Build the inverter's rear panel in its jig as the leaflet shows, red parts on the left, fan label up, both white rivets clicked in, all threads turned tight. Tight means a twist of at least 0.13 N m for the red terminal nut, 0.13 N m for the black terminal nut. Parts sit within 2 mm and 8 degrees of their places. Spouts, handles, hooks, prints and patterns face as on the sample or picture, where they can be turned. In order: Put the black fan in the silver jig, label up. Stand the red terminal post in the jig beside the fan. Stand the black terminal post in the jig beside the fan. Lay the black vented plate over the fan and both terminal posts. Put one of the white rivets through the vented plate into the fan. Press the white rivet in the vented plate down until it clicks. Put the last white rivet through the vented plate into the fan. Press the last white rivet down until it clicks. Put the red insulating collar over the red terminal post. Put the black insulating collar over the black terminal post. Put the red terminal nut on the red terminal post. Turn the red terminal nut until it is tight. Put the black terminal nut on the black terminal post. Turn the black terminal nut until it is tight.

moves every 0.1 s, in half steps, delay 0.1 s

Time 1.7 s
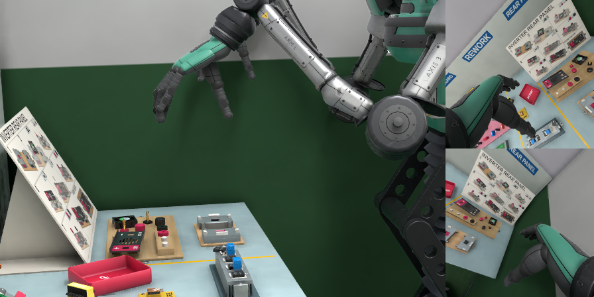C510 R502535680500600500400500496096t515488623i521606624m504606625r487607622l472604602e576552694 L486544580500600500600500503096t515512623i521394624m504394625r487393622l472396602e569548547

hold
B501504500
B505513500
L500500497 B510526499
B515538499
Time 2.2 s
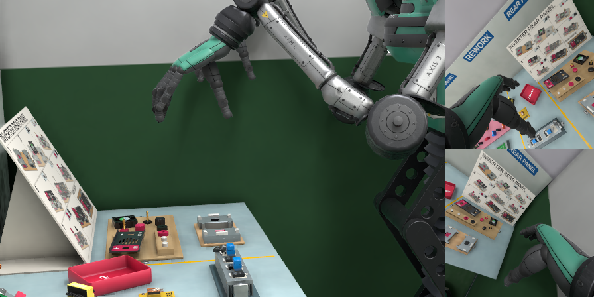C510 R501535677499600499400499496096t515488623i521606624m504606625r487607622l472604602e574552689 L485544576500600499600500503096t515512623i521394624m504394625r487393622l472396602e567548542

B518549498
B521556498
B523560498
B523560499
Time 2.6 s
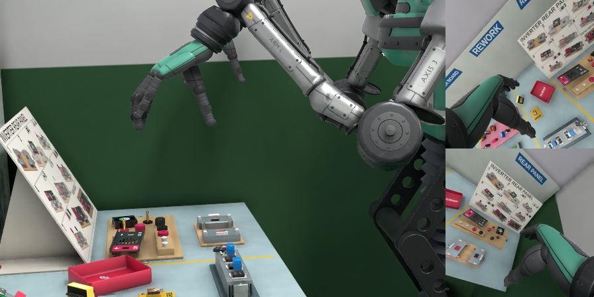C510 R492535653500600500400500497096t515488623i521606624m504606625r487607622l472604602e567552667 L477544552500600500600500502096t515512623i521394624m504394625r487393622l472396602e559548520

B521557499
B519551498
B517543498
B513533499
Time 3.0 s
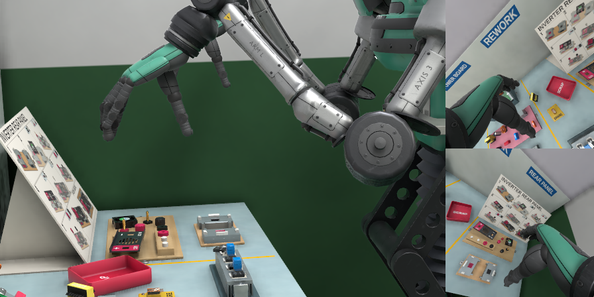C510 R485535631500600501400500497096t515488623i521606624m504606625r487607622l472604602e560552645 L469545530500600501600500502096t515512623i521394624m504394625r487393622l472396602e551548498

B507520500
hold
hold
hold
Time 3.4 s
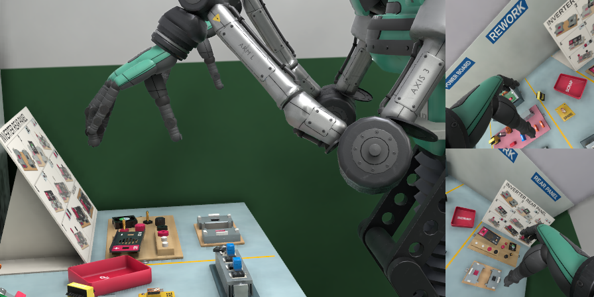C510 R483535626500600501400500497096t515488623i521606624m504606625r487607622l472604602e558552640 L467544526500600501600500502096t515512623i521394624m504394625r487393622l472396602e549548493

hold
hold
hold
hold
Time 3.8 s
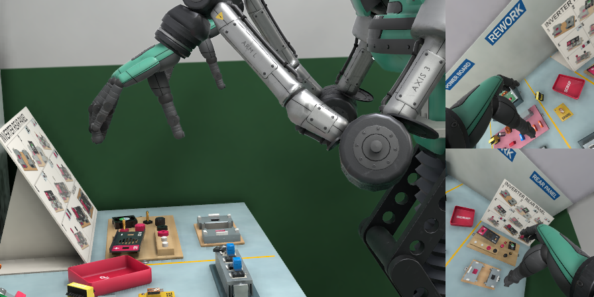C510 R483535627500600500400500497096t515488623i521606624m504606625r487607622l472604602e558552640 L467544526500600500600500502096t515512623i521394624m504394625r487393622l472396602e549548493

hold
hold
hold
hold
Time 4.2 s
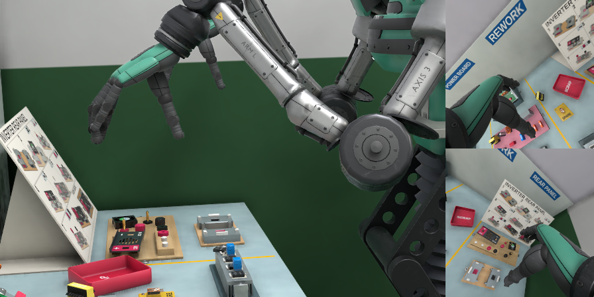C510 R484535627500600500400500497096t515488623i521606624m504606625r487607622l472604602e558552640 L467544527500600500600500502096t515512623i521394624m504394625r487393622l472396602e549548493

Rm500497500
Ri498500500m500480498r500487501l500497502
Ri496500500m501453483r500460494l502476507
Ri495500500m502444459r502439468l506444494
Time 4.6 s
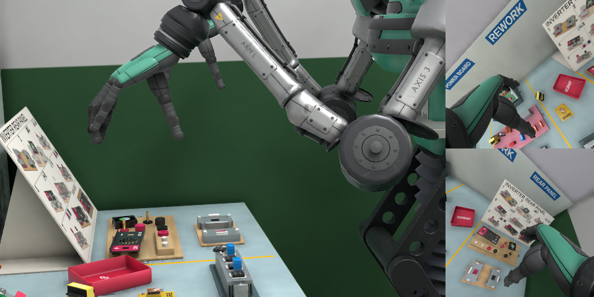C510 R483535627500600500400500497091t515488623i519606624m504584622r487591622l472598606e558552640 L467544526500600500600500502096t515512623i521394624m504394625r487393622l472396602e549548493

Rm502460454r503448451l507439465
Ri498500500m501484466r502475452l505461454
Rr501495473l502489464
Rl500500487
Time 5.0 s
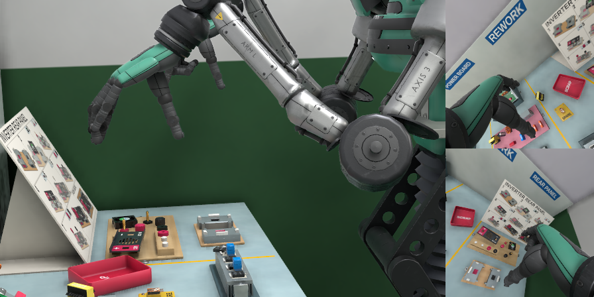C510 R483535627500600500400500497072t515488623i516605624m506544575r490540569l479538565e558552640 L467544526500600500600500502096t515512623i521394624m504394625r487393622l472396602e549548493

R500500500t500501500i500499500l500501494
R492510506500498500500t500506501i499493501r500500499
R481526512t500512501i500489501
R463550523500494500500t500515501i500486501
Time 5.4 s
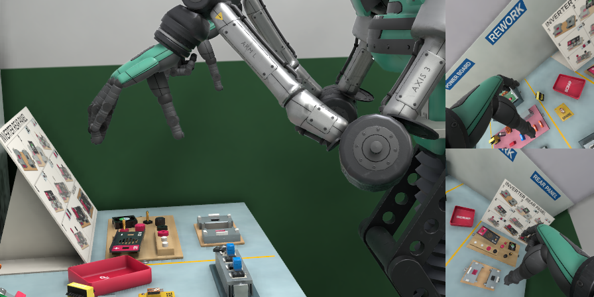C510 R481537628500600500400500497062t515494624i515598625m506544574r490540566l478539560e559553640 L467544526500600500600500502096t515512623i521394624m504394625r487393622l472396602e549548493

R446570532500492500500t500513500i500486500
R435582539500490500500t500506500i500494500
R433584542499490501500t500506500i500495500
R434586540499490501500t500508500i500494500m501500499
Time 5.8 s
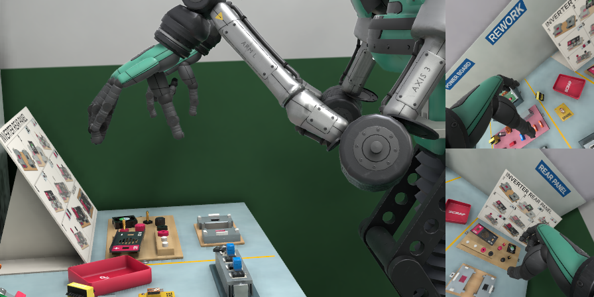C510 R469553635500600500401500490044t515506624i515586625m506544574r490540566l478539560e561553642 L467544526500600500600500502096t515512623i521394624m504394625r487393622l472396602e549548493

R434584540500490503500t500501500i500499500m501500500
R433584539500490503500t500501500i499500500
R433584539500490503500i500502500
R434586537500490500500
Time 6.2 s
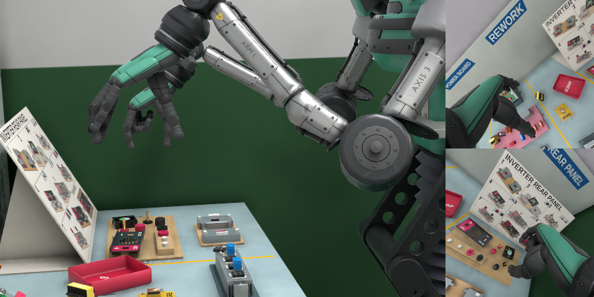C510 R455570643500600499402500483040t515509624i515584625m507544574r490540566l478539560e557551643 L467544526500600500600500502096t515512623i521394624m504394625r487393622l472396602e549548493

R435586539501490501500
R444590533500490503500
R454598524500490503500
R471594514500492503500
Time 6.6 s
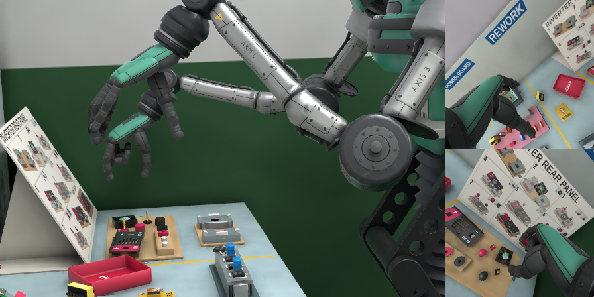C510 R443590650501600499403501476040t515510624i515585625m507544574r490540566l478539560e548546644 L467544526500600500600500502096t515512623i521394624m504394625r487393622l472396602e549548493

R486580506500494503500
R497558500500494503500
R500538497
R499520499
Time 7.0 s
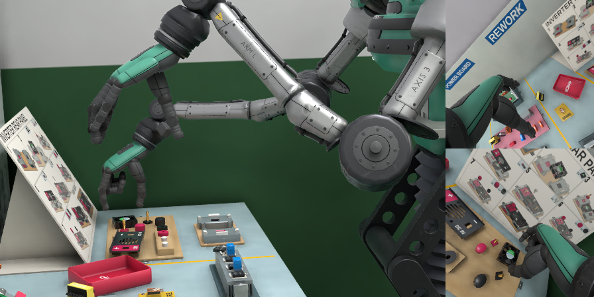C510 R442603651500600499404500472040t515510624i515585625m507544574r490540566l478539560e545544642 L467544526500600500600500502096t515512623i521394624m504394625r487393622l472396602e549548493

R500508500500500500500
R500502500
hold
hold
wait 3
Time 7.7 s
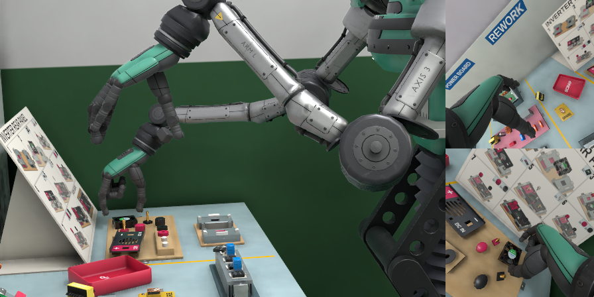C510 R441604651500600499404500472040t515510624i515585625m507544574r490540566l478539560e544544642 L467544526500600500600500502096t515512623i521394624m504394625r487393622l472396602e549548493

hold
R501502501
R502508504
R500514506
R500518506503500500500
R500520506
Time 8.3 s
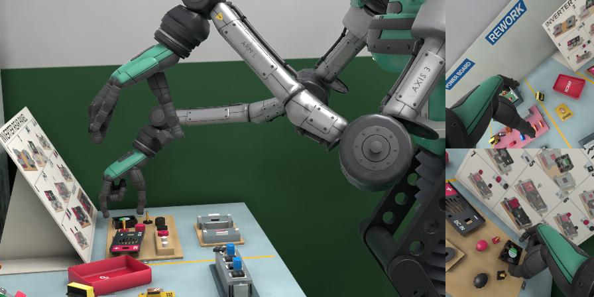C510 R442607652500600500404500472040t515510624i515585625m507544574r490540566l478539560e544543642 L467544526500600500600500502096t515512623i521394624m504394625r487393622l472396602e549548493

R502520504
R501514501
R500508500
hold
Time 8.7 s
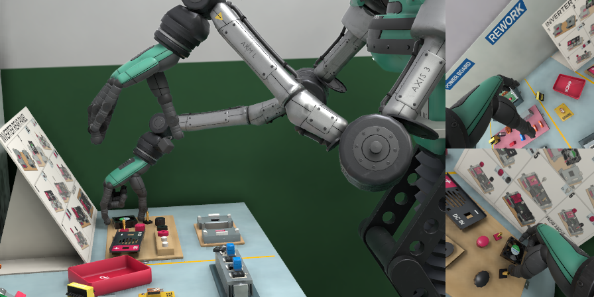C510 R442610653500600500404500472040t515510624i515585625m507544574r490540566l478539560e543543642 L467544526500600500600500502096t515512623i521394624m504394625r487393622l472396602e549548493

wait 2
Rt500505500i500495500
hold
R500500500i500495500
Rt500504500i500495500
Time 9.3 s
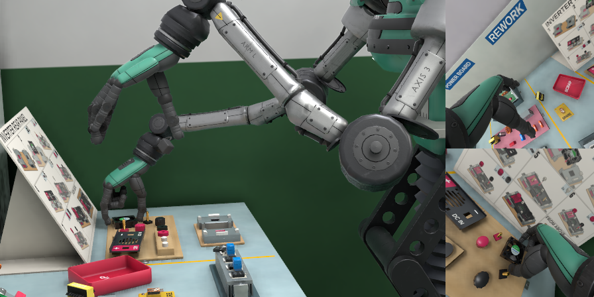C510 R442610653500600500404500472034t515513624i515580625m507544574r490540566l478539560e543543642 L467544526500600500600500502096t515512623i521394624m504394625r487393622l472396602e549548493

R500500500i500495500
Rt500503500i500495500
Ri500497500
Rt501510499i501491499m500500497r500500498l501500498
Rt501516497i501485497r500500497
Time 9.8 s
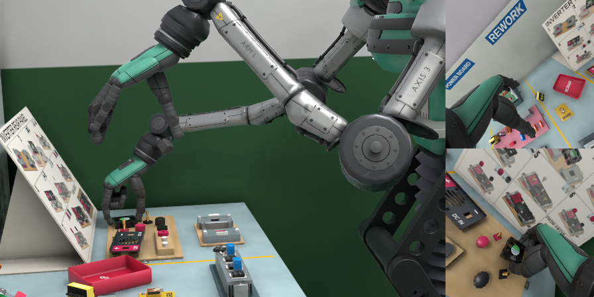C510 R442610653500600500404500472030t515515624i515577625m507544574r490540566l479539559e543543642 L467544526500600500600500502096t515512623i521394624m504394625r487393622l472396602e549548493

Rt501517497i502484497m500500497l501501497
Rt501518497i502482497m500500497r500500497
Rt501518497m500500497r500500497l501500497
Rm500500497l500500498
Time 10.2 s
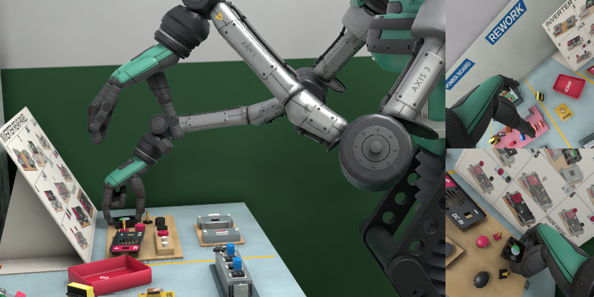C510 R442610653500600500404500472028t515516624i516576625m507544570r490540562l479540556e543543642 L467544526500600500600500502096t515512623i521394624m504394625r487393622l472396602e549548493

Rm500500497r500500497l500500498
Rm500500497l500500498
R500490500
R500472500m500500497r500501497l500501498
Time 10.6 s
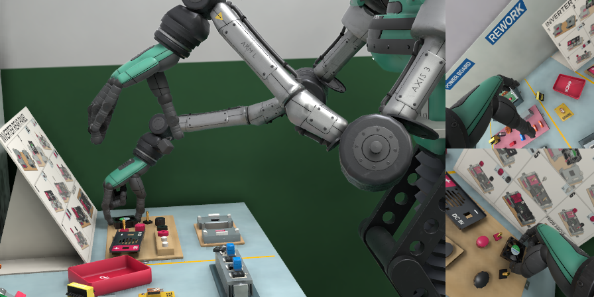C510 R442610653500600500404500472028t515516624i516576625m507544566r490540559l479540553e543543642 L467544526500600500600500502096t515512623i521394624m504394625r487393622l472396602e549548493

R514454496500504500500
R540444488500506500500e558538501
R567454480500506500500m500501498r500501499l500501499
R585476472500508500500
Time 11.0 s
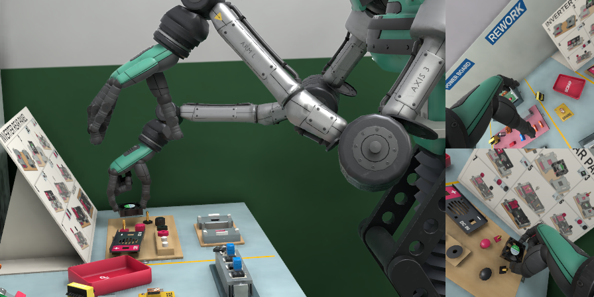C510 R449600650500600501403500475029t515516624i516576625m507544564r490541557l478541552e554550642 L467544526500600500600500502096t515512623i521394624m504394625r487393622l472396602e549548493

R596494468501508499500
R600500467500508497500r499502499
R599502465499506499500
R597502467499506499500
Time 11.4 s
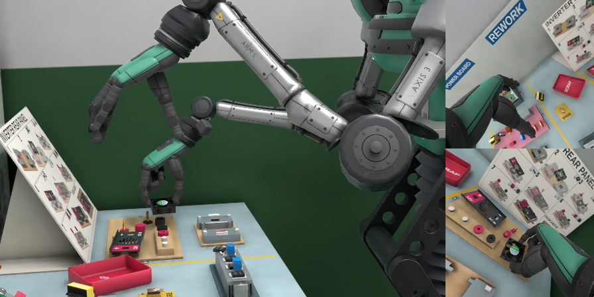C510 R469599644500600501402500480029t515516624i516576625m507545562r490543556l478541551e575557641 L467544526500600500600500502096t515512623i521394624m504394625r487393622l472396602e549548493

R597502467499506499500e598514472
R599502465500508497500e599506474
R588508471501508499500e590494495
R568520478e573488506
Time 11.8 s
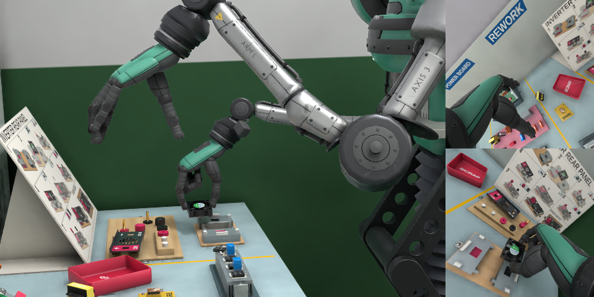C510 R488599637500600501401500485029t515516624i516576625m507545562r490543556l478542551e595558637 L467544526500600500600500502096t515512623i521394624m504394625r487393622l472396602e549548493

R543528485499502499500e545490501
R521528492499502499500e521496495
R506520497
R500512500
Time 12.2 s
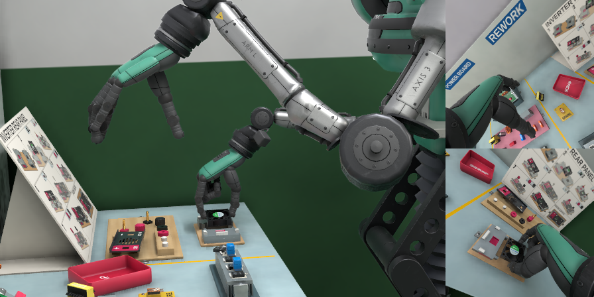C510 R494605635500600501401500487029t515516624i516576625m507545562r490543556l478542551e602557637 L467544526500600500600500502096t515512623i521394624m504394625r487393622l472396602e549548493

hold
R500500500
hold
hold
hold
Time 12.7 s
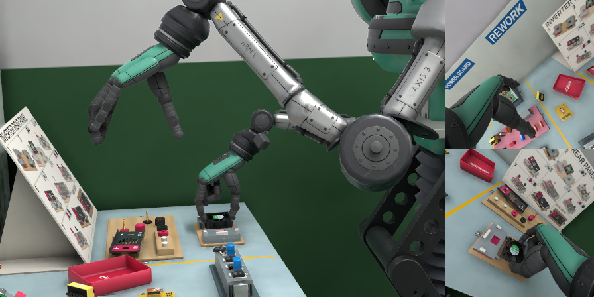C510 R494605635500600501401500487029t515516624i516576626m507545562r490543556l478542551e602557637 L467544526500600500600500502096t515512623i521394624m504394625r487393622l472396602e549548493

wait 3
R500500497500502500500
R498502496500504500500
R498502493500504500500
R500502494e500498503
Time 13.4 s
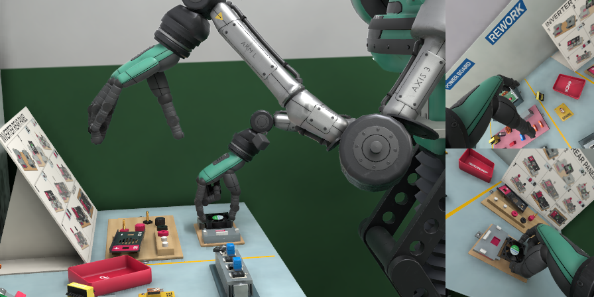C510 R494606634500600500401500489029t515516624i516576626m507545562r490543556l478542551e601557635 L467544526500600500600500502096t515512623i521394624m504394625r487393622l472396602e549548493

R498502496500502500500e502498510
R500506500e500498508
R501510499
R500510500
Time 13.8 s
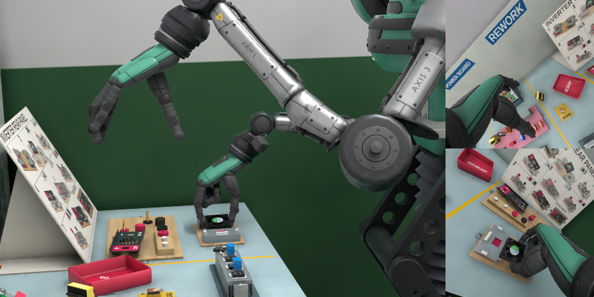C510 R494607634501600500401501490029t515516624i516576626m507545562r490543556l478542551e602557637 L467544526500600500600500502096t515512623i521394624m504394625r487393622l472396602e549548493

R500510500
R500510500
R500514500
R500500500500500500500
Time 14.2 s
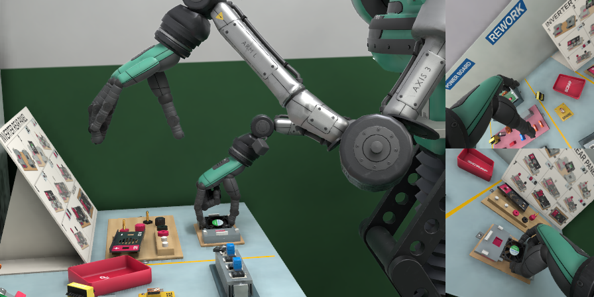C510 R494608634500600500401500490029t515516624i516575625m507545562r490543556l478542551e601557637 L467544526500600500600500502096t515512623i521394624m504394625r487393622l472396602e549548493

Rt503518497
hold
hold
hold
hold
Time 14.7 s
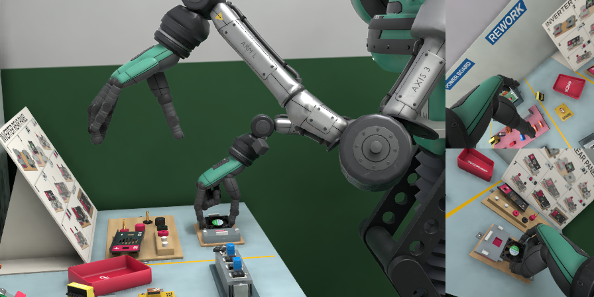C510 R494607634500600500401500490029t515516624i516575625m507545562r490543556l478542551e602557637 L467544526500600500600500502096t515512623i521394624m504394625r487393622l472396602e549548493

R500492500
R500486500
R500488500
R500494500
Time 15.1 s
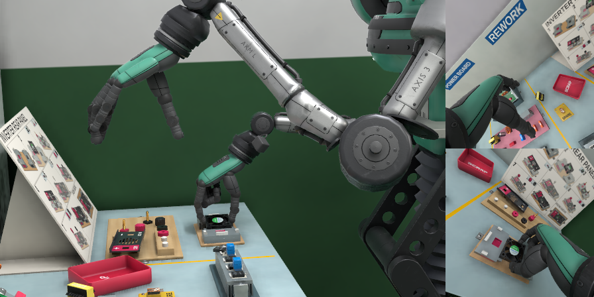C510 R494606634500600500401500490029t516516624i516575626m507545562r490543556l478542551e602557637 L467544526500600500600500502096t515512623i521394624m504394625r487393622l472396602e549548493

hold
hold
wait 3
R500500503496500499500
R497502506489500498500
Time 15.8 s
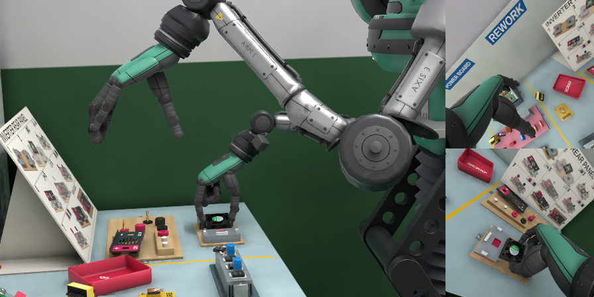C510 R494606634500600500401500490029t516516624i516575626m507545562r490543556l478542551e602557637 L467544526500600500600500502096t515512623i521394624m504394625r487393622l472396602e549548493

R497504506489500498500
R499506504493500499500
R499508501
R500510500
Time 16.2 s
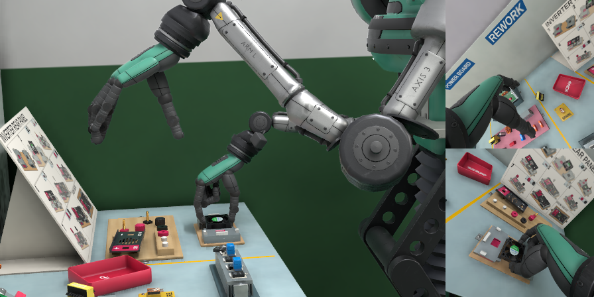C510 R494607634501600494401501489029t516516624i516575626m507545562r490543556l478542551e601557639 L467544526500600500600500502096t515512623i521394624m504394625r487393622l472396602e549548493

R501512499
R500512500
R500514500
R500500500
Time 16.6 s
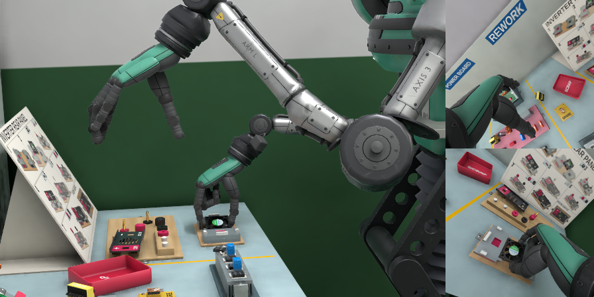C510 R493608634501600494401500489030t516515624i516574625m507545562r490543556l478542551e601557638 L467544526500600500600500502096t515512623i521394624m504394625r487393622l472396602e549548493

hold
Rt502520497
hold
hold
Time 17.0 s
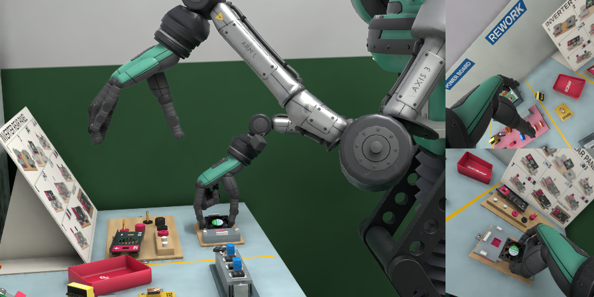C510 R493608634501600494401500489030t516515624i516575625m507545562r490543556l478542551e601557638 L467544526500600500600500502096t515512623i521394624m504394625r487393622l472396602e549548493

hold
R500502503
R500502503496500499500
R502506504
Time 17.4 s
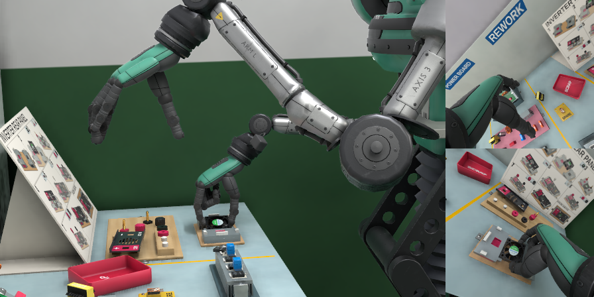C510 R494607634501600493401500489029t516516624i516575625m507545562r490543556l478542551e601557639 L467544526500600500600500502096t515512623i521394624m504394625r487393622l472396602e549548493

R500510503
R501514501
R500500500500500500500
hold
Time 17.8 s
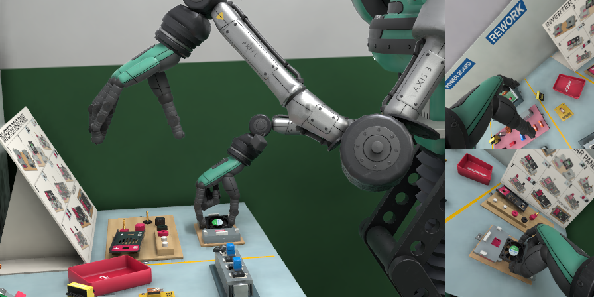C510 R494607634501600492401500489029t516516624i516575625m507545562r490543556l478542551e601556639 L467544526500600500600500502096t515512623i521394624m504394625r487393622l472396602e549548493

R500502503
hold
hold
hold
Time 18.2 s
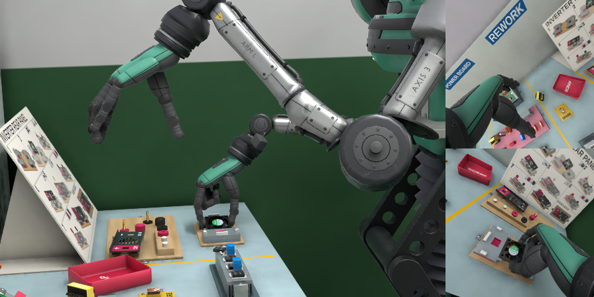C510 R494607634501600492401500489029t516516624i516575626m507545562r490543556l478542551e601556639 L467544526500600500600500502096t515512623i521394624m504394625r487393622l472396602e549548493

R500494503499500499500
R500486503
hold
R500494500
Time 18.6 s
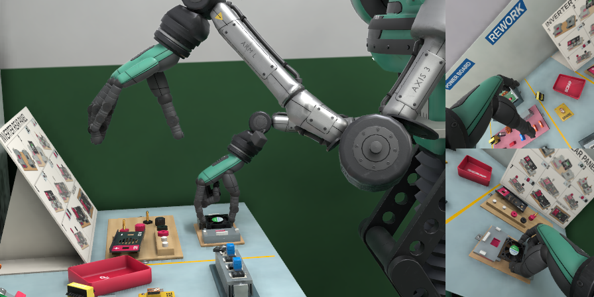C510 R494606635501600491401500489029t516516624i516575626m507545562r490543556l478542551e601556640 L467544526500600500600500502096t515512623i521394624m504394625r487393622l472396602e549548493

hold
hold
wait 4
R499502499500498497500
R499504499
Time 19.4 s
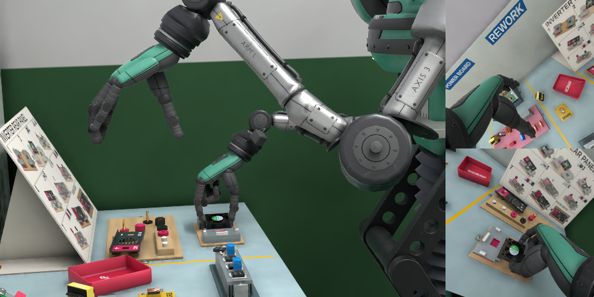C510 R494606635501600491401500489029t516516624i516575626m507545562r490543556l478542551e600556640 L467544526500600500600500502096t515512623i521394624m504394625r487393622l472396602e549548493

R499506499
R499508499
R500510500
R500510500
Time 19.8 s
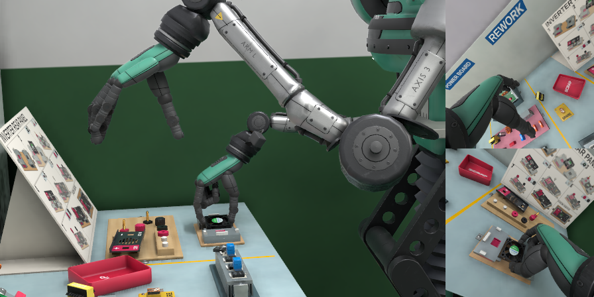C510 R493607634503600491401502488029t516516624i516575626m507545562r490543556l478542551e600556640 L467544526500600500600500502096t515512623i521394624m504394625r487393622l472396602e549548493

R500512500
R500514500
R500500500
hold
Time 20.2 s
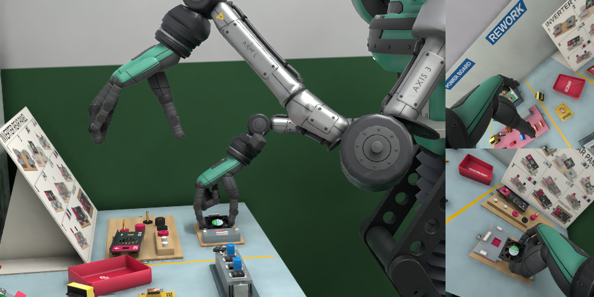C510 R493608634502600491401501488029t516515624i516575625m507545562r490543556l478542551e600556640 L467544526500600500600500502096t515512623i521394624m504394625r487393622l472396602e549548493

hold
hold
hold
hold
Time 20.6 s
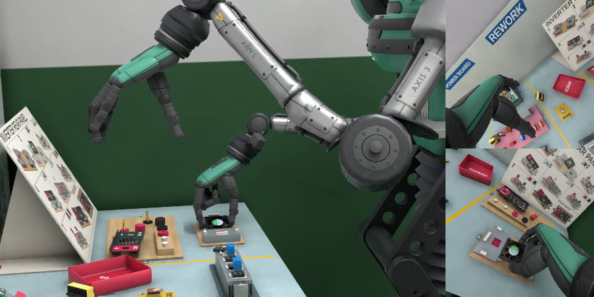C510 R493607634502600491401501488029t516516624i516575625m507545562r490543556l478542551e600556640 L467544526500600500600500502096t515512623i521394624m504394625r487393622l472396602e549548493

hold
R500500500
R501500499
R503504497503500500500
R501506496507500501500
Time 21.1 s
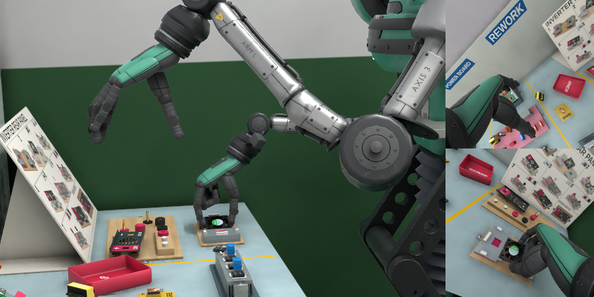C510 R494607634502600491401501488029t516516625i516575625m507545562r490543556l478542551e600556640 L467544526500600500600500502096t515512623i521394624m504394625r487393622l472396602e549548493

R501510499508500500500
R501512499508500500500
R500500500500500500500
R500500500499500499500
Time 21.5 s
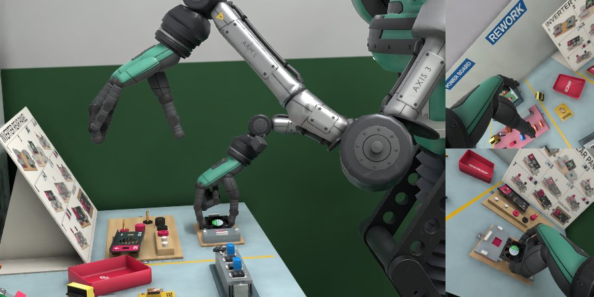C510 R494608634501600497401501488029t515516624i516575625m507545562r490543556l478542551e601557639 L467544526500600500600500502096t515512623i521394624m504394625r487393622l472396602e549548493

hold
hold
hold
hold
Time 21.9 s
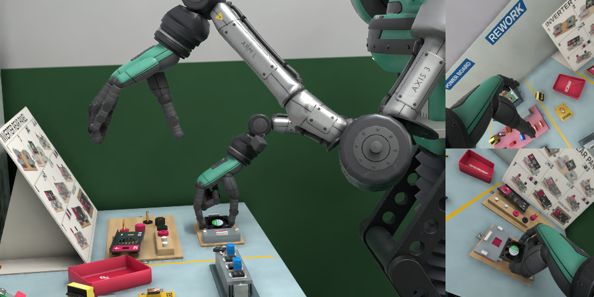C510 R494608634502600496401501488029t516516624i516575626m507545562r490543556l478542551e600557639 L467544526500600500600500502096t515512623i521394624m504394625r487393622l472396602e549548493

R501500499504500498500t501516497i501486497
R501500499504498498500t500507499i500494499
Rt500499500i500501500
R500502500501500501500
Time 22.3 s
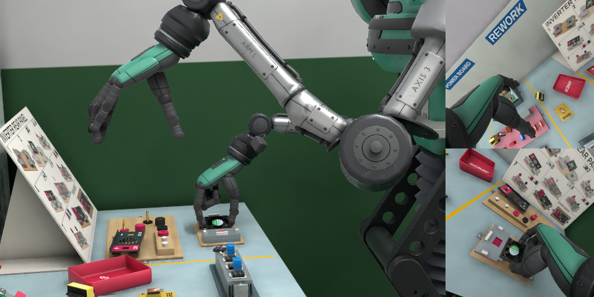C510 R494608634502600498401502488030t515515624i515576625m507545562r490543556l478542551e600557639 L467544526500600500600500502096t515512623i521394624m504394625r487393622l472396602e549548493

R501502496509500502500t500498500i500501500
R502502491517500502500t500498500i500502500
R504502487524498503500t500496500i500505500m500500501
R502502486526496504500t500496500i500506500m500499505r500499502l501499504e508500491
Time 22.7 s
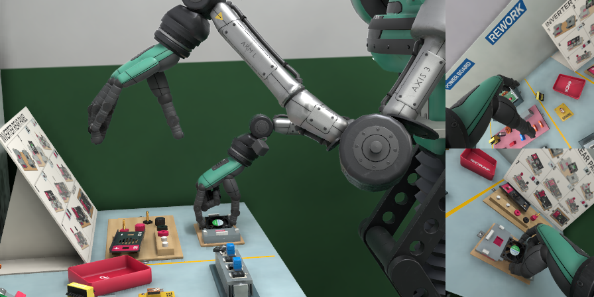C510 R494608633501600506401501488034t515513624i515578625m507545562r490543556l478542551e602557636 L467544526500600500600500502096t515512623i521394624m504394625r487393622l472396602e549548493

R502502489521496503500m500499506r500498506l500499503e506498505
R503500494514498502500t500499500i500502500m500500506r500499504l501498506e503496511
R501500499509500502500m500500506r500498506
Rm499500505r500499505l500500503
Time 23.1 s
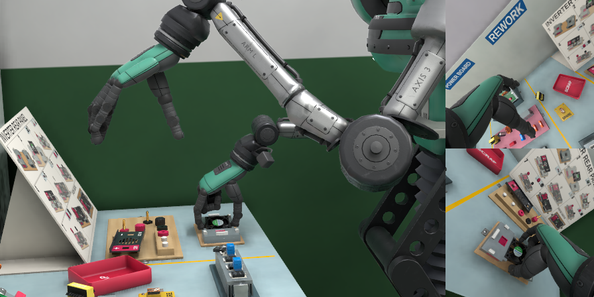C510 R494608631498598519401501486039t515510624i515583625m507544569r490542561l478540556e603556637 L467544526500600500600500502096t515512623i521394624m504394625r487393622l472396602e549548493

Rm499499504l500500502
Rl500500502
Rr500500501
R500500500
hold
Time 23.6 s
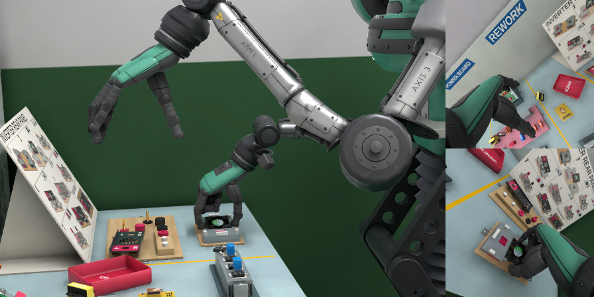C510 R494609631498598520401500486039t515510624i515583625m506543574r490540566l478539559e603557637 L467544526500600500600500502096t515512623i521394624m504394625r487393622l472396602e549548493

Rl501500500
Rt500502500i500497500
Rt500505500i500495500
hold
Rt500504500i500495500
Rt500504500i500495500
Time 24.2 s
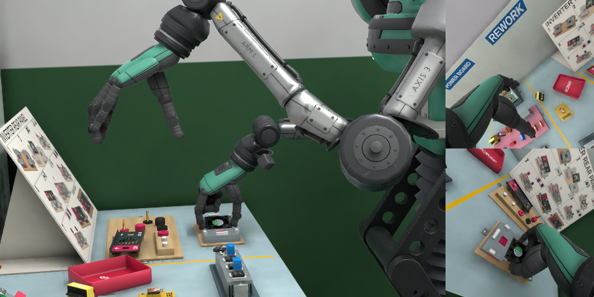C510 R494608631498598520401500486031t515515624i515578626m506543574r490540566l479539559e603557637 L467544526500600500600500502096t515512623i521394624m504394625r487393622l472396602e549548493

Ri500495500
Rt500499500i500499500
Rt500506499i500493499m500500499r500500499l500500499
Rt501513498i501486498m501500497r500500497l500500497
Rt501518497i502482496
Rm500500497r500500497
Rt501518497i502481496m500500497r500500497l501501498
Rm500500497l501501498
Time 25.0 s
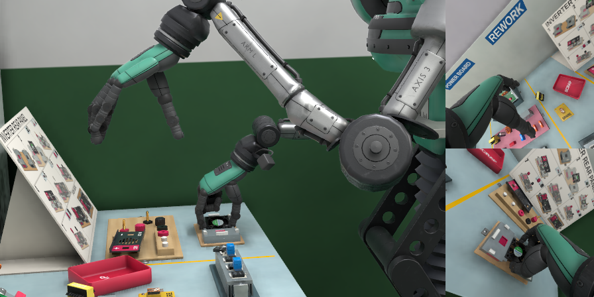C510 R494609631498598520401500486028t515516624i515576625m506543570r490540562l479539556e603557637 L467544526500600500600500502096t515512623i521394624m504394625r487393622l472396602e549548493

Rm500500497r500500497l501501498
Rm500500497r500501497l500500498
hold
R500498500493500499500m500500497r500501497l500500498
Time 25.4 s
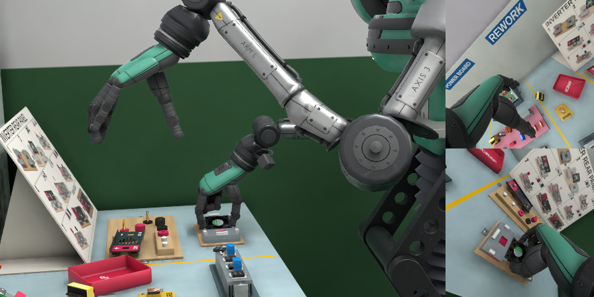C510 R494609631498598520401500486028t515516624i515576625m506544566r490541559l479540554e603557637 L467544526500600500600500502096t515512623i521394624m504394625r487393622l472396602e549548493

R500494503486500498500
R499492504474500496500
R499490507469500496500m500501498r500501499l500501499
R499490507469500496500
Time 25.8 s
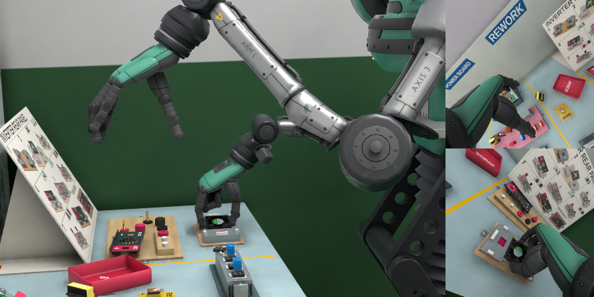C510 R494608631500600507401501486028t515516624i515576625m506544564r490541557l478541552e602556641 L467544526500600500600500502096t515512623i521394624m504394625r487393622l472396602e549548493

R499490504473500497500
R497494503481500497500
R499496501489500498500
R500498500494500500500
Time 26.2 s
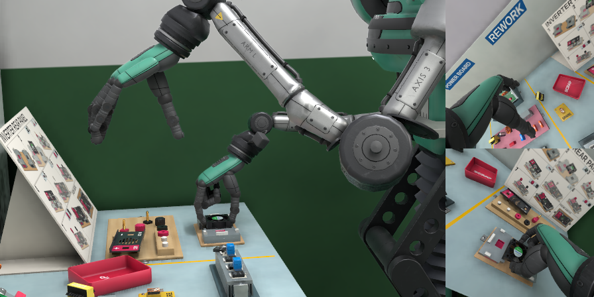C510 R494606632502600491401501486029t515516624i515576625m506545563r490542556l478541551e600555644 L467544526500600500600500502096t515512623i521394624m504394625r487393622l472396602e549548493

hold
hold
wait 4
R501500501
R501502501
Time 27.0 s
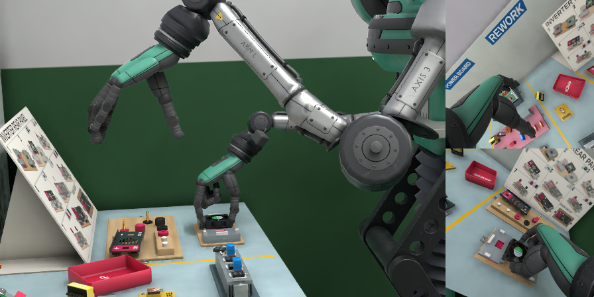C510 R494606632502599489401500486029t515516624i515576625m506545563r490542556l478541551e601555644 L467544526500600500600500502096t515512623i521394624m504394625r487393622l472396602e549548493

R501504501
R500506500
R500508500
R500508500
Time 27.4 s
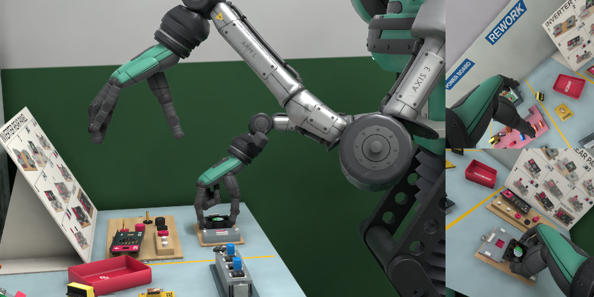C510 R494607632502599489401501486029t515516624i515576625m506545563r490542556l478541551e601555644 L467544526500600500600500502096t515512623i521394624m504394625r487393622l472396602e549548493

R500510500
R500510500
R500510500
R500508500
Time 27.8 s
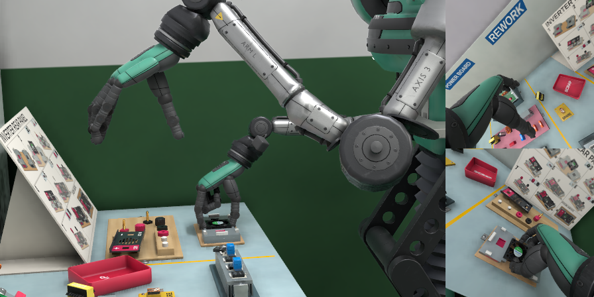C510 R494609632502599489401501486029t515516624i515576625m506545563r490542556l478541551e601555644 L467544526500600500600500502096t515512623i521394624m504394625r487393622l472396602e549548493

R501506499
hold
hold
R500500500
hold
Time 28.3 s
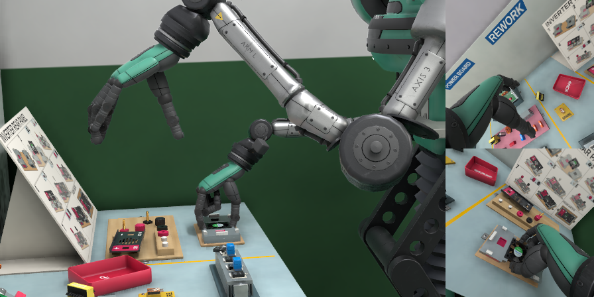C510 R494610632502599489401500486029t515516624i515576625m506545563r490542556l478541551e601555644 L467544526500600500600500502096t515512623i521394624m504394625r487393622l472396602e549548493

R500500500t500509499i501491499
Rt500501500i500500501
Rt500499500i500501500
Rt500498500i500501500
Rt500498500i500502499
Rt500497500i500502500
Rt500496500i500506500m500499504r500499504l500499501
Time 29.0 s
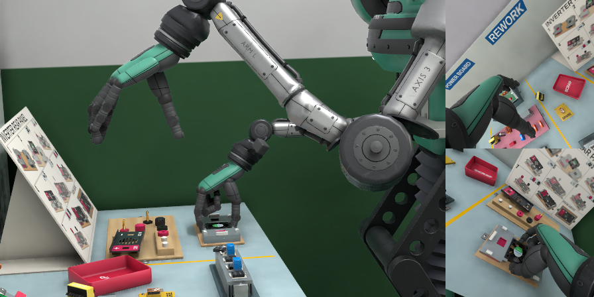C510 R494610632502599489401500486033t515513624i515579625m506545563r490542556l478541551e601555644 L467544526500600500600500502096t515512623i521394624m504394625r487393622l472396602e549548493

Ri500505500m500498507l501497503
Rt500498500m500499509r500497504l501498505
R500490500500502500500r500499505
R500472500501506499500m500501505l500500502
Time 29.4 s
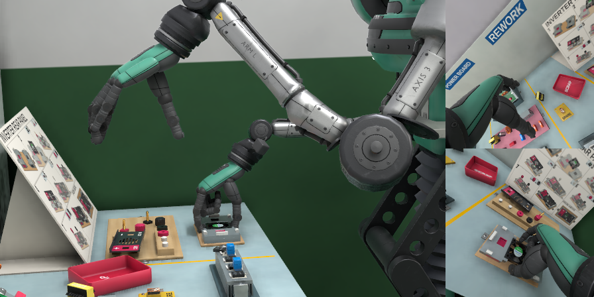C510 R494610632502599489401500486038t515510624i515584625m506543571r490539561l479539556e601555644 L467544526500600500600500502096t515512623i521394624m504394625r487393622l472396602e549548493

R492450500503510500500r500501503l500500502
R475432501506512500500r500500502
R449436505506514500500t500506500i500494500r500500502l500500503
R423462508506516500500t500511500i500488500
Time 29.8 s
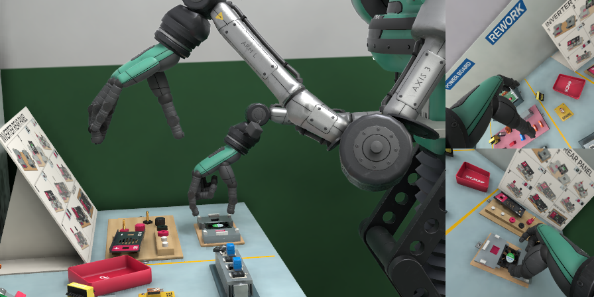C510 R489598632501600492400501495037t515511624i515583625m506544574r490540565l478539558e596556642 L467544526500600500600500502096t515512623i521394624m504394625r487393622l472396602e549548493

R407486510506516500500t500511500i500488500
R401496511506516500500t500510500i500488500
R401498511506516500500t500509500i500488500
R403498509506516500500t500509500i500495500
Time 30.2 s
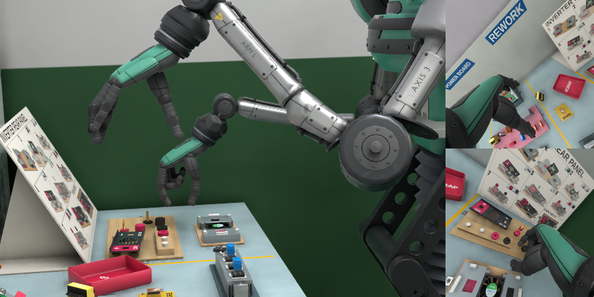C510 R469596635501600496400501506017t515524624i515568625m506544574r490540566l478539559e577558639 L467544526500600500600500502096t515512623i521394624m504394625r487393622l472396602e549548493

R403500509507516501500t500503500i500495500
R401502511507516501500t500504500
R414512509506516503500t500502499
R435524506506512503500t500508498i501492498m500500499r500500499l501500499
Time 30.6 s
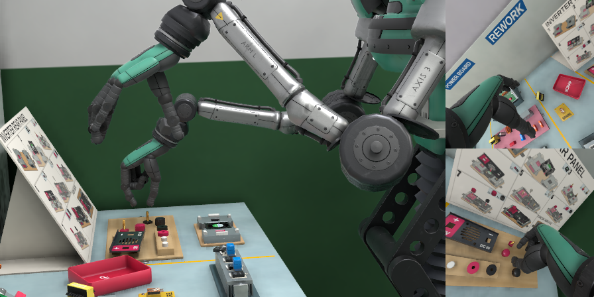C510 R449597637501600500402501518009t515529624i515563625m506544574r490540566l478539560e557553635 L467544526500600500600500502096t515512623i521394624m504394625r487393622l472396602e549548493

R462532503504508501500t500501500i500499500m500500501r499500500l501500500e464484498
R483528501503506503500t500505499i501494498m500500499r500500499l500500499e483490507
R496520502501504501500t500498501i500503501m500500501r500500501l500500501e498496509
R501512501
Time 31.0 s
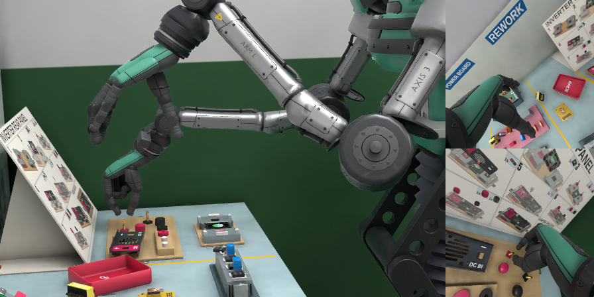C510 R444603638501600502403500523002t515533623i516558624m506544574r490540565l479539559e552551635 L467544526500600500600500502096t515512623i521394624m504394625r487393622l472396602e549548493

Rt500498501i499504501
hold
hold
hold
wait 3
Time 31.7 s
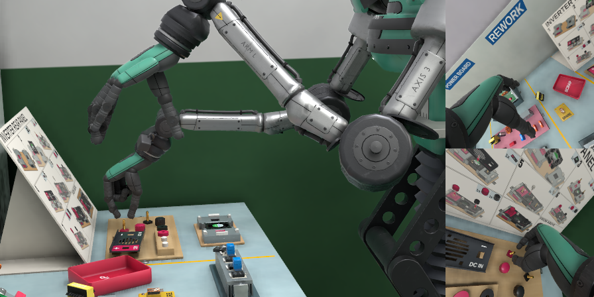C510 R444603638501600502403500523006t515531624i515562625m506544575r490540566l479539560e552551635 L467544526500600500600500502096t515512623i521394624m504394625r487393622l472396602e549548493

hold
R500510497499502501500
R500520497
R500524497496502502500
R499518499
R500512500
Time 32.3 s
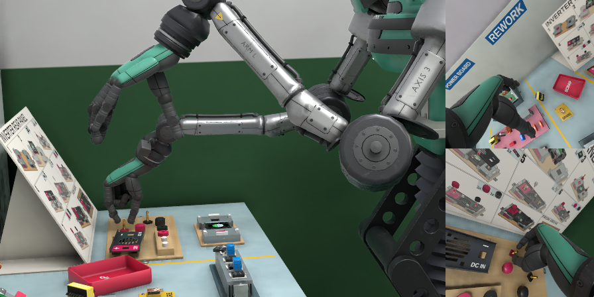C510 R444607637500600500403500524006t515531624i515562625m506544575r490540566l479539560e552551634 L467544526500600500600500502096t515512623i521394624m504394625r487393622l472396602e549548493

hold
hold
Rt500504500i500498500
Rt500506500i501496500
hold
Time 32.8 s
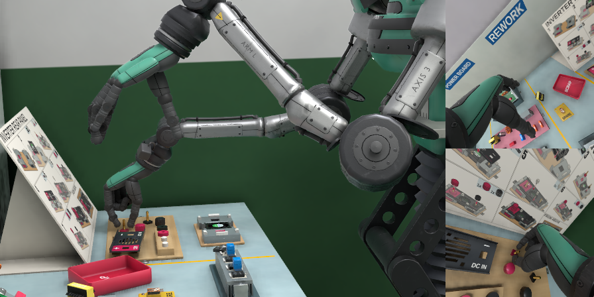C510 R444608637499600500403499524004t515533624i515561625m506544575r490540566l479539560e552551634 L467544526500600500600500502096t515512623i521394624m504394625r487393622l472396602e549548493

Rt500505500i501496500
Rt500505500i500496500
Rt500505500i500496500
Rt500502500i500498500
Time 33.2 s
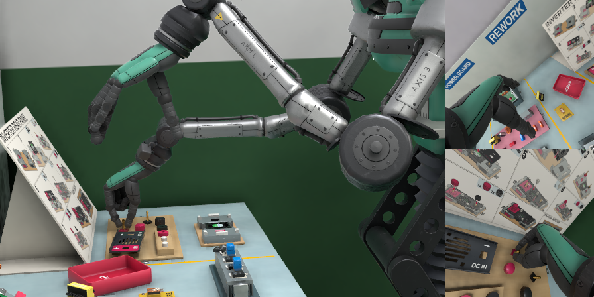C510 R444608637499600500403499524000t515539625i516557626m506544575r490540566l479539560e552551634 L467544526500600500600500502096t515512623i521394624m504394625r487393622l472396602e549548493

Rt500504498i500496498m500500499r500500499l500500499
Rt501509496i502491496m500500497r500500497l501500497
hold
Rm500500497r500500497
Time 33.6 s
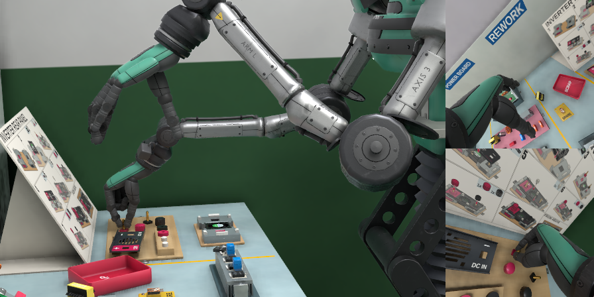C510 R444608637499600500403500524000t515540624i516555625m506544573r490540565l479539558e552551634 L467544526500600500600500502096t515512623i521394624m504394625r487393622l472396602e549548493

Ri501492498m500500497r500500497l501500497
Rm500500497r500500497
Rm500500497r500500497
Rt501508498m500500497r500500497l500500498
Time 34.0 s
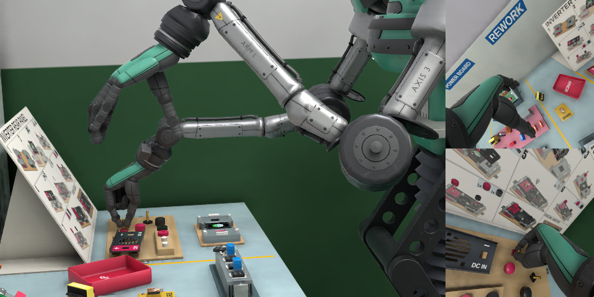C510 R444608637499600500403499524000t515540624i517555625m507544569r490540561l480539555e552551634 L467544526500600500600500502096t515512623i521394624m504394625r487393622l472396602e549548493

R500496500
R500480500500498500500m500500497r500501497l500500498
R504462498500496500500
R526450492500494500500m500500497l500501499
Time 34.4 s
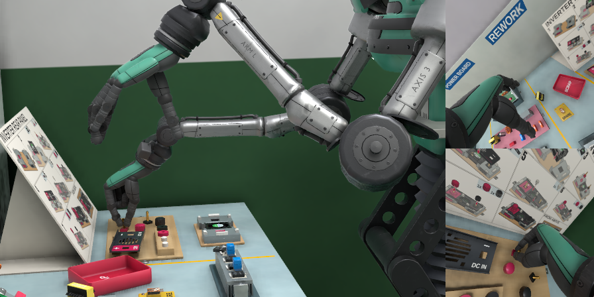C510 R444605637499600500403499523000t515540624i517555625m507544566r491540558l479539553e553551635 L467544526500600500600500502096t515512623i521394624m504394625r487393622l472396602e549548493

R553448483500492500500
R577464475500490500500m500501498r499501499l500501499
R592486470501488499500
R598500470501488499500
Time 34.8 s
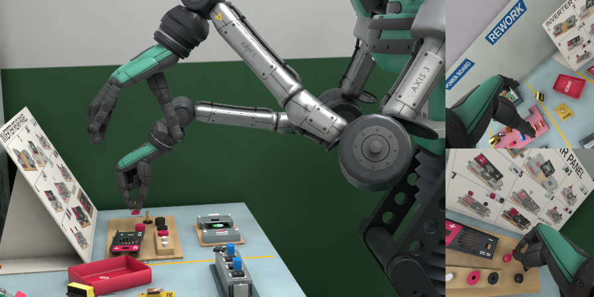C510 R456597633499600500401499517000t515540624i517555625m507545563r490541557l479540552e567556638 L467544526500600500600500502096t515512623i521394624m504394625r487393622l472396602e549548493

R598500470500490497500t502508497r500502499l500501499
R596500468499490499500
R597500467500490500500
R597502467501490499500
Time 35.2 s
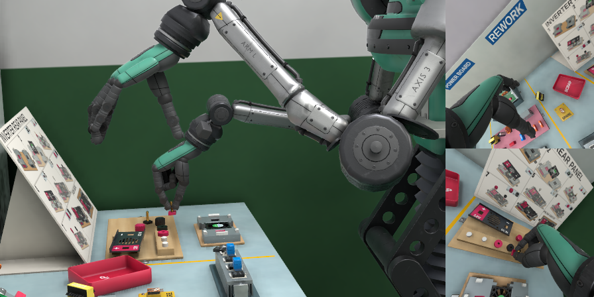C510 R476597627499600500400499509000t515540624i517555625m507545563r490543556l478541551e586558639 L467544526500600500600500502096t515512623i521394624m504394625r487393622l472396602e549548493

R593504468500490497500
R577514475500490497500
R557524482500492500500
R531526490500494500500
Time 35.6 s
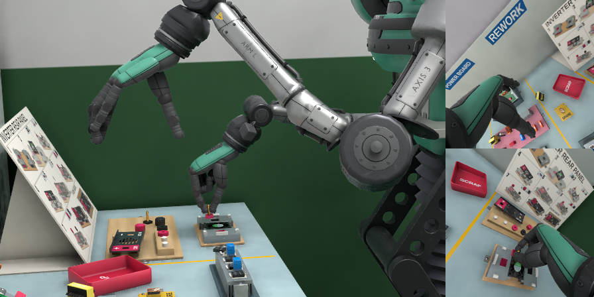C510 R493599621500600501400500503000t515540624i517555625m507545563r490543556l478541551e601556640 L467544526500600500600500502096t515512623i521394624m504394625r487393622l472396602e549548493

R512524495
R501516499
hold
hold
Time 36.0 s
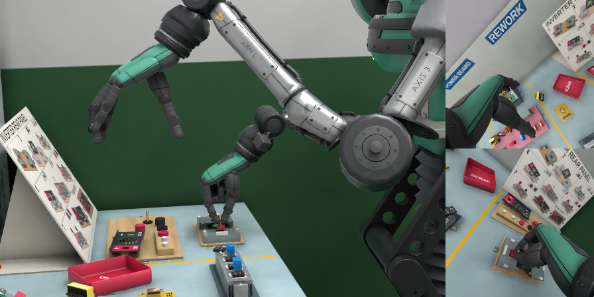C510 R496603620500600501400500501000t515540624i517555625m507545563r490543556l478541551e603556640 L467544526500600500600500502096t515512623i521394624m504394625r487393622l472396602e549548493

R500500500
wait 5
R501500501497498500500
R501502501492496503500
R500504503492496503500
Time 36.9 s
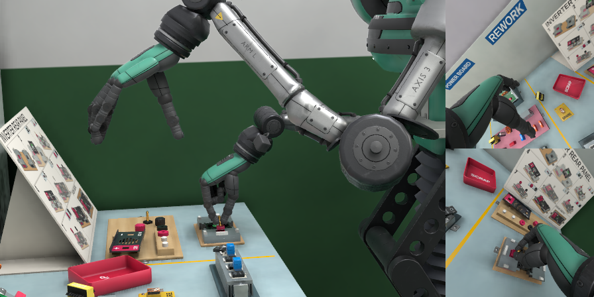C510 R496603620499600499400499500000t515540624i517555625m507545563r490543556l478541551e603555641 L467544526500600500600500502096t515512623i521394624m504394625r487393622l472396602e549548493

R500506503
R501506501
R501506499
R501506499
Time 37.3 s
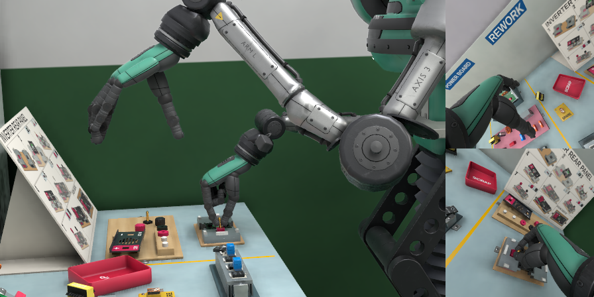C510 R496604620498600496400498499000t515540624i517555625m507545563r490543556l478541551e604555642 L467544526500600500600500502096t515512623i521394624m504394625r487393622l472396602e549548493

R500508500
hold
R500500500
hold
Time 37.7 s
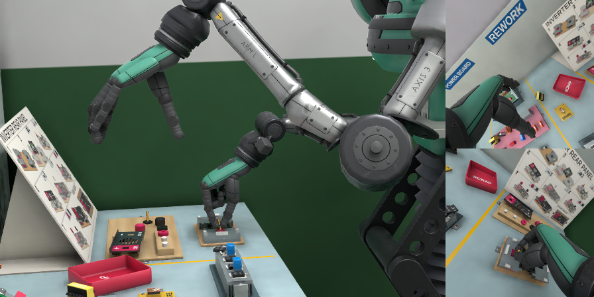C510 R496605620498600496400498499000t515541624i517556626m507545563r490543556l478541551e604555642 L467544526500600500600500502096t515512623i521394624m504394625r487393622l472396602e549548493

hold
hold
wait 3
R501500501499500501500
R501502501497498503500
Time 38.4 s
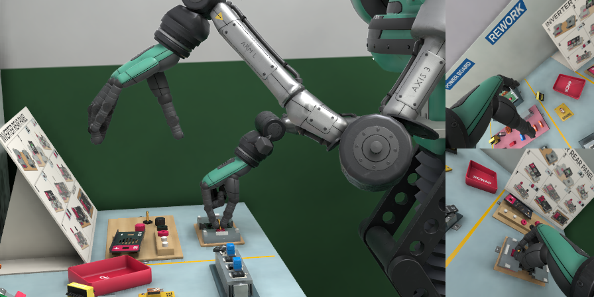C510 R496605620498600496400498499000t515541624i517556626m507545563r490543556l478541551e604555642 L467544526500600500600500502096t515512623i521394624m504394625r487393622l472396602e549548493

R501504501
R501506501t502506498
hold
hold
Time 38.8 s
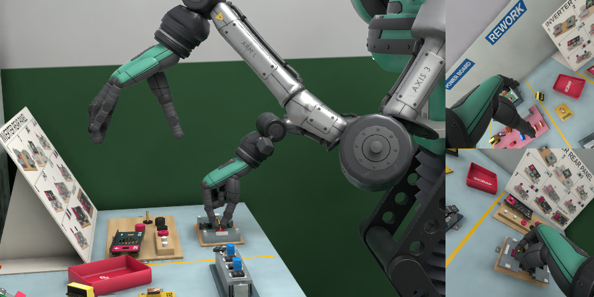C510 R496605620497600495400497498000t515541624i517556626m507545563r490543556l478541551e604554642 L467544526500600500600500502096t515512623i521394624m504394625r487393622l472396602e549548493

R501500501
hold
hold
hold
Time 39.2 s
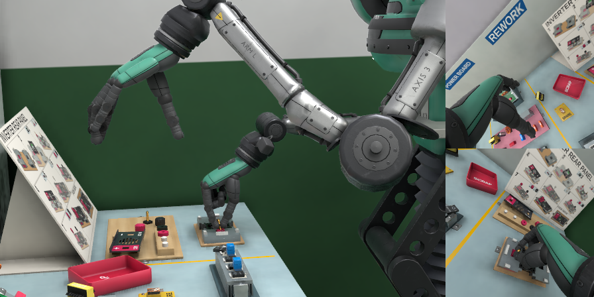C510 R496605620497600495400497498000t516541624i517556626m507545563r490543556l478541551e604554642 L467544526500600500600500502096t515512623i521394624m504394625r487393622l472396602e549548493

hold
hold
R501502501499500501500
R503502503496500504500
R503502503495500506500i501490496
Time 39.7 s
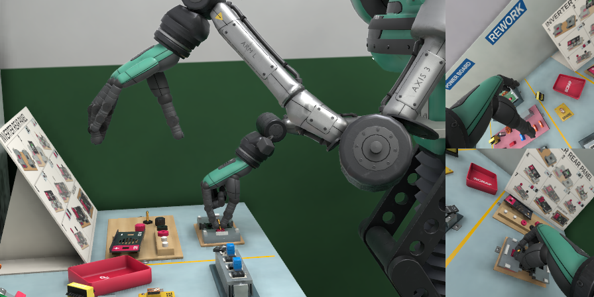C510 R496605620496600494400495498000t516541624i517556626m507545563r490543556l478541551e605554643 L467544526500600500600500502096t515512623i521394624m504394625r487393622l472396602e549548493

R501504501496500504500
R501506501
R501506501
hold
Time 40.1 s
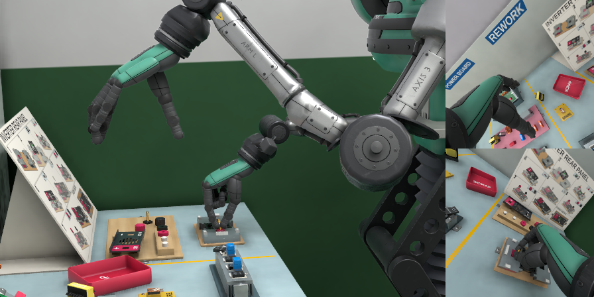C510 R496605620493599492400493498000t516540624i516555625m507545563r490543556l478541551e606554643 L467544526500600500600500502096t515512623i521394624m504394625r487393622l472396602e549548493

hold
R503502500499502507500
R504500501498502511500
R503498500499502510500
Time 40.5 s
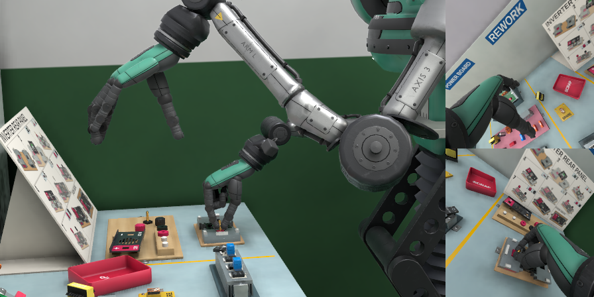C510 R496606620489599491401489499000t516539624i516555625m507545563r490543556l478541551e608553642 L467544526500600500600500502096t515512623i521394624m504394625r487393622l472396602e549548493

hold
hold
hold
hold
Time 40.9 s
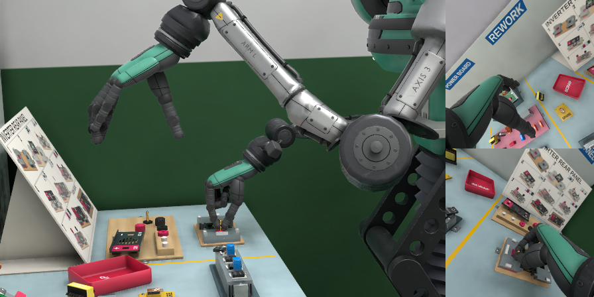C510 R496606620488599492401487499000t516539624i516555625m507545563r490543556l478541551e609553642 L467544526500600500600500502096t515512623i521394624m504394625r487393622l472396602e549548493

hold
R500502500
hold
R499502499
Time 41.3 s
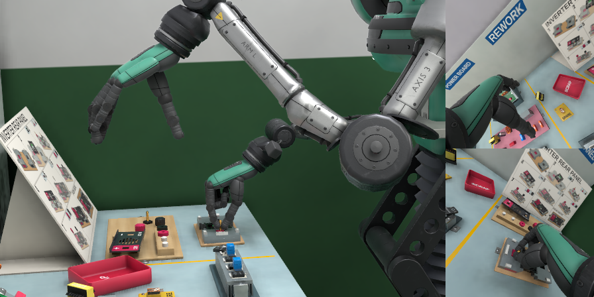C510 R496606620487599492401487499000t516539624i516554625m507545563r490543556l478541551e609553642 L467544526500600500600500502096t515512623i521394624m504394625r487393622l472396602e549548493

hold
Rt500508498i501492497
hold
Rt501506498i501494498
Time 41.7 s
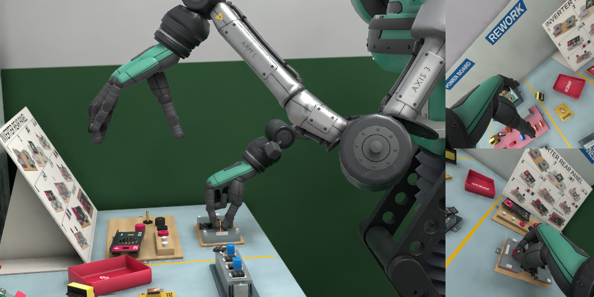C510 R496606620487599492401487499000t515539624i516554625m507545563r490543556l478541551e609553642 L467544526500600500600500502096t515512623i521394624m504394625r487393622l472396602e549548493

Rt501502499i500498499
Rt501499500i500501500
Rt501499500i500501500
Rt501498500i500502500
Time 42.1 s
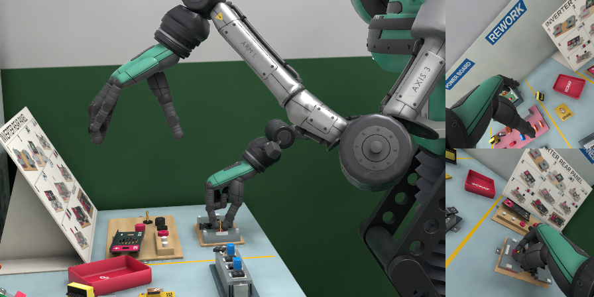C510 R496606620487599492401487499000t515537624i516556625m507545563r490543556l478541551e609553642 L467544526500600500600500502096t515512623i521394624m504394625r487393622l472396602e549548493

Rt500498500i499502500
Rt500495500i499505500m500500502r500499501l500499501
Rm500501504r500499502l501498503
Ri499504500m500499507r500498506l500498505
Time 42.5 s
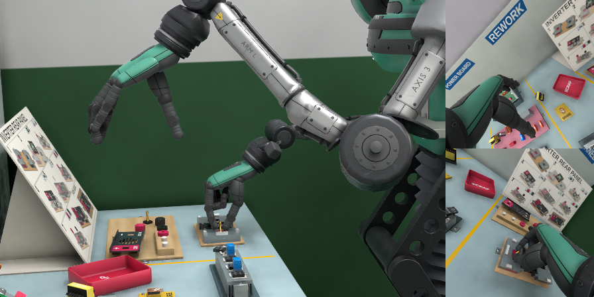C510 R496606620487599492401487499004t516533624i516560625m507545565r490542557l478540552e609553642 L467544526500600500600500502096t515512623i521394624m504394625r487393622l472396602e549548493

R500496500t500498500m500497506r500499504
R499478501500494500500m500498505r500498504l500500502
R492460506501484499500i500501500m500499504r500498503l500501503
R467454527506474497500r500499503
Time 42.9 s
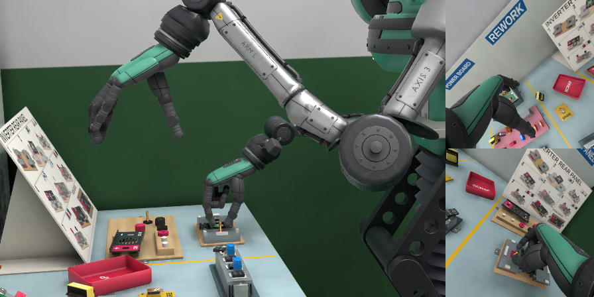C510 R495602620488599491401488494006t516532624i515562625m507543572r490540562l478539556e607552646 L467544526500600500600500502096t515512623i521394624m504394625r487393622l472396602e549548493

R437458551507466495500
R416472567507462495500m499501501r500500502l501500502
R409488574507460495500r500500502
R408496575507460495500e391462552
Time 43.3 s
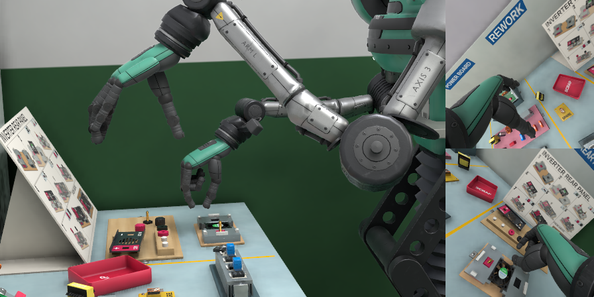C510 R481597632494600495406492468006t516532624i516563625m506543574r490539565l479540559e588545664 L467544526500600500600500502096t515512623i521394624m504394625r487393622l472396602e549548493

R409498577507462495500r500501501l500499501
R409498574507462498500
R414502571507462498500
R431516556506466497500
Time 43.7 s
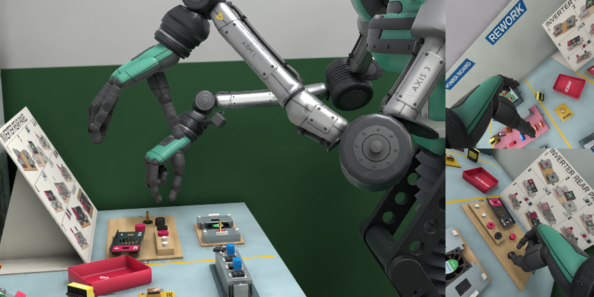C510 R462597648497600499418497443006t516532624i516563625m506543574r490540566l479539560e564539666 L467544526500600500600500502096t515512623i521394624m504394625r487393622l472396602e549548493

R451528539504474498500
R474532520504482498500
R490526508504488501500
R499516501
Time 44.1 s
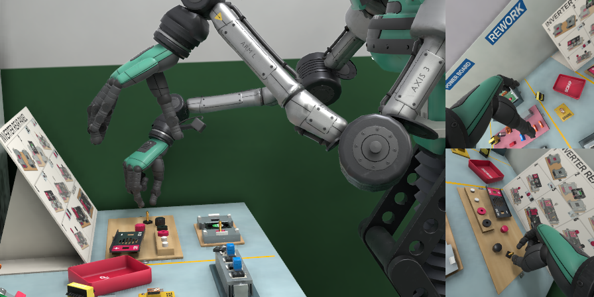C510 R455602654499600501427500432006t516532624i516563625m506543574r490540566l479539560e552537661 L467544526500600500600500502096t515512623i521394624m504394625r487393622l472396602e549548493

R501508501501498501500
hold
hold
hold
hold
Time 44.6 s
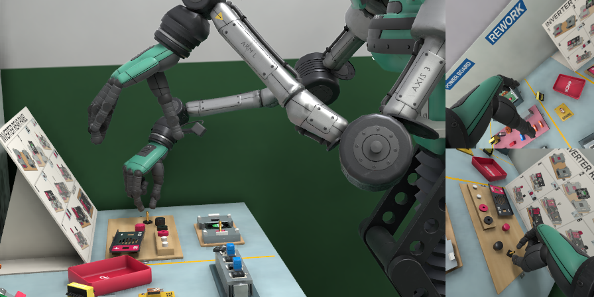C510 R455603654498600502428500431006t516532624i516563625m506543574r490540566l479539560e551537661 L467544526500600500600500502096t515512623i521394624m504394625r487393622l472396602e549548493

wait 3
R503510497500500497500
R503520494498500496500
R503524494498500496500
R500520497497500497500
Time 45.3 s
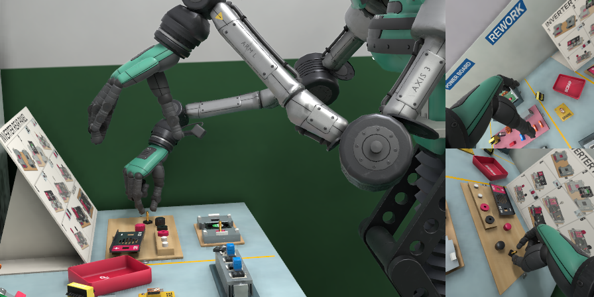C510 R455606654500600501428501431006t516532624i516563625m506543574r490540566l479539560e550538659 L467544526500600500600500502096t515512623i521394624m504394625r487393622l472396602e549548493

hold
R500504500
hold
Rt499505500i500496500
hold
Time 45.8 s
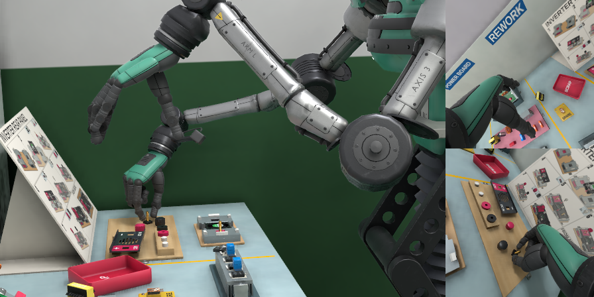C510 R455608653501600500428501431006t516532624i516563625m506543574r490540566l479539560e549538658 L467544526500600500600500502096t515512623i521394624m504394625r487393622l472396602e549548493

hold
Rt500505500i500496500
Rt500505500i500496500
Rt500505500i500496500
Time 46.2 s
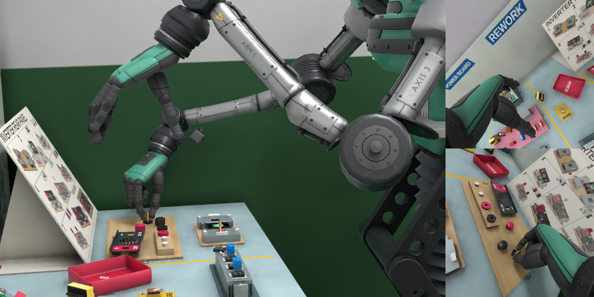C510 R455608653501600500428501431000t515538625i516558625m506544574r490540566l479539560e549538658 L467544526500600500600500502096t515512623i521394624m504394625r487393622l472396602e549548493

hold
Rt501504498i501496498r500500499l500500499
Rt501506498i501494498m500500497r500500497l501500497
Rt501508498i501493498
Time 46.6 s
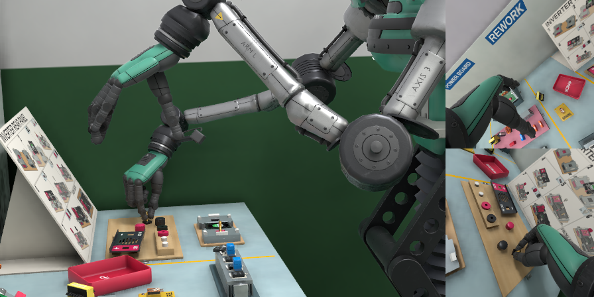C510 R455608653501600500428501431000t515540625i516556625m506544574r490540566l478539559e549538658 L467544526500600500600500502096t515512623i521394624m504394625r487393622l472396602e549548493

Rt501508498r500500497
Ri501493498m500500497r500500497l500500497
Rm500500497
Rr500500497
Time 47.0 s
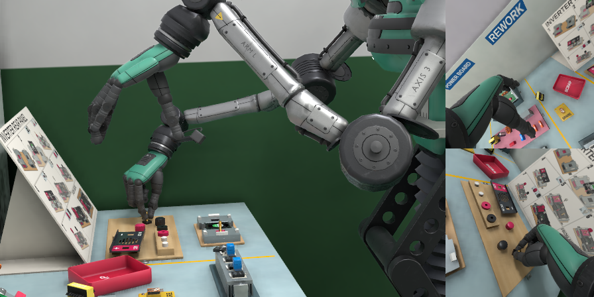C510 R455608653501600500428501431000t515541625i516556626m506544570r490540562l479539556e549538658 L467544526500600500600500502096t515512623i521394624m504394625r487393622l472396602e549548493

Ri501492497m500500497l500501498
R500490500501504499500t501508497r500501498
R500474500500510500500m500500497
R511458499501518501500m500500497r499501498l500501499
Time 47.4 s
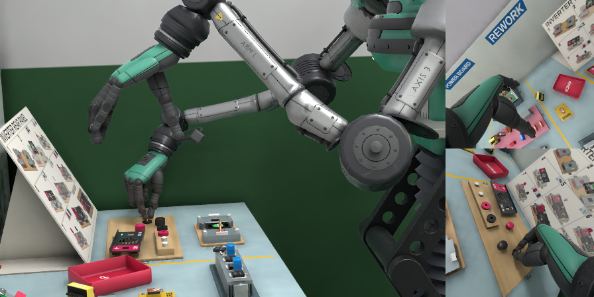C510 R455607653502600500426501432000t515540625i516555625m506544567r491540559l479540554e550538659 L467544526500600500600500502096t515512623i521394624m504394625r487393622l472396602e549548493

R531446496501526501500i501493498l500501499
R555452487501532501500t501507498i501494498r499501499
R575472479500534500500t501508498i501493498r500502499
R586492473500534500500t501509497i501491497m500501499l500501499
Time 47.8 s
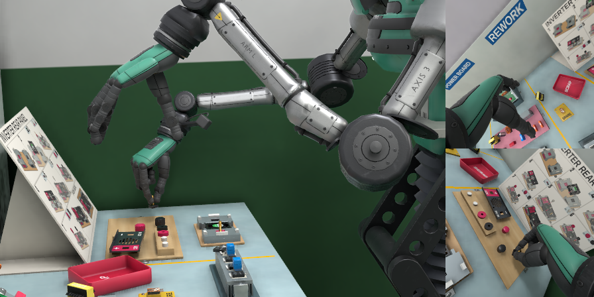C510 R463598652500600501415501448000t515540624i516555625m506544564r490541558l478541553e568538669 L467544526500600500600500502096t515512623i521394624m504394625r487393622l472396602e549548493

R589498473500534500500r500501499
R589498473500534500500e598502511
R589500473500534500500m500500499e596508495
R578510476500532500500i501494498r500501499l500500499
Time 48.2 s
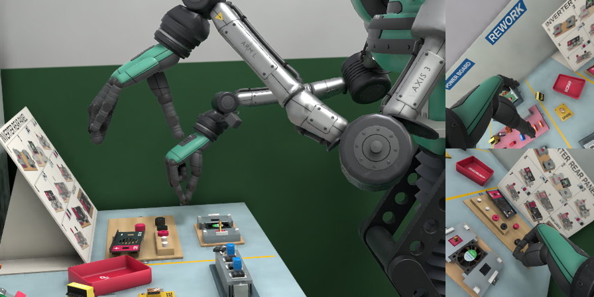C510 R482597646500600501405500470000t515543624i517553625m506545564r490543557l478542552e588539672 L467544526500600500600500502096t515512623i521394624m504394625r487393622l472396602e549548493

R560522481500526500500
R538528488500520500500
R518526495501512499500
R504518498501508499500
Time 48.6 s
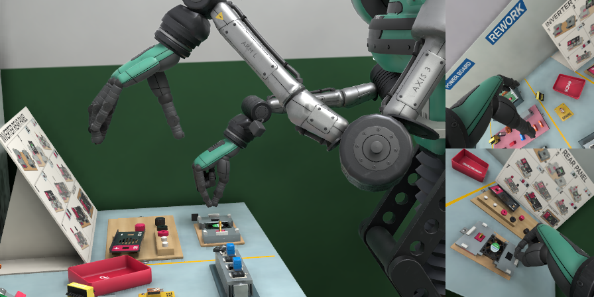C510 R493601642499600501401500487000t515543624i516553625m506545563r490543556l478542551e598542667 L467544526500600500600500502096t515512623i521394624m504394625r487393622l472396602e549548493

R500510500
R500504500t501503499i501498499m500500501r500499501l501500501
Rm500499502r500499502l501499502
Rt501502499m500499503r500499503l501499503
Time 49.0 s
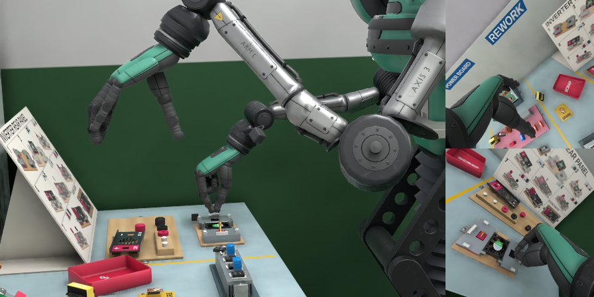C510 R493603643500600502401500489000t515542624i517554625m506545563r490543556l478542551e598543666 L467544526500600500600500502096t515512623i521394624m504394625r487393622l472396602e549548493

Ri500498499m500499503r500499503
Rm500500503
Rl500499501
hold
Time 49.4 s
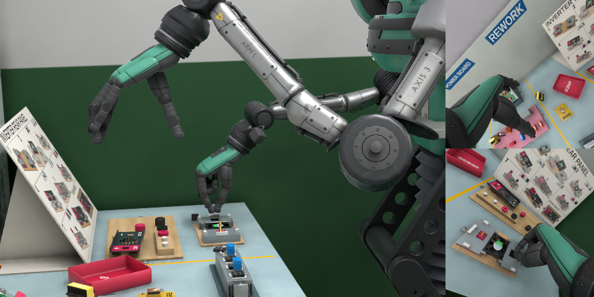C510 R493603643500600502401500489000t515542624i517554625m506544567r490542560l478541554e598543666 L467544526500600500600500502096t515512623i521394624m504394625r487393622l472396602e549548493

hold
R500482500t500501500i500498500m500500501r500500501l501500501
R496466504t500496500i499503500m500500502r500500502l501500502
R482454526497498500500t500490501i499507501m500500502l500500503
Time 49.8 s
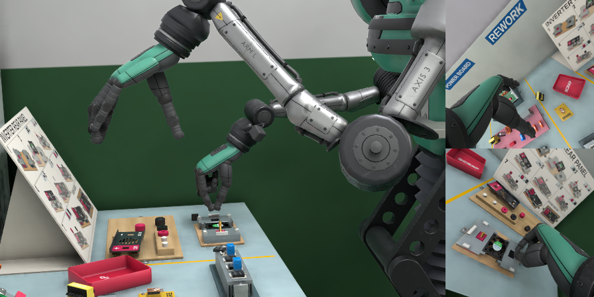C510 R493600643500600502401500489000t515541624i516554625m506544569r490542561l479540555e598542667 L467544526500600500600500502096t515512623i521394624m504394625r487393622l472396602e549548493

R466452547t500490500i499508500m500500502r500500502l500500503
R451462563497498500500m500500502r500500502
R445474569499496499500t500496500m500500502r500500502l500500502
R443480572m500500502r500500502
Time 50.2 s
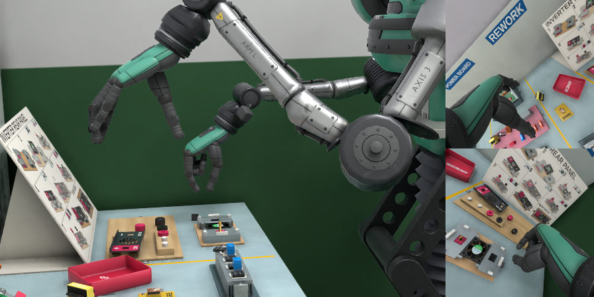C510 R484592654501600500401501487006t515532624i516562625m506544571r490542563l478540558e590537673 L467544526500600500600500502096t515512623i521394624m504394625r487393622l472396602e549548493

R445482569497498500500m500500502
R455484559r500499501l501499501
R464486549499498501500r500499501
R475492534m500499501
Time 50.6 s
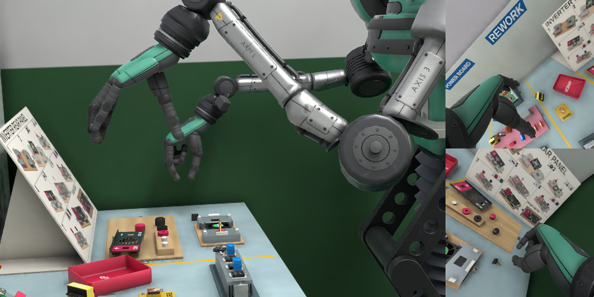C510 R474589667501600498401501486008t515530624i516562625m506544573r490541565l479539560e581534676 L467544526500600500600500502096t515512623i521394624m504394625r487393622l472396602e549548493

R484496521r500499501
R492498509
R496498504
hold
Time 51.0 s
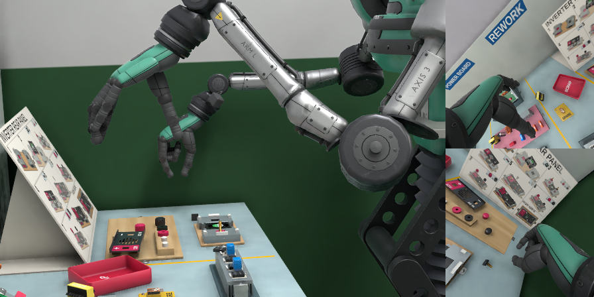C510 R471588670501600499401500485007t515530624i516562625m506543574r490540566l479539560e579534676 L467544526500600500600500502096t515512623i521394624m504394625r487393622l472396602e549548493

hold
hold
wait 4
R510506495493500499500t500503500i500498500
R519514491486502498500t501507498i501494498m500500497r500501498l500501498
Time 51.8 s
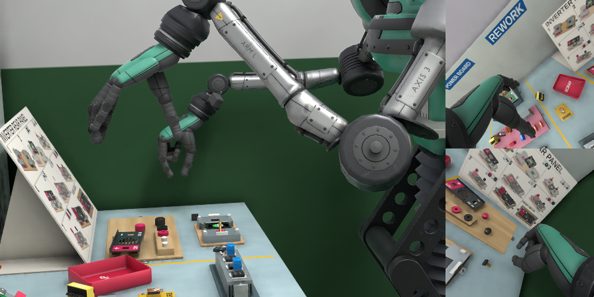C510 R472589670501600497401500485007t515531624i516562625m506543574r490540566l479539560e579534676 L467544526500600500600500502096t515512623i521394624m504394625r487393622l472396602e549548493

R532528486476506497500t500502500i500498500m500501500r500501500l500500499
R537538483470506497500t500498500i499502500m500500501l500500501
R536550484466506496500i499504501r500500501l500500501
R528556487466508496500
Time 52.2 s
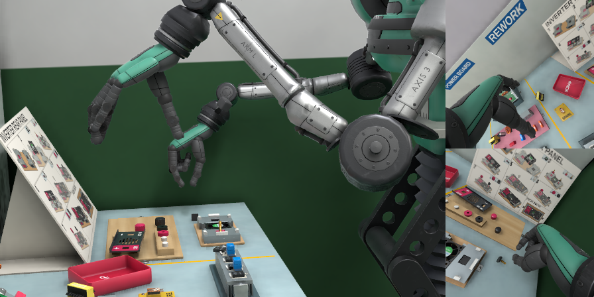C510 R479596666503597477401500489005t515532624i515561625m506544574r490541566l479539560e584537673 L467544526500600500600500502096t515512623i521394624m504394625r487393622l472396602e549548493

R518556492469506496500
R508546497476504497500
R501530499483504498500
R500518500490502499500
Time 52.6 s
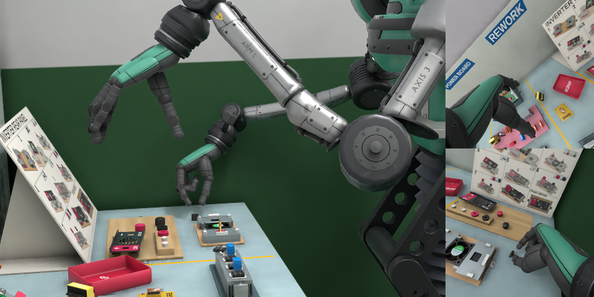C510 R481606664504591460400501493006t515531624i515562625m506543575r490541566l479539560e582542669 L467544526500600500600500502096t515512623i521394624m504394625r487393622l472396602e549548493

R501510501
R501504501497500500500
R500500500
hold
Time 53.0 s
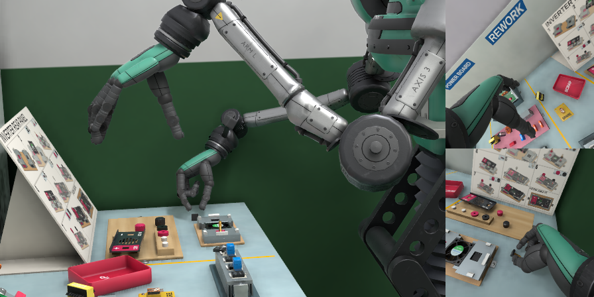C510 R481607664504590457400501493006t515531624i515562625m506543575r490541566l479539560e581542668 L467544526500600500600500502096t515512623i521394624m504394625r487393622l472396602e549548493

hold
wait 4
R500506500
R499514501501502501500
R499520501
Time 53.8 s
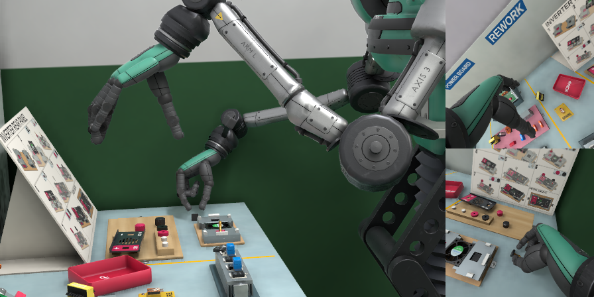C510 R481608665504590457400501493006t515531624i515562625m506543575r490541566l479539560e581543667 L467544526500600500600500502096t515512623i521394624m504394625r487393622l472396602e549548493

R500522500
R501518501
R500510500
R500504500
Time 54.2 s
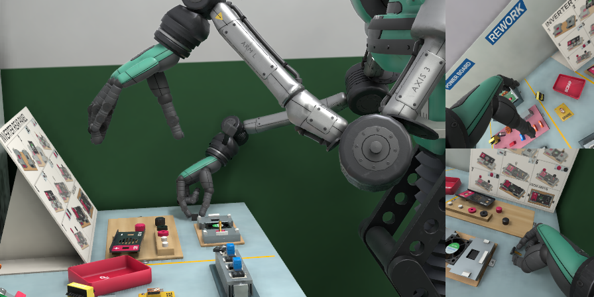C510 R481612665503591458400500494006t515531624i515562625m506543575r490541566l479539560e580544666 L467544526500600500600500502096t515512623i521394624m504394625r487393622l472396602e549548493

hold
hold
Rt500500501
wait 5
R500502500499502501500t500504500i500499500
Rt500506500i500496501
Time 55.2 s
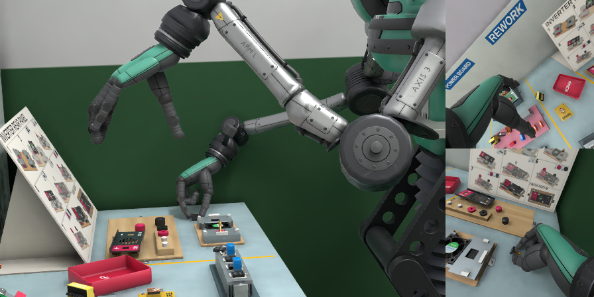C510 R481612665502590457400500495006t515532625i515562625m506543575r490541566l479539560e580544666 L467544526500600500600500502096t515512623i521394624m504394625r487393622l472396602e549548493

hold
Rt500507499i501495500
R499502499t499507499i501493499
Ri501493499
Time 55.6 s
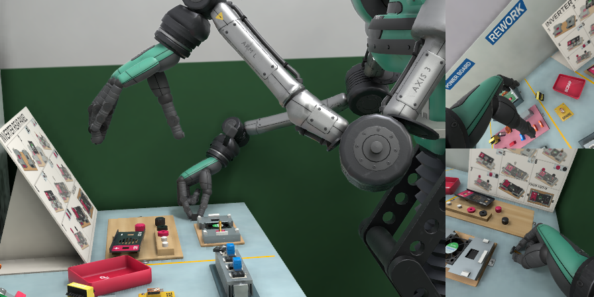C510 R481612665502590457400500495000t516538625i516556626m506543575r490541566l479539560e580544666 L467544526500600500600500502096t515512623i521394624m504394625r487393622l472396602e549548493

Rt499505500
Rt499504498m500500499
Rt500508497i501494497m500500497r500500497l500500498
Rl501500497
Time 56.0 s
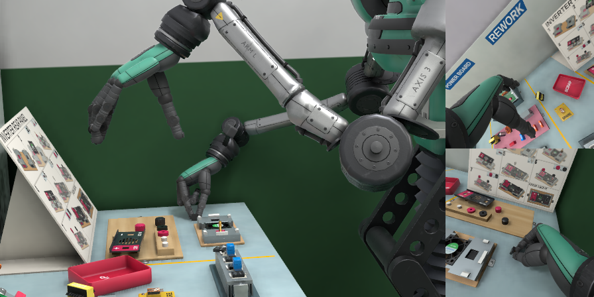C510 R481612665502590457400500495000t516539625i516554626m506543573r490541565l479539559e580544666 L467544526500600500600500502096t515512623i521394624m504394625r487393622l472396602e549548493

Rt500509497i501491497m500500497
Rt500507498i501494498r500500498
Rt500502500i500498500m500500501r500500501l500500501
Rt500499500i500501500
Rt500498500i500502500
Rt500498500i500502500
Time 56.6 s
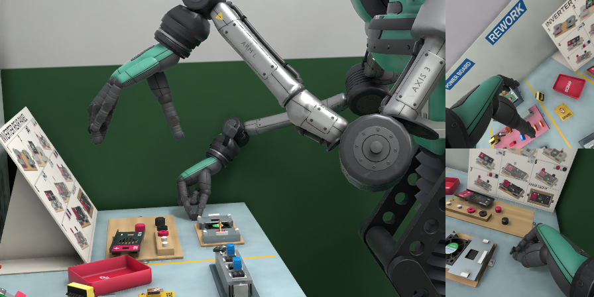C510 R481612665502590457400500495000t516538625i516555626m506543572r490541564l479539558e580544666 L467544526500600500600500502096t515512623i521394624m504394625r487393622l472396602e549548493

Rt500497500i500503500
Rt499493500i499506500l500500501
Rt499486500i499510500m500500501r500500501
Rt499484500i499510500r500500502l500500501
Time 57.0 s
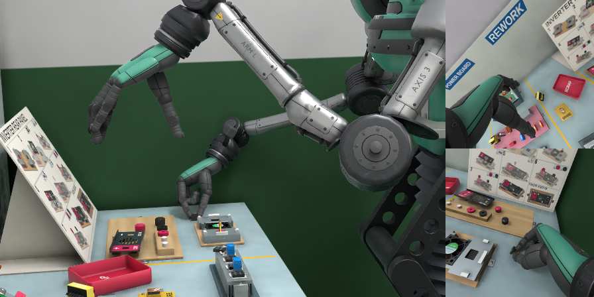C510 R481612665502590457400500495003t516534624i516560625m506544573r490541564l479539559e580544666 L467544526500600500600500502096t515512623i521394624m504394625r487393622l472396602e549548493

Rt498485500i499509500m500500501
Rt498490499i499506500m500500501
R500500500i499504500
hold
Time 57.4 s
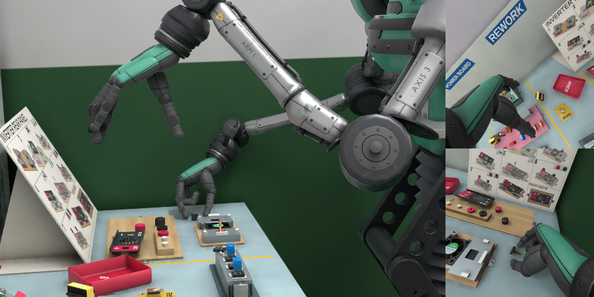C510 R481612665502590457400500495021t515520623i515568625m506544574r490541566l479539559e580544666 L467544526500600500600500502096t515512623i521394624m504394625r487393622l472396602e549548493

Rt500504500i500498499
Rt501508500i501495499m500500497r500500498l500500498
R500498500r500500497
Rt500506500m500500497l501500497
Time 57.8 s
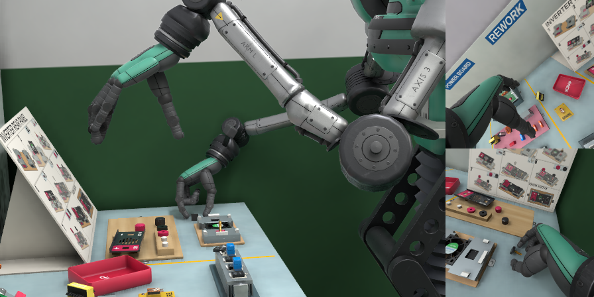C510 R481612665502590457400500495014t515525623i516565624m507544572r490541564l478539558e580544666 L467544526500600500600500502096t515512623i521394624m504394625r487393622l472396602e549548493

R500498497t500504500i500498500m500500497r500500497
R501498493t500503500i500498500m500500497r500500497l501501498
R499498489t500498501i499503501m500500504r500500503l500500503
R499498489i499505501m500500502r500499503l500499503
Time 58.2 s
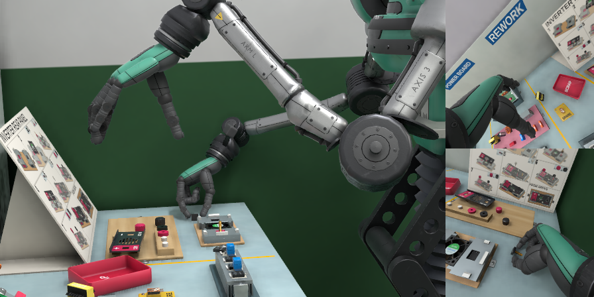C510 R481612664502590457400500495010t515528624i516563625m507544570r491540562l479540556e581544666 L467544526500600500600500502096t515512623i521394624m504394625r487393622l472396602e549548493

R501498490m500501503
R501498493m500500502r499500502l500500502
hold
hold
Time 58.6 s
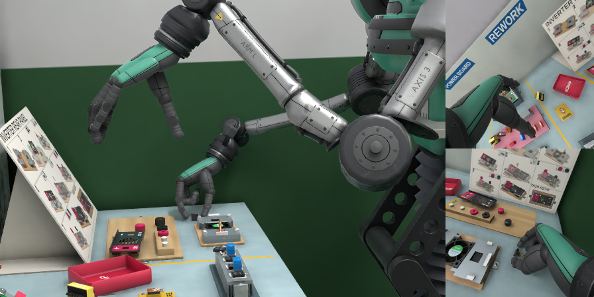C510 R481611662502590457400500495015t515526624i515568625m507543574r490540566l479539560e581544665 L467544526500600500600500502096t515512623i521394624m504394625r487393622l472396602e549548493

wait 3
Rt500505500i500495500
R500498500
Rt500505500i500495500
Rt500504500i501495500
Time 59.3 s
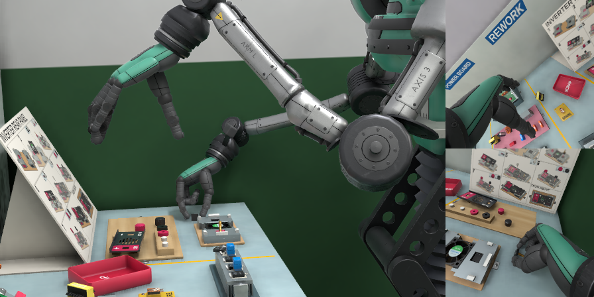C510 R481611662502590457400500495008t515530624i515563625m507543574r490540566l479539560e581544666 L467544526500600500600500502096t515512623i521394624m504394625r487393622l472396602e549548493

R503498500t500504500i501495500
Rt500504500i501495500
R500498500t500501499i500498499
Rt501507498i501493498m500500499r500500499l500500499
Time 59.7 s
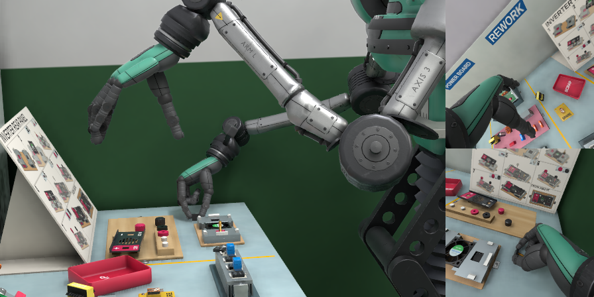C510 R481611662502590457400500495005t515532625i516560626m507543574r490540566l479539560e582544666 L467544526500600500600500502096t515512623i521394624m504394625r487393622l472396602e549548493

R499498499507498501500t501514495i502487495m500500497r500500497l501500497
R500498497514496502500t502517494i503484494
R501496496526494504500i502484494m500500497r500500497
R501492496533494505500t502516495i502484494m500500497r500500497l501500497
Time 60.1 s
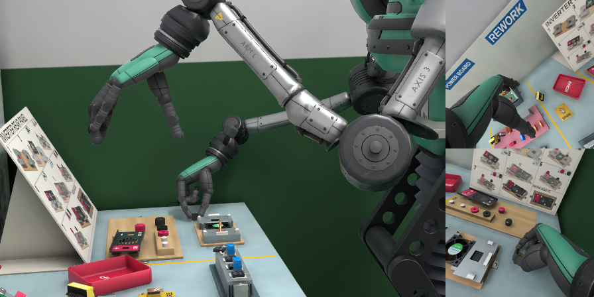C510 R481611662501594466400499492002t515534624i517559625m507543571r490540563l479539557e583543667 L467544526500600500600500502096t515512623i521394624m504394625r487393622l472396602e549548493

R501492496536492508500m500500497
R501494496536492508500m500500497r500500497
R501494496537492507500m500500497r500501497l500500498
R503494494537492507500
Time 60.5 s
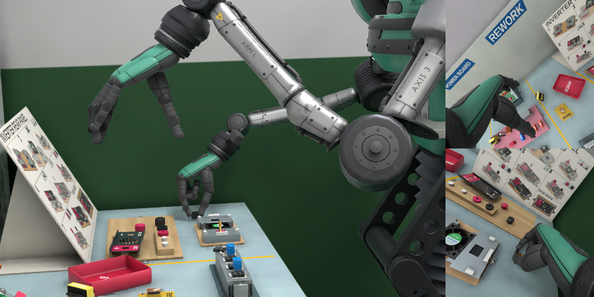C510 R481610662497600492401496486003t515534624i516559625m507544568r490540560l479539554e587542669 L467544526500600500600500502096t515512623i521394624m504394625r487393622l472396602e549548493

R504496496536492508500m500500497r500501497l500500498
R506498497536492508500
R506500497539492508500m500500497r500501498l500501498
R506502497539492508500
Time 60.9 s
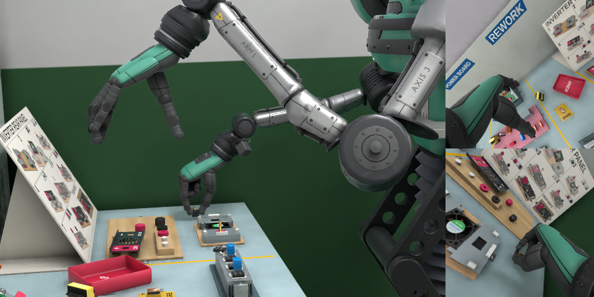C510 R482609662491598518402495479003t515534624i516559625m507544565r490541557l479539552e591543666 L467544526500600500600500502096t515512623i521394624m504394625r487393622l472396602e549548493

R506504497537492507500
R506504497537492507500m500501499r500501499l500501499
R506506497537494507500
R503506497537494507500
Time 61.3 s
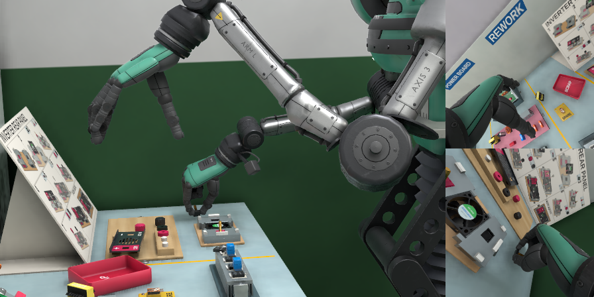C510 R483610662484589542404496473003t515534624i516559625m507545563r490542556l478541551e595548660 L467544526500600500600500502096t515512623i521394624m504394625r487393622l472396602e549548493

R503508497537492507500
R503506497537492507500
R504506496532492507500
R503506497526494504500
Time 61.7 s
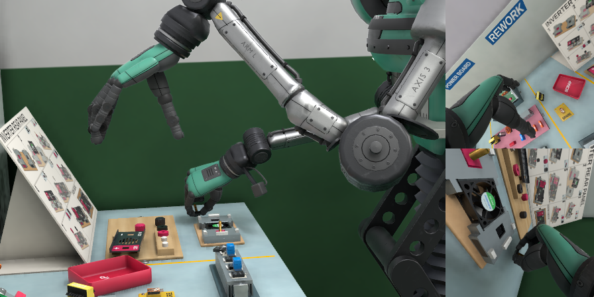C510 R483611662477575562406498467003t515534624i516559625m507545563r490542556l478541551e597552652 L467544526500600500600500502096t515512623i521394624m504394625r487393622l472396602e549548493

R501504499519496503500
R500502500511498502500
hold
R500500500501500501500
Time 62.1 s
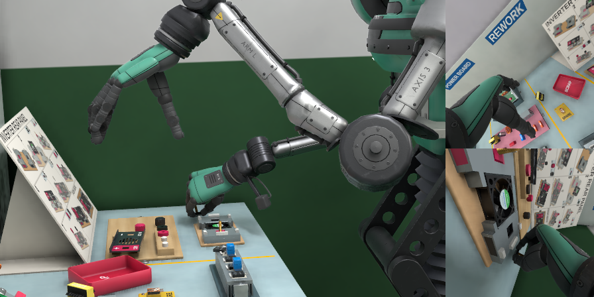C510 R483611663475569568406500465003t515534624i516559625m507545563r490542556l478541551e598553649 L467544526500600500600500502096t515512623i521394624m504394625r487393622l472396602e549548493

R500498500501500501500
hold
hold
R500500500
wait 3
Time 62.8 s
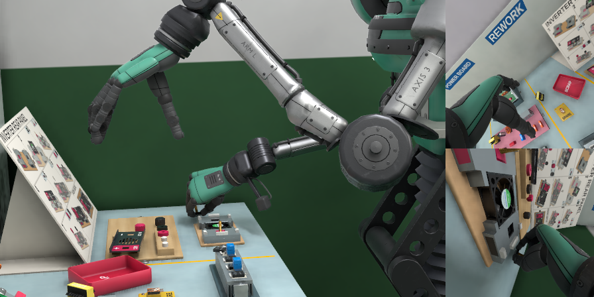C510 R483611663474568568406500465003t515534624i516559625m507545563r490542556l478541551e598554649 L467544526500600500600500502096t515512623i521394624m504394625r487393622l472396602e549548493

R500502500503500500500
R501506499509500502500
R501508496509500502500
R501508496506500503500
R501504499
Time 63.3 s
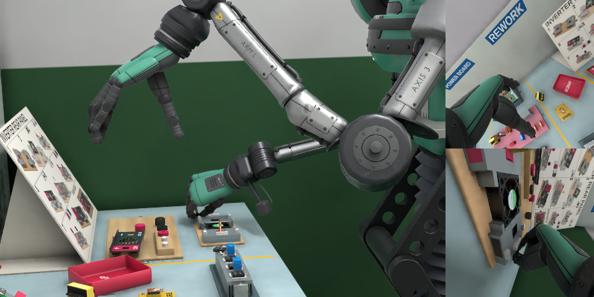C510 R483612662473565571406500465003t515534624i516559625m507545563r490542556l478541551e598555645 L467544526500600500600500502096t515512623i521394624m504394625r487393622l472396602e549548493

hold
hold
hold
Rt501508498i501492498
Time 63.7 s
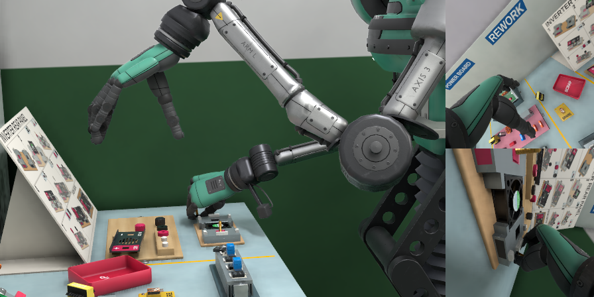C510 R483613662473564572406500465003t515534624i516559625m507545563r490542556l478541551e599555645 L467544526500600500600500502096t515512623i521394624m504394625r487393622l472396602e549548493

Rt500501500i500499500
Rt500499500i500501500
Rt500499500i500501500
Rt500498500i500502500
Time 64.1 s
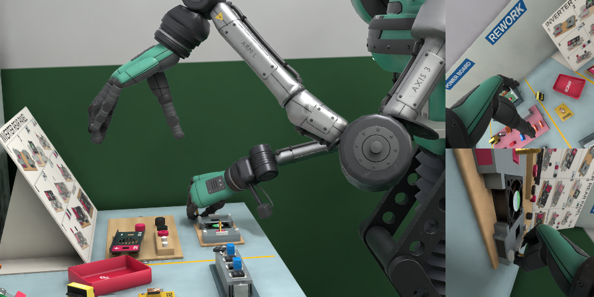C510 R483613662473564572406500465006t515532624i515561625m507545563r490542556l478541551e599555645 L467544526500600500600500502096t515512623i521394624m504394625r487393622l472396602e549548493

Rt500498500i500503500
Rt500494500i499508500m500499504r500500503l500500503
Ri499509500r500499504l500499503
Ri499509500m499499508r500498508l501498506
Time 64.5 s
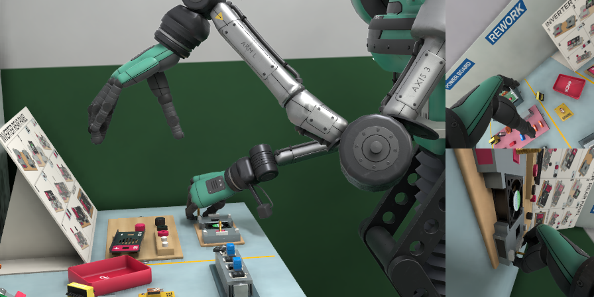C510 R483613662473564572406500465013t515527624i515567625m507544566r490542558l478541553e599555645 L467544526500600500600500502096t515512623i521394624m504394625r487393622l472396602e549548493

Ri500504500l500499504
Ri500499500l500500503
Rm500500502r500500502l500500502
Rt501502500m500500503r500500502l501500503
R500498500t501507499i501494499m500500501r499500500l501500501
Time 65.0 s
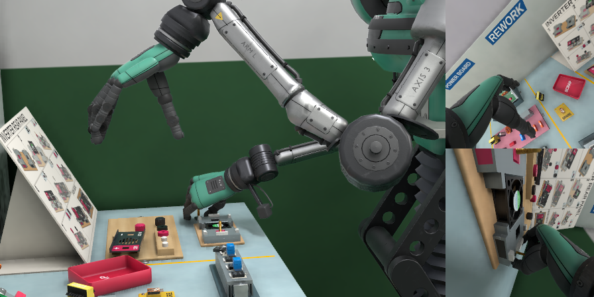C510 R483613662473564572406500465016t515525624i515570625m506543572r490540565l478539558e599555645 L467544526500600500600500502096t515512623i521394624m504394625r487393622l472396602e549548493

Rt501505499i501497499m500501498r500500497l501500498
Rt500498500i500499500m500501502r500500501l500500501
R500498500497498500500i500502501m500500502
R499496501491500498500i499502501m500500502r500500502l500500502
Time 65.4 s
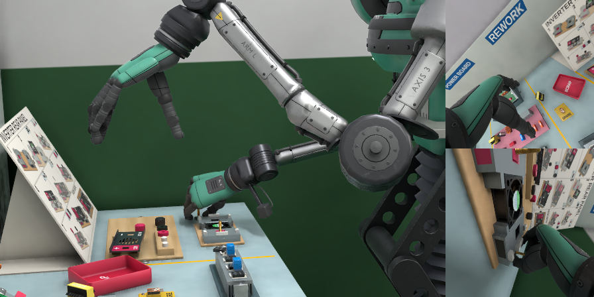C510 R483612662473565571407500465013t515527624i515568625m506544573r490540566l479539559e599555646 L467544526500600500600500502096t515512623i521394624m504394625r487393622l472396602e549548493

R499494501484500494500m500500501
R497490503474500490500
R497490506468500487500
R497488506464500486500
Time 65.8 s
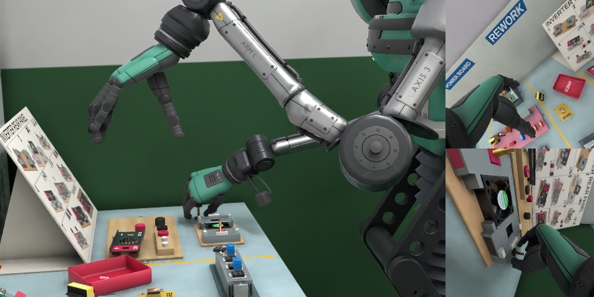C510 R483611662477577560406500465015t515525624i515569626m506543574r490540566l479539560e596551655 L467544526500600500600500502096t515512623i521394624m504394625r487393622l472396602e549548493

R497490506464500486500
R497490506464500486500
R497490506464502486500
R496490507463502488500
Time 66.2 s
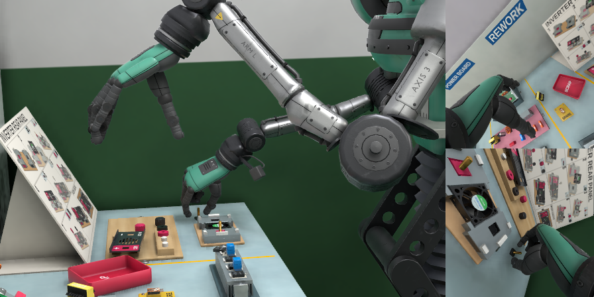C510 R483610663486591538406501465016t515525624i515569626m506543574r490540566l479539560e592543667 L467544526500600500600500502096t515512623i521394624m504394625r487393622l472396602e549548493

R496492507461500486500t500503500i500496500
R498494509461500486500t501504500i501494499
R498492509465500488500t500500501i500498499
R497494506470500489500t500501500i500499500
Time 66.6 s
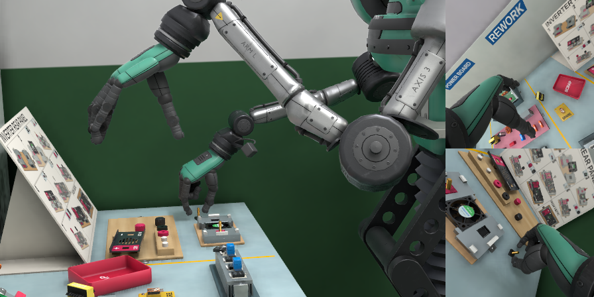C510 R483609664496599514406501465011t515528624i516564625m506543574r490540566l479539560e586535675 L467544526500600500600500502096t515512623i521394624m504394625r487393622l472396602e549548493

R496494504475500491500
R497496503483500495500
R501498501490500496500
hold
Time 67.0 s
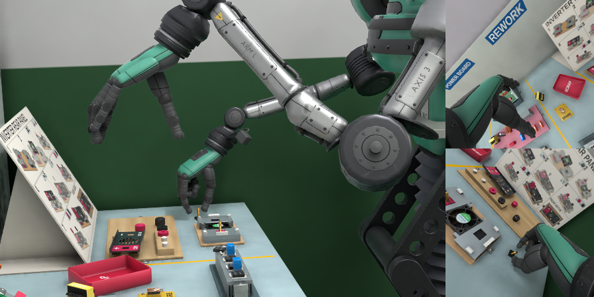C510 R482609664500600501407501465011t515528624i515565626m506544574r490540566l479539560e584534676 L467544526500600500600500502096t515512623i521394624m504394625r487393622l472396602e549548493

R500498500499502499500
hold
hold
hold
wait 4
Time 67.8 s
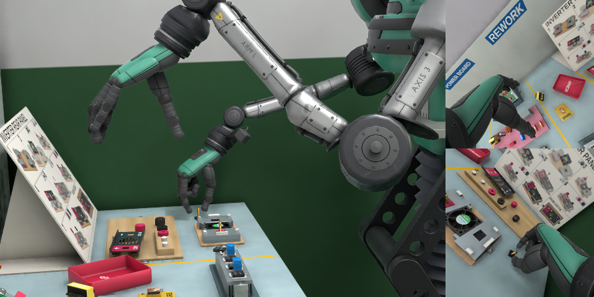C510 R482608664501600500406501465011t515529624i515565626m506544574r490540566l479539560e583534676 L467544526500600500600500502096t515512623i521394624m504394625r487393622l472396602e549548493

R503504500500496500500t500503500i500497500
R504506498497494500500t500504499i500495499
R504508498497494500500t500501500i500497500
R504506498t500502500i500496499
R503504497500498500500t500508498i501491497m500500498r500501498l500500498
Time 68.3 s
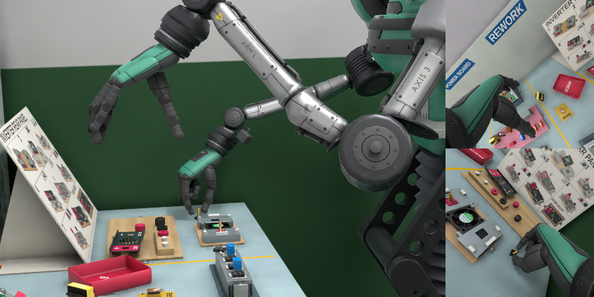C510 R483610664501600499408500462006t515531624i515561625m506544574r490540566l479539560e583534676 L467544526500600500600500502096t515512623i521394624m504394625r487393622l472396602e549548493

Rt500501500i500499500m499500500r499500500l500499500
Ri500503501m500500501r500500501
Ri499506502m500500501l500500501
Rt500500501i500500501
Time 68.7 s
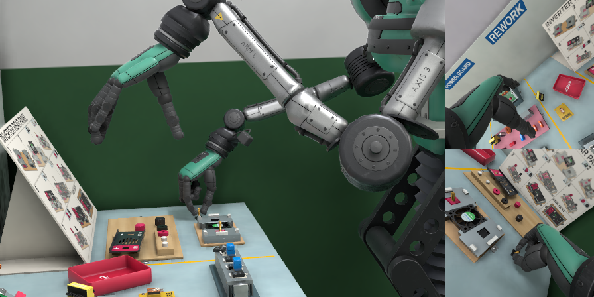C510 R483610664501600499408500461003t515533624i516560625m506544574r490540566l478538559e583534676 L467544526500600500600500502096t515512623i521394624m504394625r487393622l472396602e549548493

Rt500504500i500496500
Ri501494500
Rt500505500i501494500
Ri501495500
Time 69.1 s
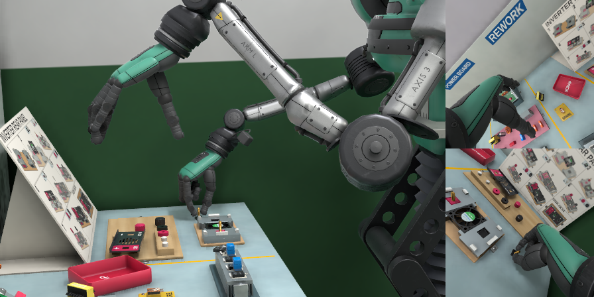C510 R483610664501600499408500462000t515536624i516556626m506544574r490540566l478539560e583534676 L467544526500600500600500502096t515512623i521394624m504394625r487393622l472396602e549548493

Rt500503500i501495499
Rt500502499r500500499
Rt501507498i501492497m500500497r500500497l501500498
Rt501508497i501492497
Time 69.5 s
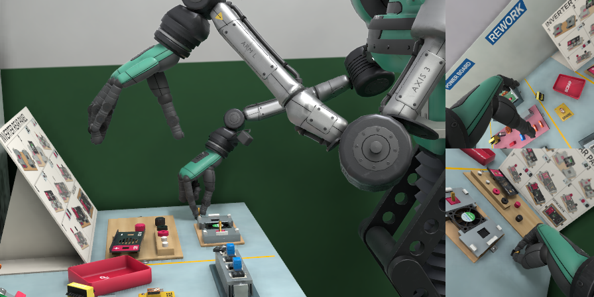C510 R483610664501600499408500461000t515537624i517554626m506544574r490540566l478539559e583534676 L467544526500600500600500502096t515512623i521394624m504394625r487393622l472396602e549548493

Rt501509497i501491497m500500497r500500497l501501497
Rt501509497m500500497r500500497
Rm500500497r500500497l501500498
Rm500500497r500500497l500500498
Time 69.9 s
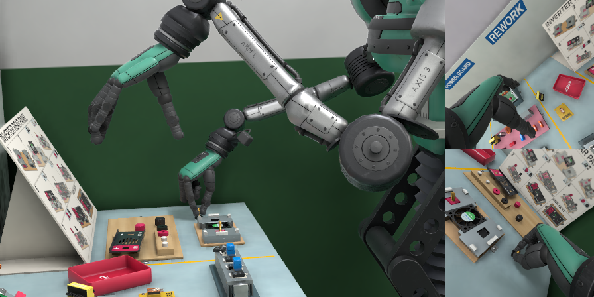C510 R483610664501600499408500462000t515538624i517553626m506544570r490540562l479540556e583534676 L467544526500600500600500502096t515512623i521394624m504394625r487393622l472396602e549548493

R501496501
R501482501500504500500m500500497r500500497l500500498
R503466497500512500500
R509456475500520500500m500500497r500501497l500501498
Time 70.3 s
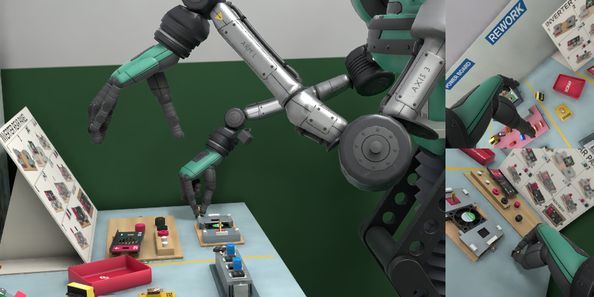C510 R484608664501600499407500463000t515538624i517553626m506544567r490540559l479540554e585532677 L467544526500600500600500502096t515512623i521394624m504394625r487393622l472396602e549548493

R520456451500526500500
R530470430499530501500m500501498l500501498
R534488420499530501500
R530500428499526499500m500501498r499501499l500501499
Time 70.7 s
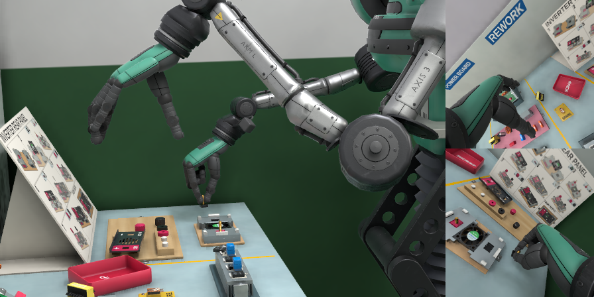C510 R488601653500600499402500481000t515538624i517553626m506544564r491541557l478541552e593535675 L467544526500600500600500502096t515512623i521394624m504394625r487393622l472396602e549548493

R523508445500522500500
R514514467500514500500
R506516484500508500500r500502499
R501512496500504500500
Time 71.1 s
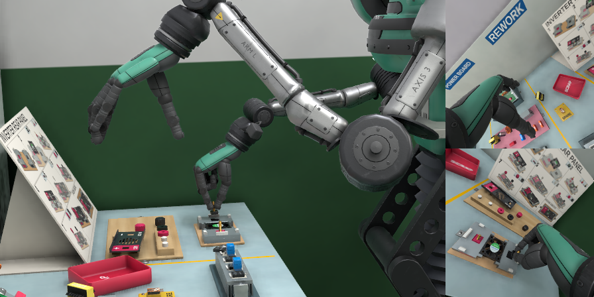C510 R492602643500600498400500495000t515538624i517553626m506545563r490542556l478542551e598541668 L467544526500600500600500502096t515512623i521394624m504394625r487393622l472396602e549548493

hold
hold
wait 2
R500500500
hold
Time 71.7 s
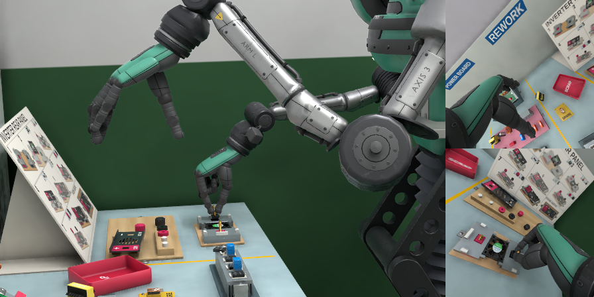C510 R493604643500600498400500496000t515538624i517553626m506545563r490543555l478542551e598542667 L467544526500600500600500502096t515512623i521394624m504394625r487393622l472396602e549548493

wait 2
R501500499499502501500
R503502500497506503500
R503504500497506503500
R501506501
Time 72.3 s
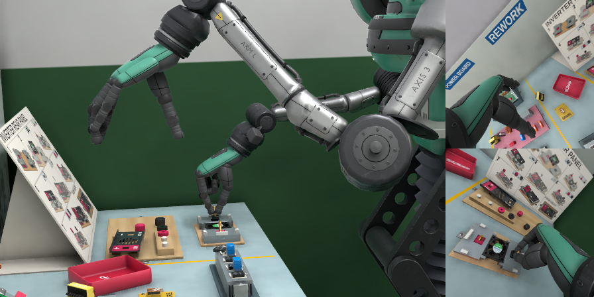C510 R493604642498600497400498499000t515538624i517553626m506545563r490543555l478542551e599542666 L467544526500600500600500502096t515512623i521394624m504394625r487393622l472396602e549548493

R500506500
R500508500t503508497i501492497
R500508500
R501508499
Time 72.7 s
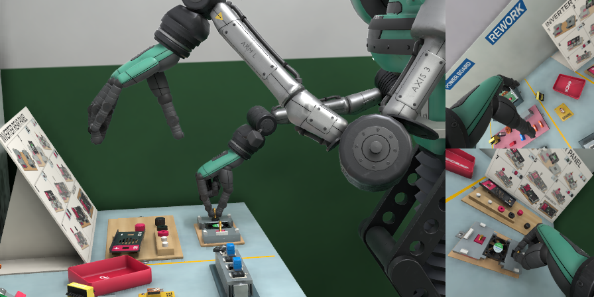C510 R493606642498600497400498499000t516538624i516553626m506545563r490543555l478542551e599543665 L467544526500600500600500502096t515512623i521394624m504394625r487393622l472396602e549548493

R501506499
hold
hold
R500500500
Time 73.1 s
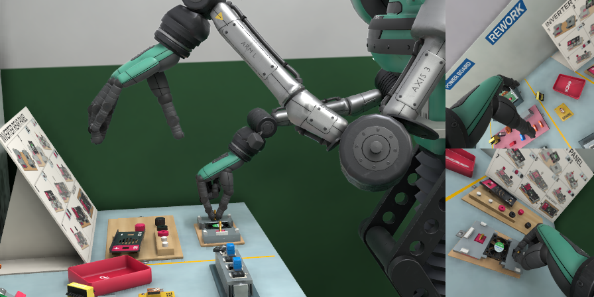C510 R493606642498600497400498499000t516538624i516553625m506545563r490543555l478542551e599543665 L467544526500600500600500502096t515512623i521394624m504394625r487393622l472396602e549548493

hold
Rt501504499i501496499
Rt500501500i500500501
Rt500499500i500501500
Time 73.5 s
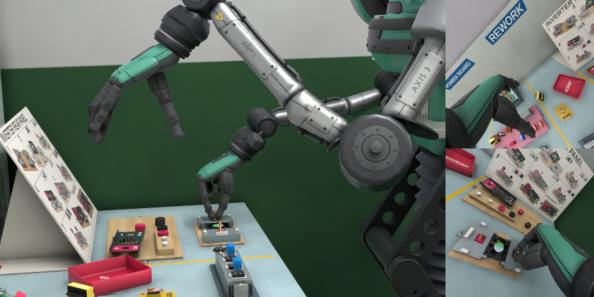C510 R493606642498600497400498499000t515537624i517553626m506545563r490543555l478542551e599543665 L467544526500600500600500502096t515512623i521394624m504394625r487393622l472396602e549548493

Rt500498500i499501500
Rt500498500i499502500
Rt500497500i499503500
Rt500495500i499508499m500499504r500498504l501498502
Rt500496500l500499503
Rt500498500m500499508r500498507l501498506
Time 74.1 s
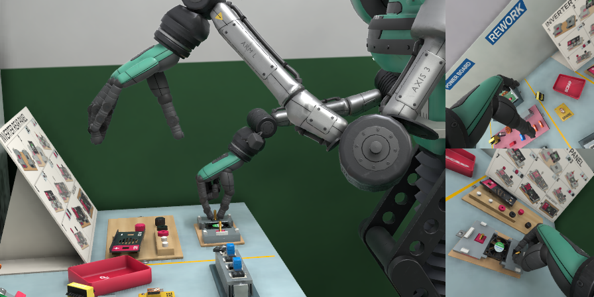C510 R493606642498600497400498499004t515532624i516558625m506544565r490542557l478541552e599543665 L467544526500600500600500502096t515512623i521394624m504394625r487393622l472396602e549548493

Rm500500505r500500504
R500490500t500495500i500506500m500500504r500500503l500500503
R500472500t500489500i500511500m500500502r500500502l500500502
R487458491t500484500i500515500m500500502r500500502l500500502
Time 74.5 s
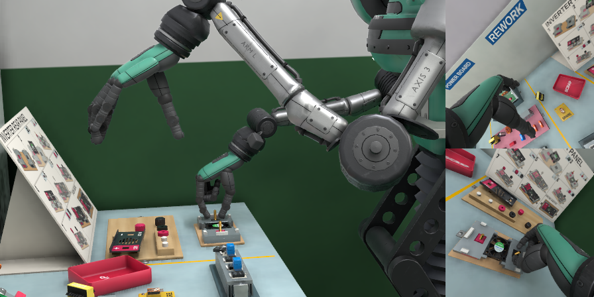C510 R493605642498600497400498499010t515529624i515565625m506544571r490541563l478540557e599542666 L467544526500600500600500502096t515512623i521394624m504394625r487393622l472396602e549548493

R463452469t500482500i500517500m500500502r500500502l501499502
R439460451t500483500i500516500m500500503r500500502
R426476441503498500500
R422492437r500499501
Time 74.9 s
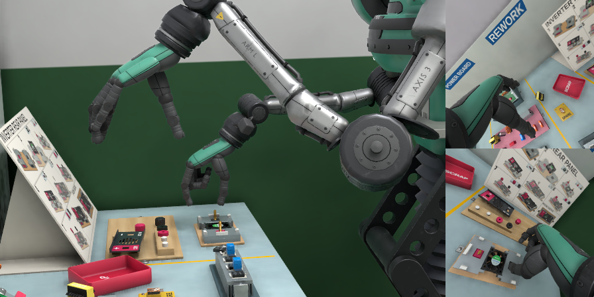C510 R484597635498600497400498499041t515509624i515585625m506544574r490541565l479539559e588547662 L467544526500600500600500502096t515512623i521394624m504394625r487393622l472396602e549548493

R419496435
R419496435500500500500
R422496435500498500500
R423498436
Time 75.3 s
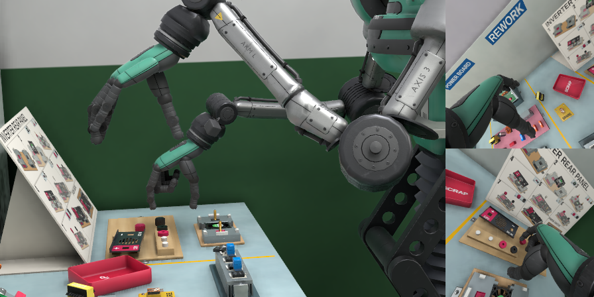C510 R467596622499600498400499498046t515505624i515588625m506544575r490540566l479539559e570552651 L467544526500600500600500502096t515512623i521394624m504394625r487393622l472396602e549548493

R423500436503498500500
R432510444
R450524457
R469530475
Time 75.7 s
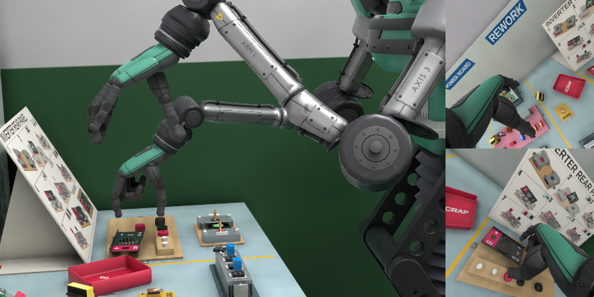C510 R453597610499600500400499497046t515505624i515588625m506544575r490540566l479539559e556551640 L467544526500600500600500502096t515512623i521394624m504394625r487393622l472396602e549548493

R488528489
R499520499
hold
R500502500
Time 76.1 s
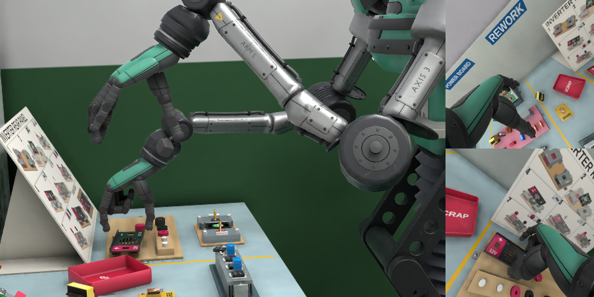C510 R450603608499600500400499497046t515505624i515588625m506544575r490540566l479539559e554551638 L467544526500600500600500502096t515512623i521394624m504394625r487393622l472396602e549548493

hold
hold
R500500500
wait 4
R501510499
R501522499500498497500
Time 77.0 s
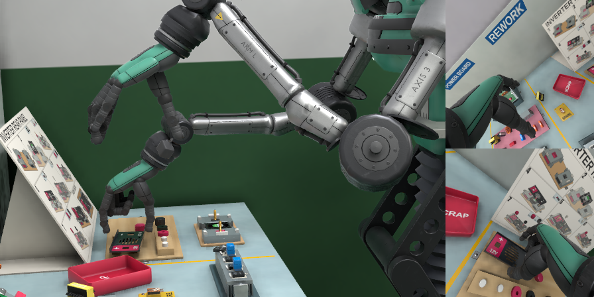C510 R450603608499600500400499497046t515505624i515588625m506544575r490540566l479539559e554552638 L467544526500600500600500502096t515512623i521394624m504394625r487393622l472396602e549548493

R501526499
R499522499
hold
R500504500
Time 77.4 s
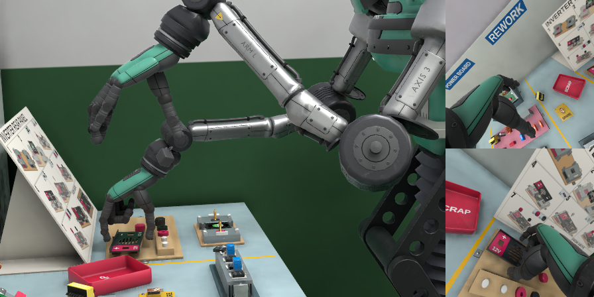C510 R450608607500600500400500496046t515505624i515588625m506544575r490540566l479539559e554552637 L467544526500600500600500502096t515512623i521394624m504394625r487393622l472396602e549548493

hold
Rt500507500i500494500
hold
Ri500494500
Rt500505500i500494500
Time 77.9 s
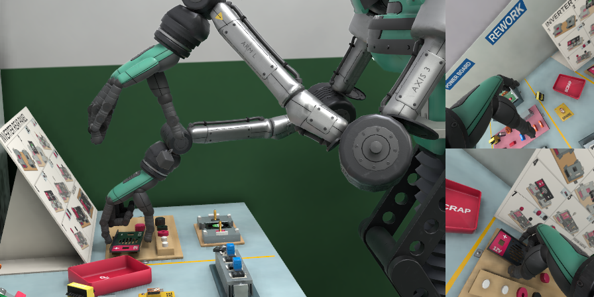C510 R450608607500600500400500496038t515510624i515583625m506544575r490540566l479539559e554552637 L467544526500600500600500502096t515512623i521394624m504394625r487393622l472396602e549548493

hold
Rt500502500i500497500
Rt501510499i501490499m500500497r500500498l500500498
Rt501518498i501482498r500500497
Rt501520497i501480497m500500497l501500497
Rt501521497i502478497m500500497r500500497
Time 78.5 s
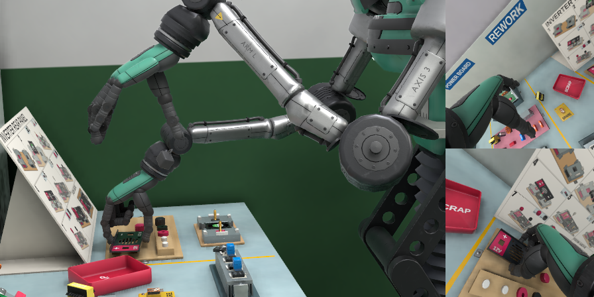C510 R450608607500600500400500496034t515512624i515580625m506544572r490540563l479539557e554552637 L467544526500600500600500502096t515512623i521394624m504394625r487393622l472396602e549548493

Rt501522497m500500497r500500497l501501497
Rm500500497
Rm500500497r500500497l500500498
R500490500m500500497l500500498
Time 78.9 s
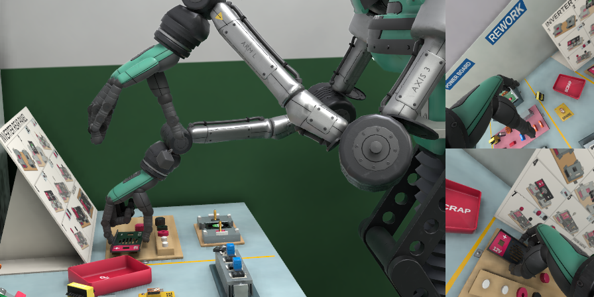C510 R450608607500600500400500496034t515512624i515580625m506544568r490540560l479540554e554552637 L467544526500600500600500502096t515512623i521394624m504394625r487393622l472396602e549548493

R500474500500498500500m500500497r500501497l500500498
R507452504500496500500
R522432512t502522497m500500497l500501498
R544436523501496499500m500501498r499501498
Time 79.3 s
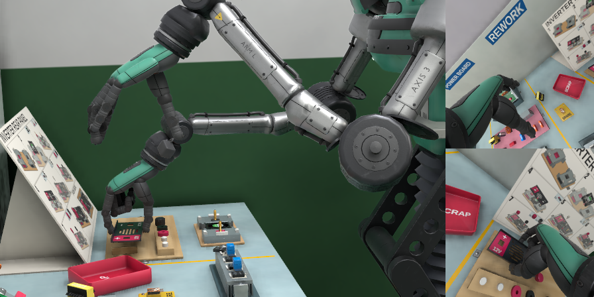C510 R452599608500600500400500495034t515512624i516580626m506544565r491541558l479540552e556551640 L467544526500600500600500502096t515512623i521394624m504394625r487393622l472396602e549548493

R567464539501496499500
R582488547500496500500
R589498548500496500500m500501499r500502499l500501500
R589500548501494499500
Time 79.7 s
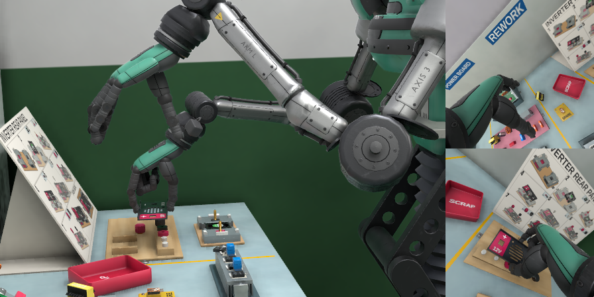C510 R467594617499600500400499492035t515513624i515580626m506545563r490542556l478541551e570552651 L467544526500600500600500502096t515512623i521394624m504394625r487393622l472396602e549548493

R589500548501494499500
R589500548
R589502548501496499500
R577508543501496499500
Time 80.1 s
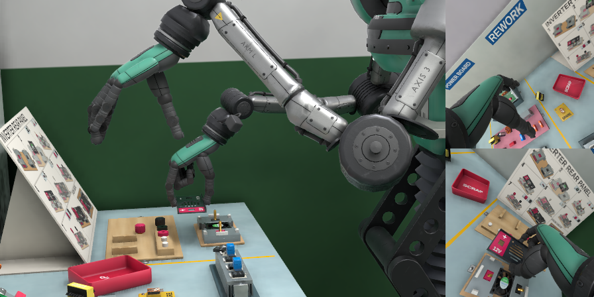C510 R485594627500600501401500488035t515513624i516580626m506545562r490543556l478542551e588547663 L467544526500600500600500502096t515512623i521394624m504394625r487393622l472396602e549548493

R560520532501496499500
R538528521
R518528510
R504520504
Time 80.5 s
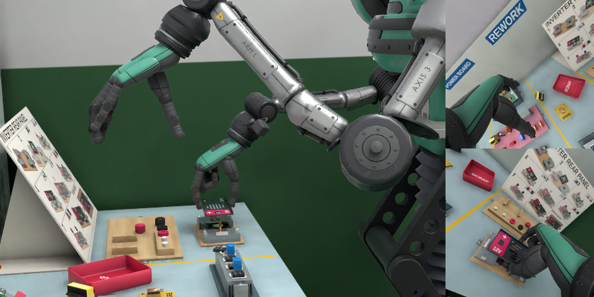C510 R494599632500600501401500486035t515513624i515580626m506545562r490543556l478542551e597543666 L467544526500600500600500502096t515512623i521394624m504394625r487393622l472396602e549548493

R500510500500498500500
hold
hold
hold
hold
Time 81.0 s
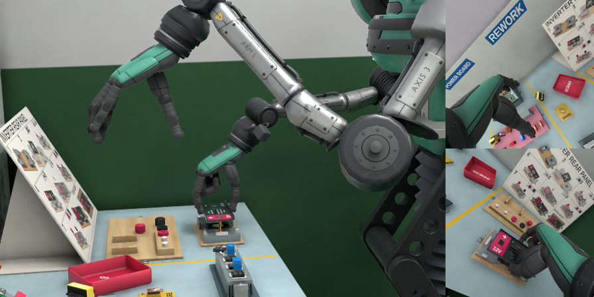C510 R494600632500600501401500486035t515513624i515580626m506545562r490543556l478542551e597543666 L467544526500600500600500502096t515512623i521394624m504394625r487393622l472396602e549548493

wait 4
R501500499
R503502497497500500500
R504504498
R503508500497500500500
R500510500
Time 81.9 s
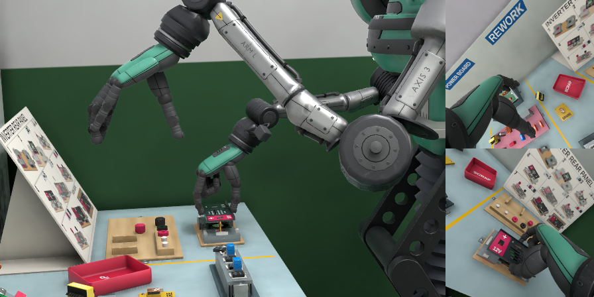C510 R495601631500600500401500486035t515513624i515580626m506545562r490543556l478542551e597543666 L467544526500600500600500502096t515512623i521394624m504394625r487393622l472396602e549548493

R500512500
R500510500
R500510500
R500510500
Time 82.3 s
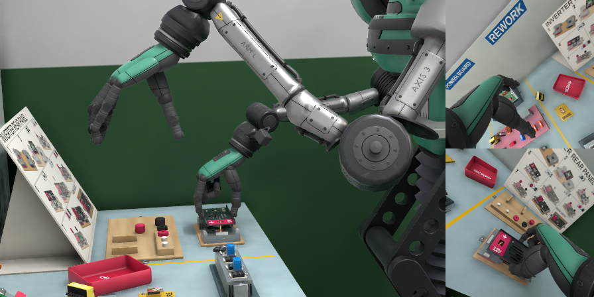C510 R495604631500600499401500486035t515513624i515580626m506545562r490543556l478542551e597543665 L467544526500600500600500502096t515512623i521394624m504394625r487393622l472396602e549548493

R500510500
R501510499
R501510499
R500512500
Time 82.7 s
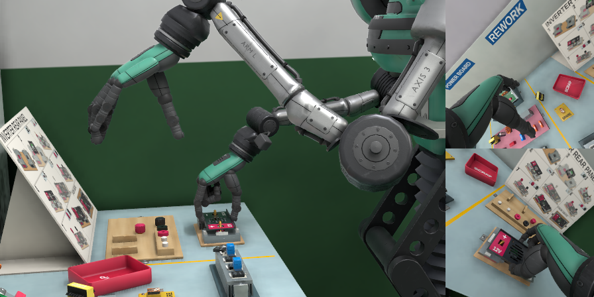C510 R495606631500600499401500486035t515513624i515580626m506545562r490543556l478542551e597544665 L467544526500600500600500502096t515512623i521394624m504394625r487393622l472396602e549548493

R500512500
R500508500
hold
hold
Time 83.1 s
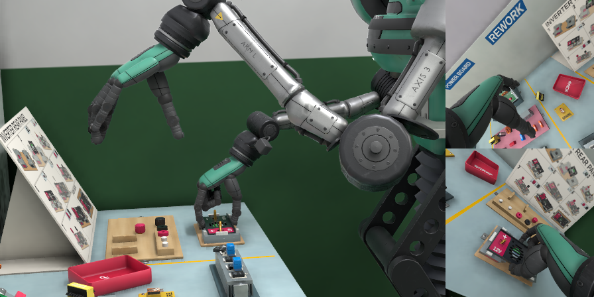C510 R495608631500600499401500486035t515512624i515580626m506545562r490543556l478542551e597544664 L467544526500600500600500502096t515512623i521394624m504394625r487393622l472396602e549548493

Rt502516498i501484498
Rt501505500i500495500
Rt500499500i500501500
Rt500499500i500501500
Rt500498500i500502500
Rt500498500i500502500
Rt500495500i500505500m500499502r500499501l500499501
Rt500495500i500506500m500499505r500499502l500499504
Rm500499506r500498506l500499503
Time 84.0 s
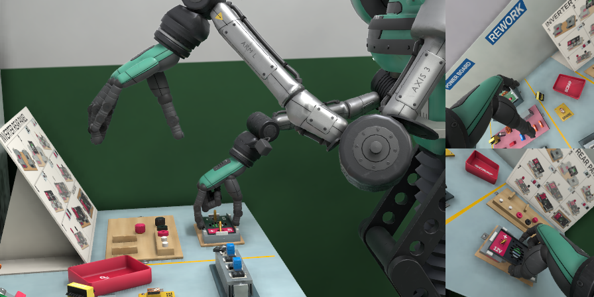C510 R495608631500600499401500486044t515507624i515586626m506545564r490542557l478541552e597544664 L467544526500600500600500502096t515512623i521394624m504394625r487393622l472396602e549548493

R500498500i500502500m500500506r500499504l501498506
R500490500m500500506r500497504l500500503
R500480500m500499505r500499505l500500503
R500468500m500499504l500500502
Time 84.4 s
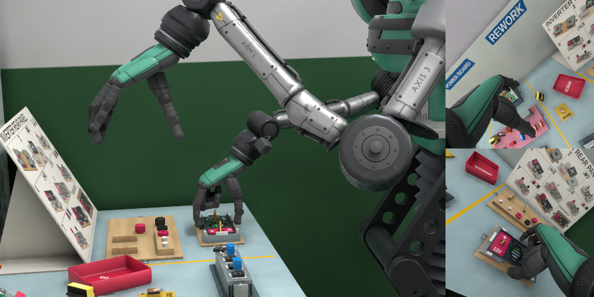C510 R495606631500600499401500486046t515505624i515588626m506544572r490540563l478540557e597544665 L467544526500600500600500502096t515512623i521394624m504394625r487393622l472396602e549548493

R499462501l501499502
R499466501l501500501
R500476500r500500501l501500501
R501488501
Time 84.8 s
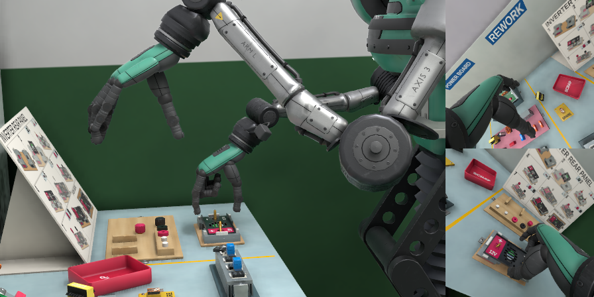C510 R495600631500600499401500486046t515505624i515588626m506543574r490540566l479539559e597542667 L467544526500600500600500502096t515512623i521394624m504394625r487393622l472396602e549548493

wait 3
Ri500501500
Rt500496500i500505500
Rt500490500i500511499
Rt500486499i500515498
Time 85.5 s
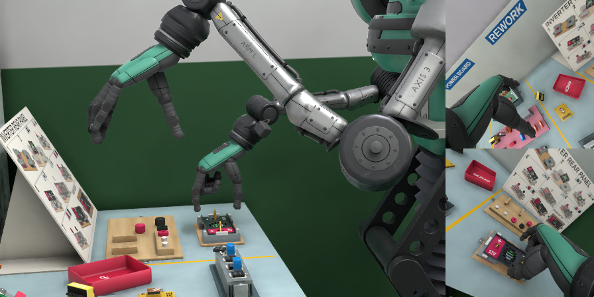C510 R495599631500600499401500486049t515503624i515591626m506543574r490540566l479539560e597542667 L467544526500600500600500502096t515512623i521394624m504394625r487393622l472396602e549548493

Rt500487498i500512498
hold
hold
hold
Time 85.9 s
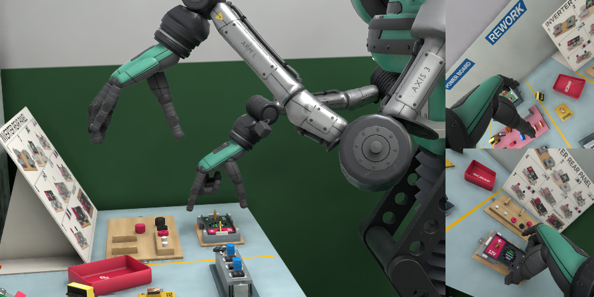C510 R495599631500600499401500486071t515488623i515606624m506543574r490540566l479539560e597542667 L467544526500600500600500502096t515512623i521394624m504394625r487393622l472396602e549548493

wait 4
R491500492t500506502i500494502
R479500484t500514502i500487502
R467500473t500516500i500484498
R457500467t500513496i500488496
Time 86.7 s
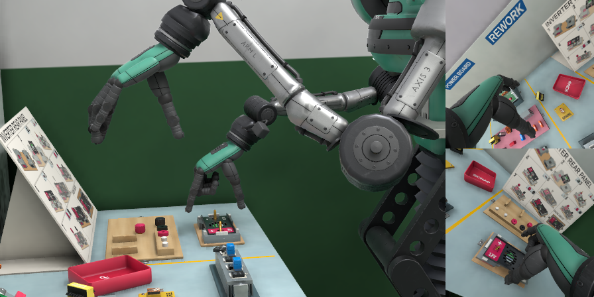C510 R492599629500600499401500486058t515497625i515596626m506543574r490540566l479539560e593545665 L467544526500600500600500502096t515512623i521394624m504394625r487393622l472396602e549548493

R451502461t500510490i500490489
R450502460t501511484i501489485
R453502460t501509486i501489487
R453500460t501511491i501490493
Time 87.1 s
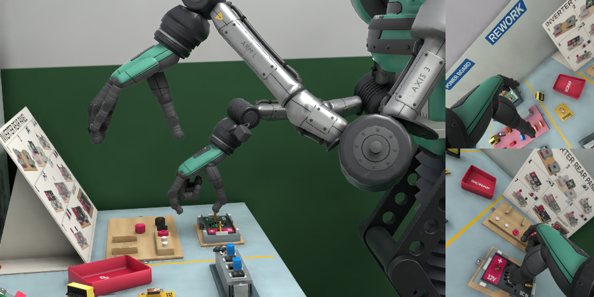C510 R482600621500600499401500486033t516513612i515579612m506543574r490540566l479539560e583550658 L467544526500600500600500502096t515512623i521394624m504394625r487393622l472396602e549548493

R453502460t501511497i501491498
R451506461t501511499i501489500
R457518464t501509500i501495500
R463528469t501505500
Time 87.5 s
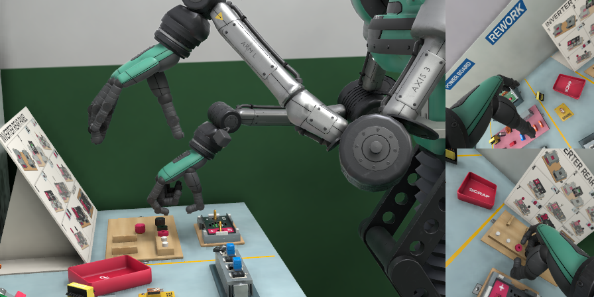C510 R472601613500600500401500486015t517525607i517567608m506543574r490540566l479539560e573553650 L467544526500600500600500502096t515512623i521394624m504394625r487393622l472396602e549548493

R476534479t500496499i501498498m500500499r500500499
R488534489t500495500i500498500m500501500r500501500
R497526497t500501500i500498500r500501500
R500516500t500503500m500500501r500500501
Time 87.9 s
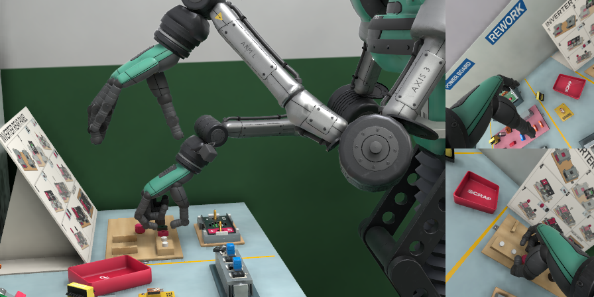C510 R467608609500600500401500486015t517524606i518565607m506544574r490540566l479539560e570554646 L467544526500600500600500502096t515512623i521394624m504394625r487393622l472396602e549548493

R501508499t500504500
R501504499t500502499i500497499m500499500r500500499
Rt500505498i501493497m500500497r500500497l500500498
Rt500500499i500499500m499500500r500500499l500499500
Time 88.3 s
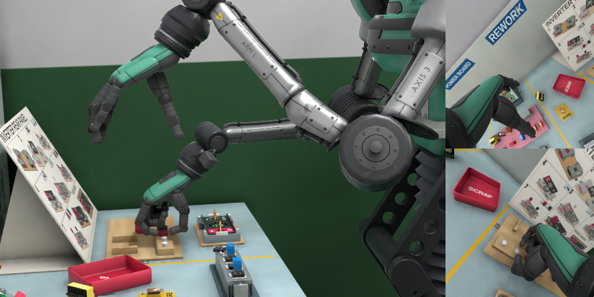C510 R468609609500600500401500486009t517529606i518563607m507543574r490540566l479539560e570554646 L467544526500600500600500502096t515512623i521394624m504394625r487393622l472396602e549548493

Rt500500501i499502501m500500501r500500501
Ri499504502l500500501
hold
hold
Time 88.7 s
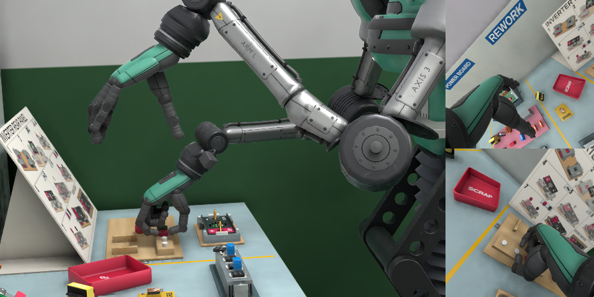C510 R468609609500600500401500486009t517530607i518564608m507543575r490540566l479539560e570554646 L467544526500600500600500502096t515512623i521394624m504394625r487393622l472396602e549548493

hold
R500506500
R500512500
R500514497
R500512497
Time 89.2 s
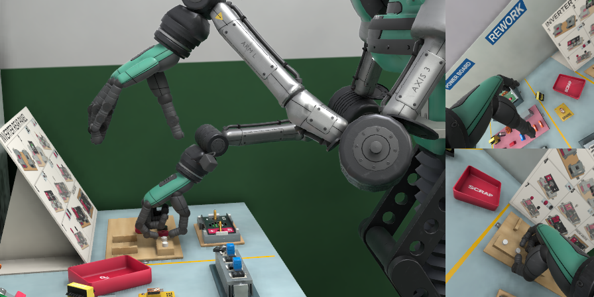C510 R467611609500600500401500486009t517530607i518564608m507543575r490540566l479539560e570554645 L467544526500600500600500502096t515512623i521394624m504394625r487393622l472396602e549548493

R500508500
hold
hold
R500506500499498499500t500505500i500495501
R500510500
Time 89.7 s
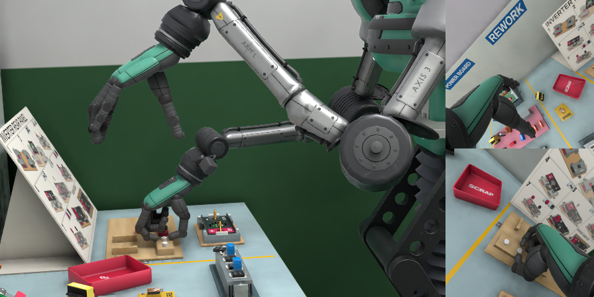C510 R467612609500600499401499486009t517530607i518564607m507543575r490540566l479539560e570554645 L467544526500600500600500502096t515512623i521394624m504394625r487393622l472396602e549548493

hold
Rt500499500i500495500
Rt500497500
Ri500495500
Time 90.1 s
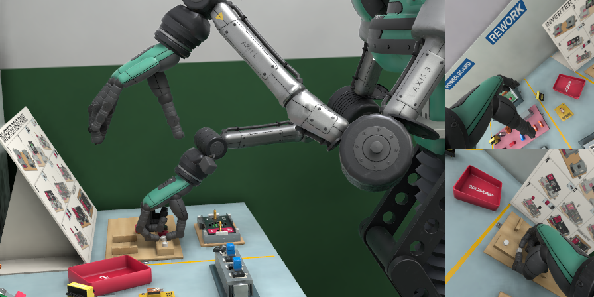C510 R467612609499600499401499485002t517533606i518558607m507543575r490540566l479539560e569554645 L467544526500600500600500502096t515512623i521394624m504394625r487393622l472396602e549548493

Rt501500500i500500501
R507506501t501504499i500499500m500500498r500500498l500500498
R507502501i500499499m500500497r500500497l501500497
Rt500504499i500497499m500500497
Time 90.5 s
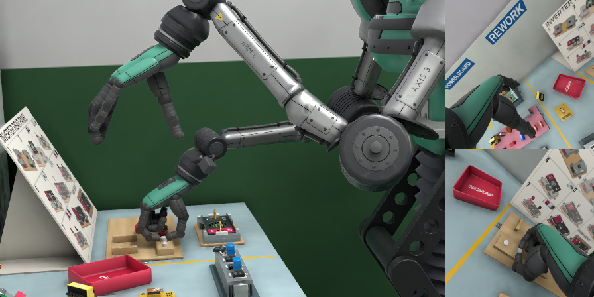C510 R467612609499600499401499485002t518533606i519557607m507543574r490540565l479539559e570554645 L467544526500600500600500502096t515512623i521394624m504394625r487393622l472396602e549548493

Rm500500497r500500497l501501497
Rt500503499m500500497r500500497
Rm500500497l500500498
Ri500496499m500500497r500500497l500500498
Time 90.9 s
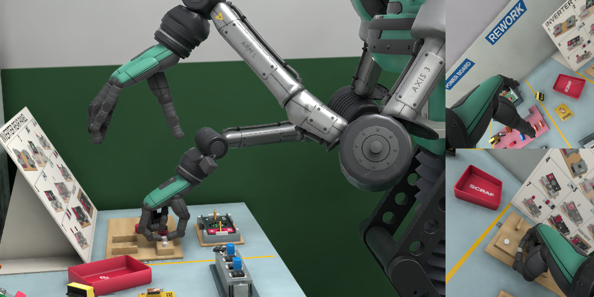C510 R467612609500600499401500485001t518534606i519557607m507543570r490540561l479540555e570554645 L467544526500600500600500502096t515512623i521394624m504394625r487393622l472396602e549548493

Rm500500497l500500498
R500498500
R501484501t500503498m500501498r499501498l500501499
R503466503
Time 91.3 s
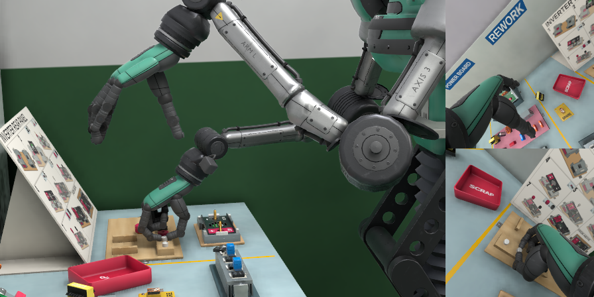C510 R467612609500600499401500485001t518534606i519557607m507543566r491540559l479540553e570554645 L467544526500600500600500502096t515512623i521394624m504394625r487393622l472396602e549548493

R515446513499500501500
R530438524
R550456540t500503499m500500499r500502499l500500499
R565482551497500500500
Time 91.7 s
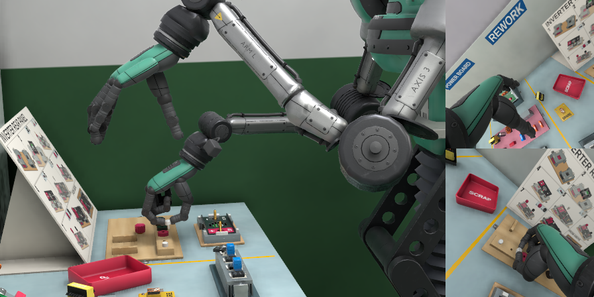C510 R472601612499600498401499485001t518534606i518557608m507544565r490541558l478541553e576552652 L467544526500600500600500502096t515512623i521394624m504394625r487393622l472396602e549548493

R572500557
R572506554
R557516544
R541526529499500501500
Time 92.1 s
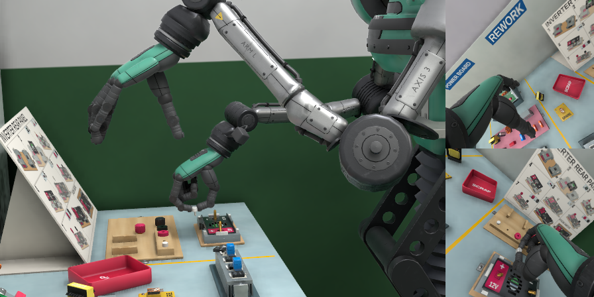C510 R486601623499600497401498485001t517534606i518557608m507544565r490543557l478541552e590547662 L467544526500600500600500502096t515512623i521394624m504394625r487393622l472396602e549548493

R522528514
R509522505
R500512500
R500506500
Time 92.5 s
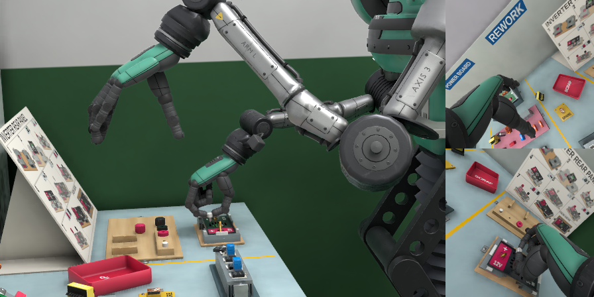C510 R490606626498600496401498485001t517534606i518557608m507544565r490543557l478541552e593546662 L467544526500600500600500502096t515512623i521394624m504394625r487393622l472396602e549548493

R500502500
hold
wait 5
R499500501499500501500
R499502504495500509500
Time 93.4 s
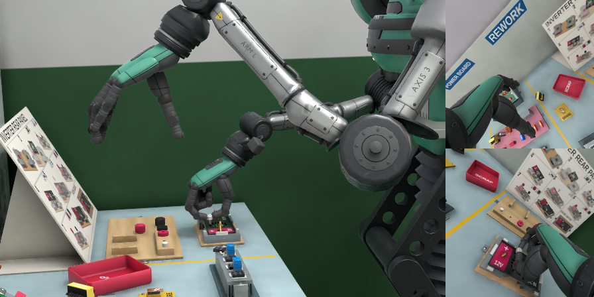C510 R490607626498600496401498485001t517534606i518557608m507544565r490543557l478541552e593546662 L467544526500600500600500502096t515512623i521394624m504394625r487393622l472396602e549548493

R500504503496500510500
R501506501497500506500
R500508500
R500510500
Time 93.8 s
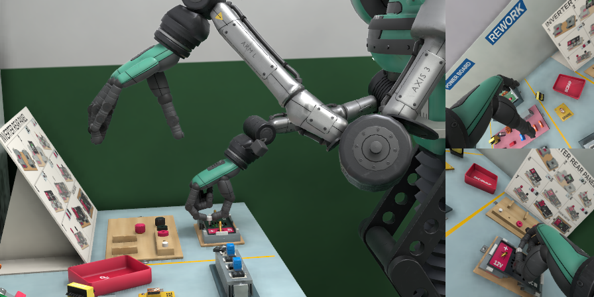C510 R490608627493600494401492485001t517534606i518557608m507544565r490543557l478541552e595546662 L467544526500600500600500502096t515512623i521394624m504394625r487393622l472396602e549548493

R499510499
R500510500
R500506500
hold
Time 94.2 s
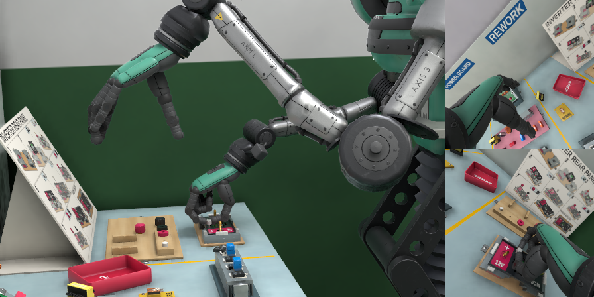C510 R490610627493600494401492485001t517534606i519557608m507544565r490543557l478541552e595547662 L467544526500600500600500502096t515512623i521394624m504394625r487393622l472396602e549548493

hold
Rt500501499i500498499
Rt500501500i500499500
Rt500499500i500501500
Rt500498500i500502500
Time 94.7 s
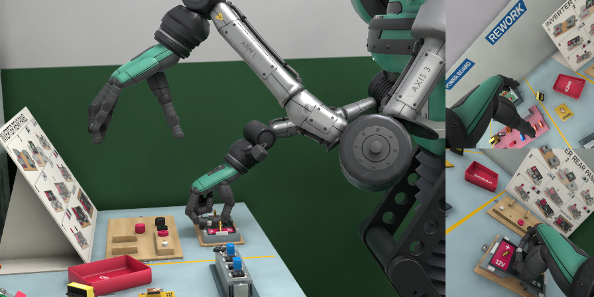C510 R490610627493600493401492485002t517534607i518557608m507544565r490543557l478541552e595547661 L467544526500600500600500502096t515512623i521394624m504394625r487393622l472396602e549548493

Rt500497500i500503500
Rt500497500
Ri499502500
Rt500501500i499502500
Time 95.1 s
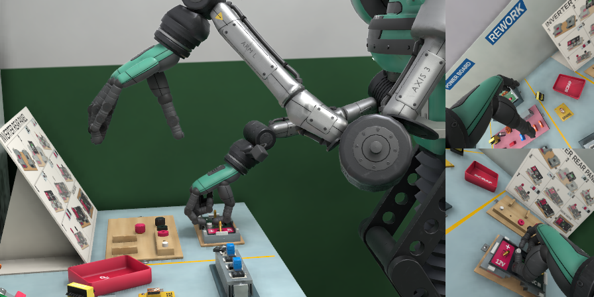C510 R490610627493600494401492485007t517530606i518560607m507544565r490543557l478541552e595547661 L467544526500600500600500502096t515512623i521394624m504394625r487393622l472396602e549548493

Ri499502500m500499503r500500502l500500502
Rm500499506l501498503
R500498500i500501500m500499507r500497504l501499505
R501490499507500493500m499500506r500499503
R501484499512500487500t500503500i500498500m499501504r500498507l500500505
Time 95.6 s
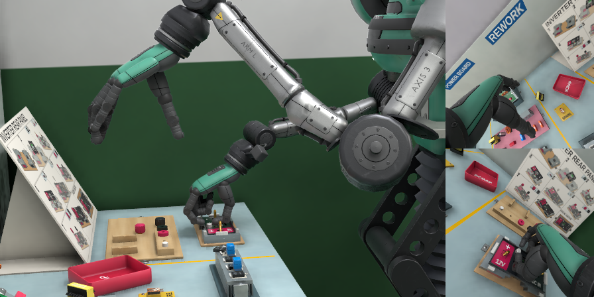C510 R490610627494600494401493485006t517532606i518562607m507543571r490541560l479539556e594547661 L467544526500600500600500502096t515512623i521394624m504394625r487393622l472396602e549548493

R500488500509500490500t500505500i500495500
Rr500499504
Ri501495500m500500501
Ri501495500
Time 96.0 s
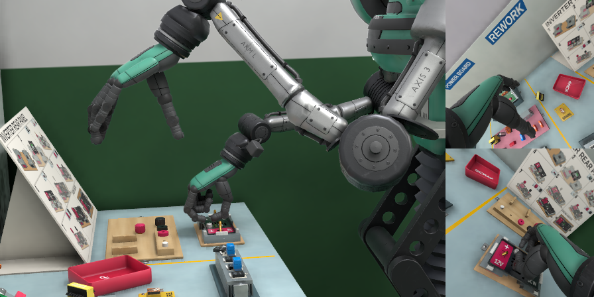C510 R490608627500600499401500485000t517536606i518558608m506544574r490540566l478539560e592547661 L467544526500600500600500502096t515512623i521394624m504394625r487393622l472396602e549548493

R500498500t500501500i501495500
Rt500501500i500495500
Rt500502500
Rt500504500
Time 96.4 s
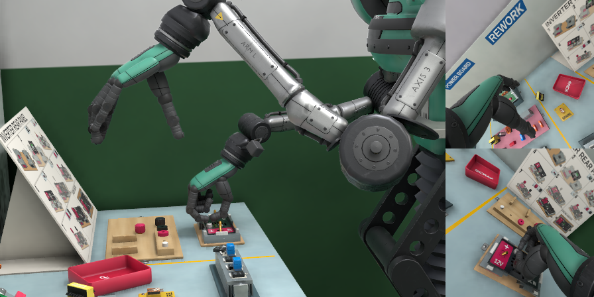C510 R490608627500600499401500485000t517538607i519553608m506543574r490540566l478539560e592547661 L467544526500600500600500502096t515512623i521394624m504394625r487393622l472396602e549548493

Rt500504500
Rt500505500
Rt501502498i501496498r500500499
Rm500500498r500500498l501500498
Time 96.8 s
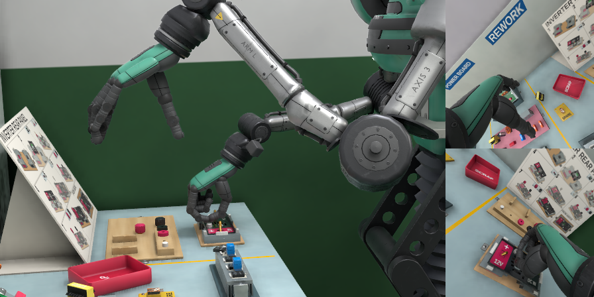C510 R490608627500600499401500485000t518540606i519552608m506543574r490540565l479539559e592547661 L467544526500600500600500502096t515512623i521394624m504394625r487393622l472396602e549548493

Rm500500497r500500497
R500502500t500502499m500500497r500500497l501500497
R501504499m500500497r500500497
R501508499m500500497r500501498l500500498
R500510500r500501498l500501498
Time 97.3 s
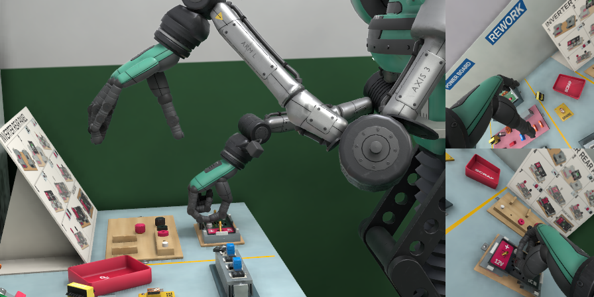C510 R490609627500600499401500485000t518540606i520551608m506544570r490540562l479539556e592547661 L467544526500600500600500502096t515512623i521394624m504394625r487393622l472396602e549548493

R500510500
R500512500t501506497i501495497
R500516500t501510495i501492495m500501498r500501498l500500499
R501516499i501491495m500500497l500501498
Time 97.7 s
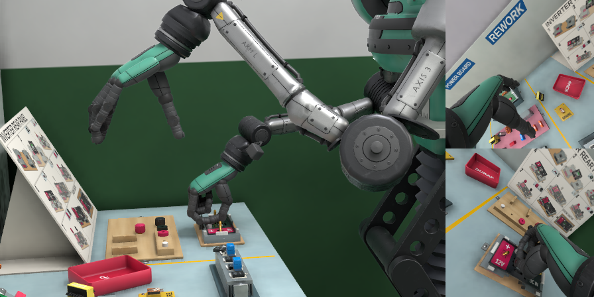C510 R490609627499600499401499485000t518540605i520550606m506544568r490541560l479540555e592547661 L467544526500600500600500502096t515512623i521394624m504394625r487393622l472396602e549548493

R501518499t501510495r500501497
R501518499500500497500m500500497l500501498
Rr500501498l500501498
Rm500501498r499501498
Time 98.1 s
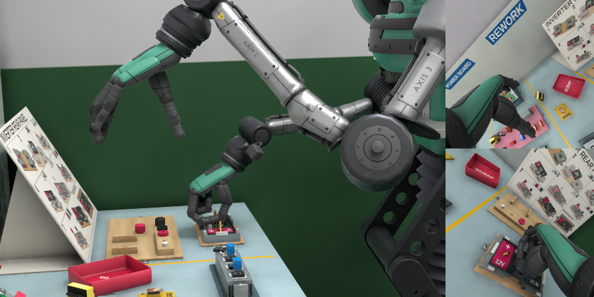C510 R490609627499600499401499485000t517540605i521550606m506544564r490542557l478542552e592548661 L468544526500600500600500502096t515512623i521394624m504394625r487393622l472396602e549548493

R503518500m500501498
hold
R503514500
R503498500
R498478496
R479456476
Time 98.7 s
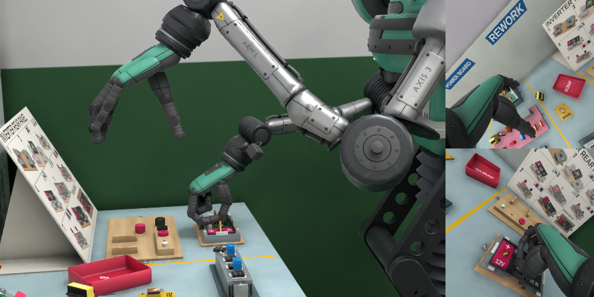C510 R490609626500600499401500485000t517540606i520550607m506545563r490543556l478542551e592547661 L467544526500600500600500502096t515512623i521394624m504394625r487393622l472396602e549548493

R461446454
R446462432t501505497i500496497m500499503r500500502l501499501
R437484421t501496499i499506499m500498507r501497503l501499503
R433498416t500490501i498513501m500500508r501497507l501498504
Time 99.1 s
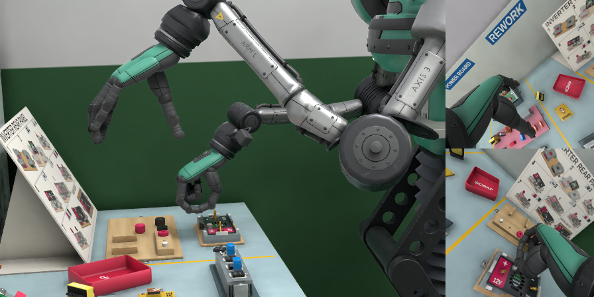C510 R481601616500600499401500485000t517540606i520550607m506544564r490542557l478542552e581552654 L467544526500600500600500502096t515512623i521394624m504394625r487393622l472396602e549548493

R436508418t500490501i498513501m500501506r500499507l501498506
R452524437m500500505r500500506
R471538460m500499504l500499504
R489538482
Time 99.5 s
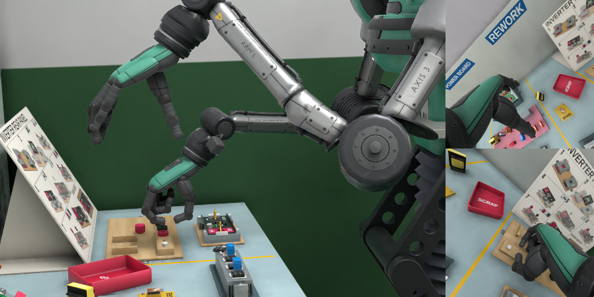C510 R470604601501600499401500485008t517530606i518563608m506544572r490540565l479539558e570555642 L467544526500600500600500502096t515512623i521394624m504394625r487393622l472396602e549548493

R497530494
R499516501
R500506500
hold
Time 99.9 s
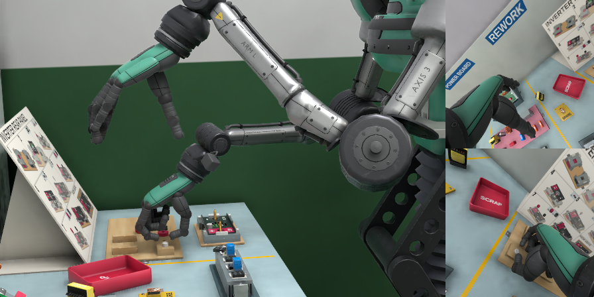C510 R469609600500600499401500485008t517530606i518564608m506543574r490540566l479539560e569556641 L467544526500600500600500502096t515512623i521394624m504394625r487393622l472396602e549548493

hold
R501500501
hold
hold
hold
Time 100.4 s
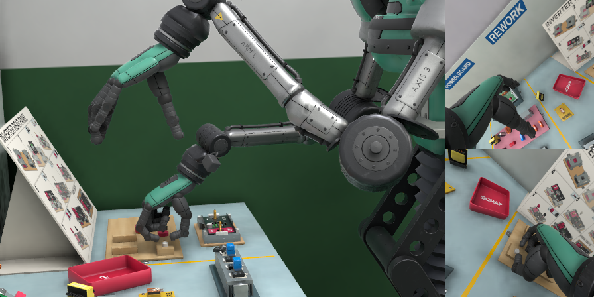C510 R469609600500600499401500485008t517530606i518564608m506543574r490540566l479539560e569556641 L467544526500600500600500502096t515512623i521394624m504394625r487393622l472396602e549548493

hold
R500506500
R500514500
R499516499
R499512499
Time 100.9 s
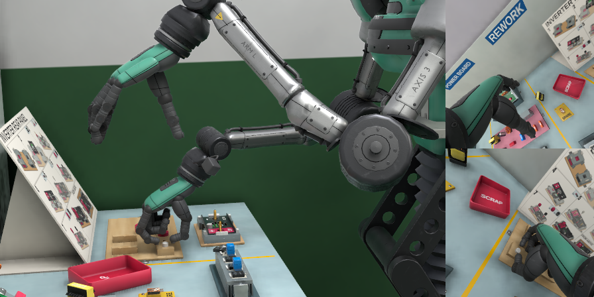C510 R469612600500600499401500485008t517530606i518564608m506543574r490540566l479539560e569556640 L467544526500600500600500502096t515512623i521394624m504394625r487393622l472396602e549548493

R500506500
hold
Rt500503500i500498501
Rt500505500i500496501
hold
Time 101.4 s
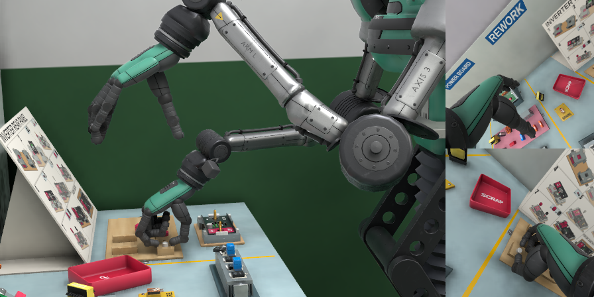C510 R469612600500600499401500485007t517531606i518563607m506543574r490540566l479539560e569556640 L467544526500600500600500502096t515512623i521394624m504394625r487393622l472396602e549548493

Ri500495500
Rt500501500i500495500
Rt500496500i500495500
Rt500498499i500499499
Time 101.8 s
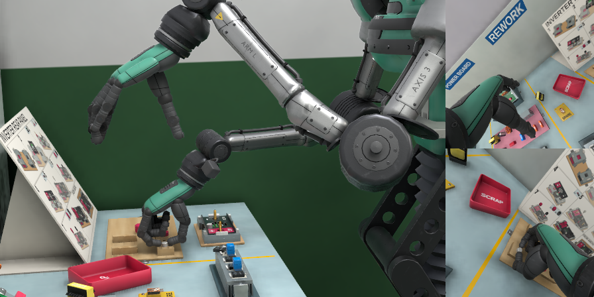C510 R469612600500600499401499485002t517534607i518559608m506543574r490540566l479539560e569556640 L467544526500600500600500502096t515512623i521394624m504394625r487393622l472396602e549548493

Rt501502498i501498499m500500498r500500498l500500498
Ri501498498m500500497r500500497l501500497
Rt500504499m500500497
Ri500497499m500500497r500500497l501501497
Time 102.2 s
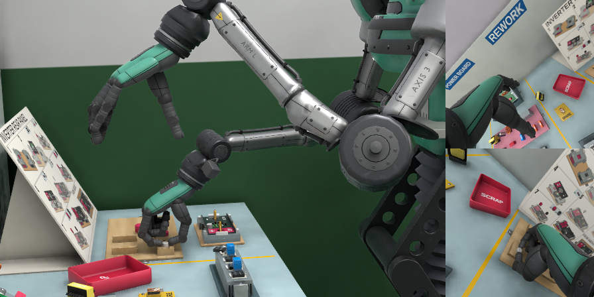C510 R469612600500600499401500485001t518534605i519557607m506543572r490540564l479539557e569556640 L467544526500600500600500502096t515512623i521394624m504394625r487393622l472396602e549548493

Rm500500497r500500497
Rm500500497l500500498
R500498500t500503499m500500497r500501497l500500498
R500482500m500500497
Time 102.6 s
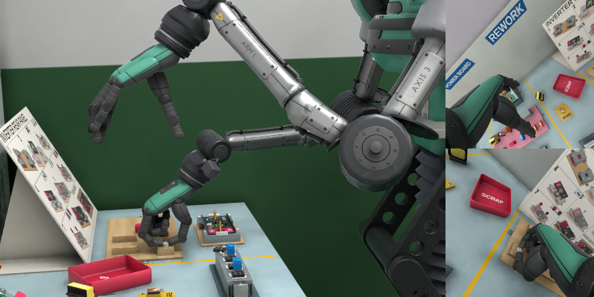C510 R469612600500600499401500485001t517534606i519557607m506543568r491540561l479540555e569556640 L467544526500600500600500502096t515512623i521394624m504394625r487393622l472396602e549548493

R502460504
R517442523t500501499i500498499m500501499r499501499l500501499
R535438545m500501501r499501500l500501500
R552458568501500499500r499501501l500500501
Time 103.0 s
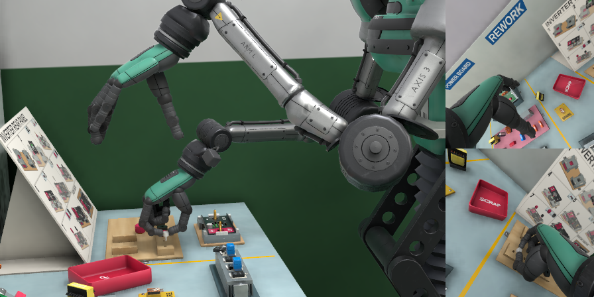C510 R471604603500600499401500485001t517534606i519557607m506544566r490541559l479540553e573555646 L467544526500600500600500502096t515512623i521394624m504394625r487393622l472396602e549548493

R562484583
R568500589500502497500r500500501
R568500589500502497500t501502499i501497499
R568500589t501503499i501496499m500500499r500500499l500501499
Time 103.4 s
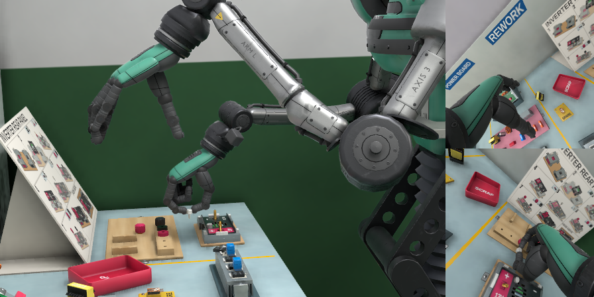C510 R484600620501600499401500486001t517534606i518557607m506544567r490541560l478540554e587549659 L467544526500600500600500502096t515512623i521394624m504394625r487393622l472396602e549548493

R567502584501500499500
R556512569m500500498r500501498
R539522552t500504499i500496498l501500499
R521528530t500503499
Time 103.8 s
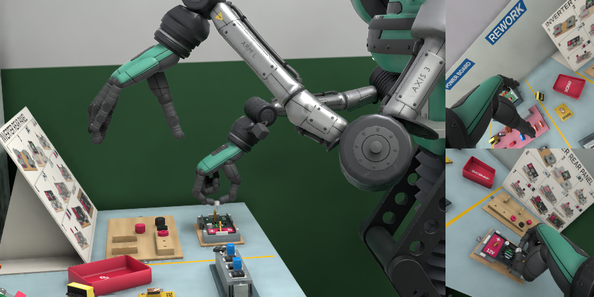C510 R496602635501600500401501486001t518534606i519557608m506544566r490542558l478541553e599540668 L467544526500600500600500502096t515512623i521394624m504394625r487393622l472396602e549548493

R508526512501500499500t500502499i500498499m500500501
R501516501r500499501l500500501
R500506500m500500502r500499502
Rl500499502
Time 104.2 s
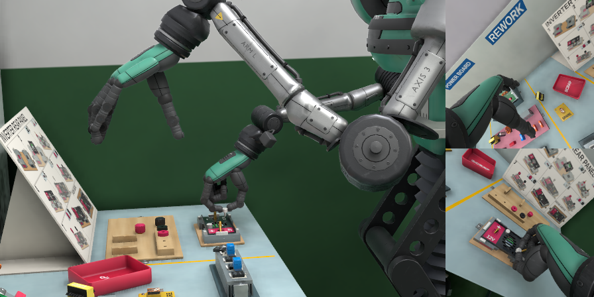C510 R498606638502600500401502486001t517534606i518557608m506544566r490542558l479541553e600540668 L467544526500600500600500502096t515512623i521394624m504394625r487393622l472396602e549548493

hold
R500500500
hold
hold
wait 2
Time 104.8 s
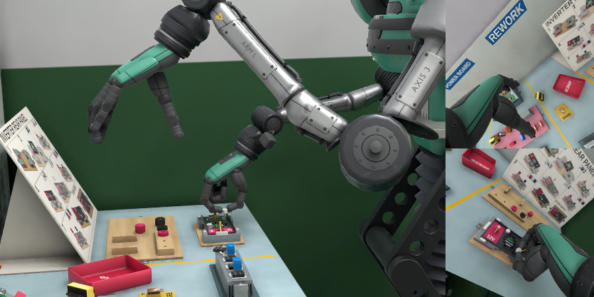C510 R498606638502600500401502486001t517534606i518557608m506544567r490541560l478540555e600540668 L467544526500600500600500502096t515512623i521394624m504394625r487393622l472396602e549548493

R501500499
R503502497
R504504496
R503508497
R501510499
R500510500
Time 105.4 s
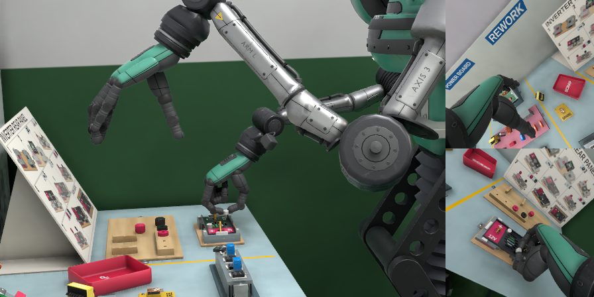C510 R499607638502600500401502486001t517534606i518557608m506544567r490541560l478540555e600541667 L467544526500600500600500502096t515512623i521394624m504394625r487393622l472396602e549548493

R500510500
R500512500
R500510500
hold
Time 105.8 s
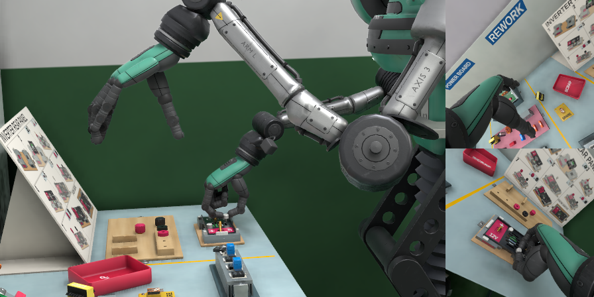C510 R499610638502600500401502486001t517534606i518557608m506544567r490541560l478540555e600541667 L467544526500600500600500502096t515512623i521394624m504394625r487393622l472396602e549548493

hold
Rt500501500m500500501
Ri500499500
Rt500499500i500501500m500500499
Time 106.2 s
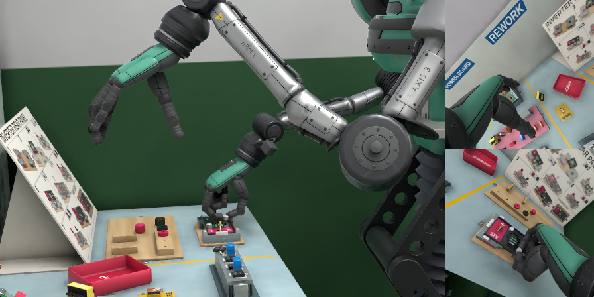C510 R499610638502600500401502486001t517534606i518557608m506544567r490541560l478540555e600541667 L467544526500600500600500502096t515512623i521394624m504394625r487393622l472396602e549548493

Rt500498500i500501500m500500499
Rt500497500i500502499
Ri500502500
Rt500498501
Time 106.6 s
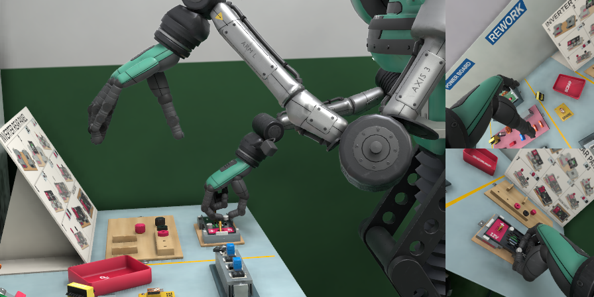C510 R499610638502600500401502486004t517532605i518559608m507544567r490541560l478540555e600541667 L467544526500600500600500502096t515512623i521394624m504394625r487393622l472396602e549548493

Rt500498500
Rt500498501
hold
R500498500
R501492501499500501500
R501486501497498503500i499501500m500500501
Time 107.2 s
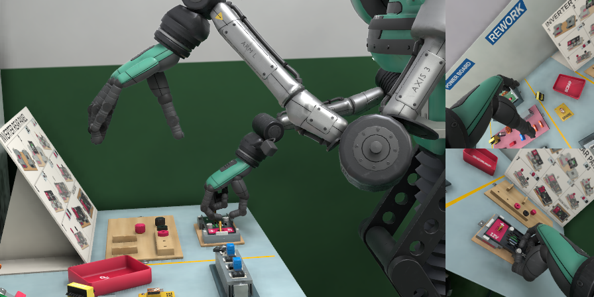C510 R499610638502600500401502486007t517530606i518560608m506544567r490541560l478540555e600541667 L467544526500600500600500502096t515512623i521394624m504394625r487393622l472396602e549548493

R501488501497498503500t500501500i499502500m500500504r500500502l500500502
Rt500502500m500500505l501499503
R499498501i500501500m500500505
Rt500502500i500497500m500500504r500499505l501499503
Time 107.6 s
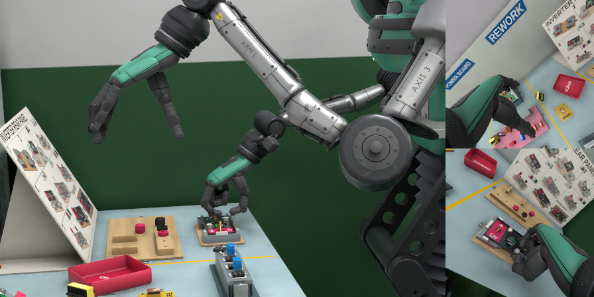C510 R499608638500600499401500485007t517531606i518562608m507544571r490541562l479539557e601540668 L467544526500600500600500502096t515512623i521394624m504394625r487393622l472396602e549548493

Rt500505500i501495500r500499504
Ri501495500l500500502
Ri501494500
Ri500495500
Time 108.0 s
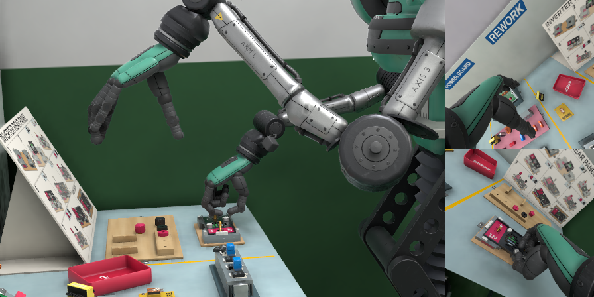C510 R499608638500600499401500485000t517536606i519558608m507544574r490540566l479539559e601540668 L467544526500600500600500502096t515512623i521394624m504394625r487393622l472396602e549548493

Rt500501500i500495500
Rt500502500i500496499
Rt500503500
Rt500504500
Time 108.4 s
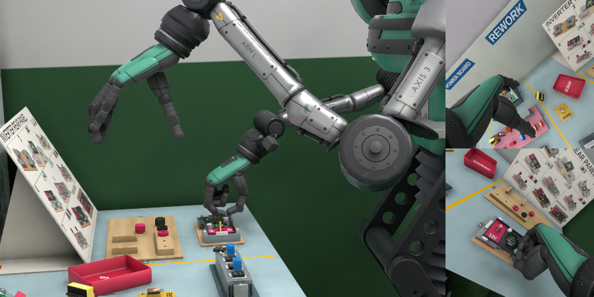C510 R499608638500600499401500485000t517538606i519552608m507544574r490540566l479539560e601540668 L467544526500600500600500502096t515512623i521394624m504394625r487393622l472396602e549548493

Rt500504500i500499500
Rt500500499
Rt501502498i501497498m500500499r500500499l500500499
Ri501496498m500500497r500500497l500500498
Rt501505498i501495497l501500497
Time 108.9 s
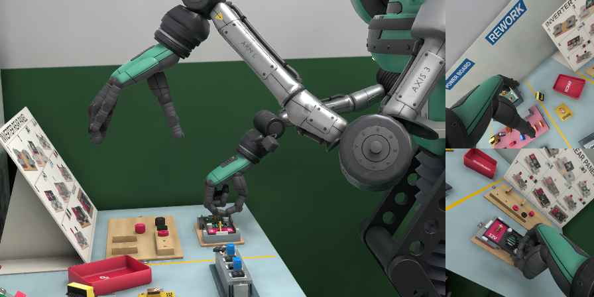C510 R499608638500600499401500485000t518539606i519551608m507544573r490540565l479539559e601540668 L467544526500600500600500502096t515512623i521394624m504394625r487393622l472396602e549548493

R500502500t500502499i500497499m500500497r500500497
R500504500i500498499m500500497r500501498l501501498
R501506499r500501498
R501508499l500501499
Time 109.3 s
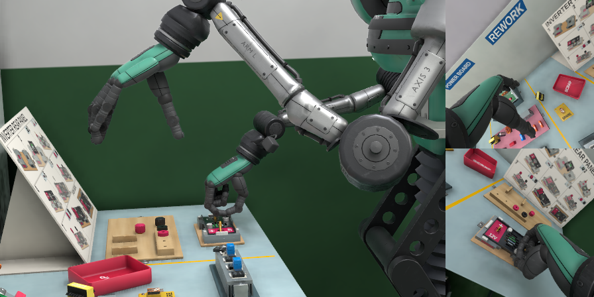C510 R499609638500600499401500485000t517539606i519551608m507544569r490541562l479539556e601540668 L467544526500600500600500502096t515512623i521394624m504394625r487393622l472396602e549548493

R500510500l500501499
R500514500t501504498i501497498
R503516500t501508497i501494497m500500499r500500499l500500499
R503518500t502511495i502491495m500500497r500501498l500500498
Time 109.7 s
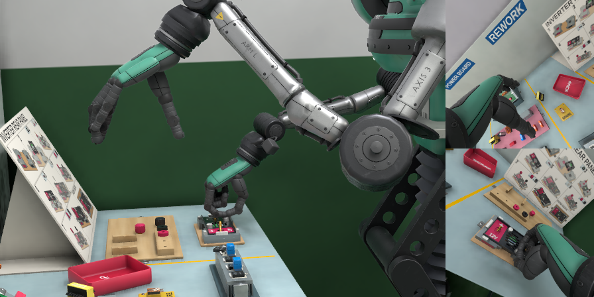C510 R498609638500600499401499485000t517539605i520550606m507544568r490541561l479540555e600541667 L467544526500600500600500502096t515512623i521394624m504394625r487393622l472396602e549548493

R503520500r500500497
Rm500500497l500501498
Rm500500497r499501497l500501498
Rm500501498
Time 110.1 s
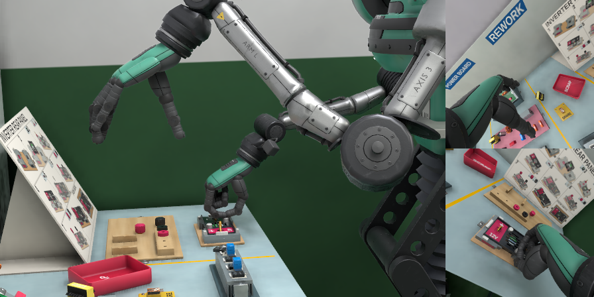C510 R498610638499600499401499485000t517540605i520550606m507544565r490541558l478541553e600541667 L468544526500600500600500502096t515512623i521394624m504394625r487393622l472396602e549548493

Rm500501498l500501498
Rr500501499
R503516500
R503502500501494499500
R499484499501486499500
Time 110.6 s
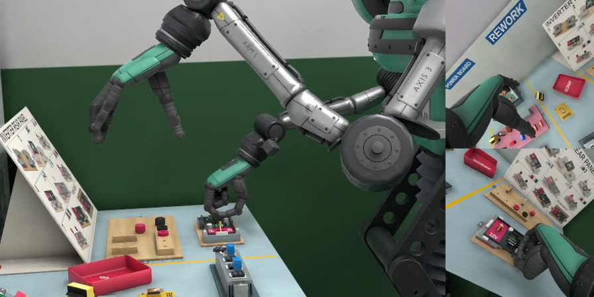C510 R499609638500600499401499484000t517540605i519550606m507545563r490543556l478542551e600540668 L467544526500600500600500502096t515512623i521394624m504394625r487393622l472396602e549548493

R480462490500474500500
R456446477499464501500t502510495i502492495
R439458463499460501500t501504497i501498497m500500502r500499502l500499501
R426480457500460500500t500494500i499510500m500499504r500498506l501498505
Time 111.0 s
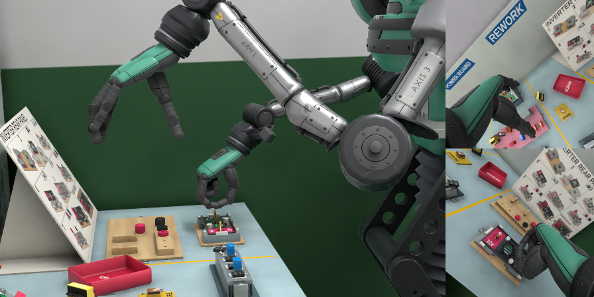C510 R491601633499600499408499462000t517540606i519550607m507545563r490543556l478542551e589535675 L467544526500600500600500502096t515512623i521394624m504394625r487393622l472396602e549548493

R418494453499458501500t500488500i498517501m499499509r500498505l501499506
R417498452499458501500t500486502i498516501m499500506r500499507l501498507
R420504452499460501500t500489502i498510501m500500506r500499505
R424510453499462501500t500495500m500500504
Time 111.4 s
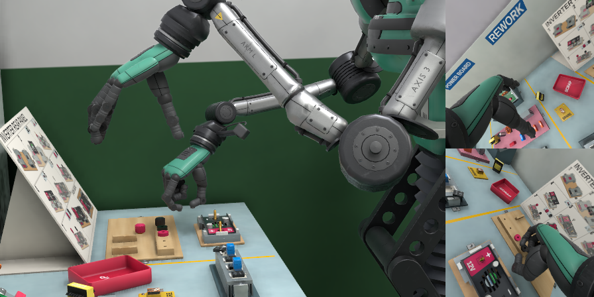C510 R474601624500600499423499437014t517527607i518567608m506544571r490540564l479539558e569538669 L467544526500600500600500502096t515512623i521394624m504394625r487393622l472396602e549548493

R444524463499466501500l500500501
R466536475500472503500
R485534489500480503500
R496524496500488503500
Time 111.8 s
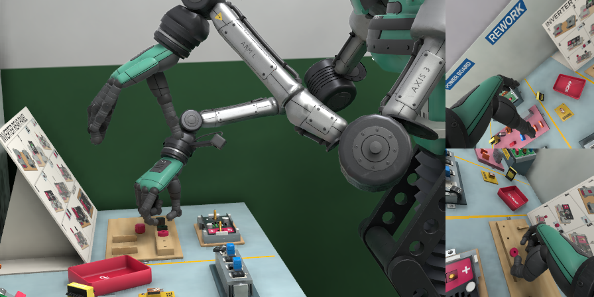C510 R466607618499600498437498422015t517526606i517568608m506544574r490540566l479539559e558541661 L467544526500600500600500502096t515512623i521394624m504394625r487393622l472396602e549548493

R500514500
R503506500500498500500
hold
R500500500
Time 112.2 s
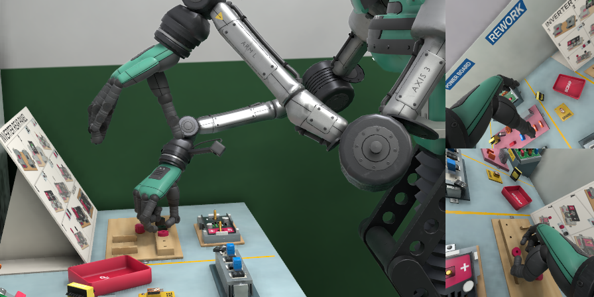C510 R466609618499600499440498420015t517526606i517568608m506544574r490540566l479539559e557542660 L467544526500600500600500502096t515512623i521394624m504394625r487393622l472396602e549548493

hold
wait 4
R501506501501500499500
R503512503
R503514503503500497500
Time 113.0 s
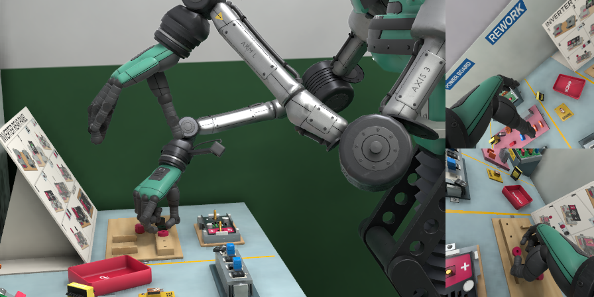C510 R466611619499600499440499420015t517526606i517568608m506544574r490540566l479539559e557542659 L467544526500600500600500502096t515512623i521394624m504394625r487393622l472396602e549548493

R501514501
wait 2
Rt500502500i500498500
Rt500504500i500495500
Rt500504500
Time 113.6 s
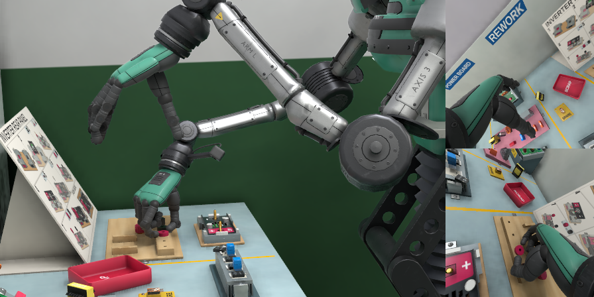C510 R466612619500600500439500420014t517526606i517567607m506544574r490540566l479539559e556542659 L467544526500600500600500502096t515512623i521394624m504394625r487393622l472396602e549548493

Rt500504500i500495500
Rt500500501i500500501
Rt500500499i500498499m500500499
Rt500501499i500497499m500500497r500500497l501500497
hold
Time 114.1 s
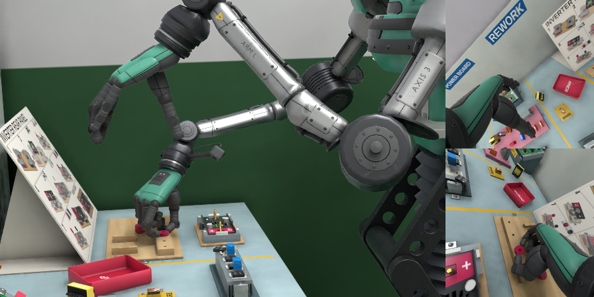C510 R466612619500600500439500420010t517529606i518564607m506544573r490540565l479539559e556542659 L467544526500600500600500502096t515512623i521394624m504394625r487393622l472396602e549548493

Rt501503499i501496499m500500497r500500497
Rt501503499m500500497r500500497l500500498
Rt500503499m500500497l500500498
R500498500t500501500i500498500m500500497r500501498
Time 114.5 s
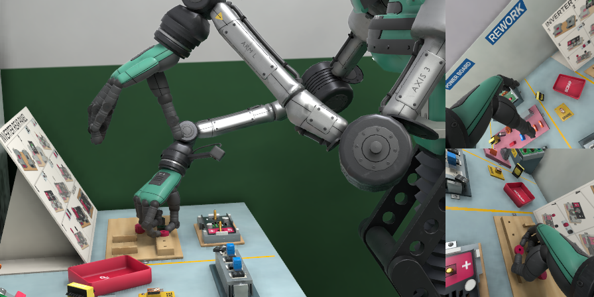C510 R466612619500600500439500420009t518530606i518563607m506544569r490540561l479539555e556542659 L467544526500600500600500502096t515512623i521394624m504394625r487393622l472396602e549548493

R500484500l500501499
R503464500i500497499
R513438504r500501500
R529426504
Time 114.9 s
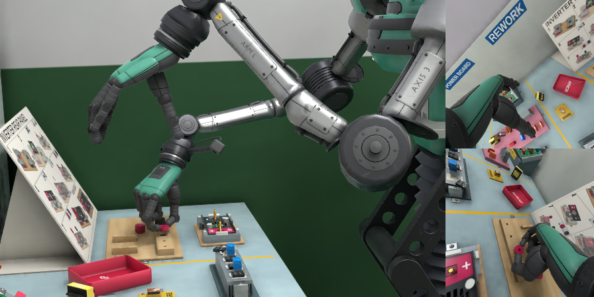C510 R467605619500600500439500420009t518530606i518563608m506544567r490541560l479540554e558540662 L467544526500600500600500502096t515512623i521394624m504394625r487393622l472396602e549548493

R558444507
R584474506497500500500
R598494505497498500500m500500501
R596502504t500502499i501496499r500500499
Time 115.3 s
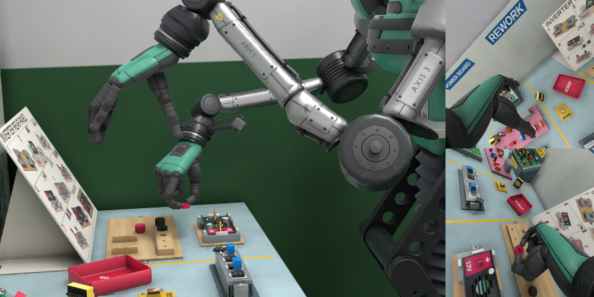C510 R482598620499600499440499420009t518530606i518563608m506544567r490541560l479540555e571535673 L467544526500600500600500502096t515512623i521394624m504394625r487393622l472396602e549548493

R578514503t500503498i501495498m500500499l500500499
R555526501t500504498r500501498l500501499
R528528501m500500498l500501498
R511524499t500502499i501496499
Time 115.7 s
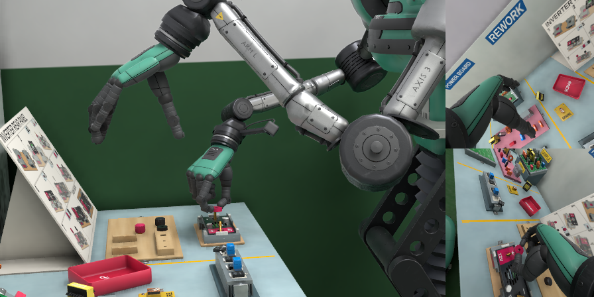C510 R495602621500600499440499420008t518530606i518563608m506544566r490542559l478541553e580531677 L467544526500600500600500502096t515512623i521394624m504394625r487393622l472396602e549548493

R503514500i500497499m500500501l501500500
R500506500r500499501l501499501
R500502500l500499502
Ri500497499m500500501r500499502
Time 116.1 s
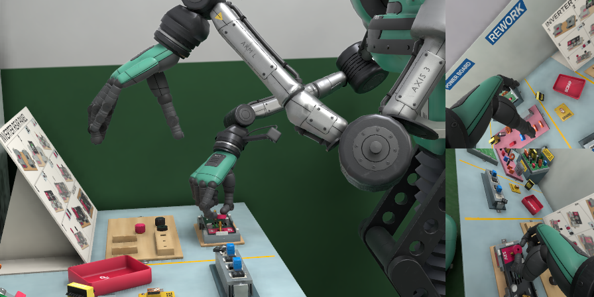C510 R495604621500600499440499420008t518530606i518562608m506544567r490541559l479540554e580532677 L467544526500600500600500502096t515512623i521394624m504394625r487393622l472396602e549548493

hold
hold
hold
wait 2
R500498500504500498500
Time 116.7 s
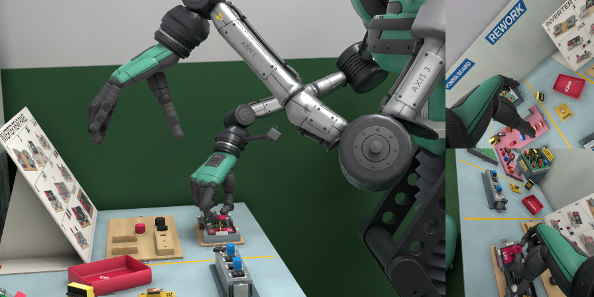C510 R495604621500600499440499420007t518531606i518562608m506544568r490541560l478540555e580532677 L467544526500600500600500502096t515512623i521394624m504394625r487393622l472396602e549548493

R500498500513500498500
R499500501518500495500
R499500501518500495500
R499500501514500496500
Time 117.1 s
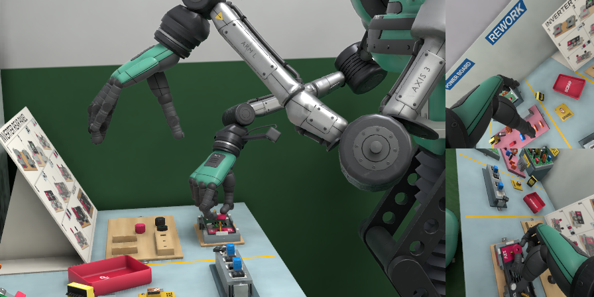C510 R495604621502600508440508420007t518531606i518562608m506544568r490541560l478540555e577533676 L467544526500600500600500502096t515512623i521394624m504394625r487393622l472396602e549548493

R500504500
R501508499t499502499i501496498
R500510500
R500510500r499501499
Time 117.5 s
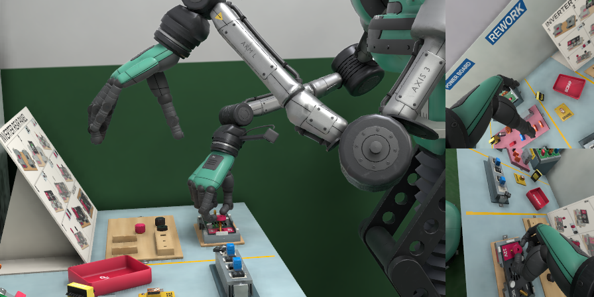C510 R495605621503599512440512421007t518531606i518562608m506544568r490541560l478540555e577534675 L467544526500600500600500502096t515512623i521394624m504394625r487393622l472396602e549548493

R500510500
R500512500m500500499l501500499
R500512500
R500508500
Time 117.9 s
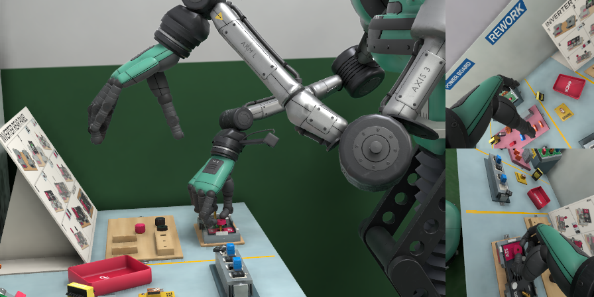C510 R495608621503599512440512421007t518531607i518562608m506544567r490542560l478540554e577535674 L467544526500600500600500502096t515512623i521394624m504394625r487393622l472396602e549548493

hold
Rr500500499
Ri501495498
Rm500500499l500501499
R503502500497500500500t500503499
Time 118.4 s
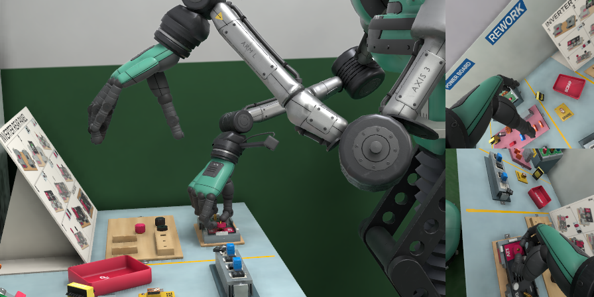C510 R495608621503599512440512421007t518530607i518562608m506544566r490542559l479540553e577535674 L467544526500600500600500502096t515512623i521394624m504394625r487393622l472396602e549548493

R501506501493500502500
R501508501492500503500t500503498
Rr500501499
R500500500497500500500
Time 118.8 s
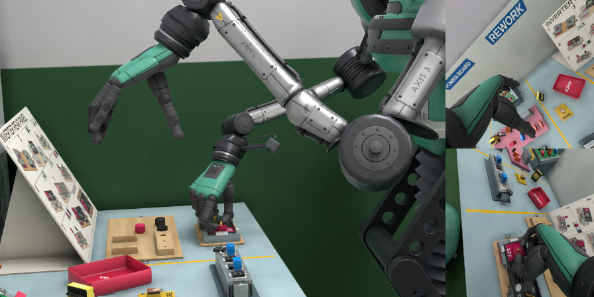C510 R495610621502600508440508420007t518530607i518562608m506544566r490542558l478541553e578535675 L467544526500600500600500502096t515512623i521394624m504394625r487393622l472396602e549548493

Rm500501499
Rl500500499
hold
hold
Rt500502499i500497499
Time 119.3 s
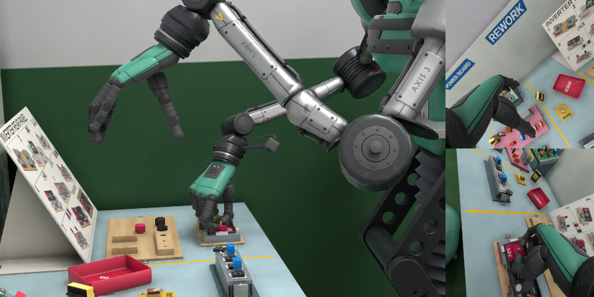C510 R495610621502600507440507420008t518531607i518562608m506545565r490543558l478541552e578535675 L467544526500600500600500502096t515512623i521394624m504394625r487393622l472396602e549548493

Rt499500500i500499500l500500501
Rt500499500i500501500
Rt500498500i500502500
Rt500497500i500503500
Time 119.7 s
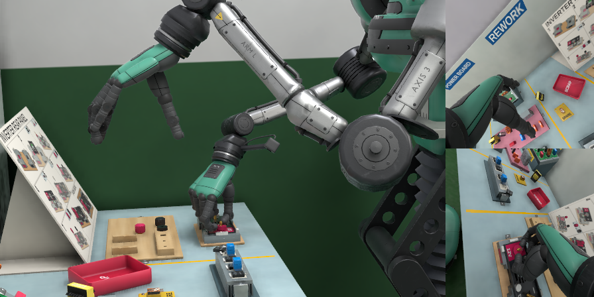C510 R495610621502600507440507420009t518530607i518563608m506545565r490543558l478541553e578535675 L467544526500600500600500502096t515512623i521394624m504394625r487393622l472396602e549548493

Rt500497500i500503500
Ri500503500m500499504r500498503l500500502
Rm500499506r500498504l500500503
R500496500m500499507r500499502l501498504
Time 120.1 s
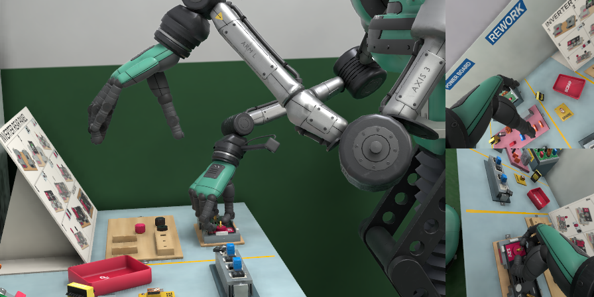C510 R495610621502600507440507420013t518527607i518567608m506544568r490541560l478541554e578535675 L467544526500600500600500502096t515512623i521394624m504394625r487393622l472396602e549548493

R500482500m500500505r500500502l501499503
R494464503499500501500m500500503r500500502
R471454509496502502500t500501500m500500502l500500502
R444456514493502502500t499499500i499502500r500500502
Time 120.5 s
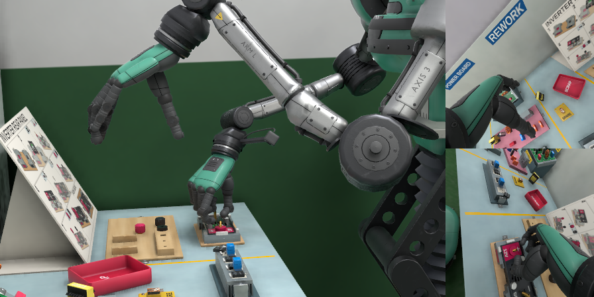C510 R493604622502600506440506420013t518527607i518567608m506544573r490541563l478540558e577533676 L467544526500600500600500502096t515512623i521394624m504394625r487393622l472396602e549548493

R420470520493502502500i499502499r500500502
R409490523493500502500r500500502l501500501
R406506523494500503500r500500502
R410514522494502503500
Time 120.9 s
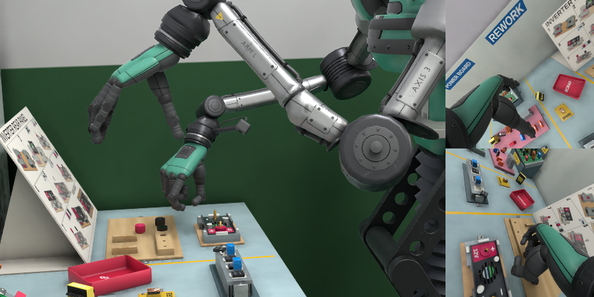C510 R475601626500600501439501420015t517526607i517569607m506544574r490541565l479540559e566536670 L467544526500600500600500502096t515512623i521394624m504394625r487393622l472396602e549548493

R436528515494502503500
R459540509
R483538504499500501500
R496526502499500501500r500499500
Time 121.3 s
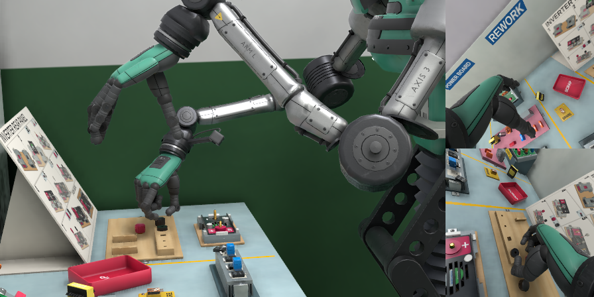C510 R465607628499600498439498421015t517526607i517569607m506544574r490541566l479540559e557540662 L467544526500600500600500502096t515512623i521394624m504394625r487393622l472396602e549548493

R501514501
R501506501
hold
hold
hold
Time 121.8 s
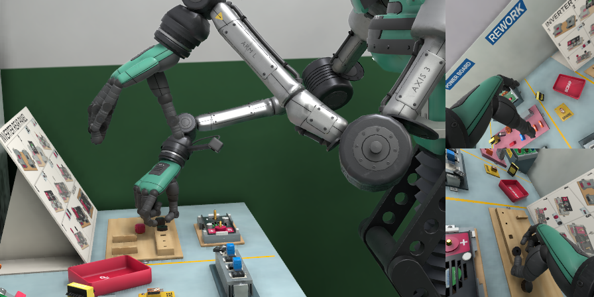C510 R465609629499600498439498421016t517526607i517569607m506544574r490540566l479540559e557540662 L467544526500600500600500502096t515512623i521394624m504394625r487393622l472396602e549548493

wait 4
R501506499
R501514499499500501500
R501518499
R500514500
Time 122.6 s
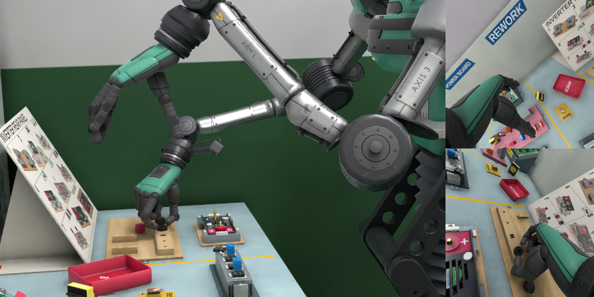C510 R465612628498600497439497421016t517526607i517569607m506544574r490540566l479540559e557541661 L467544526500600500600500502096t515512623i521394624m504394625r487393622l472396602e549548493

R500508500
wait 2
Rt501502500i500498500
Rt501505500i501495500
hold
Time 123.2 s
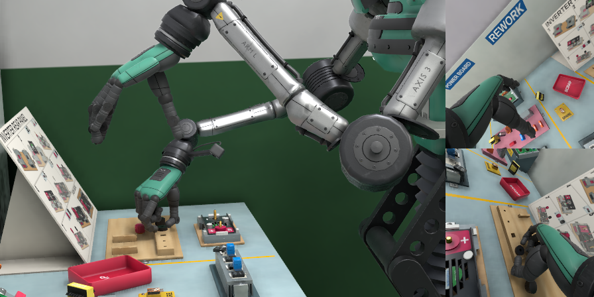C510 R465612629498600498439497421015t517526606i517568607m506544574r490540566l479540559e557541661 L467544526500600500600500502096t515512623i521394624m504394625r487393622l472396602e549548493

Ri500495500
Rt500500501i500498501
Rt500499500i500498499
Rt500501499i500497498m500500497r500500497l500500498
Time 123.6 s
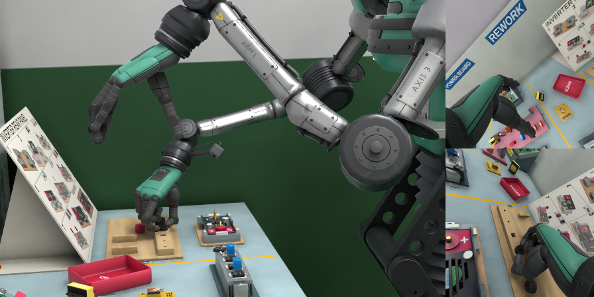C510 R465612629498600498439497421010t517529606i518564608m506544574r490540566l479540559e557541660 L467544526500600500600500502096t515512623i521394624m504394625r487393622l472396602e549548493

hold
Rt501503499i501496499m500500497r500500497l501500497
Rm500500497r500500497
Rt500502500m500500497l501501498
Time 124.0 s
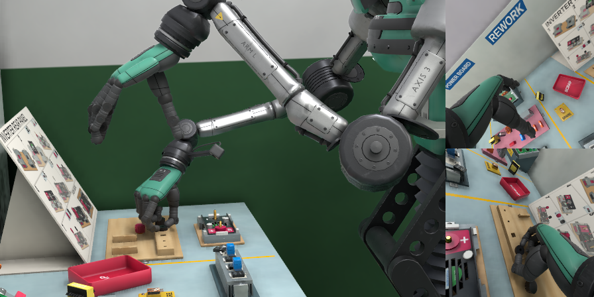C510 R465612629498600498439497421009t518530605i518564607m506544570r490540562l479540556e557541660 L467544526500600500600500502096t515512623i521394624m504394625r487393622l472396602e549548493

R501500499m500500497r500500497l500500498
R501484499m500500497l500500498
R503464500
R515438511t500502499m500500497r500501498l500501498
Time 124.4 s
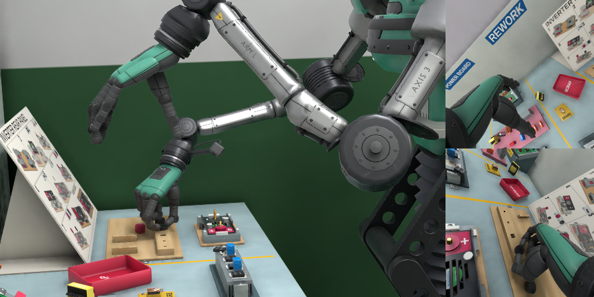C510 R465609628498600497439497421009t517530606i518563608m506544566r490540560l479540554e558540662 L467544526500600500600500502096t515512623i521394624m504394625r487393622l472396602e549548493

R532428521
R558448534
R580478543500500500500
R592496548m500501500r500502499
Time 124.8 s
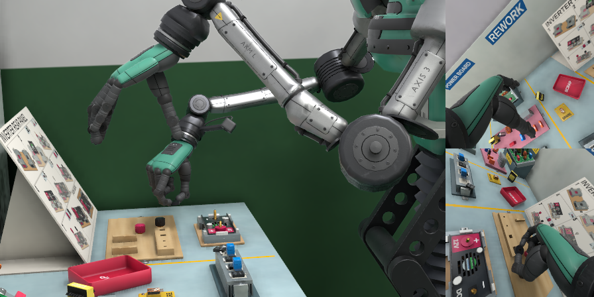C510 R476599635498600498439497421009t518530606i518563608m506544564r490541558l479541553e569534673 L467544526500600500600500502096t515512623i521394624m504394625r487393622l472396602e549548493

R590502546501500501500
R574512537
R554524527500500500500
R528528514i500497499
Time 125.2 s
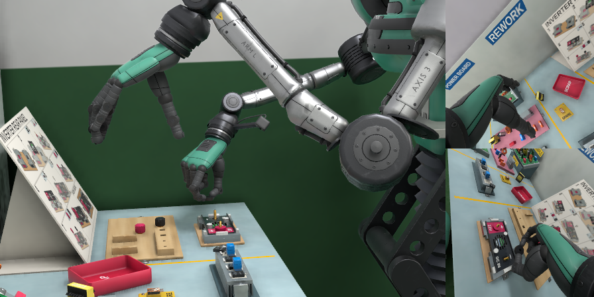C510 R491601643497600498439497421009t518530606i518563608m506545565r490542557l479541552e582527681 L467544526500600500600500502096t515512623i521394624m504394625r487393622l472396602e549548493

R510524507t500500499i500498499m500500501r499500501
R501516501m500500502r499499502l500500501
Rm500499503
Rr500500502l500499502
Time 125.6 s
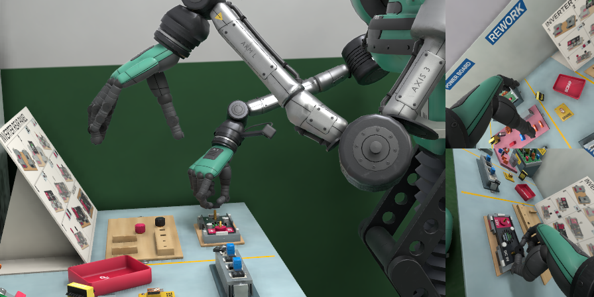C510 R493605643497600498439497421010t518529606i518564607m506544566r490541559l478541553e583528680 L467544526500600500600500502096t515512623i521394624m504394625r487393622l472396602e549548493

hold
R500500500
R500500500
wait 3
R500500500500500497500
R500502500500500494500
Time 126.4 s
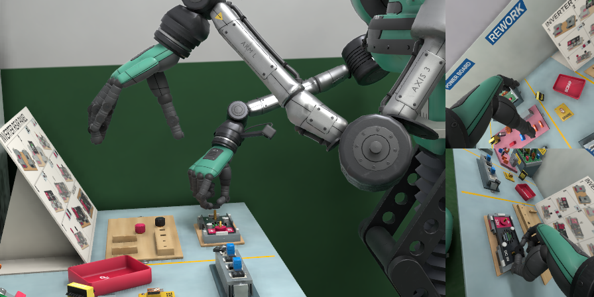C510 R493605643497600498439497421009t518529606i518563607m506544568r490542560l478540555e583528680 L467544526500600500600500502096t515512623i521394624m504394625r487393622l472396602e549548493

R500504500500500494500
R500508500
R501510499
R501510499
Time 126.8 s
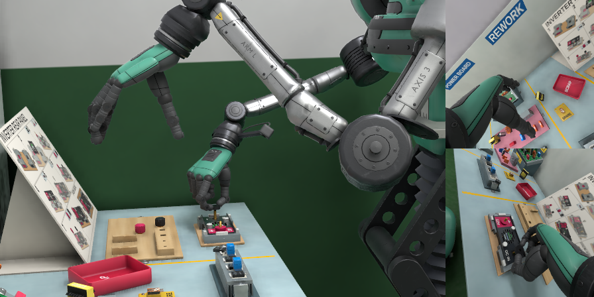C510 R493606643500600498439499421009t518529606i518563607m506544568r490542560l478540555e582529679 L467544526500600500600500502096t515512623i521394624m504394625r487393622l472396602e549548493

R500510500
R500510500
R500510500
R500510500
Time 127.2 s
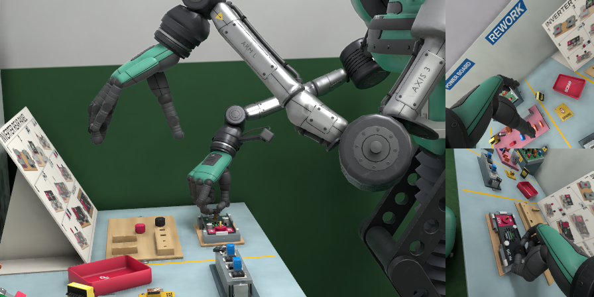C510 R493608643500600498439499421009t518529606i518563607m506544568r490542560l478540555e582530678 L467544526500600500600500502096t515512623i521394624m504394625r487393622l472396602e549548493

R501510499
R501510499
R503508500
hold
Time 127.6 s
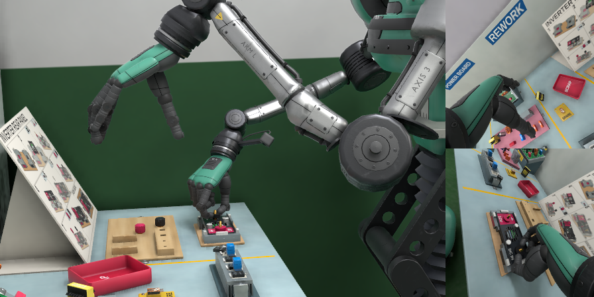C510 R493611643500600498439499421009t518529606i518563607m506544568r490542560l478540555e581531678 L467544526500600500600500502096t515512623i521394624m504394625r487393622l472396602e549548493

hold
R500500500
hold
Ri500499500
Ri500500501
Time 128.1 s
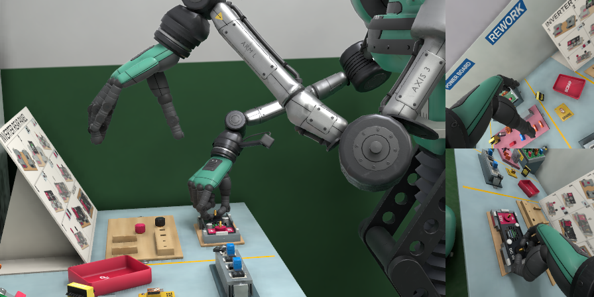C510 R493611643500600498439499421009t518529606i518564607m506544568r490542560l478540555e581532678 L467544526500600500600500502096t515512623i521394624m504394625r487393622l472396602e549548493

Rt500499500i500501500
Rt500498500i500502499
Ri500501499
hold
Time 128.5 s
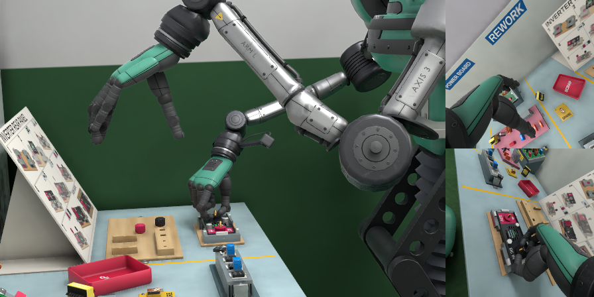C510 R493611643500600498439499421011t518528606i518565607m506544568r490542560l478540555e582532678 L467544526500600500600500502096t515512623i521394624m504394625r487393622l472396602e549548493

hold
R500488500
R500474500
R499458501i500501500m500500502r500500502l500500502
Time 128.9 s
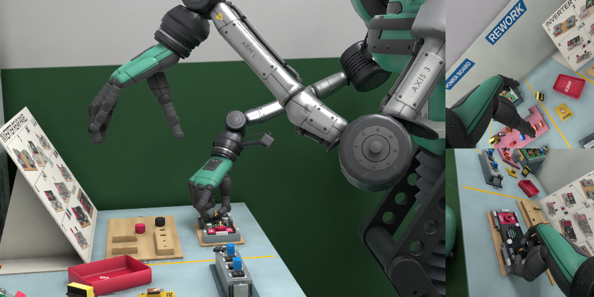C510 R493609643500600498439499421012t518527606i518565607m506544568r490542560l478540555e582530679 L467544526500600500600500502096t515512623i521394624m504394625r487393622l472396602e549548493

R497450500m500500504r500498503
R497456500m500500505r500498503l500500503
R500470500m500500504r500499503
R500484500m500500503
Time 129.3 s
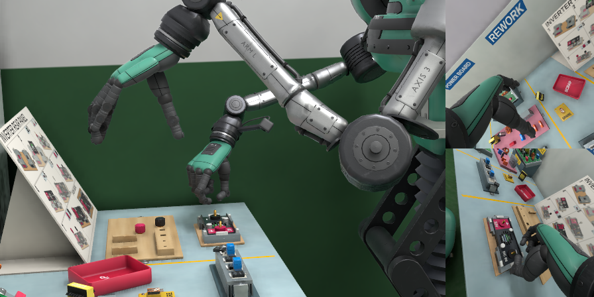C510 R493601643500600498439499421012t518527606i518566607m506543572r490540563l478540557e582525682 L467544526500600500600500502096t515512623i521394624m504394625r487393622l472396602e549548493

Rr500500502l501500501
Rr500500502
hold
Rt500500501i500500501l500500501
Rt500498504i499504506m500500504
Rt500487514i500516516m499505523
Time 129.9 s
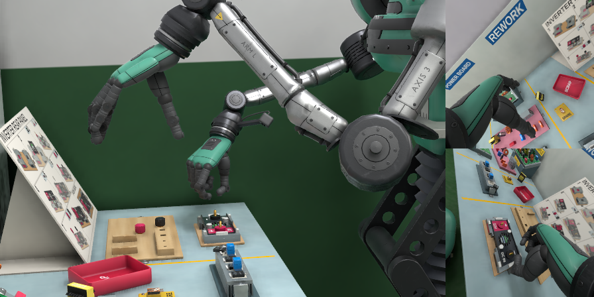C510 R493599643500600498439499421013t518527606i518567608m506543574r490540566l478540559e582525682 L467544526500600500600500502096t515512623i521394624m504394625r487393622l472396602e549548493

Rt499473518i502530517m498528544
Rt499467513i505532510m499552545l501499500
Rt500474504i506522501m499556527
Rt498486499m503539508
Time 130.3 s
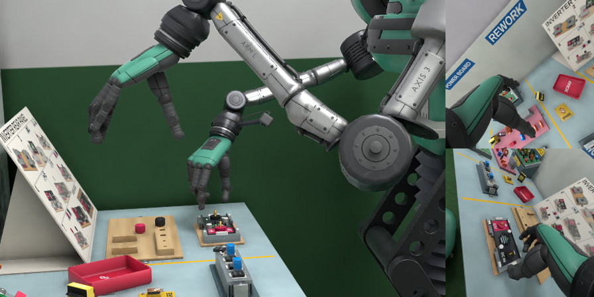C510 R493599643500600498439499421077t517497625i520600626m504579623r490540566l479539559e582525682 L467544526500600500600500502096t515512623i521394624m504394625r487393622l472396602e549548493

Rt498494498i503503499m502518500
hold
hold
hold
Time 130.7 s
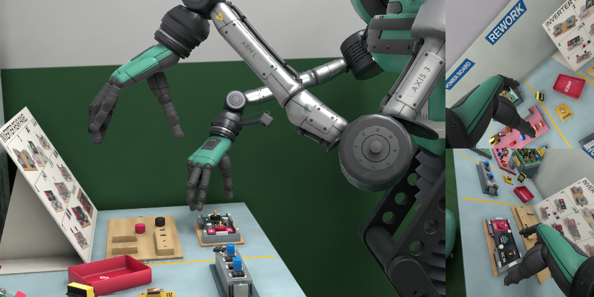C510 R493599643500600498439499421096t515488623i524603625m506606625r490540566l479539559e582525682 L467544526500600500600500502096t515512623i521394624m504394625r487393622l472396602e549548493

hold
Ri500503499
R499498501t500509502i500498500m500497500
R493490499t500514502i500492500m500491500
R481482497500502500500t500516501i500489500m500488500
R460484491t500512500m500488500
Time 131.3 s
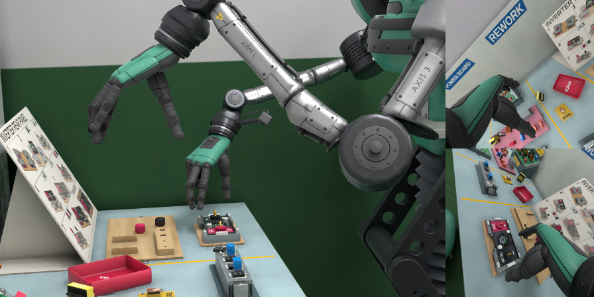C510 R491598643500600498438499421081t515500625i524595626m506599625r490540566l479539559e581525682 L467544526500600500600500502096t515512623i521394624m504394625r487393622l472396602e549548493

R440492486500502500500t500510500i500492499m500488500
R428496484500502500500t500512500i500488500m500488500
R428498484501504499500t500515500i500487500m500488500
R428498484t500512500i500488500m500488500
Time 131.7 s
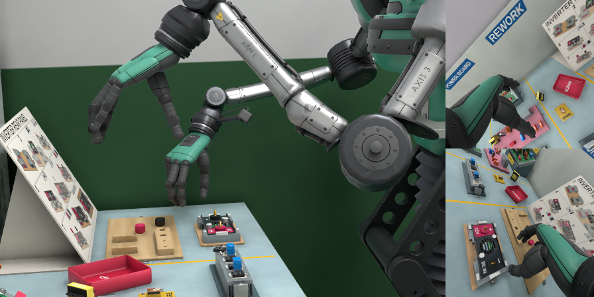C510 R478597640501600498437499422053t515515625i524582625m506584625r490540566l479539559e570532676 L467544526500600500600500502096t515512623i521394624m504394625r487393622l472396602e549548493

R428500484501504501500t500509500i500488500m500488500
R428500484t500502500i500495500m500489500
R431502484501504501500t500502500i500495500m500495500
R433512485i500499500m500499500
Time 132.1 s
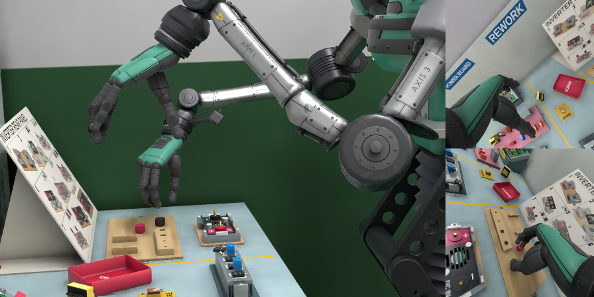C510 R463597637501600499435500424034t515522625i524572625m506571625r490540566l479539559e557535667 L467544526500600500600500502096t515512623i521394624m504394625r487393622l472396602e549548493

R440522486t500506499i500496500m500498499r500500498l500500499
R458532489501502501500t500501500i500499500m500499500r500500499l500500501
R480536493t500505499i500497499m500496499l500500499
R494530497t500499500i500499500m500499500r500500501l500500501
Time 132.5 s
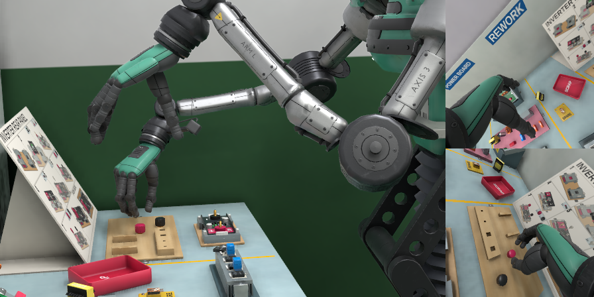C510 R453603635501600500434500425029t515525624i524569625m506569625r490540565l479539559e548537658 L467544526500600500600500502096t515512623i521394624m504394625r487393622l472396602e549548493

R497518500
R500508500500502500500m500501500
R500502500
hold
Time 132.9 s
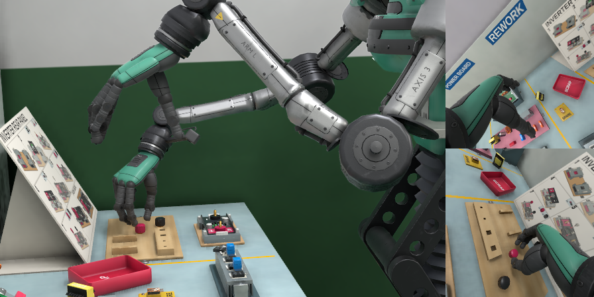C510 R453606635501600500433500425029t515525624i524569625m506569625r490540566l479539560e547537657 L467544526500600500600500502096t515512623i521394624m504394625r487393622l472396602e549548493

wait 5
R500500500
hold
hold
R500500500
R500508500
R500518503499500501500
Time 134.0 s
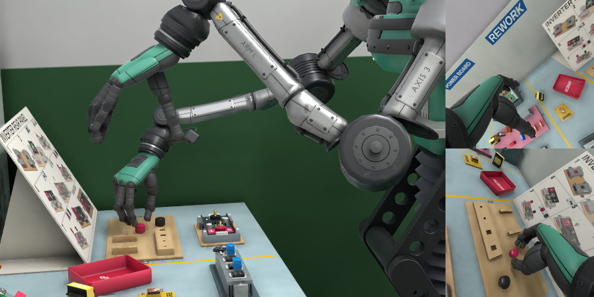C510 R453606635501600500433500425029t515525624i524569625m506569625r490540566l479539560e547537657 L467544526500600500600500502096t515512623i521394624m504394625r487393622l472396602e549548493

R501522501
R500518500
R501510499
R500502500
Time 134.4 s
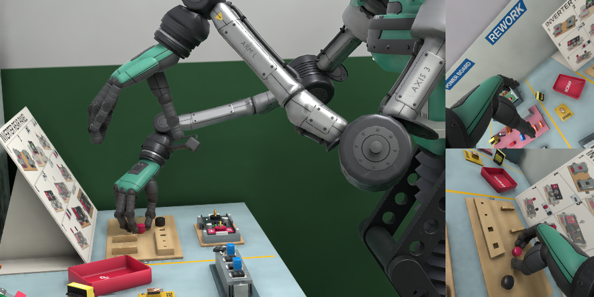C510 R453610635500600499433499425029t515525624i524569625m506569625r490540566l479539560e546538655 L467544526500600500600500502096t515512623i521394624m504394625r487393622l472396602e549548493

hold
Rt500502500i500497500m500498500
R500500500t500504500i500495500m500496500
Rt500504500i500495500
Rt500504500i500495500m500496500
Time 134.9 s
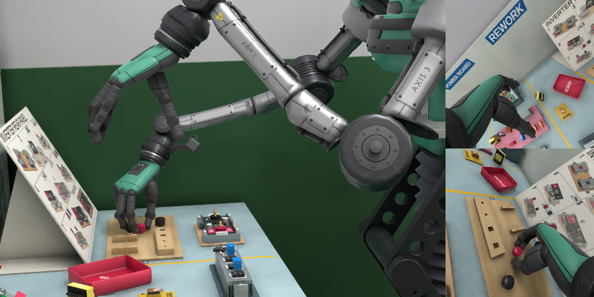C510 R453610635500600499433499425024t515527624i524565625m506566625r490540566l479539560e546538655 L467544526500600500600500502096t515512623i521394624m504394625r487393622l472396602e549548493

Rt500504500i500495500m500496500
Ri500495500m500496500
Rt500504500i500495500m500496500
Rt500499500i500500499m500496501
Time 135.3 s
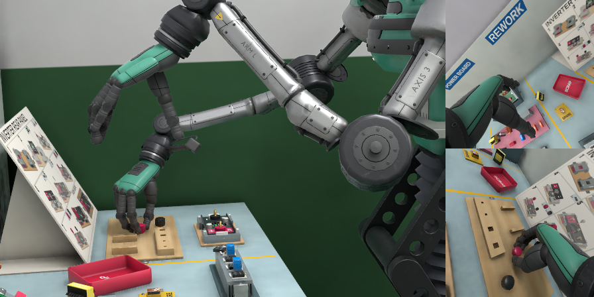C510 R453610635500600499433499425016t515530624i524561626m506562625r490540566l479539560e546538655 L467544526500600500600500502096t515512623i521394624m504394625r487393622l472396602e549548493

Rm500496501
Rm500495500
Rt501504499i500498500m500499499
Rt501509498i499496500m500499498r500500498l500500498
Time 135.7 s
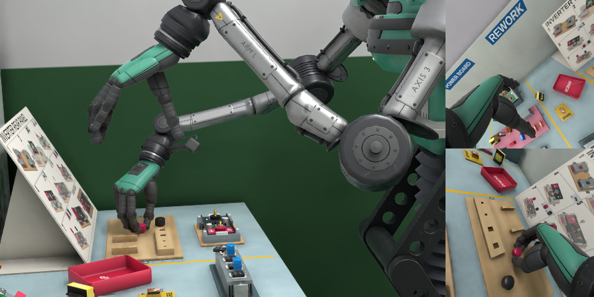C510 R453610635500600499433499425016t515528625i524561625m506557626r490540566l479539560e546538655 L467544526500600500600500502096t515512623i521394624m504394625r487393622l472396602e549548493

Ri499497500m500500499r500500497l501500497
Rt500507499i499497499m500498499
Ri499496499m500497499r500500497l501501497
Rt500508498i499495498r500500497
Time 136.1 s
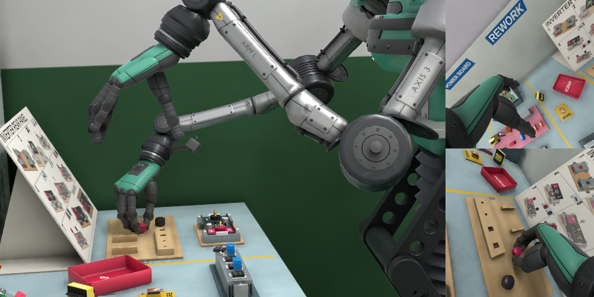C510 R453610635500600499433499425013t515531624i524561626m506559625r490540563l479539557e546538655 L467544526500600500600500502096t515512623i521394624m504394625r487393622l472396602e549548493

Rl500500498
R500496500r500500497l500500498
R500480500500496500500l500500498
R503456500500492500500
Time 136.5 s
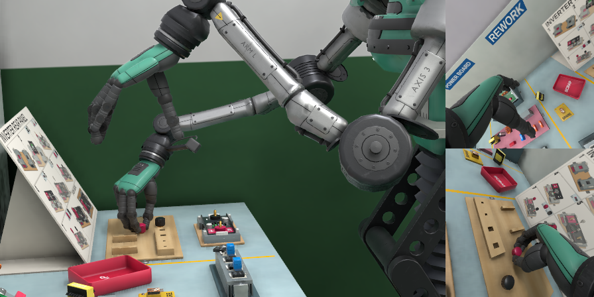C510 R453610635500600499434499425013t514531624i523560625m506559625r490540560l479540554e546538656 L467544526500600500600500502096t515512623i521394624m504394625r487393622l472396602e549548493

R514428496500488500500r500501498l500501498
R531416490500484500500
R561438480500482500500t501508498
R592472470500482500500t501509497i500495498m499496498r500501499l500501499e572492554
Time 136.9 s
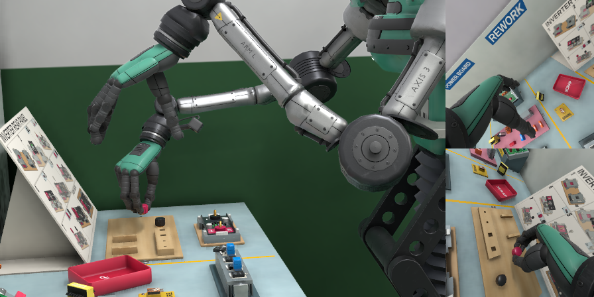C510 R457595634500600499441499419013t514531624i523560625m506559625r490541558l478541552e553536664 L467544526500600500600500502096t515512623i521394624m504394625r487393622l472396602e549548493

R609494466500482500500t501510497i499494498
R610498465499482501500t501511497m500495498l500501499
R609500463499482499500r499501499
R606502463499482499500
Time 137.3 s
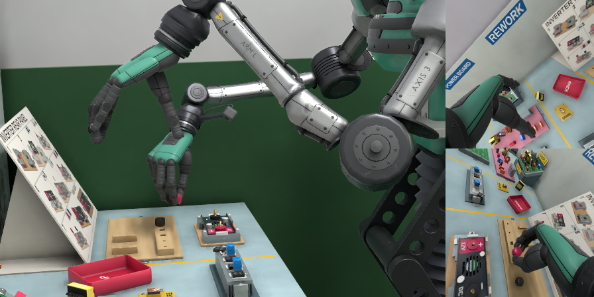C510 R479593627498600500452499412012t514532624i523560625m506558625r490541557l478542551e569533674 L467544526500600500600500502096t515512623i521394624m504394625r487393622l472396602e549548493

R588512469499484499500
R567524477500488500500
R536526487500492500500
R515524495499494499500t501507498i500495499m499497499r500501499
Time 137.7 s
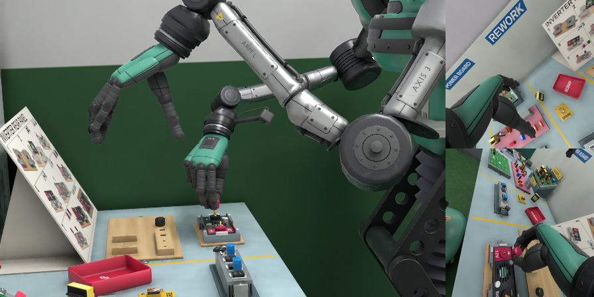C510 R496597621499600500461499408012t514532624i523560625m507558625r490542556l478542551e577530678 L467544526500600500600500502096t515512623i521394624m504394625r487393622l472396602e549548493

R503516500
R500508500r500501500
hold
hold
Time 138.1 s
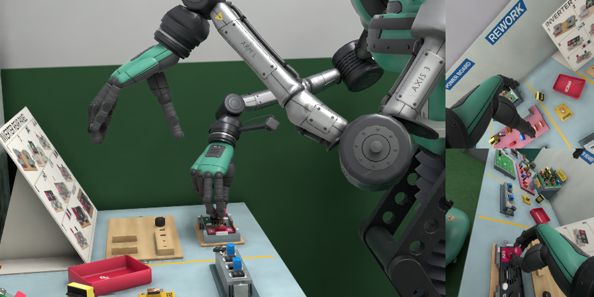C510 R496599621499600499463499407013t514531624i524560625m506558625r490543556l478542551e577531677 L467544526500600500600500502096t515512623i521394624m504394625r487393622l472396602e549548493

hold
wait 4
R500500500
R499502499
R499504499
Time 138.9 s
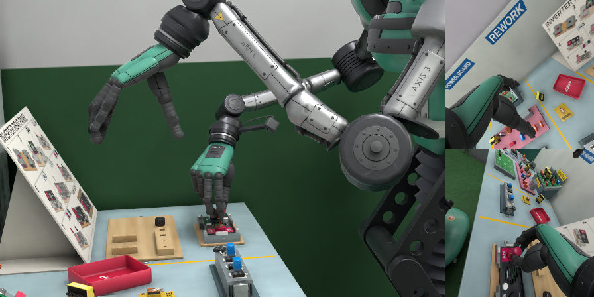C510 R496600621499600499462499407013t514531624i524560625m506558625r490543556l478542551e577532677 L467544526500600500600500502096t515512623i521394624m504394625r487393622l472396602e549548493

R500506497
R501508499
R500508500
R501508501
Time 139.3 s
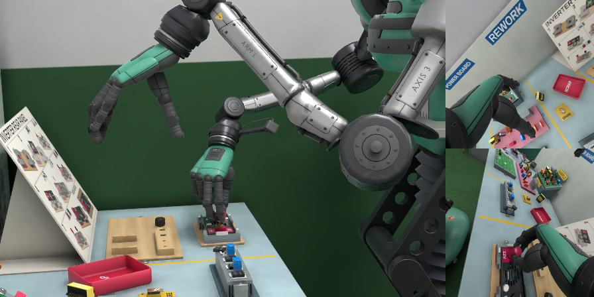C510 R496601620499600499463499407013t514531624i524560625m506558625r490543556l478542551e577532676 L467544526500600500600500502096t515512623i521394624m504394625r487393622l472396602e549548493

R500508500
R500510500
R500508500
R500506500
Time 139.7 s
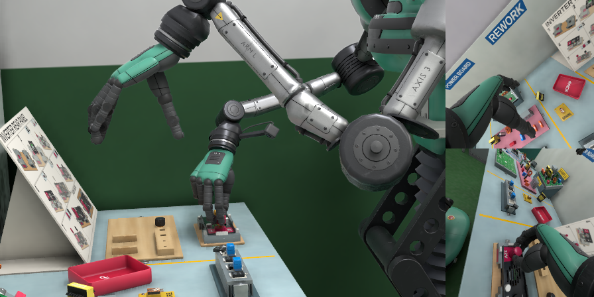C510 R496603620499600499463499407013t514531624i524560625m506558625r490543556l478542551e577533676 L467544526500600500600500502096t515512623i521394624m504394625r487393622l472396602e549548493

hold
hold
Rt502508498i498494498
Rt502507498m500498499
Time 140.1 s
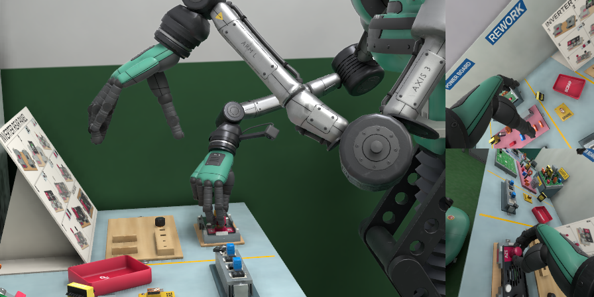C510 R496603620499600499463499407013t514531624i524560625m506558625r490543556l478542551e577533676 L467544526500600500600500502096t515512623i521394624m504394625r487393622l472396602e549548493

R500500500503512500500
R500500500506532497500i499495498
R501500499506560497500t502508498e539512495
R503500500504586498500e569540468
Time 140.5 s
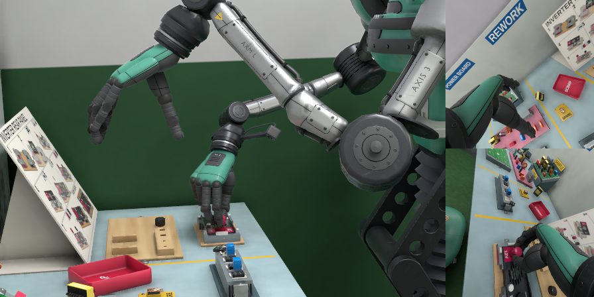C510 R496603620501600502443502418013t514531624i523560625m506558625r490543556l478542551e580534676 L467544526500600500600500502096t515512623i521394624m504394625r487393622l472396602e549548493

R503500500503604500500e585564439
R501498501503612500500t502509498i499494498m500497499
R500500503504614501500t502510498
R500500503504612501500t502511497i499493498
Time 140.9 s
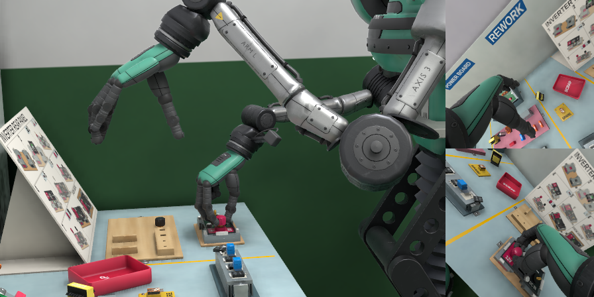C510 R496603620502600501402503480013t514531624i523560625m506558625r490543556l478542551e596548659 L467544526500600500600500502096t515512623i521394624m504394625r487393622l472396602e549548493

R501500501506612500500m500496499
R503500500504612498500e495550369
R503502497504612498500e458530419
R501502499506612500500e431518454
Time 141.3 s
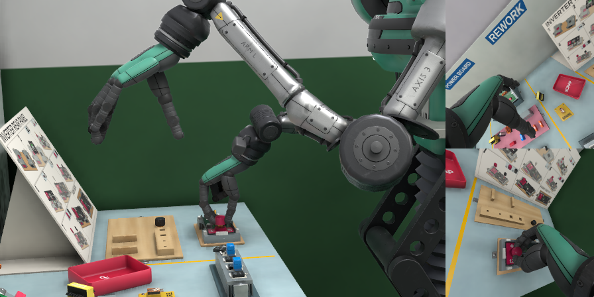C510 R496603620503600500417502556012t514532624i524560625m506559625r490543556l478542551e596559635 L467544526500600500600500502096t515512623i521394624m504394625r487393622l472396602e549548493

R501500499504612498500e411512473
R500500500504612498500e406508461
R500500500504600498500
R501500496503578497500
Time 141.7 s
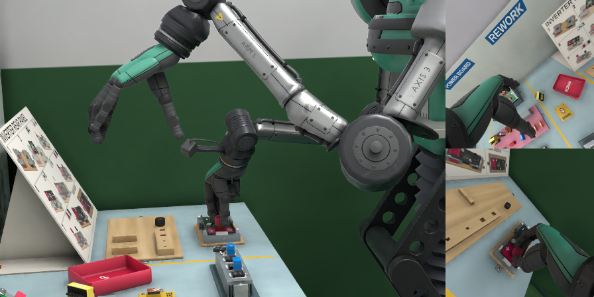C510 R496603621503600500480500598012t514531624i523559625m506558625r490543556l478542551e580560626 L467544526500600500600500502096t515512623i521394624m504394625r487393622l472396602e549548493

R503502497501550496500t501505499i500497499m500498499
R501500499500524497500t501500500i500501500m500499500
Rt500499500m500501500
Rt500498500i500502500m500502500
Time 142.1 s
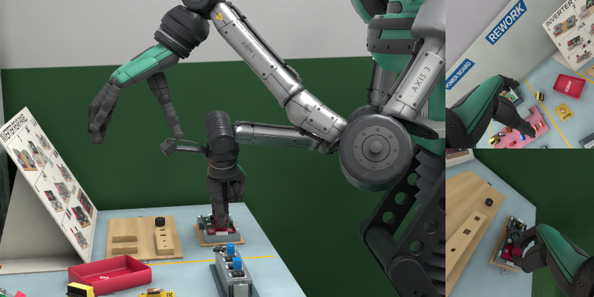C510 R496603621504600500503500600015t514530624i524561625m506559626r490543556l478542551e575560619 L467544526500600500600500502096t515512623i521394624m504394625r487393622l472396602e549548493

Rt500498500i500502500m500503500
Rt500497500i500503500m500503500
Rt501497500i500505500m500507500r500498503l501498502
Rt501498500r500497504l500499503
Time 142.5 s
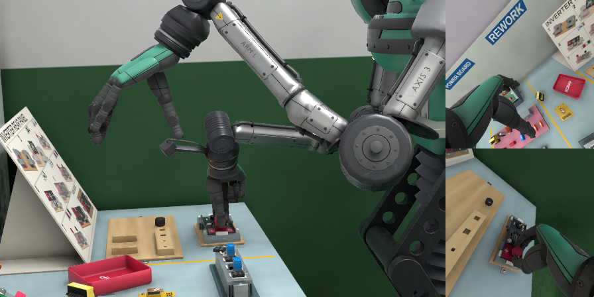C510 R496603621504600500503500600021t514527624i524564625m506563626r490542557l478541551e575560619 L467544526500600500600500502096t515512623i521394624m504394625r487393622l472396602e549548493

Rr500498507l501498506
R500498500501488501500l500500504e507500517
R500498500500468506500r500499503l500500502
R500496500499440507500r500500502l500500502
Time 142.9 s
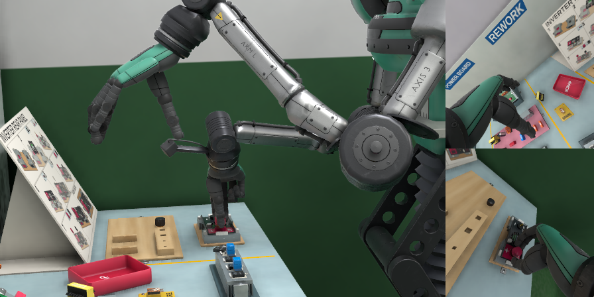C510 R496603621503600501493500600026t515526624i524567625m506567626r490540563l478540557e577560623 L467544526500600500600500502096t515512623i521394624m504394625r487393622l472396602e549548493

R501496501497414506500r500500502
R501496501499396504500e561480614
R500496500497390503500r500500502l501500501
R499498501499388501500r500500501
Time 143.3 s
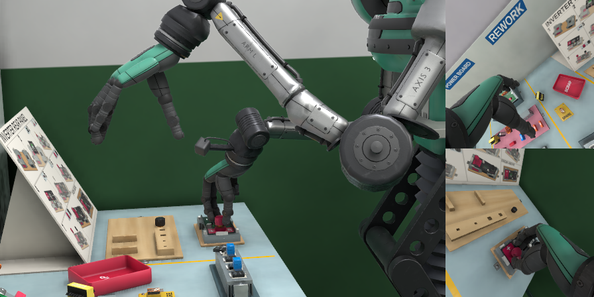C510 R496603620500600500431500572026t515526624i524567625m506567626r490540565l478540558e589557643 L467544526500600500600500502096t515512623i521394624m504394625r487393622l472396602e549548493

R499498501499388501500l500500501e521432632
R499498501499390499500l500499501
R499498501499390499500
R499498499499390499500
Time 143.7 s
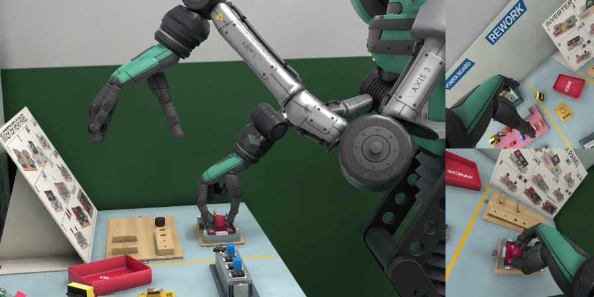C510 R496603620501600501400501501026t515526624i524567625m506567626r490540566l478539559e589541669 L467544526500600500600500502096t515512623i521394624m504394625r487393622l472396602e549548493

R499498499499394499500
R496498502497402500500
R496498504497412500500
R495500506499420499500
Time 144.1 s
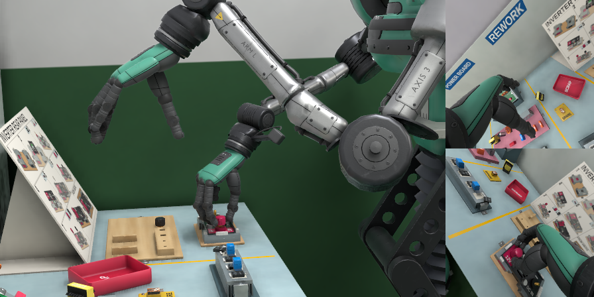C510 R497603620501600502423502436026t515526624i524567625m506567626r490540566l478539560e577524682 L467544526500600500600500502096t515512623i521394624m504394625r487393622l472396602e549548493

R496500504499420499500
R497498500499416499500
R497498497499410499500
R497498497499402499500
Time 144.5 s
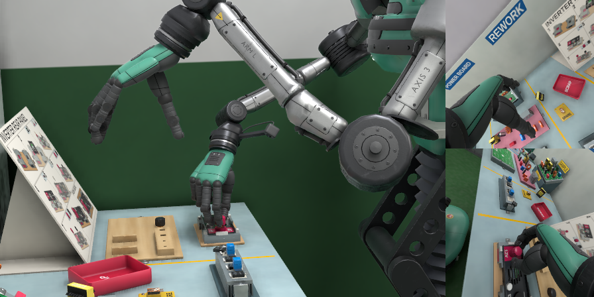C510 R496603621501600502473503404026t515526624i524567625m506567626r490540566l478539560e568524680 L467544526500600500600500502096t515512623i521394624m504394625r487393622l472396602e549548493

R497498497499394499500
R499498499499390499500
R499498499501388499500
R500500497501388499500e418504442
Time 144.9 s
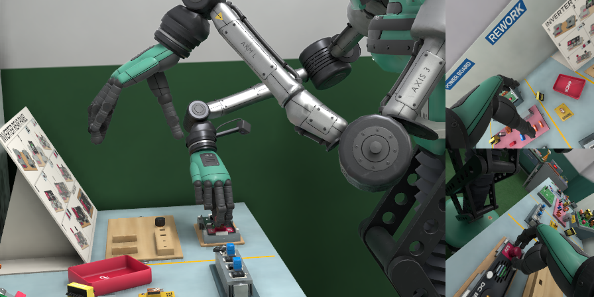C510 R496603621500600501548501412026t515526624i524567625m506567626r490540566l478539560e554530670 L467544526500600500600500502096t515512623i521394624m504394625r487393622l472396602e549548493

R500498497503392497500t500503500i500498500m500497500
R499498501504412498500t500505500i500496500m500494500
R499498501503436500500
R499500501501464499500t500504500i500496500m500494499
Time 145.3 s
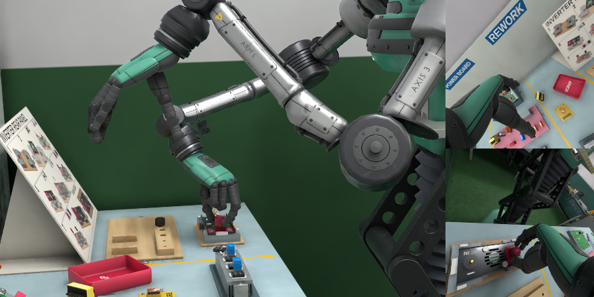C510 R496603620499600502590501457018t515530624i524564625m506562626r490540566l478539560e542530661 L467544526500600500600500502096t515512623i521394624m504394625r487393622l472396602e549548493

Rt500504500i500496500m500494499
Rt500504500i500501500m500495500
R500500500501500501500t500499500i500501500m500496500
Rt500504499i499497499m500500499
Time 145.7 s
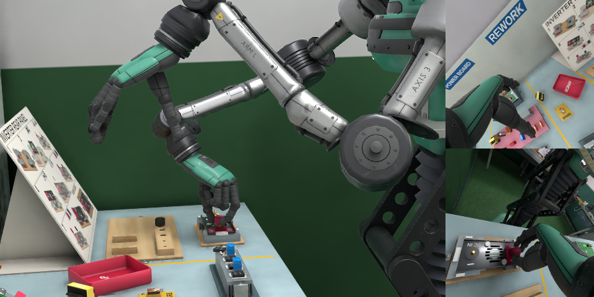C510 R496603620500600502593501463015t515531625i524564625m506558626r490540566l478539560e541530659 L467544526500600500600500502096t515512623i521394624m504394625r487393622l472396602e549548493

Rt501508498i499494499m500498498r500501498l501501498
Rt501508498i499495499r500500497
R500500500500504500500l501500497
R501500501500522500500t500507498m500497499r500500497l500500498e508496512
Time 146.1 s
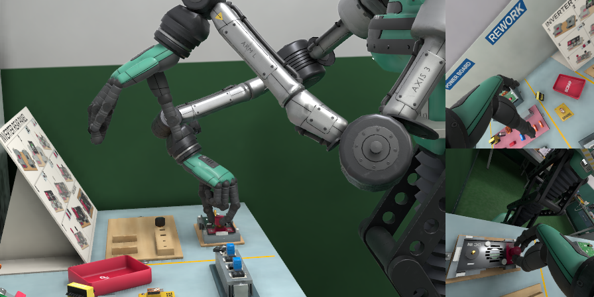C510 R496603620500600502593501462013t515532624i524563626m506558625r490540564l479540557e541530660 L467544526500600500600500502096t515512623i521394624m504394625r487393622l472396602e549548493

R501502501500546500500i499495499r500500497l500500498
R502504504499576501500r500500497l500500498
R502504504499598501500t502508498r500500497l501501498
R502504504499608501500t502509497m500496498l501501498
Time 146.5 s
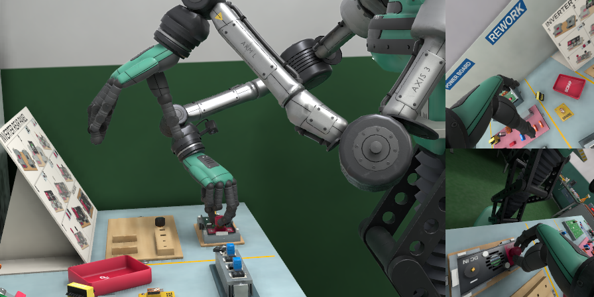C510 R496603621500600502564502423012t514532624i524562626m506558625r490540560l479540555e549529667 L467544526500600500600500502096t515512623i521394624m504394625r487393622l472396602e549548493

R500504503499610501500t503510497i499495498m500495498r500501497l500501498e575482560
R501504501499612501500t503511497l500500498
R501504501499610501500r500501498l500500498
R501504501499604501500r500501498l500501498
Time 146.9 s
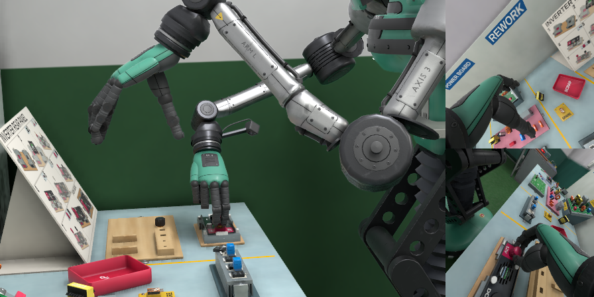C510 R496603621501600502491502400012t514533624i524562625m506558625r490541558l479541552e564525678 L467544526500600500600500502096t515512623i521394624m504394625r487393622l472396602e549548493

R501504501500598500500
R503502500499588501500
R503502500500580503500r499502499e537492512
R501502499499576501500
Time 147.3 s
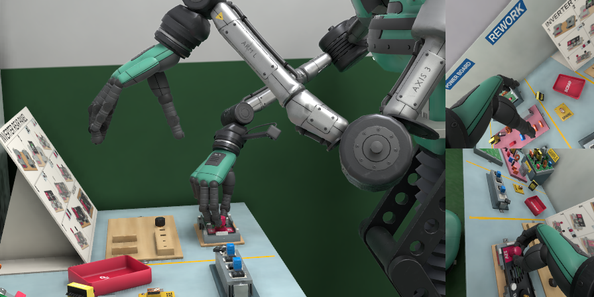C510 R496603621501600501433502426012t514533624i524562625m507558625r490542556l478542551e572520684 L467544526500600500600500502096t515512623i521394624m504394625r487393622l472396602e549548493

R503502497499578501500
R501502496500584503500
R500502497501594501500
R500500500501604501500
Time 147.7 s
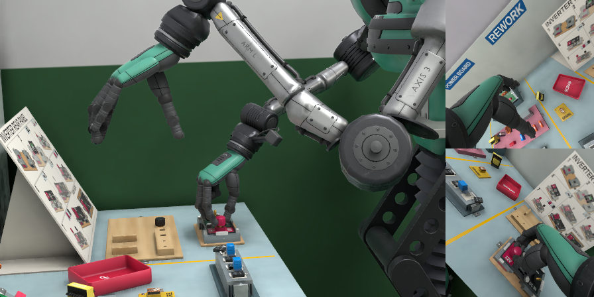C510 R496603620501600500403501476012t514533624i524562625m507558625r490543556l478542551e582530679 L467544526500600500600500502096t515512623i521394624m504394625r487393622l472396602e549548493

R500502500501610501500t504511497
R500502500501612501500
R500504500501612501500
R499504499501612501500e484576372
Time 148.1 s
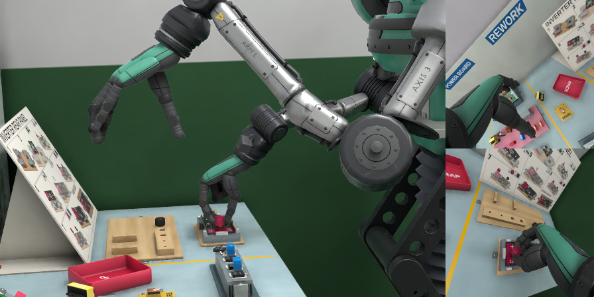C510 R496603621500600499414500551012t514532624i524562625m506558625r490543556l478542551e588550658 L467544526500600500600500502096t515512623i521394624m504394625r487393622l472396602e549548493

R500504497503612500500
R498504496503612500500
R498504496501606499500e446528387
R500504497501586499500
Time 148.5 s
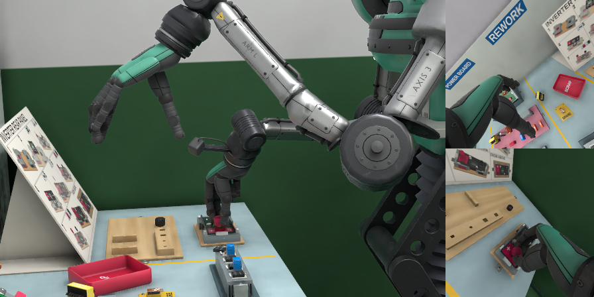C510 R496603620498600500475500597012t514532624i524562625m506558625r490543556l478542551e580559633 L467544526500600500600500502096t515512623i521394624m504394625r487393622l472396602e549548493

R500506497501560499500t503507498i500497499m500497498
R500506497500532500500t501502500i500499500m500499500
R499504499500512500500t500499500i500501500m500501500
Rt500498500i500501500m500501500
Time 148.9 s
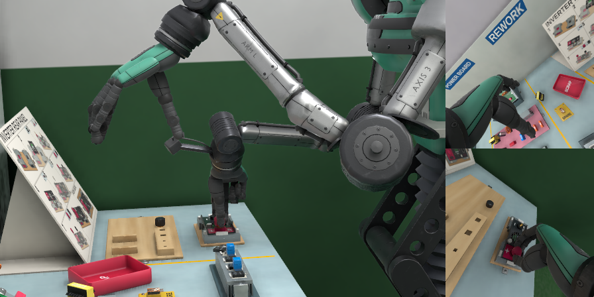C510 R496603620498600500503500600014t514532624i524562625m506559625r490543556l478542551e576560625 L467544526500600500600500502096t515512623i521394624m504394625r487393622l472396602e549548493

Rt500498500i500502500m500502500
Rt500498500i500503500m500503500
Rt501496500i500505500m500508500r500499502l500499501
Ri500503500m500509500r501497503l501497503
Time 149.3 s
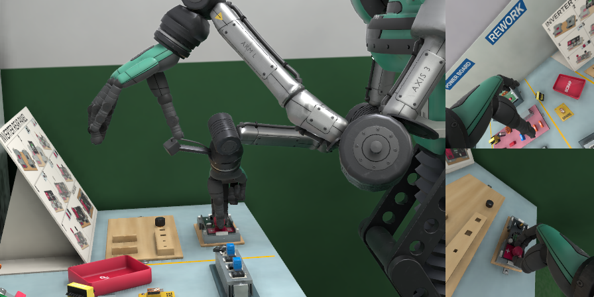C510 R496604620499600500503500600020t514529624i524566625m506563625r490543556l478542551e575560625 L467544526500600500600500502096t515512623i521394624m504394625r487393622l472396602e549548493

Rm500506501r500499505l501498505
R500500500500494500500m500501501r500499503
R500498500500474500500r500501505l500500502
R501496501500448500500r500499505l500501503
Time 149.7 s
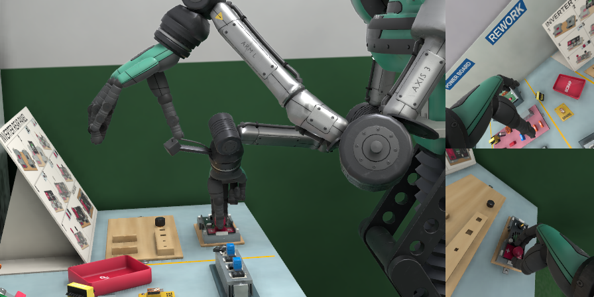C510 R496604620499600500496500600026t515527624i524567625m506568625r490541561l479539556e577560627 L467544526500600500600500502096t515512623i521394624m504394625r487393622l472396602e549548493

R502494504500420500500r500499505e543488584
R500494503499400499500l500500503
R500494503499392499500
R501496501500390500500e535446626
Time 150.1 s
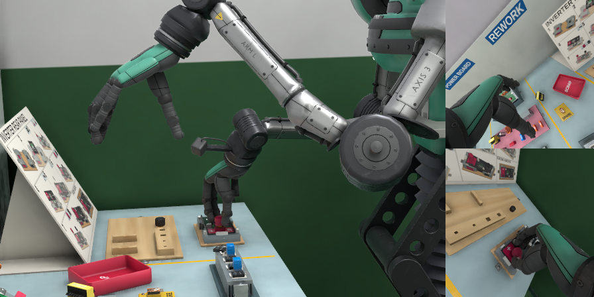C510 R496603620500600500436500576026t515526624i524567625m506567625r490540566l478540559e586556646 L467544526500600500600500502096t515512623i521394624m504394625r487393622l472396602e549548493

R500498500500388500500
R499498501500388500500
R496496502497390500500
R497498500499392499500e464394600
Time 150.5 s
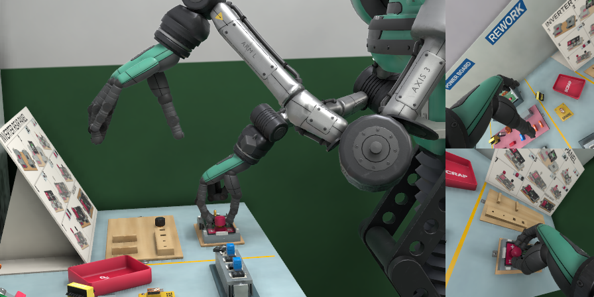C510 R496603620501600501400501507026t515526624i524567625m506567625r490540566l478539559e587540671 L467544526500600500600500502096t515512623i521394624m504394625r487393622l472396602e549548493

R497498500499396499500
R499498501499402499500
R496500502497412500500
R494498503497422500500
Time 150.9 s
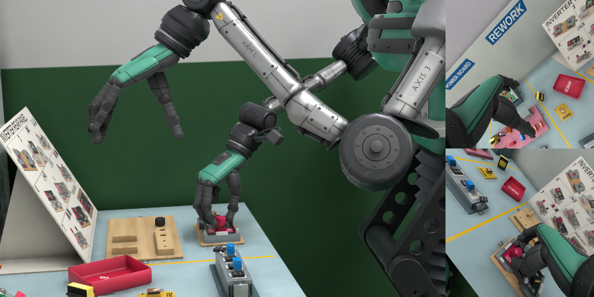C510 R497603620501600502419502441026t515526624i524567625m506567625r490540566l478539559e575522683 L467544526500600500600500502096t515512623i521394624m504394625r487393622l472396602e549548493

R496498504499426499500
R497500503499422499500
R499500499499418499500
R497498497497412500500
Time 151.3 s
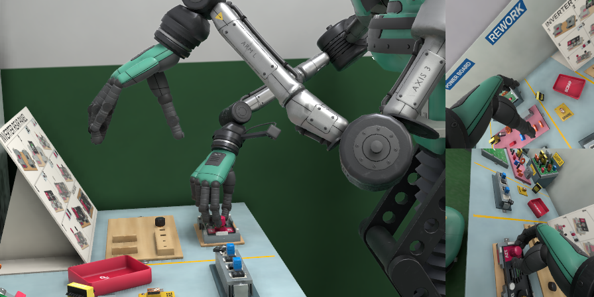C510 R496604621501600502462503407026t515526624i524567625m506567625r490540566l478539559e568521682 L467544526500600500600500502096t515512623i521394624m504394625r487393622l472396602e549548493

R499498499499400499500
R499498499499392499500
R500498497500390497500
R500500500501390499500
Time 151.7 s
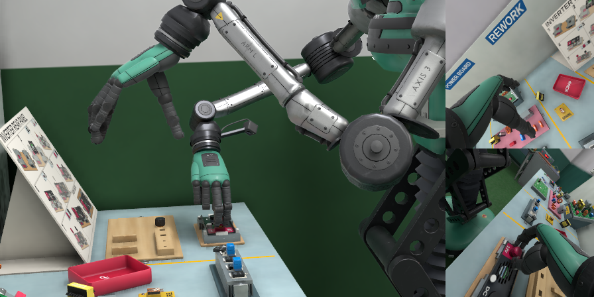C510 R496603621500600501535501406026t515526624i524567625m506567625r490540566l478539559e555528673 L467544526500600500600500502096t515512623i521394624m504394625r487393622l472396602e549548493

R500500500501388499500e422506443
R500498500501396499500t500504500i500496500m500495500
R499498501503418500500
R499498501503444500500t500504500i500496500m500494500
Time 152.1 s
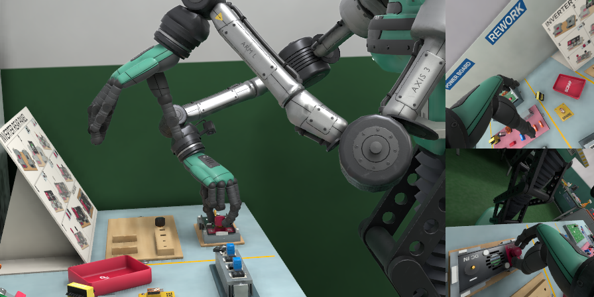C510 R496603621500600501587501452020t515529624i524564625m506564626r490540566l478539559e543528662 L467544526500600500600500502096t515512623i521394624m504394625r487393622l472396602e549548493

R499500501503472500500t500504500i500496500m500494500
Ri500496500m500494500
Rt500499500i500496500m500500499
R500500500500500500500t500502500i499500500m500498499
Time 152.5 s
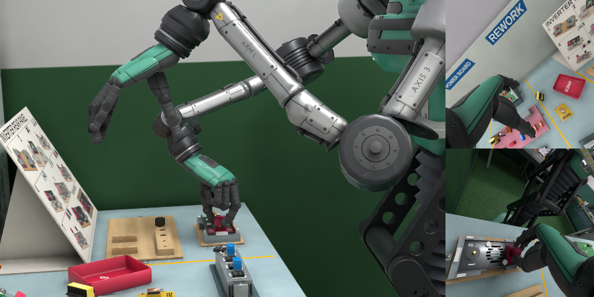C510 R496603621500600502593501463015t515530625i524561625m507560626r490540566l478539559e541528660 L467544526500600500600500502096t515512623i521394624m504394625r487393622l472396602e549548493

Rt501507498i499499499m500496498r500500499l501500500e496494502
Rt501510497i499498499m499494498r500500497l501500497
Ri500497499
Rt500507498i500496499r500500497
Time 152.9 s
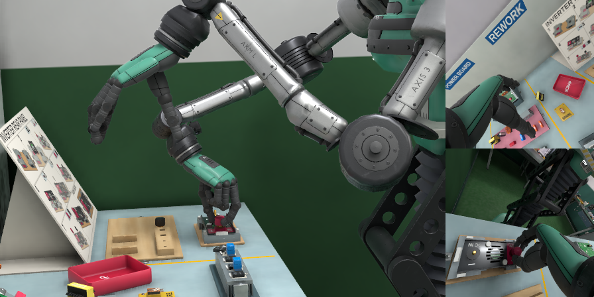C510 R496603621500600502593501463014t515532624i524562625m506560626r490540564l479540557e540528661 L467544526500600500600500502096t515512623i521394624m504394625r487393622l472396602e549548493

Rr500500497l501501498
R500500500500508500500t500507498l501501498
R500502500500528500500t500508498i499496499r500500497l500501498
R500504500500554500500r500500497l500500498
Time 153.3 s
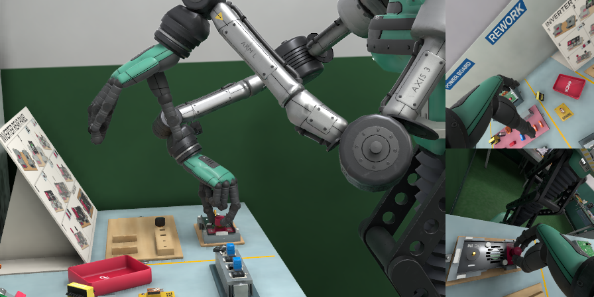C510 R496603621500600502590501455013t515532624i524561625m506560626r490540561l479541554e541528662 L467544526500600500600500502096t515512623i521394624m504394625r487393622l472396602e549548493

R501504501500582500500t501509498m500494498l500500498
R500504503500602503500t501510498i499495499r500501497l500501498
R500504503500610503500t501511497l500501498
R500504500499612501500e574478559
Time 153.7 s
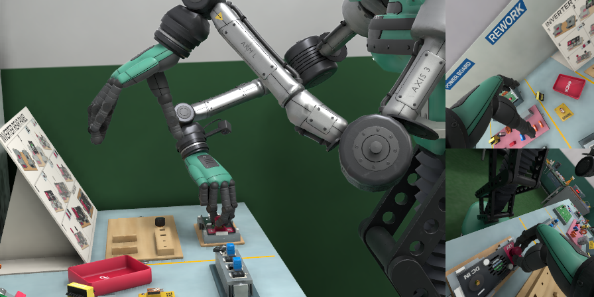C510 R496604621500600503543502410012t514532624i524561625m506559625r490541557l478541552e553528671 L467544526500600500600500502096t515512623i521394624m504394625r487393622l472396602e549548493

R500504500499612501500i499494498r500501499
R500504500499608501500
R500504500499596501500
R500504500499586501500r499501499
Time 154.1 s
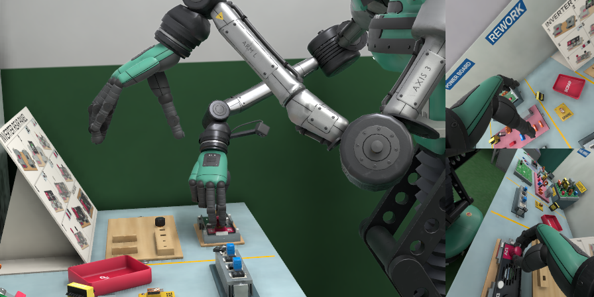C510 R496604621501600502470502405012t514532624i524560625m506558625r490541557l478541551e566521681 L467544526500600500600500502096t515512623i521394624m504394625r487393622l472396602e549548493

R500504500499580501500
R501502499499574501500
R501502499499570501500
R501502499499572501500e538528494
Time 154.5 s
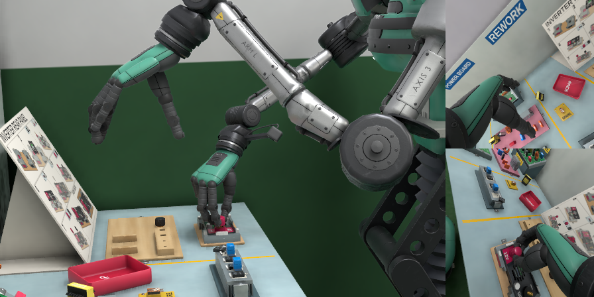C510 R496604621502600501425502434012t514532624i524560625m506558625r490542556l478542551e572518684 L467544526500600500600500502096t515512623i521394624m504394625r487393622l472396602e549548493

R500502497501580501500
R500502500501588501500t503511497r500501500
R500500500500598503500
R500500500500608503500
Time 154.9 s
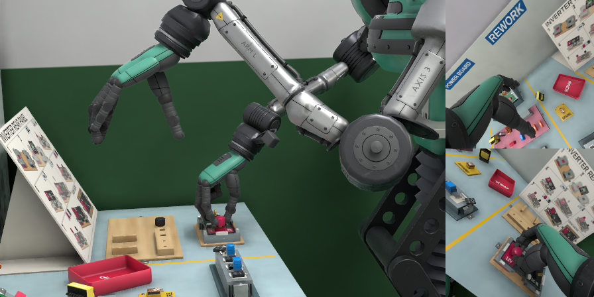C510 R496603620501600499401501488012t513532624i524560625m506558625r490543556l478542551e581530678 L467544526500600500600500502096t515512623i521394624m504394625r487393622l472396602e549548493

R500502500501612501500
R500502500501612501500e506598392
R500504497503612500500
R500504497503612500500
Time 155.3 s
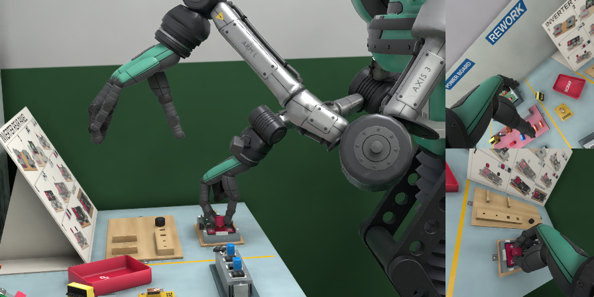C510 R496603620500600499422501562012t513532624i524560625m506558625r490543556l478542551e584550658 L467544526500600500600500502096t515512623i521394624m504394625r487393622l472396602e549548493

R500504497503612500500e463556377
R501504496501610499500t504511497
R501504496501592499500
R501504496501568499500t504509498i499496499m500496499
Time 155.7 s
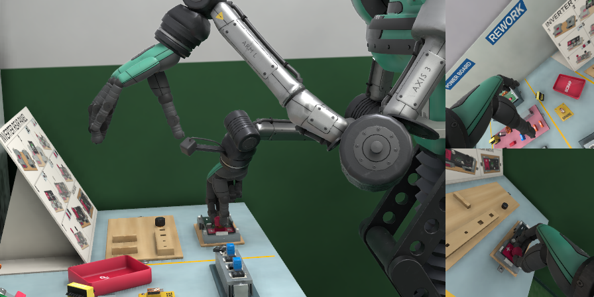C510 R496603620499600499485500599012t514532624i524560625m506559625r490543556l478542551e576559635 L467544526500600500600500502096t515512623i521394624m504394625r487393622l472396602e549548493

R500504497501540499500t501503499i499498499m500498499
R501504499500518500500t499499500i500500499m500501500
Rt499498500i500501500
Rt500498500i500502500m500502500
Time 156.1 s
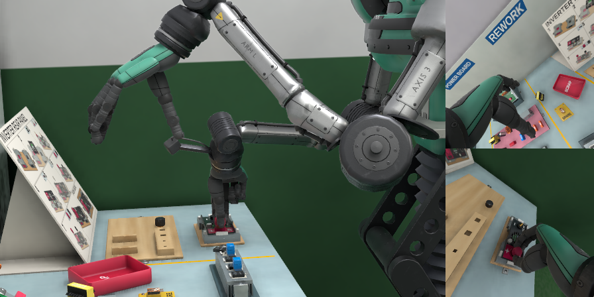C510 R496604620498600500503500600015t513531624i524561624m506560625r490543556l478542551e574559629 L467544526500600500600500502096t515512623i521394624m504394625r487393622l472396602e549548493

Rt500498500i500503500m500503500
Rt500496500i500505500m500506500r500500501l500500501
Rt501497500i500505500m500508500r500499502
Rm500505500r500498506l501498505
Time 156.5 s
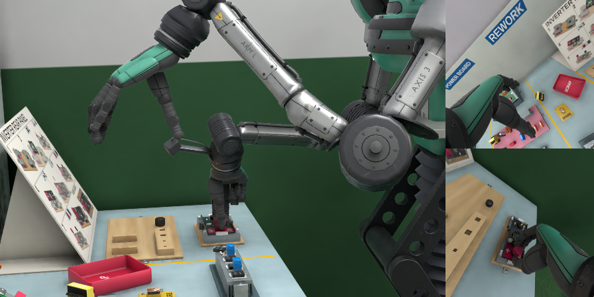C510 R496604620499600500503500600024t513527624i524566625m506566625r490542557l478542552e574559629 L467544526500600500600500502096t515512623i521394624m504394625r487393622l472396602e549548493

R500498500500490500500i499501501r500499504l500499503
R500496500501468499500l501497504
R499496501501442499500r500500502l501498503e523490561
R499496501500416500500t501500501
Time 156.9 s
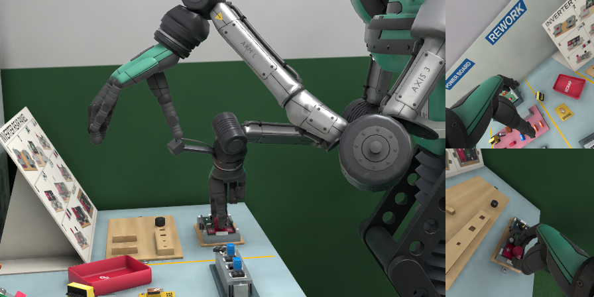C510 R496604620499600500482499598026t514527624i523567626m506568625r490541562l479538557e576559635 L467544526500600500600500502096t515512623i521394624m504394625r487393622l472396602e549548493

R499494504500398500500r500500502
R500496503499390499500r500500502l500500501e539450621
R500496503499388499500r500500502
R499496501499388499500r500500502l500501501
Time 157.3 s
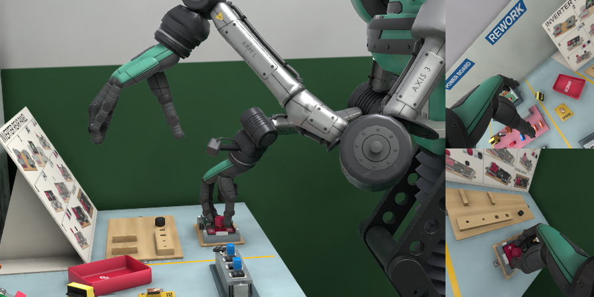C510 R496603620501600500419500559026t515527625i523567626m506568625r490541564l479538558e583549659 L467544526500600500600500502096t515512623i521394624m504394625r487393622l472396602e549548493

R499496501497388500500e501406612
R497498500497390500500r500499501l500501501
R500500500497394500500
R499498499497402500500
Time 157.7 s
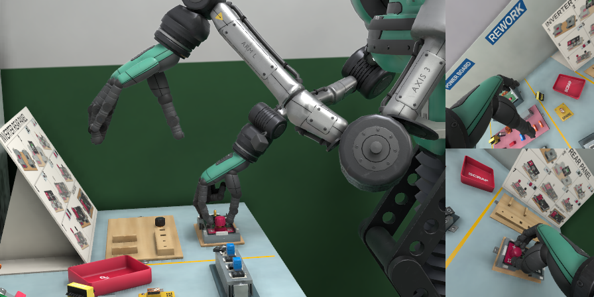C510 R497603620502600501401502484026t515527625i523567626m506568625r490540566l479539559e581530678 L467544526500600500600500502096t515512623i521394624m504394625r487393622l472396602e549548493

R497498500497408500500
R496498502500418500500e447436525
R496498504500426500500
R496498504499430499500
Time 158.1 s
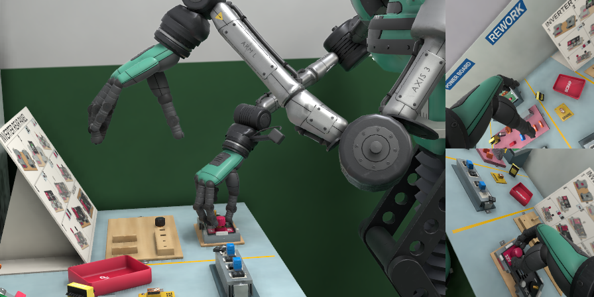C510 R497603620501600502428503431026t515527625i523567626m506568625r490540566l479539559e571517684 L467544526500600500600500502096t515512623i521394624m504394625r487393622l472396602e549548493

R496500502499428499500
R497500497497424500500
R500500497497416500500
R500498497499406499500
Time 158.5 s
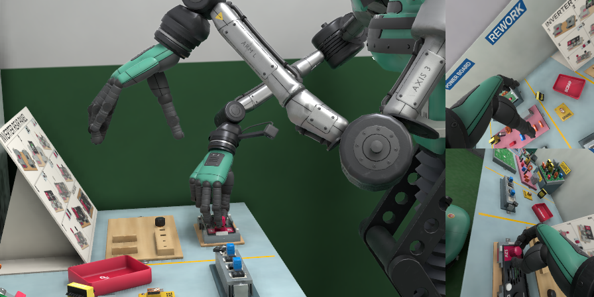C510 R496604621501600502474502404026t515527625i523567626m506568625r490540566l479539559e565520681 L467544526500600500600500502096t515512623i521394624m504394625r487393622l472396602e549548493

R499498499499396499500
R499498499499390499500
R499500499501388499500
R500500500503388500500
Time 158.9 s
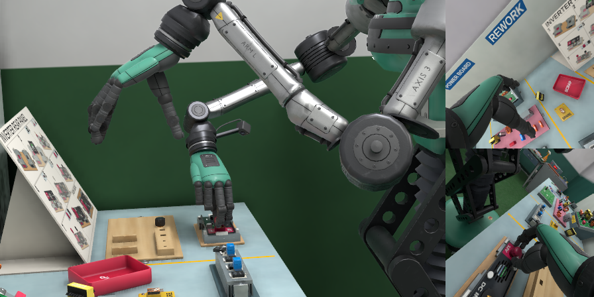C510 R496604621500600501548501412026t515527625i523567626m506568625r490540566l479539559e552526671 L467544526500600500600500502096t515512623i521394624m504394625r487393622l472396602e549548493

R500498500503392500500t500504500i500496500m501497500
R500498500501410499500t500507500i500494500m501495500
R499498501501434499500i500494500m500495500
R499500501503464500500t500506500i500494500m500494500
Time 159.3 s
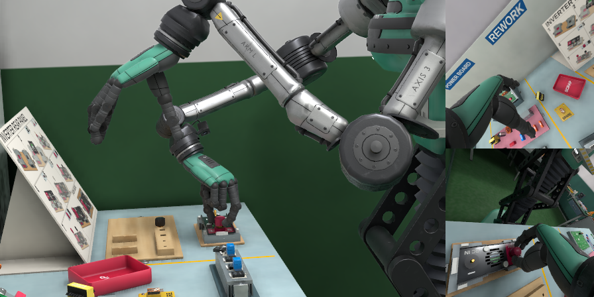C510 R496603621500600501591500458017t515531625i524562626m507564626r490540566l479539559e541528661 L467544526500600500600500502096t515512623i521394624m504394625r487393622l472396602e549548493

Rt500501499i500498499m500494499
Rm500494500
Rt500505499i500496499m500499500
Rt501510498i500494499m500499499r500500499l500500499
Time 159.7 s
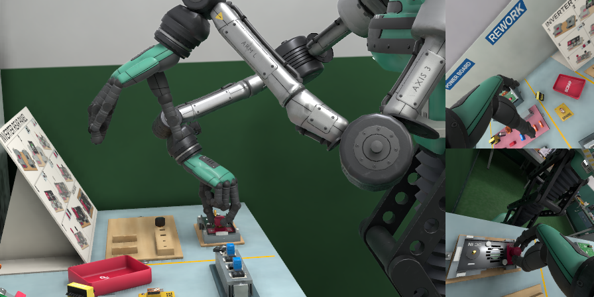C510 R496603621499600502593501464014t515531625i524562626m506559626r490540566l479539559e540528660 L467544526500600500600500502096t515512623i521394624m504394625r487393622l472396602e549548493

Rt501515496i499492498m500498498r500500497l501500497
Rt500512497
Rm500496498r500500497
R501500501500504500500t501510497r500500497l501500498
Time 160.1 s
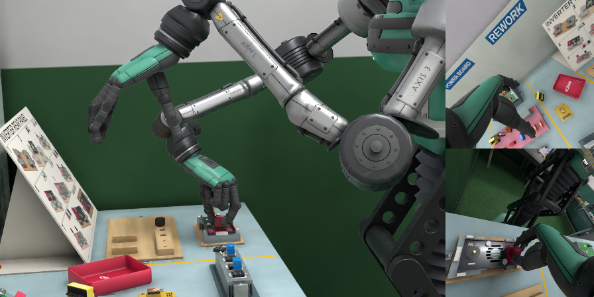C510 R496603621499600502593501463012t515533625i524561626m507560625r490540563l479539557e540528660 L467544526500600500600500502096t515512623i521394624m504394625r487393622l472396602e549548493

R501502501500522500500t502511497l501500498
R500504500500546500500r500500497l500500498e518496522
R500504500500574500500t502512497r500500497l500500498
R501504501500596500500t503513496i498492498m499495498l500500498
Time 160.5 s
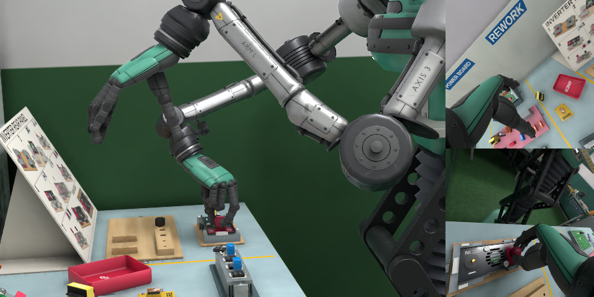C510 R496604621500600502578501437012t514533625i524561626m507560625r490540560l479539554e544527665 L467544526500600500600500502096t515512623i521394624m504394625r487393622l472396602e549548493

R500504503499608501500t503514496i498491498r500501498l500501498
R501504501499612501500r500501498
R500504500499612501500l500501499e574474559
R500504500499610501500
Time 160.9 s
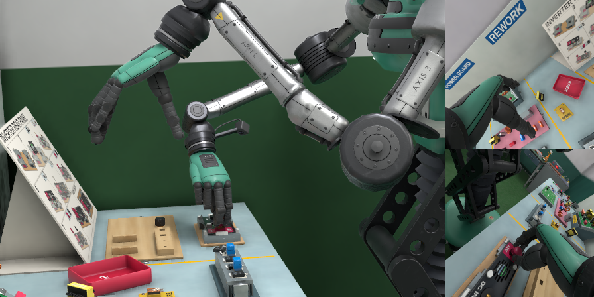C510 R496604621501600502511502401012t514533625i524561626m506559625r490541557l479540552e559524676 L467544526500600500600500502096t515512623i521394624m504394625r487393622l472396602e549548493

R500504500500600503500r500501499l500501499
R500504500500590503500
R500504500499582501500
R501504499499576501500r499502499l500501499e537498509
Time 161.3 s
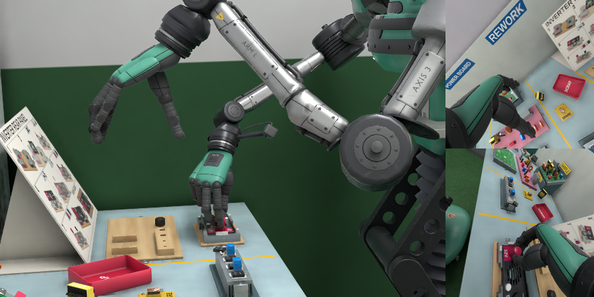C510 R496604621502600502447502415012t515533625i524561626m506559625r490541557l478541551e568518683 L467544526500600500600500502096t515512623i521394624m504394625r487393622l472396602e549548493

R501504499499572501500
R501502499499574501500
R501502499501580501500e546548482
R500502497501586501500
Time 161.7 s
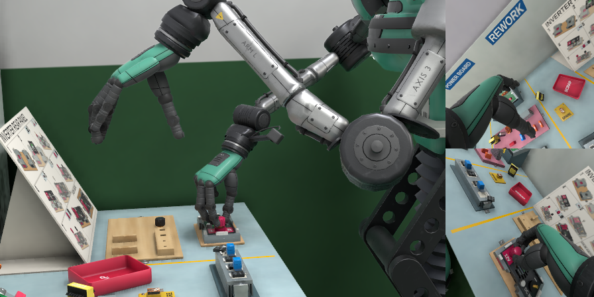C510 R496604620502600500412502453012t514533625i524560626m506559625r490543556l478542551e576522683 L467544526500600500600500502096t515512623i521394624m504394625r487393622l472396602e549548493

R500502500500596503500
R499502501500606503500
R500502500501612501500
R499504499501612501500e510600390
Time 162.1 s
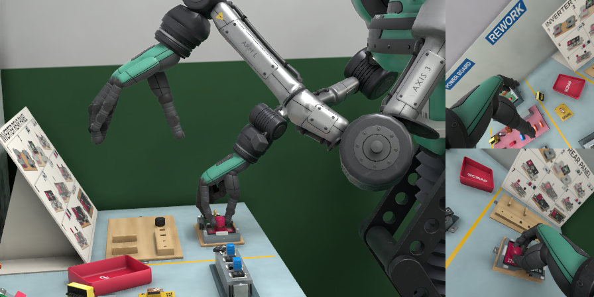C510 R496603620501600499403501523012t514533625i524560626m506559625r490543556l478542551e585541669 L467544526500600500600500502096t515512623i521394624m504394625r487393622l472396602e549548493

R500504497503612500500t505514496i498491497m500496499
R500506497503612500500
R501506496503612500500e464556373
R501506496503612500500
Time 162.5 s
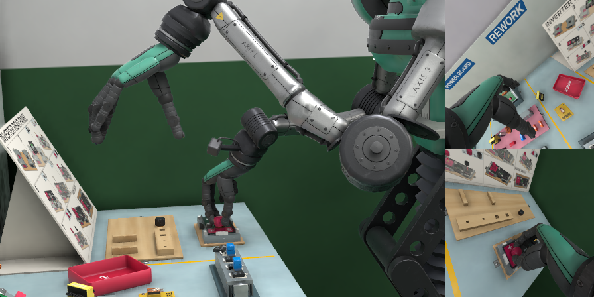C510 R496603620499600499448500586012t514533625i524560626m506559625r490543556l478542551e582556645 L467544526500600500600500502096t515512623i521394624m504394625r487393622l472396602e549548493

R501506496501596499500
R501506496501574499500t504513496i499492497m500497499
R501506496501544499500t502506499i500496499m500499500
R500506497501520499500t500499500i499500500m500501500
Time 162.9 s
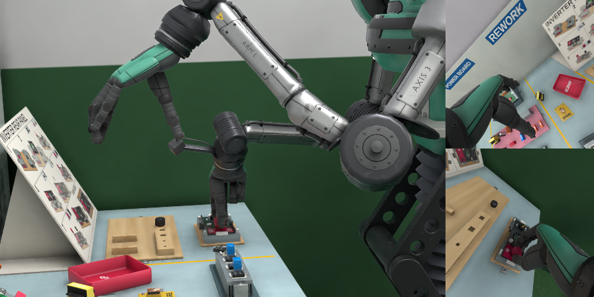C510 R496604620499600500500500600012t515533625i524561626m506560625r490543556l478542551e575559628 L467544526500600500600500502096t515512623i521394624m504394625r487393622l472396602e549548493

Rt500498500i499501500
Rt500498500i499501500m500501500
Rt500498500i500502500m500502500
Rt500496500i500504500m500504500
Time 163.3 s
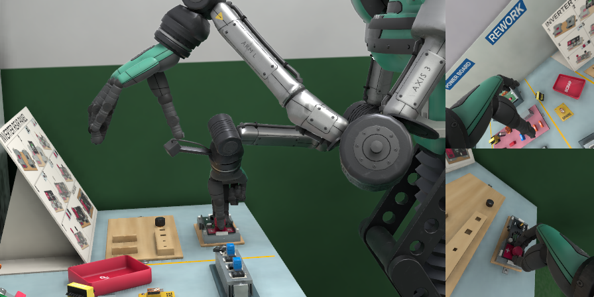C510 R496604620499600501502499600017t514530625i523563626m506561625r490543556l478542551e574560628 L467544526500600500600500502096t515512623i521394624m504394625r487393622l472396602e549548493

Rt501494500i500507499m500508500r500498504l501498504
Rt501496500i500504499r500499504l500499503
Rm500503500r500498507l501498506
Ri500499500
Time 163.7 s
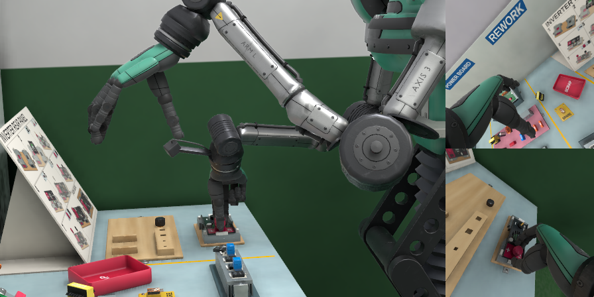C510 R496604620499600501502499600028t515526625i523568626m506569625r490541560l478540554e574560627 L467544526500600500600500502096t515512623i521394624m504394625r487393622l472396602e549548493

R500498500499486501500t500501499r500500504l500499502
R500496500499464501500r500500502l500500502e519496542
R500494503500434500500r500500502
R499494504500408500500
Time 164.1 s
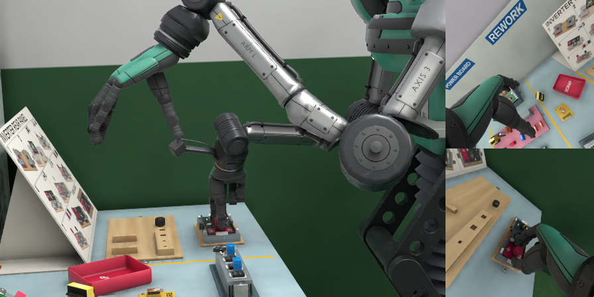C510 R496604620499600500477500597026t515527624i523567626m506568625r490541564l478540558e578559635 L467544526500600500600500502096t515512623i521394624m504394625r487393622l472396602e549548493

R500496503499394499500r500500502l501500501e546464617
R500496503499390499500l501500501
R500496503500388500500
R499496501500388500500e512416621
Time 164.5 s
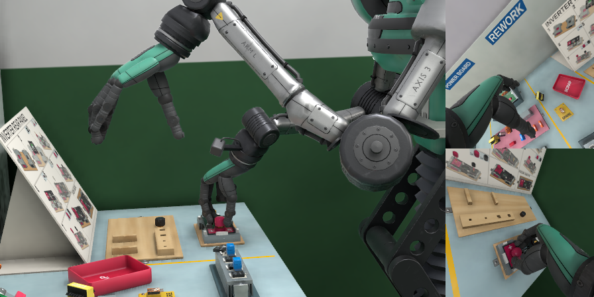C510 R496603620500600500416500554026t515527624i523567626m506568625r490541566l479539559e585549659 L467544526500600500600500502096t515512623i521394624m504394625r487393622l472396602e549548493

R499496501499388499500
R499498499499390499500
R499498499497394500500
R497500500497402500500
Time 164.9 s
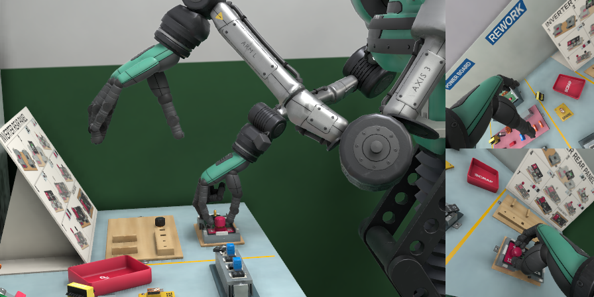C510 R497603620502600501402502478026t515527624i523567626m506568625r490541566l479540559e581530679 L467544526500600500600500502096t515512623i521394624m504394625r487393622l472396602e549548493

R496498502497410500500
R496498502497420500500
R496498504499426499500
R497500503499428499500
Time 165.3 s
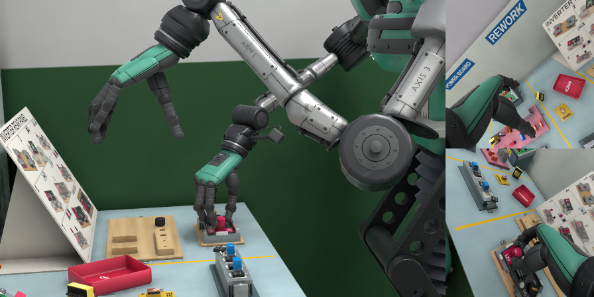C510 R497604620502600502431502427026t515527624i523567626m506568625r490541566l479540559e571519684 L467544526500600500600500502096t515512623i521394624m504394625r487393622l472396602e549548493

R497500500499422499500
R497498497497418500500
R497498497497408500500
R499498499500398500500
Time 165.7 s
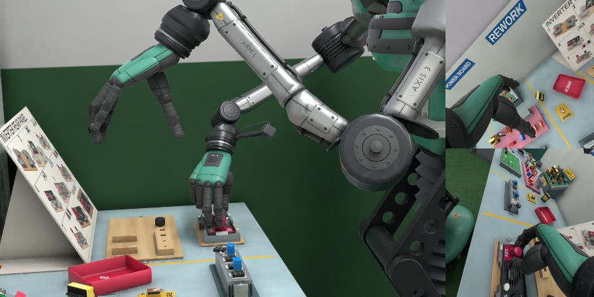C510 R496604621501600501483502401026t515527624i523567626m506568625r490541566l479540559e564522680 L467544526500600500600500502096t515512623i521394624m504394625r487393622l472396602e549548493

R500498497500392500500
R501500499501390499500e422520446
R500500500501388499500
R499498501501388499500t500499500i500499500
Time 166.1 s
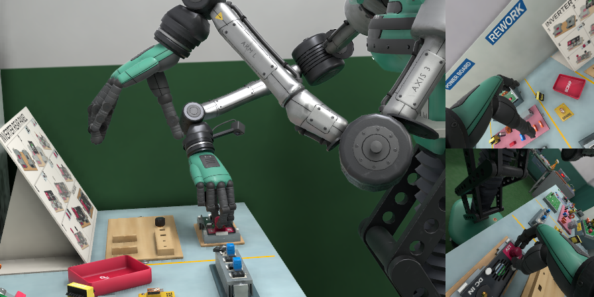C510 R496604621500600501558501418026t515527624i523567626m506568625r490541566l479540559e550527669 L467544526500600500600500502096t515512623i521394624m504394625r487393622l472396602e549548493

R500498500501402499500t500504500i500494500m500495500
R500500500503424500500
R500500500503454500500i500494500m500495500
R500500500503480500500t500503500i500494499m500495500
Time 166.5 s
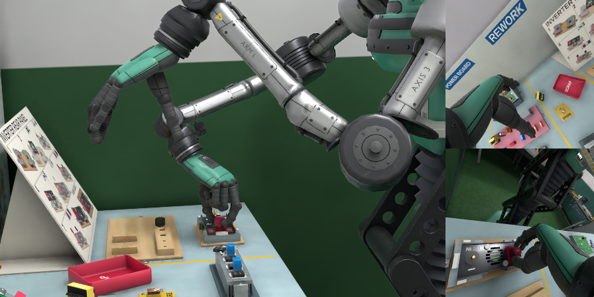C510 R496604621499600501592501461018t515530624i523562626m506563625r490541566l479540559e541528661 L467544526500600500600500502096t515512623i521394624m504394625r487393622l472396602e549548493

Rt500503500i500498499m500495500
R500500503t500499500m500495500
Rm500495500
R500500500500514500500t500504499i500497499m500499499
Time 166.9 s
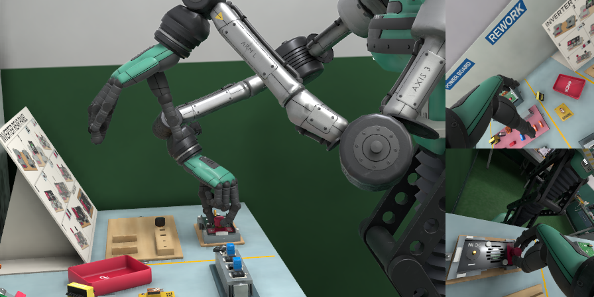C510 R496603621499600502593501463016t515529624i524561625m506559626r490541566l479540559e540528661 L467544526500600500600500502096t515512623i521394624m504394625r487393622l472396602e549548493

R500504500500536500500t501509498i500495499m500498498r500500498l500500499
R500504503500564500500i500496499m500499498r500500497l500500497
R500502503500588500500i499496499m500497498e549496547
R500502503500604500500i498495499r500500497
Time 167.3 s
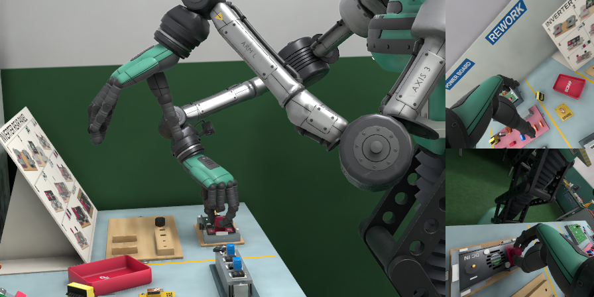C510 R496604621500600502570501429013t515532624i524560625m506559625r490541564l479540557e546528666 L467544526500600500600500502096t515512623i521394624m504394625r487393622l472396602e549548493

R499502501499610501500t502508498m500495498r500500497l501501498
R499502501500612503500t502509497i499494498l501501498
R501502501500610503500t502510498i499493498r500500497l501501498
R501502501499604501500l500500498e560462546
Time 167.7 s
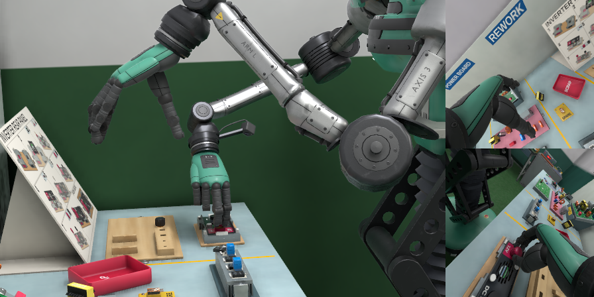C510 R496604621501600502499502400012t515532624i524560625m506559625r490541561l479541554e561524678 L467544526500600500600500502096t515512623i521394624m504394625r487393622l472396602e549548493

R499502501499594501500r500501497l500500498
R499502501500586503500
R500502500500580503500r500501497l500501498
R503502500499574501500e533498508
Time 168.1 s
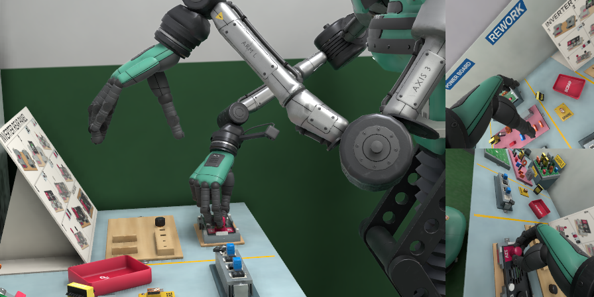C510 R496604621502600501440502420012t515532624i524560626m506559625r490541558l479541552e569518684 L467544526500600500600500502096t515512623i521394624m504394625r487393622l472396602e549548493

R501502499499570501500
R501502499499572501500t501510497r500501499
R500500500501580501500
R500500500501588501500
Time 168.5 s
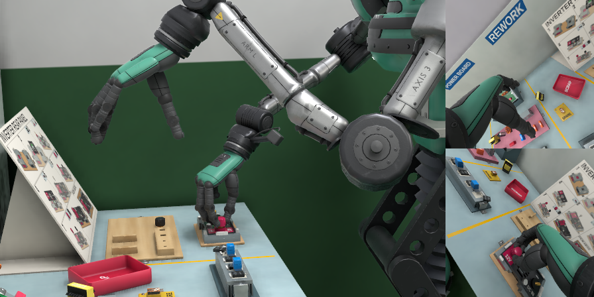C510 R497604621502600500408502461012t514532624i524560625m506559625r490542556l478542551e577523682 L467544526500600500600500502096t515512623i521394624m504394625r487393622l472396602e549548493

R500500500501598501500
R500500500501606501500
R500500500503612503500
R500502500503612503500
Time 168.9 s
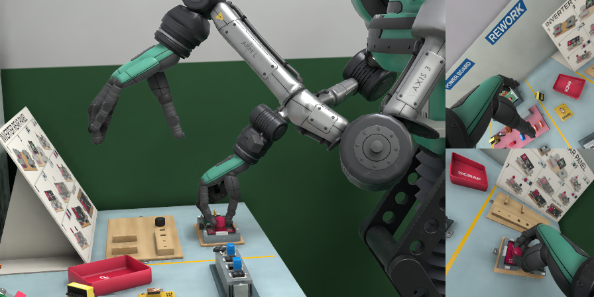C510 R496604620501600498405501532012t514532624i524560625m506559625r490542556l478542551e584542668 L467544526500600500600500502096t515512623i521394624m504394625r487393622l472396602e549548493

R500502497501612501500e487584383
R500502497503612500500t503510497r499501500
R500502497503612500500
R501502496501604499500
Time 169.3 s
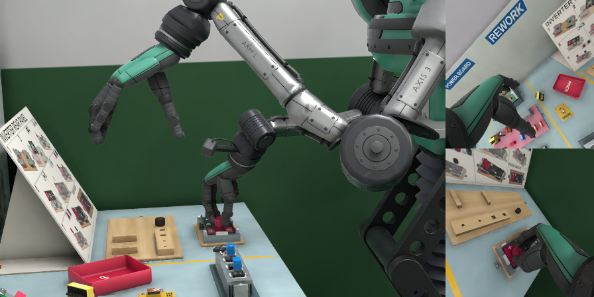C510 R496604621498600499456500590012t514532624i524559625m506558625r490543556l478542551e580556644 L467544526500600500600500502096t515512623i521394624m504394625r487393622l472396602e549548493

R501504496501584499500e457520413
R501504496501560499500t502507498i499496498m500497499
R501502496501532499500t500501500i500499500m500499500
Rt500499500i500501500m500501500
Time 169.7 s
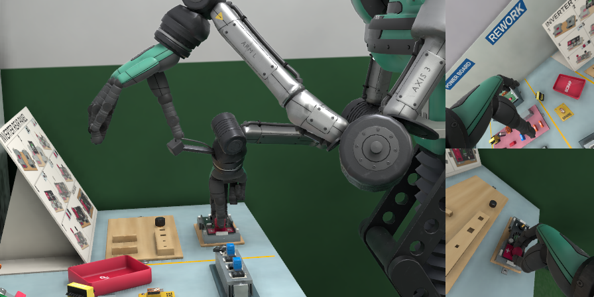C510 R496604620498600500500500600013t515532624i524560625m506559625r489543556l478542551e574559631 L467544526500600500600500502096t515512623i521394624m504394625r487393622l472396602e549548493

Rt500498500i500501500m500501500
Rt500497500i500501500m500502500
Rt500497500i500502500m500502500
R500500500t500496500i499506500m500507500r500499502l500499501
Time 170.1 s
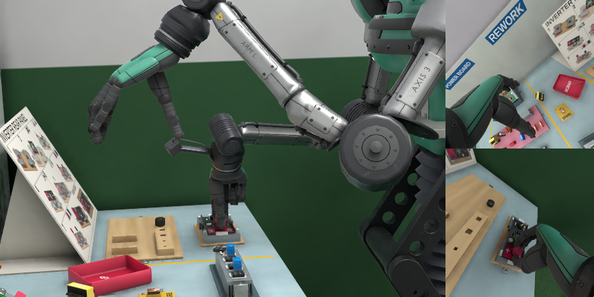C510 R496604620499600500501500600018t514529624i525563626m506562625r489543556l478542551e574559630 L467544526500600500600500502096t515512623i521394624m504394625r487393622l472396602e549548493

R500500500i499506499m500507500r500498505l500499504
Rm500506500r500499504l500499503
R500500500500494500500i500501500m500502500r501497504l501499505
R500498500500474500500r501498504
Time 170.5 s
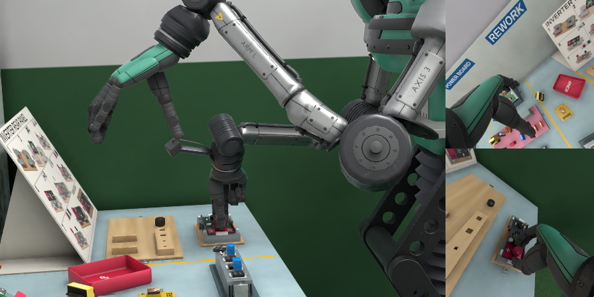C510 R496604620499600500499500600027t514526624i524568625m506568625r490541561l478540555e574559631 L467544526500600500600500502096t515512623i521394624m504394625r487393622l472396602e549548493

R499496501500450500500m500499500l500500503
R500494503500420500500r500500502l500500502
R500494503500400500500r500500502e541466610
R500496503499392499500r499501502l501499502
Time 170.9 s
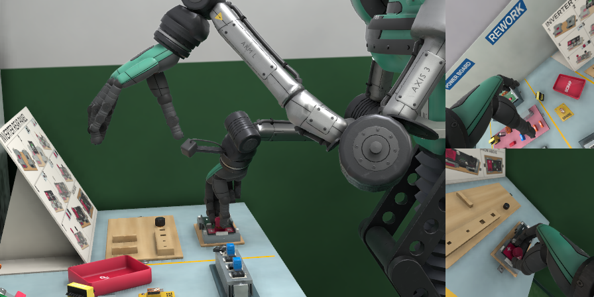C510 R496603620499600500450499587026t514526624i524568625m506568625r491539564l478540558e580556646 L467544526500600500600500502096t515512623i521394624m504394625r487393622l472396602e549548493

R500496503499390499500
R499496501499390499500r500501501e517420618
R500496500500390500500
R499498499499388499500
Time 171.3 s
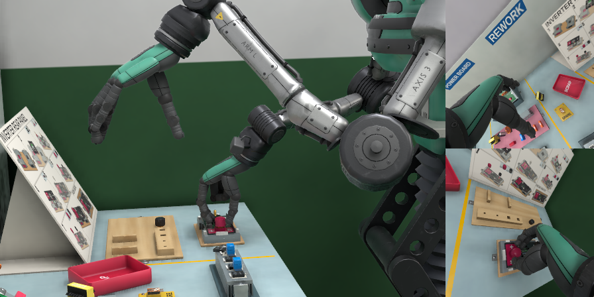C510 R496603620501600501403501526026t514526624i524568625m506568625r490540566l479539560e584540669 L467544526500600500600500502096t515512623i521394624m504394625r487393622l472396602e549548493

R499500499497392500500
R499500501497400500500
R499500501497408500500
R496498502499418499500
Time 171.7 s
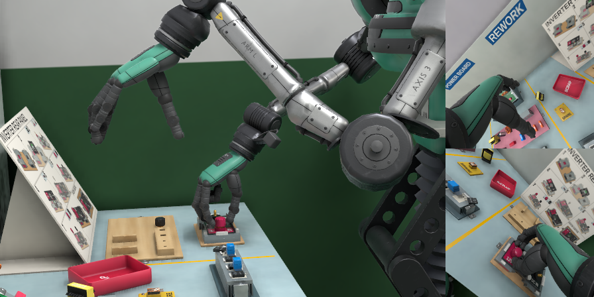C510 R497604620501600501411502455026t514526624i524568625m506568625r490540566l479539560e577523682 L467544526500600500600500502096t515512623i521394624m504394625r487393622l472396602e549548493

R496498502499426499500
R497500503499430499500
R497500503499428499500
R497498500499424499500
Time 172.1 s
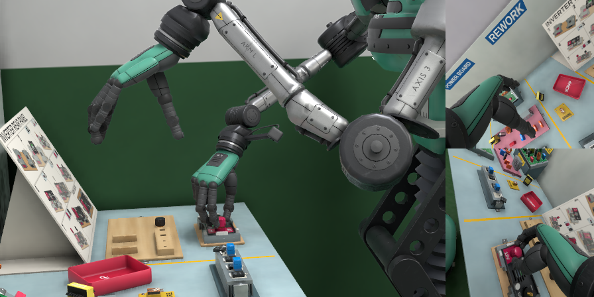C510 R496604621502600502445503416026t514526624i524568625m506568625r490540566l479539560e569518683 L467544526500600500600500502096t515512623i521394624m504394625r487393622l472396602e549548493

R499498499497420500500
R500498497497408500500
R501500499499398499500
R499500499500392500500e427528450
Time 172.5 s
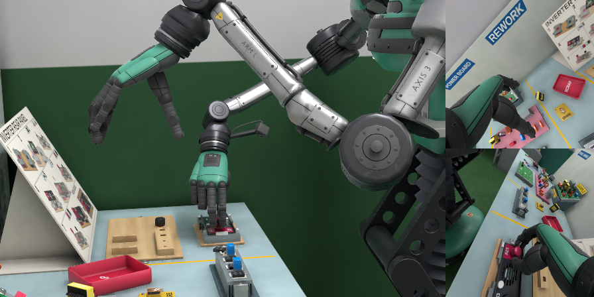C510 R496604621501600501506501400026t514526624i524568625m506568625r490540566l479539560e560524677 L467544526500600500600500502096t515512623i521394624m504394625r487393622l472396602e549548493

R500500500501390499500
R500498500501388499500
R500498500501390499500i500498500m500499500
R500498500501408499500t501504500i500495500m500496500
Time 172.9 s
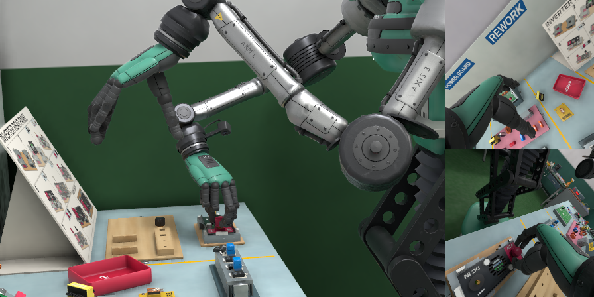C510 R496604621500600501575501434026t514526624i524567625m506567625r490540566l479539560e545527666 L467544526500600500600500502096t515512623i521394624m504394625r487393622l472396602e549548493

R500500500503430500500i500495500
R500502503503458500500i500495500m500496500
R500500503t500503500i500495500m500496500
Ri500495500m500496501
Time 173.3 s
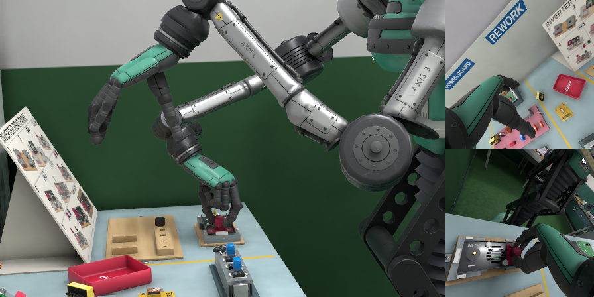C510 R496604621500600501593500463017t515530624i524562626m506563625r490540566l479539560e540527660 L467544526500600500600500502096t515512623i521394624m504394625r487393622l472396602e549548493

Rt500500501i500499499m500495500
Rt500498500i500500499m500498500
R500502500501518501500t501504499i499496499m500499499r500500499l500500499
R500504500501540501500t501509497i499494499m500498498r500500497l500500498
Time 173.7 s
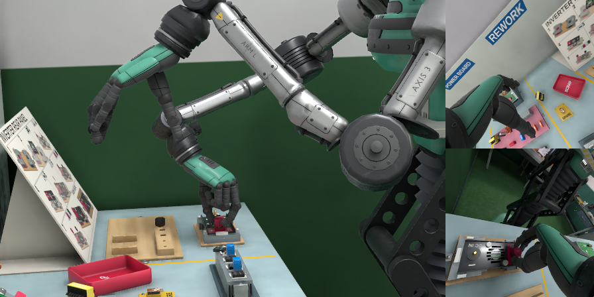C510 R496604621500600502591501459016t515529624i524560625m506560626r490540566l479539560e541528661 L467544526500600500600500502096t515512623i521394624m504394625r487393622l472396602e549548493

R500504500500570500500t501507498i499495499m500497498l501500497e533498535
R499504501499594501500t501507499m500496499r500500497
R499504501499608501500i499495498m500495498r500500497l501501497
R499502501499610501500t501508498
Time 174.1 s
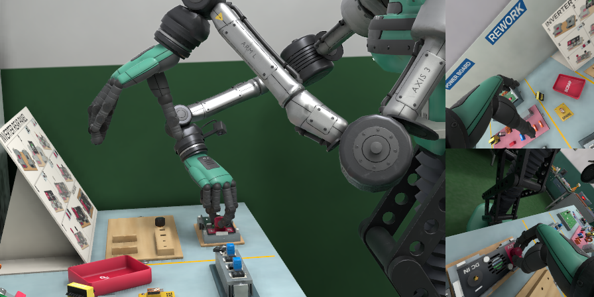C510 R496604621501600502551502414014t515531624i524559625m507560625r491540562l479539556e550527670 L467544526500600500600500502096t515512623i521394624m504394625r487393622l472396602e549548493

R499504501499610501500t501510497i499494498m499494497r500500497l500500498
R499504501499610501500m499495498r500500497l500500498e569466552
R499502501500602503500l500500498
R499502501500592503500r499501497l500501498
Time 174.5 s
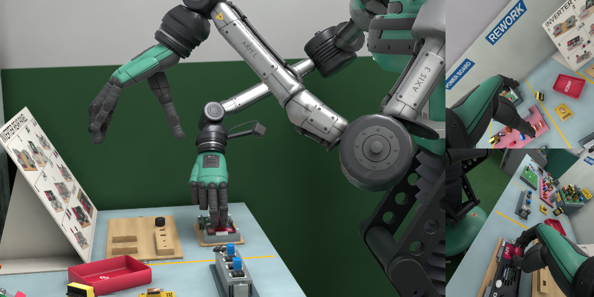C510 R496604621502600502478502403013t514532624i524559625m506560625r491540559l479540554e564521681 L467544526500600500600500502096t515512623i521394624m504394625r487393622l472396602e549548493

R500504500499584501500
R500502500499578501500e536494514
R500502500499574501500t502509498r500501499l500501499e540512504
R500502500500572503500
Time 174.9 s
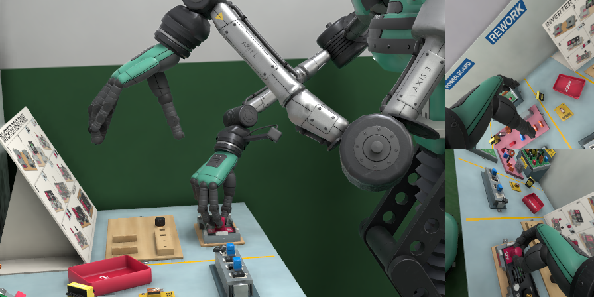C510 R496604621502600500429502430012t514532624i524558625m506559625r490541557l478541552e572519684 L467544526500600500600500502096t515512623i521394624m504394625r487393622l472396602e549548493

R500500500501578501500
R500500500501584501500m500496499r500501499l500501499
R499500501501594501500
R499500501500604503500
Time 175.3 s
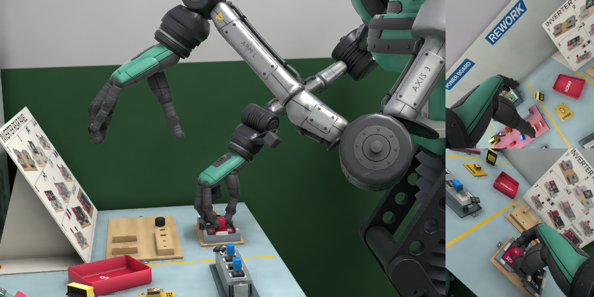C510 R496604620502600499402502481012t514531624i524558625m506559625r490542556l478542551e580529679 L467544526500600500600500502096t515512623i521394624m504394625r487393622l472396602e549548493

R501502501501610501500
R501502501501612501500
R500502500503614500500
R501504499503614500500
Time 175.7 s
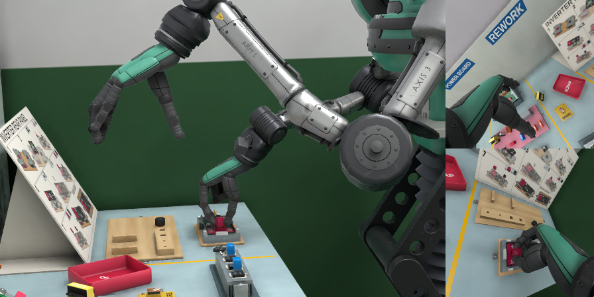C510 R496604621500600498417501556012t514531624i524558625m506559625r490542556l478542551e585549659 L467544526500600500600500502096t515512623i521394624m504394625r487393622l472396602e549548493

R503504497503612500500e467562376
R503504497503612500500
R503504497501600499500
R503504494501578499500
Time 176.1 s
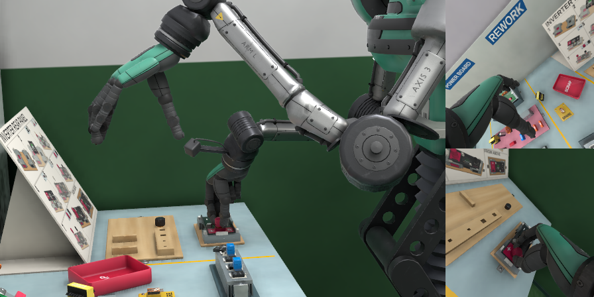C510 R496604621498600499480500598012t514531624i524558625m506559625r490542556l478542551e578559635 L467544526500600500600500502096t515512623i521394624m504394625r487393622l472396602e549548493

R501504496501550499500t502505499i499497499m500498499
R503504497501524499500t500499500i500499500m500499500
Ri500501500m500501500
Rt500498500i500501500m500501500
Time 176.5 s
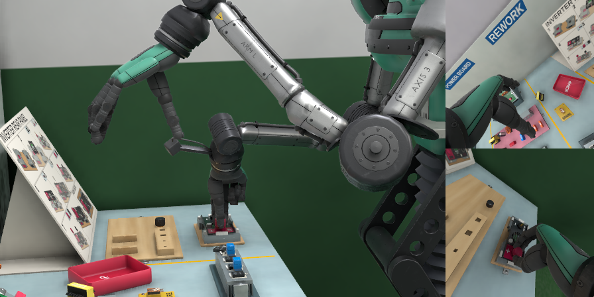C510 R496604620498600500503500600014t513530624i524559625m506560625r490542556l478542551e575560628 L467544526500600500600500502096t515512623i521394624m504394625r487393622l472396602e549548493

Rt500498500i500502500m500502500
Rt500497500i500503500m500503500
Rt501497500i500507500m500507500r500500503l501498502
Ri499507500r500499504l500499503
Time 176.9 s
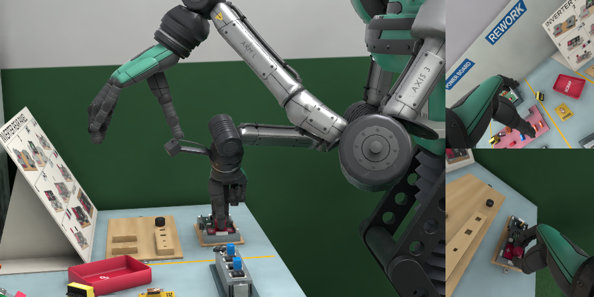C510 R496605620499600500503500600021t513528624i524563625m506564625r490542556l478542551e575560628 L467544526500600500600500502096t515512623i521394624m504394625r487393622l472396602e549548493

Rm500503500r500497504l501498506
R500500500500498500500i499501500r500499505l500499504
R500498500500478500500
R499496501500454500500i500499500r500500504l500500502e520494550
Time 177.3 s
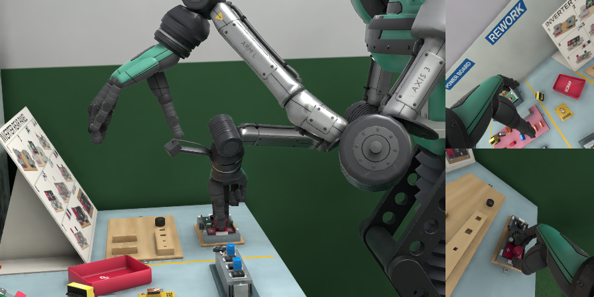C510 R496605620499600500497500600026t514527624i523568625m506567625r490540562l478540557e576560629 L467544526500600500600500502096t515512623i521394624m504394625r487393622l472396602e549548493

R500494503500424500500
R500494503500400500500r500500502l500500502
R500494503499388499500t501500500r500500502e542456621
R499494501499386499500
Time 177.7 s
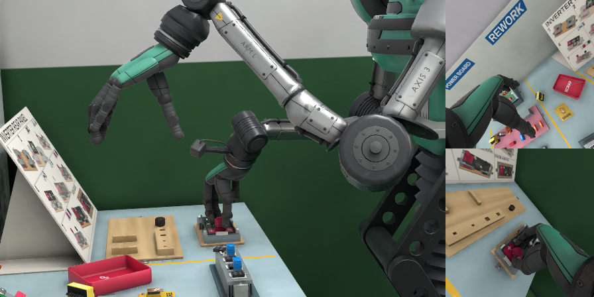C510 R496604620500600500437500578025t514526624i524567625m506567625r490540565l478540559e583554649 L467544526500600500600500502096t515512623i521394624m504394625r487393622l472396602e549548493

R499494501500386500500l501499501
R497494500500386500500e503408619
R497496500499386499500
R497498500499388499500
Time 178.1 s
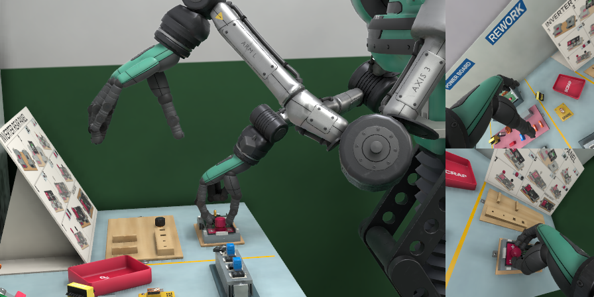C510 R496603620501600501400501507025t515526624i524567625m506567625r490540566l479539560e584537673 L467544526500600500600500502096t515512623i521394624m504394625r487393622l472396602e549548493

R499500499497396500500
R497498500497406500500
R497498503497416500500
R496498504499424499500
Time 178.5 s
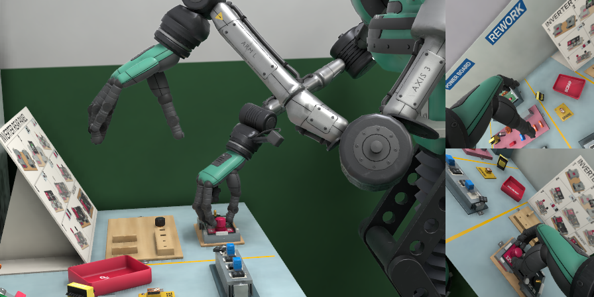C510 R497604620501600501419502442025t515526624i524567625m506567625r490540566l479539560e575521683 L467544526500600500600500502096t515512623i521394624m504394625r487393622l472396602e549548493

R496500504499428499500
R496500502499426499500
R499498499499420499500
R500498497497412500500
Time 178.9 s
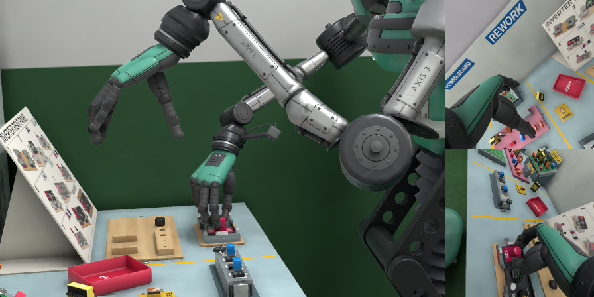C510 R496604621502600502460503409025t515526624i524567625m506567625r490540566l479539560e567520682 L467544526500600500600500502096t515512623i521394624m504394625r487393622l472396602e549548493

R499498499497402500500
R499498499499392499500
R499498499500388497500
R499498499501388499500m500499500e419518440
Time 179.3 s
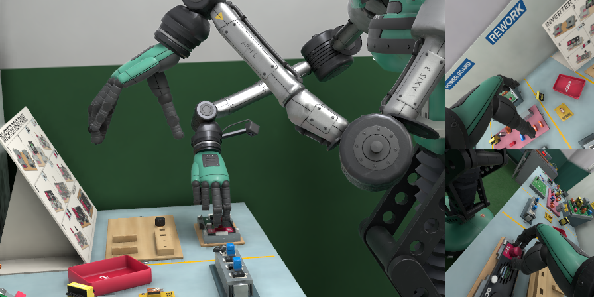C510 R496604621501600501532501405025t515526624i524567625m506567625r490540566l479539560e555527673 L467544526500600500600500502096t515512623i521394624m504394625r487393622l472396602e549548493

R500500500501402499500t500504500i500496500m500495500
R500498500501424499500
R501500501501454499500i500495500m500495500
Rt500503500i500495500m500495500
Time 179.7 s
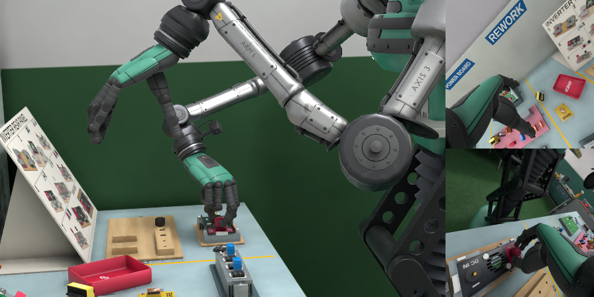C510 R496603621500600501577500436018t515530624i524563625m506562625r490540566l479539560e545528665 L467544526500600500600500502096t515512623i521394624m504394625r487393622l472396602e549548493

Rt500503500i500495500m500495500
R500500500501500501500t500498500i500495500m501500500
Rt500506499i499497499m500497499r500500499
Rt502517495i498493497m500493496r500500497l500500498
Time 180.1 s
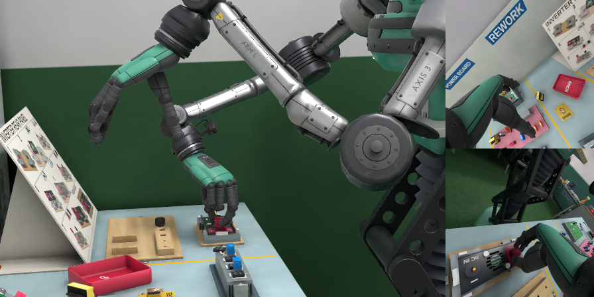C510 R496603621500600502578501438015t515530624i524560626m506560625r490540566l479539560e545528664 L467544526500600500600500502096t515512623i521394624m504394625r487393622l472396602e549548493

Rt502523492i498491496m499490495l501500497
R499502501500510500500t502518494m500491496r500500497
R500502500500526500500t501518494i499489497m500490496r500500497l501501497
R500504500500556500500i498489496r500500497
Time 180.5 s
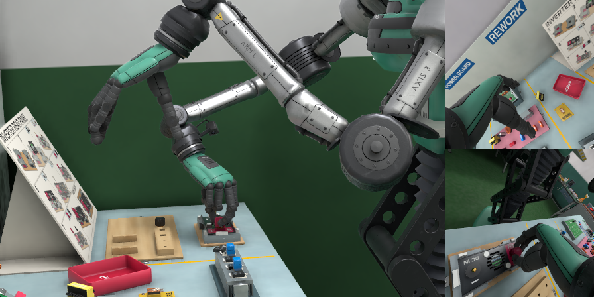C510 R496604621500600502573501431012t515533624i524560625m506560625r490540563l479539556e546528665 L467544526500600500600500502096t515512623i521394624m504394625r487393622l472396602e549548493

R500504500500586500500t502521492i498488496m499488495r500500497l500500498
R500504503501602501500t503524491i497487495m499487494r500500497l500500498
R499504501500606503500t504526490m499486494l500500498
R499504501500608503500i497487495r500501497l500501498
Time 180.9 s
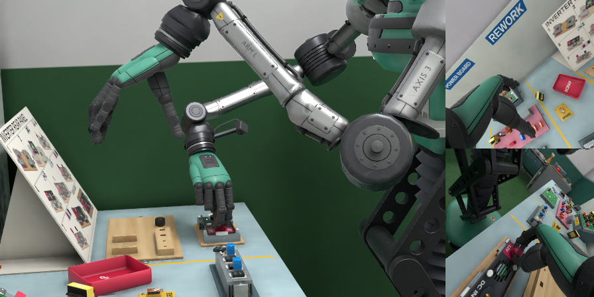C510 R496604621501600502515502401011t514533624i524559625m507559625r491540559l479540554e559526675 L467544526500600500600500502096t515512623i521394624m504394625r487393622l472396602e549548493

R499504501499610501500l500501498
R499504501500608500500t504526489
R500504503502604504500r499501499l500501499
R500504503503596506500
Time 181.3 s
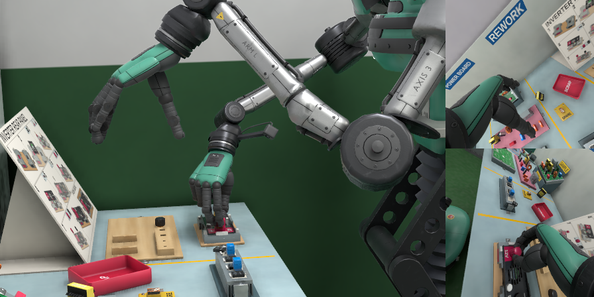C510 R496604621502600502443503418011t515533624i524559625m507559625r491541557l479541552e570519683 L467544526500600500600500502096t515512623i521394624m504394625r487393622l472396602e549548493

R500502500499600501500
R500502500497598500500r500501499
R500502500499588501500
R499502501500572503500
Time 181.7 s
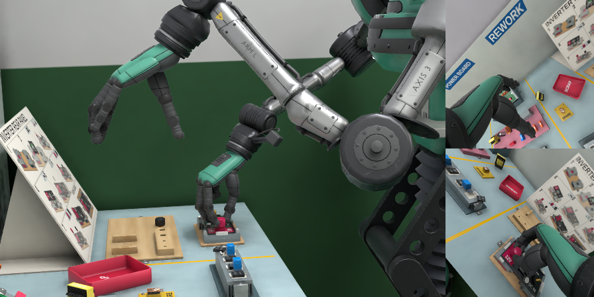C510 R496604621501600500405501470011t514533624i524559625m506559625r490542556l478541551e579526681 L467544526500600500600500502096t515512623i521394624m504394625r487393622l472396602e549548493

R499502501500562500500
R497504500500556500500
R497506500500552500500
R499506501501550499500t507526489r500501499
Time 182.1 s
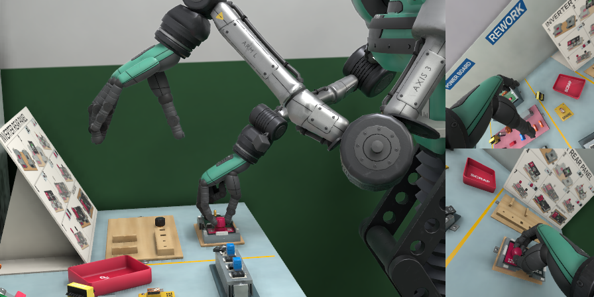C510 R496604620500600499400500509011t512532624i524558625m506558625r490542556l478541551e584537673 L467544526500600500600500502096t515512623i521394624m504394625r487393622l472396602e549548493

R500506500501550499500
R500506500501550499500
R500506500501550499500
R500506500501550499500t509527489
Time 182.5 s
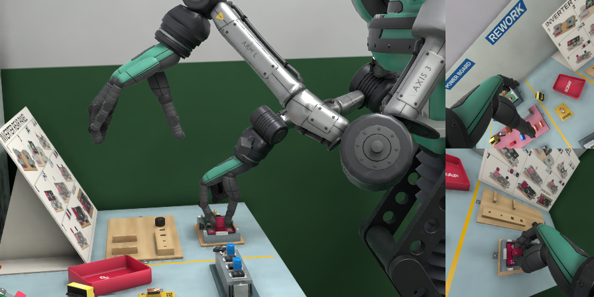C510 R496604620500600499410500543011t513532624i523558625m506558625r490543556l478541551e585546663 L467544526500600500600500502096t515512623i521394624m504394625r487393622l472396602e549548493

R500504500500550500500
R501504499500550500500
R501506499500550500500
R501506499501550499500
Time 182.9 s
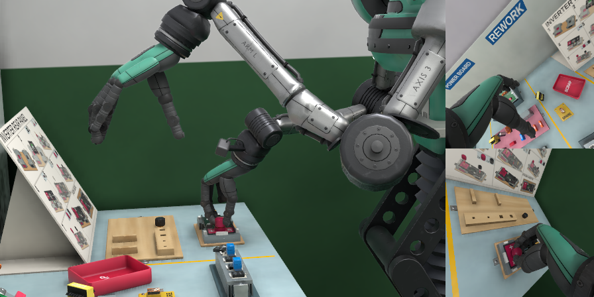C510 R496604620499600500430499571011t512533623i524558625m507559625r490543556l478541551e585553652 L467544526500600500600500502096t515512623i521394624m504394625r487393622l472396602e549548493

R501504499500550497500
R501504499500542497500t511527489m499486493
R501506499499528499500
R501504499500520500500
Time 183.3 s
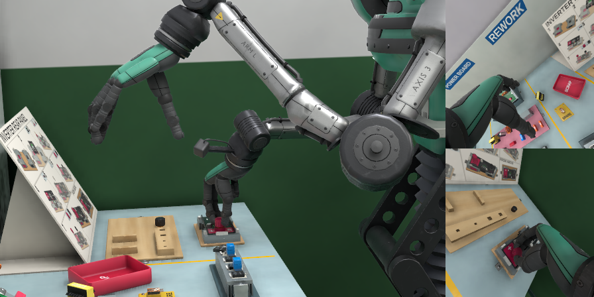C510 R496604620499600500452500588011t512533623i524558625m507559625r490543556l478541551e582557643 L467544526500600500600500502096t515512623i521394624m504394625r487393622l472396602e549548493

R501504499500518500500
R501504499500518497500t513527489m498485492
R503504497500518497500
R503506497499518499500
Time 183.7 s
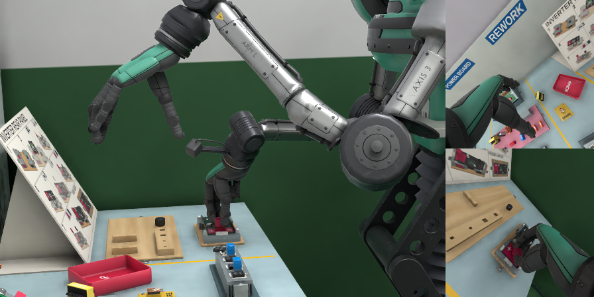C510 R496604620499600500463499593010t512533623i524558625m505559625r490543556l478541551e580558639 L467544526500600500600500502096t515512623i521394624m504394625r487393622l472396602e549548493

R503504500499518499500
R503504500499518499500t514527489m501487494
R503506500501518499500
R503504497501518499500
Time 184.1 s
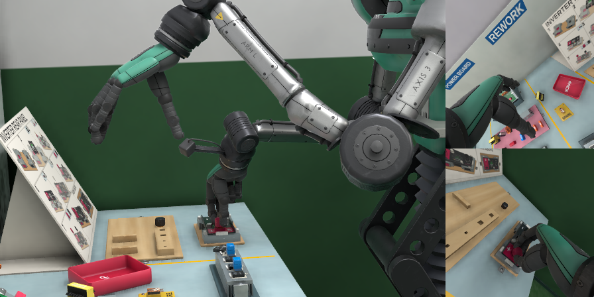C510 R496604620499600500474499597010t512533623i524558625m506559625r490543556l478541551e579559635 L467544526500600500600500502096t515512623i521394624m504394625r487393622l472396602e549548493

R503504497499518499500m499486493
R501506499499526499500
R503506497499538499500
R503504497499538499500
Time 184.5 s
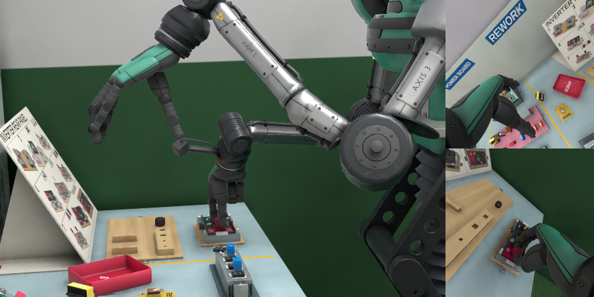C510 R496604620498600500492500600010t513533623i524559625m506559625r490543556l478541551e577559630 L467544526500600500600500502096t515512623i521394624m504394625r487393622l472396602e549548493

R503504497500528497500t514527489i497486495
R503504497500522497500
R503504497500520500500
R503506497500518500500
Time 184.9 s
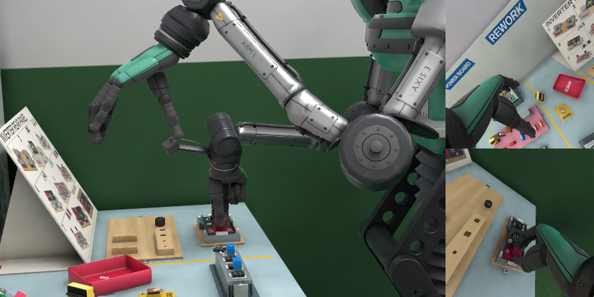C510 R496604620498600501509499600010t513534624i525559625m506559625r490543556l478541551e574560625 L467544526500600500600500502096t515512623i521394624m504394625r487393622l472396602e549548493

R500500500500496500500t515527488
hold
R500500500499494499500
hold
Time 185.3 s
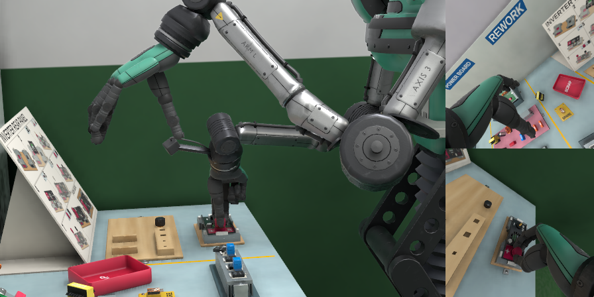C510 R496604620498600501506499600011t514534624i525559625m506559625r490543556l478541551e574560626 L467544526500600500600500502096t515512623i521394624m504394625r487393622l472396602e549548493

hold
Rt510517494i497491497m499491496
Rt502503499i500498499m500498499
Rt500499500i500501500m500501500
Rt500499500i500502500m501501500
Rt501499500i500503500m500502500
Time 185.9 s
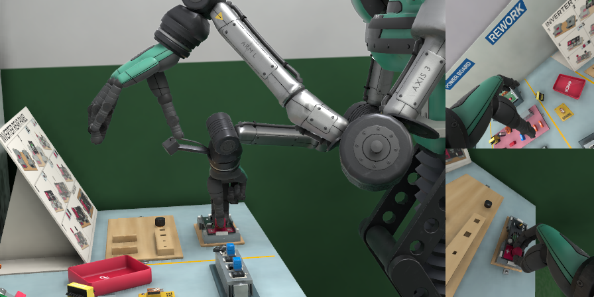C510 R496604620499600501506500600014t513531624i525560625m506561625r490543556l478541551e574560626 L467544526500600500600500502096t515512623i521394624m504394625r487393622l472396602e549548493

R500500500500500500500t501498500i500503500m500502500
Rt501493500i500507500m500507500r500499502l500499502
R500498500t501494500i499506500r500499503l501497503
Rt501496500r500498507l500498505
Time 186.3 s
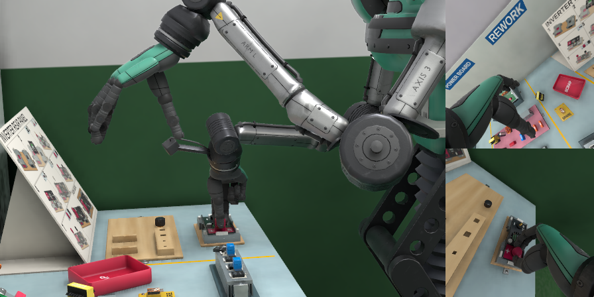C510 R496604620499600501506500600023t514527624i525566625m506565625r490542557l478541552e574560626 L467544526500600500600500502096t515512623i521394624m504394625r487393622l472396602e549548493

Ri499501500r500500505
R500500500500498500500r500499503l500500502
R500494500500492500500r500500502l501500502
R500488500500486500500r500500502
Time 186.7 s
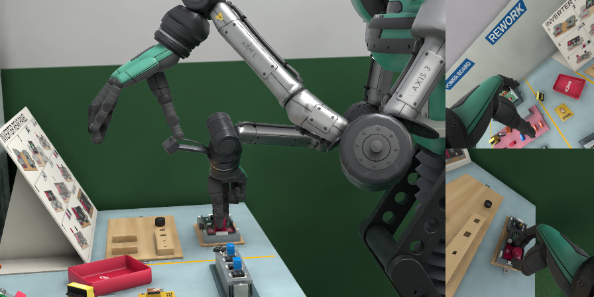C510 R496603620499600501505500600028t514525624i524568625m506568625r490541562l478539556e575560626 L467544526500600500600500502096t515512623i521394624m504394625r487393622l472396602e549548493

R499480501500474500500r500500502
R497474503500466500500t501499501i500501500m500501500r500500502l500500502
R492474509500462500500
R486480512500460500500r500500502
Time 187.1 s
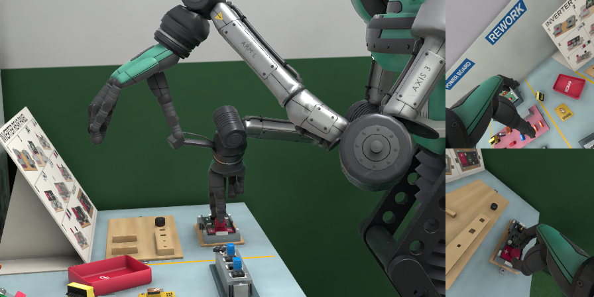C510 R495599621499600500485499599029t515524624i524569625m506569625r490541565l479539559e577559633 L467544526500600500600500502096t515512623i521394624m504394625r487393622l472396602e549548493

R481486515500460500500
R478490518499462501500e504486549
R477492520499462501500
R477496520500460500500
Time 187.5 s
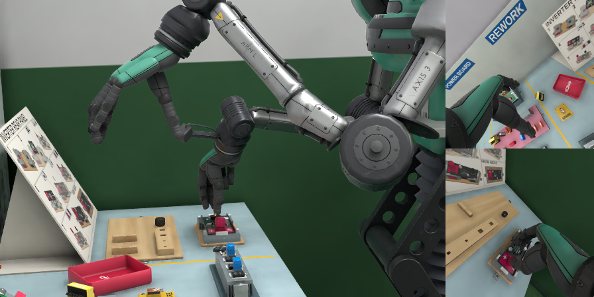C510 R491596624499600500458500591030t515524625i524569625m506569625r490541566l479539559e578556642 L467544526500600500600500502096t515512623i521394624m504394625r487393622l472396602e549548493

R477498520500460500500
R478500521499462501500
R477500520499462501500
R477500520499462501500
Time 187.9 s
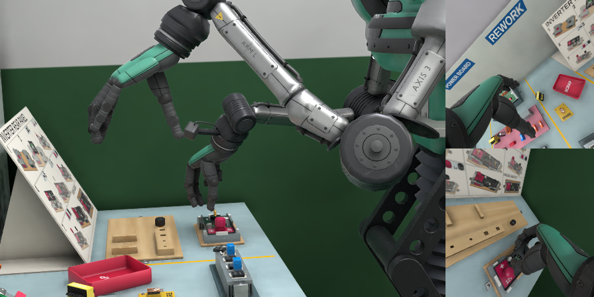C510 R487596628499600499434500575030t515524625i524569625m506569625r490541566l479539559e579553651 L467544526500600500600500502096t515512623i521394624m504394625r487393622l472396602e549548493

R477498520500460500500
R477498520500460500500
R477498520499462501500
R477500520499462501500e497470545
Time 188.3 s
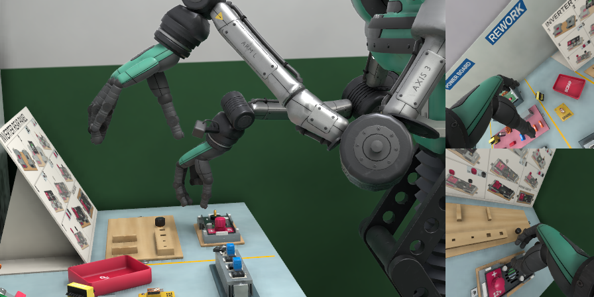C510 R482596632499600499415500553030t515524625i524569625m506569625r490541566l479539559e579548660 L467544526500600500600500502096t515512623i521394624m504394625r487393622l472396602e549548493

R477500520499462501500
R477500520500460500500
R477500520500460500500
R477500520499462501500
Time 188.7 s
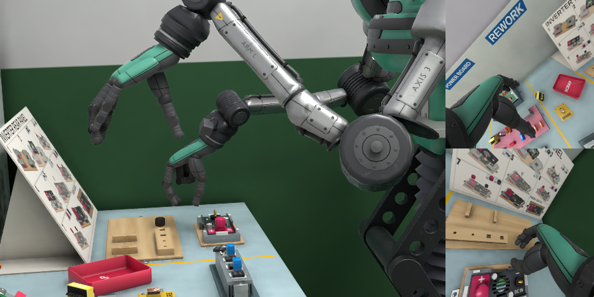C510 R477597636500600499404500528030t515524625i524569625m506569625r490541566l479539559e577541668 L467544526500600500600500502096t515512623i521394624m504394625r487393622l472396602e549548493

R478498518499462501500
R477500517499460501500
R477502517500460500500
R477500520500462500500
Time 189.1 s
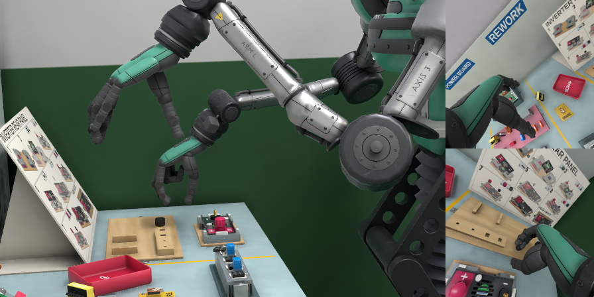C510 R472597639500600498400500499030t515524625i524569625m506569625r490541566l479539559e574535673 L467544526500600500600500502096t515512623i521394624m504394625r487393622l472396602e549548493

R477500520500462500500
R477502520499460501500
R478504518499460501500
R480508517499460501500
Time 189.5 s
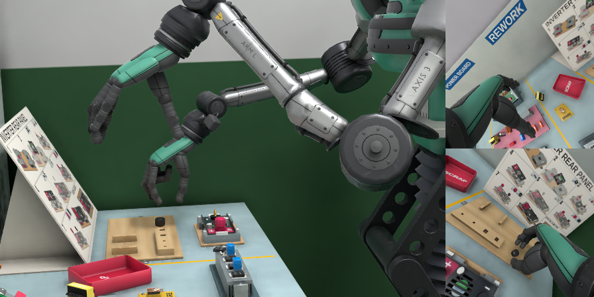C510 R467597643500600498404500472030t515524625i524569625m506569625r490541566l479539559e568530676 L467544526500600500600500502096t515512623i521394624m504394625r487393622l472396602e549548493

R481512515500460500500
R484518512500460500500
R488522508500460500500
R490526505500462500500
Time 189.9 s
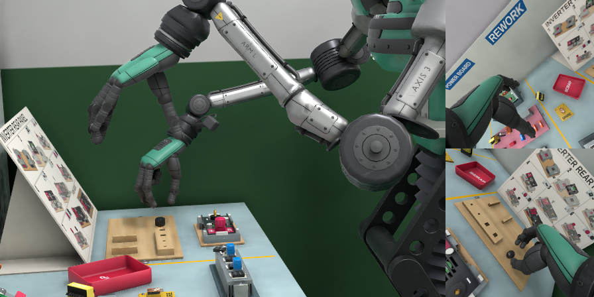C510 R463600647501600498416500446030t515524625i524569625m506569625r490541566l479539559e561531673 L467544526500600500600500502096t515512623i521394624m504394625r487393622l472396602e549548493

R496524502500466500500
R499518499500472500500
R501512499500482500500
R500508500500490500500
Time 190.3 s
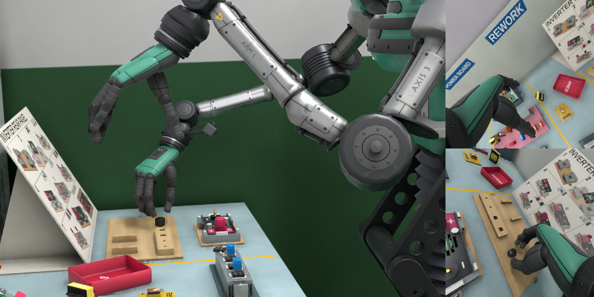C510 R462605647501600498430499429030t515524625i524569625m506569625r490541566l479539559e556533668 L467544526500600500600500502096t515512623i521394624m504394625r487393622l472396602e549548493

R501504501500494500500
R500500500
hold
hold
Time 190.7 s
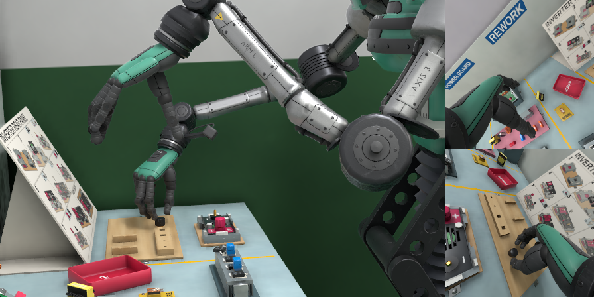C510 R462606647501600498433499426030t515524625i524569625m506569625r490541566l479539559e555533668 L467544526500600500600500502096t515512623i521394624m504394625r487393622l472396602e549548493

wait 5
R503508500501500501500
R504518498
R503520497503500500500
R501516499503500500500
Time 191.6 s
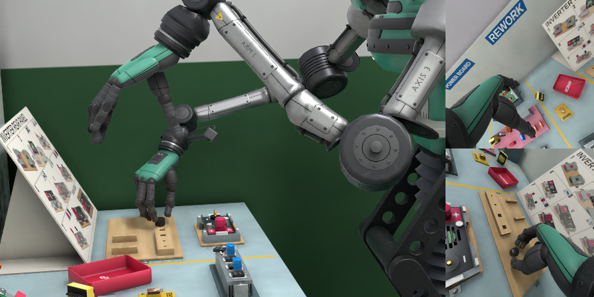C510 R463608647501600499433500426030t515524625i524569625m506569625r490541566l479539559e555534667 L467544526500600500600500502096t515512623i521394624m504394625r487393622l472396602e549548493

R500510500
R500504500
hold
Rt500504500i500497500m500497500
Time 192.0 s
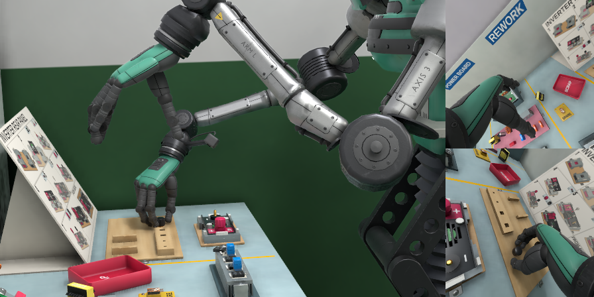C510 R463610647501600500433501426030t515524625i524569625m506569625r490541566l479539559e555535666 L467544526500600500600500502096t515512623i521394624m504394625r487393622l472396602e549548493

Rt500507500i500495500m500495500
Ri500495500m500495500
Rt500506500i500495500m500495500
Rt500505500i500495500m500495500
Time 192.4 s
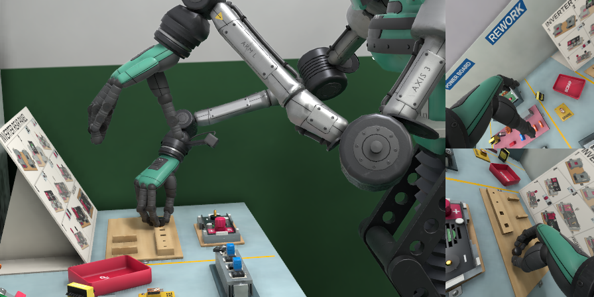C510 R463610647501600500433501426018t515531625i524564626m506564625r490541566l479539559e555535666 L467544526500600500600500502096t515512623i521394624m504394625r487393622l472396602e549548493

Rt500505500i500495500m500495500
Rt500500499i500499500m500495500
Rt500504499i499498499m500499499
Rt500509498i499496499m500498499r500500499l500500499
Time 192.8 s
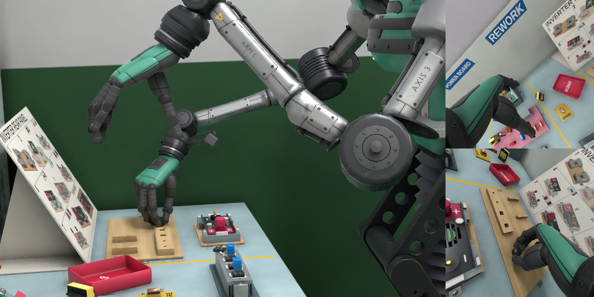C510 R463610647501600500433501426015t515531625i524562626m506560626r490541566l479539559e555535666 L467544526500600500600500502096t515512623i521394624m504394625r487393622l472396602e549548493

Rt501513496i499494498m500497498r500500497l501500497
Rt501511497
Rr499500497
Rr499500497l500500497
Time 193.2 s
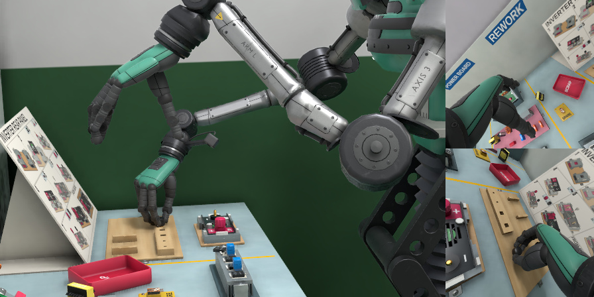C510 R463610647501600500433501426013t515533624i524562626m506560625r490541563l479539557e555535666 L467544526500600500600500502096t515512623i521394624m504394625r487393622l472396602e549548493

Rm500496498
Rr500500497
R500496500r500501497l501501498
R500480500500496500500t501510497l501501498
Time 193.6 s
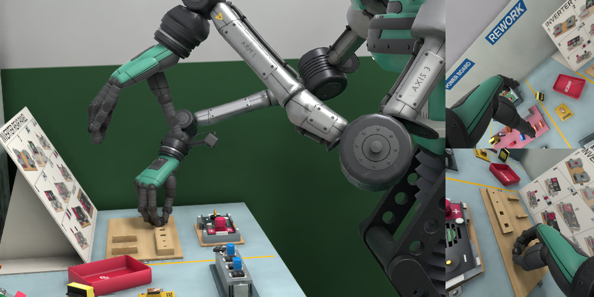C510 R463610647501600500433501426013t515533625i524562626m506560625r490541560l479539554e555535666 L467544526500600500600500502096t515512623i521394624m504394625r487393622l472396602e549548493

R501460501500492500500m500495498r500501497
R511434499499486501500t501511497i499493498l500501499
R528420499497480500500r500501498l500501499
R559440494499478499500
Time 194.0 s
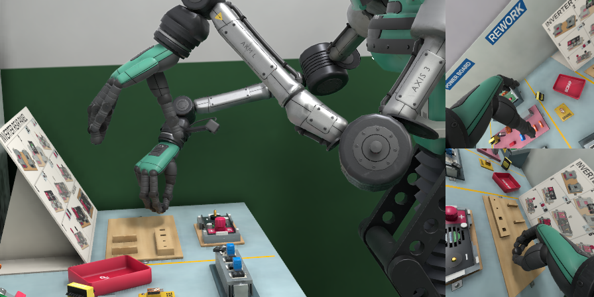C510 R465598647500600499440500420012t515533625i524562626m507560625r490542557l479541552e558530672 L467544526500600500600500502096t515512623i521394624m504394625r487393622l472396602e549548493

R587470493499478499500t502512496r500501499l500501499
R604492489499476499500
R603498488497476497500e562458542
R586512489497480497500
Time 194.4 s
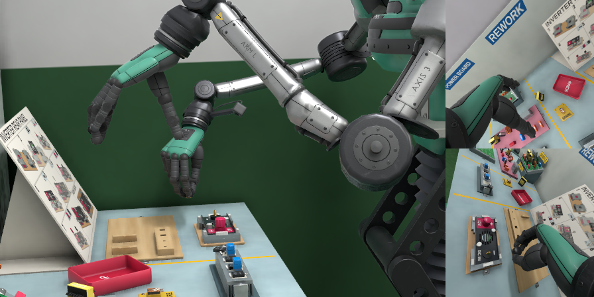C510 R485594645501600499454500411012t516534624i524562626m507560625r490543556l478542551e571523681 L467544526500600500600500502096t515512623i521394624m504394625r487393622l472396602e549548493

R562524491497486497500
R534530495499490499500
R513524498499494499500
R504516498499496499500
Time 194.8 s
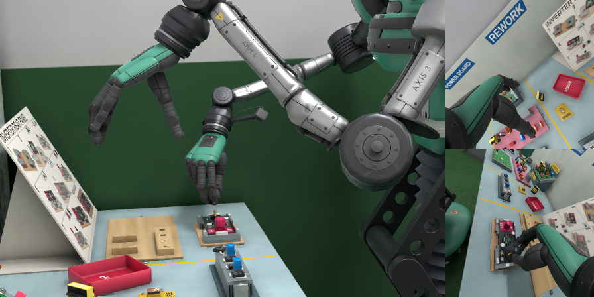C510 R493599644502600498461499408012t516534624i524562626m507560625r490543556l478542551e575522683 L467544526500600500600500502096t515512623i521394624m504394625r487393622l472396602e549548493

hold
hold
R500500500
hold
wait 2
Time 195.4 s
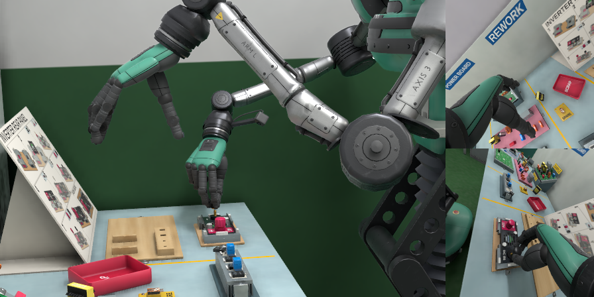C510 R493600643502600498462499408012t516534624i524562626m507560625r490543556l478542551e575523682 L467544526500600500600500502096t515512623i521394624m504394625r487393622l472396602e549548493

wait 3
R500500503503498500500
R500504503
R500508503
R500510500
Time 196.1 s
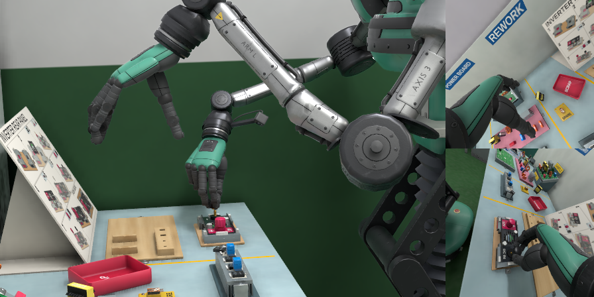C510 R493601644502600499463500407012t516534624i524562626m507560625r490543556l478542551e575523682 L467544526500600500600500502096t515512623i521394624m504394625r487393622l472396602e549548493

R500510500
R501510501
R501510501
R501508499
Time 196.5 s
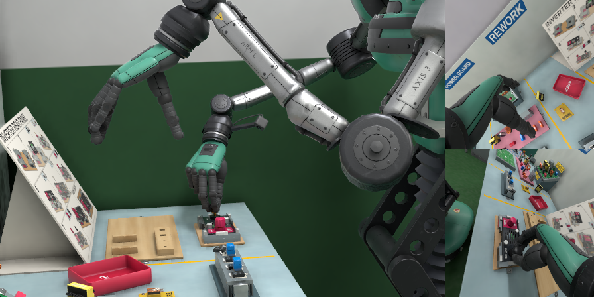C510 R493603644502600499463500407012t516534624i525562626m507560625r490543556l478542551e574525681 L467544526500600500600500502096t515512623i521394624m504394625r487393622l472396602e549548493

hold
hold
R500500500501522501500
R500500500503546500500
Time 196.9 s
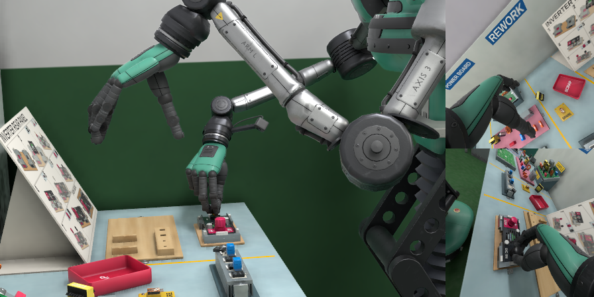C510 R493603644502600499458500409012t516534624i525562626m507560625r490543556l478542551e575524682 L467544526500600500600500502096t515512623i521394624m504394625r487393622l472396602e549548493

R501500499503562500500
R501500499500572500500
R501500499500576500500e533484511
R501502496499576499500e548526489
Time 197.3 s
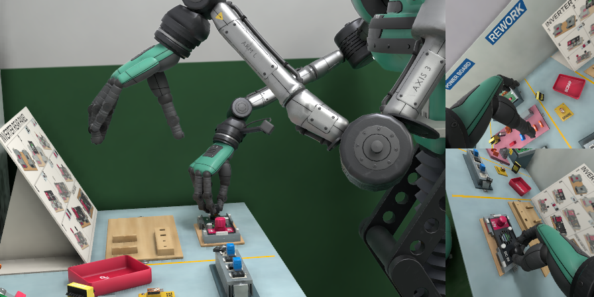C510 R494603644502600499420501440012t515534624i525562626m507560625r490543556l478542551e581518685 L467544526500600500600500502096t515512623i521394624m504394625r487393622l472396602e549548493

R501502496497578500500e561560469
R501502499500586500500
R500502500501598499500
R501502501501608499500
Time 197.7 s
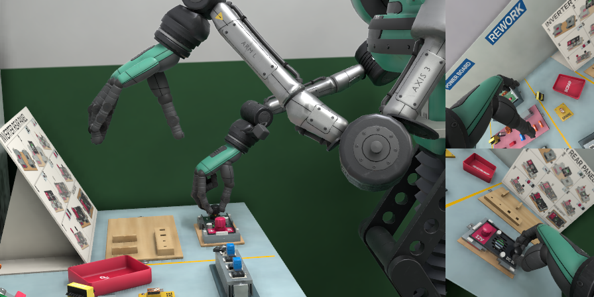C510 R493603643501600497400501495012t515533624i524561625m507560625r490543556l478542551e594534675 L467544526500600500600500502096t515512623i521394624m504394625r487393622l472396602e549548493

R500504500501614499500
R500504497501614499500
R500504497500614497500
R500506497500612497500
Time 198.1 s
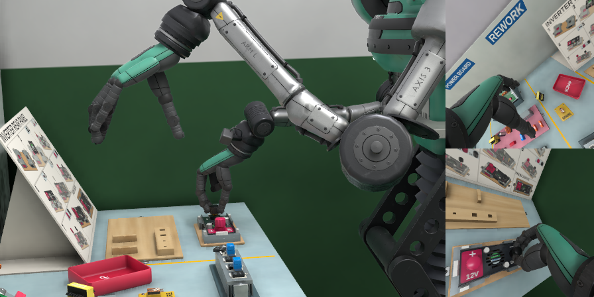C510 R493603643498600497427501569012t515533624i524561625m507560625r490543556l478542551e596554648 L467544526500600500600500502096t515512623i521394624m504394625r487393622l472396602e549548493

R500506494500612497500t503512497i498493498m499495498e428538395
R498504493500604497500e417518436
R497504494500582497500e422504473
R498504496498556496500t502507498i499496499m500497499
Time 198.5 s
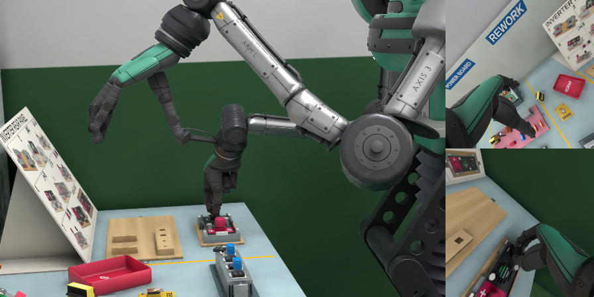C510 R493603643496600498490501599012t515533624i524561625m506560625r490543556l478542551e582559633 L467544526500600500600500502096t515512623i521394624m504394625r487393622l472396602e549548493

R498504496498530496500t500501500i500499500m501500500
Rt500499500i500501500m501501500
Rt500499500i500502500m500502500
Rt500498500i500502500m500502500
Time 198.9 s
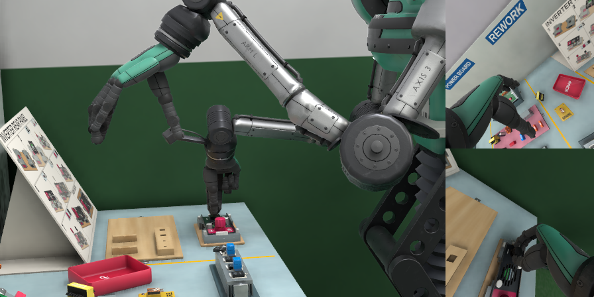C510 R493603643497600499503501600015t514531625i524562626m507561625r490543556l478542551e578559631 L467544526500600500600500502096t515512623i521394624m504394625r487393622l472396602e549548493

R500504497t500498500i500503500m500503501
Rt501495500i500505500m500506501r500499502l500499501
Ri500504500m500506501r500497503l500499503
Rm500504500r500498506l501497504
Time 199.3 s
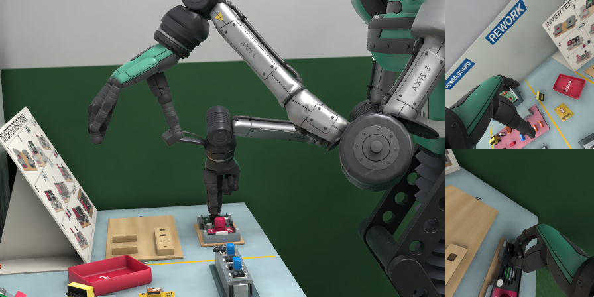C510 R492604643497600498503502600025t515527625i524567626m506567626r490541558l478541552e578559631 L467544526500600500600500502096t515512623i521394624m504394625r487393622l472396602e549548493

Rm500501500r500499504l501499506
R500498500501482499500r500500503l500500504
R500496500501460499500r500500502l500499503e526494540
R501496501501430499500r500500502l500500502
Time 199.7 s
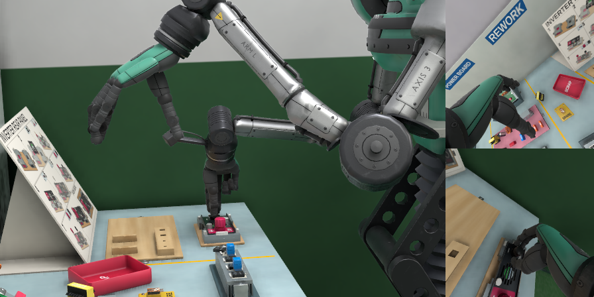C510 R492604643498600499490501599027t515526625i524568626m506568626r490540563l478539558e580559634 L467544526500600500600500502096t515512623i521394624m504394625r487393622l472396602e549548493

R503494503500406500500r500500502
R503496503500394500500r500500502l500500501e569456608
R503494503499390501500r500500502
R501496501499388501500
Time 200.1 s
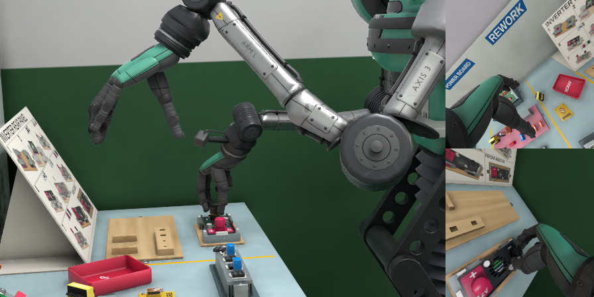C510 R493603643500600499427501568027t515526625i524568626m506568626r490540565l478539559e593551655 L467544526500600500600500502096t515512623i521394624m504394625r487393622l472396602e549548493

R500496500499388501500e520408621
R499498501499388501500
R497498500497390500500
R497496500496404502500
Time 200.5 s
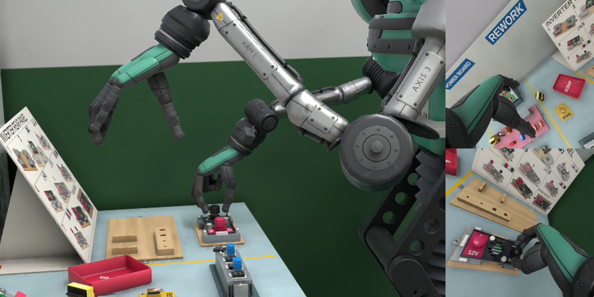C510 R494603642502600499400502495027t515526625i524568626m506568626r490540566l478539559e591530678 L467544526500600500600500502096t515512623i521394624m504394625r487393622l472396602e549548493

R497496503496424502500
R497498503497434500500
R497498506500438500500
R496496507499438501500
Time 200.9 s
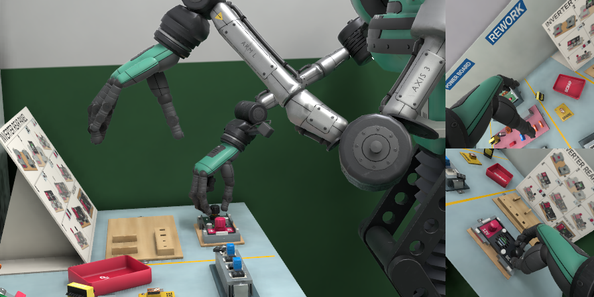C510 R494603643502600499415502447027t515526625i524568626m506568626r490540566l478539559e580515687 L467544526500600500600500502096t515512623i521394624m504394625r487393622l472396602e549548493

R499498504499438501500
R497498500497436500500
R499500499499422499500
R499498499500402500500
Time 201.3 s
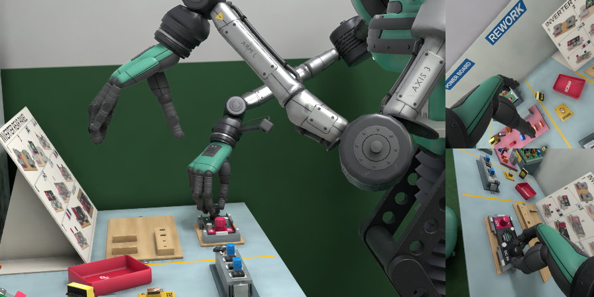C510 R493603644503600500450501414027t515526625i524568626m506568626r490540566l478539559e575520684 L467544526500600500600500502096t515512623i521394624m504394625r487393622l472396602e549548493

R499498499499392501500
R497498497499388501500
R499500499500388500500
R499500499501388499500e408508449
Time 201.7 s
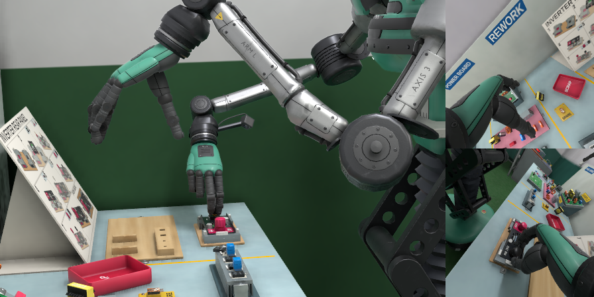C510 R493603644501600500526500403027t515526625i524568626m506568626r490540566l478539559e560529674 L467544526500600500600500502096t515512623i521394624m504394625r487393622l472396602e549548493

R499500499503388500500
R499500499503390500500t500503500i500497500m500498500
R500500500503408500500t500506500i500494500m500494500
R499500501503430500500i500494500
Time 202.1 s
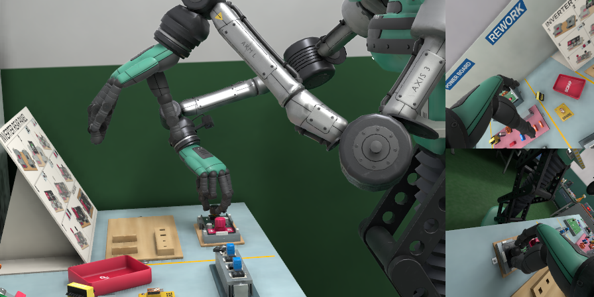C510 R493603643501600500585500447022t515528625i524565626m506566626r490540566l478539559e546528665 L467544526500600500600500502096t515512623i521394624m504394625r487393622l472396602e549548493

R500500503503458500500t500505500i500493500m500494500
Rt500505500i500498500m500494500
R500500500t500500499m500494499
R500500500500500500500t500504499i499495499m500499499
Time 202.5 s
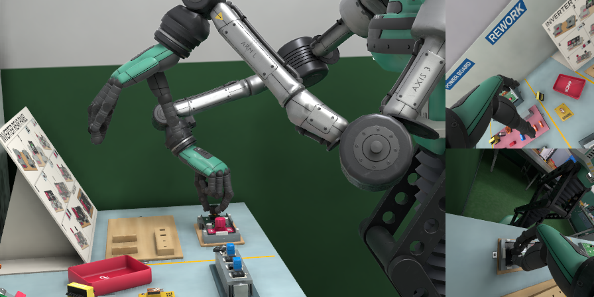C510 R493603643501600502593500463015t515531625i524562626m506560626r490540566l478539559e543528663 L467544526500600500600500502096t515512623i521394624m504394625r487393622l472396602e549548493

Rt500508497i499493498m500498498r500500499l501501499
Rt500511497i499493498m500498498r500500497l501501497
R500500500500502500500
R500502500501518501500t501509498m500496499r500500497
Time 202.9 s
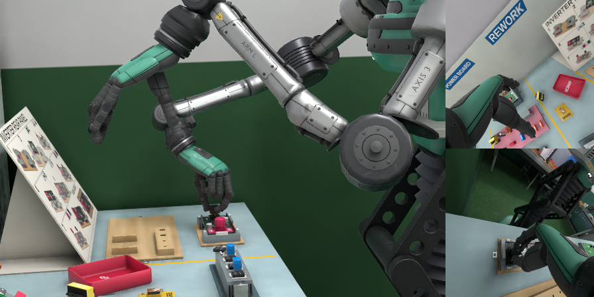C510 R493603644501600501593500463013t515532624i524561626m507560625r490540564l479540557e543528663 L467544526500600500600500502096t515512623i521394624m504394625r487393622l472396602e549548493

R500502500501540501500r500500497l500500498e514496515
R501504501500570500500t502509498i498493498l500500498
R503506503500594500500t502510497m499496498r500500497l500500498
R502506504500606500500t503512497i498492498m499495498r500500497l500501498
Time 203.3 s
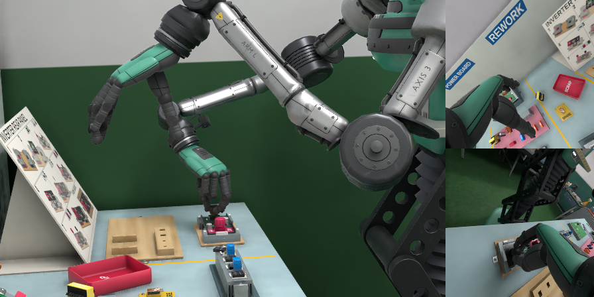C510 R493603643501600502567501426012t514532624i524560626m507559625r490540561l479540555e549528668 L467544526500600500600500502096t515512623i521394624m504394625r487393622l472396602e549548493

R502504504500610500500l500501498
R502504504500612500500r500501498l500501498
R503504503499612501500r500501498l500501498e586470554
R501504501499610501500
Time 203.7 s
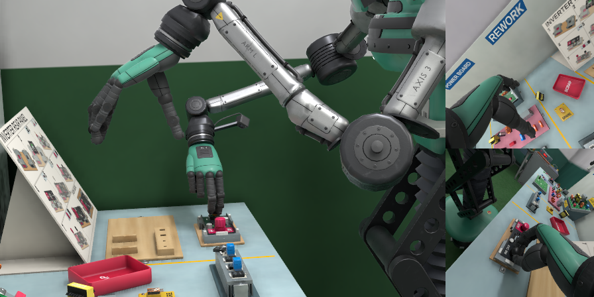C510 R493603644502600501494501400012t514533624i524560626m506559625r491541558l478541552e566525679 L467544526500600500600500502096t515512623i521394624m504394625r487393622l472396602e549548493

R501504501500610500500
R501504501501596501500i498492497r499501499
R501504499501578501500
R501504499500566503500
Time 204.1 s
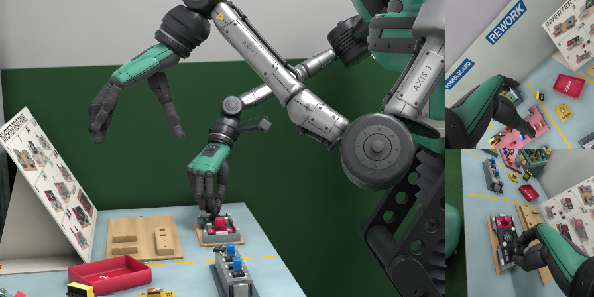C510 R493603644503600500432502426012t514533624i524560626m506559625r490541556l478542551e576516686 L467544526500600500600500502096t515512623i521394624m504394625r487393622l472396602e549548493

R501504499499562501500t504512496r500502499e519484509
R503504497500562500500e530510500
R503504497500562500500
R503504497500564500500e547554478
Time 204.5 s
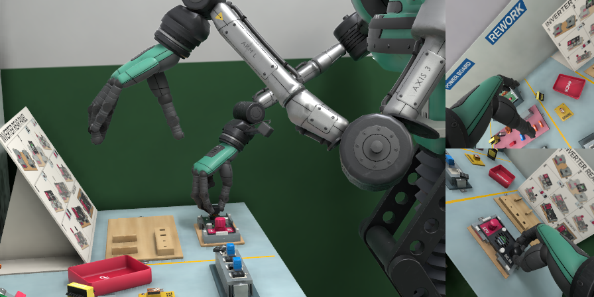C510 R494603643502600498407501462012t514532624i524560626m506559625r490543556l478542551e582516687 L467544526500600500600500502096t515512623i521394624m504394625r487393622l472396602e549548493

R501504496500578500500
R501504499503598500500
R501504501503610500500
R503504500503614500500
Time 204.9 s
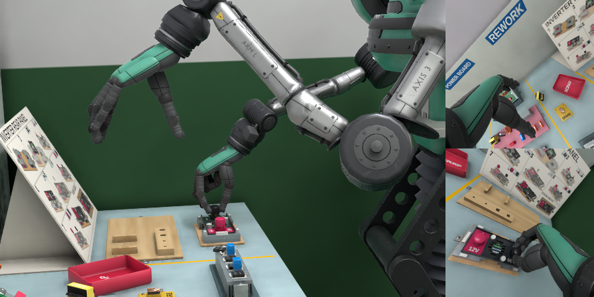C510 R493603643501600497403501525012t514532624i524560626m506559625r490543556l478542551e593536673 L467544526500600500600500502096t515512623i521394624m504394625r487393622l472396602e549548493

R501504499503614500500
R501504499501612499500e466584383
R500504497501612499500
R501506496503610497500
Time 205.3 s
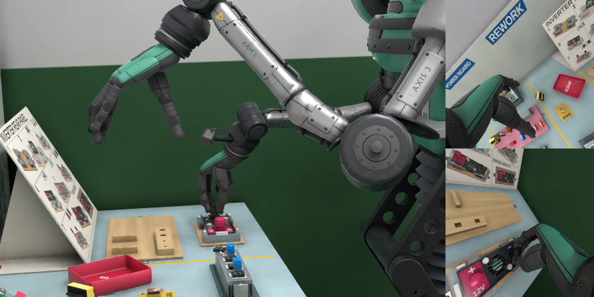C510 R493603643498600497451501587012t514532624i524560626m506559625r490543556l478542551e588554650 L467544526500600500600500502096t515512623i521394624m504394625r487393622l472396602e549548493

R501504496503594497500
R501504496501570499500t504511497i499494498m500497499e447514436
R500504497501542499500t501504499i500497499m500499499
R500504497500518497500t500499500i499500500m500501500
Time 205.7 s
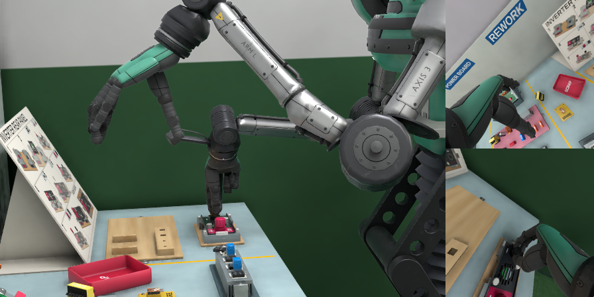C510 R493603643497600499501501600012t514532624i524560626m506559625r490543556l478542551e578558635 L467544526500600500600500502096t515512623i521394624m504394625r487393622l472396602e549548493

R501504499t500498500i500501500
Rt500498500i499502500m500501500
Rt500498500i500502500m500502500
Rt500496500i500505500m500505500
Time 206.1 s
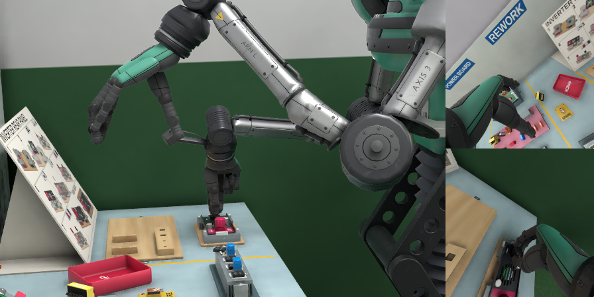C510 R493604643498600499503501600017t514530624i524563626m506561625r490543556l478542551e577558635 L467544526500600500600500502096t515512623i521394624m504394625r487393622l472396602e549548493

Ri500506499m500508500r500499502l500498504
Rt501497500r500498506l500499503
Ri500502499m500503500r500498504l501498506
R500498500500484500500r500498506l501499504
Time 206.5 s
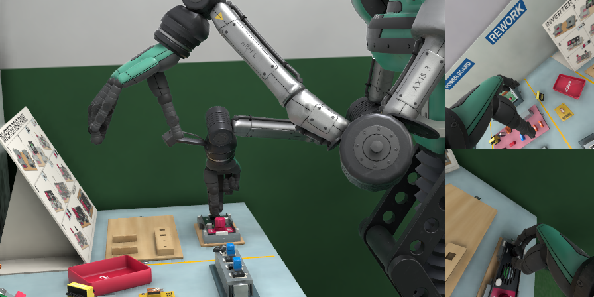C510 R493604643498600499503501600027t515526624i524568625m506568625r490541560l478540555e577558635 L467544526500600500600500502096t515512623i521394624m504394625r487393622l472396602e549548493

R499496501501460501500i500499500r500499505l501499504
R500496503501430501500
R501496501500406500500l500500502e563468592
R501496501500394500500r500500501
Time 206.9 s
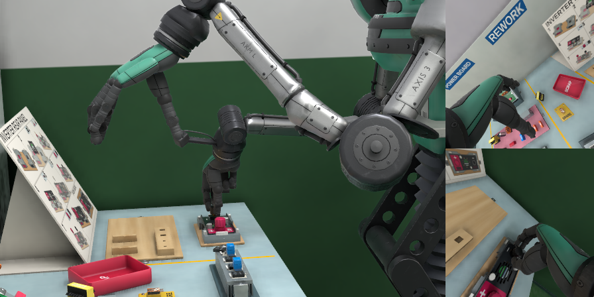C510 R493603643499600499459500591026t515526624i524568625m506568625r490540565l479539559e586555646 L467544526500600500600500502096t515512623i521394624m504394625r487393622l472396602e549548493

R501496501499390501500r500500501
R500498500497388500500e537418617
R500498500497388500500
R499498501499388501500
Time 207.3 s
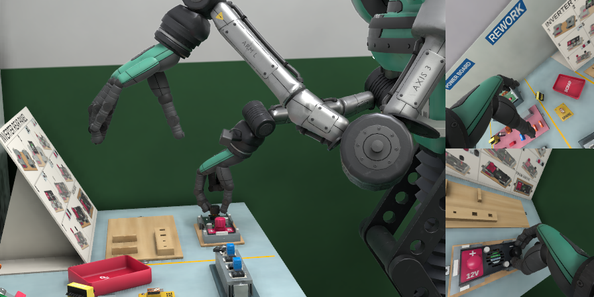C510 R494603643501600499406501534026t515526624i524567625m506568625r490540566l479539560e593540670 L467544526500600500600500502096t515512623i521394624m504394625r487393622l472396602e549548493

R499498499499390501500
R497498500497406500500
R497496503497426500500
R497498506499438501500
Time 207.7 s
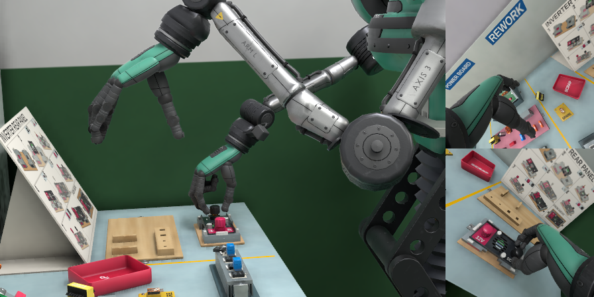C510 R494603642502600499405501468026t515526624i524567625m506568625r490540566l479539560e584518685 L467544526500600500600500502096t515512623i521394624m504394625r487393622l472396602e549548493

R497498506500440500500
R497498506500440500500
R497498503499440499500
R500500500499438499500
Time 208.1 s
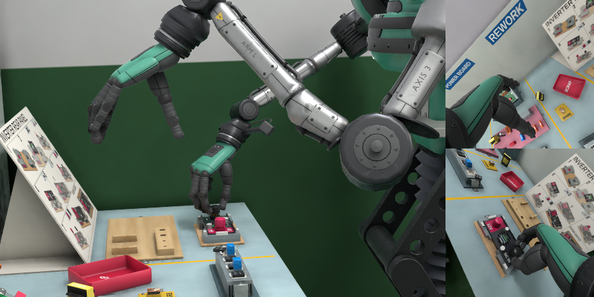C510 R493603644502600500427502432026t515526624i524567625m506568625r490540566l479539560e577514687 L467544526500600500600500502096t515512623i521394624m504394625r487393622l472396602e549548493

R500500500497428500500
R500500500499408501500
R499498499499394501500
R498498496500390500500
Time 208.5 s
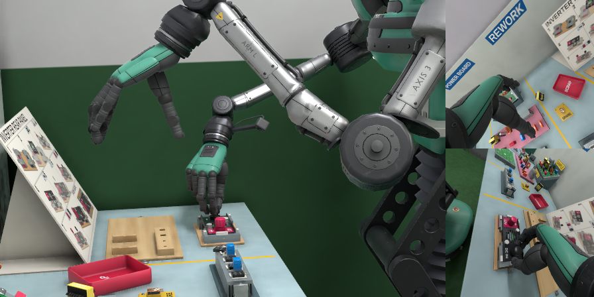C510 R493603644502600500480500402026t515526624i524567625m506568625r490540566l479539560e569524681 L467544526500600500600500502096t515512623i521394624m504394625r487393622l472396602e549548493

R499500499501388499500
R500500497501388499500
R500500497501388499500e414502452
R500500500503390500500
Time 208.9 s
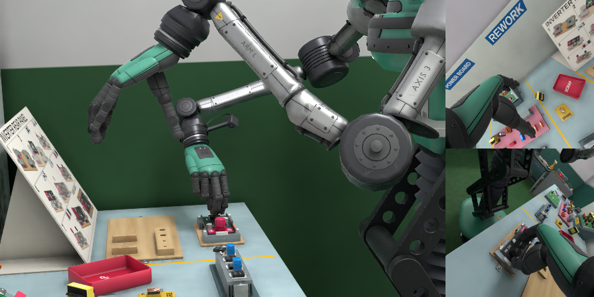C510 R493603643501600500556500417026t515526624i524567625m506568625r490540566l479539560e552528670 L467544526500600500600500502096t515512623i521394624m504394625r487393622l472396602e549548493

R499500501503402500500t500504500i500497500m501496500
R500500500503422500500
R501500501503448500500t500504500i500497500m500496500
Rt500504500i500497500m500496500
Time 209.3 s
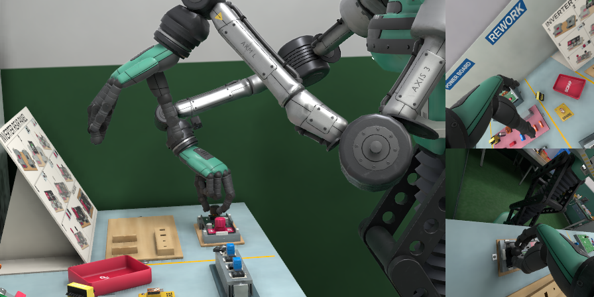C510 R493603643500600501592500461019t515530624i524565625m507564625r490540566l479539560e544527664 L467544526500600500600500502096t515512623i521394624m504394625r487393622l472396602e549548493

Ri500497500m500496500
R500500500500500500500t500503500i500497500m500496500
Rt500498500i500496500m500496500
Rt500501500i500501500m499500500
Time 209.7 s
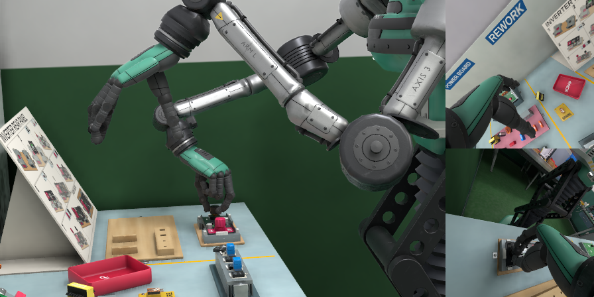C510 R493603643500600502593500463015t515531624i524562625m506560625r490540566l479539560e543527664 L467544526500600500600500502096t515512623i521394624m504394625r487393622l472396602e549548493

Rt501506498i499499499m500499499r500500499l500500499
Rt501512497i499498499m500498498r500500497l501500497
Rt501512497i499496499m500496498
Rt501510497r500500497
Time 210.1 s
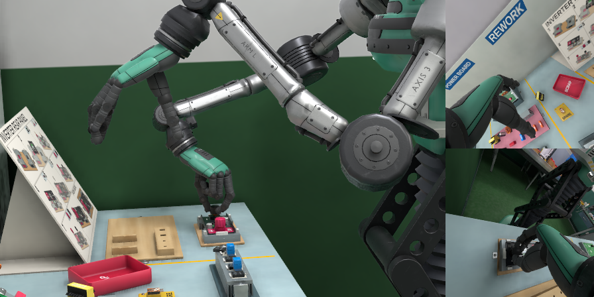C510 R493603644500600502593500463013t515533624i523563625m506560625r490540563l479539557e543527664 L467544526500600500600500502096t515512623i521394624m504394625r487393622l472396602e549548493

Ri499494499r500500497l501500497
R500500500500516500500m500495498
R500502500500538500500r500500497
R500504503500566500500r500500497l500500498
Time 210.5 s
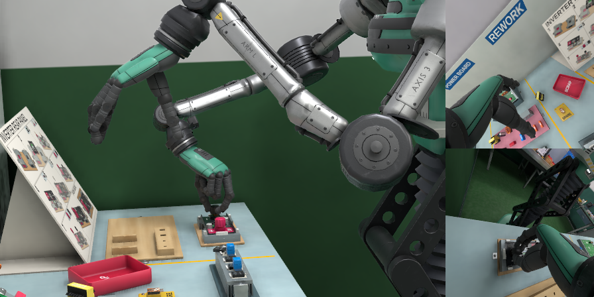C510 R493603643500600502588500452013t515533624i523562625m506560625r490540560l479539555e545528665 L467544526500600500600500502096t515512623i521394624m504394625r487393622l472396602e549548493

R500504503500592500500e547498537
R501504501500606500500
R500502503500610500500i500496498r499501498l500501498
R500502503500612500500
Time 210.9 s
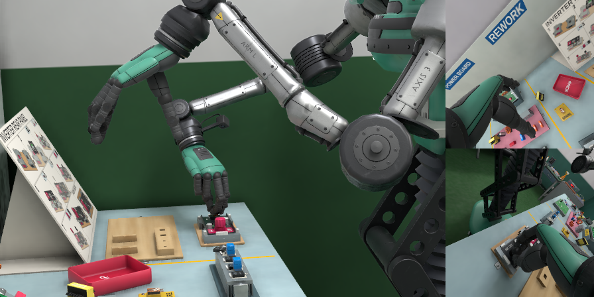C510 R493604644502600502536501407013t515533624i523562625m506560624r490540558l479539553e556527673 L467544526500600500600500502096t515512623i521394624m504394625r487393622l472396602e549548493

R500502503499612501500
R501502501500612503500e580456551
R501502501500610503500m500496499r500502499l500501499
R503502500499596501500
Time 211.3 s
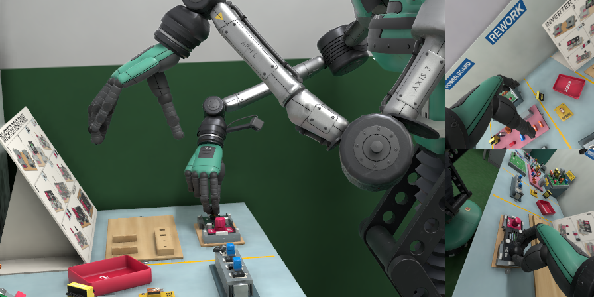C510 R493604644502600501458502409013t515533624i524562624m506560624r490541557l479540551e572519683 L467544526500600500600500502096t515512623i521394624m504394625r487393622l472396602e549548493

R501502499499576501500
R501502499500564500500
R500502497500560500500
R501502496500560500500e524502503
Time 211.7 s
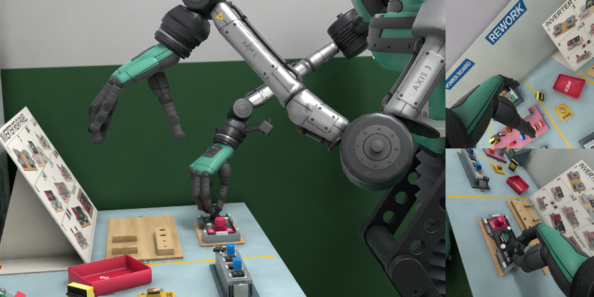C510 R493604644503600499420502441013t515533624i524562624m507560625r490542556l478541551e576512687 L467544526500600500600500502096t515512623i521394624m504394625r487393622l472396602e549548493

R503502494499558501500e541534491
R503502494500560503500e557564476
R503504497501568501500
R501504501503588500500e569612430
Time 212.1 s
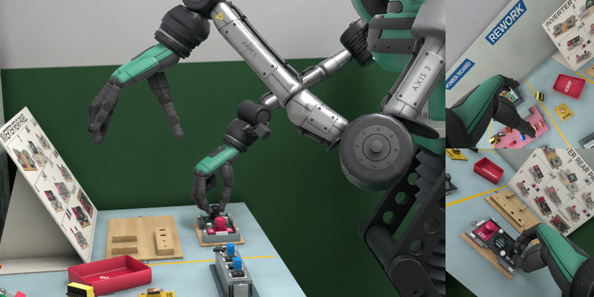C510 R494604643501600498402501480013t514533624i524561624m507559624r490542556l478541551e586522684 L467544526500600500600500502096t515512623i521394624m504394625r487393622l472396602e549548493

R501504501501604499500
R501504501500612500500
R501504499503612500500
R500504497503612500500e475590378
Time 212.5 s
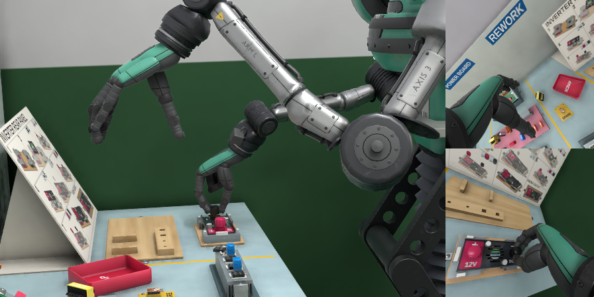C510 R493604643499600497415501553013t514533624i524561624m507560625r490542556l478541551e595546662 L467544526500600500600500502096t515512623i521394624m504394625r487393622l472396602e549548493

R500504497501612499500
R500504497501612499500
R500504497501604499500
R500504494503582497500e437520427
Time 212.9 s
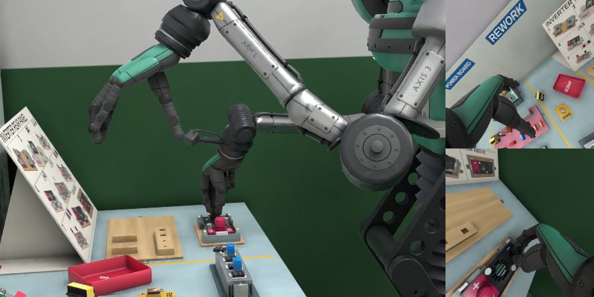C510 R493603643497600498477501597013t514533624i524561624m507560625r490542556l478541551e584558639 L467544526500600500600500502096t515512623i521394624m504394625r487393622l472396602e549548493

R501504496503556497500t502506499i499498500m500498499e449506464
R499504499501530499500t500501500i500499500m500499500
Rt500499500i500501500m500501500
Rt500498500i500501500m500501500
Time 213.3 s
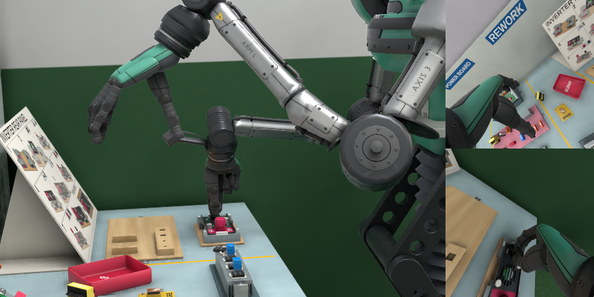C510 R493604643497600500503500600014t514531624i524562625m507560625r490542556l478541551e578559634 L467544526500600500600500502096t515512623i521394624m504394625r487393622l472396602e549548493

Rt500498500i500503500m500502500
Rt500498500i500503500m500503500
Rt500498500m500503500
Ri500500499
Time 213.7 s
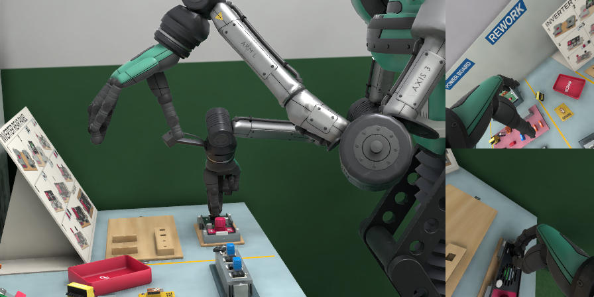C510 R493604643498600500503500600020t514529624i524565625m507563625r490542556l478541551e577559634 L467544526500600500600500502096t515512623i521394624m504394625r487393622l472396602e549548493

R501498499500492500500t501498500i500501500m500503500r500500503l500500503
R500496500499472499500m500503500r500499504l500499503
R501494501499446499500t501498500i500502501r500498508l501498506
R502494504500418500500l500499504e558476579
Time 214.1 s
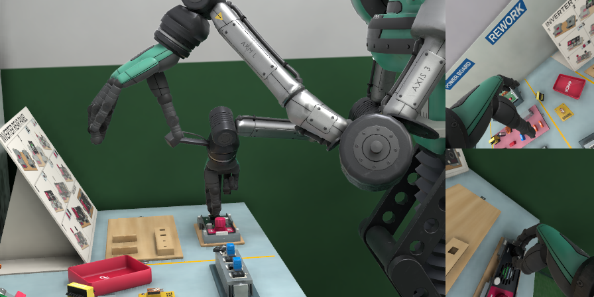C510 R493603643499600499483501599024t514527624i524566625m507567625r490541560l478540554e581558639 L467544526500600500600500502096t515512623i521394624m504394625r487393622l472396602e549548493

R501496501500398500500m500501501l500500503
R501496501500390500500r500500502l500500502
R501498501499390501500r500500502l501499502e546428617
R499498501499390501500l501499502
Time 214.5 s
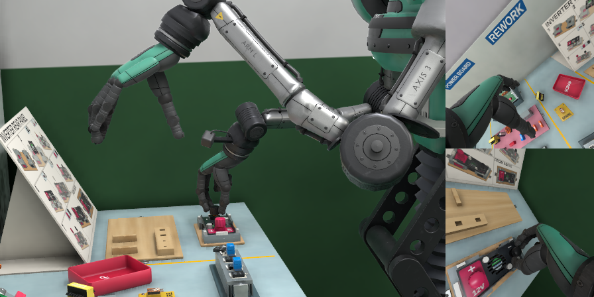C510 R493603643500600499420501561025t515527624i524567625m507568626r490540565l478539558e593547660 L467544526500600500600500502096t515512623i521394624m504394625r487393622l472396602e549548493

R499498499497388500500
R499498499497388500500
R497498500497396500500
R497498503497414500500
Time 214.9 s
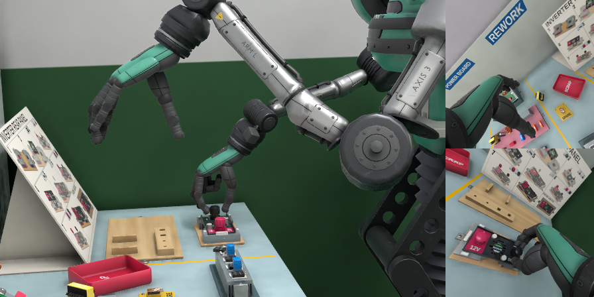C510 R494603642502600499401502486026t515527624i524567625m507568626r490540566l479539559e588526681 L467544526500600500600500502096t515512623i521394624m504394625r487393622l472396602e549548493

R496496504497432500500
R499498504499438501500
R497498506499440501500
R497498506499440501500
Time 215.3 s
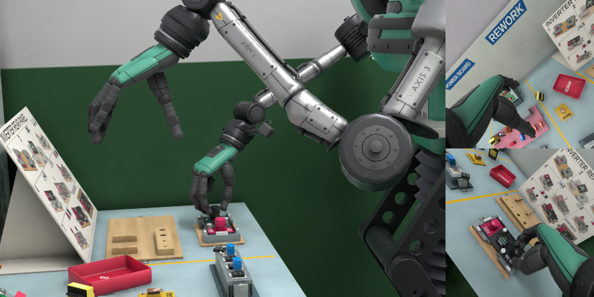C510 R494603643502600500418502443025t515527624i524567625m507568626r490540566l479539559e579514687 L467544526500600500600500502096t515512623i521394624m504394625r487393622l472396602e549548493

R497498503497440500500
R499500499499434499500
R499500499500416500500
R499500499500398500500
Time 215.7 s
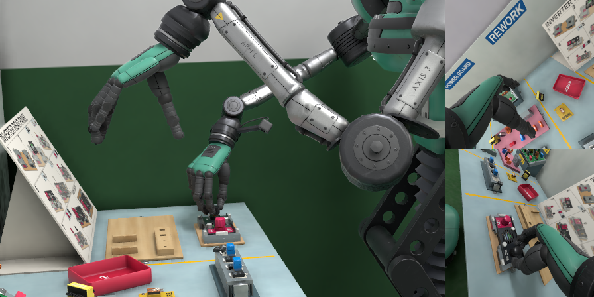C510 R493603644502600501455501411026t515527624i524567625m507568626r490540566l479539559e574520684 L467544526500600500600500502096t515512623i521394624m504394625r487393622l472396602e549548493

R499498499499390499500
R500500497499388499500
R500500497500388500500
R501500499501388501500e413504453
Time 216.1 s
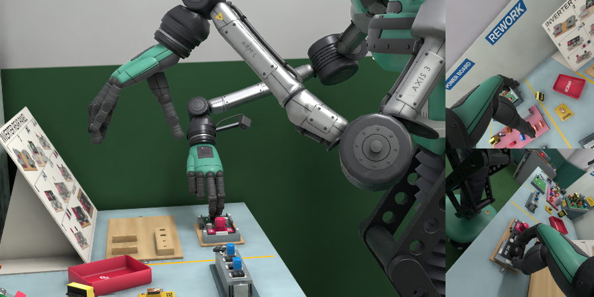C510 R493603643501600500531500405026t515527624i524567625m507568626r490540566l479539559e558528673 L467544526500600500600500502096t515512623i521394624m504394625r487393622l472396602e549548493

R500500500503390500500
R499498501503394500500t500502501i500498501m500496500
R500500500503412500500t500504501i500496501m500494500
R499500501503438500500i500495500
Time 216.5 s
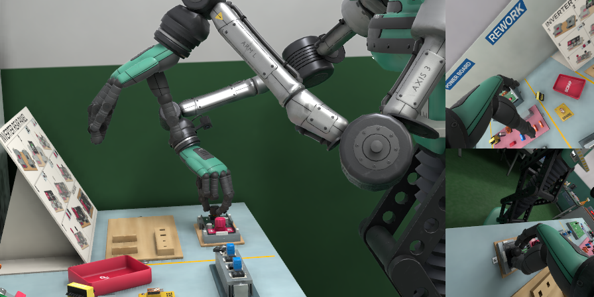C510 R493603643500600501587500450022t515528625i524565626m507565626r490540566l479539559e545528665 L467544526500600500600500502096t515512623i521394624m504394625r487393622l472396602e549548493

R500500503503468500500t500506500i500493500m500494500
R500500503t500506500i500493500m500494500
R501500501501498499500t500501500i500499500m500494500
Rt501505499i499497499m499498499
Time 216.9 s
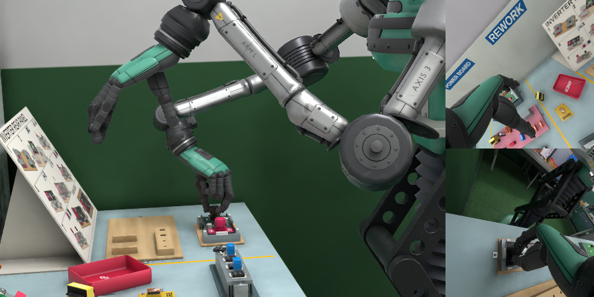C510 R493603644500600502593500463014t515531625i524561627m507559626r490540566l479539559e543528664 L467544526500600500600500502096t515512623i521394624m504394625r487393622l472396602e549548493

Rt501510497i499495498m499497498r500500498l500501499
R500502500500506500500t501511497r500500497l501500497
R500502500500524500500t501511497i499493498m500495498
R501504501501548501500r500500497l501500497
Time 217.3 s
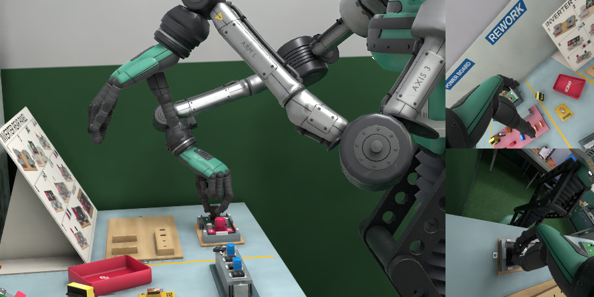C510 R493603644501600502590500457012t514533625i524561626m506559626r490540564l479539557e544528664 L467544526500600500600500502096t515512623i521394624m504394625r487393622l472396602e549548493

R501504501501578501500r500500497e537500531
R500504503500600500500t502511497i498493498m500495498l500500498
R500504503499610501500t503512497i498492498m500494498r500500497l500500498
R500504503499610501500t503513496m500494497l500500498
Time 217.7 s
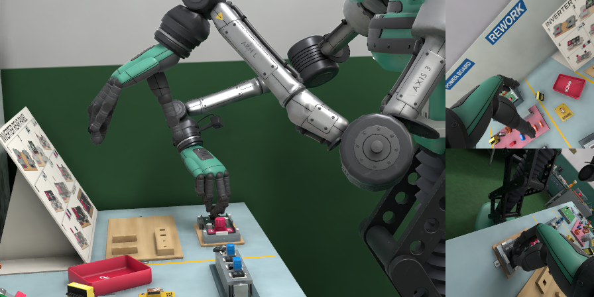C510 R493604644501600502546501411012t514532625i524560626m507559626r490540561l479539554e554528671 L467544526500600500600500502096t515512623i521394624m504394625r487393622l472396602e549548493

R500504503500610500500i498492497r500501497l500501498e583476554
R500504503500612500500l500501498
R500504503500612500500r500501498
R500502503499608501500
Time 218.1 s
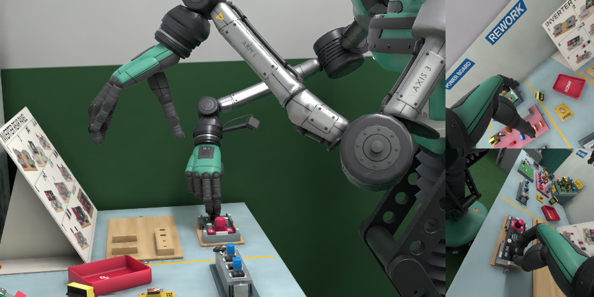C510 R493604644503600501470502405012t514532625i524560626m507559625r490541558l479540552e570522682 L467544526500600500600500502096t515512623i521394624m504394625r487393622l472396602e549548493

R501502501500590503500
R503502500500572503500m499494498r499501499l500501499
R501504499500564500500
R501504499500562500500e516488506
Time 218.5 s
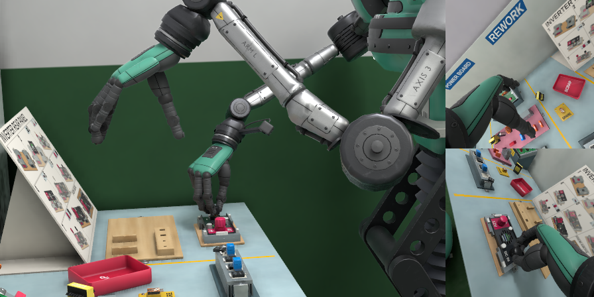C510 R493604644502600500423501436012t514532625i524560626m506558625r490542557l478541551e577513687 L467544526500600500600500502096t515512623i521394624m504394625r487393622l472396602e549548493

R501502496500560500500r500502499l500501500e532516497
R501502496499560501500e551550482
R503504497500564500500e563576466
R503504500500580500500
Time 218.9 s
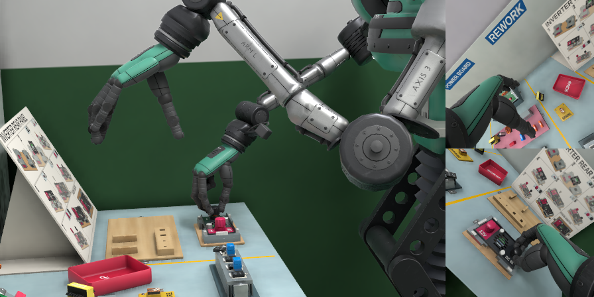C510 R493604643502600498403501474012t513532624i524559625m506558625r490543556l478542551e585521684 L467544526500600500600500502096t515512623i521394624m504394625r487393622l472396602e549548493

R503504500503600500500
R503504500503612500500
R503504500503614500500
R501504499503612500500
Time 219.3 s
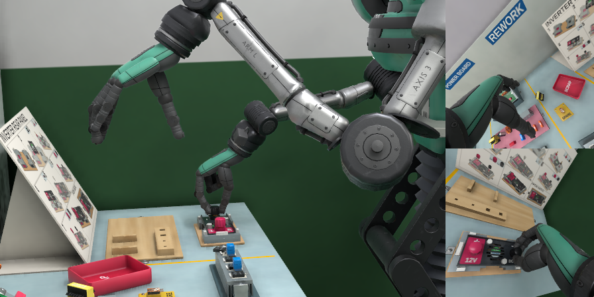C510 R493604643500600498411501546012t514532624i524559626m506558625r490543556l478542551e595544664 L467544526500600500600500502096t515512623i521394624m504394625r487393622l472396602e549548493

R501504499501612499500e461578382
R501504496501612499500
R501504496501608499500
R501504496501592499500
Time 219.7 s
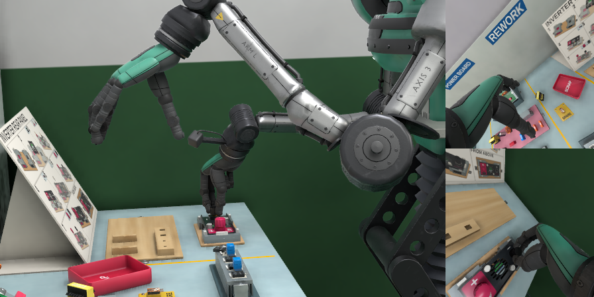C510 R493604643498600498470501595012t514532624i524559626m506558625r490543556l478542551e585558640 L467544526500600500600500502096t515512623i521394624m504394625r487393622l472396602e549548493

R501504496501568499500t503511497i499494498m500496498e444510449
R501504496501540499500t501504499i500498499m500498499
Rt500499500i499500500m500501500
Rt500498500i500501500
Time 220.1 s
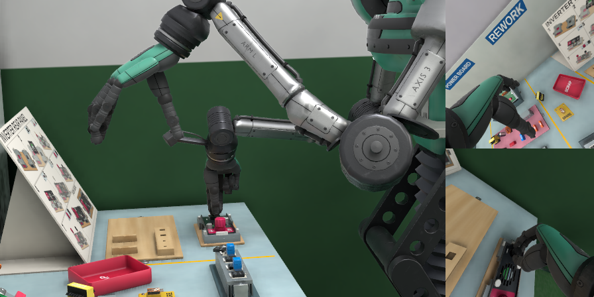C510 R493604643498600500502500600013t514532624i524561626m506559625r490543556l478542551e578559633 L467544526500600500600500502096t515512623i521394624m504394625r487393622l472396602e549548493

Rt500498500i500502500m500502500
Rt500498500i500502500m500502500
Rt500495500i499505500m500506500r500499501l500500501
Rt501496500i499506500m500508500r500498503l501498503
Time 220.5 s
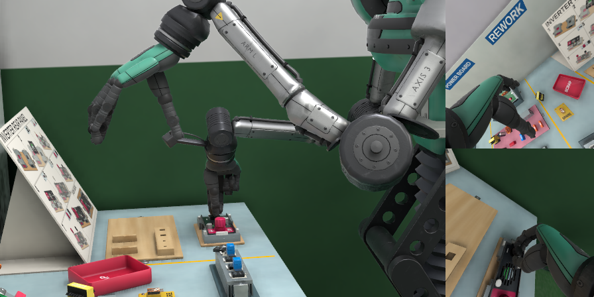C510 R493604643498600500502500600019t514529624i524564626m506562625r490543556l478542551e578559633 L467544526500600500600500502096t515512623i521394624m504394625r487393622l472396602e549548493

R500498500500502500500i500506499r500497505l501497504
Ri500502500m500503500r500498506l500499503
R499498501500498500500i500499500l500499502
R499498501500480500500m500499500l500500502
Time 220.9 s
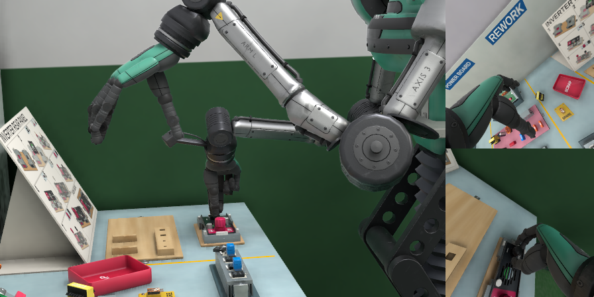C510 R493604643498600500502500600027t514526624i523568626m506568625r490540562l478540555e578559633 L467544526500600500600500502096t515512623i521394624m504394625r487393622l472396602e549548493

R500496500500456500500r500500502e532492542
R501496501500428500500r500500502l501500502
R502494504499404501500r500500502
R500496503499392501500r500500502l500500502e565450610
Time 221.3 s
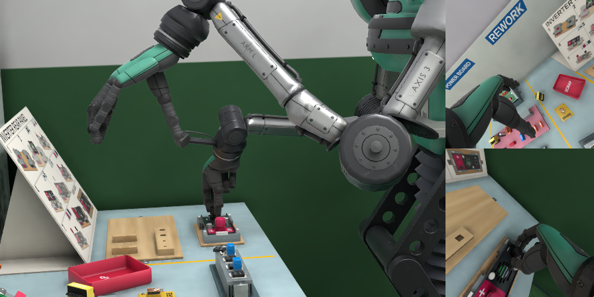C510 R493603643499600499457501590026t514526624i523567626m506568625r490540565l479539557e587556646 L467544526500600500600500502096t515512623i521394624m504394625r487393622l472396602e549548493

R500496500499390501500l500500502
R500498500500390500500
R500500500499388501500e512402618
R497498500497388500500
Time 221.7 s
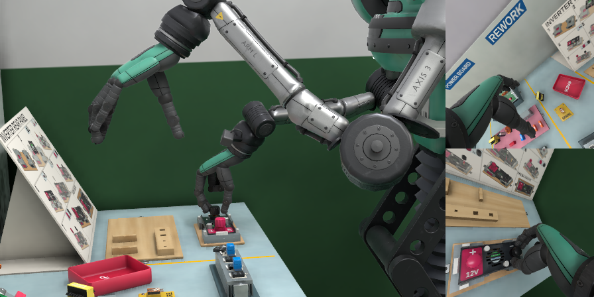C510 R493603643501600499405501532026t514526624i523567626m506567625r490540566l478539559e594540669 L467544526500600500600500502096t515512623i521394624m504394625r487393622l472396602e549548493

R499498499497390500500
R497496500499406501500
R496498504499426501500
R497498506497438500500
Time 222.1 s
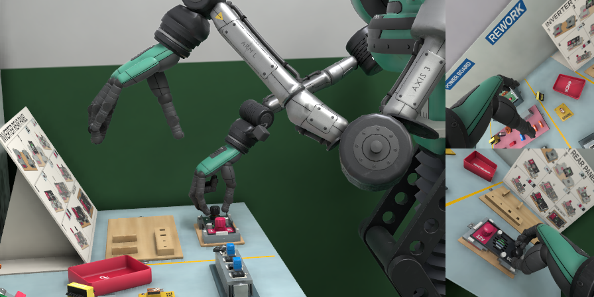C510 R494604642502600500406501466026t515526624i523567626m506567625r490540566l478539559e584519685 L467544526500600500600500502096t515512623i521394624m504394625r487393622l472396602e549548493

R497498506497440500500
R497498506499440501500
R497498503499440501500
R499498501500438500500
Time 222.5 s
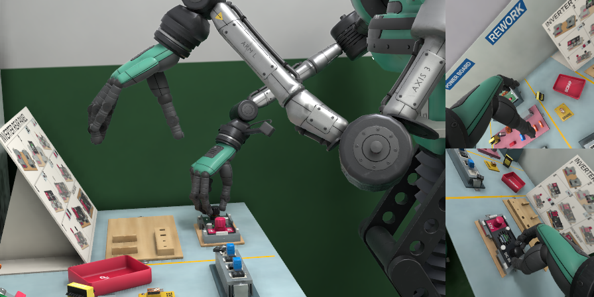C510 R494604644502600500428501430026t515526624i523567626m506567625r490540566l478539559e577515686 L467544526500600500600500502096t515512623i521394624m504394625r487393622l472396602e549548493

R499498499499424499500
R499500499499404499500
R499500499499392501500
R500500497500390500500
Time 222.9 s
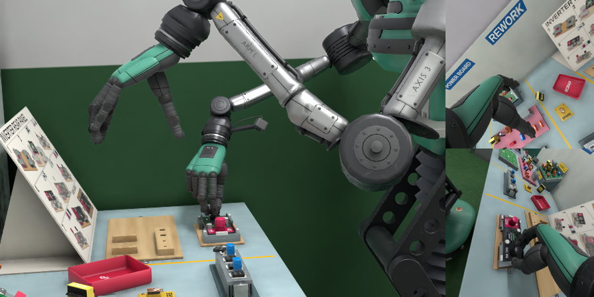C510 R493604644502600500484500401026t514526624i523567626m506567625r490540566l478539559e569525680 L467544526500600500600500502096t515512623i521394624m504394625r487393622l472396602e549548493

R500500497501390499500
R500500497501388499500
R500498500501388499500e414498452
R500498500503390500500t500501500i500499500m500499500
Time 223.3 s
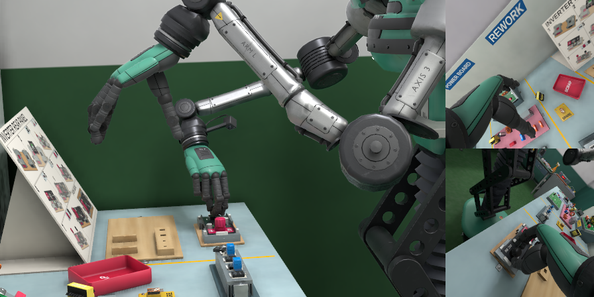C510 R493604643501600500559500419026t514526624i523567626m506567625r490540566l478539559e552528670 L467544526500600500600500502096t515512623i521394624m504394625r487393622l472396602e549548493

R499500501503404500500t501505500i500495500m500495500
R500502500503426500500
R500500503503456500500t500505500i500494500m500495500
Rt500504500i500494500m500495500
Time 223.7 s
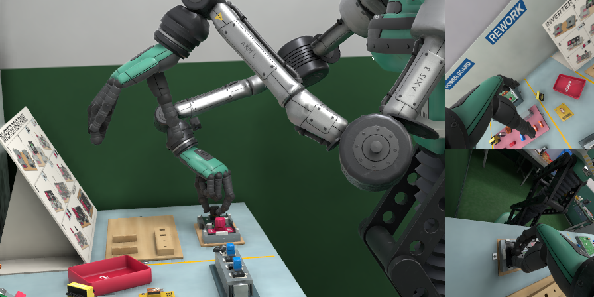C510 R493604643500600502592500461017t515530624i523563626m506563625r490540566l478539559e544528664 L467544526500600500600500502096t515512623i521394624m504394625r487393622l472396602e549548493

Rt500499500i500498500m500495500
R500500500500500500500t500499500m500495500
Rt500503499i500496499m500499499
Rt501509498i500494499m500499499r500500499
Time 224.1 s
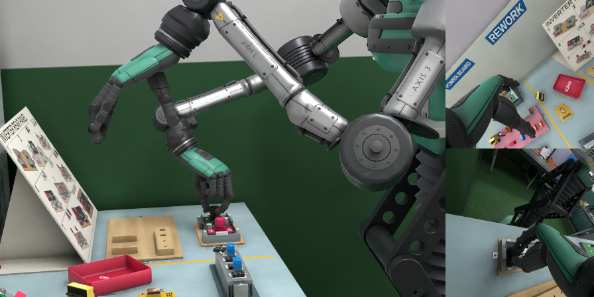C510 R493603644500600502593500463015t515529625i524561626m506559626r490540566l478539559e543528664 L467544526500600500600500502096t515512623i521394624m504394625r487393622l472396602e549548493

R499502501500516500500t501512497i499494498m500498498r500500497l501500497
R500504500500538500500
R501504501500566500500t501509498i499494498m500497499r500500497
R500502503500592500500t502510498i499493498m500496499r500500497l501500498e547498537
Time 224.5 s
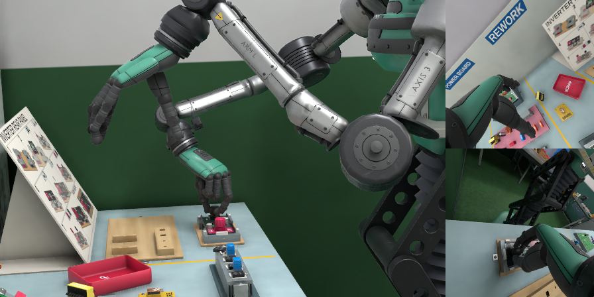C510 R493604643501600502580500441013t514532624i524560626m506559625r490540563l479539556e546528666 L467544526500600500600500502096t515512623i521394624m504394625r487393622l472396602e549548493

R502502504500606500500t503511497i499492498m500496498l500500498
R502502504500610500500t503512497m500495498r500500497l500500498
R502504504500612500500r500500497l500500498
R502504504500612500500i498492497l500501498
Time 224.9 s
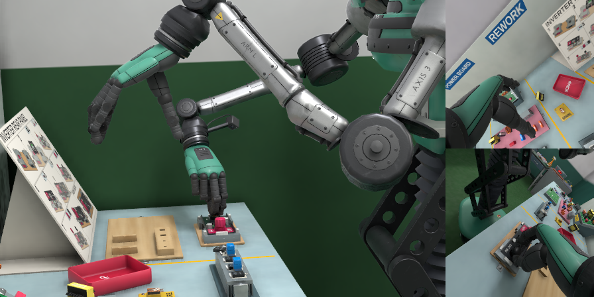C510 R493604644502600501516501401012t514532624i525560626m506559625r490540560l479539554e561527676 L467544526500600500600500502096t515512623i521394624m504394625r487393622l472396602e549548493

R503502503500612500500r500501498l500501498e580458551
R501502501500610503500
R503502500500596503500
R503502500499578501500t504511496r500501499l500501499
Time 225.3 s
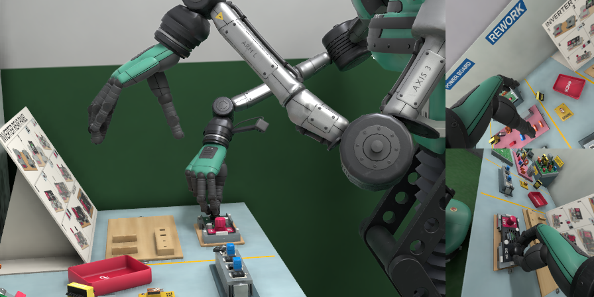C510 R493604644502600500444501417012t514533624i525560626m506558625r490541558l479540552e574517685 L467544526500600500600500502096t515512623i521394624m504394625r487393622l472396602e549548493

R501502499500564500500
R503502497500560500500
R503502497500558500500t504511497i498491497r499501499l500501499e524502503
R503502494499558501500e542534489
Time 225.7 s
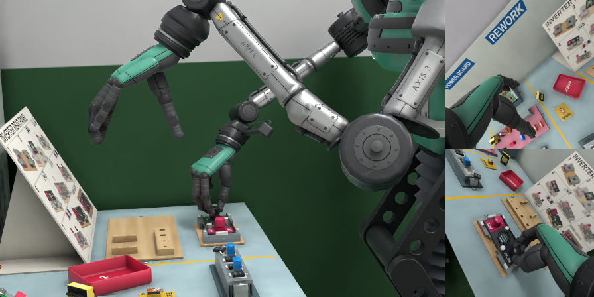C510 R493604644502600499414501449012t515532624i524560626m506558625r490542557l478542551e578513687 L467544526500600500600500502096t515512623i521394624m504394625r487393622l472396602e549548493

R503502494499560501500e558566474
R503502497500568500500
R503504500501588499500
R503504500501604499500
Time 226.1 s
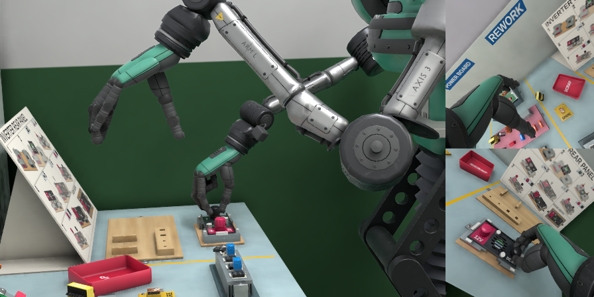C510 R493604643501600498400501496012t514531624i524559625m506558625r490542556l478542551e590528680 L467544526500600500600500502096t515512623i521394624m504394625r487393622l472396602e549548493

R503504500503612500500
R503504500503614500500
R501504499501614499500
R500504497501612499500
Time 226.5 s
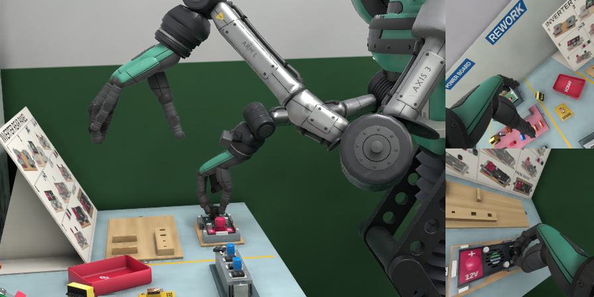C510 R493604643499600498428500569012t515532624i524559625m506557624r490542556l478542551e593551655 L467544526500600500600500502096t515512623i521394624m504394625r487393622l472396602e549548493

R500504494501610499500t504513497m500498499r500501499
R500502494501602499500e428534400
R500502494500582497500
R500504497500558497500t502507498i499495498m500498499e448506462
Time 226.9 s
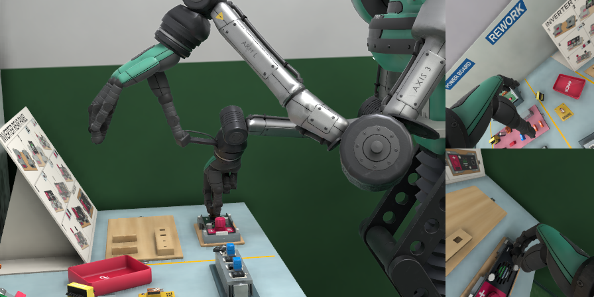C510 R493604643497600499489500599012t515532624i524560626m506558625r490543556l478542551e581559635 L467544526500600500600500502096t515512623i521394624m504394625r487393622l472396602e549548493

R500504497500530497500t500501500i500499500m500499500
Rt500499500i500501500m500501500
Rt500498500
Rt501498500i500502500m500502500
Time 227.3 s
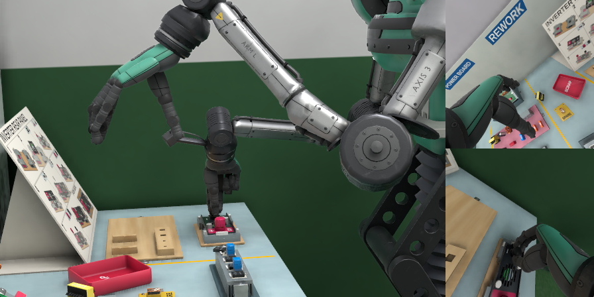C510 R493604643498600500503500600015t514530624i525561626m506559625r490543556l478542551e578559633 L467544526500600500600500502096t515512623i521394624m504394625r487393622l472396602e549548493

R500502497499500499500t501497500i500503500m500503500
Rt501495500i500507500m500508501r500499502l500498502
R500500500t500497500i499505500m500509501r500498506l500499503
Rt500499500r500499505l501498506
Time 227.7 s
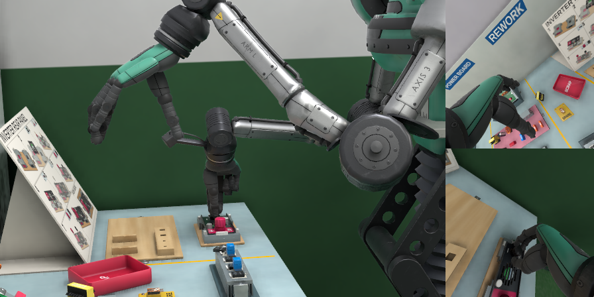C510 R493604643498600500503501600026t515526624i524567626m506566625r490542558l478541552e577559633 L467544526500600500600500502096t515512623i521394624m504394625r487393622l472396602e549548493

R500498500500492500500m500502500r500499503l501500504
R500496500500472500500m500499500r500498503l500500502
R501496501500446500500r500498503l500500502
R503496503500418500500r500499503e558478579
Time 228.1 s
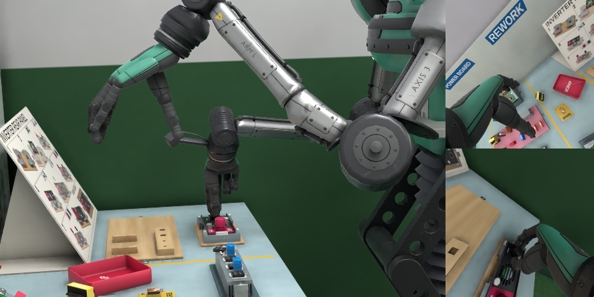C510 R493604643499600499483500599026t515526624i524567626m506568625r490539563l478540556e582558638 L467544526500600500600500502096t515512623i521394624m504394625r487393622l472396602e549548493

R501496501500398500500
R501496501500390500500r500500502l500500501
R500498500497390500500r500501502e547428615
R500498500497390500500
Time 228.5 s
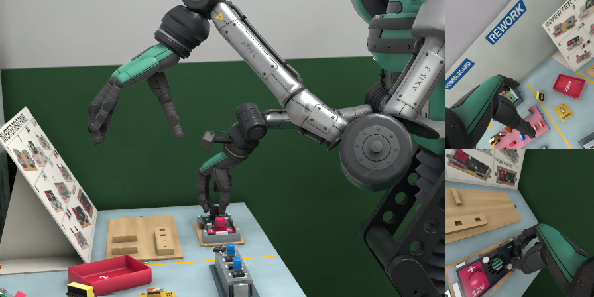C510 R493603643500600499420501561026t515526624i524567626m506567626r490539565l478540558e593548659 L467544526500600500600500502096t515512623i521394624m504394625r487393622l472396602e549548493

R499498501499388501500l501500501
R497498500499388501500
R497498500497396500500l501499501
R496496502497414500500
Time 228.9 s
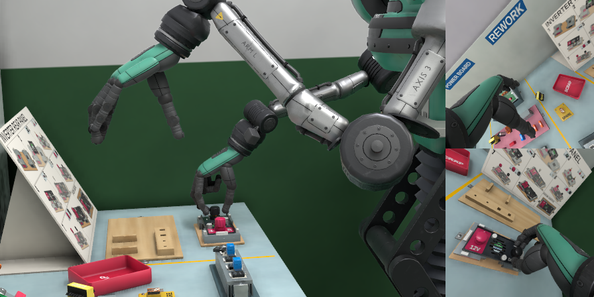C510 R494604642502600499401502486026t515526624i524567626m506567626r490540566l479540559e589526681 L467544526500600500600500502096t515512623i521394624m504394625r487393622l472396602e549548493

R496498504497432500500
R499498504497440500500
R499498507499440501500
R497498506499438501500
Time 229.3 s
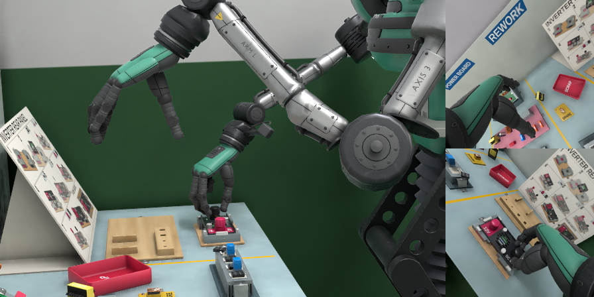C510 R494604643502600500418502443026t515526624i524567626m506567626r490540566l479539559e579514687 L467544526500600500600500502096t515512623i521394624m504394625r487393622l472396602e549548493

R497498503500436500500
R499498499499430499500
R499500499499414499500
R499500499497398500500
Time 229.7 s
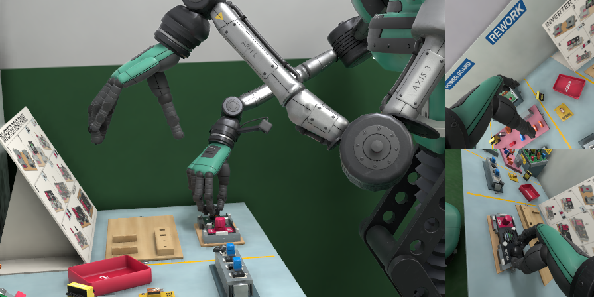C510 R493604644503600500456502410026t515526624i524567626m506567626r490540566l479539559e574521683 L467544526500600500600500502096t515512623i521394624m504394625r487393622l472396602e549548493

R500500497499390501500
R500500497500388500500
R499500499501388499500
R499498499501388499500e411504452
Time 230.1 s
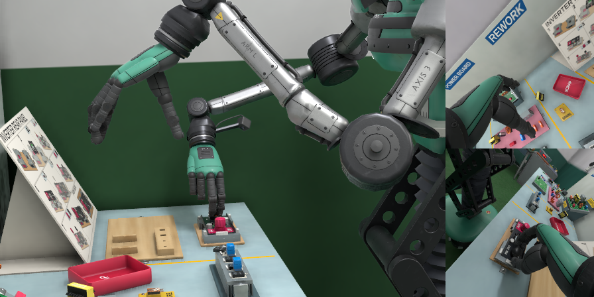C510 R493604644501600500533500406026t515526624i524567626m506567626r490540566l479539559e558529673 L467544526500600500600500502096t515512623i521394624m504394625r487393622l472396602e549548493

R501498499503390500500
R500498500503396500500t500504500i500495500m500496500
R500500500501416499500t500505500i500494500m500495500
R499500501503440500500t500505500i500494500m500494500
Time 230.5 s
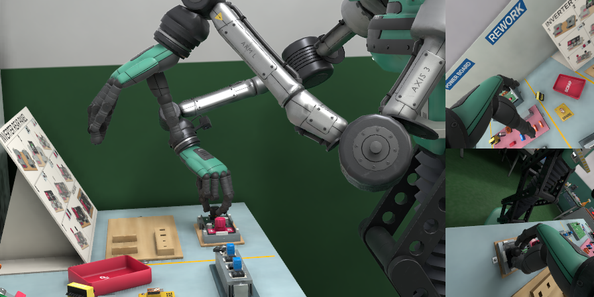C510 R493603643501600501587500451020t515529625i524564626m506565626r490540566l479539559e545528665 L467544526500600500600500502096t515512623i521394624m504394625r487393622l472396602e549548493

R500502503503468500500t500505500i500493500m500494500
Rt500505500i500498500m500494500
Rt500500499m500494500
R500500500t500502499i499497498m500499499
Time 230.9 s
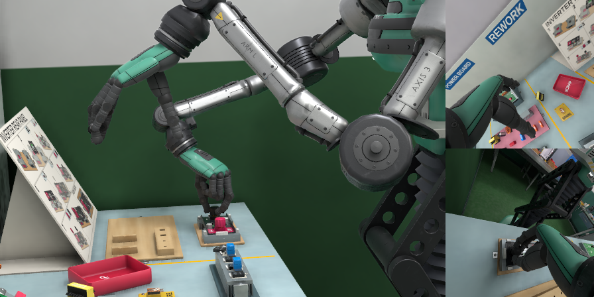C510 R493604644501600502593500463014t515531625i524562626m506559626r490540566l479539559e543528663 L467544526500600500600500502096t515512623i521394624m504394625r487393622l472396602e549548493

R500500500500508500500t501507498i499493498m500498498r500500499
R500502500500528500500t501511497i499492498m500497498r500500497l500500497
R500504503500552500500
R500504503501580501500t501510498r500500497e537498531
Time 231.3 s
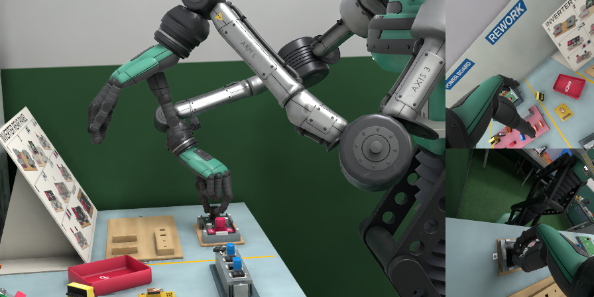C510 R493604643501600502584500446012t514532624i524561626m506559625r490540564l479539557e545529665 L467544526500600500600500502096t515512623i521394624m504394625r487393622l472396602e549548493

R500504503501600501500t502510498i498492498m500496498r500500497l501501498
R500504503500610500500t503511498m500495498l501501498
R502504504499610501500t503512497i498491498m500494498r500500497l501501498
R502504504499610501500t503513496m500495498r500500497l500500498
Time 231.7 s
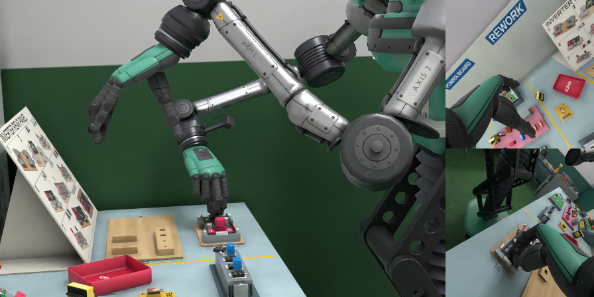C510 R493604644502600502526501403012t514532625i524560626m506558625r490540561l479540555e559527674 L467544526500600500600500502096t515512623i521394624m504394625r487393622l472396602e549548493

R500504503500612500500i499491497l500500498e582464552
R500504503500612500500r500501497l500500498
R501504501500606500500t504512497l500501498
R501504501500588503500
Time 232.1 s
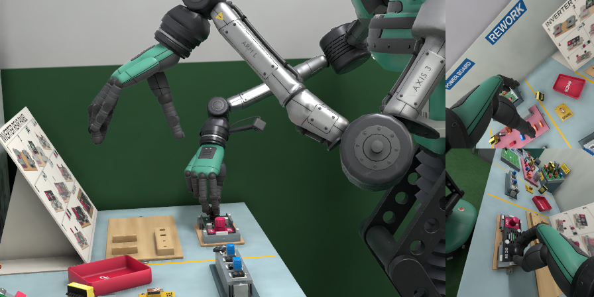C510 R493604644503600500451502413011t514532624i525560626m507558625r490541558l479541552e573519684 L467544526500600500600500502096t515512623i521394624m504394625r487393622l472396602e549548493

R501504501500572503500
R503504500500564500500t504513496r500501499l500501499
R503504497500560500500e522492506
R504504496500560500500e538524494
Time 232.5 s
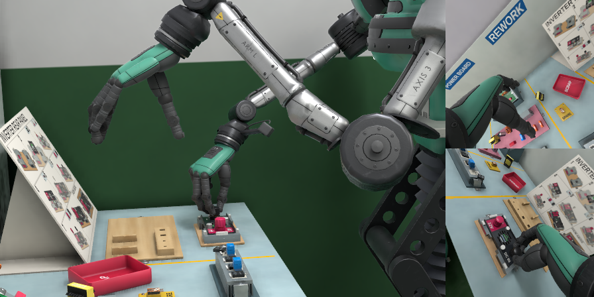C510 R493604643502600499416502446012t514532624i525559626m507558625r490542557l478542551e578513687 L467544526500600500600500502096t515512623i521394624m504394625r487393622l472396602e549548493

R504504496499562501500r499501499e554556479
R503504497500566500500e565580461
R504504498500582500500
R504504498503600500500
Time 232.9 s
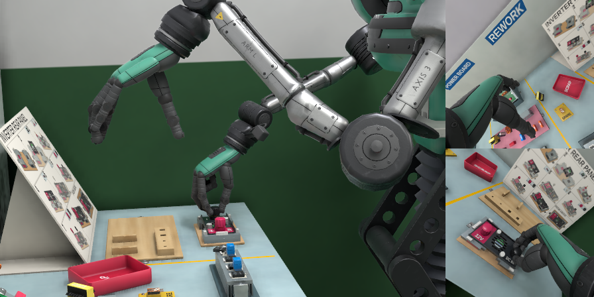C510 R493604643501600497400501491012t513532624i525559626m506558625r490542556l478542551e590527680 L467544526500600500600500502096t515512623i521394624m504394625r487393622l472396602e549548493

R504506498503610500500t506513496r500501500
R503504497503614500500
R503504497501614499500e484594375
R501506496501612499500
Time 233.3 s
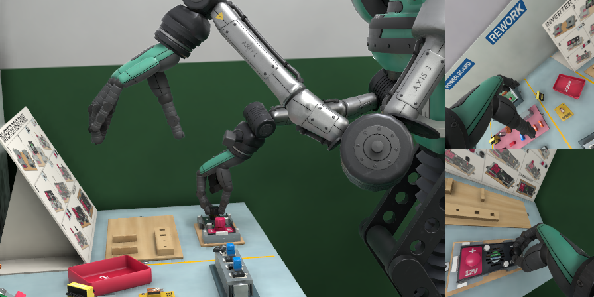C510 R493604643499600498424501564012t515532624i525560626m506558625r490543556l478542551e594550656 L467544526500600500600500502096t515512623i521394624m504394625r487393622l472396602e549548493

R501506496501610499500
R500504494501608499500
R500504494501590499500e431520424
R500504494503566497500t503510498i498494498m500497499
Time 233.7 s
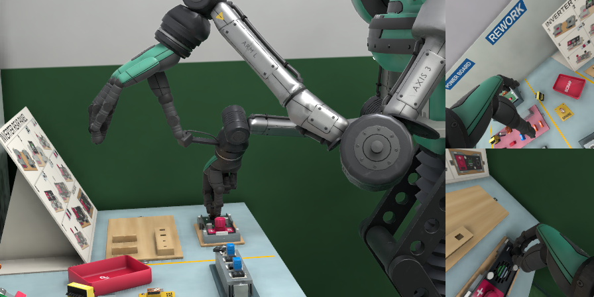C510 R493604643498600499486501599012t515532624i525560626m506558625r490543556l478542551e582559635 L467544526500600500600500502096t515512623i521394624m504394625r487393622l472396602e549548493

R500504497501536499500t501503499i499498499m500499499
R500504497500514497500t500499500i500501500m500501500
Rt500498500m500501500e492500503
R499504499t501498500i500502500m500502500
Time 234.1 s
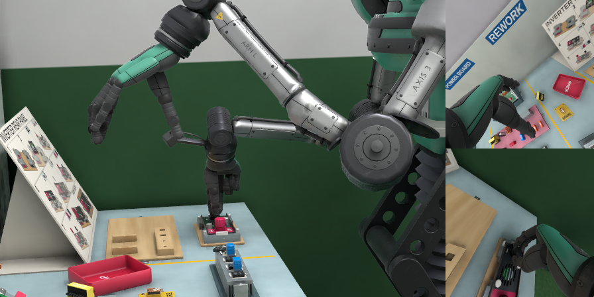C510 R493604643499600500503500600015t515531624i525562626m507559625r490543556l478542551e578559632 L467544526500600500600500502096t515512623i521394624m504394625r487393622l472396602e549548493

R499502499500500500500t501497500i500502500m500502500
Rt500495500i500507499m500507500r500499501l500499501
Rt500496500i499506499m500508500r500500503
Rt500498500i499504499r500499504l500499504
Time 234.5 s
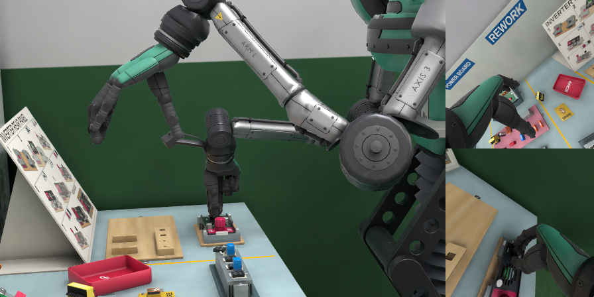C510 R493604643499600500503501600025t515526624i525567625m507565625r490542557l478541551e577559633 L467544526500600500600500502096t515512623i521394624m504394625r487393622l472396602e549548493

R500498500500496500500m500502500r500498507l501497505
R500498500500478500500i499499500r500499504l501498506
R500496503500454500500r500501503
R500496503499424501500r500500502l500501503
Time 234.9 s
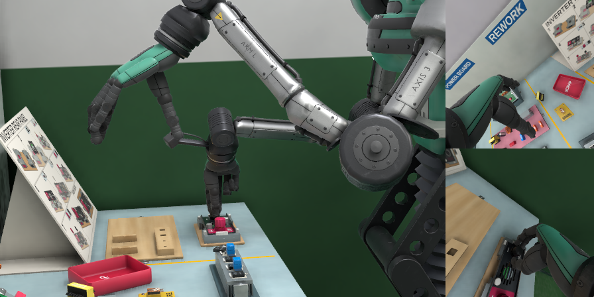C510 R493604643499600499487500599027t515526624i524567625m507568625r490541563l478539558e581559636 L467544526500600500600500502096t515512623i521394624m504394625r487393622l472396602e549548493

R500494503499402501500r500499503l500500502e569466597
R501494501499390501500
R501494501499386501500
R500496500499386501500e533414622
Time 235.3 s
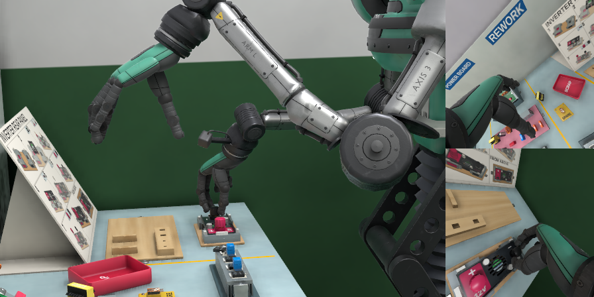C510 R493603643500600499423501564026t515526624i523567625m507568625r490540566l478539560e593549657 L467544526500600500600500502096t515512623i521394624m504394625r487393622l472396602e549548493

R500498500499386501500
R499500499499386501500
R499500499497390500500
R496496502497408500500
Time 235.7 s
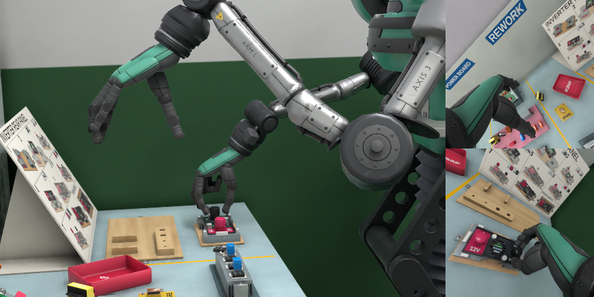C510 R494604642502600499401501488026t515526624i523567625m507568625r490540566l478539560e589527681 L467544526500600500600500502096t515512623i521394624m504394625r487393622l472396602e549548493

R496496507499428501500
R497498506499438501500
R497498506500440500500
R497498506499438499500
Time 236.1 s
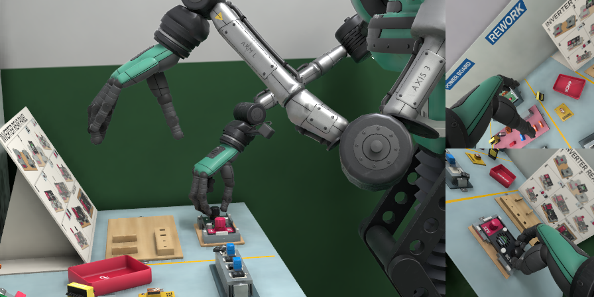C510 R494604643502600500418502443026t515526624i523567625m507568625r490540566l478539560e579514687 L467544526500600500600500502096t515512623i521394624m504394625r487393622l472396602e549548493

R499498501497434500500
R499498499497430500500
R499498499499416501500
R499500499500400500500
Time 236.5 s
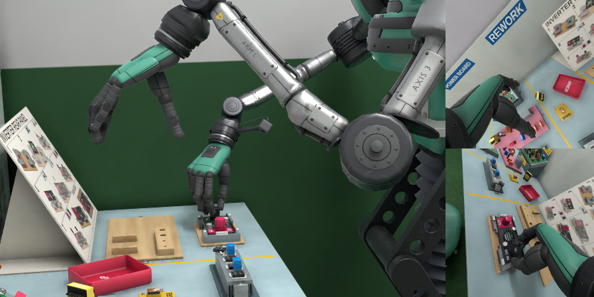C510 R493604644502600500456501410026t515526624i523567625m507567625r490540566l478539560e574521683 L467544526500600500600500502096t515512623i521394624m504394625r487393622l472396602e549548493

R500500497500390500500
R500500497500386500500
R499500499500386500500
R499500499501388499500t500502500i500499500m500499500e411504452
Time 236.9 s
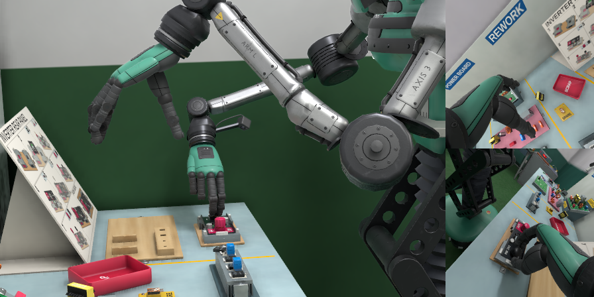C510 R493604644501600500534500406026t515526624i523567625m507567625r490540566l478539560e558529673 L467544526500600500600500502096t515512623i521394624m504394625r487393622l472396602e549548493

R500498500503406500500t500504500i500496500m500496500
R500498503503430500500t500504500
R501500501501462499500t500504500i500496500m500496500
R501500501501486499500t500504500i500496500m500496500
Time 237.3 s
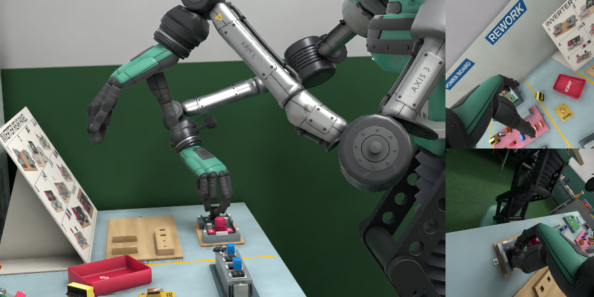C510 R493603644501600501576500435018t515530624i523563625m507564625r490540566l478539560e548528667 L467544526500600500600500502096t515512623i521394624m504394625r487393622l472396602e549548493

Ri500496500m500496500
R500500500t500499500i500501500m500496500
Ri500501500m500495500
Rt501511497i499495498m499497498r500500499l501500499
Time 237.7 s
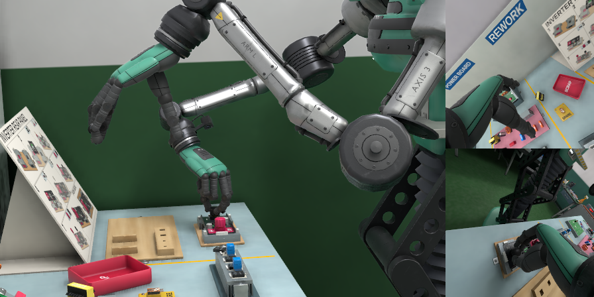C510 R493603644501600501577500436017t515529625i524563625m507560625r490540566l478539560e547528667 L467544526500600500600500502096t515512623i521394624m504394625r487393622l472396602e549548493

R500502500501514501500t502520494i499490497m499493496r500500497l501500497
R501504501501532501500t501514496i499492498m499496497
R500504503500562500500t501514496i499491498m500494498r500500497
R500504503500588500500t502516494i498490497m500494497r500500497l501501497
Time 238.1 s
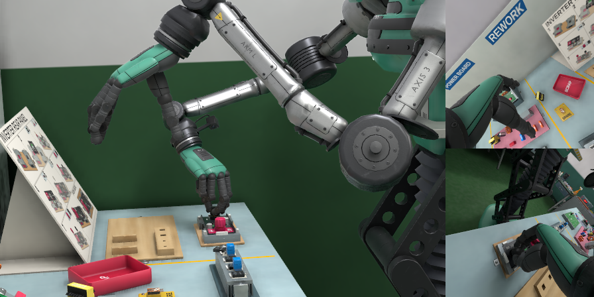C510 R493604644501600502560501420012t514533624i524561625m506559624r490540563l479539557e551528669 L467544526500600500600500502096t515512623i521394624m504394625r487393622l472396602e549548493

R500504503500604500500t503519493i498489496m500492496
R500504503500608500500t504522492i498488496m500491496r500500497
R500504503500608500500t505524491i498487496m499490496r500501497l500500498
R502504504501608501500t505526490i497487495m499489495l500500498
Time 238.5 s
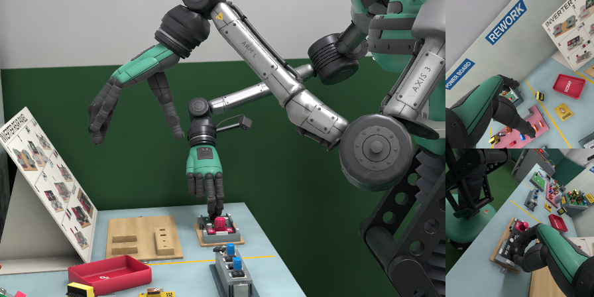C510 R493604644503600501490501401011t513533624i524560625m506559624r490540559l479540554e567526679 L467544526500600500600500502096t515512623i521394624m504394625r487393622l472396602e549548493

R502504504501608501500r500501497l500500498
R501504501500608503500t506525490i497486495l500501498
R501504501502600504500
R501504501505584507500r499501499
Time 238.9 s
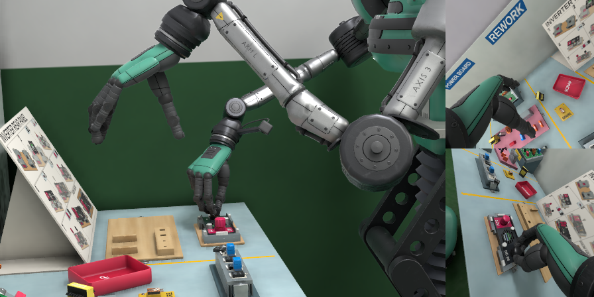C510 R493604644502600500424502434010t514534624i524561625m506558624r490541557l479541551e578515686 L467544526500600500600500502096t515512623i521394624m504394625r487393622l472396602e549548493

R503504497499584501500
R501504496496584499500
R501504499497576500500
R501504499500562500500
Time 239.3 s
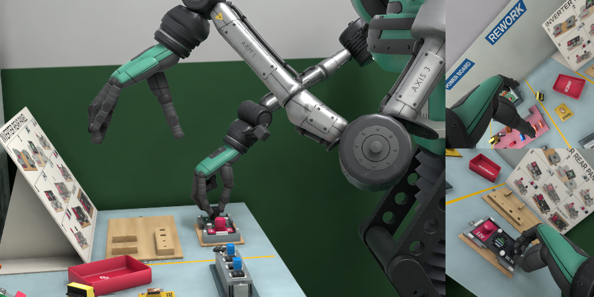C510 R493604643501600498401501484010t511534624i524559625m505558624r490542556l478541551e585521684 L467544526500600500600500502096t515512623i521394624m504394625r487393622l472396602e549548493

R501504499500554500500t509526490m500490496r500501499l500501500
R501506499501552499500
R501506499501550499500
R501504499501550499500t511526489m500489495
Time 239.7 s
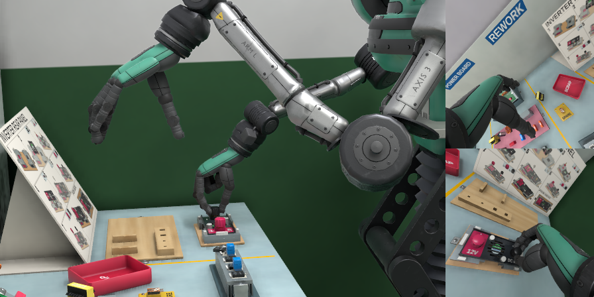C510 R493604643500600498402501521010t511534623i524559625m506559624r490543556l478542551e591533676 L467544526500600500600500502096t515512623i521394624m504394625r487393622l472396602e549548493

R501504499501550499500
R501506499501550499500
R500506497500550500500
R500504497500550500500t513526490i497487495
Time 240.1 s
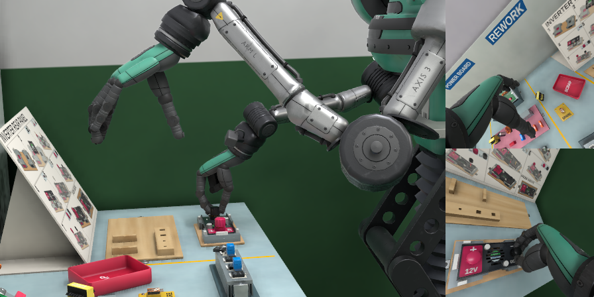C510 R493604643499600498415500553010t510534623i524559625m506559625r490543556l478542551e592543666 L467544526500600500600500502096t515512623i521394624m504394625r487393622l472396602e549548493

R500504497501550499500
R500506497500548497500
R500506497500538497500t515526489
R500506497501526499500
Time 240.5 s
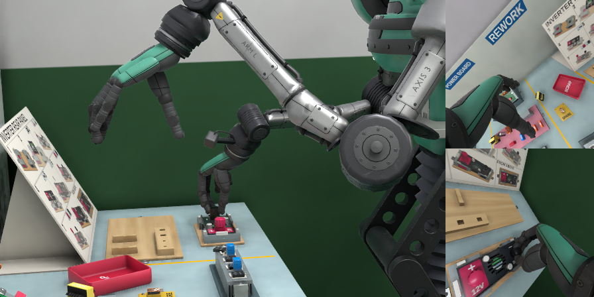C510 R493604643499600498436500577010t510534623i524558625m506560625r490543556l478542551e590551656 L467544526500600500600500502096t515512623i521394624m504394625r487393622l472396602e549548493

R501504499501520499500
R500504500499518499500t517526489i497487494
R499506499499518499500
R499506499499518499500
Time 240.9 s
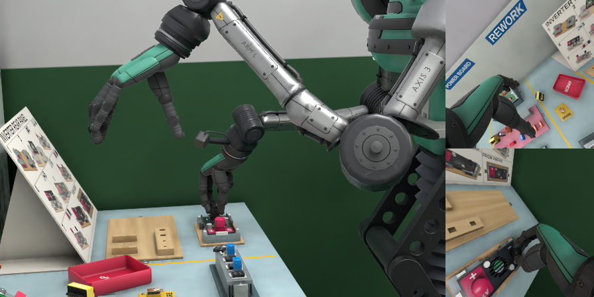C510 R493604643498600499446500584009t510534623i525558624m506560625r490543556l478542551e588553652 L467544526500600500600500502096t515512623i521394624m504394625r487393622l472396602e549548493

R500504497500518500500t518526488m499488494
R499504499501518499500
R499504499500518497500t519526489i496485494
R497504500499518499500
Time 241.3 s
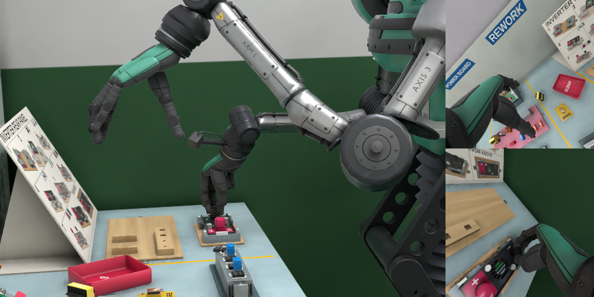C510 R493604643499600499456500590009t510535623i525559625m506559624r490543556l478542551e586555649 L467544526500600500600500502096t515512623i521394624m504394625r487393622l472396602e549548493

R497504500500518500500
R499504499500516500500
R499504499500516500500
R496504499499518499500i495483493
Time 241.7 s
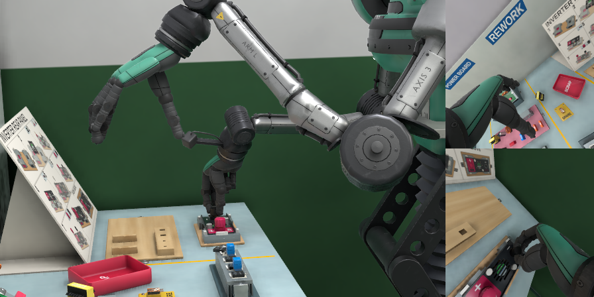C510 R493604643498600499466500594009t511535623i525559625m506558624r490543556l478542551e585556646 L467544526500600500600500502096t515512623i521394624m504394625r487393622l472396602e549548493

R496504499499518499500
R497504500501518499500
R499500501500500500500
Ri497484494m500491496
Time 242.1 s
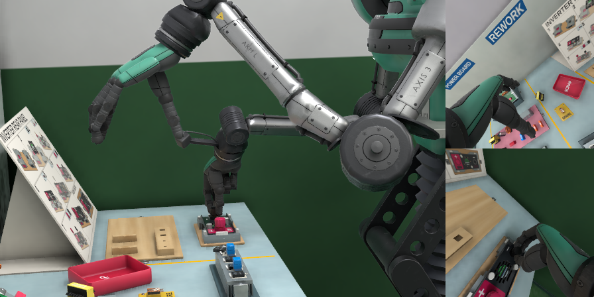C510 R493604643498600499474500596009t511535623i523560625m506558624r490543556l478542551e583557643 L467544526500600500600500502096t515512623i521394624m504394625r487393622l472396602e549548493

hold
Ri497483493
hold
Rt514525489
Rt508512496i498492497m500496498
Rt501500500i500501500m500501500
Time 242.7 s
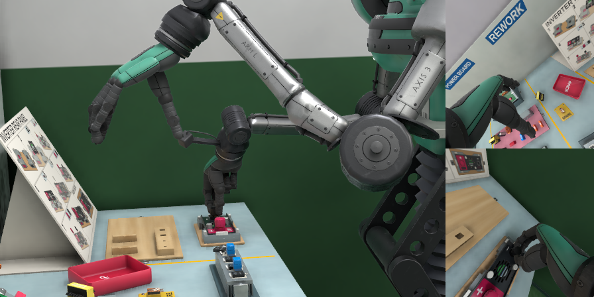C510 R493604643498600499471501596010t511534623i523560625m506557624r490543556l478542551e584557644 L467544526500600500600500502096t515512623i521394624m504394625r487393622l472396602e549548493

Rt500499500
R499500499t501499500i500502500m500502500
Rt502498500i500502500m500502500
Rt502497500i500503500m500504500
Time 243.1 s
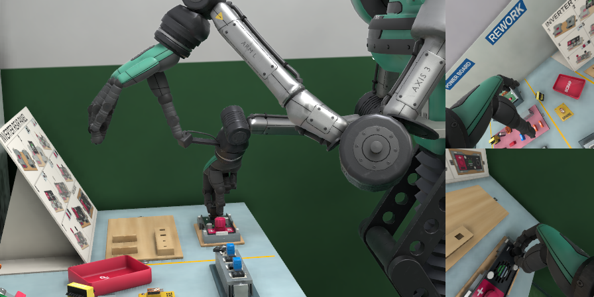C510 R493604643498600499472501596014t510532623i524563625m506560624r490543556l478542551e584557644 L467544526500600500600500502096t515512623i521394624m504394625r487393622l472396602e549548493

Rt503492500i500507500m500509500r500499502l500500502
Rt504493501i500506500m500510501r500498506l501498505
Rt503496501i500503500m500506501r500499505l500499503
Rm501501501r500499503l501498505
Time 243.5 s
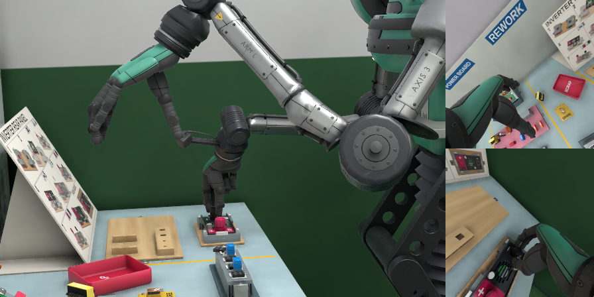C510 R493604643498600499472501596030t514524624i524569625m506569625r490541560l478540555e584557644 L467544526500600500600500502096t515512623i521394624m504394625r487393622l472396602e549548493

Rr500498503l501499504
R500492500500494500500r500498503
R500478500500488500500m500501500r500499503
R503458503499480499500t500494500i500506500m500506500l500500501
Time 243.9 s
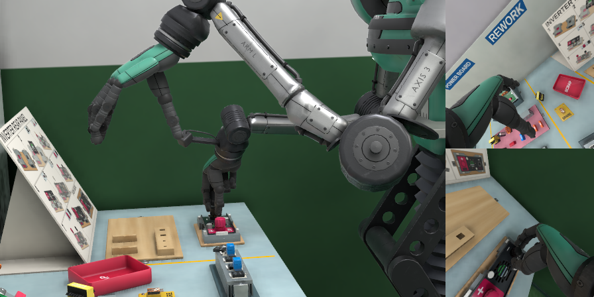C510 R493602643498600499468501595028t515525624i524569625m507568625r490539564l479539559e584556645 L467544526500600500600500502096t515512623i521394624m504394625r487393622l472396602e549548493

R504438504499474499500t500488500i500512500m500512500r500501502
R506426508499468499500t500484500i500516500m500516500
R509424511499464499500t500484500i500515500m500515500e518474551
R512434514499468499500i500510500e518472551
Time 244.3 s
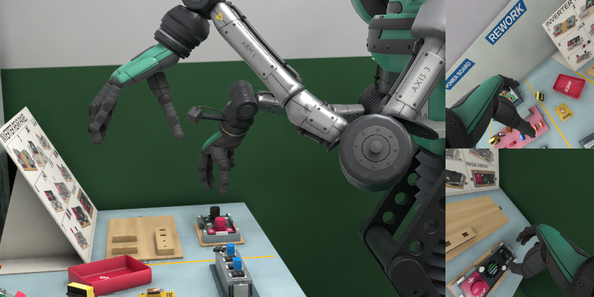C510 R495588644500600498448502586059t515510625i524584625m507584625r490540566l478539559e588552653 L467544526500600500600500502096t515512623i521394624m504394625r487393622l472396602e549548493

R511446512500474500500
R508460510500482500500
R506474505499488499500
R503486503499492499500
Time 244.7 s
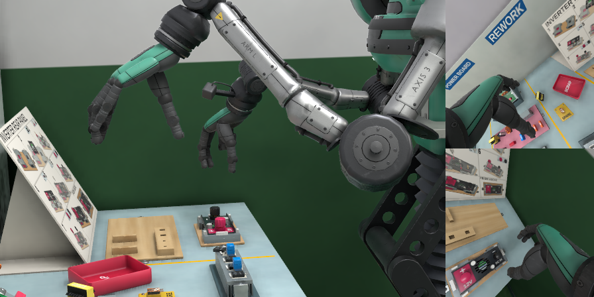C510 R496579646500600497436502577070t515504624i524589625m507589625r490540566l478539559e590549660 L467544526500600500600500502096t515512623i521394624m504394625r487393622l472396602e549548493

R501494501
hold
hold
hold
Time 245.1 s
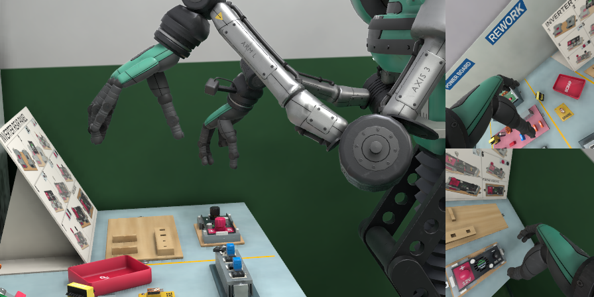C510 R497578646501600497435503576070t515504624i524589625m507589625r490540566l478539559e591548660 L467544526500600500600500502096t515512623i521394624m504394625r487393622l472396602e549548493

hold
hold
hold
hold
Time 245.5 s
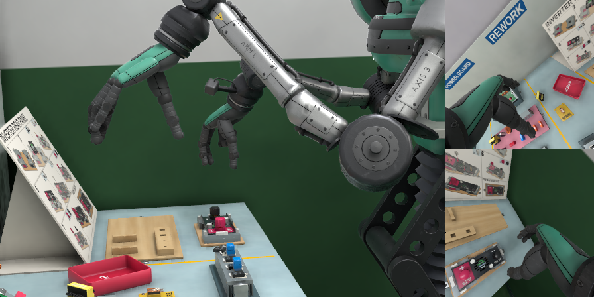C510 R497578646501600497435503576070t515504624i524589625m507589625r490540566l478539559e591548660 L467544526500600500600500502096t515512623i521394624m504394625r487393622l472396602e549548493

R500498500
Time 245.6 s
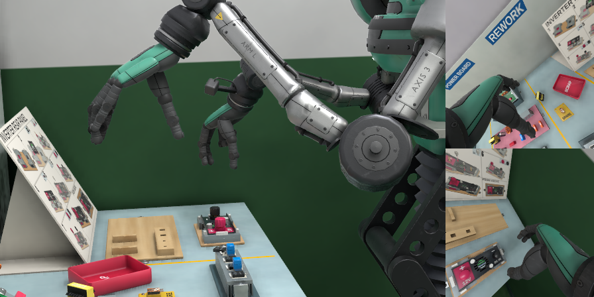C510 R497578646501600497435503576070t515504624i524589625m507589625r490540566l478539559e591548660 L467544526500600500600500502096t515512623i521394624m504394625r487393622l472396602e549548493

done
